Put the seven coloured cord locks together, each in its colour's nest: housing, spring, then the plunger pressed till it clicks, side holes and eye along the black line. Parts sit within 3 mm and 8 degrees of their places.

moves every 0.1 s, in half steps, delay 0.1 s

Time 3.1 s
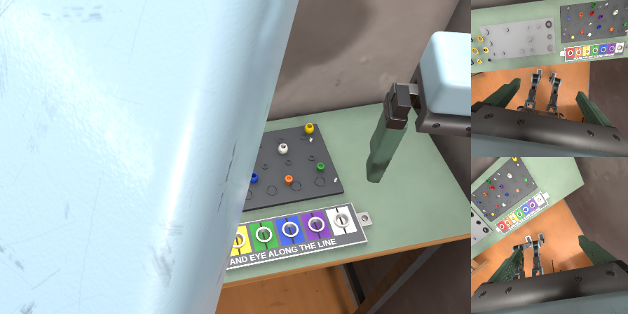C554 R546575294501600500599499488110e578527224 L455573292500600500599500489110e385548304

hold
B500500505
B499499518
B498498535
B497496551
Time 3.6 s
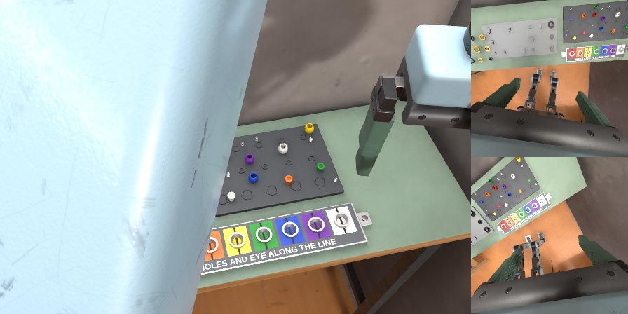C554 R543575297501600500600499492110e578527227 L452573292500600500600500493110e383548302

B497496561
B496496565
B496496563
B497496556
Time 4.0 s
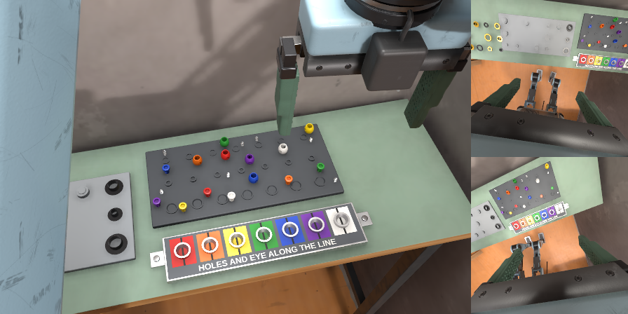C554 R525575311501600499599499510110e573527247 L437573289501600500599499511110e367548287

B498497545
B499498529
B499499512
hold
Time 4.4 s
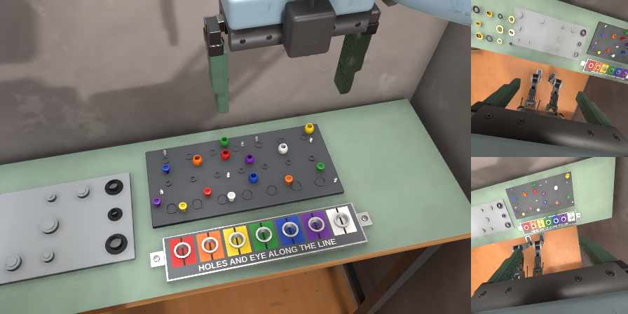C554 R513575318501600500598499522110e566527262 L428573286501600500597499523110e357548274

hold
hold
hold
R497516508500498500460
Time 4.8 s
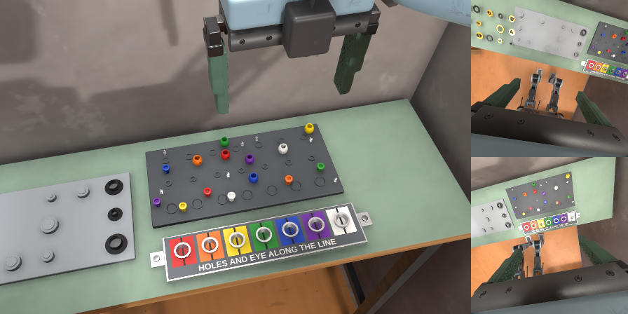C554 R513575318501600500598499522110e566527262 L428573286501600500597500523110e357548273

R492534518500496500460
R485560532500486500460
R479582543500476500460
R477594550500472500460
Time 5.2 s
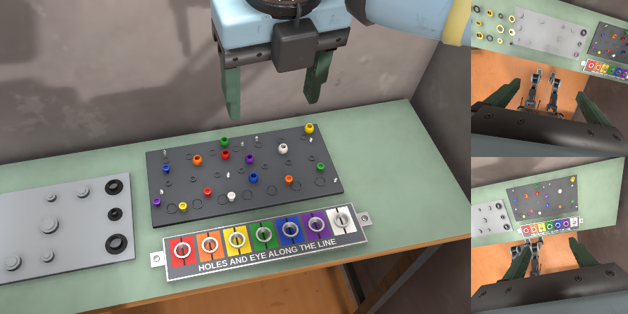C554 R510585323501600500596499529067e565528267 L428573286500600500597500523110e357548273

R476594551500470500465
R476594551502468499500
R476596551503466501500
R477596550501466502500
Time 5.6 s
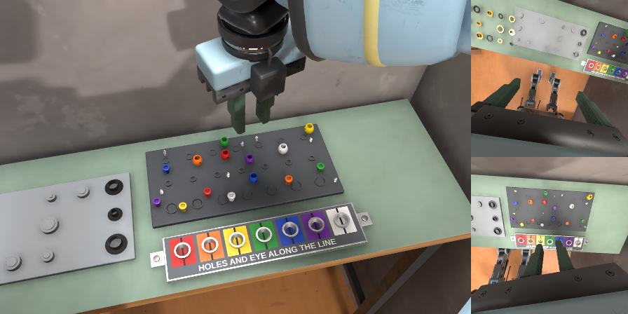C554 R505606334501600499586499551025e559533279 L428573286500600500597500523110e357548273

R478596552501468502500
R476596553502468499500e468554559
R476594551502468499500e470566558
R479586543501474502500e476564547
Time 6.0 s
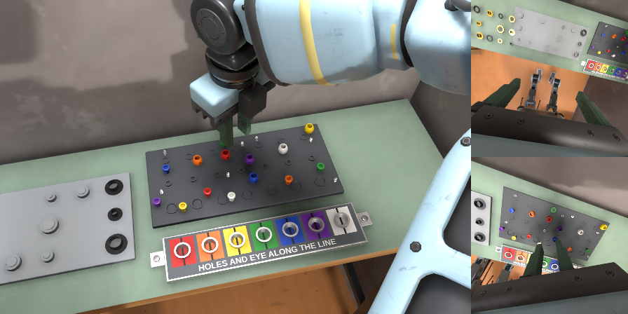C554 R500628345501600499571500571025e552543293 L428573286500600500597500523110e357548273

R486574534501482502500e484560535
R492554518e491542521
R497534508502498499500
R499514503
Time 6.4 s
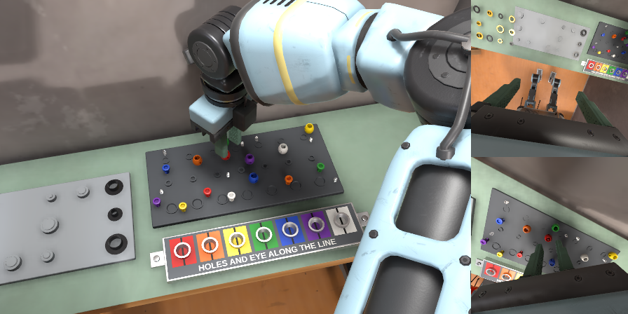C554 R497642350501600499562500578025e547555301 L428573286500600500597500523110e357549273

hold
hold
hold
hold
R497512499
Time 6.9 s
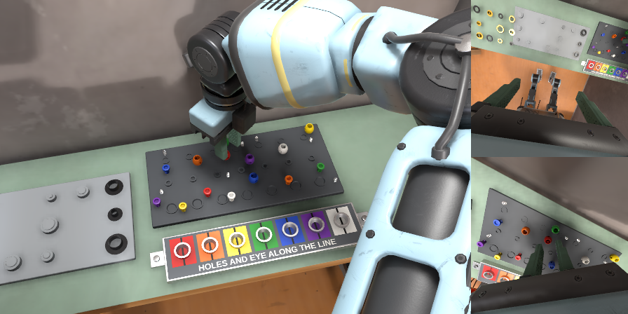C554 R497643351501600500562500578025e547556301 L428573286501600500597500523110e357548273

R496522500500498500500
R496524502
R498520501e504522505
R500514500e508524503
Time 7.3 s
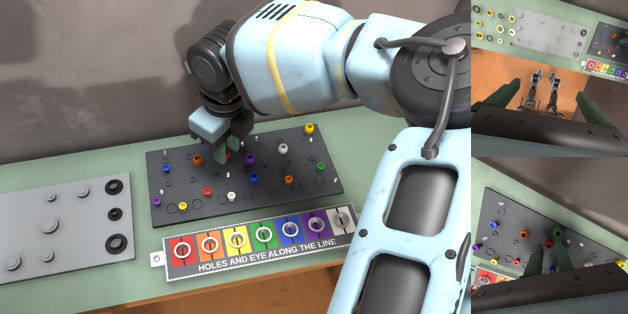C554 R496647351501600500562500579025e546558302 L428573286501600500597500523110e357548273

R503508501e509518501
Re503508501
hold
R497500499500500500488
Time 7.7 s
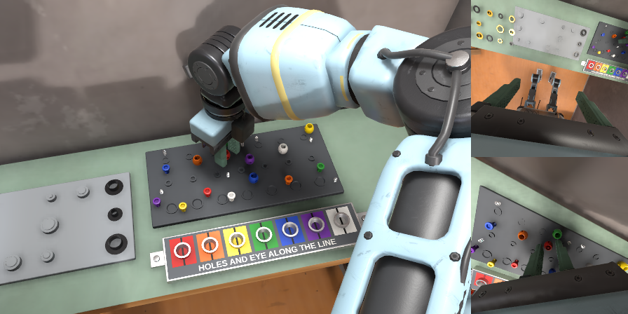C554 R497649351501600500562500579025e547562303 L428573286501600500597500523110e357548273

hold
hold
R500500500500500500495
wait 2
R500484500
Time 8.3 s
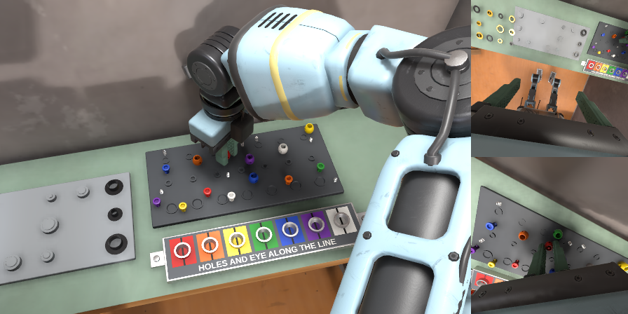C554 R496649351501600500562500579015e547561303 L428573286501600500597500523110e357548273

R498468496
R493452477501506502500
R485448452500510500500
R477462427500514500500
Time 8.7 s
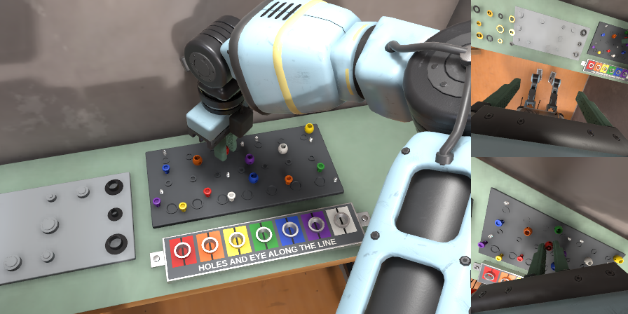C554 R496643349500600500563500578015e549558301 L428573286501600500597500523110e357548273

R470484411498518501500
R467498403498518501500
R467502403498518501500
R465502404498520501500
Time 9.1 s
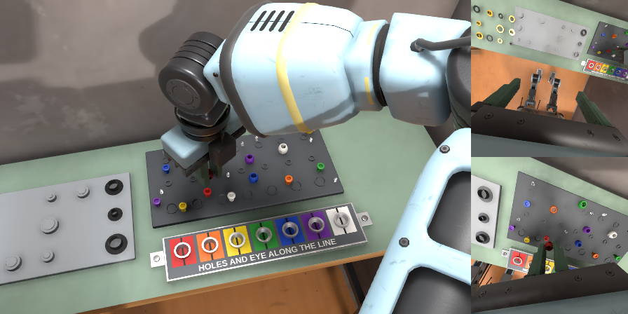C554 R490638330500600500572499569015e552552297 L428573286501600500597500523110e357548273

R466504408500518500500e489486500
R472514423500514500500e485496506
R479526439498512501500e486512512
R489528468e495526513
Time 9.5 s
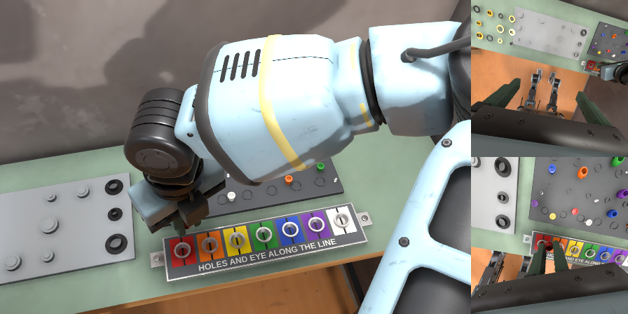C554 R483639311500600501580499560015e550548296 L428573286501600500597500523110e357548273

R496522491e502526510
R500514500500500500500e502516506
hold
R500500500
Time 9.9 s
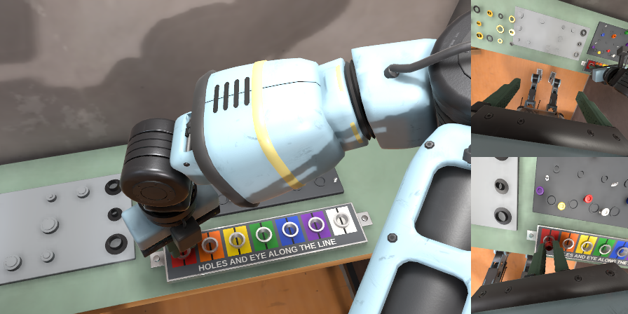C554 R482644307500600500582500557015e549553299 L428573286501600500597500523110e357548273

hold
hold
R500508500
R500516500
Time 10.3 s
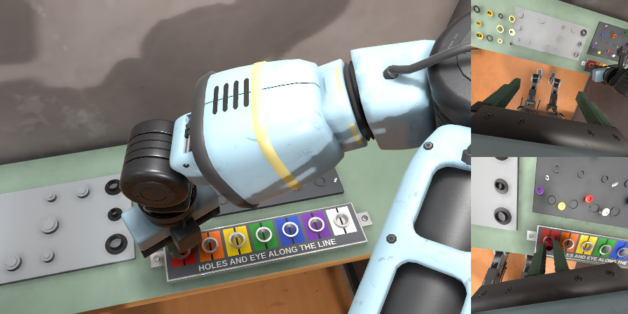C554 R481644307500600500582500557015e549553299 L428573286501600500597500523110e357548273

R500516500
R500512500
R500510500
R500506500500500500510
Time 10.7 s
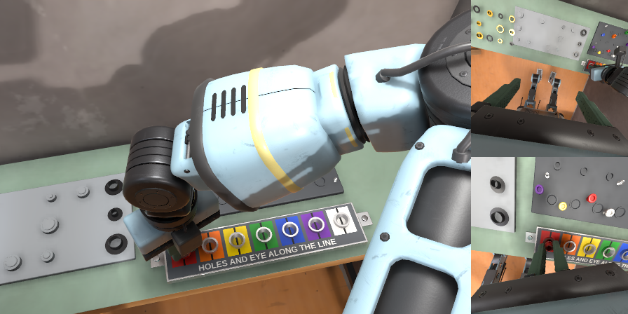C554 R481647306500600500582500557015e549554300 L428573286501600500597500523110e357548273

R500502500500500500508
hold
hold
hold
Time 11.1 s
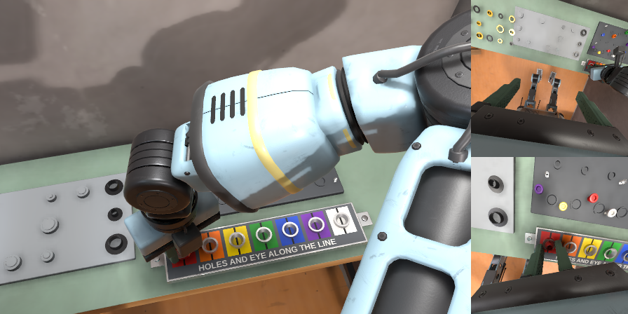C554 R481647307500600500582500557023e548555300 L428573286501600500597500523110e357548273

hold
hold
R500484500
R498466505500500500491
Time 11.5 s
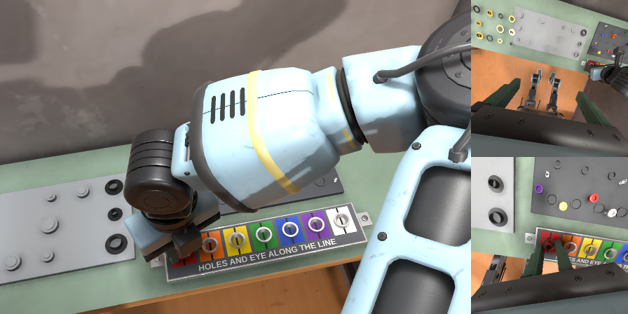C554 R481647306500600500582500557023e548555300 L428573286501600500597500523110e357548273

R485456532
R472460563e478492509
R462474587e471518523
R459494595e462542533
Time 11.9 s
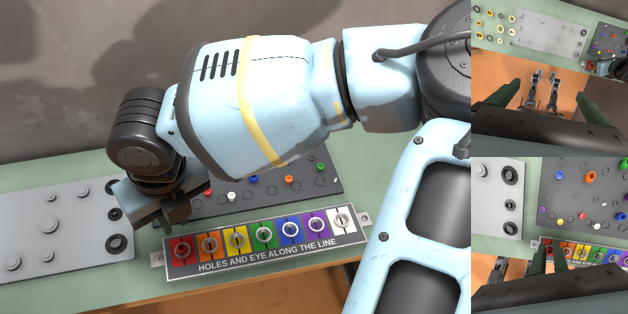C554 R477638316500600500582500557014e547551300 L428573286500600500597500523110e357548273

R464512586e462550533
R471522570500500500500e461538527
R482528540
R493526514
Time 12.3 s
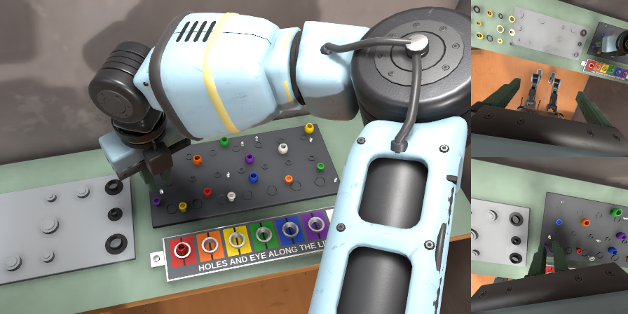C554 R470641333500600499582500557014e538560306 L428573286500600500597500523110e357548273

R501516502
hold
hold
hold
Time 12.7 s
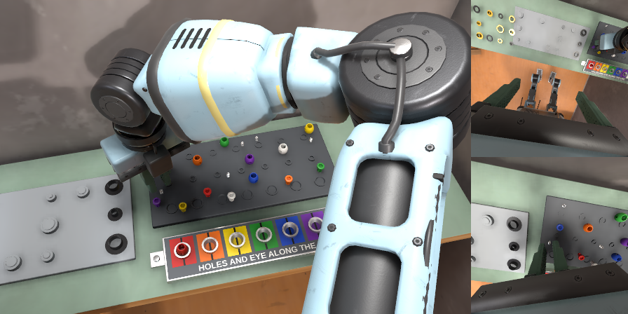C554 R470644334500600500582500557014e537562307 L428573286501600500597500523110e357548273

hold
R500510500
R498520501
R498522501
R500516500
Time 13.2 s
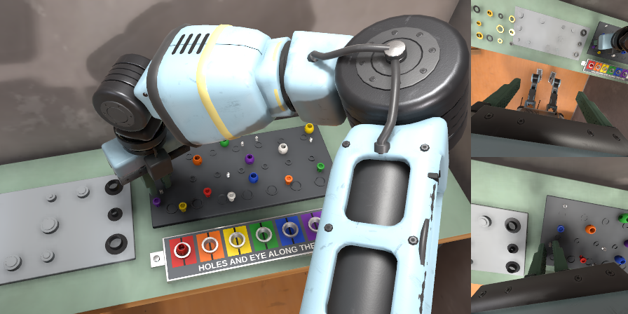C554 R469647334500600500582500557014e536563308 L428573286501600500597500523110e357548273

R500510500
R500506500
R500504500
hold
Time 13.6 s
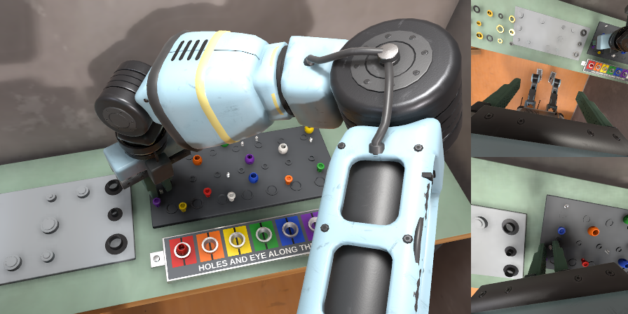C554 R469649334500600500582500557014e536564308 L428573286501600500597500523110e357548273

hold
R500500500500500500486
hold
hold
hold
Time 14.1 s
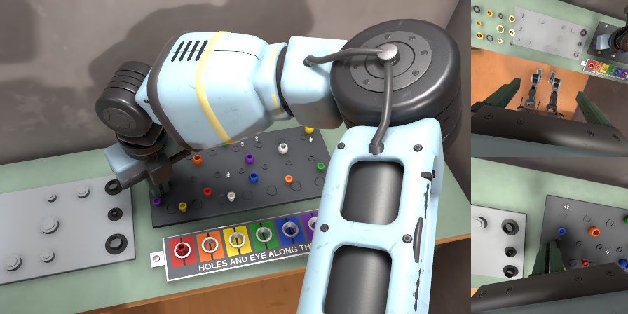C554 R469649334500600500582500557005e536564308 L428573286501600500597500523110e357548273

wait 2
R500482500
R502464495
R511448474
R523442450
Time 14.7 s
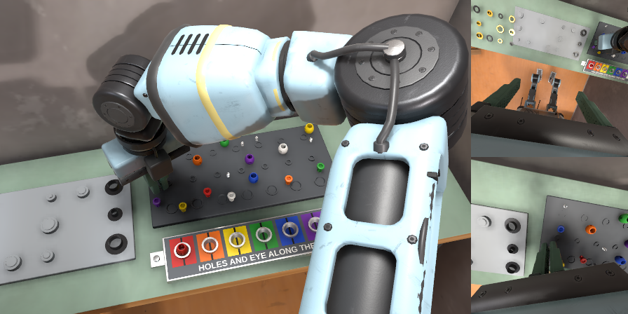C554 R469645333500600500582500557005e536562307 L428573286501600500597500523110e357548273

R532460424e553478472
R538486409e555490471
R538502413e549496473
R529508430e539502480
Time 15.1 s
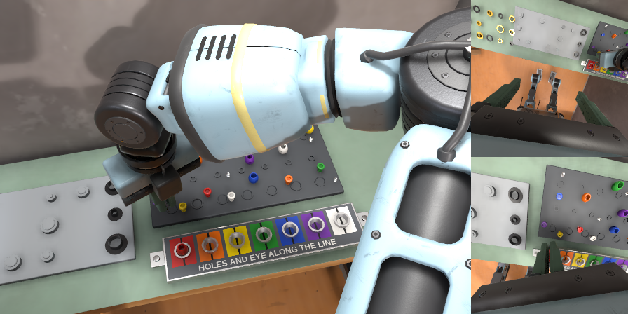C554 R476637318500600500582500557005e547557301 L428573286501600500597499523110e357548273

R517516458
R508520482
R502514495
hold
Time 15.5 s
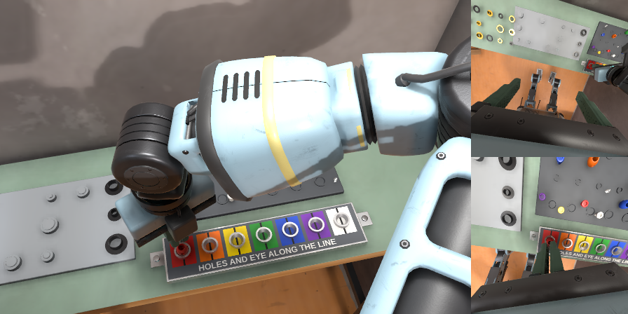C554 R480640308500600500582500557005e552558299 L428573286501600500597499523110e357548273

hold
hold
hold
R499508503
R499516503
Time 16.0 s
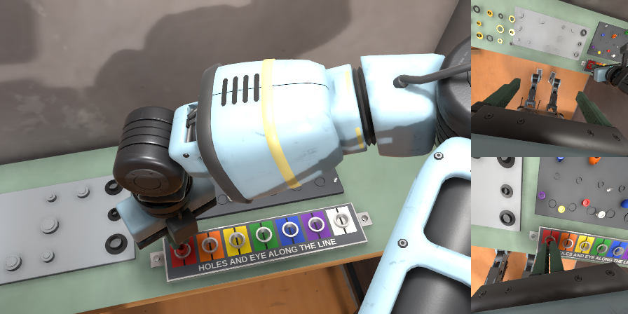C554 R480640308500600500582500557005e552558299 L428573286501600500597500523110e357548273

R501518502
R500516500
R500510500
R500506500500500500510
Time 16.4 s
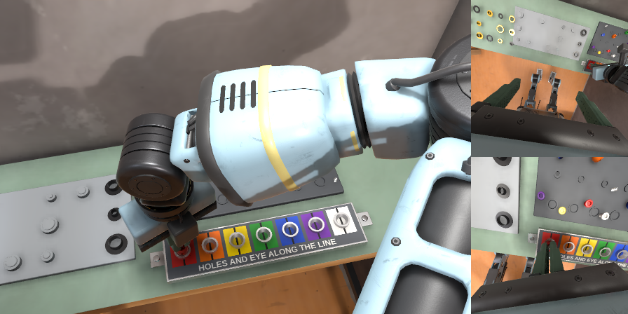C554 R480644308500600500582500557005e551560300 L428573286501600500597500523110e357548273

R500504500500500500507
hold
hold
hold
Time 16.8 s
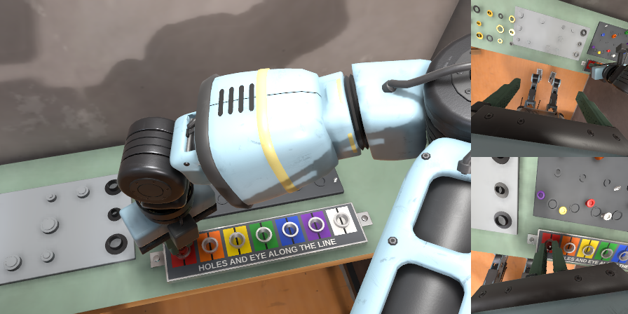C554 R480645308500600500582500557012e551560300 L428573286501600500597500523110e357548273

hold
R501486502
R503472507500498500509
R511470532500490500500
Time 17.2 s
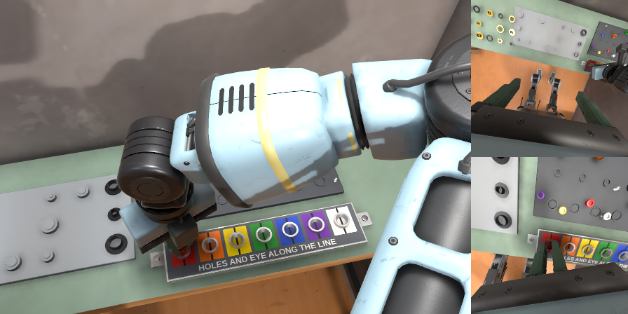C554 R480644308500600500582500557012e551559300 L428573286501600500597500523110e357548273

R523474562500480500500
R530486578500474500500e517510493
R532498584500472500500
R528510573500474500500
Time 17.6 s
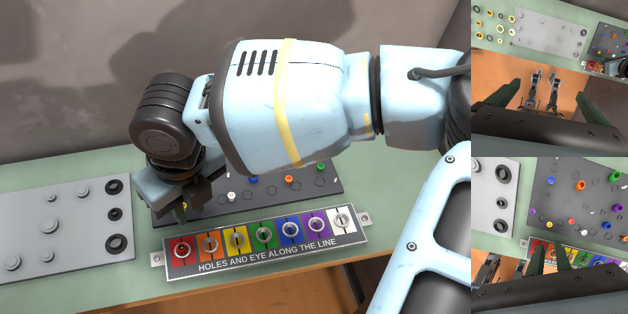C554 R485638320500600500574500567021e554559298 L428573286501600500597499523110e357548273

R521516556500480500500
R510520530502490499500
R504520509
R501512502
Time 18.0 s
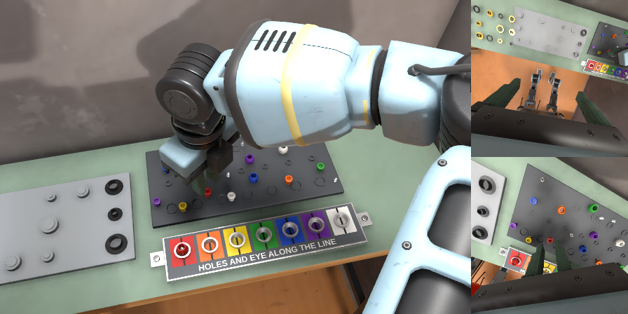C554 R489642332500600499563500577021e554562299 L428573286501600500597500523110e357548273

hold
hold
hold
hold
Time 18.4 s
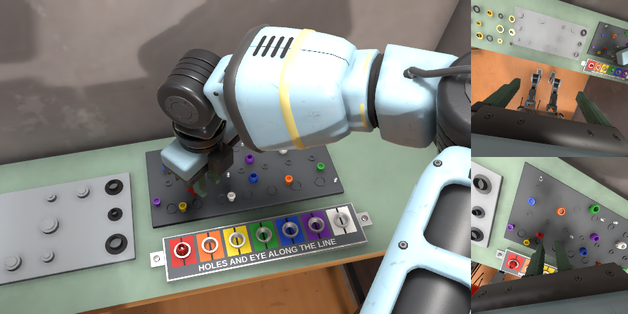C554 R489643332500600500563500577021e554562299 L428573286501600500597500523110e357548273

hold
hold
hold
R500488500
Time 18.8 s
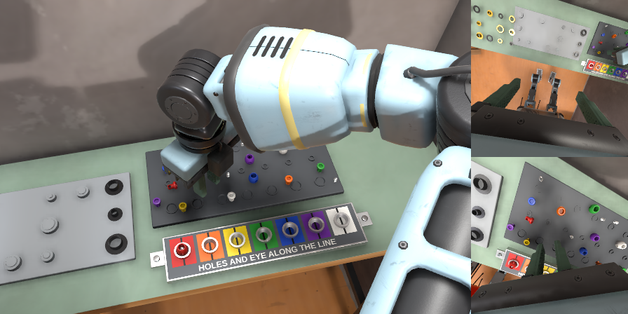C554 R489643332500600500563500577021e554562299 L428573286501600500597500523110e357548273

R499478498
R497478499499504503500
R496486502499510503500
R494492502499522507500
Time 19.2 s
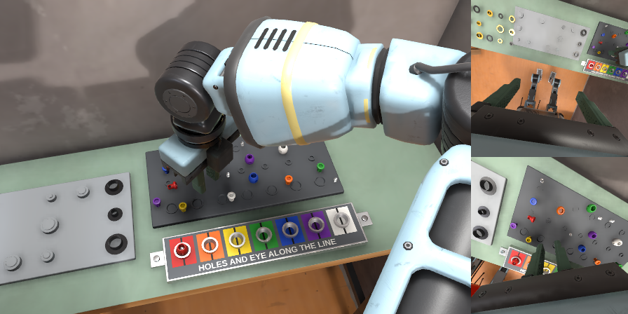C554 R489640332500600500564500577021e554561298 L428573286501600500597500523110e357548273

R490494502498532512500
R488496503496542512500e511510495
R486496503495548513500
R486498503495550515500
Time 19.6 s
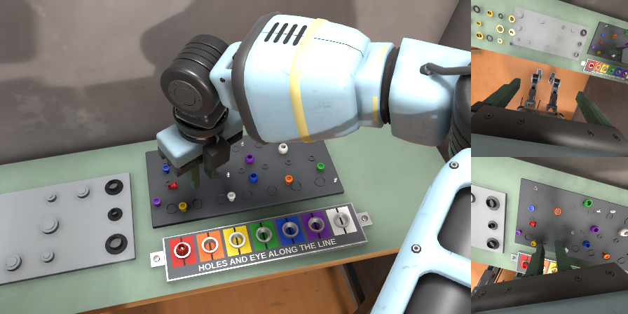C554 R487638333494600499577505563021e556561297 L428573286501600500597500523110e357548273

R486498503493550516500
R487500501491550515500
R488500503489550515500
R486498502487550516500
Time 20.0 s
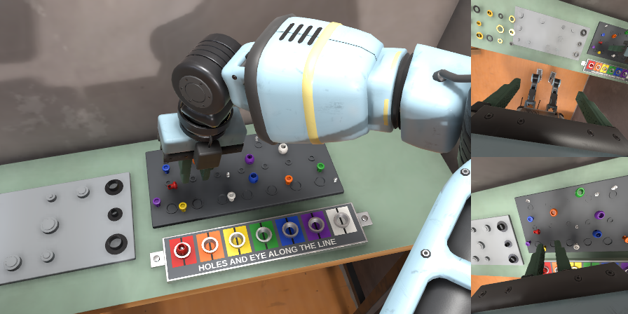C554 R484638333481598499595518525021e558562296 L428573286501600500597500523110e357548273

R486500503487550516500
R488500503486548514500e511516495
R488500503485548515500e509516496
R488500503483548516500
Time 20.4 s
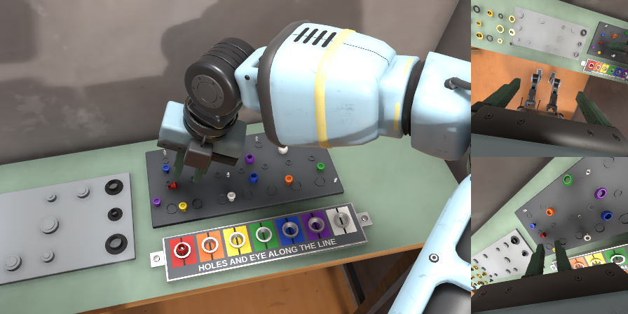C554 R481638334470595498594530486021e561564295 L428573286501600500597499523110e357548273

R488502503480546515500
R486502503480546515500
R488504503478546515500
R490504502476546514500
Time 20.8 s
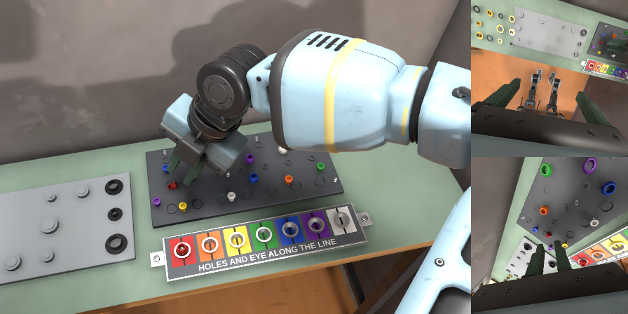C554 R478638334459591498579535449021e562566294 L428573286501600500597500523110e357548273

R492506501476544514500
R492506501476544514500
R492506501474544515500
R492506501472542516500
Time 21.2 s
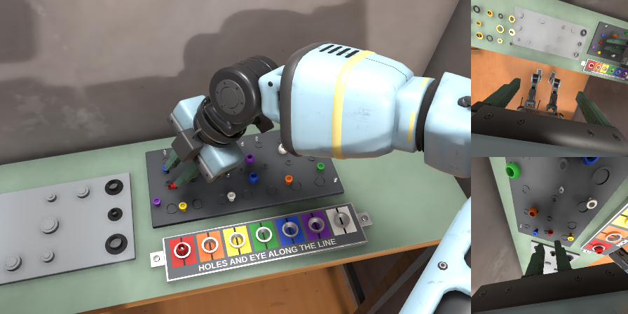C554 R476639335448586498552529420021e564568293 L428573286501600500597500523110e357548273

R494508500471540514500e512518493
R496508502471540514500
R496508502471538514500
R496506502477528512500
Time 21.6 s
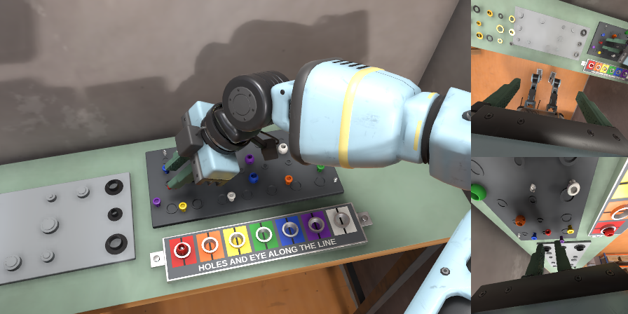C554 R475641335439579498521513403021e566571292 L428573286501600500597500523110e357548273

R497508499482520508500
R500510500489512505500
R500512500
hold
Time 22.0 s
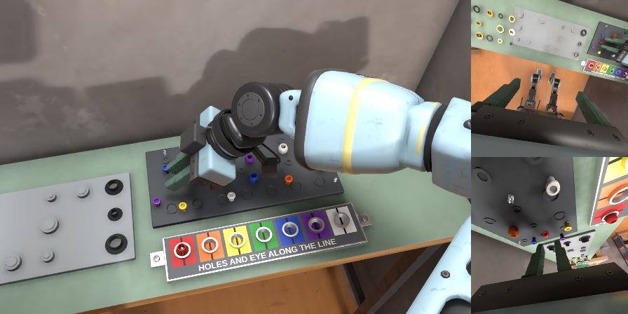C554 R474643335433574497504500400021e567573291 L428573286501600500597500523110e357548273

R500502500
hold
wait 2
R498504501500488500500
R497510503500474500500
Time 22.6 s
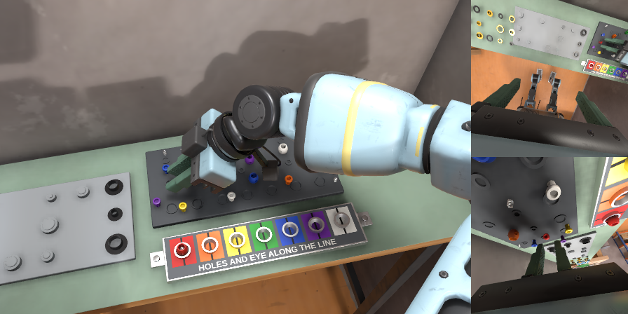C554 R474644335433574497504500400021e567573291 L428573286501600500597500523110e357548273

R497514503500476500500
R498516501500484500500
R499514498500492500500
R500512500
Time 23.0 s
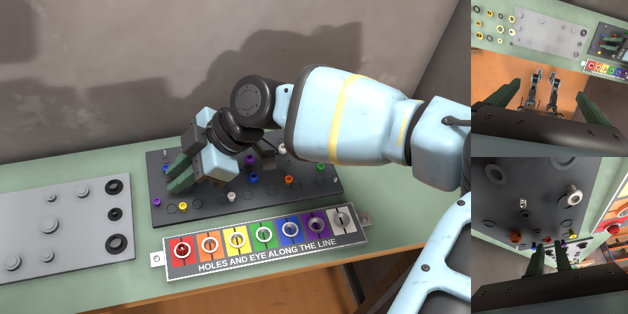C554 R474646335434574487519500402021e563576295 L428573286501600500597500523110e357548273

R501510502
R500508500
hold
hold
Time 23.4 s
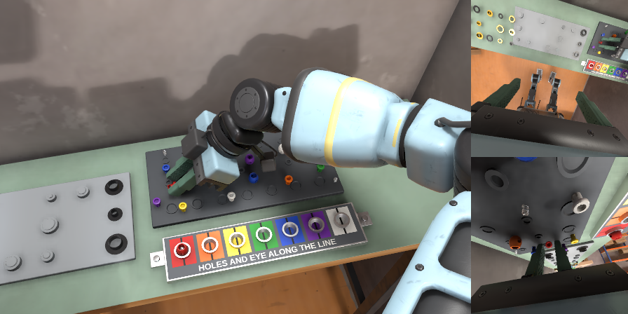C554 R474649335434574486520500402021e563577295 L428573286501600500597500523110e357548273

R500500500500500500488
hold
hold
hold
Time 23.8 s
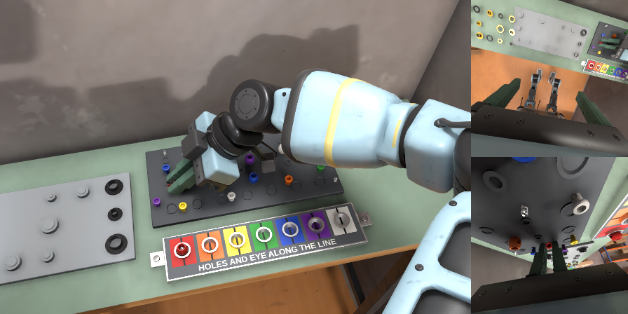C554 R474649335434574486520500402011e563577295 L428573286501600500597500523110e357548273

hold
R500500500500500500497
R500500500500500500497
R500500500500500500497
R500500500500500500497
R500498500500500500497
R500486500500500500497
R500476500500498500497
R503474501504496494497
R504478500510492487497
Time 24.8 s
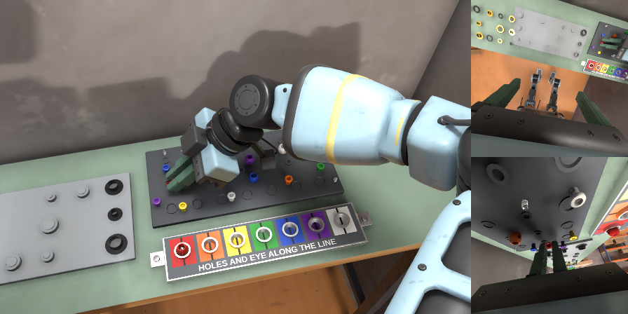C554 R474646335435574486521500402011e563576295 L428573286501600500597500523110e357548273

R504480500517484478497
R508484499525476470497
R511484500528474467497e478456509
R514484498527474465497e479458507
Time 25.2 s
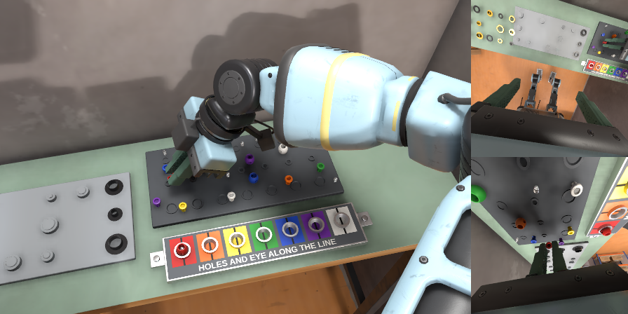C554 R475642335448585489533508406011e560568296 L428573286501600500597500523110e357548273

R518486497527474465497
R522488495529474464497
R524490495529474464497
R526494494527474465497
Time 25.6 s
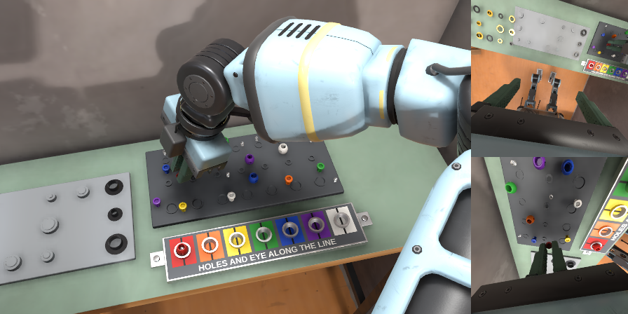C554 R479638335473596501554516417011e556559297 L428573286500600500597500523110e357548273

R526502496527474465497
R524506496529474464497
R522510495529474466497e477484507
R521514498528474467497e484510513
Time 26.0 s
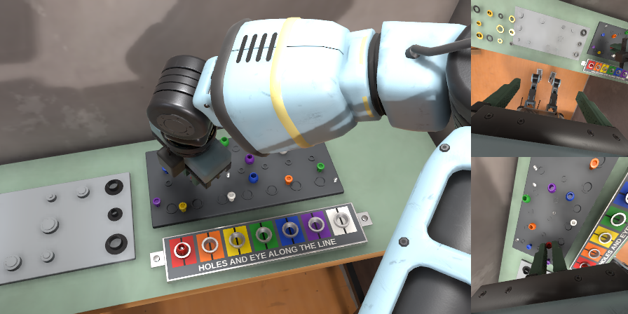C554 R485638334497598519573515434011e551551297 L428573286500600500597500523110e357548273

R518518501527476465497e482526520
R512518504527476465497e478534524
R506518504526476468504e482542525
R504518505522480474500e483544522
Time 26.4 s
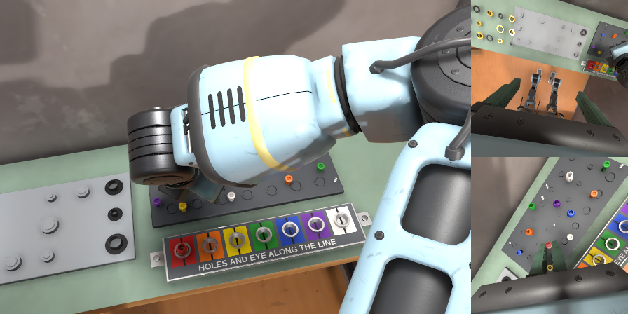C554 R489642334516590541587507452011e547555301 L428573286500600500597500523110e357549273

R503518503513488484500e491538515
R501516502506494493500e497528508
R502512499e503518503
hold
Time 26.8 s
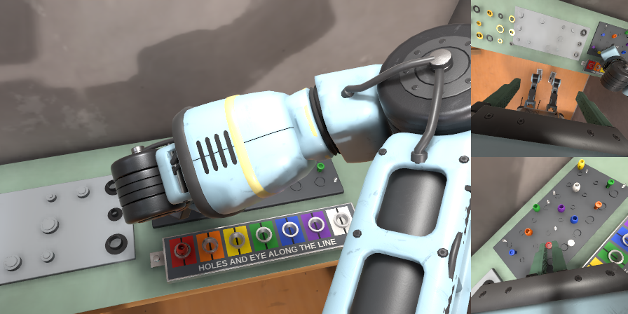C554 R489646335522582552592499462011e545563304 L428573286501600500597500523110e357549273

hold
hold
hold
R498504501
R498508501501500502500
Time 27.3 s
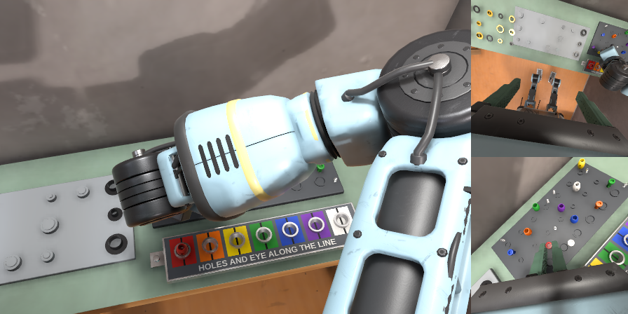C554 R489646335522582552592499462011e545564304 L428573286501600500597500523110e357548273

R500510500
R500508500
R500506500
R500504500
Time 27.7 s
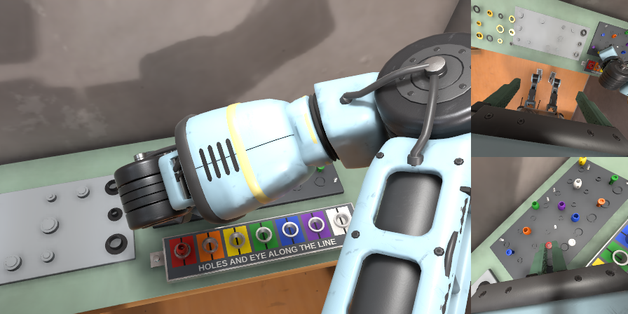C554 R489648335521582553592500462011e545565305 L428573286501600500597500523110e357548273

hold
R500502500500500500510
hold
hold
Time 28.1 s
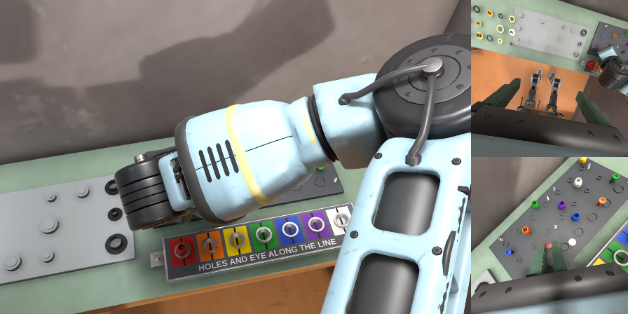C554 R489648335521582553592500462018e545565305 L428573286501600500597500523110e357548273

hold
R500498500
R500490500
R500482500
R500484500494492500500
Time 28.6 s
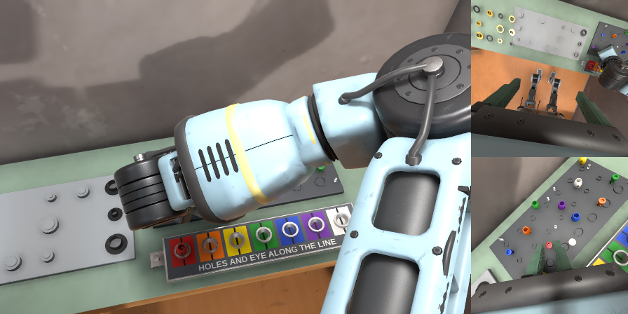C554 R489648335521582553592500462021e545565305 L428573286501600500597500523110e357548273

R499490503485480500500
R501494502476472499500
R501496502470464501500
R498496501468462502500
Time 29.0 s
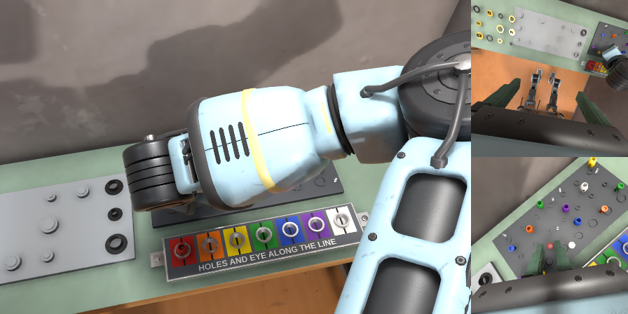C554 R489645335516587546597496474021e549562302 L428573286501600500597500523110e357548273

R498496501468460500500
R500496500468460500500
R502496499468462500500
R502496499468460500500
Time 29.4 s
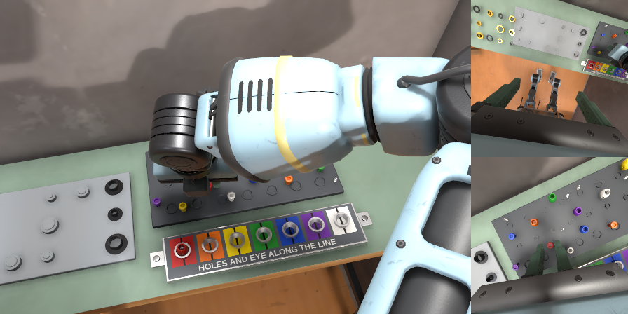C554 R489644335504596526600494505021e554560299 L428573286501600500597499523110e357548273

R502496499470460500500e496514506
R503496501474468500500
R503496501480476499500
R501498502489486500500
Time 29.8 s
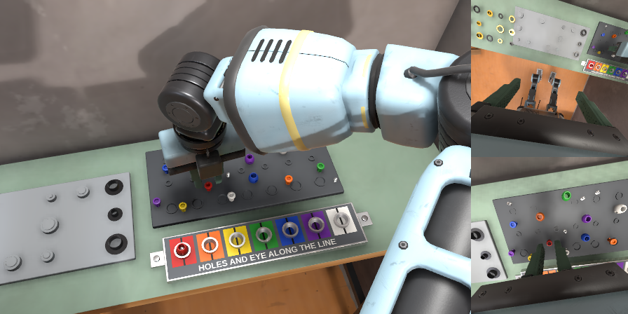C554 R489643335500600504595499532021e554562299 L428573286501600500597500523110e357548273

R500500500
hold
hold
hold
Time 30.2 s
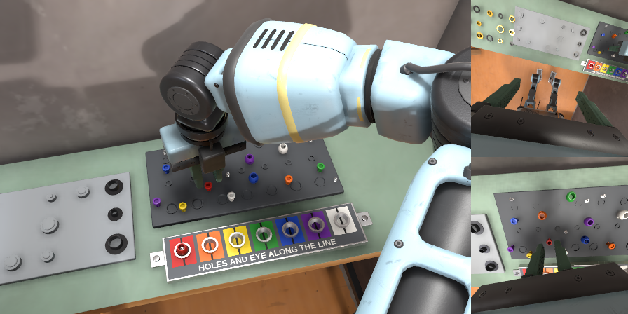C554 R490643335500600499592501538021e553562300 L428573286501600500597500523110e357548273

R500510500502502499500
R499518498502504499500
R499520498
R498516501
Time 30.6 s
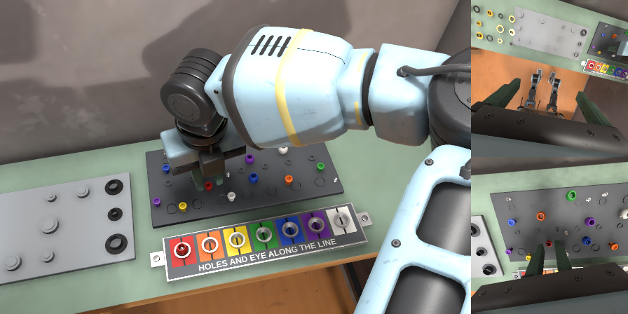C554 R489645335500600500593500536021e553563300 L428573286501600500597500523110e357548273

R500512500
R500506500
R500502500
R500502500500500500488
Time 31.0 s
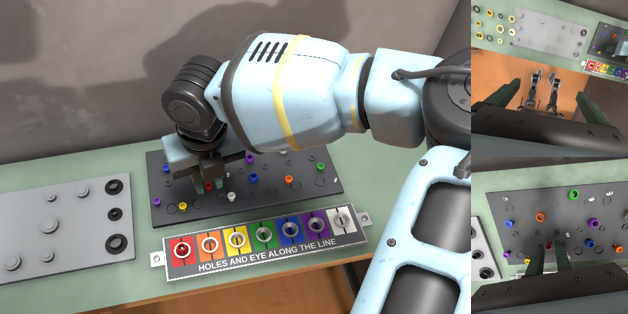C554 R489648335500600500593500536021e552564300 L428573286501600500597500523110e357548273

hold
R500500500
R500498500500500500497
hold
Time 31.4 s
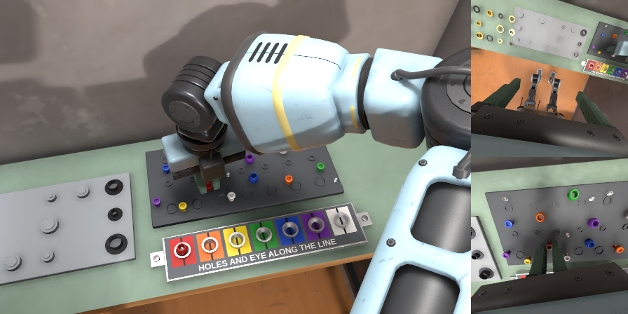C554 R489648335500600500593500536011e552564301 L428573286501600500597500523110e357548273

R500500500500500500497
R500500500500500500497
R500500500500500500497
R500500500500500500497
R500500500500500500497
R500500500500500500497
R500498500500500500497
R500484500500500500497
R498468494500500500497
R490454470500492500497
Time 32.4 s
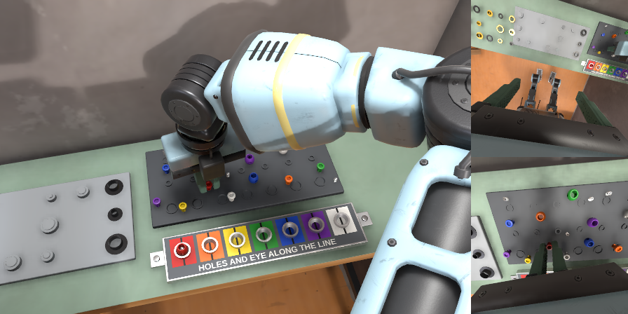C554 R489647335500600500593500536011e552563300 L428573286501600500597500523110e357548273

R482452440500484500497
R475466417500478500497
R470488406500476500497e502490495
R472502412498478501504e498498501
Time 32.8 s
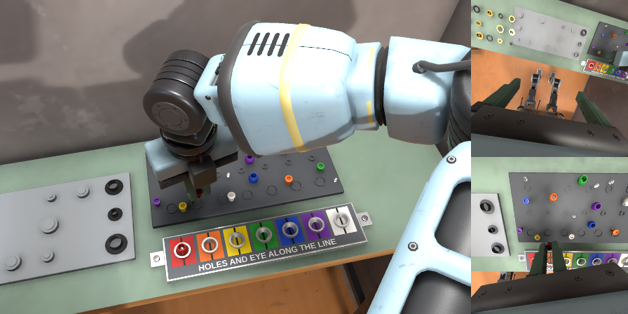C554 R486637323500600501589500546011e554558297 L428573286501600500597500523110e357548273

R478506427498482501500e493498503
R486512456
R494516481499496498500
R498512494
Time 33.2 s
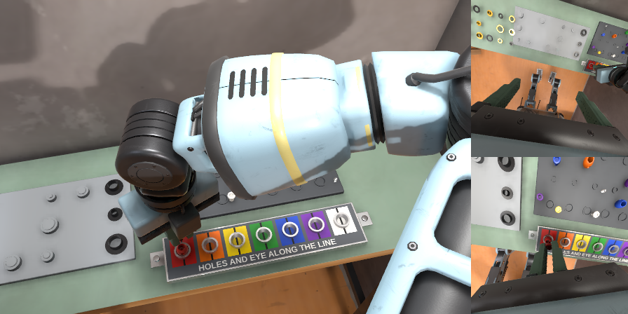C554 R481638308500600500582500557011e553557298 L428573286501600500597500523110e357549273

hold
hold
hold
hold
R500506500
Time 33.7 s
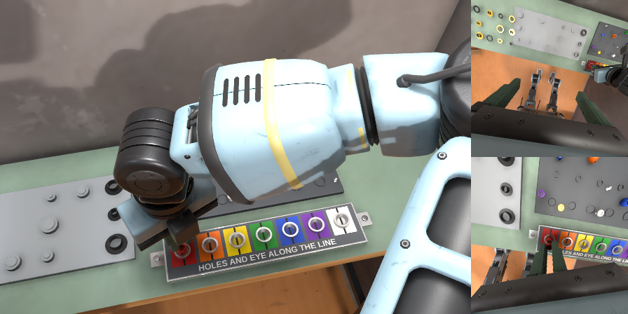C554 R481640307500600500582500558011e552557299 L428573286501600500597500523110e357548273

R500512500
R501514502501500502500
R501512502
R500510500
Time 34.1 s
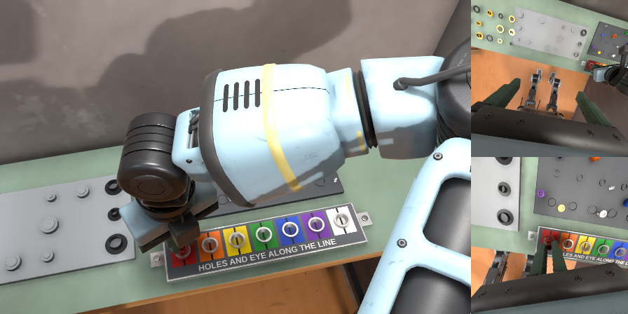C554 R481642307500600500582500557011e552558299 L428573286501600500597500523110e357548273

R500510500
R500508500
R500504500500500500510
R500502500500500500507
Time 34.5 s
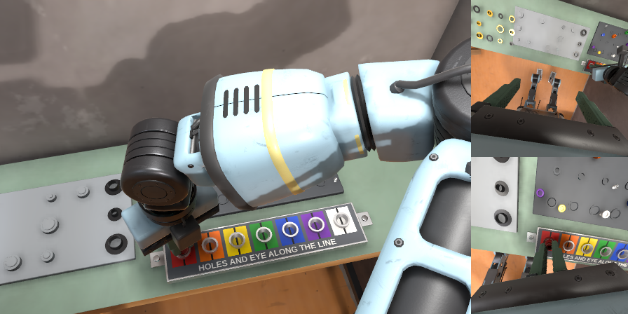C554 R481644307500600500582500557011e552559299 L428573286501600500597500523110e357548273

hold
hold
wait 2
R500492500
R499484498
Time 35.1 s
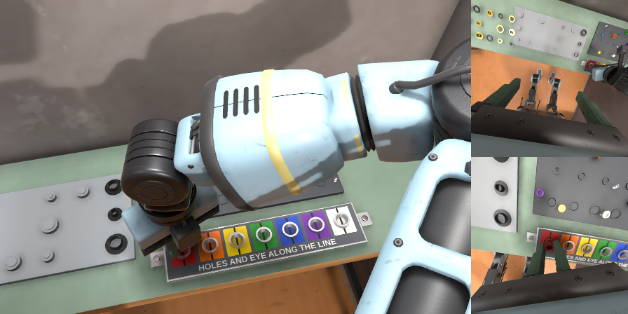C554 R481644307500600500582500557018e552559299 L428573286501600500597500523110e357548273

R497486499
R498494501
R501498502
hold
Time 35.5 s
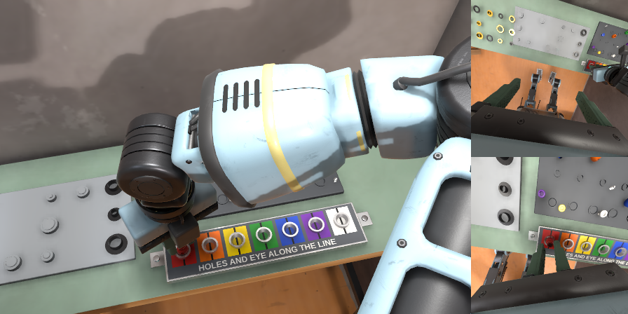C554 R481642307500600500582500557018e552558299 L428573286501600500597500523110e357548273

hold
R500500500500500500489
hold
hold
hold
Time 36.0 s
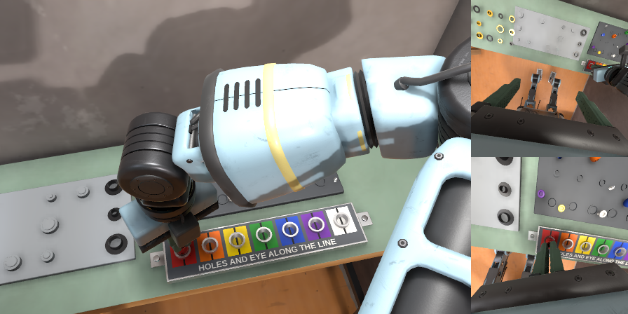C554 R481642307500600500582500557004e552558299 L428573286501600500597500523110e357548273

hold
R500506500
R500512500
R500518500
R502520499
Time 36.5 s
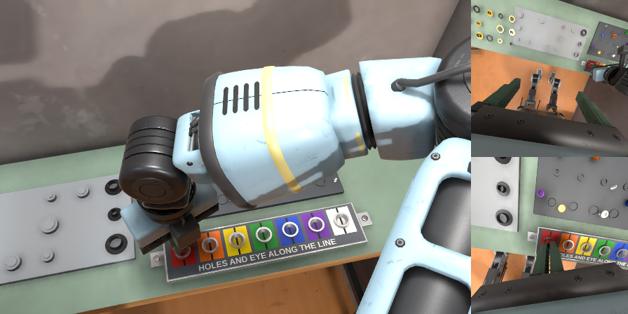C554 R481643307500600500582500557004e552559299 L428573286501600500597500523110e357548273

R504526500
R504532500
R504532500
R504532500
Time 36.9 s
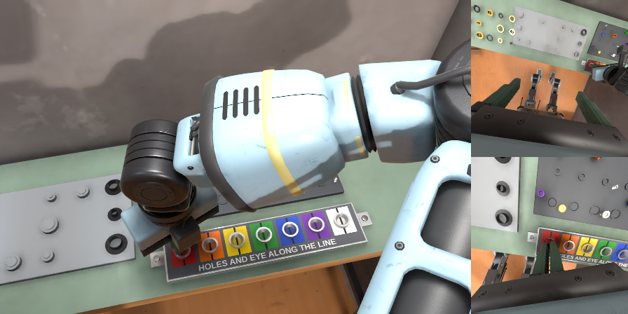C554 R481644307499600501582500558004e552559299 L428573285501600500597499523110e357548273

hold
hold
R503516501
R503502501e503508501
R500492500
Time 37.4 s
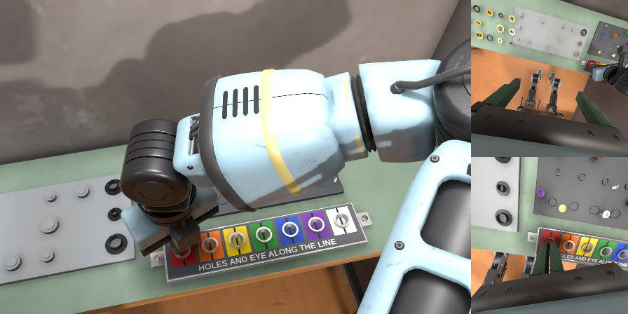C554 R481644307499600501582500557004e552559299 L428573285501600500597499523110e357549273

R500480500
R500474506
R501478519500498500521
R503488550500488500500
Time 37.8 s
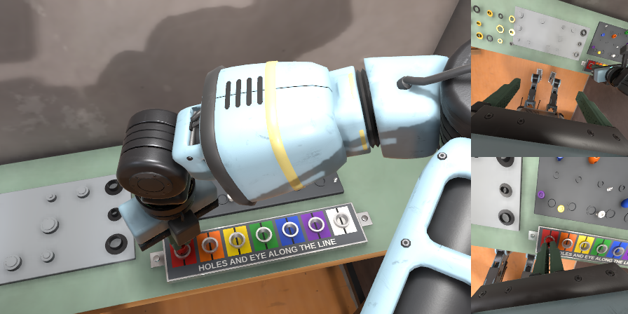C554 R481640308500600500582500558004e553558299 L428573286501600500597500523110e357548273

R507494579500478500500
R508498594500472500500
R507500596500470500500e482512514
R507500596500470500500e477520518
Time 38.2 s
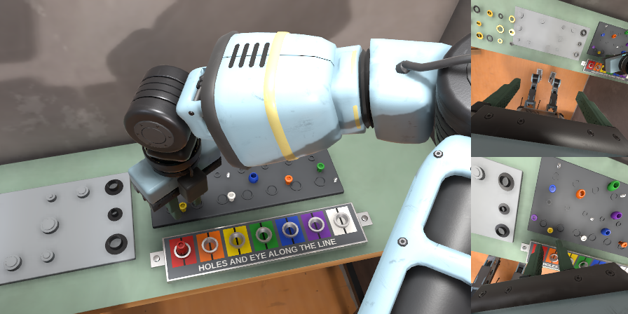C554 R482638323500600500573500569025e551558299 L428573286501600500597500523110e357548273

R507502596500470500500
R506508584502474499500
R505514565502482499500
R503520538502490499500
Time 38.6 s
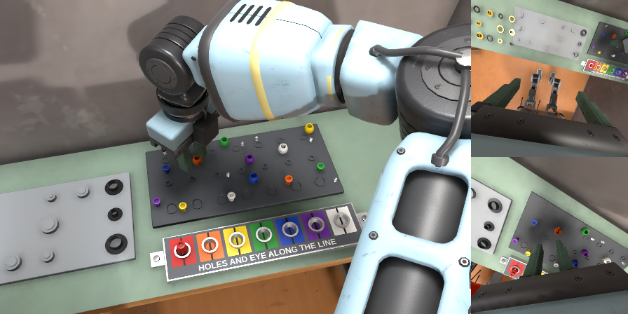C554 R484639343500600499557501582025e546562303 L428573286500600500597500523110e357548273

R501520513
R500512500
R500504500500500500500
hold
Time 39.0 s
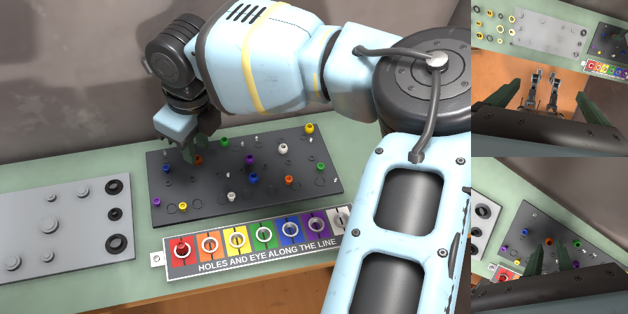C554 R484643348500600500553500585025e543564305 L428573286500600500597500523110e357548273

hold
hold
R499512498
R499524498
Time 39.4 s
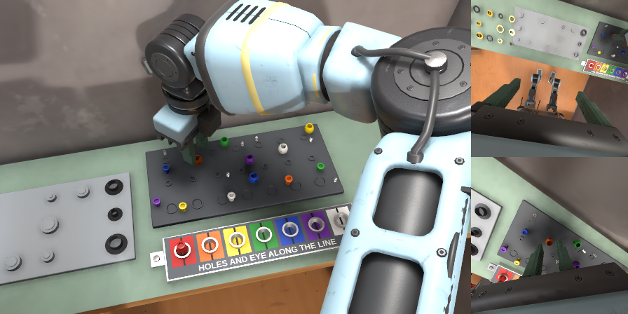C554 R484643348500600499553500585025e543564305 L428573286501600500597500523110e357548273

R500526500
R500520500
R500514500
R500508500
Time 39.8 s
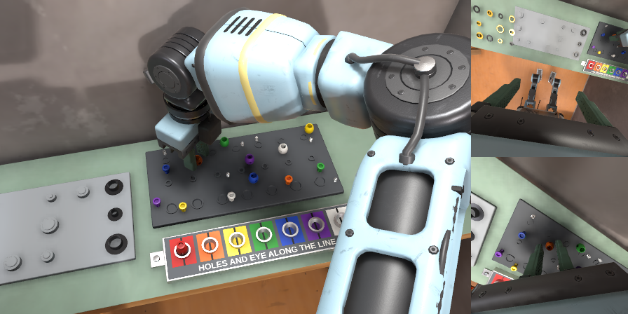C554 R484648348500600499553500585025e542566306 L428573286501600500597500523110e357548273

R500504500
hold
hold
R500500500500500500487
hold
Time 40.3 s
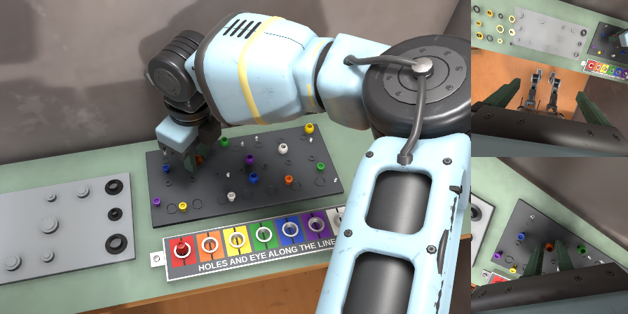C554 R484649348500600499553500585025e542566306 L428573286501600500597500523110e357548273

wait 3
R500500500500500500496
hold
hold
R500484500
R500464496500502500500
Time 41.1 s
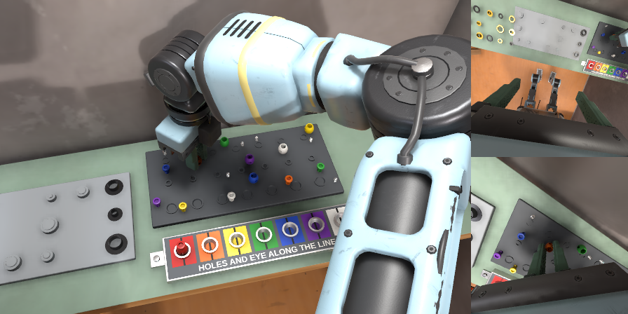C554 R484649348500600499553500585015e542566306 L428573286501600500597500523110e357548273

R506448472500510500500
R511444442500518500500e543474474
R517462415500526500500e552480468
R519486399498530501500
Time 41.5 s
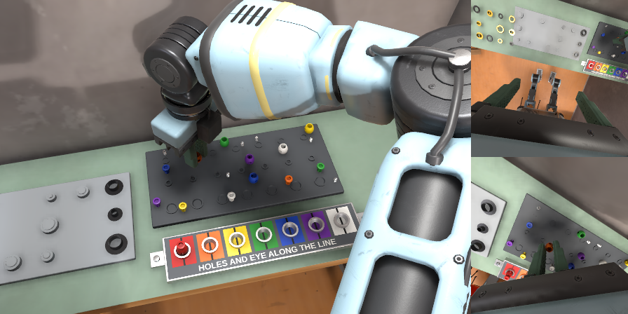C554 R485639342500600500559500581015e548561302 L428573286501600500597499523110e357548273

R520500392498532501500
R519506395498532501500
R517514409497526499500
R513524427499520498500e526516485
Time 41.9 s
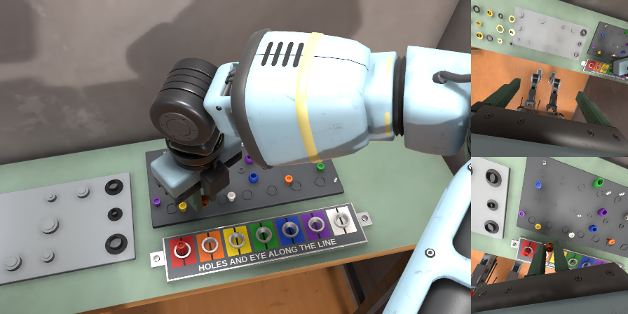C554 R489637319499600500576500565015e559559295 L428573286501600500597499523110e357548273

R507528460500512500500e515518494
R503526486
R501516497
hold
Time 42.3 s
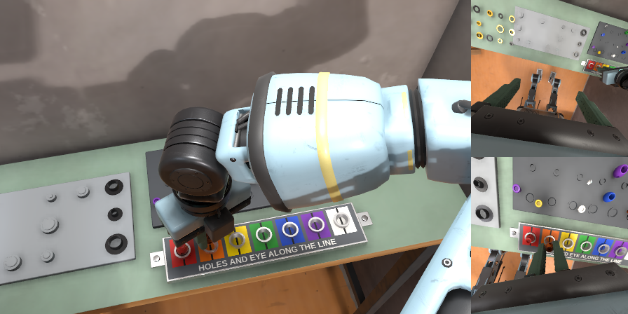C554 R491643309500600500582500557015e562561293 L428573286501600500597500523110e357548273

hold
hold
hold
R499508503500502500500
R499516503
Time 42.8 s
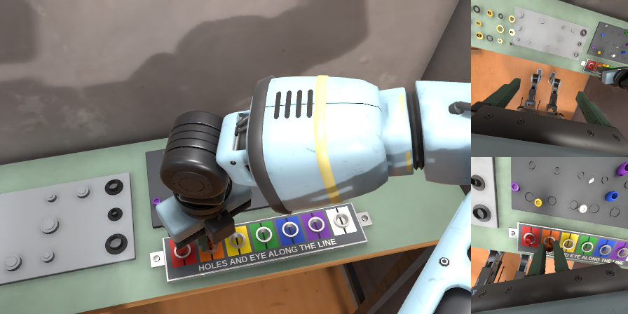C554 R491643309500600500582500557015e562561293 L428573286501600500597500523110e357548273

R499518503
R500516500
R500512500
R500506500500500500510
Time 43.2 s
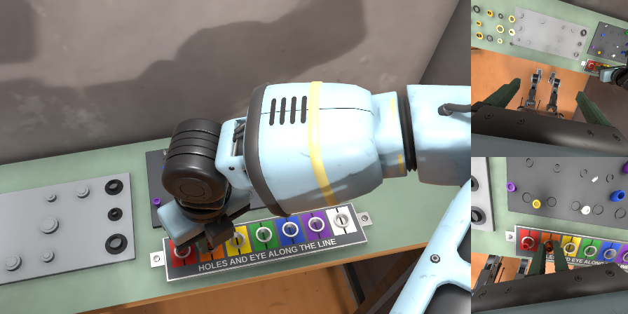C554 R491647309500600500583500556015e561563294 L428573286501600500597500523110e357548273

R500502500500500500508
hold
hold
hold
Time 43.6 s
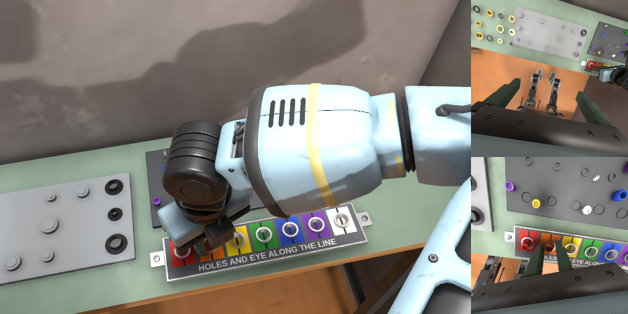C554 R491648309500600500583500556023e561563294 L428573286501600500597500523110e357548273

hold
R500484500
R498468505
R485460528
R476460547e476486514
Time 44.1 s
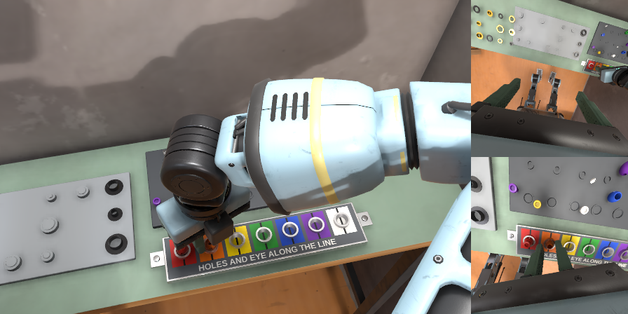C554 R491644310500600500583500556023e561561294 L428573286501600500597500523110e357548273

R480474536e484506513
Re502528506
Re513540501
Re515544500
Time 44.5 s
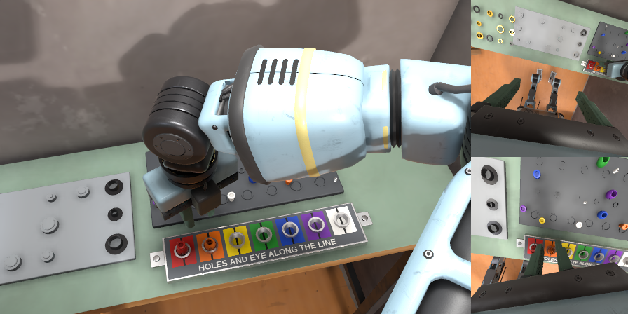C554 R487639317500600500583500556023e559562296 L428573286501600500597499523110e357549273

Re507538501
Re507536501
R500500500500500500491e500500500 Le503504503
hold
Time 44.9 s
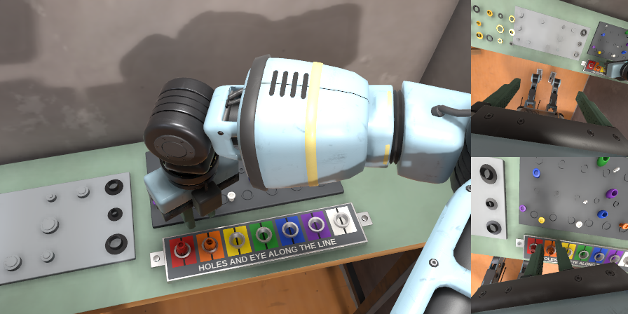C554 R487639316500600500583500556023e561571296 L428574286501600500597500523110e357549273

hold
hold
hold
R499500503 L498498501
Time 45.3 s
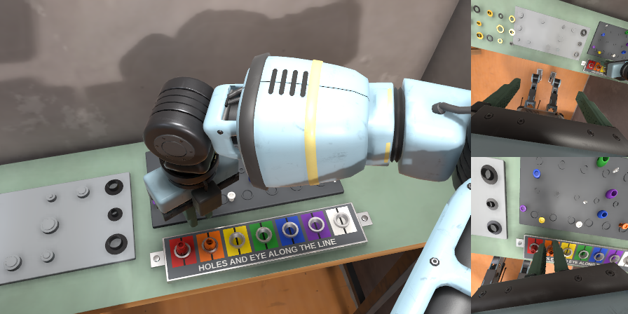C554 R487639316500600500583500556014e560569296 L428573286500600500597500523110e358549274

R494498511 L489498505e484486487
R487498525 L474500511e470476475
R473498550 L450502521e456476466
R462500572 L432502528e446478459
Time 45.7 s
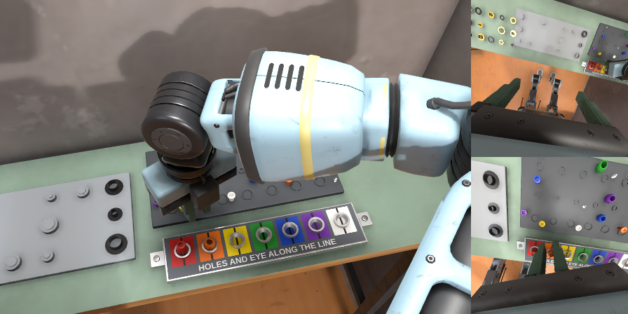C554 R486638319500600500583500556014e559568297 L425573287501600500597499523110e354546271

R457500585 L430500531e449482460
R456500587 L442500526e461498473
R456500587 L461500516
R460504581 L476500510
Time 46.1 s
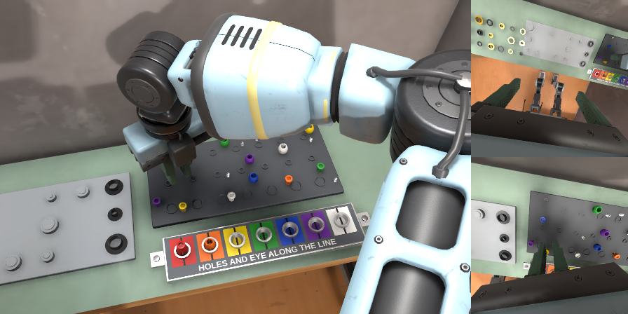C554 R477638337500600499583500556014e546569305 L411573293501600500597499523110e344543263

R471508560 L489498505
R482512535e470520512
R488512522502498499500e480538510
R491514521e490570506
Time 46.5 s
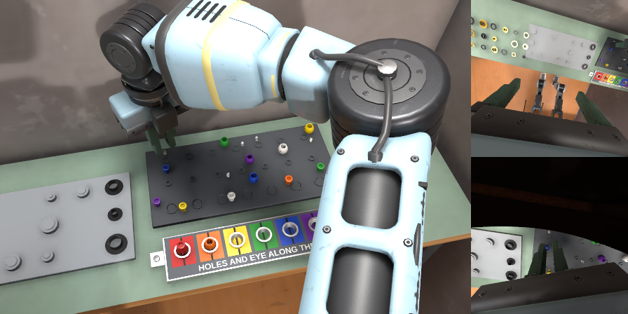C554 R470640350500600499583500556014e534571309 L408573294501600500597499523110e342544262

R498518516500502500500e496570502
R503522507e498542501
R503512501
hold
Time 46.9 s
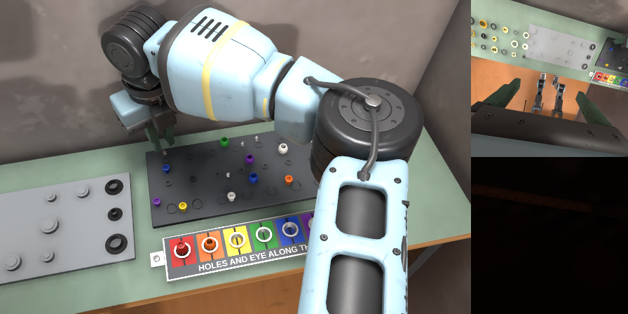C554 R469644353500600499583500556014e533583310 L408573294501600500597499523110e342544262

L500498500
hold
hold
hold
hold
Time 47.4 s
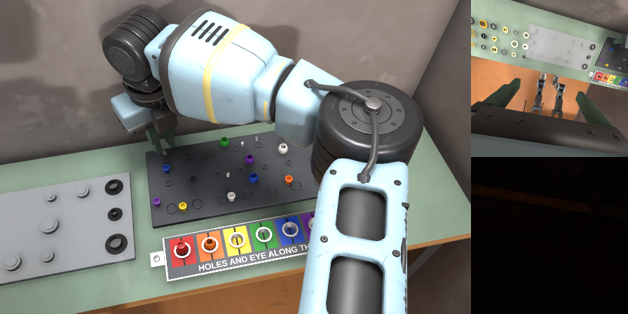C554 R469644353500600500583500556014e533583310 L408573294501600500597499523110e342544262

hold
R497502499e499518498
R499504498e499530498
R500504500e499522498
hold
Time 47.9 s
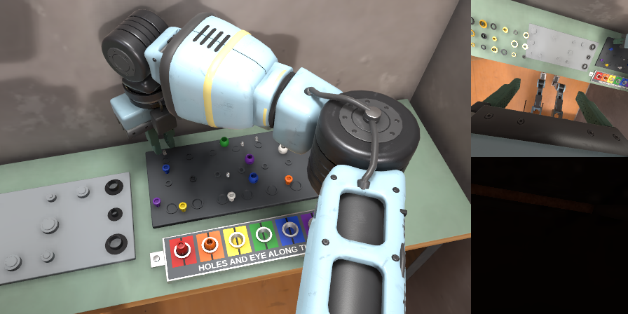C554 R469645353500600499583500556014e533587310 L408573294501600500597499523110e342544262

hold
hold
R498510501497498503500
R496518502494498507500e500500500
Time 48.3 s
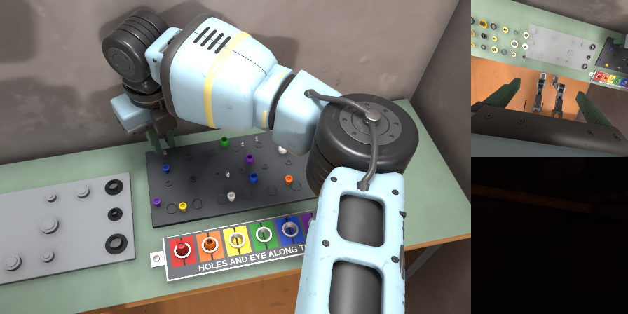C554 R469645353500600499583500556014e533588310 L408573294501600500597499523110e342544262

R496520502494498507500e502488499
R501514502e501482502
R500510500e500496500
R500506500e503514497
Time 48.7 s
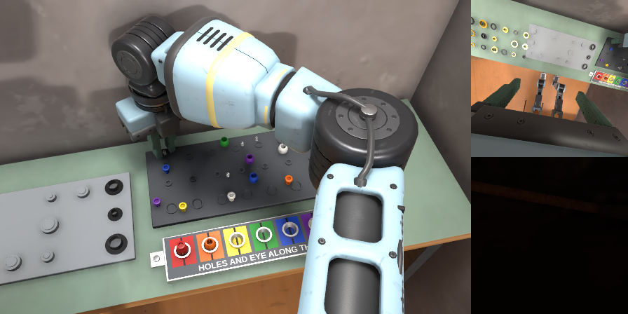C554 R469649353496600496582505557014e533586310 L408573294501600500597499523110e342544262

R500504500e503516497
Re502506499
hold
R500498500500502500486
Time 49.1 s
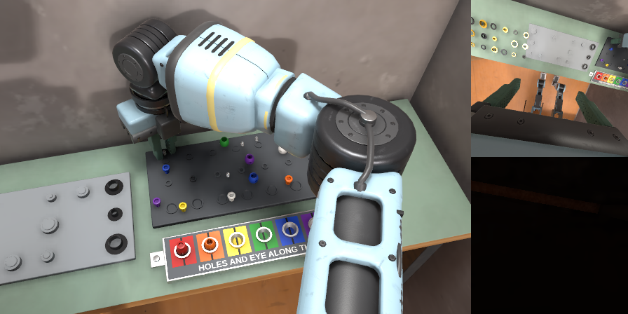C554 R469650353496600496582505557014e533588310 L408573294501600500597499523110e342544262

hold
R500500500500500500500
hold
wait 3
R498484501
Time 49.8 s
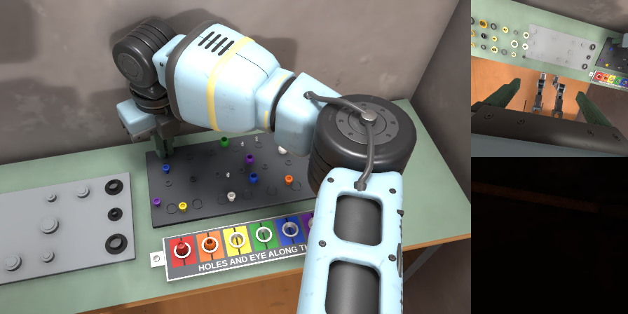C554 R469649353496600496582505557005e533588310 L408573294501600500597499523110e342544262

R500466496e504466500
R511448478502500499500e524438495
R523442456e540424488
R536460431501500497500e556442479
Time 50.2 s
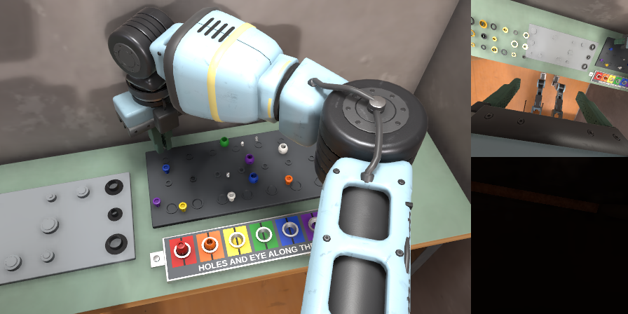C554 R469643351497600497582504557005e535581310 L408573294501600500597499523110e342544262

R547484414e570466469
R550496406499500498500e574482463
R548498407501500497500e566476462
R547502405
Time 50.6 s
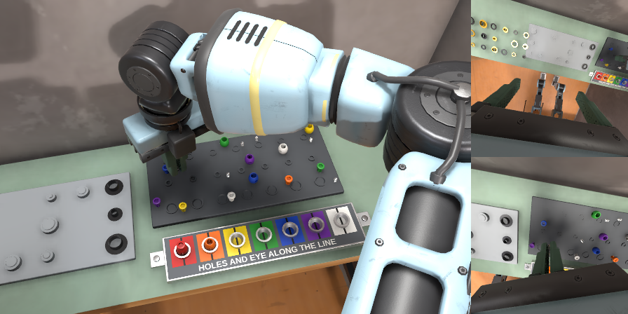C554 R479637334498600499582503557005e550571303 L408573294501600500597499523110e342544262

R546502407501500497500
R542506418
R534510436499500498500
R521516461
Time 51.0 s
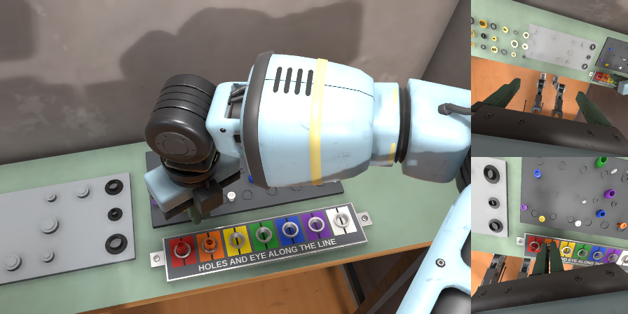C554 R489637314499600500582501557005e563569294 L408573294501600500597499523110e342544262

R508518484
R503512497
hold
hold
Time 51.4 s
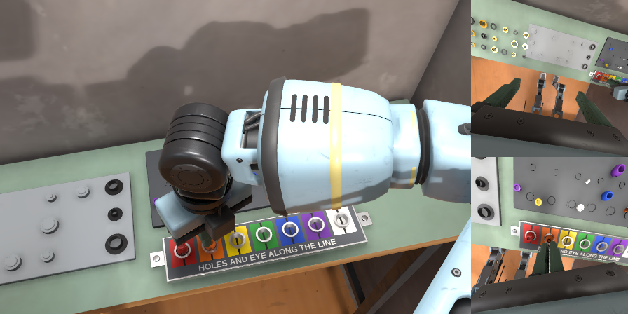C554 R492641309500600499582500557005e565570292 L408573294501600500597499523110e342544262

hold
hold
R498510501e497510503
R497516503e496512506
R499516503e497508503
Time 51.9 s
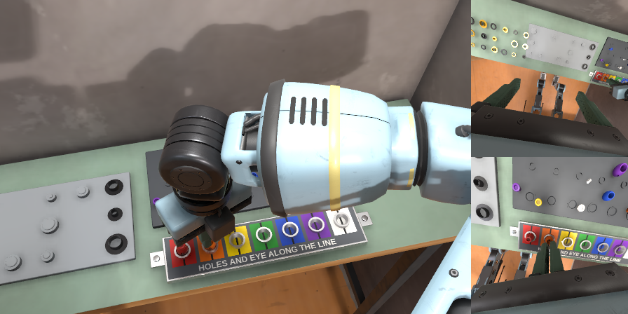C554 R491642309500600499582500557005e565571292 L408573294501600500597499523110e342544262

R501512502502498499500e498506501
R500510500
R498506501500500500510
R500504500500502500507
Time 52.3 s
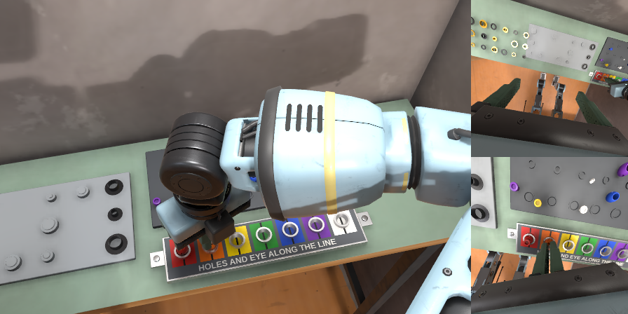C554 R491644309500600500582500558005e565572293 L408573294501600500597499523110e342544262

R500502500
hold
hold
hold
R503484501
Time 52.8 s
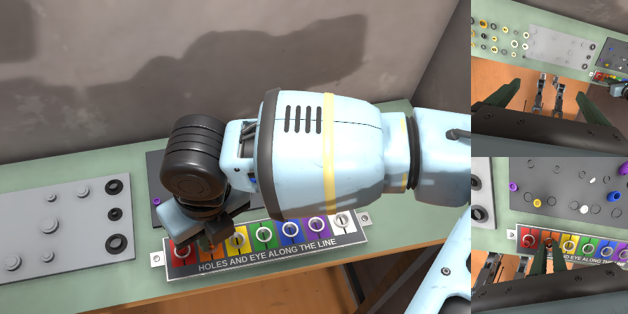C554 R491645309500600500582500557012e565573293 L408573294501600500597499523110e342544262

R509470507500500500509
R532470530
R557476554500502500500
R572488565498504501500
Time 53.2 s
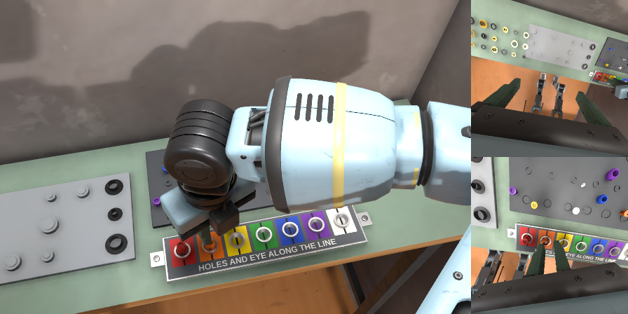C554 R494640312500600500582500557021e567571291 L408573294501600500597499523110e342544262

R579496571500504500500e531512470
R579500571500504500500
R576502570
R566508561502502499500
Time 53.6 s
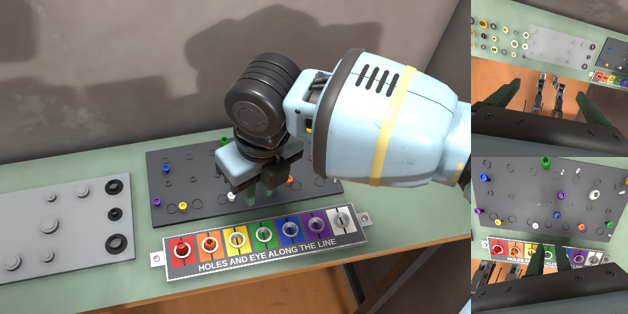C554 R511639327500600499584501555021e574572284 L408573294501600500597499523110e342544262

R555514549501504497500
R531520528
R511522511
R501514502
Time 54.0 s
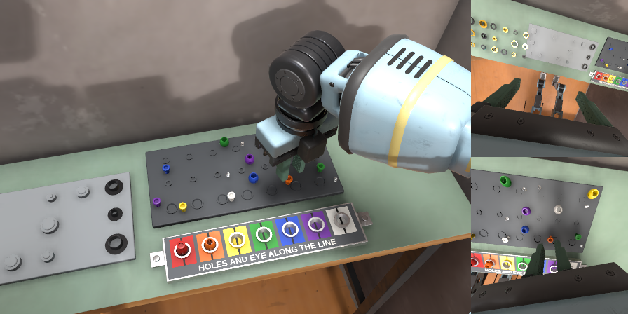C554 R523641338500600499585500553021e574573283 L408573294501600500597499523110e342544262

hold
hold
hold
hold
R498510501
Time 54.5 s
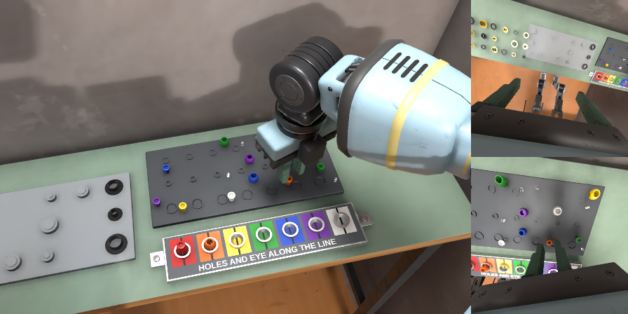C554 R523643338501600499585500553021e574573284 L408573294501600500597499523110e342544262

R498518501501502502500
R500520500
R500516500
R500510500
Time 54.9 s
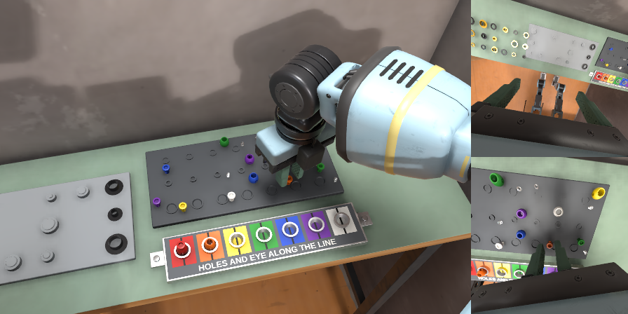C554 R522647338500600500585500552021e574574284 L408573294501600500597499523110e342544262

R500506500
hold
hold
R500500500500500500488
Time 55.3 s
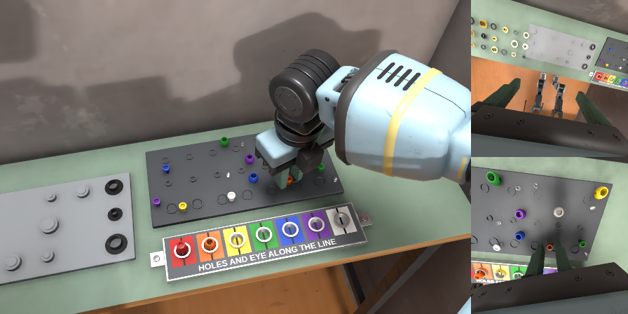C554 R522648338500600500585500552021e574574284 L408573294501600500597499523110e342544262

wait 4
R500500500500500500497
R500500500500500500497
R500500500500500500497
R500500500500500500497
R500498500500500500497
R500482500500500500497e501504497
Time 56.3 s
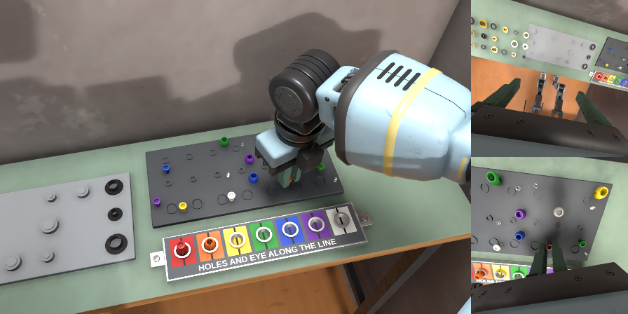C554 R522648338500600500585500552011e574574284 L408573294501600500597499523110e342544262

R497466497500500500497
R476456478500498500497
R451452455500496500497
R433468437499496498497
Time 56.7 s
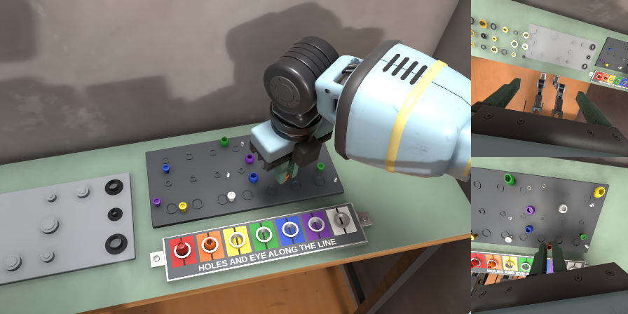C554 R519640335500600500585500553011e575573283 L408573294501600500597499523110e342544262

R423488428500496500497
R420500427500494500497
R423502428498494501497e473496529
R430502434498496501497e471498529
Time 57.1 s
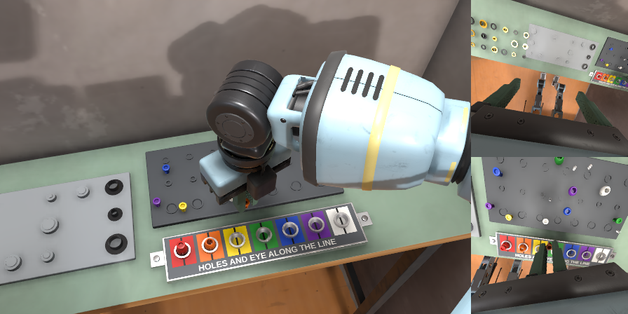C554 R502637320501600500583499556011e572570286 L408573294501600500597499523110e342544262

R440506445500496500497e471498529
R462510466500498500504
R483516485
hold
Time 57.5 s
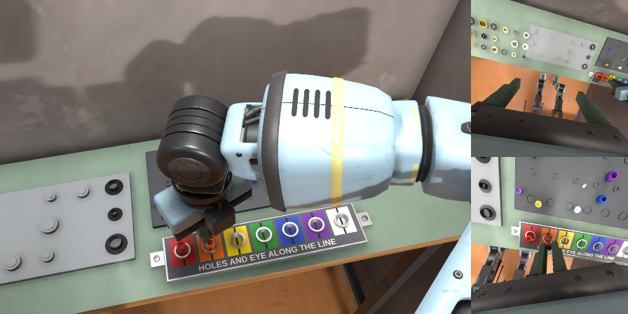C554 R492639309501600500582499558011e566570292 L408573294501600500597499523110e342544262

hold
R500500500
hold
hold
R499506503
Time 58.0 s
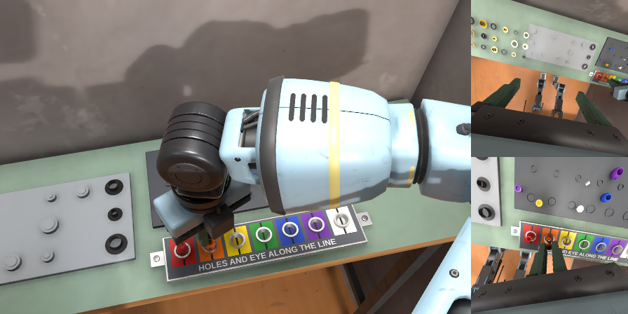C554 R491640309500600500582500558011e565570292 L408573294501600500597499523110e342544262

R499512503
R498514501
R500512500
R500510500
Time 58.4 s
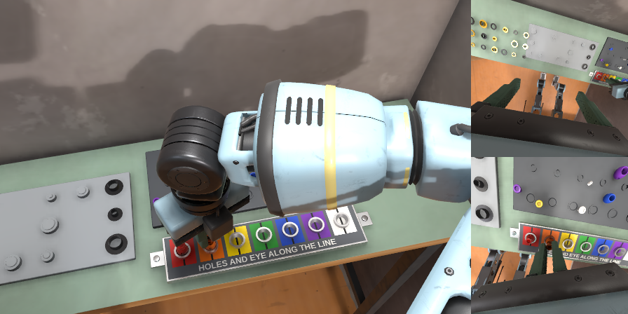C554 R491642309500600500582500558011e565571293 L408573294501600500597499523110e342544262

R500510500
R500508500
R500504500500500500510
R500502500500500500507
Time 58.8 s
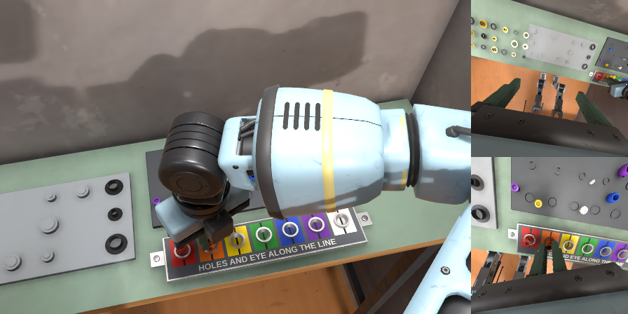C554 R491644309500600500582500558012e564572293 L408573294501600500597499523110e342544262

R500500500
hold
hold
hold
R500492500
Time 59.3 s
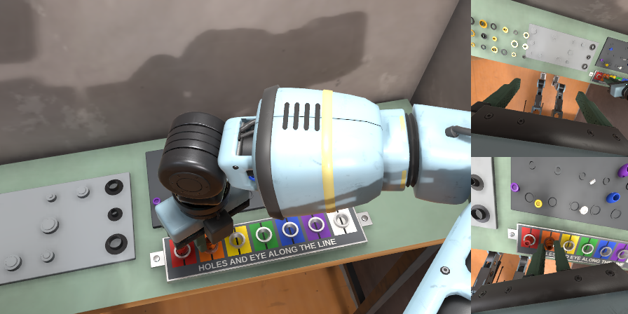C554 R491644309500600500582500558018e564572293 L408573294501600500597499523110e342544262

R500486500
R500488500
R500494500
hold
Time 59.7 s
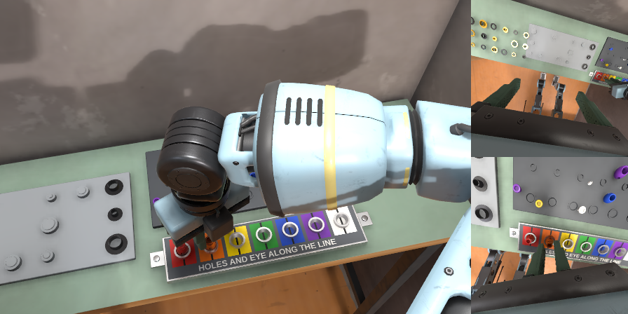C554 R491642309500600500582500558018e565571293 L408573294501600500597499523110e342544262

hold
R500500500500498500489
hold
hold
hold
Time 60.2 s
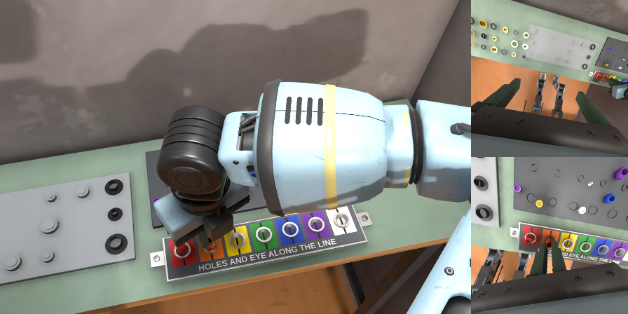C554 R491642309500600500581500559004e565571293 L408573294501600500597499523110e342544262

hold
R502506499
R502512499
R501518502
R501520502
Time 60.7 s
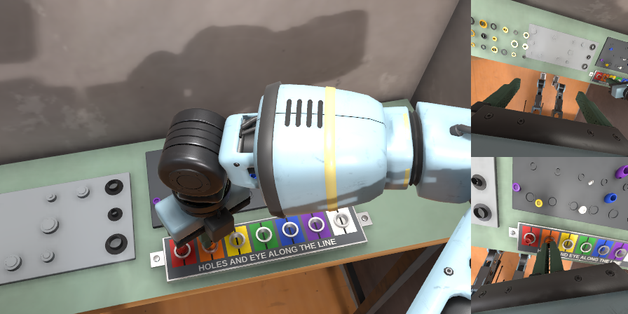C554 R491643309500600500581500559004e565571293 L408573294501600500597499523110e342544262

R503530501
R504532500
R504534500
hold
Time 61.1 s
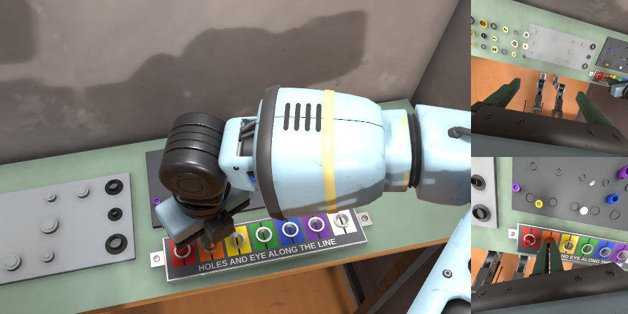C554 R491644310500600501581500559004e565571293 L408573294501600500597499523110e342544262

hold
hold
R504518500
R502504499
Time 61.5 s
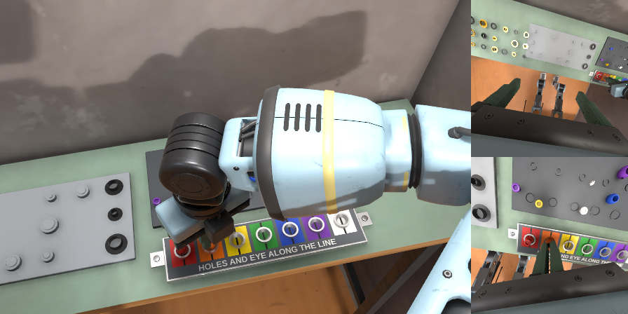C554 R491644310500600501581499559004e565571293 L408573294501600500597499523110e342544262

R502492499
R500482500
R506476508501502502500
R515478520501504502521
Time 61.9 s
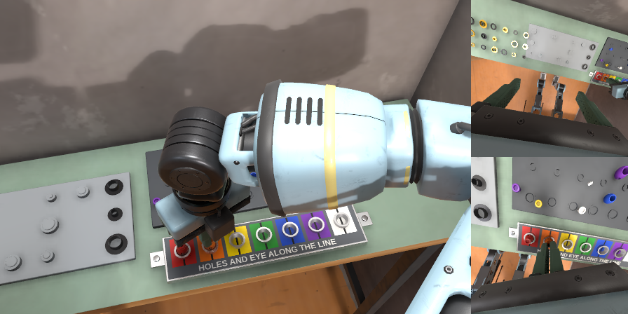C554 R491642310500600500581500559004e565570293 L408573294501600500597499523110e342544262

R534486546500518500500
R553494571499532498500
R564498582499542498500
R565500586500546500500e514508488
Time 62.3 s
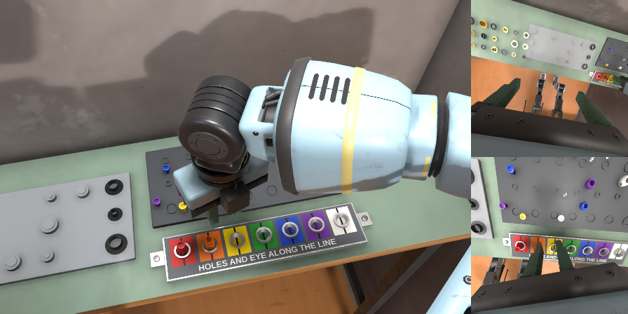C554 R498639319500600500588500547025e568569290 L408573294501600500597499523110e342544262

R564500586500548500500e508512494
R564500586500548500500
R564500588502548499500
R566502587502548499500
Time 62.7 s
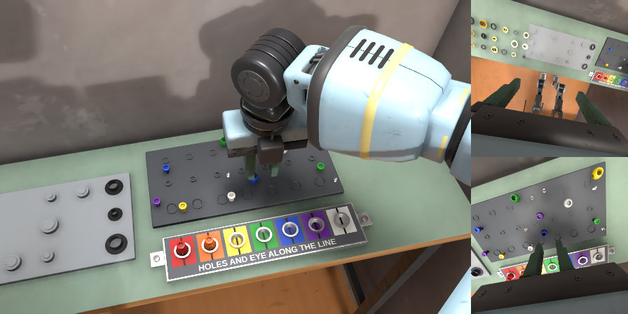C554 R513638338500600499599500513025e570571288 L408573294501600500597499523110e342544262

R565502586500546500500
R563502584499546498500
R555506577501538497500
R543514562502526499500
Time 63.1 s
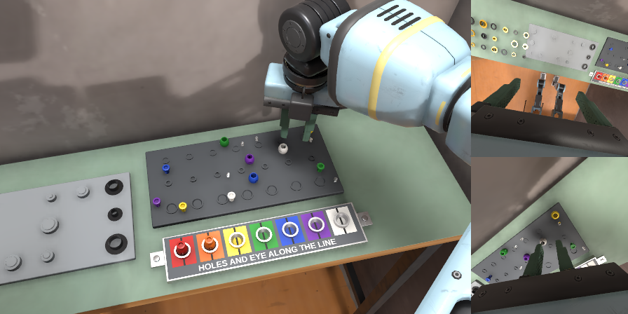C554 R527639357500600499597500477025e565571292 L408573294501600500597499523110e342544262

R526520537502514499500
R511520515
R502514504
hold
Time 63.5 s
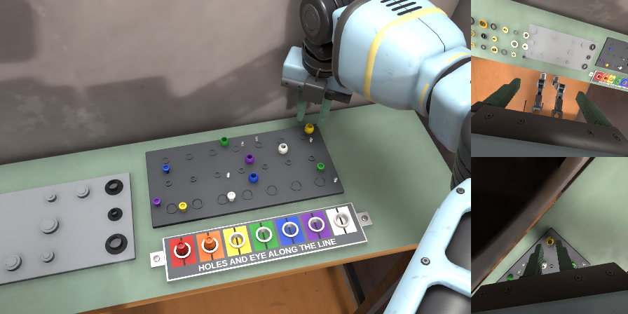C554 R533642366500600499593499465025e561572296 L408573294501600500597499523110e342544262

hold
hold
hold
R500512500500514500500e503512497
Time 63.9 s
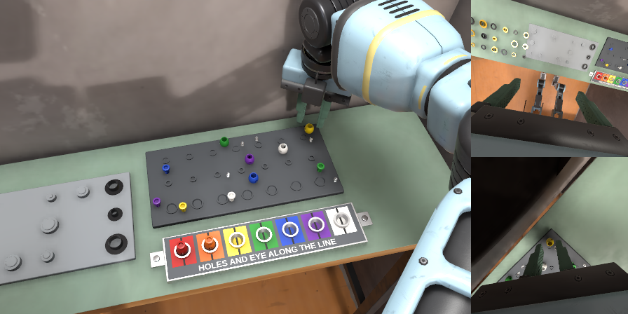C554 R533643366501600499594499465025e561573296 L408573294501600500597499523110e342544262

R500522500500526500500
R500526500500524500500
R500520500500518500500
R502516499
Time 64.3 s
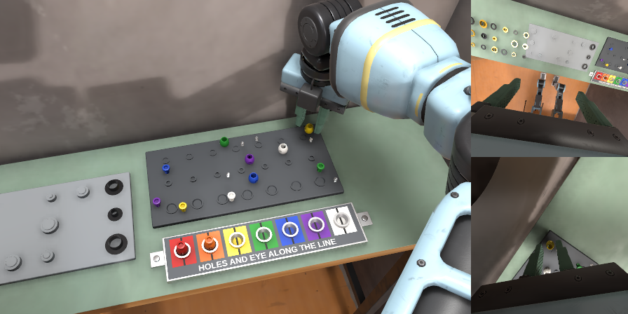C554 R533647366500600500587500451025e561575296 L408573294501600500597499523110e342544262

R498508501
hold
hold
R500502500500500500487
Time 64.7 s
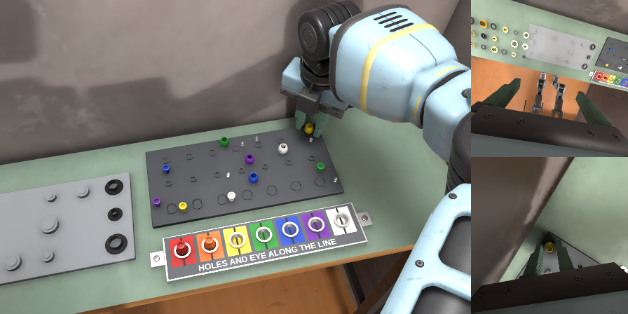C554 R533649366500600500586500449025e561575296 L408573294501600500597499523110e342544262

hold
hold
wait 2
R500500500497500499496
hold
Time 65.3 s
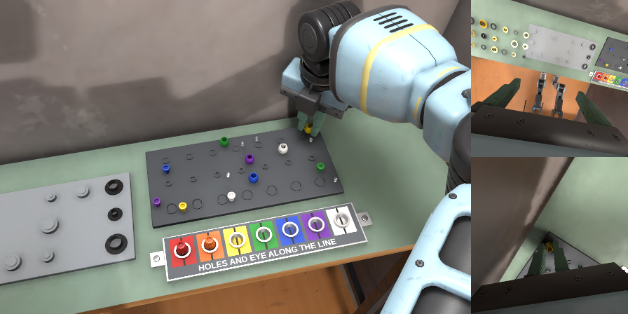C554 R533649366500600500586500449015e561575296 L408573294501600500597499523110e342544262

R499500503500500500500
hold
R500498500
R500484500
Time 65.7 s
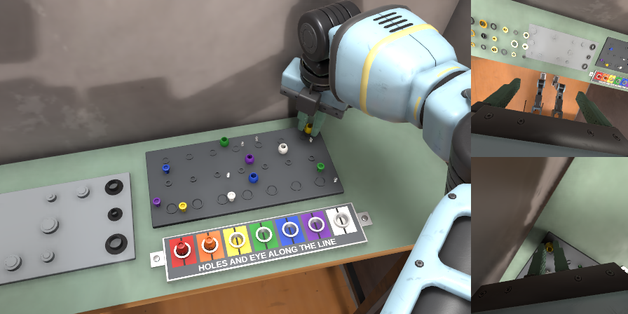C554 R533649366500600500586500449015e561575297 L408573294501600500597499523110e342544262

R497466497500498500500
R484450476500484500500
R470446448500466500500
R458462424500448500500
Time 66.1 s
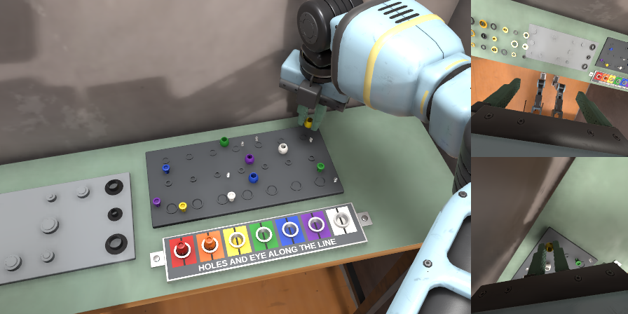C554 R532642364501600500588499453015e562572295 L408573294501600500597499523110e342544262

R451484412498436501500
R447496407498432501500
R444500406498432501500e526506474
R443502404498432501500e521508478
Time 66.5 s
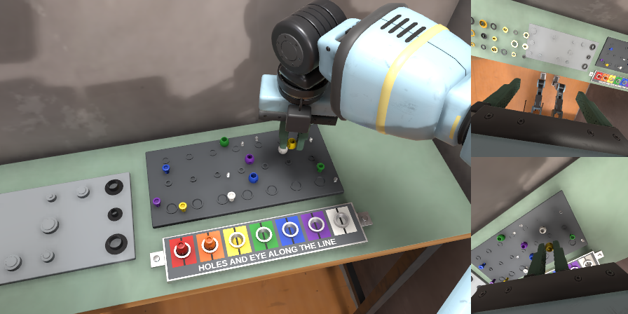C554 R522637346500600501600500496015e570570287 L408573294501600500597499523110e342544262

R446502405498432501500e512506487
R446504405500432500500
R445506408500434500500
R452514420498446501500
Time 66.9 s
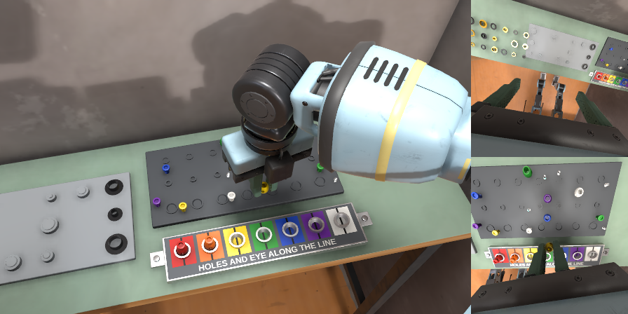C554 R510637325500600501589500546015e574571284 L408573294501600500597499523110e342544262

R463524437498462501500
R478528463498480501500
R493524488
R499516498
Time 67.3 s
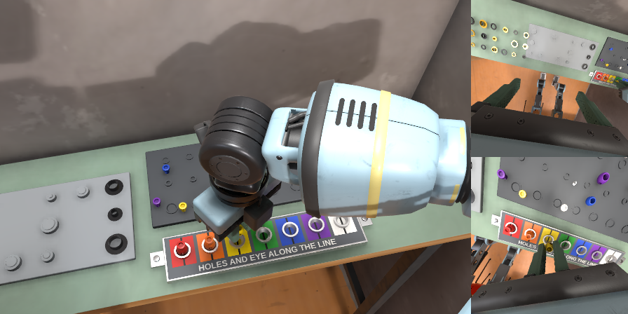C554 R502641312500600500571500571015e573571285 L408573294501600500597499523110e342544262

R501506502500500500500
hold
R500498500
hold
hold
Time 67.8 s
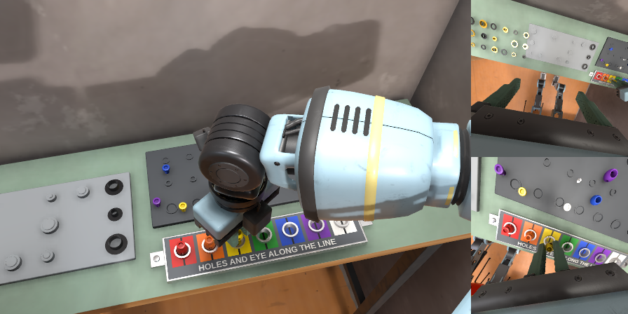C554 R502643311500600500570500571015e572572285 L408573294501600500597499523110e342544262

hold
R498508501
R498516501
R499518503
R500516500
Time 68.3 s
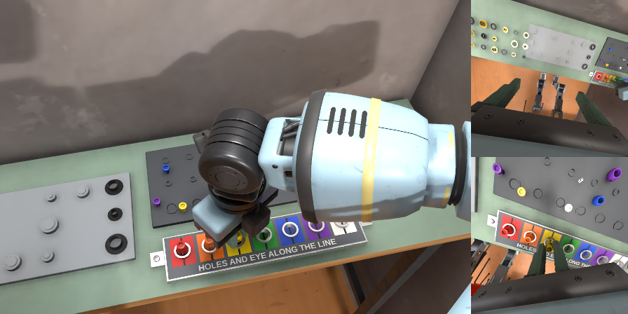C554 R501645311500600500570500571015e572572286 L408573294501600500597499523110e342544262

R500510500
R500506500500498500510
R500504500500500500508
hold
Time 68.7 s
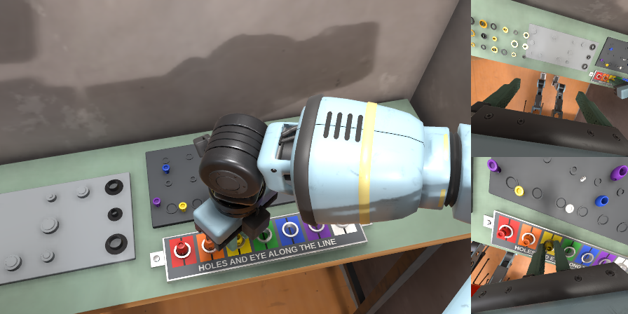C554 R501648312500600500570500571023e572573286 L408573294501600500597499523110e342544262

hold
hold
hold
R500482500e504500498
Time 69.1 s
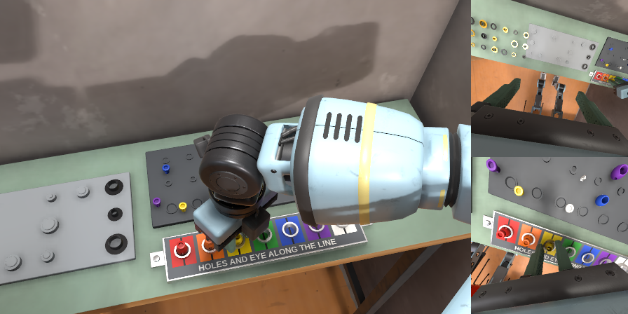C554 R501648311500600500570500571023e572573286 L408573294501600500597499523110e342544262

R498464505500500500491e501496497
R496458536500506500500
R490460571500512500500
R486476597500516500500
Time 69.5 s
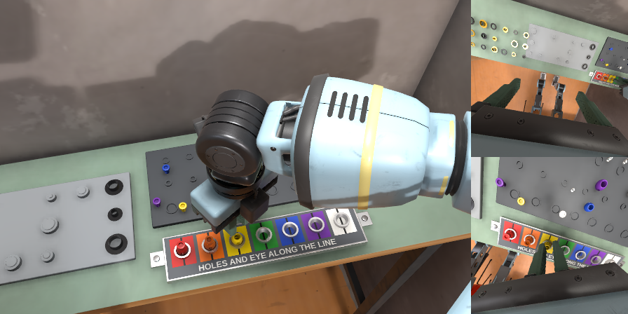C554 R501640317500600500573500569014e571571287 L408573294501600500597499523110e342544262

R484494604500518500500
R488512596500516500500e454504541
R491522577500514500500e460512534
R494528544e475512523
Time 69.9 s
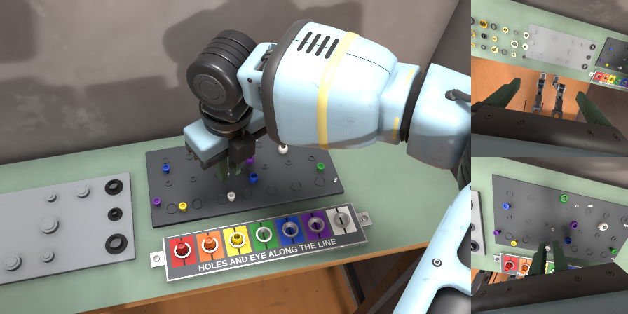C554 R498640338500600499580501559014e561569295 L408573294501600500597499523110e342544262

R498526516502504499500e487512510
R501516502
hold
R502502499
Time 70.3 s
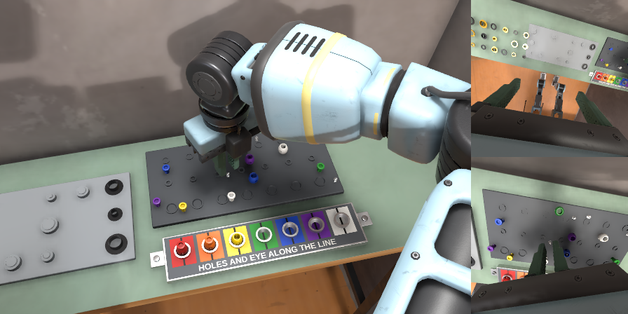C554 R497644342500600499582500557014e558571298 L408573294501600500597499523110e342544262

hold
hold
hold
R500510500
R500520500
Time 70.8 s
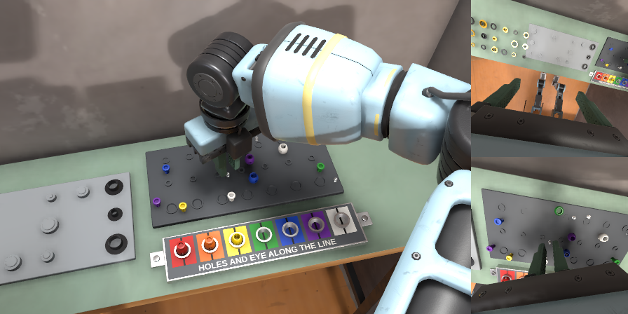C554 R497645342500600500582500557014e558571298 L408573294501600500597499523110e342544262

R500520500
R500516500
R500512500
R500508500
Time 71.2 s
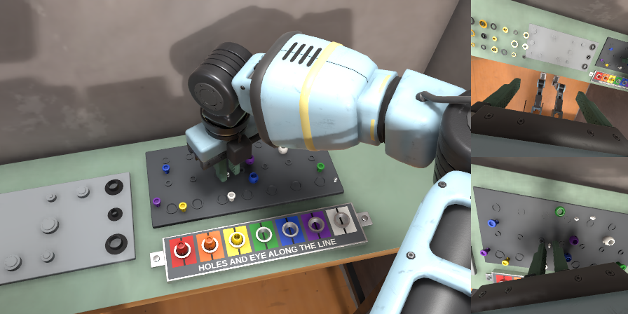C554 R497649342500600500582500557014e558573299 L408573294501600500597499523110e342544262

hold
hold
R500500500500500500486
hold
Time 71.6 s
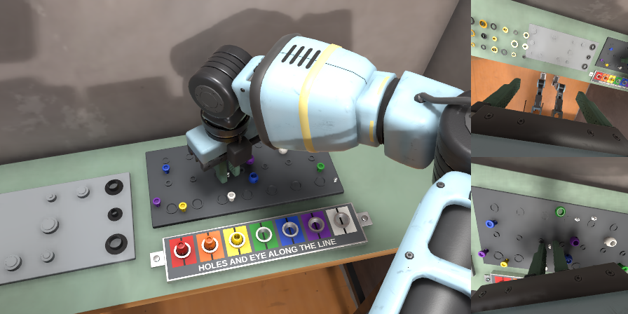C554 R497649342500600500582500557013e557573299 L408573294501600500597499523110e342544262

hold
hold
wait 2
R500486500
R499472498
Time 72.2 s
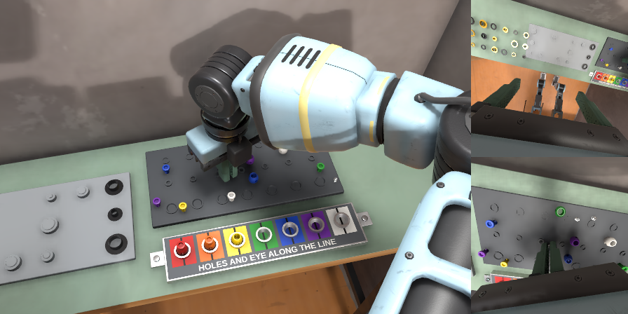C554 R497649342500600500582500557005e557573299 L408573294501600500597499523110e342544262

R500454485
R505444465
R511456442e537488470
R512476419e542502465
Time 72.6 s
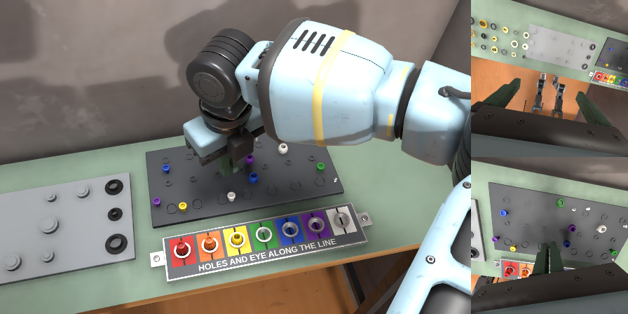C554 R498639337500600500582500557005e560569296 L408573294501600500597499523110e342544262

R513492410
R512500413
R510508425
R509510442
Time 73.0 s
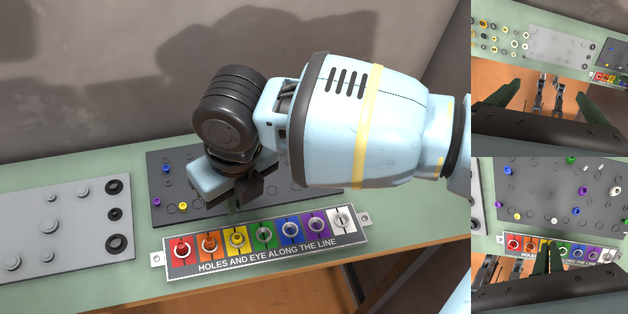C554 R501637318500600500582500557005e570569288 L408573294501600500597499523110e342544262

R505516465
R502518488
hold
hold
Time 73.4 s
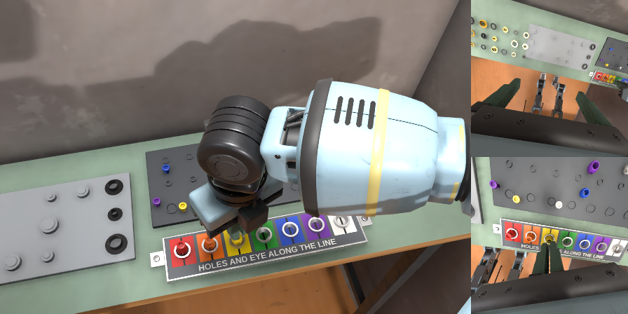C554 R502640311500600500582500557005e573570285 L408573294501600500597499523110e342544262

hold
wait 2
R498510501
R498516501
R498516501
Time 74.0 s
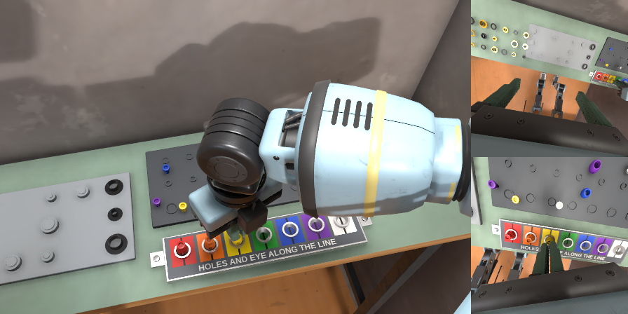C554 R501642312500600500582500557005e572571285 L408573294501600500597499523110e342544262

R498514501
R500510500
R500506500500498500510
R500504500500498500507
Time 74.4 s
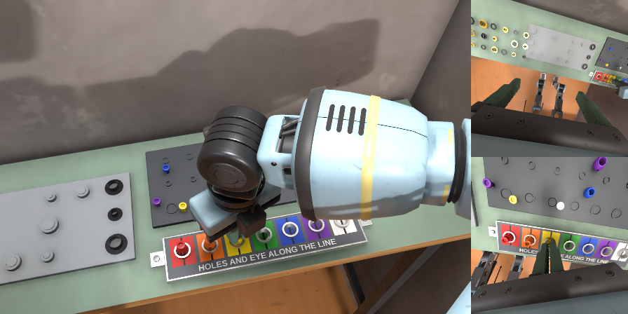C554 R501644312500600500582500557005e572571286 L408573294501600500597499523110e342544262

hold
hold
hold
hold
R500486500
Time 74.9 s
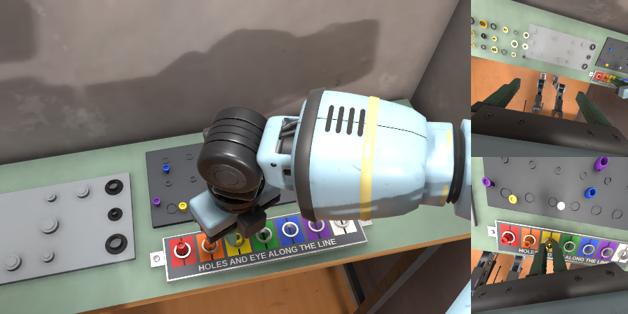C554 R501645312500600500582500558012e572572286 L408573294501600500597499523110e342544262

R495474504500498500509e500496500
R471470518500484500500e477490523
R444474536500468500500e452480546
R427484548500460500500e433480558
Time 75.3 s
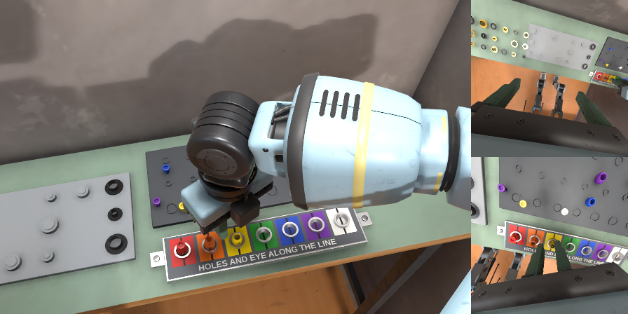C554 R497640314500600500577500564021e570570288 L408573294501600500597499523110e342544262

R425498548500458500500e427494558
R434508540500464500500
R450518531500472500500
R473522518
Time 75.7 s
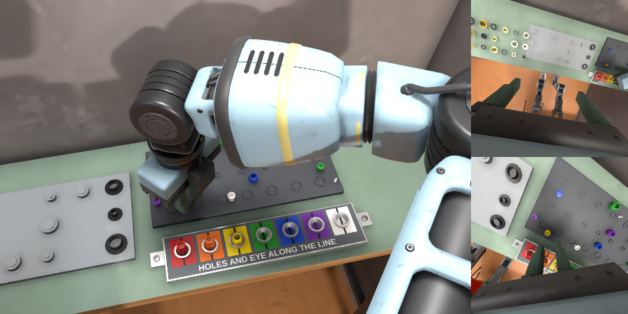C554 R482640324501600499555500583021e555568300 L408573294501600500597499523110e342543262

R492518506501496502500
R500510500
hold
R500500500502500499500
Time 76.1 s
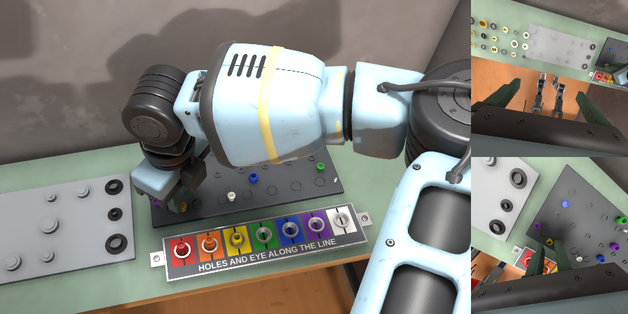C554 R480643325500600499552501586021e551569302 L408573294501600500597499523110e342543262

hold
hold
R500510500e503512501
R500518500
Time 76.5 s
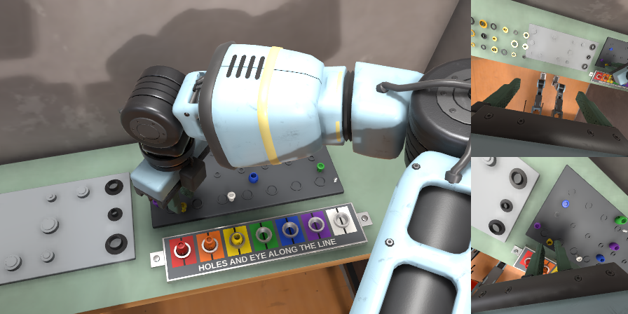C554 R480643325500600500551500586021e551569302 L408573294501600500597499523110e342543262

R500520500
R499512503
R500512500
R500506500500498500500
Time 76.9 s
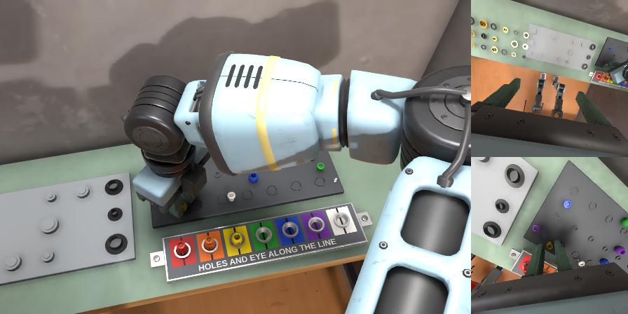C554 R480647325500600500551500586021e551572303 L408573294501600500597499523110e342544262

R500504500
hold
hold
R500500500500500500488
hold
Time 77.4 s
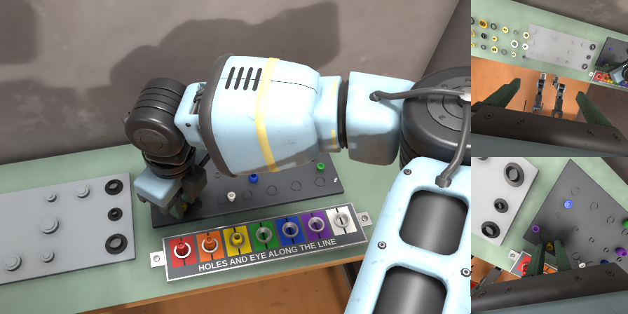C554 R480648325500600500551500586021e550572303 L408573294501600500597499523110e342544262

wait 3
R500500500500500500497
R500500500500500500497
R500500500500500500497
R500500500500500500497
R500496500500500500497
R500484500500500500497
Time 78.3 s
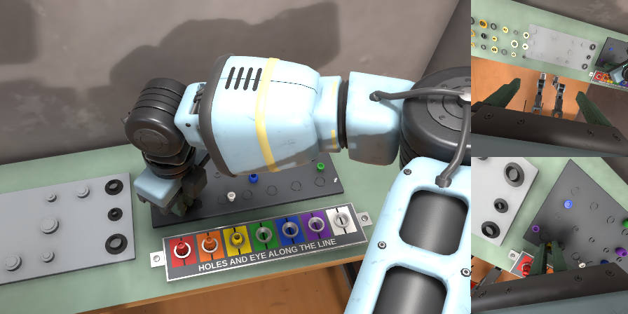C554 R480648325500600500551500586011e550572303 L408573294501600500597499523110e342544262

R503470497500502500497
R522458485500516500497
R545452473500530500497
R566466460500538500497e569498452
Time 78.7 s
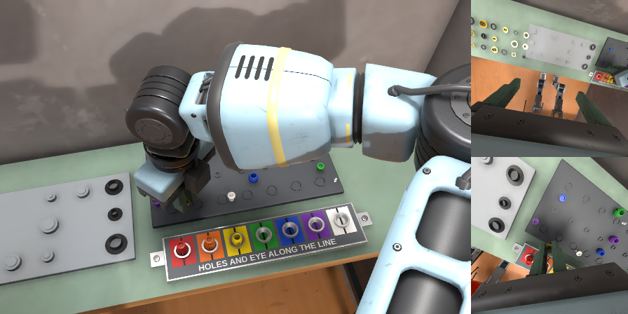C554 R483640323500600500558500582011e553569301 L408573294501600500597499523110e342544262

R577488451498542501497
R574502454498538501497
R558504463500530500497
R534512477500518500497
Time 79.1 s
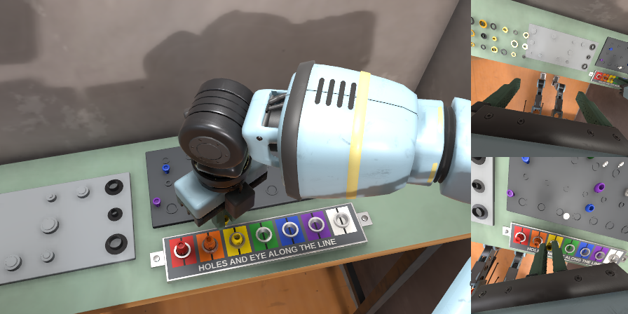C554 R498638314499600500579500562011e569570289 L408573294501600500597499523110e342544262

R514516492500506500497
R504512498499500498497
R500504500499500498497
R498500501500500500497
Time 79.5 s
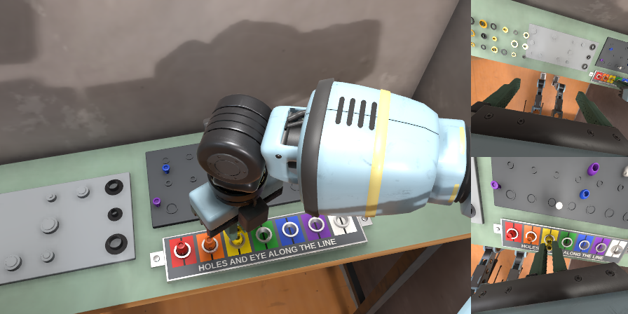C554 R501640312500600500582500558011e573571285 L408573294501600500597499523110e342544262

R498500501500500500497
R500500500500500500504
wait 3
R500506500
R500512500
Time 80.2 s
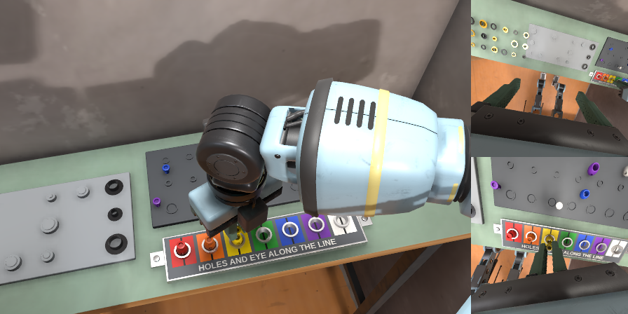C554 R501640312500600500582500558011e573571285 L408573294501600500597499523110e342544262

R500514500
R500512500
R500510500
R500508500
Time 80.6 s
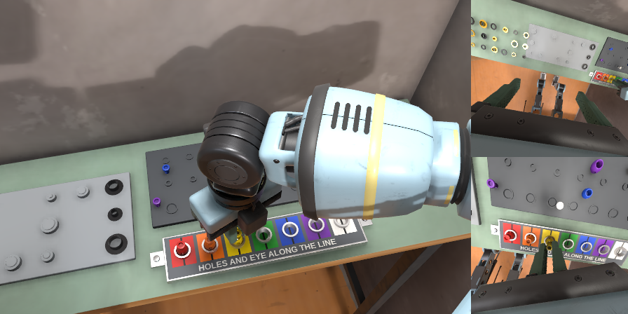C554 R501643312500600500582500558011e572572285 L408573294501600500597499523110e342544262

R500506500
R500506500500500500510
R500504500500500500507
hold
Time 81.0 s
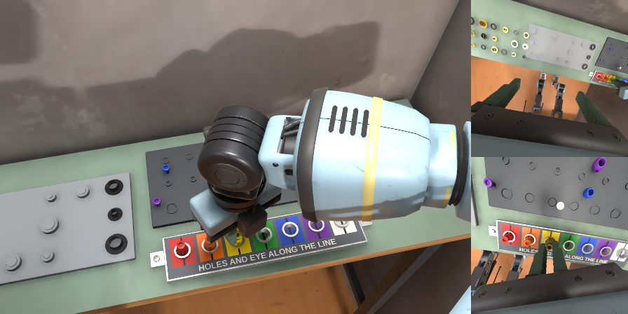C554 R501644312500600500582500558019e572572286 L408573294501600500597499523110e342544262

hold
hold
hold
R500492500
R500484500
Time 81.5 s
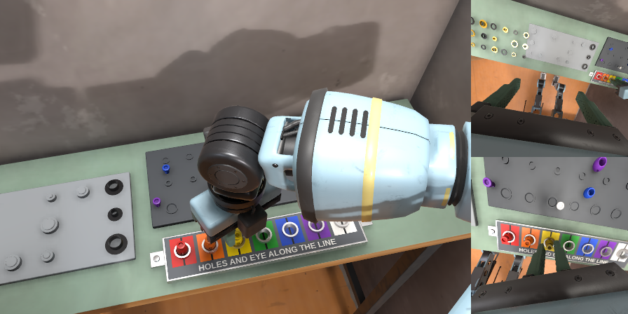C554 R501644312500600500582500558018e572572286 L408573294501600500597499523110e342544262

R500486500
hold
hold
R500500500500500500489
hold
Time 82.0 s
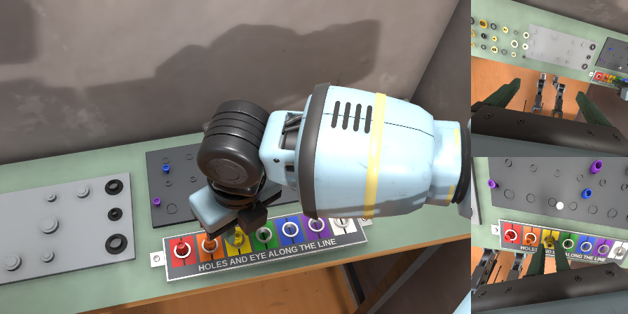C554 R501642312500600500582500558018e572572285 L408573294501600500597499523110e342544262

hold
hold
hold
R500506500
R500512500
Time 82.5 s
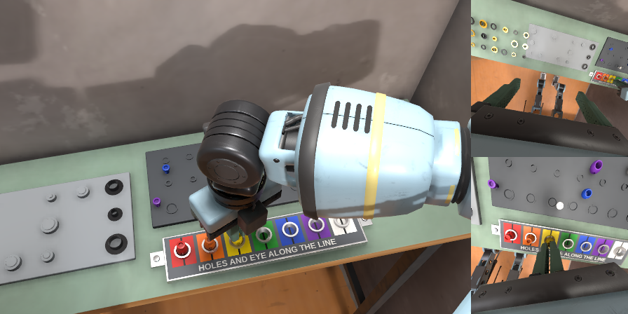C554 R501642312500600500582500558004e572571285 L408573294501600500597499523110e342544262

R503518501
R503520501
R503528501
R504534500
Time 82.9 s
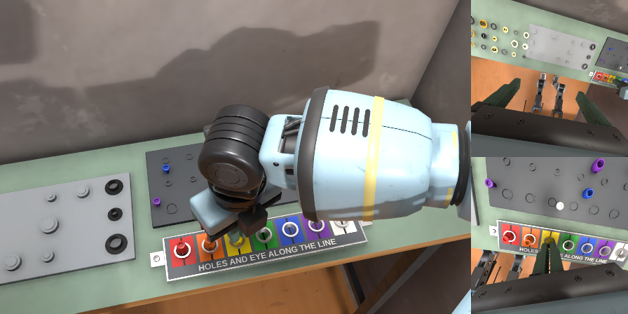C554 R501643312500600501582500558004e572572286 L408573294501600500597499523110e342544262

R504532500
hold
hold
hold
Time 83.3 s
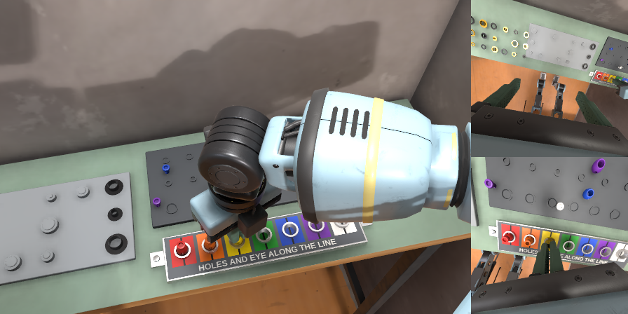C554 R501644312499600501582500558004e572572286 L408573294501600500597499523110e342544262

R504518498e502510504
R502502499e502508499
R501492497
R500482500
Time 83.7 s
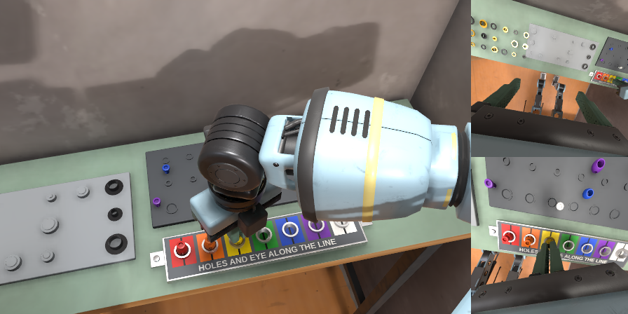C554 R501644312500600500582500558004e572573286 L408573294501600500597499523110e342545262

R497474510
R495478526500508500521
R491486558498532501500
R489494589500554500500
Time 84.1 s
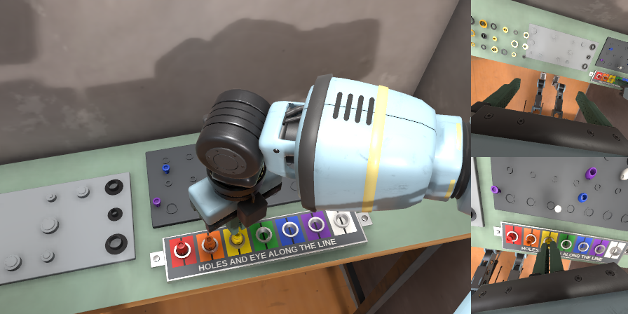C554 R501639314500600500583500556005e572571286 L408573294501600500597499523110e342544262

R487498605500568500500e453496543 Le500498500
R486500607500572500500e447500545
R486502607500574500500e443498545
R485502606500574500500e438502545
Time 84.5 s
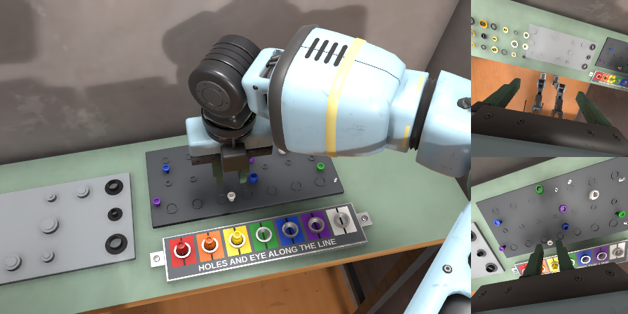C554 R498638336500600499599500511025e562569295 L408573294501600500597499523110e342544262

R488506596500564500500
R491514577500548500500
R494518548502528499500
R499522518
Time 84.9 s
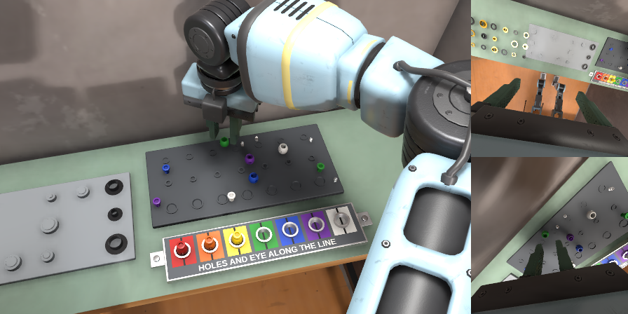C554 R495640356500600499594500465025e549570303 L408573294501600500597499523110e342544262

R501516502
hold
hold
hold
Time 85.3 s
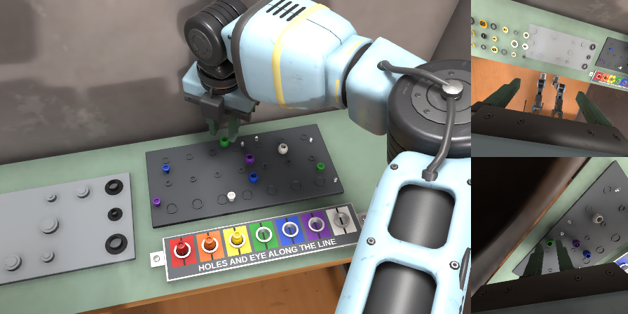C554 R495643358500600499592500461025e547571304 L408573294501600500597499523110e342544262

R500500500
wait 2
R500512500
R500522500
R500524500
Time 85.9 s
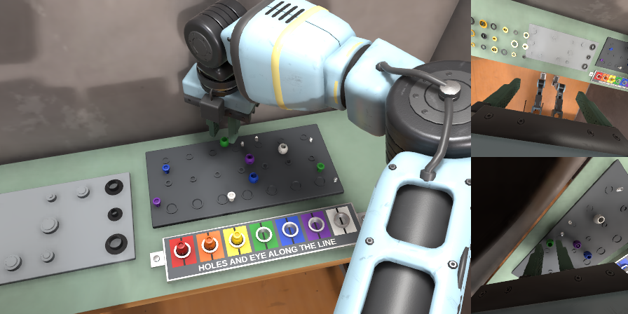C554 R495645358500600499592499461025e547572305 L408573294501600500597499523110e342544262

R500520500
R500514500
R500508500
R500504500
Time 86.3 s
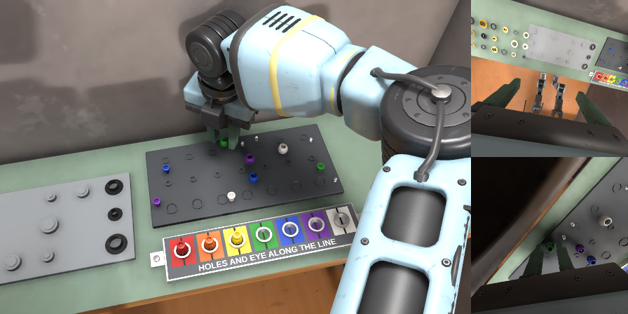C554 R495649358500600499592500461025e547574305 L408573294501600500597499523110e342544262

hold
R500502500500500500487
hold
R500500500
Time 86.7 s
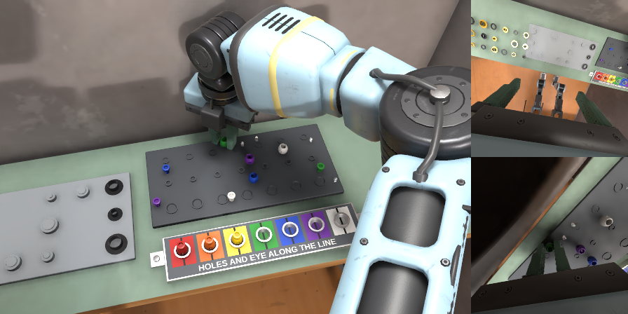C554 R495649358500600499592500461016e547574305 L408573294501600500597499523110e342544262

hold
hold
R500500500500500500496
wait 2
R500486500
R501470497500498500500
R505454487500486500500
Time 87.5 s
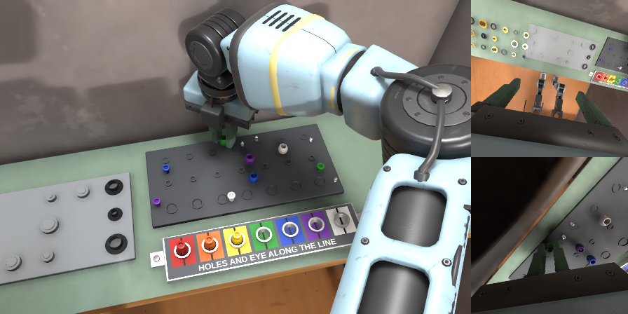C554 R495647358500600499592500461015e547573305 L408573294501600500597499523110e342544262

R510450472500470500500e529482482
R514460455500450500500e542488472
R519478442500438500500e550496469
R523492436500432500500
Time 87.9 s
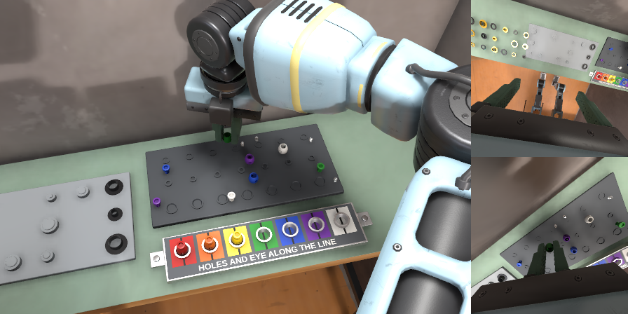C554 R498638351500600500599500489015e553569301 L408573294501600500597499523110e342544262

R523498436500432500500
R525500435500432500500
R525500435499432498500
R523502434497432499500
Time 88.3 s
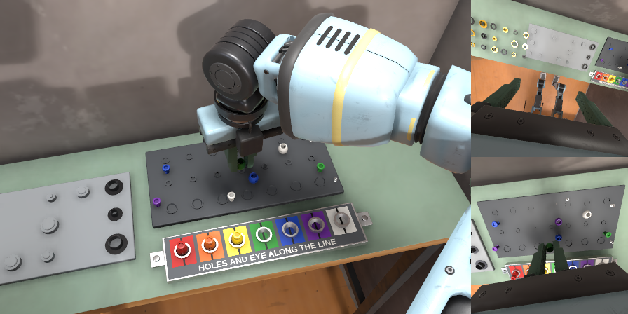C554 R503637337500600501592500540015e564569293 L408573294501600500597499523110e342544262

R523500434498432501500e540514462
R525502434500432500500
R523506436500434500500
R519516442500442500500
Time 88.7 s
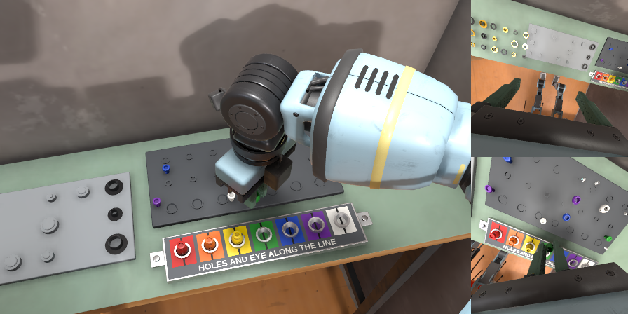C554 R508637322500600500560500580015e573571284 L408573294501600500597499523110e342544262

R517526452500454500500
R510526472500474500500
R503522490
R500514500499498498500
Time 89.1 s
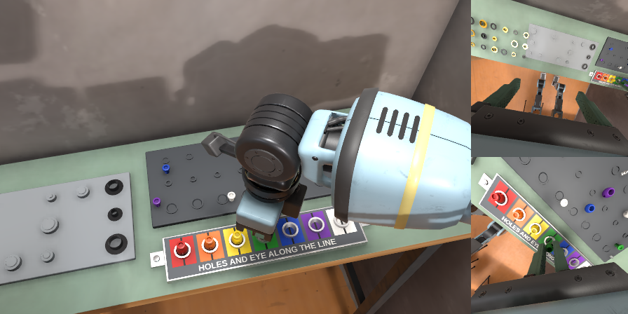C554 R511642314500600500535500594015e579574278 L408573294501600500597499523110e342544262

hold
hold
hold
hold
R500508500
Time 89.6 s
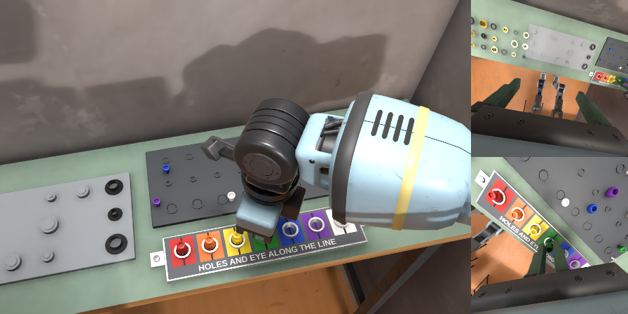C554 R511643314500600500535500594015e578574278 L408573294501600500597499523110e342544262

R500516500
R501518502
R501516502
R500512500
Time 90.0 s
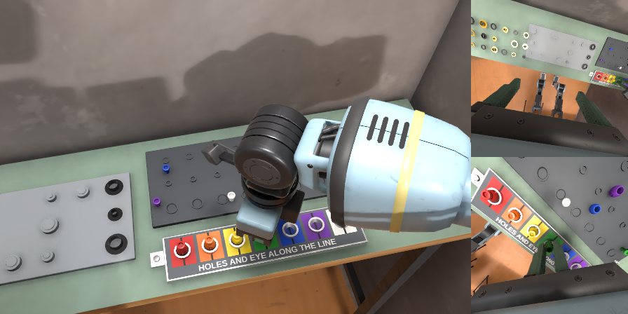C554 R511646314500600500535500594015e578575279 L408573294501600500597499523110e342544262

R500506500500500500510
R500502500500500500507
hold
hold
hold
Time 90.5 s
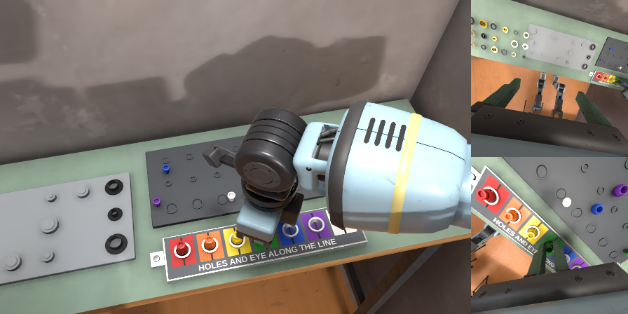C554 R511648314500600500535500594015e578575279 L408573294501600500597499523110e342544262

hold
hold
hold
R500500500500500500490
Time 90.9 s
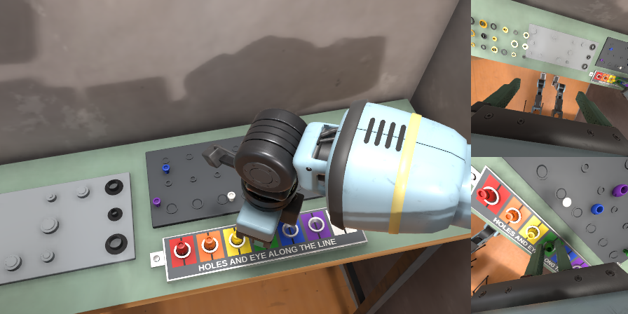C554 R511648314500600500535500594022e578575279 L408573294501600500597499523110e342544262

hold
hold
hold
R500500500500504500495
R500500500500512500500
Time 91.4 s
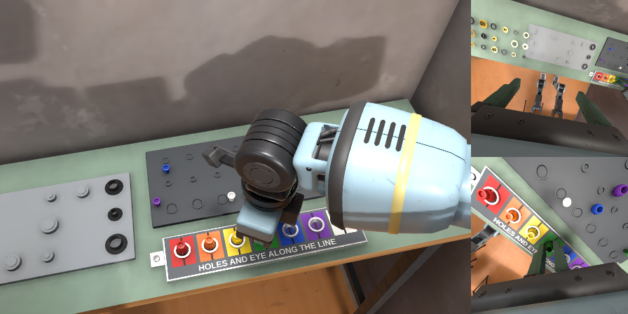C554 R511648314500600500535500594016e578575279 L408573294501600500597499523110e342544262

R500500500500514500500
hold
R500500500500502500510
R500500500500500500507
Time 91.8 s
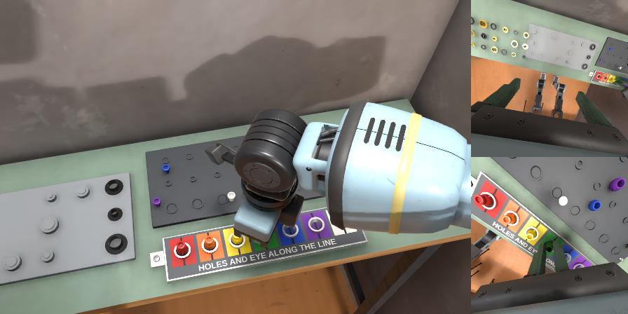C554 R511648314500600500542500591017e578575279 L408573294501600500597499523110e342544262

hold
hold
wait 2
R502486499
R500472504500502500500
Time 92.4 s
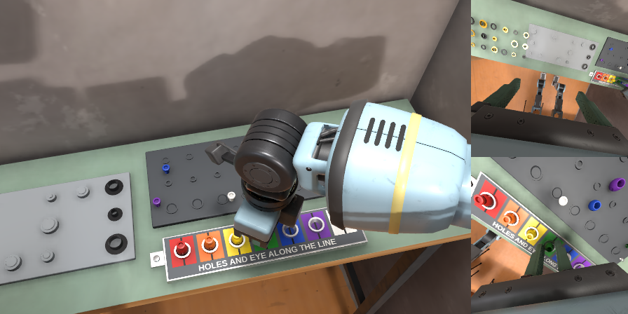C554 R511648314500600500542500591022e578575279 L408573294501600500597499523110e342544262

R495460524498508501500e495492509
R490456549498516501491e483488522
R486472575500524500500e468486539
R483488591500532500500e454488551
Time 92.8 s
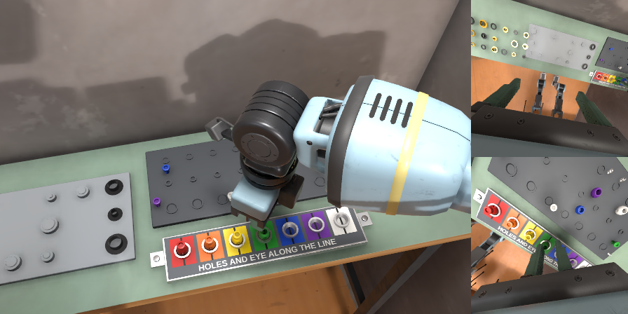C554 R511640319500600499547501588020e576573281 L408573294501600500597499523110e342544262

R481498596500534500500e450494553
R482500598502534499500
R483502596502534499500
R483504591500534500500
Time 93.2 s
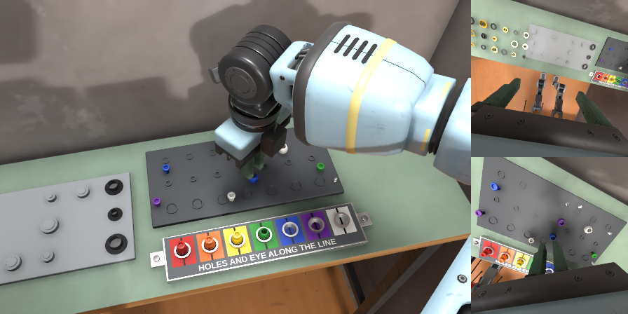C554 R507639340500600499568500574013e565571292 L408573294501600500597499523110e342544262

R486516577500528500500
R489524558502518499500
R496526532502510499500
R499522509
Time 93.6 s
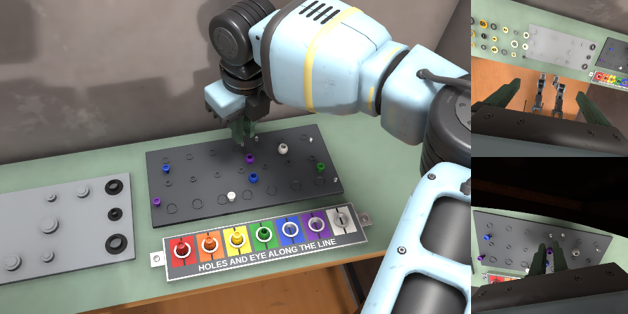C554 R503641357500600499581500558013e554571301 L408573294501600500597499523110e342544262

R500512500
R500504500
hold
hold
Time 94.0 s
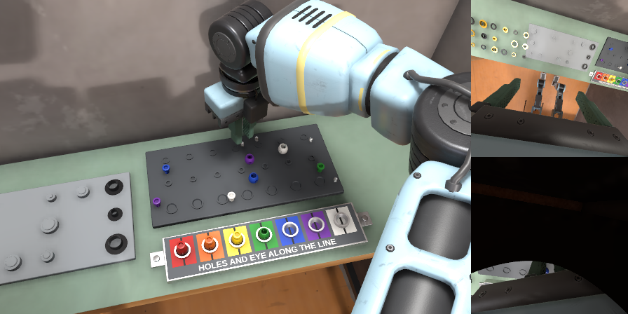C554 R503645358500600499582500557013e552572302 L408573294501600500597499523110e342544262

hold
R499510498
R499520498
R500522500
R500516500
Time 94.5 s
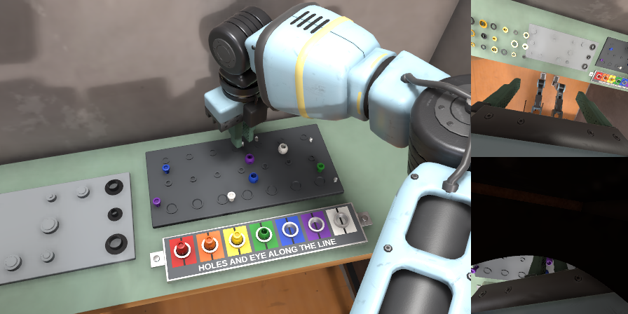C554 R503647358500600499582500557013e552573302 L408573294501600500597499523110e342544262

R500510500
R500506500
hold
hold
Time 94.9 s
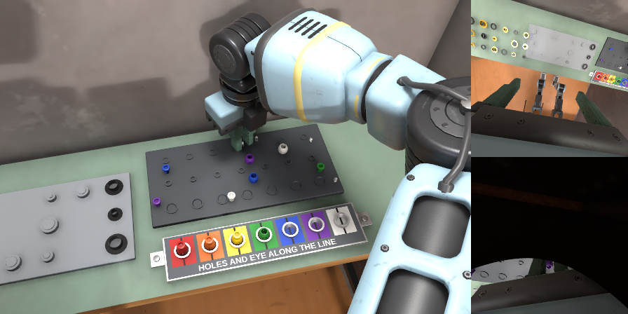C554 R503649358500600500582500557013e552574302 L408573294501600500597499523110e342544262

R500500500500500500486
hold
hold
hold
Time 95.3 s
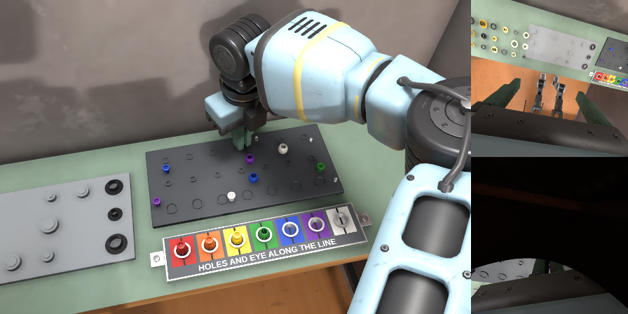C554 R503649358500600500582500557005e552574302 L408573294501600500597499523110e342544262

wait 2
R500486500e502500499
R500470496e508494494
R504452479e524484484
R508442458
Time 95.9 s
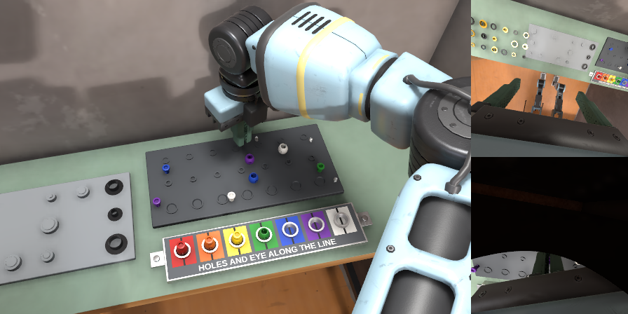C554 R503645357500600500582500557005e553574302 L408573294501600500597499523110e342544262

R514456434
R516480413
R519496404
R520500401
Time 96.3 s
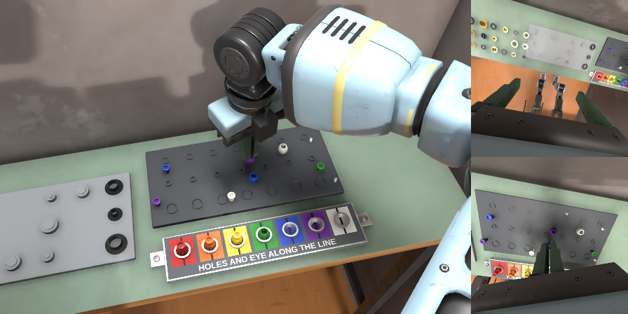C554 R506637342500600500582500557005e563570294 L408573294501600500597499523110e342544262

R518502402e554512447
R518502406e551518446
R516506418
R512510435
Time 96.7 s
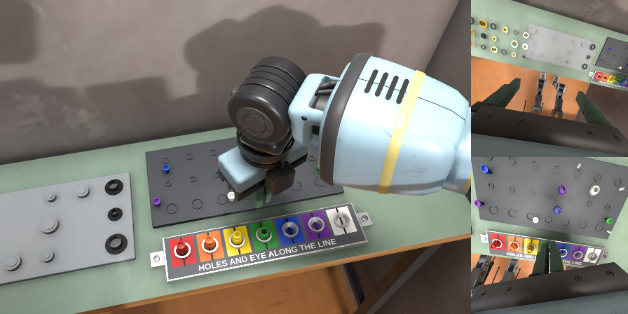C554 R510637321500600500582500557005e575572283 L408573294501600500597499523110e342544262

R506516463
R503518486
R501512497
hold
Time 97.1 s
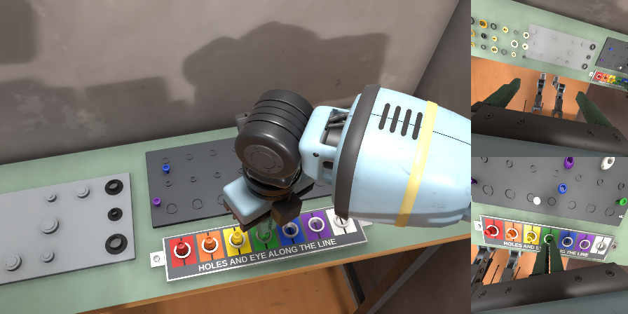C554 R512640314500600500582500557005e579573278 L408573294501600500597499523110e342544262

hold
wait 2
R499508503
R499516503
R500518500
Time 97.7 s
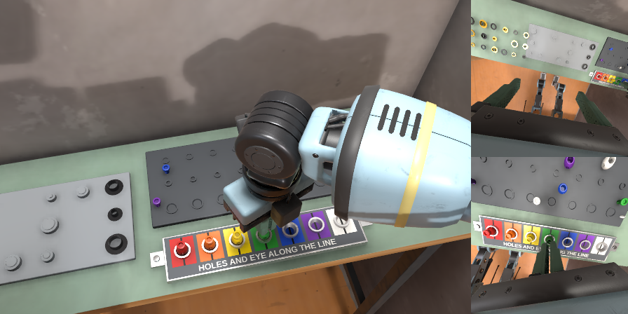C554 R512641314500600500582500557005e579574278 L408573294501600500597499523110e342544262

R500514500
R500510500
R500506500501500502510
R500502500501500502507
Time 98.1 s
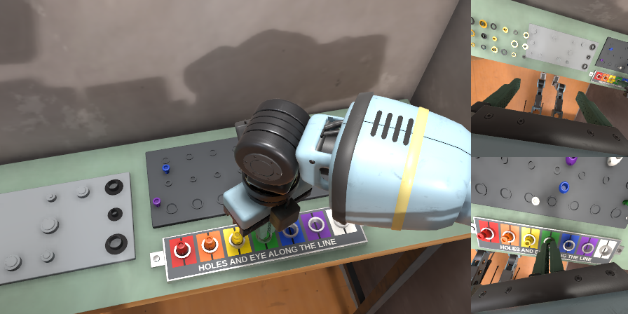C554 R512644314500600500582500557005e578574278 L408573294501600500597499523110e342544262

hold
R500500500
hold
hold
R501486502
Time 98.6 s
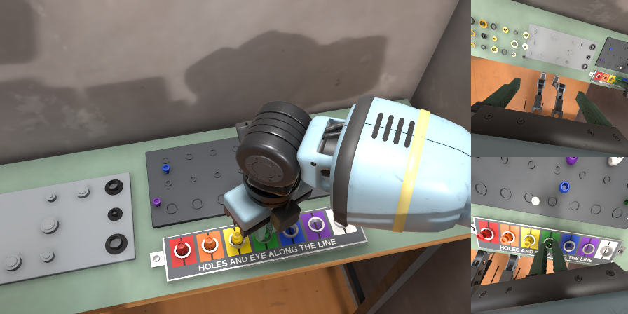C554 R512645314499600500582500557012e579575278 L408573294501600500597499523110e342544262

R506472508500504500509
R526470531500522500500
R547476556500542500500
R558486573500556500500
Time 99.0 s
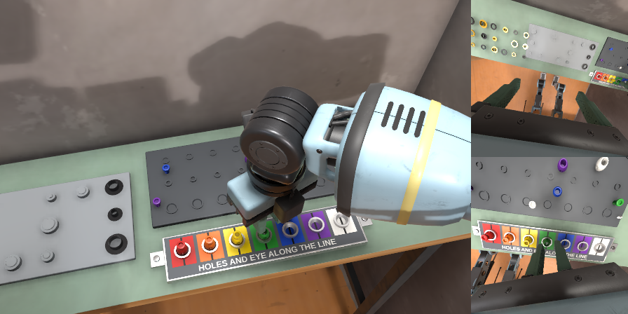C554 R514640317500600500586500551021e579573277 L408573294501600500597499523110e342544262

R562496578499562498500
R562500578499562498500e496506510
R562502576500560500500
R555512564500550500500
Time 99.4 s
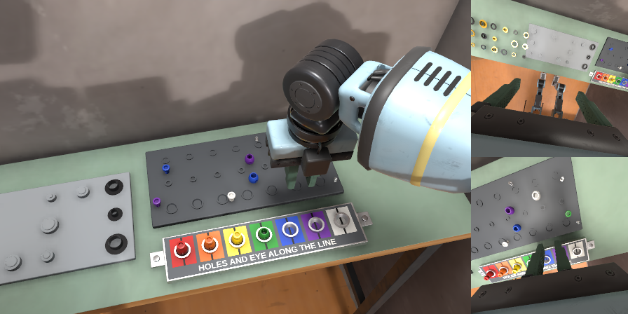C554 R527638334500600500600500509021e579573277 L408573294501600500597499523110e342544262

R543518552502538499500
R523520529502520499500
R506520510
hold
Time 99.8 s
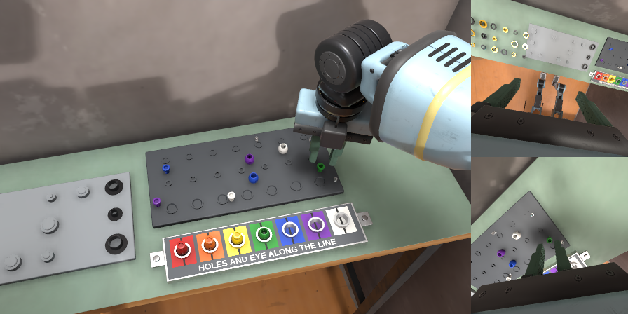C554 R536641344500600500598500480021e577574280 L408573294501600500597499523110e342544262

R500504500500500500500
hold
hold
hold
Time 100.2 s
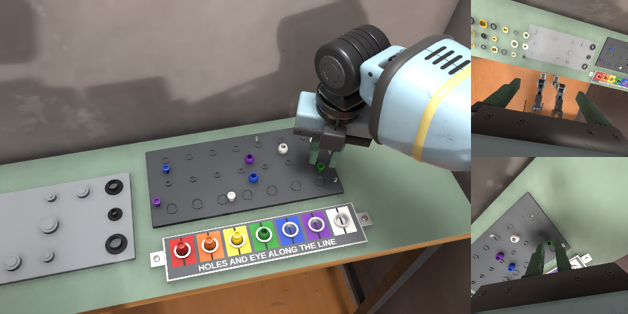C554 R536643345500600500598500479021e577574281 L408573294501600500597499523110e342544262

R500510500
R500518500
R500518500
R498514501
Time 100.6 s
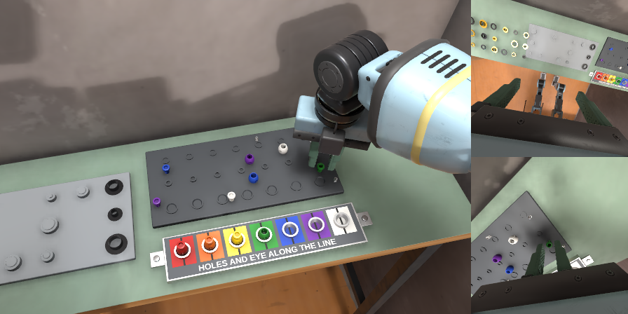C554 R536646345500600500598500479021e576575281 L408573294501600500597499523110e342544262

R498510501
R500508500
hold
hold
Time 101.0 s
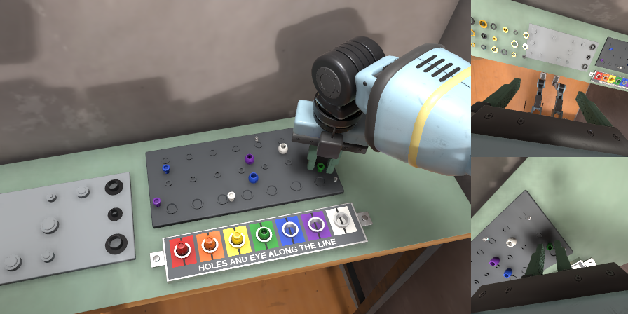C554 R536648345500600500598500479021e576575281 L408573294501600500597499523110e342544262

R500498500500500500488
hold
R500500500
hold
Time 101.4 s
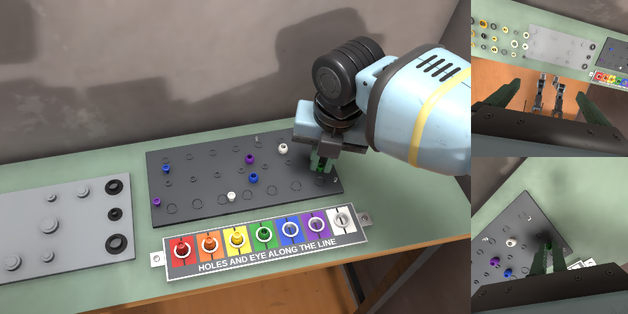C554 R536648345500600500598500479011e576575281 L408573294501600500597499523110e342544262

hold
R500500500500500500497
R500500500500500500497
R500500500500500500497
R500500500500500500497
R500498500500500500497
R500484500500500500497
R496468495500498500497
R481456475500480500497
R464452454500462500497
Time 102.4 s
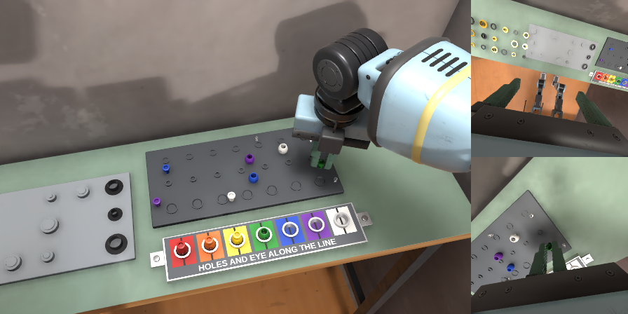C554 R535643344500600500598500482011e577574281 L408573294501600500597499523110e342544262

R447466435502448499497
R438488424500438500497
R436500418499436498497e509504490
R435500421500438500497e503506497
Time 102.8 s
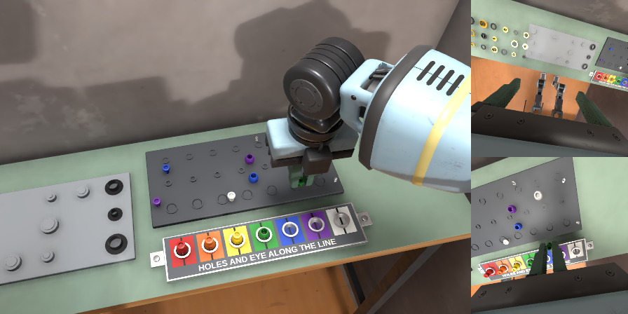C554 R524637329500600500597500523011e579572277 L408573294501600500597499523110e342544262

R442502429498446501504e499502503
R452506442498460501500
R470512465498478501500
R488516486500492500500
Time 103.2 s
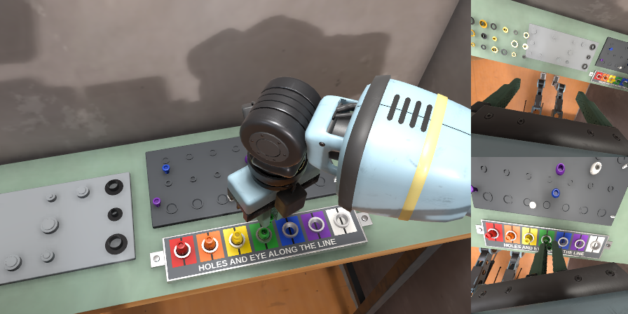C554 R512638315500600500583500556011e579573277 L408573294501600500597499523110e342544262

R498512496500498500500
hold
hold
hold
hold
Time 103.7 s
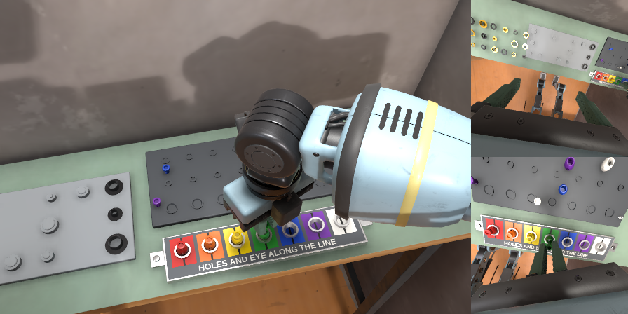C554 R512640314500600500582500558011e579573278 L408573294501600500597499523110e342544262

R498506501
R498512501
R501514502
R501512502
R500510500
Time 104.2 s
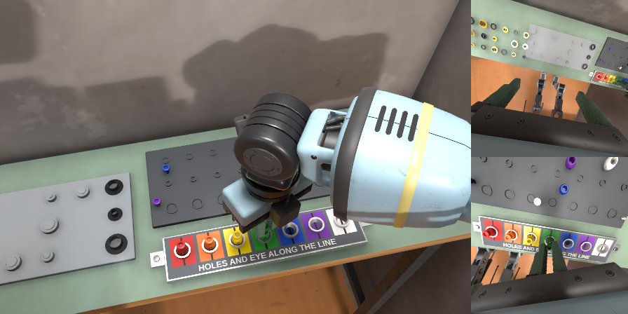C554 R511642314500600500582500558011e579574278 L408573294501600500597499523110e342544262

R500508500
R500506500
R500504500500500500510
R500502500500500500507
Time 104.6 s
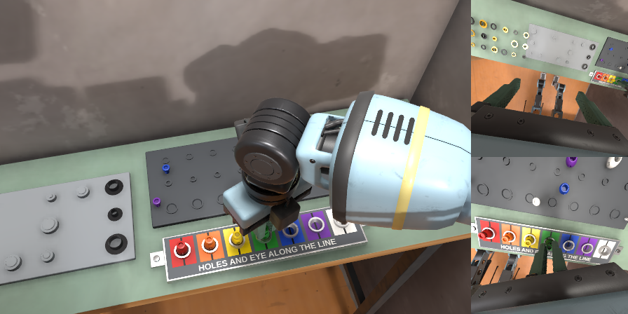C554 R512644314500600500582500558011e578574278 L408573294501600500597499523110e342544262

hold
hold
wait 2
R500494500
R502486499
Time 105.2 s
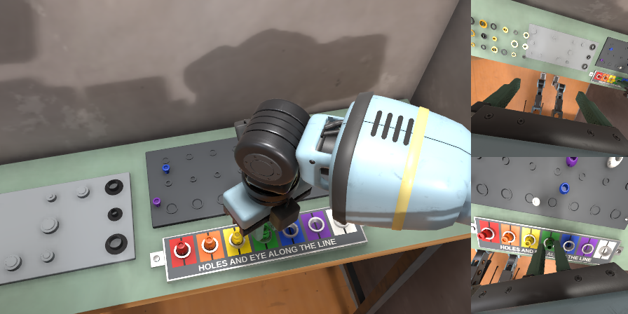C554 R512644314500600500582500558018e578574278 L408573294501600500597499523110e342544262

R500488500
R500494500
hold
hold
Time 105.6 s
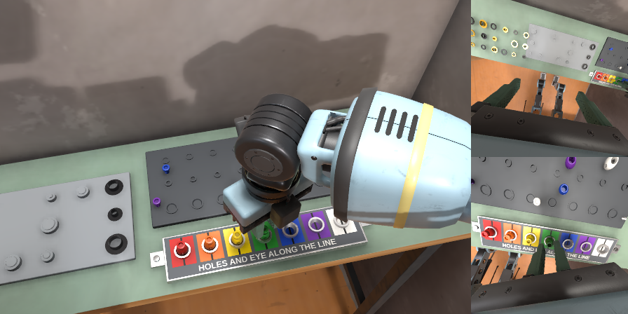C554 R512642314500600500582500558018e579573278 L408573294501600500597499523110e342544262

R500500500500500500489
hold
hold
hold
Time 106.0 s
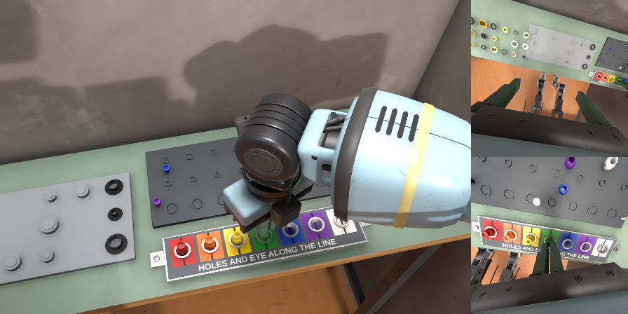C554 R512642314500600500582500558004e579573278 L408573294501600500597499523110e342544262

R500502500
R500506500
R500512500
R502518499
R502520499
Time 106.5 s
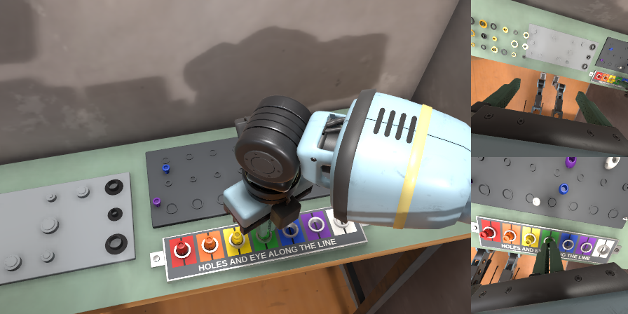C554 R512643314500600500582500558004e578574278 L408573294501600500597499523110e342544262

R504530498
R504536498
R504536498
hold
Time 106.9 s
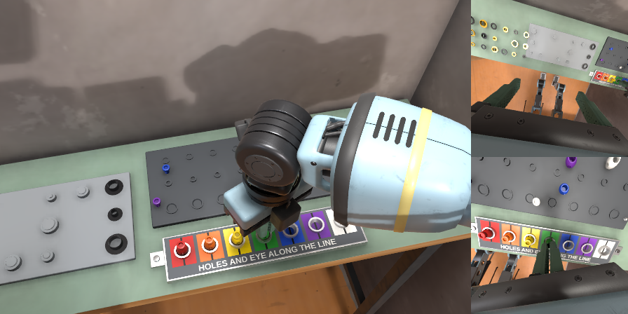C554 R512644314500600501582499558004e579574278 L408573294501600500597499523110e342544262

hold
hold
hold
hold
R504520498
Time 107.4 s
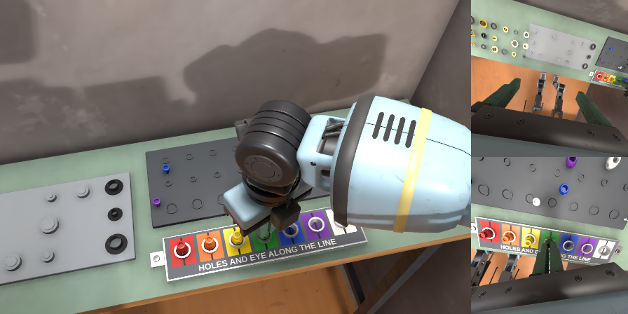C554 R512644314500600501582499558004e579574278 L408573294501600500597499523110e342544262

R502506499
R502494499
R500482500e502502499
R497476503
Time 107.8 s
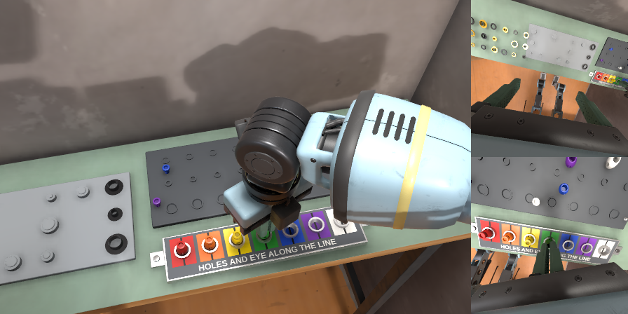C554 R512643314500600500582500558004e579573278 L408573294501600500597499523110e342544262

R497480514500496500521
R494486544500484500500
R491492568500470500500
R489498583500462500500
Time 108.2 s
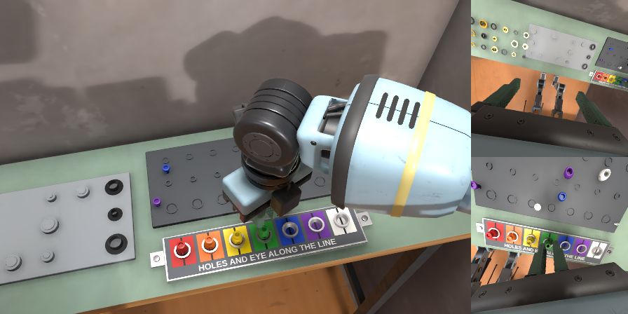C554 R511639318500600500579500562021e577572280 L408573294501600500597499523110e342544262

R487502583500460500500
R490510571500466500500e464500539
R492516553502476499500e473506529
R495518530502486499500e483508518
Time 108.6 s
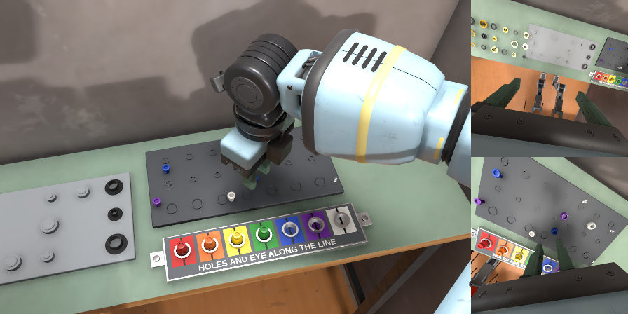C554 R508639336500600499559501581025e568571289 L408573294501600500597499523110e342544262

R497518510
hold
hold
hold
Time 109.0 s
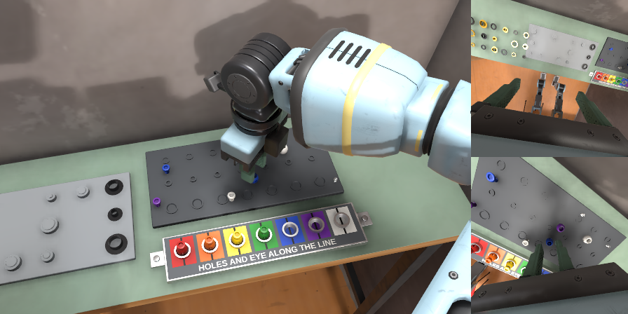C554 R508643339500600500553500585025e566572292 L408573294501600500597499523110e342544262

hold
hold
R502512499
R502524499
R500526500
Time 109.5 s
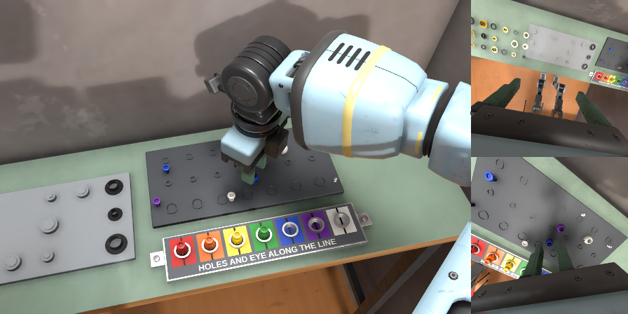C554 R508644339500600500553500585025e566572292 L408573294501600500597499523110e342544262

R500522500
R500514500
R500508500
hold
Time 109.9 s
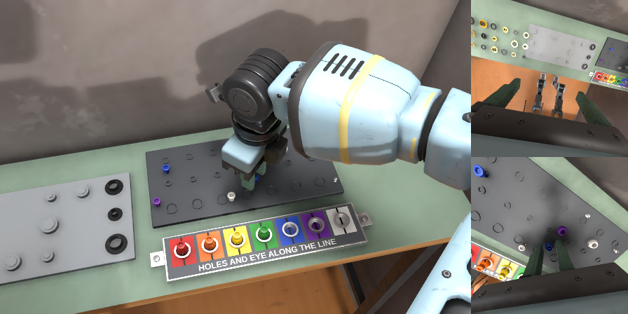C554 R508648339500600500553500585025e566574292 L408573294501600500597499523110e342544262

hold
R500500500500500500487
hold
hold
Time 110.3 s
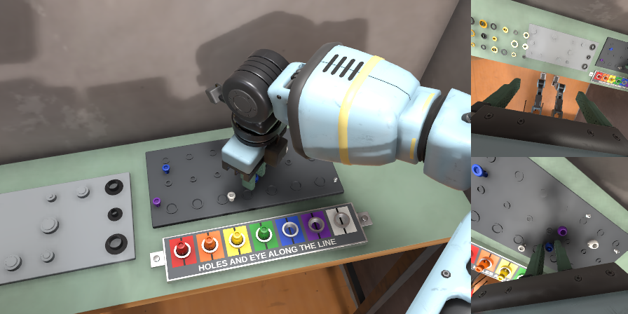C554 R508649339500600500553500585016e566574292 L408573294501600500597499523110e342544262

hold
hold
R500500500500500500496
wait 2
R500484500
R503466497500502500500
R513450475500514500500
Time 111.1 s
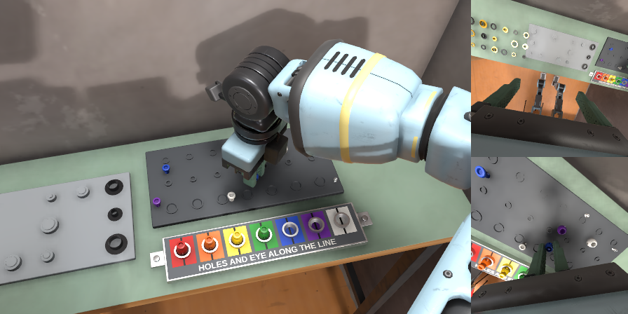C554 R508646339500600500554500584015e566573292 L408573294501600500597499523110e342544262

R529446449500526500500
R543464426498536501500e558506437
R551490414498540501500
R548514422498536501500
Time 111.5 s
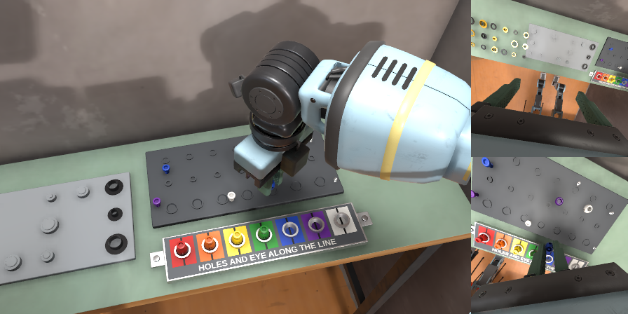C554 R515637327500600500570500571015e575571283 L408573294501600500597499523110e342544262

R538524439500528500500
R520528466500516500500
R506526489
R502516499497502499500
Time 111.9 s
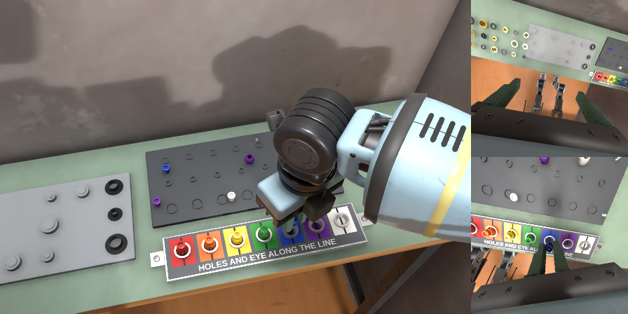C554 R522642316500600500582500558015e583576270 L408573294501600500597499523110e342544262

hold
R500500500500500500500
hold
hold
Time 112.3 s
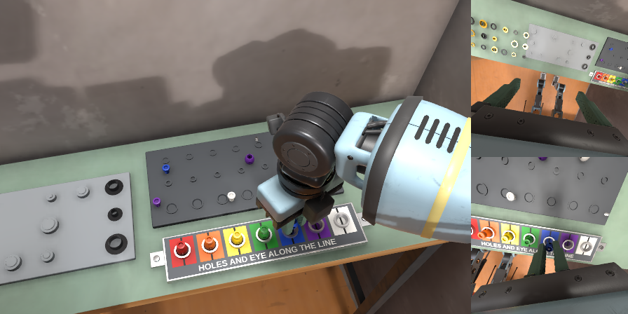C554 R522643316500600500582500557015e583576271 L408573294501600500597499523110e342544262

hold
R497508499
R497516499
R500518500500498500500
R500516500
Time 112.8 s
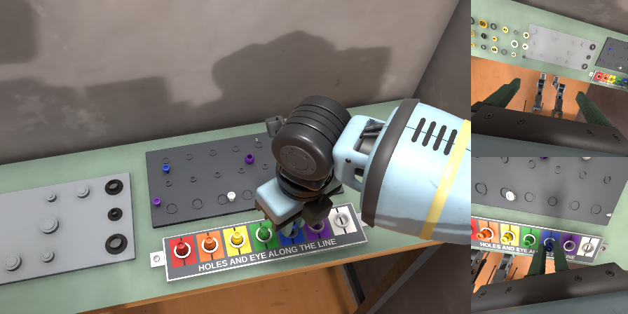C554 R522645316500600500582500557015e583576271 L408573294501600500597499523110e342544262

R500510500
R500506500500500500510
R500504500500500500508
hold
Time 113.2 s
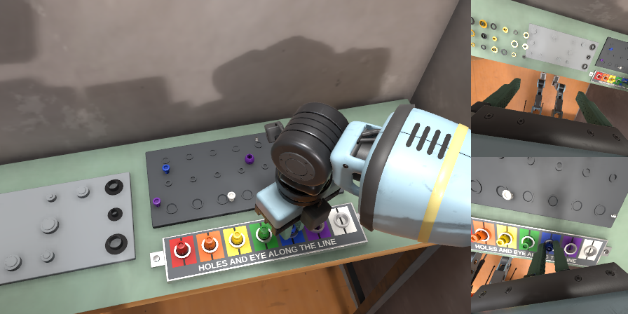C554 R522648316500600500582500558022e583577272 L408573294501600500597499523110e342544262

R500500500
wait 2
R500486500
R500470504
R494458526
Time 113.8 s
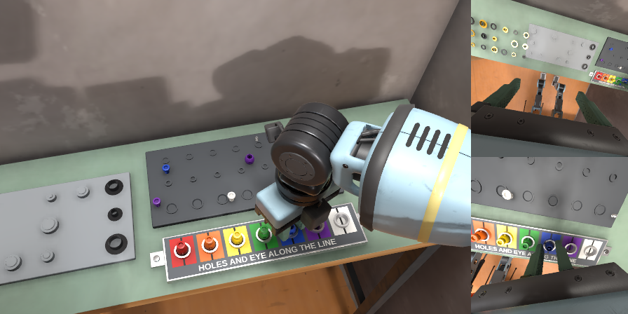C554 R522647316500600500582500558023e583576271 L408573294501600500597499523110e342544262

R485458554500500500491
R478472578e463484556
R475490591e454488562
R474500595500502500500e445488566
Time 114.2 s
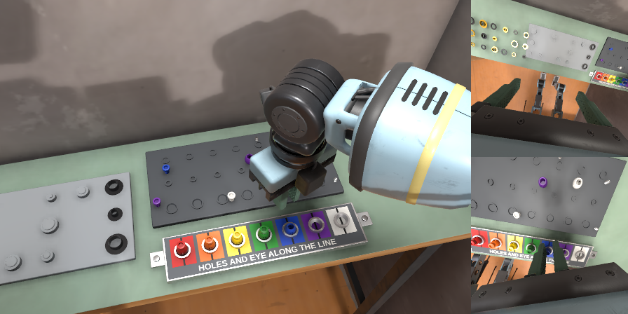C554 R519639327500600500582500558014e578573278 L408573294501600500597499523110e342544262

R473500598e439490566
R473500598e438494560
R476504594e435498557
R479514580e440504549
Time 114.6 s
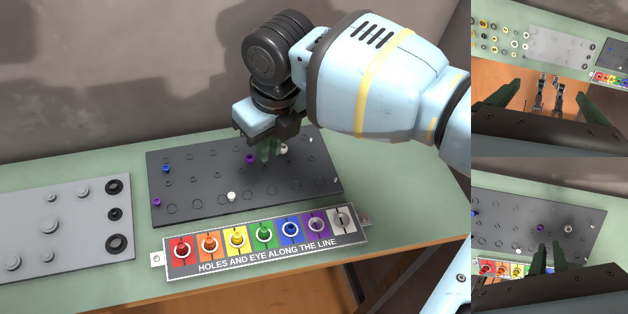C554 R513639348500600499582501557014e565571293 L408573294501600500597499523110e342544262

R483524559e452512535
R492526534e473516520
R498522512
hold
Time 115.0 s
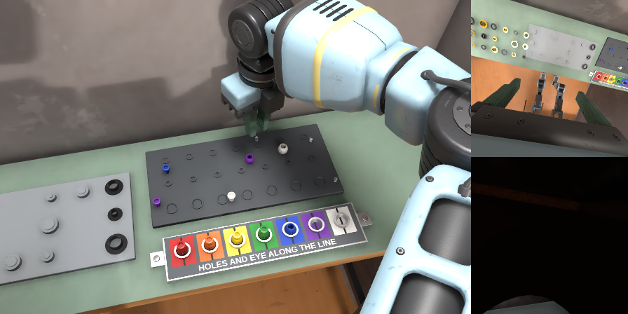C554 R509643361500600499582500557014e555573301 L408573294501600500597499523110e342544262

R502504499
hold
hold
hold
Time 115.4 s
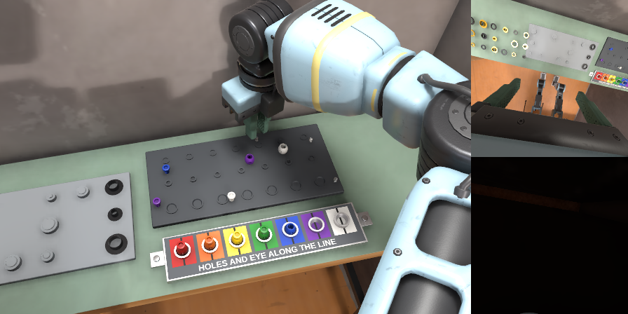C554 R509645361500600500582500557014e555573301 L408573294501600500597499523110e342544262

R499510498499500498500
R499518498
R500520500
R502516499
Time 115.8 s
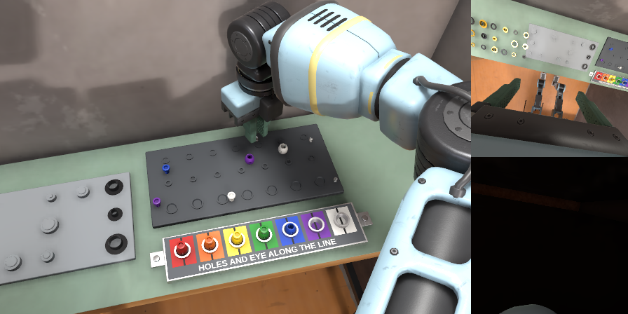C554 R509647361501600499582500557014e554574301 L408573294501600500597499523110e342544262

R500512500
R500508500
hold
hold
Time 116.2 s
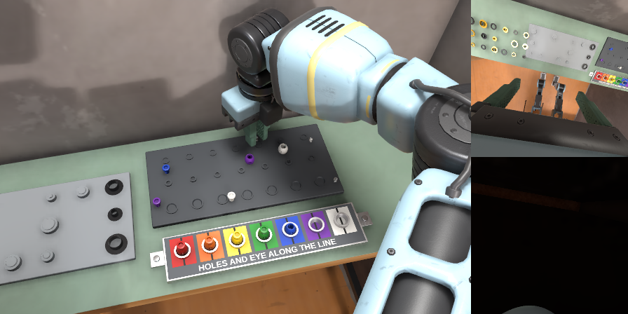C554 R509649361501600499582500557014e554575301 L408573294501600500597499523110e342544262

R500500500500500500486
hold
hold
hold
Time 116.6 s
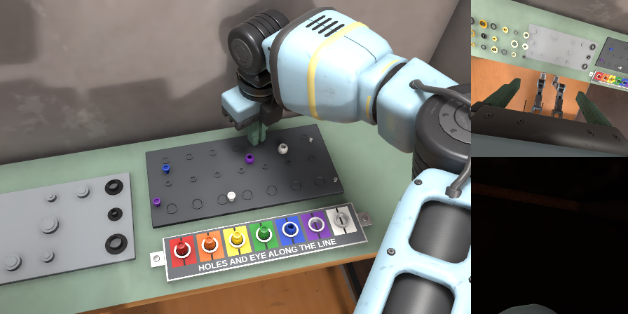C554 R509649361501600499582500557005e554575301 L408573294501600500597499523110e342544262

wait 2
R500486500
R501468497
R507448480
R512442456
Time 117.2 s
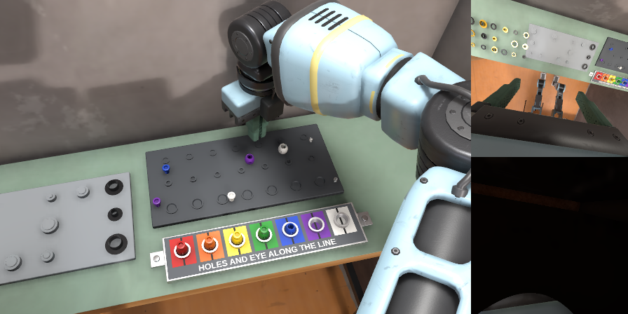C554 R510645360501600500582500557005e554574301 L408573294501600500597499523110e342544262

R519458430
R524482412
R526496405e568510440
R527500402
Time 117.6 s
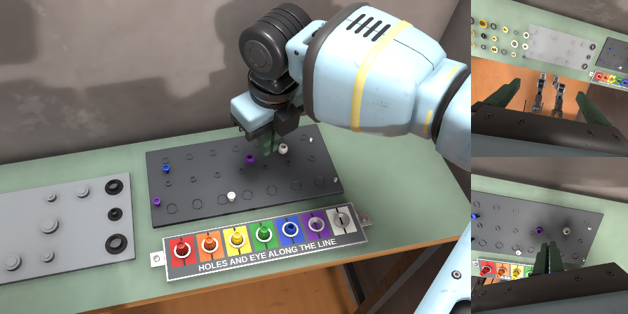C554 R514637344501600500582499557005e566569292 L408573294501600500597499523110e342544262

R526502401498500501500
R526502405
R522506417
R518510434
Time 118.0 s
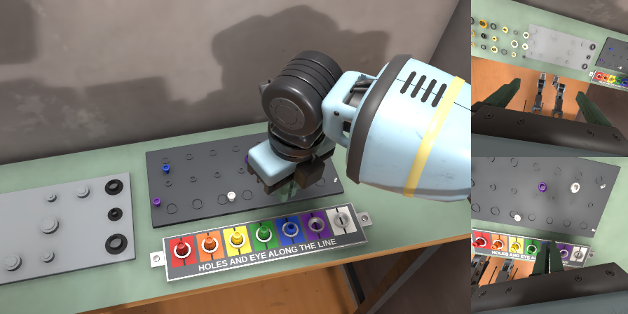C554 R520637323500600500582500557005e579572277 L408573294501600500597499523110e342544262

R510514461
R505518485
R501514497500500500500
hold
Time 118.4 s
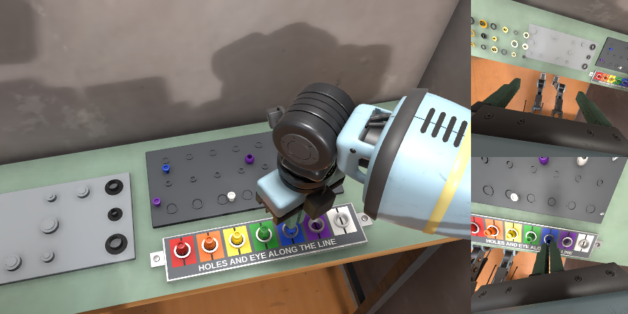C554 R522640316500600500582500557005e583575271 L408573294501600500597499523110e342544262

R500500500
hold
hold
R500508500
R497516499
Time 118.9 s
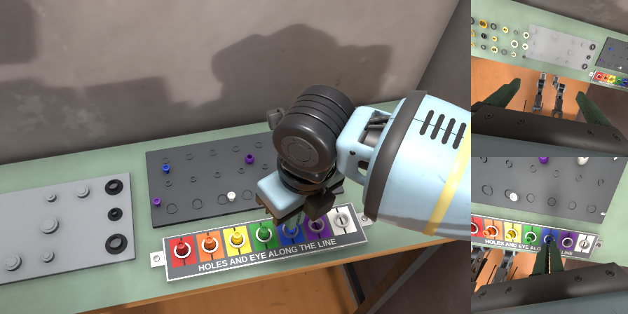C554 R522641316500600500582500557005e583575271 L408573294501600500597499523110e342544262

R497516499
R500512500
R500510500
R500508500500500500510
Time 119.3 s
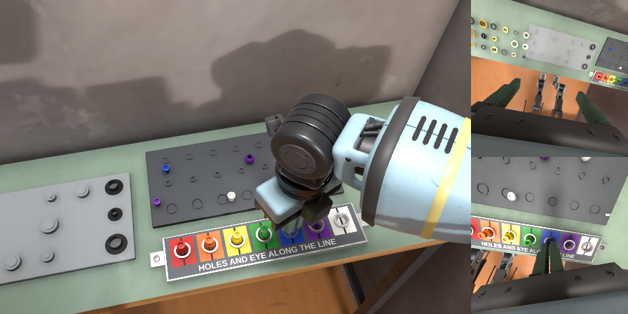C554 R522644316500600500582500557005e583576271 L408573294501600500597499523110e342544262

R500504500500500500507
hold
hold
hold
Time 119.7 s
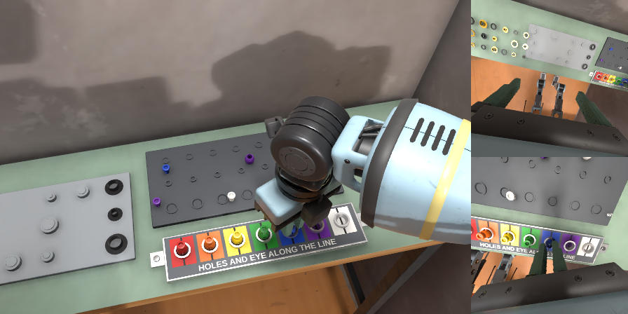C554 R522645316500600500582500557012e583576271 L408573294501600500597499523110e342544262

hold
R496484502
R488468507500504500509
R456468525500516500500e474486543
R424478542500528500500
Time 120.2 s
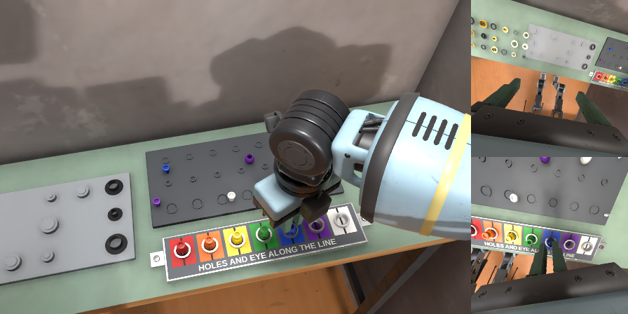C554 R521641316500600500583500556013e583575272 L408573294501600500597499523110e342544262

R408490551498536501500
R404494555500540500500
R403498553500542500500
R402500551500542500500e412490571
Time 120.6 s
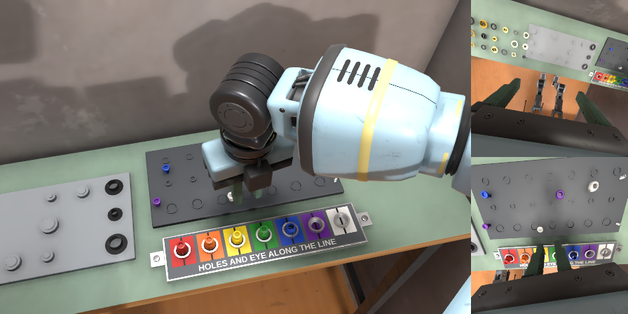C554 R502638327500600500594500533021e568569290 L408573294501600500597499523110e342544262

R403500553500542500500e409498563
R405502552500540500500e410502554
R416508548503534501500e416502543
R431514537503526501500
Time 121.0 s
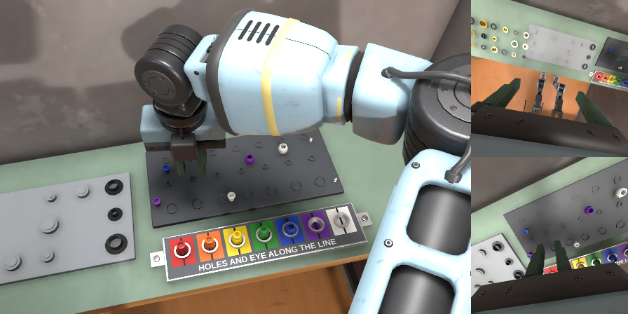C554 R481639338501600499600499502021e548568304 L408573294501600500597499523110e342544262

R460518523500514500500
R486522508500504500500
R499516503
hold
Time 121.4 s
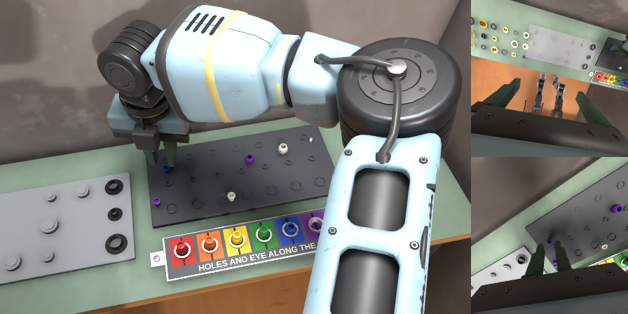C554 R471643343501600499599499490021e537570309 L408573294501600500597499523110e342544262

hold
hold
hold
R500510500
R500518500
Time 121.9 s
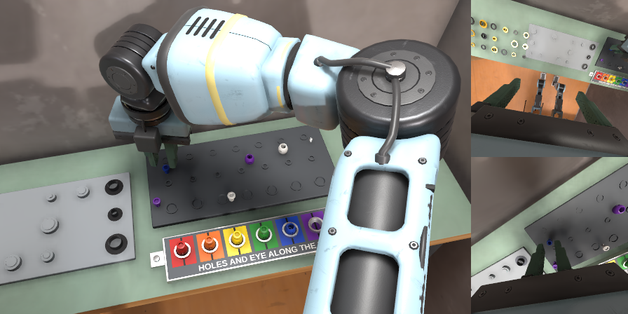C554 R471643344501600500600499490021e537570309 L408573294501600500597499523110e342544262

R500520500
R500516500
R499512498
R499506498
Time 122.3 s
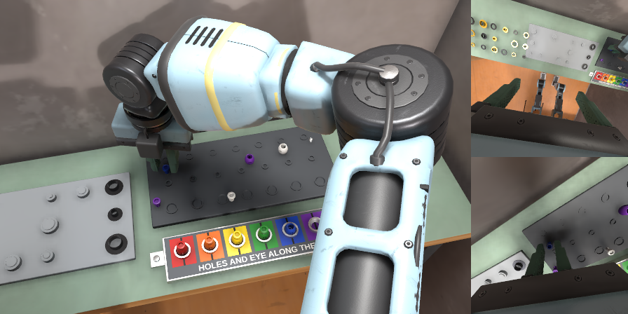C554 R471647344501600500599499490021e536571309 L408573294501600500597499523110e342544262

R500502500
hold
R500500500500502500488
hold
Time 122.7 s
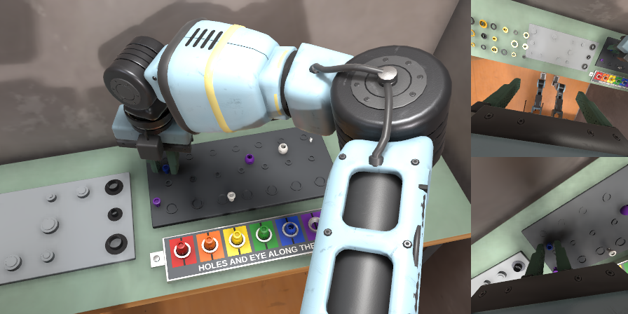C554 R471648344501600500599499490020e536572309 L408573294501600500597499523110e342544262

R500500500
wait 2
R500500500500500500497
R500500500500500500497
R500500500500500500497
R500500500500498500497
R500500500500498500497
R500500500500500500497
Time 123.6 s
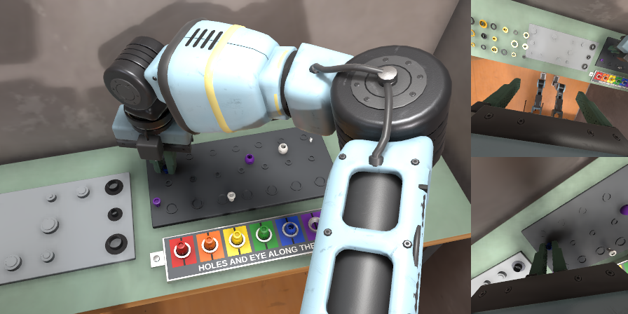C554 R471648344501600500600499490011e536572309 L408573294501600500597499523110e342544262

R500492500500502500497
R500480500500500500497
R512464493501494502497
R534452482500488500497
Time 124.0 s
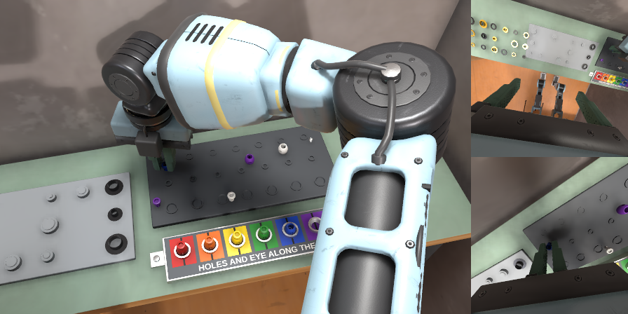C554 R471645343501600500600499490011e536571309 L408573294501600500597499523110e342544262

R557456470500478500497e562486472
R576476458500468500497
R587492453500464500497
R588498451500462500497
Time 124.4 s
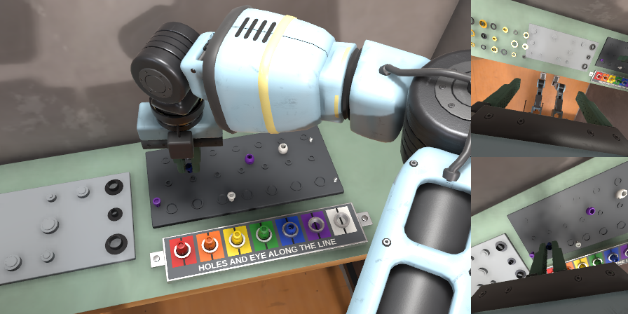C554 R485637336500600500600500509011e550567303 L408573294501600500597499523110e342544262

R588500451500462500497
R587500453499464498497
R587502453499464498497e575522430
R586502452500462500504
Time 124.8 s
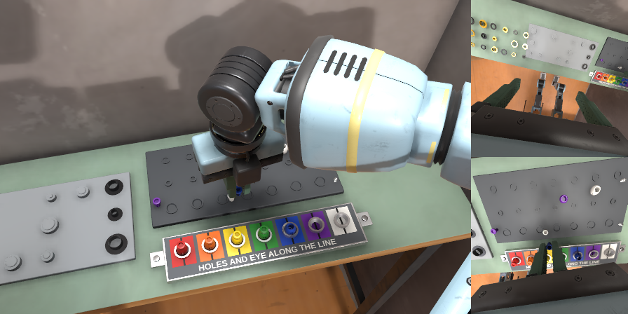C554 R504637326500600501593500537011e568568289 L408573294501600500597499523110e342544262

R579504456498468501500
R567504464499476498500
R548508474499486498500
R523514488
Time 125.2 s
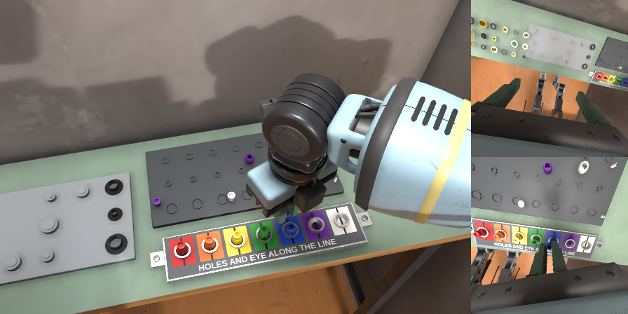C554 R520638317500600500583500556011e582574273 L408573294501600500597499523110e342544262

R507514497
R500508500
R498502501500500500500
hold
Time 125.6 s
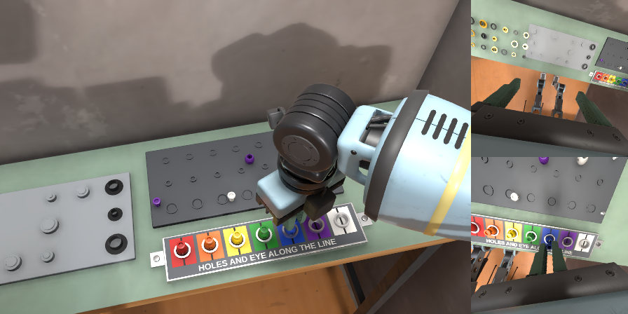C554 R522640316500600500582500557011e584575270 L408573294501600500597499523110e342544262

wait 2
R500504500
R498510501
R498512501
R500512500
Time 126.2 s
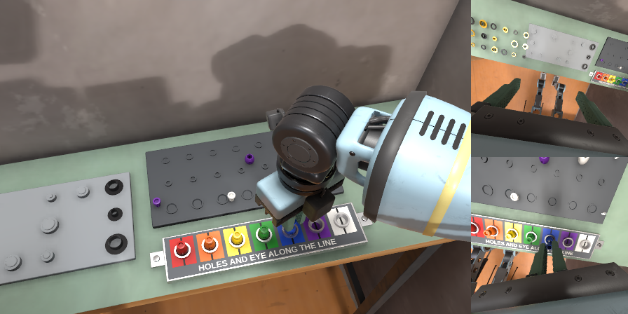C554 R522641316500600500582500557011e583575271 L408573294501600500597499523110e342544262

R500510500
R500510500
R500508500
R500504500500500500510
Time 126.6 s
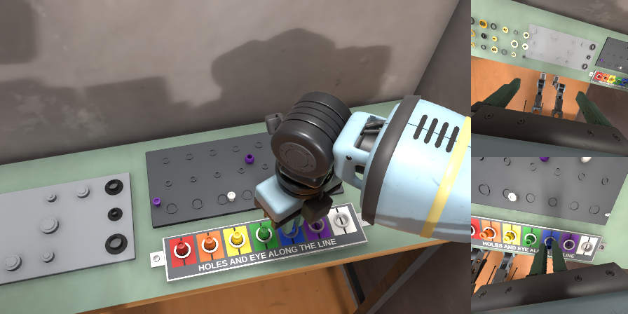C554 R522643316500600500582500557011e583576271 L408573294501600500597499523110e342544262

R500500500500500500507
R500500500
hold
hold
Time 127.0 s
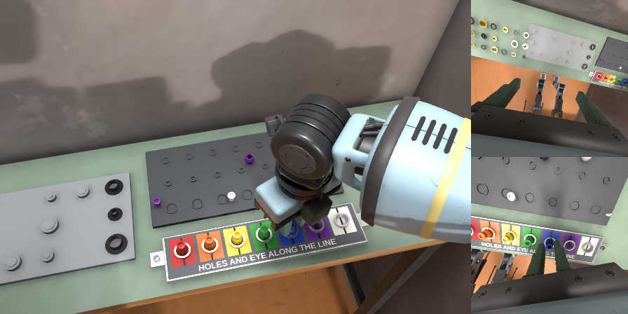C554 R522644316500600500582500557018e583576271 L408573294501600500597499523110e342544262

hold
R502492499
R502486499
R500488500
hold
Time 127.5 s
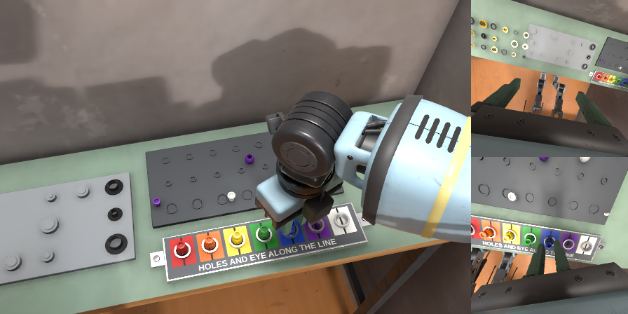C554 R522642316500600500582500557018e583575271 L408573294501600500597499523110e342544262

hold
R500500500500500500489
hold
hold
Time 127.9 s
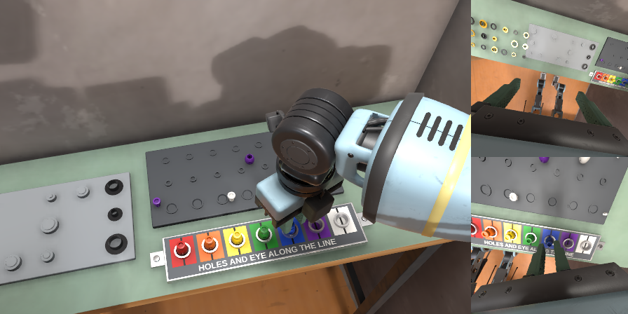C554 R522642316500600500582500557011e583575271 L408573294501600500597499523110e342544262

hold
hold
R500506500
R500512500
R502518499
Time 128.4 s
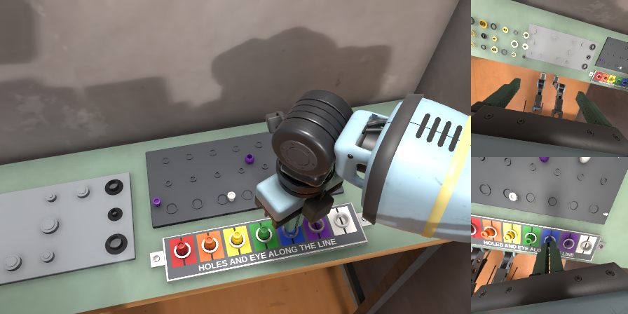C554 R522643316500600500582500557004e583575271 L408573294501600500597499523110e342544262

R502520499
R504528498
R504534498
R504534498
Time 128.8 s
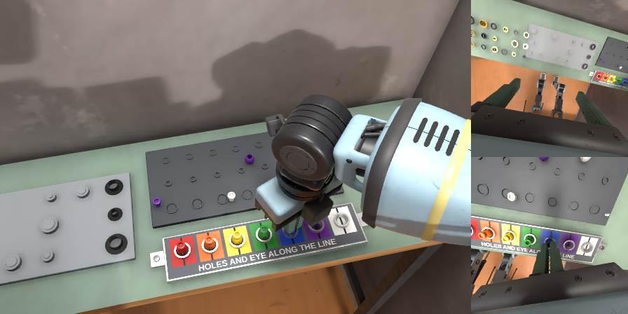C554 R522644316500600501582500557004e583576271 L408573294501600500597499523110e342544262

hold
hold
hold
R504518498
R502504499
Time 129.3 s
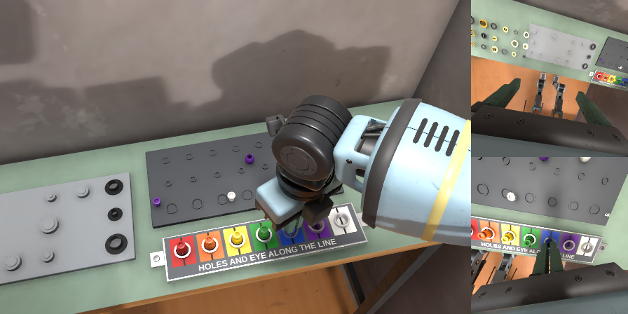C554 R522644316500600501582500557004e583576271 L408573294501600500597499523110e342544262

R500492500
R498482501
R495474509
R488476522500502500521e489494520
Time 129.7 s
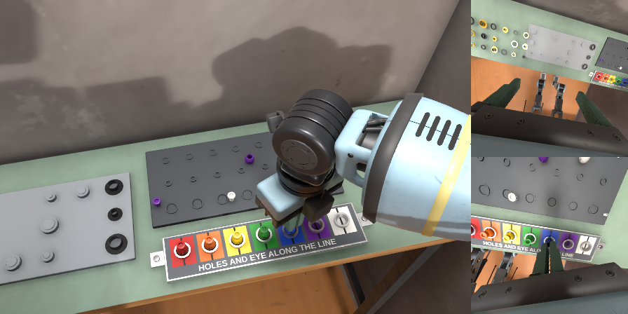C554 R522642316500600500582500557004e583575271 L408573294501600500597499523110e342544262

R475486554500506500500e470486547
R461496585500510500500e448484573
R454498599500512500500
R454502599500512500500
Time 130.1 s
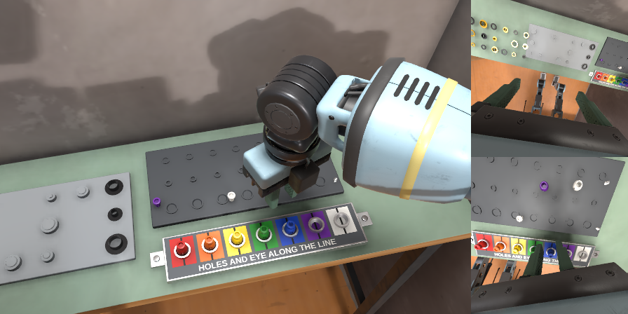C554 R517638327500600500584500553025e577572280 L408573294501600500597499523110e342544262

R459506588500510500500
R465512573502508499500
R480518545502506499500
R492522518
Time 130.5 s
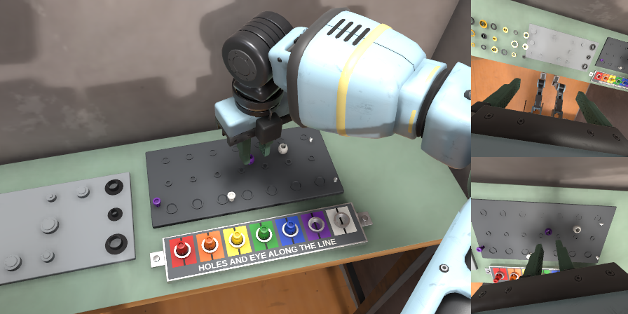C554 R507640347500600499588500547025e562570295 L408573294501600500597499523110e342544262

R500516504
hold
hold
hold
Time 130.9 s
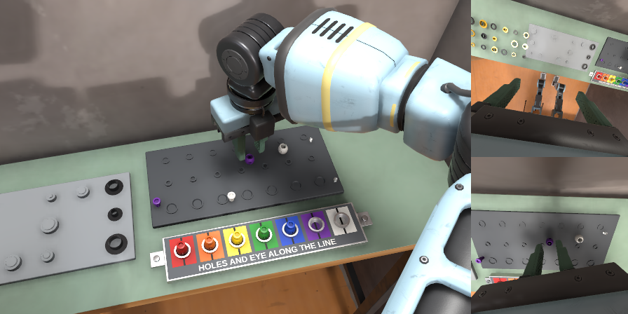C554 R506643349500600500589500546025e560571297 L408573294501600500597499523110e342544262

hold
R502512499
R502522499e501516502 Le500500500
R500526500
R500520500
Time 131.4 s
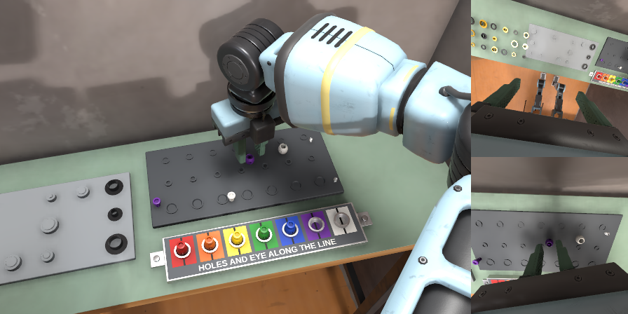C554 R506645349501600500589500546025e560572297 L408573294501600500597499523110e342544262

R500514500
R500508500
hold
hold
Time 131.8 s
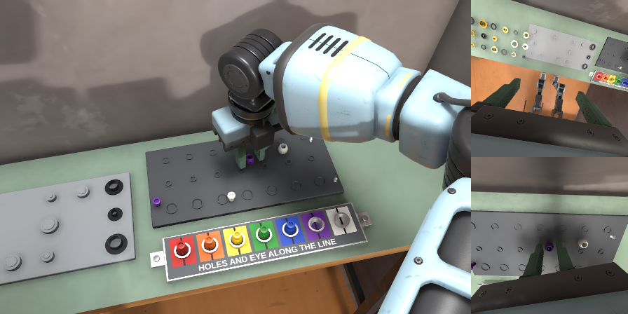C554 R506649349500600500589500546025e560574297 L408573294501600500597499523110e342544262

R498500501500500500487
hold
R500500500
hold
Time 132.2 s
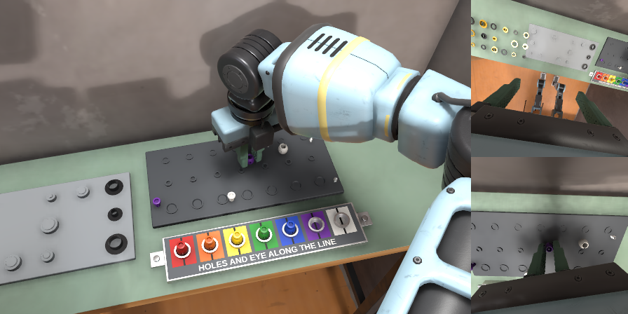C554 R506649349500600500589500546016e560574297 L408573294501600500597499523110e342544262

hold
R500500500500500500496
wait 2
R500484500
R503464497
R519448477500496500500
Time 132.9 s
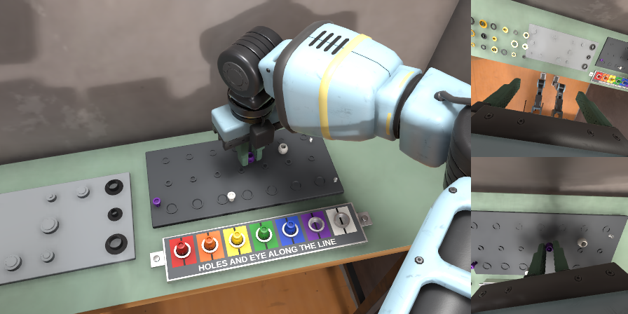C554 R506646349501600500589500546015e560573297 L408573294501600500597499523110e342544262

R539446452500492500500
R556464431500492500500
R567488421498490501500
R572500416498490501500
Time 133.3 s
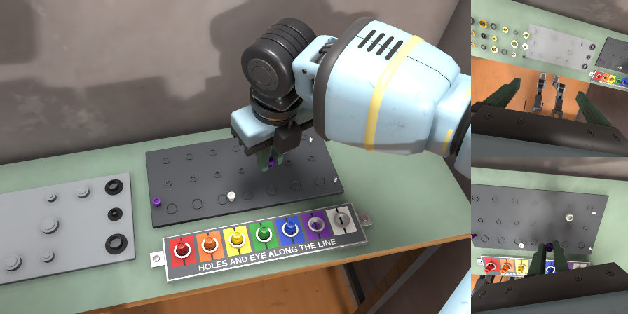C554 R516637337500600501586499550015e570570288 L408573294501600500597499523110e342544262

R570504417500490500500
R559514428500492500500
R548524443497494499500
R528528469497496499500
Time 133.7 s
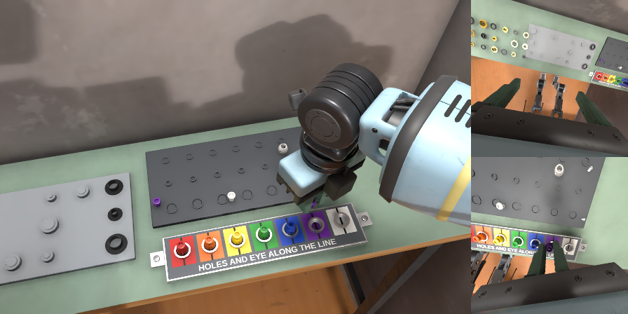C554 R530639321500600501583500556015e584575269 L408573294501600500597499523110e342544262

R509526490
R500516500
R500506500
hold
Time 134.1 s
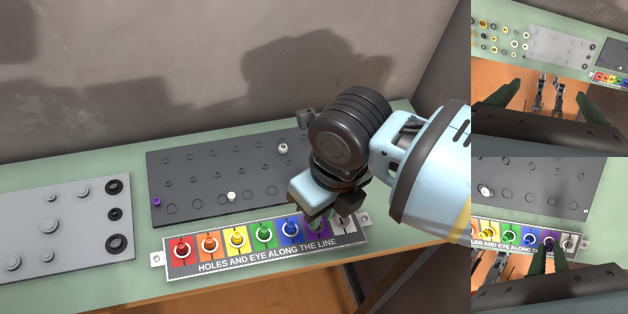C554 R532643318500600500582500557015e586577265 L408573294501600500597499523110e342544262

hold
hold
R500508500
R500516500500498500500
R498518501
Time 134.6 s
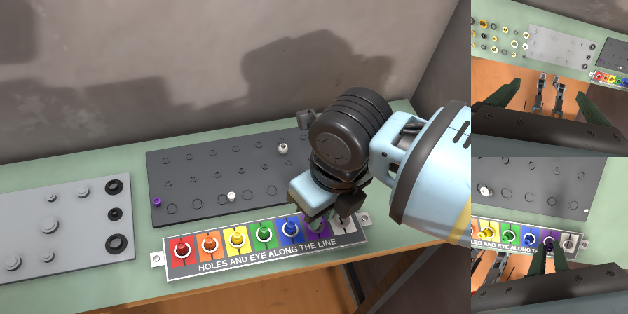C554 R532644318500600500582500557015e586577265 L408573294501600500597499523110e342544262

R498514501
R500510500
R500506500502500499510
R500504500502500499508
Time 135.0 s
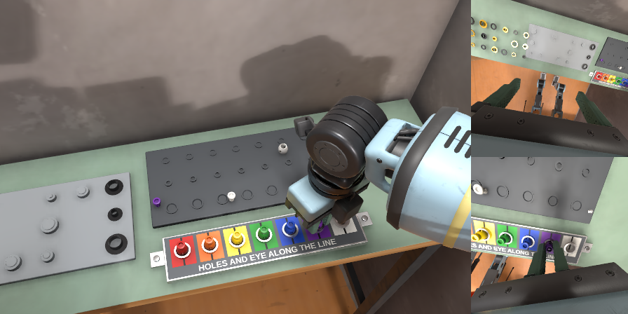C554 R532647318500600500582500558015e586578265 L408573294501600500597499523110e342544262

hold
hold
hold
hold
R500482500
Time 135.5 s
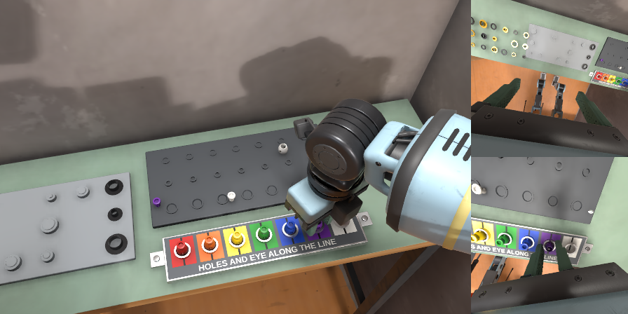C554 R532648318500600500581499558023e586578265 L408573294501600500597499523110e342544262

R500464506498500501491
R503456538e491492519 Le500500500
R504460572
R504478594
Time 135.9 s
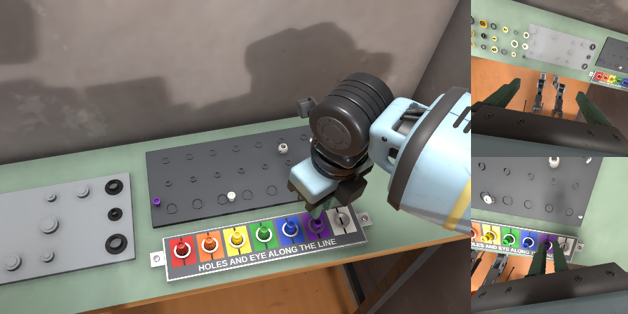C554 R533640324500600500582500558014e586577267 L408573294501600500597499523110e342544262

R504490609502502499500
R505498612
R504502609e445492570
R503512596e445504566
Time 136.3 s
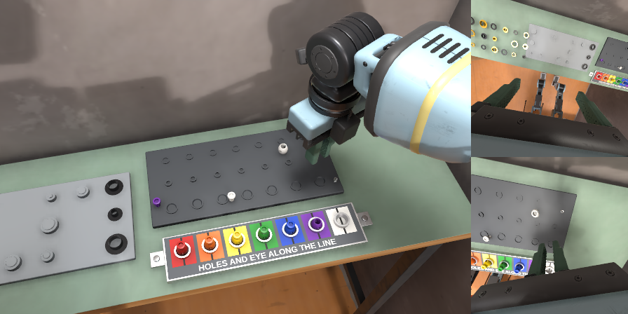C554 R533638347500600500582500557014e576572281 L408573294501600500597499523110e342544262

R504524578
R504528546
R502526516
R503516501
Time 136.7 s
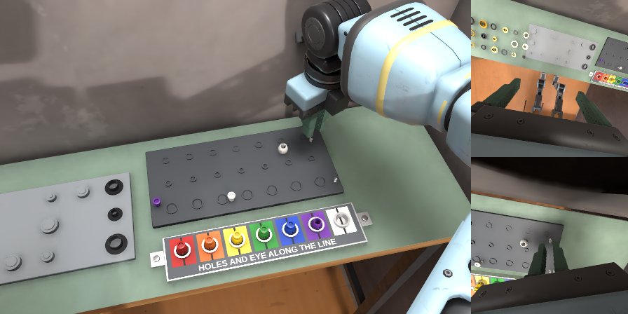C554 R534643361500600499582500557014e566573292 L408573294501600500597499523110e342544262

hold
hold
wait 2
R500510500
R500518500
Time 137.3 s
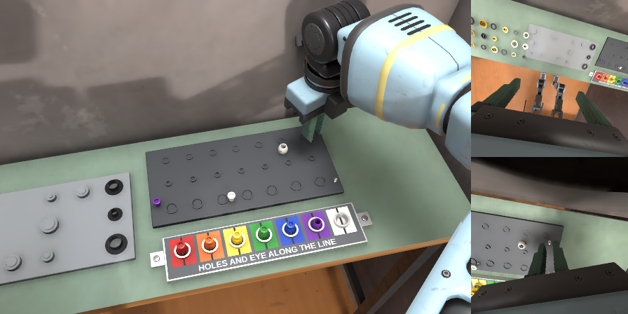C554 R534644361500600500582500557014e566573292 L408573294501600500597499523110e342544262

R500520500
R500516500
R500512500
R500508500
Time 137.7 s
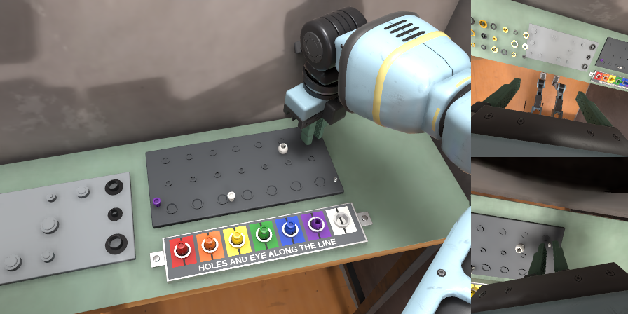C554 R534648361500600500582500557014e565575293 L408573294501600500597499523110e342544262

hold
hold
R500500500500500500486
hold
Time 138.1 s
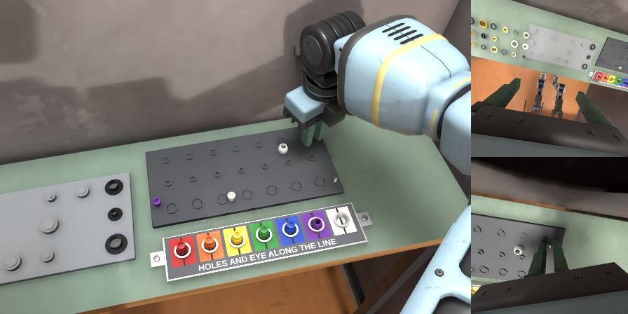C554 R534649361500600500582500557014e565575293 L408573294501600500597499523110e342544262

hold
hold
hold
hold
R499482498
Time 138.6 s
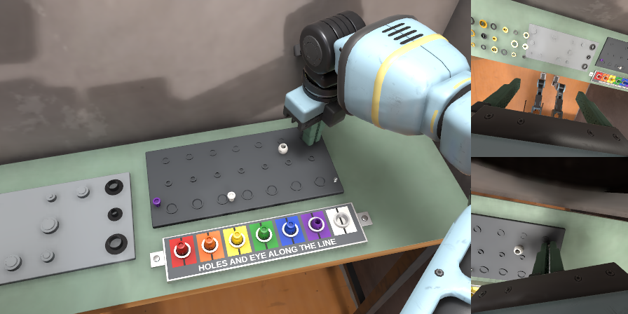C554 R534649361500600500582500557005e565575293 L408573294501600500597499523110e342544262

R500462494
R499446470
R497444441
R497462413
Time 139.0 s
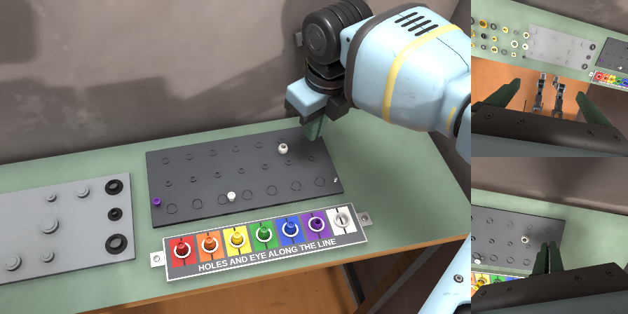C554 R534642358501600500582500557005e568572290 L408573294501600500597499523110e342544262

R495486394e557510433
R495498388e554520430
R496502391e547522431
R496504400
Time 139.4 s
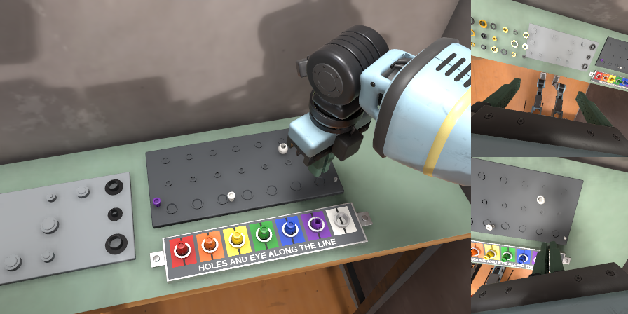C554 R533637334501600501582499557005e580573276 L408573294501600500597499523110e342544262

R495510415
R497516450
R498520479
R500514494
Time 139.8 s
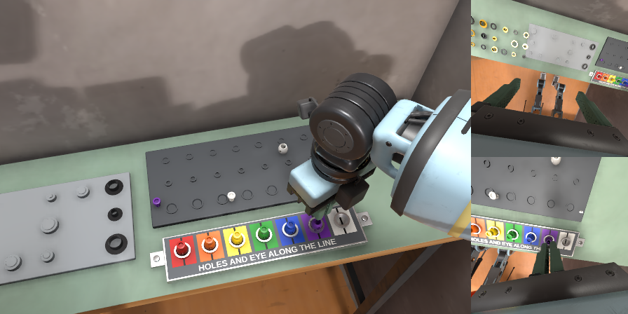C554 R532639319500600501582499557005e586577265 L408573294501600500597499523110e342544262

hold
hold
hold
hold
R500508500
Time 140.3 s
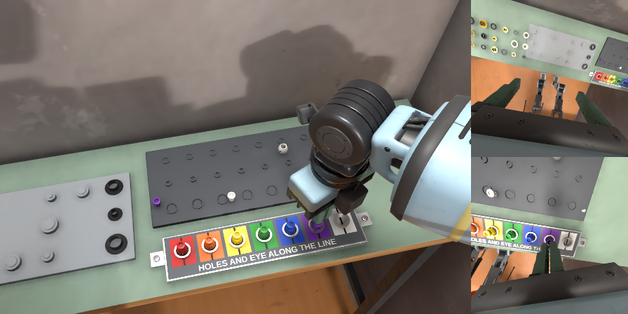C554 R532641318500600500582500557005e587577264 L408573294501600500597499523110e342544262

R500516500
R500518500
R500514500
R500510500
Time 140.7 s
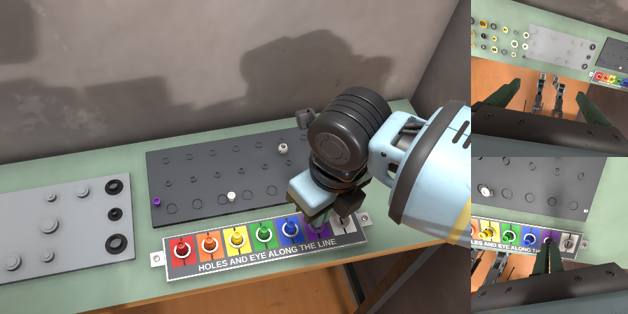C554 R532644318500600500582500557005e586577265 L408573294501600500597499523110e342544262

R500506500500500500510
R500502500500500500507
hold
hold
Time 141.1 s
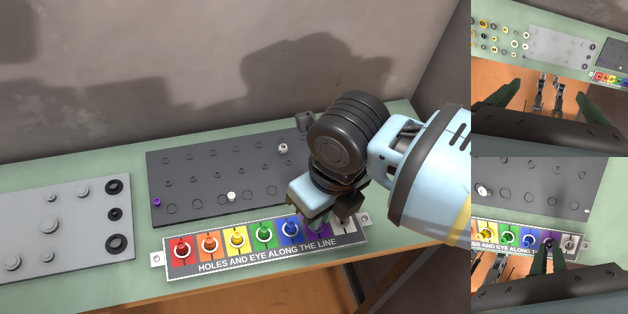C554 R532645318500600500582500557012e586578265 L408573294501600500597499523110e342544262

hold
hold
R498486501
R490472502500500500509
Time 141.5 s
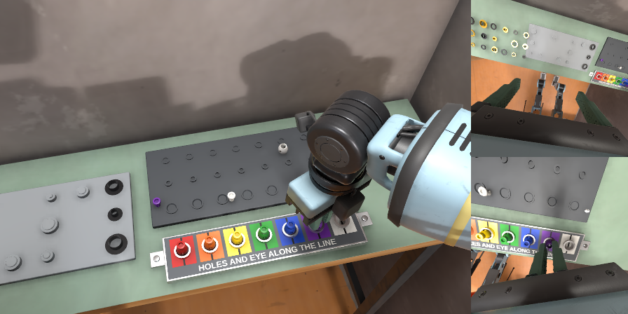C554 R532644318500600500582500557012e586578265 L408573294501600500597499523110e342544262

R457470507500496500500
R423476512500492500500
R405486515500490500500e455474575
R400494515500490500500e444478579
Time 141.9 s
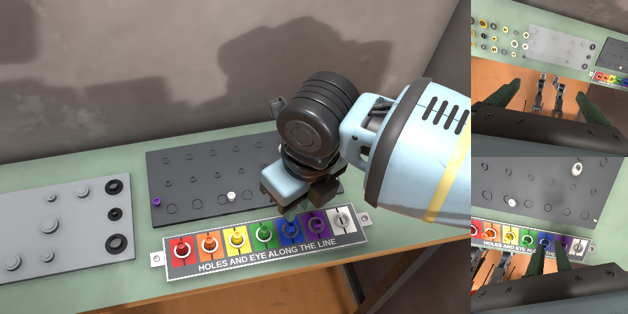C554 R521639320500600500580500560021e583574272 L408573294501600500597499523110e342544262

R398498514498488501500e434480581
R396498515500488500500e430480576
R398500516500488500500e427482569
R398500516500488500500e421486565
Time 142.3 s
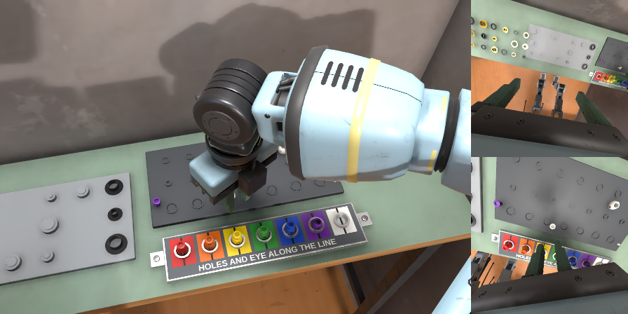C554 R498638323501600500574499567021e568569289 L408573294501600500597499523110e342544262

R400500515501490502500e416488558
R402504514501490502500e415494552
R414510512500490500500e422502543
R431514511e439506531
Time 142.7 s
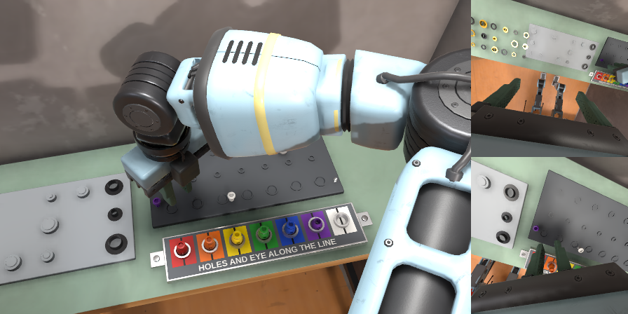C554 R476639326501600500568500573021e550567302 L408573294501600500597499523110e342544262

R461520505
R486518503501498502500
R500514500
hold
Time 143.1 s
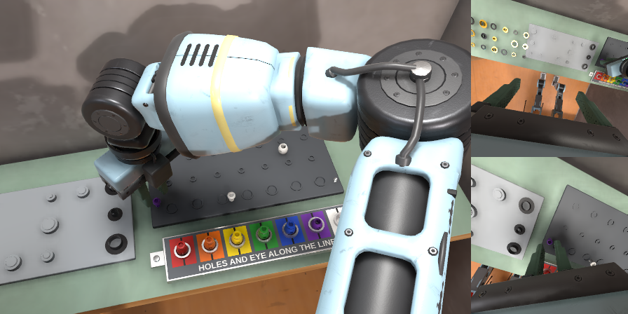C554 R469643327501600500567500575021e541568307 L408573294501600500597499523110e342544262

hold
hold
hold
R500510500
R500520500
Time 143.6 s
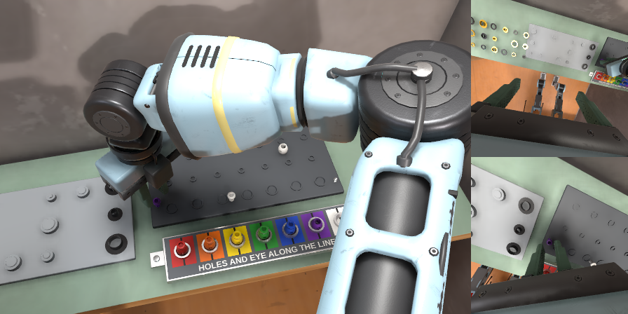C554 R469643327500600500567500575021e541569307 L408573294501600500597499523110e342544262

R500522500
R500516500
R500512500
hold
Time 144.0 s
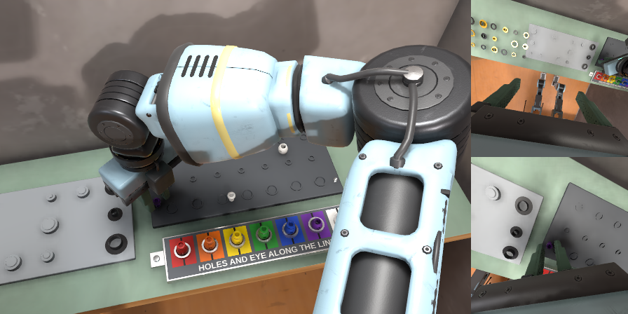C554 R469647327500600500567500575021e540570307 L408573294501600500597499523110e342544262

R500502500
R500502500500500500488
hold
R500500500
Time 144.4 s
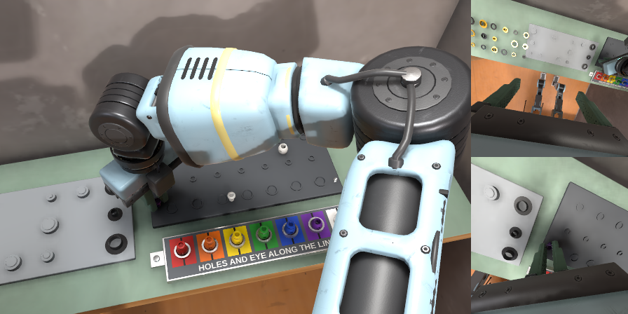C554 R469648327500600500567500575012e540571307 L408573294501600500597499523110e342544262

hold
R500500500500500500497
R500500500500500500497
R500500500500500500497
R500500500500500500497
R500500500500500500497
R500496500500500500497
R500484500500500500497
R506468500500500500497
R533456495500504500497
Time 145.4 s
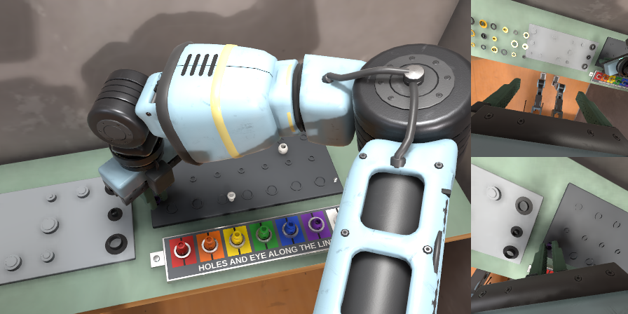C554 R469645327500600500567500575011e540570307 L408573294501600500597499523110e342544262

R561452490500506500497e561482469
R585468487500508500497e579494456
R600486485500510500497e592504445
R604494485500512500497e590512439
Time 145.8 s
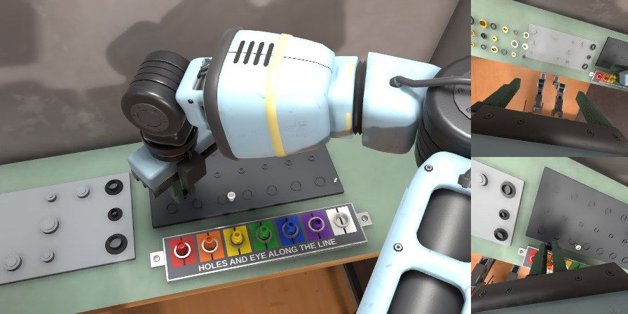C554 R484637325500600500570500571011e552567301 L408573294501600500597499523110e342545263

R605502483499512498497
R606502484499512498497
R604502485500512500497
R606500484500512500497
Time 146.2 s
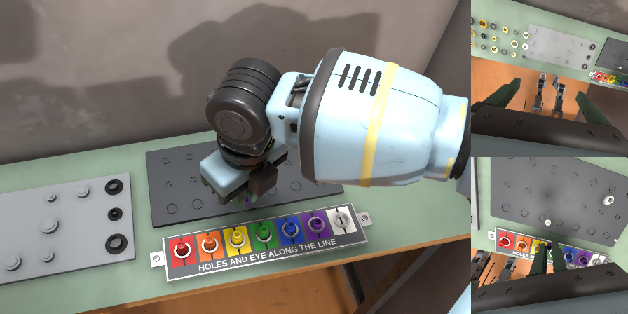C554 R507637322500600500577500564011e571569286 L408573294501600500597499523110e342544262

R603502483500512500497
R590504487500510500497
R575506488499506498497
R545510494499502498497
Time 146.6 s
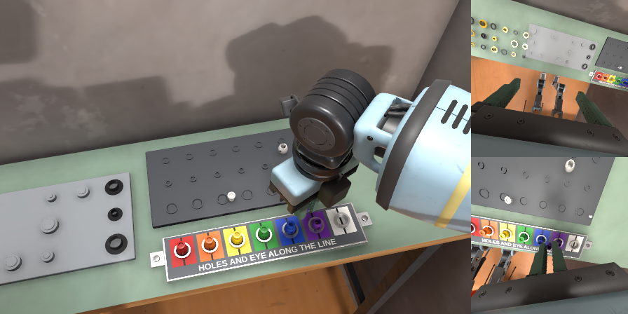C554 R528638319500600500582500558011e584575269 L408573294501600500597499523110e342544262

R519514499499502498497
R504512500499500498497
R500504500500500500504
R500500500
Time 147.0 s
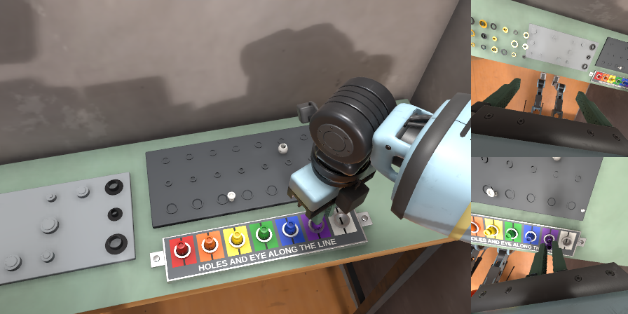C554 R532640318501600500582500558011e587577264 L408573294501600500597499523110e342544262

hold
hold
R500506500
R499512498
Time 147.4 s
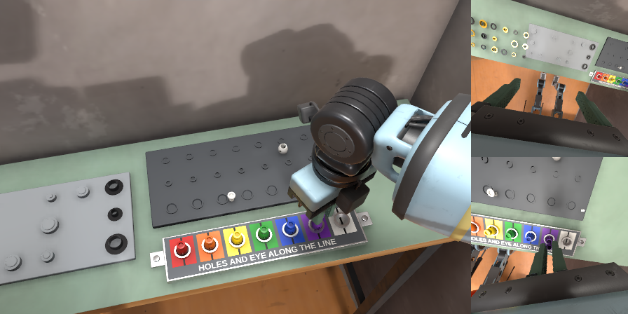C554 R532640318500600500582500557011e587577264 L408573294501600500597499523110e342544262

R499514498
R500512500
R500510500
R500508500
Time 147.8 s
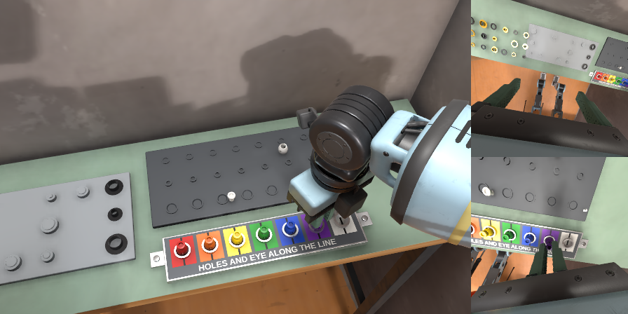C554 R532643318500600500582500557011e587577264 L408573294501600500597499523110e342544262

R500506500
R500506500500500500510
R500504500500500500507
hold
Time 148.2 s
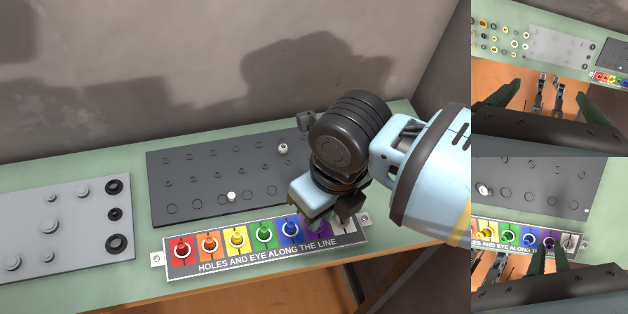C554 R532644318500600500582500557021e587577264 L408573294501600500597499523110e342544262

hold
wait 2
R500492500
R500484500
R498486501
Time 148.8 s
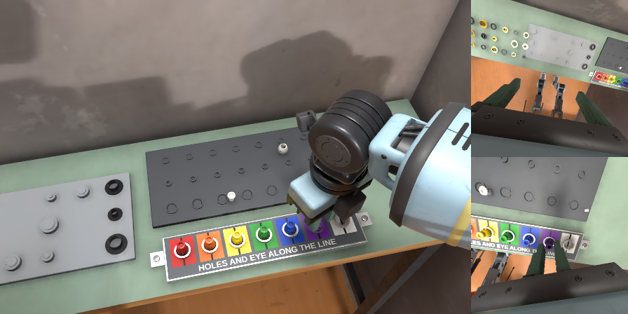C554 R532644318500600500582500557018e587577264 L408573294501600500597499523110e342544262

hold
hold
R502500499500500500489
hold
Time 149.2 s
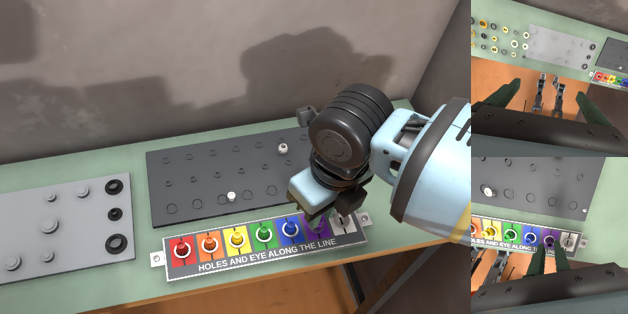C554 R532642318500600500582500557018e587577264 L408573294501600500597499523110e342544262

R500500500
hold
hold
R500506500
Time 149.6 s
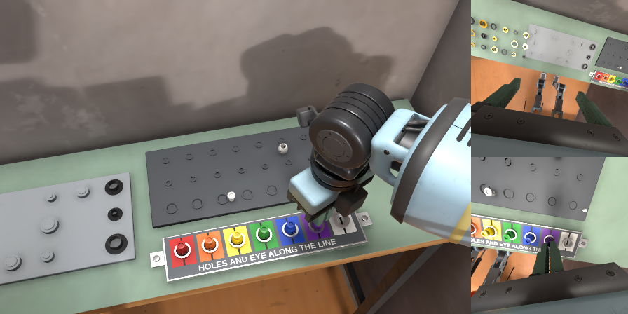C554 R532642318500600500582500557004e587577264 L408573294501600500597499523110e342544262

R500512500
R502518499
R502520499
R504528498
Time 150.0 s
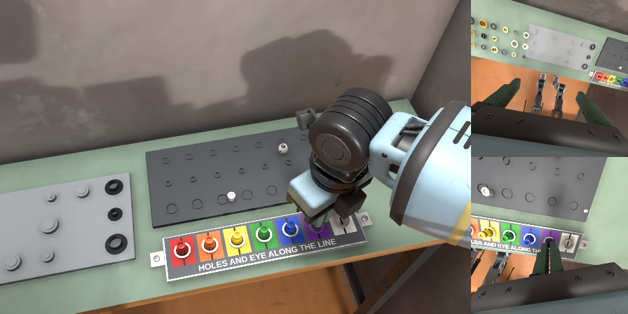C554 R532643318500600501582500557004e587577264 L408573294501600500597499523110e342544262

R504534498
R504534498
hold
hold
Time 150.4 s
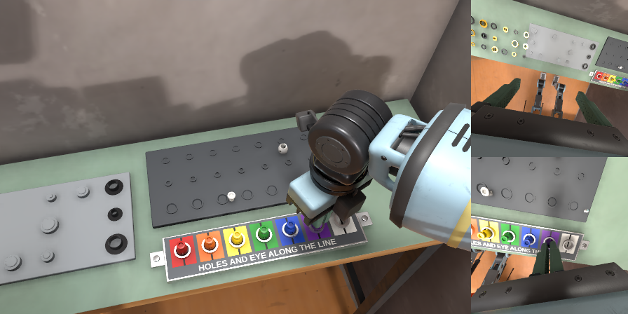C554 R532644318500600501582499557004e587577264 L408573294501600500597499523110e342544262

hold
hold
hold
hold
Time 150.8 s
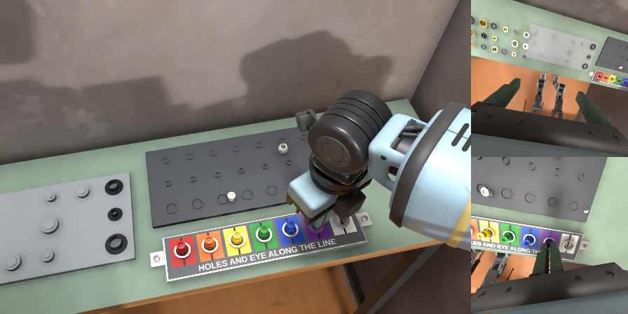C554 R532644318500600501582499557004e587577265 L408573294501600500597499523110e342544262

R504518498
R501504497
R501492497
R500482500
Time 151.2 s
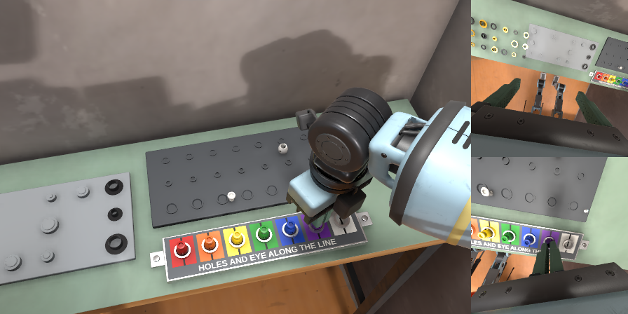C554 R532643318500600500582500557004e587577265 L408573294501600500597499523110e342544262

R496476506
R494478518500506500521e493496516
R488486544500526500500e481490538
R479494569500546500500e467482561
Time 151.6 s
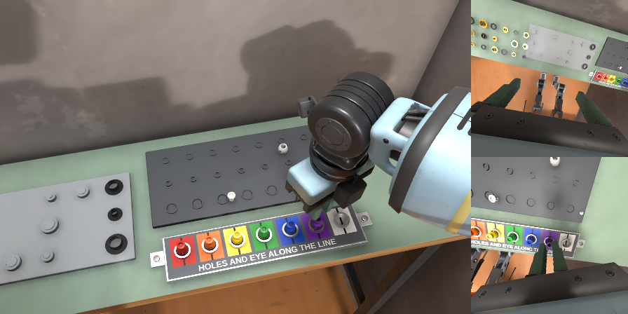C554 R531639321500600500584500554020e586576266 L408573294501600500597499523110e342544262

R473496587500560500500e456478572
R472500589500564500500e450482573
R474500589500566500500
R474502584500564500500
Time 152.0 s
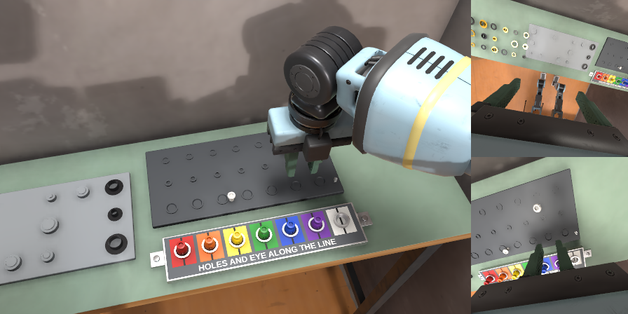C554 R526639340500600499599500511025e577572280 L408573294501600500597499523110e342544262

R478508574500552500500
R483516559502538499500
R490520534502522499500
R497518510
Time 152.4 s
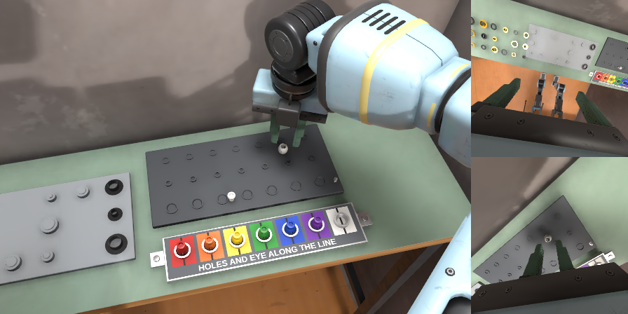C554 R521641354501600499597499476025e565570292 L408573294501600500597499523110e342544262

R500512500
hold
R500502500500500500500
hold
R502500499
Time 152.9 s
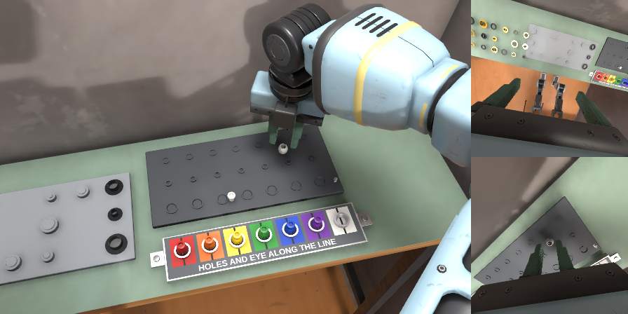C554 R521643355501600499597499474025e564571293 L408573294501600500597499523110e342544262

hold
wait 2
R500512500
R500522500
R500526500
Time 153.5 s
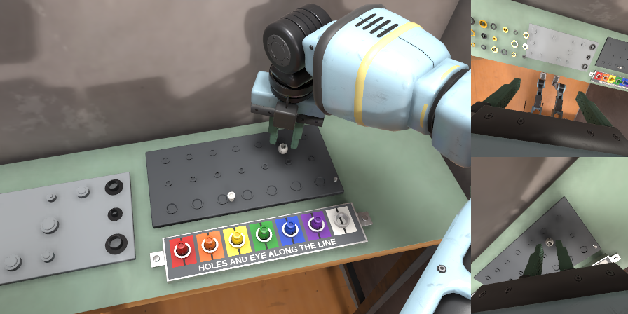C554 R521644355501600499597499474025e564571293 L408573294501600500597499523110e342544262

R498522501
R498514501
R500506500
R500502500
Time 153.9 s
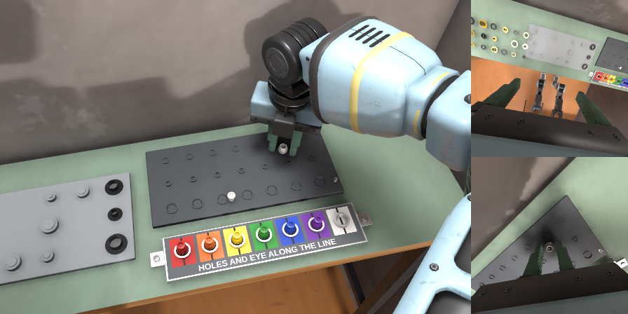C554 R521648355501600499597499474025e563573294 L408573294501600500597499523110e342544262

hold
R500500500500500500487
hold
hold
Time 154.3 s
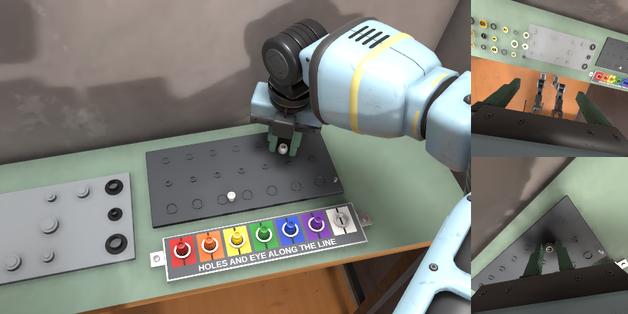C554 R521649355501600499597499474018e563573294 L408573294501600500597499523110e342544262

hold
hold
R500500500500500500496
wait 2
R500484500e506502493
R502464495500496500500
R515450474500480500500
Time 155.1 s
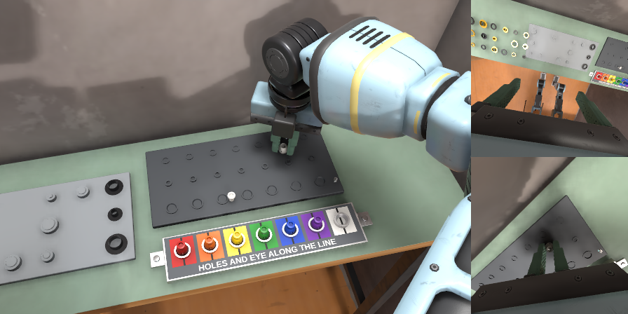C554 R521647355501600500597499474015e564573294 L408573294501600500597499523110e342544262

R533446448500460500500
R547464425500444500500
R555488413500436500500
R559500407498432501500
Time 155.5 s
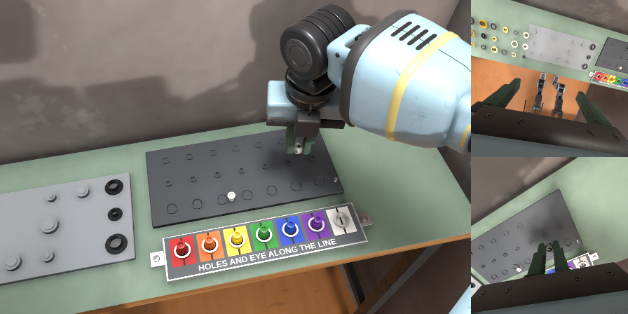C554 R527637345501600501600499501015e574571284 L408573294501600500597499523110e342544262

R557504407498434501500
R549514419498444501500
R539524436499456498500
R522528465499474498500
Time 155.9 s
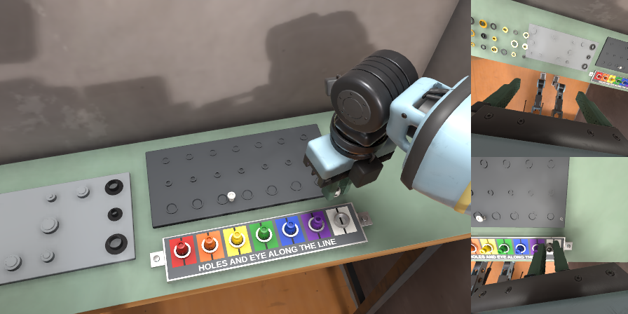C554 R539638325499600500588500547015e587576264 L408573294501600500597499523110e342544262

R508526488
R502516499500498500500
R500506500
hold
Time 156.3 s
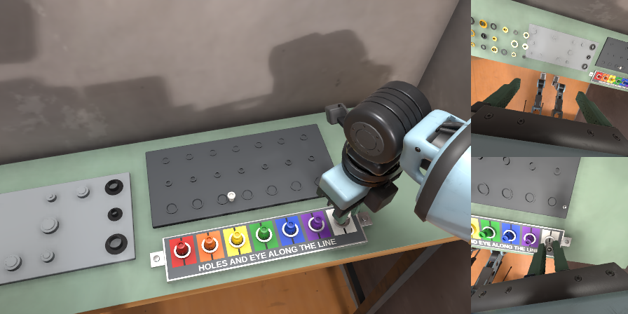C554 R542643321500600500582500558015e589579259 L408573294501600500597499523110e342544262

hold
hold
R498508501
R498516501
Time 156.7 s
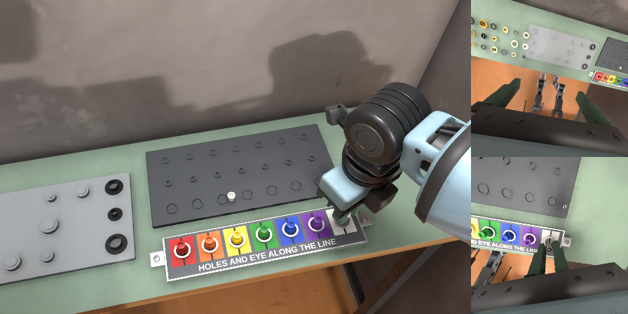C554 R542644320500600500582500558015e589579259 L408573294501600500597499523110e342544262

R500518500
R500514500
R501510502
R501506502500500500510
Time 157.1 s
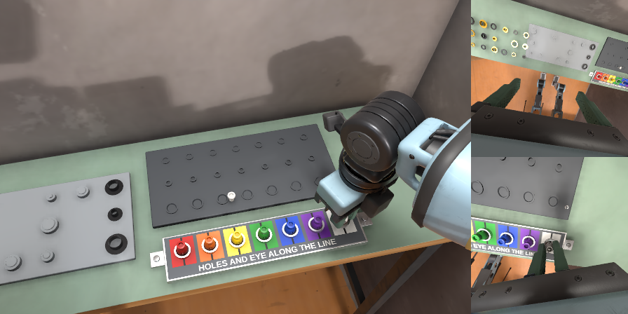C554 R542647320500600500582500558015e589579260 L408573294501600500597499523110e342544262

R500504500500500500508
hold
hold
hold
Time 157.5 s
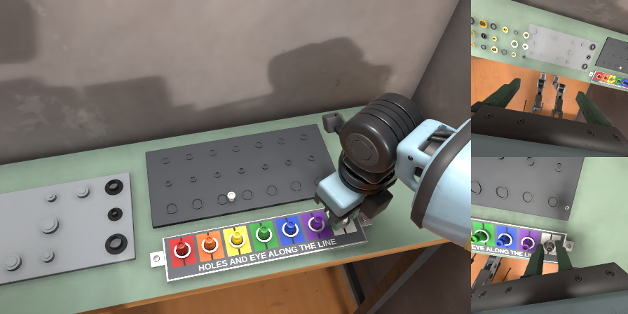C554 R542648321500600500582500558023e588579260 L408573294501600500597499523110e342544262

hold
R500488500
R501474502
R501460517
R501454539500500500491
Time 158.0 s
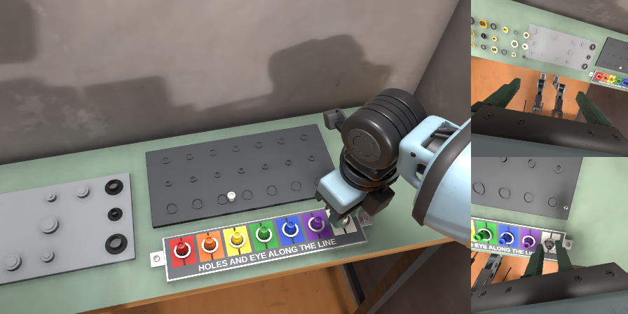C554 R542645321500600500582500558023e589579260 L408573294501600500597499523110e342544262

R500468563e479482550
R500492578e471482562
R500514567499502498500e473490555
R500526548
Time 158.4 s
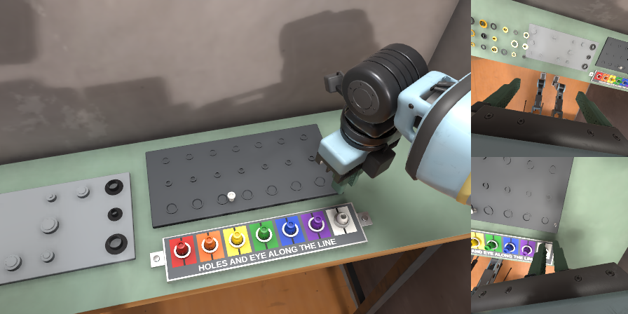C554 R542639333500600500582500558014e584575269 L408573294501600500597499523110e342544262

R501528523500500500500
R501520508
R500510500
hold
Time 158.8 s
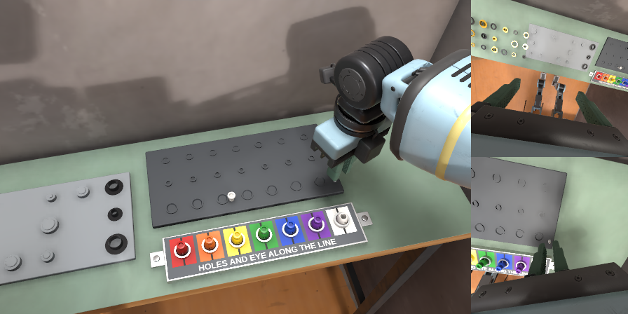C554 R542644340500600499582500557014e581575275 L408573294501600500597499523110e342544262

hold
hold
hold
R500510500
R500520500
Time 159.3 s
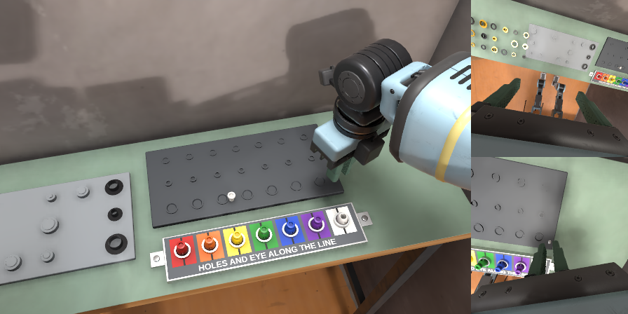C554 R542644340500600500582500557014e581575275 L408573294501600500597499523110e342544262

R500520500
R500516500
R500512500
hold
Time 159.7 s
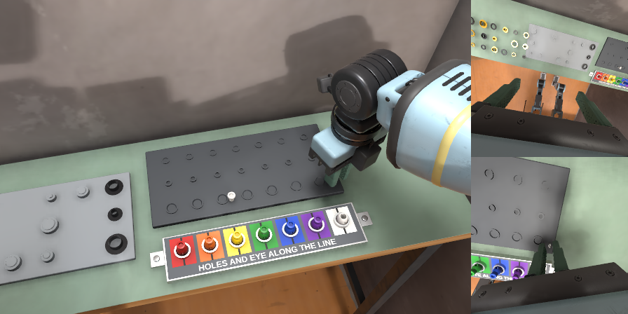C554 R542649340500600500582500557014e581576275 L408573294501600500597499523110e342544262

R500502500
R500502500500500500486
hold
hold
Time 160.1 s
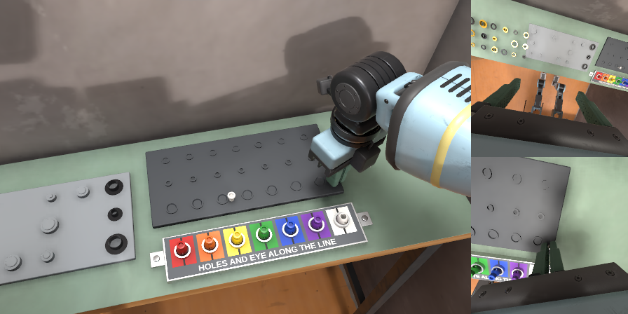C554 R542649340500600500582500557005e580576275 L408573294501600500597499523110e342544262

hold
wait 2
R500488500
R501472497
R500452485
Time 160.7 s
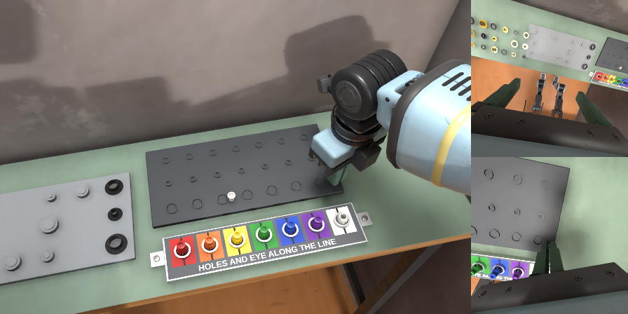C554 R542647340500600500582500557004e581576275 L408573294501600500597499523110e342544262

R499442470
R499456446
R500480426
R501500428
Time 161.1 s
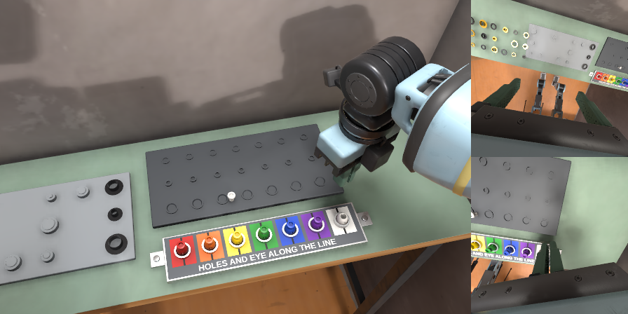C554 R542638331501600500582499557004e584575269 L408573294501600500597499523110e342544262

R501510444
R500516470
R500518489
R500512500
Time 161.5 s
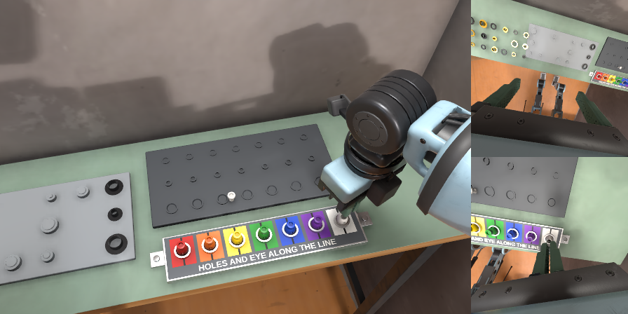C554 R542640321500600500582500557004e589579259 L408573294501600500597499523110e342544262

hold
R500500500
hold
hold
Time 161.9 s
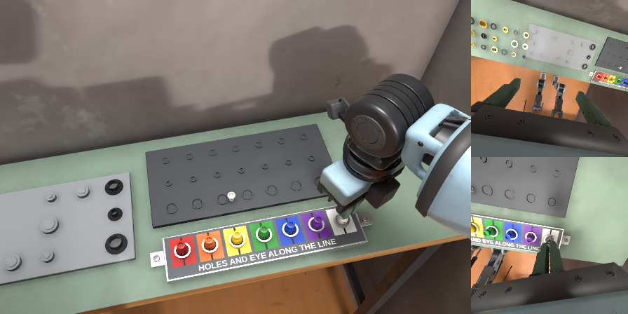C554 R542641320500600500582500557004e589579260 L408573294501600500597499523110e342544262

hold
R500508500
R498516501
R498516501
R500514500
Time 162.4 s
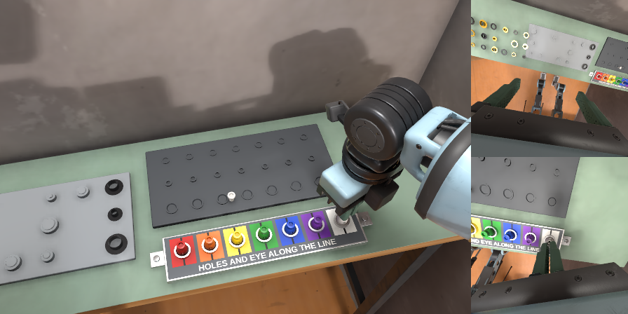C554 R542642321500600500582500557004e589579260 L408573294501600500597499523110e342544262

R500510500
R500506500501500502510
R500502500500500500508
hold
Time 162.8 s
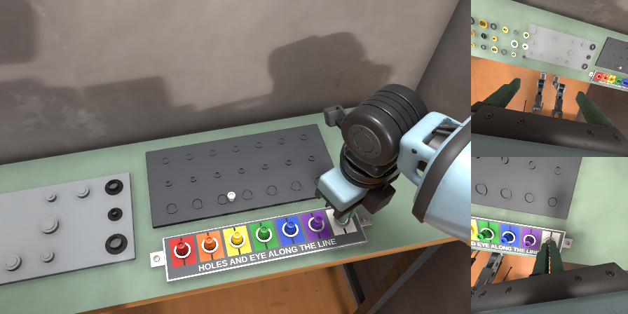C554 R542645321500600500582500557007e589579260 L408573294501600500597499523110e342544262

R500500500500500500500
hold
hold
R498484501500502500500
R488470503500506500509
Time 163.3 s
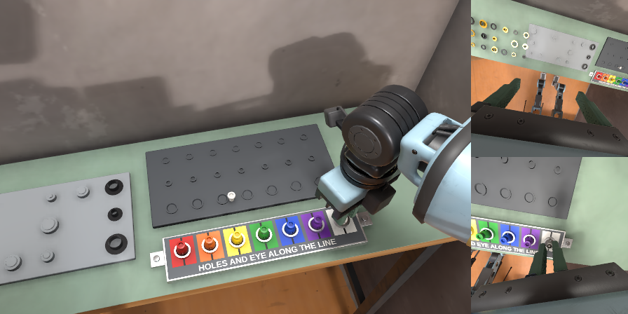C554 R542645320500600500582500557012e589579260 L408573294501600500597499523110e342544262

R453468511500524500500
R419476518500544500500e472476563
R400486524500558500500e459474580
R395496524500564500500e448474584
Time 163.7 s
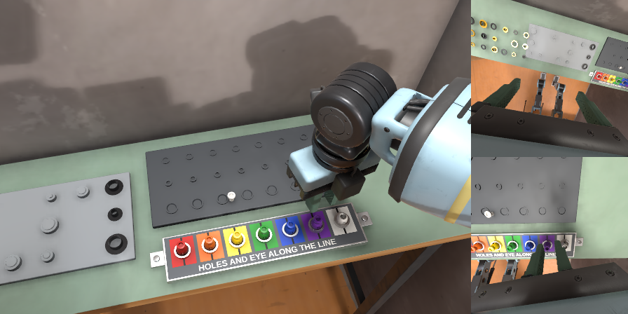C554 R530638323500600500593500536021e585575267 L408573294501600500597499523110e342544262

R393500524500564500500e438472586
R397502523500562500500e437476578
R408506523501554502500e437482567
R425516518501544502500e448494552
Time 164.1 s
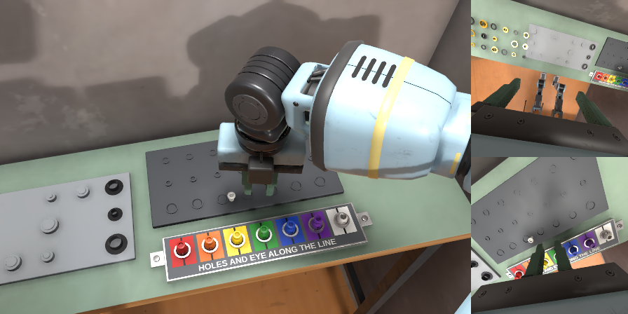C554 R507638329501600500600499490021e572570285 L408573294501600500597499523110e342544262

R457520511501526502500
R484522504
R498514501
R502504499500500500500
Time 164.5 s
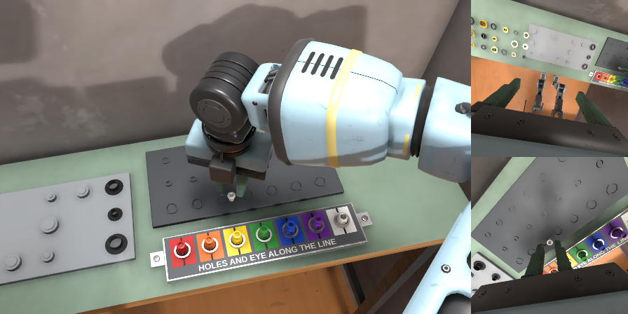C554 R499643330500600500597500474021e564569293 L408573294501600500597499523110e342544262

hold
R500500500
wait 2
R500510500
R499518498
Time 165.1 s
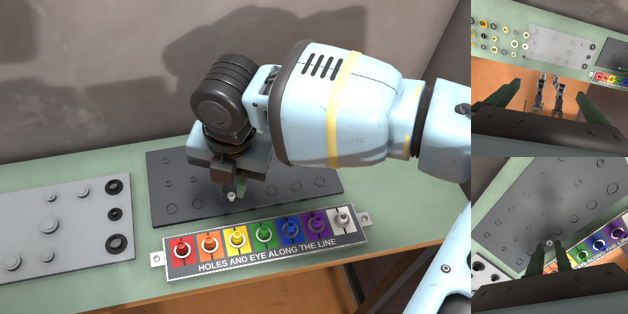C554 R499643330500600500597500474021e564570293 L408573294501600500597499523110e342544262

R499520498
R500516500
R500512500
R500506500
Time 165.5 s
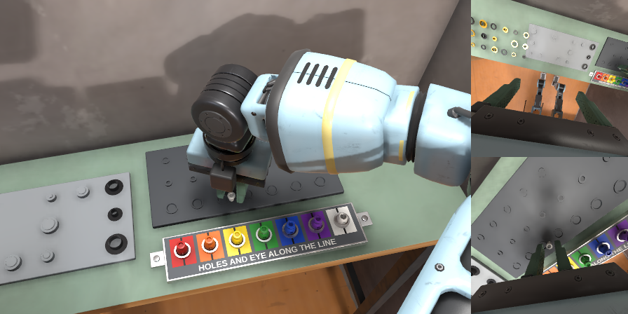C554 R499647330500600500597500474021e564571294 L408573294501600500597499523110e342544262

R500502500
R500502500500502500487
hold
R500500500500500500500
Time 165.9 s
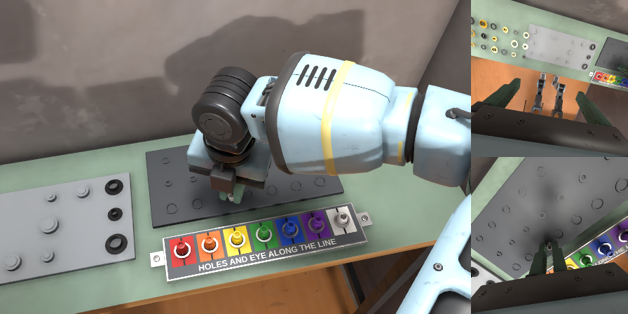C554 R499648330500600500596500473012e563571294 L408573294501600500597499523110e342544262

hold
R500500500500500500497
R500500500500500500497
R500500500500500500497
R500500500500500500497
R500500500500500500497
R500498500500500500497
R500486500500500500497
R504472498500498500497
R522458495500486500497
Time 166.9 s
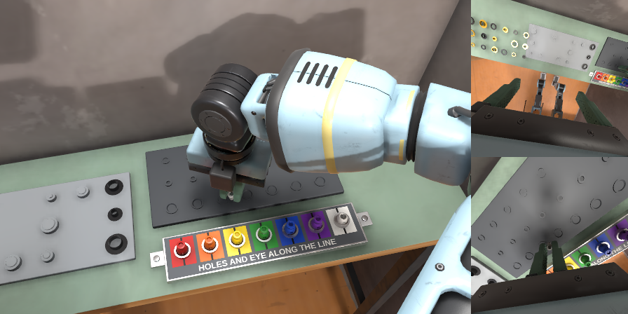C554 R499646330500600500596500474011e564571294 L408573294501600500597499523110e342544262

R544450491500472500497
R569464484500458500497
R587484479500448500497e560520436
R595498478500444500497
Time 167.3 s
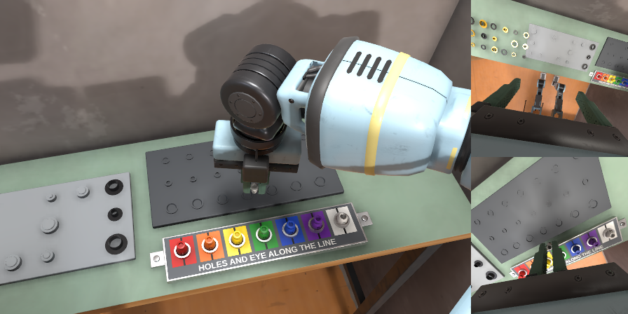C554 R510637328500600500600500498011e571568286 L408573294501600500597499523110e342544262

R595502478500444500497
R593502479499444498497
R589500479499446498504
R579502481500456500500
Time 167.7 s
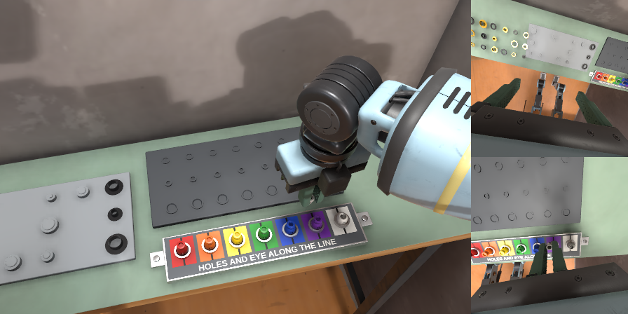C554 R531637323500600500592500539011e584574270 L408573294501600500597499523110e342544262

R563506485500468500500
R536512492499484498500
R513516499499494498500
R503512501
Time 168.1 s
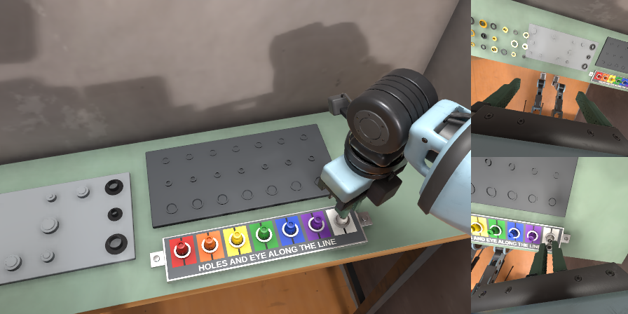C554 R542639320500600500582500557011e589578259 L408573294501600500597499523110e342544262

hold
hold
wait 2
R498506501
R497512499
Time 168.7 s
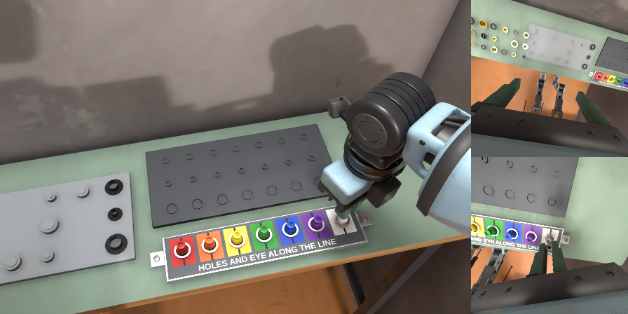C554 R542640321500600500582500557011e589578259 L408573294501600500597499523110e342544262

R499512498
R500510500
R500510500
R500510500
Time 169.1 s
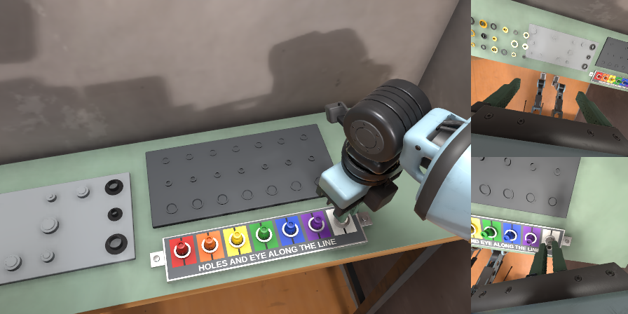C554 R542643320500600500582500557011e589579260 L408573294501600500597499523110e342544262

R500508500
R500504500502500499510
R500502500502500499507
hold
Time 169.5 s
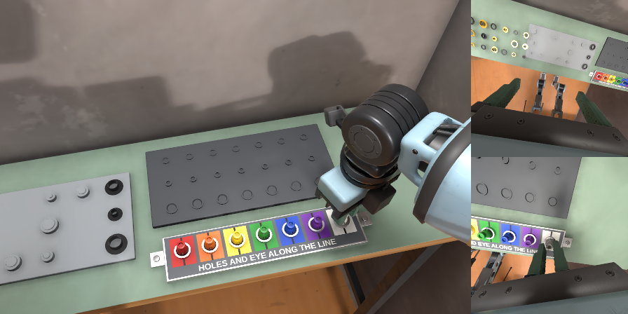C554 R542644320500600500582499557021e589579260 L408573294501600500597499523110e342544262

hold
hold
hold
R500492500
R500484500
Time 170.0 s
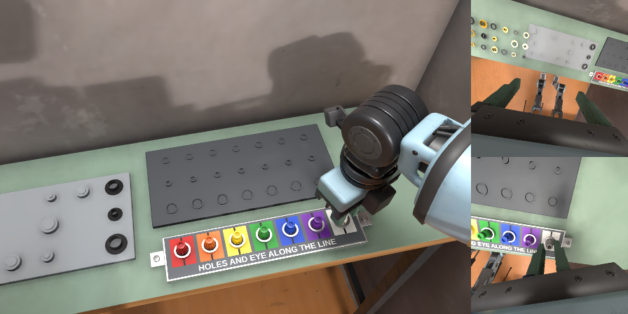C554 R542644320500600500582499557018e589579260 L408573294501600500597499523110e342544262

R500486500
hold
hold
R498500501498500501489
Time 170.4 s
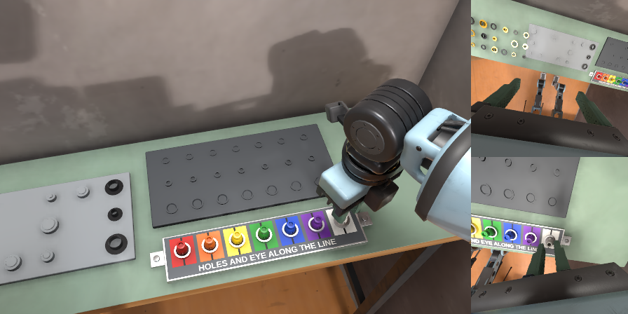C554 R542642320500600500582499557018e589579259 L408573294501600500597499523110e342544262

hold
R500500500500500500500
hold
hold
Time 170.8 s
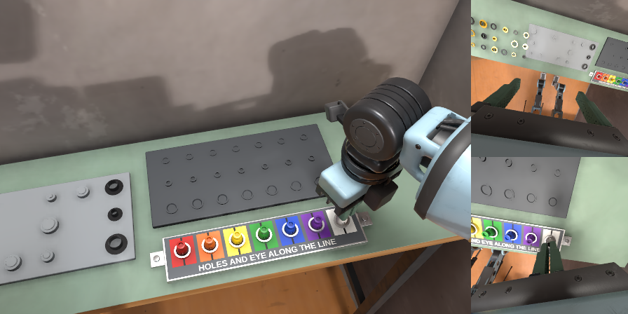C554 R542642320500600500582500557004e589579260 L408573294501600500597499523110e342544262

R500506500
R500512500
R502516499
R502520499
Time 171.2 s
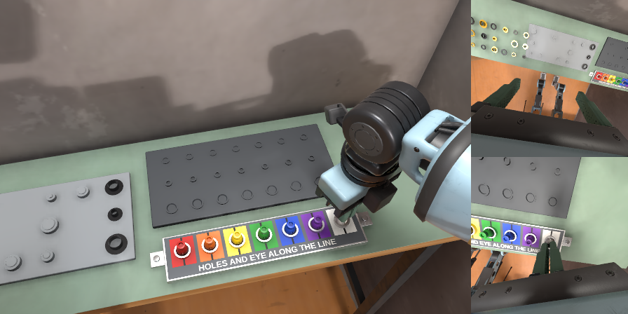C554 R542643320500600500582500557004e589579260 L408573294501600500597499523110e342544262

R504528498
R504532498
R504534498
hold
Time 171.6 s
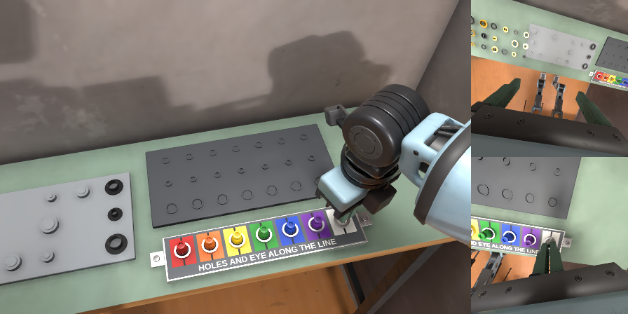C554 R542644321500600501582499557004e589579260 L408573294501600500597499523110e342544262

hold
R504518498
R502502499
R500492500
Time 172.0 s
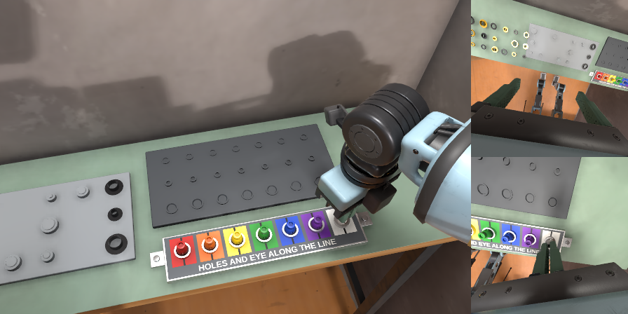C554 R542644321500600500582500557004e589579260 L408573294501600500597499523110e342544262

R499480498
R499468498
R500458496500500500540
R502438488500500500540
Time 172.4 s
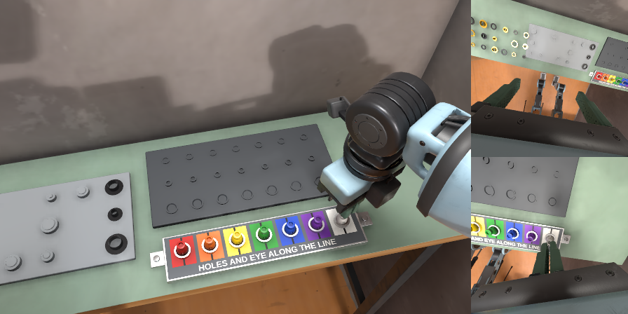C554 R542639320500600500582500557004e589578259 L408573294501600500597499523110e342544262

R505418476500500500540
R506418467500500500540
R506430467500500500540
R505452476500500500528
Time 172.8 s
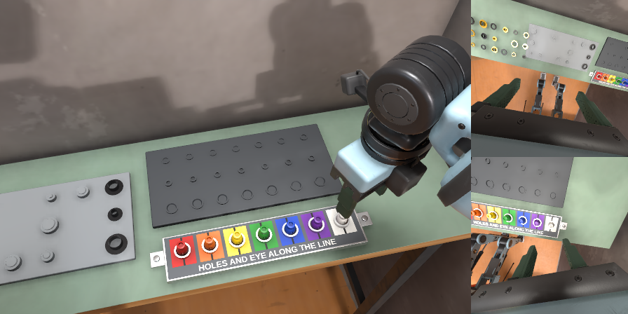C554 R543622315500600501582500557059e590579255 L408573294501600500597499523110e342544262

R503472486
R501488493
hold
hold
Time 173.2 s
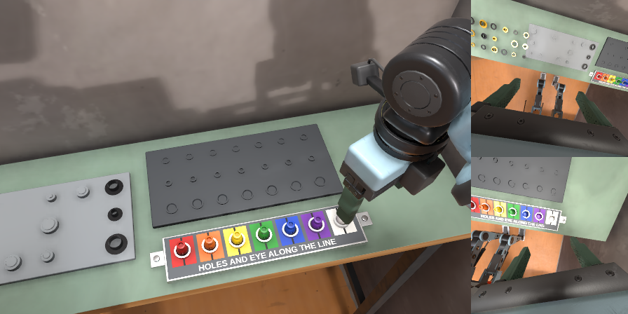C554 R544616312500600501582499557079e591579253 L408573294501600500597499523110e342544262

hold
hold
hold
hold
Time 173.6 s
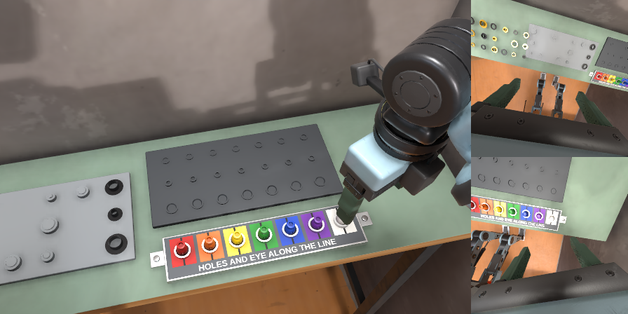C554 R544616312500600501582500557079e591579253 L408573294501600500597499523110e342544262

hold
hold
hold
hold
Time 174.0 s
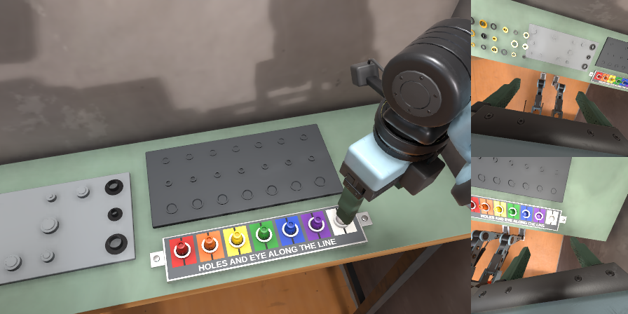C554 R544616312500600501582500557079e591579253 L408573294501600500597499523110e342544262

done
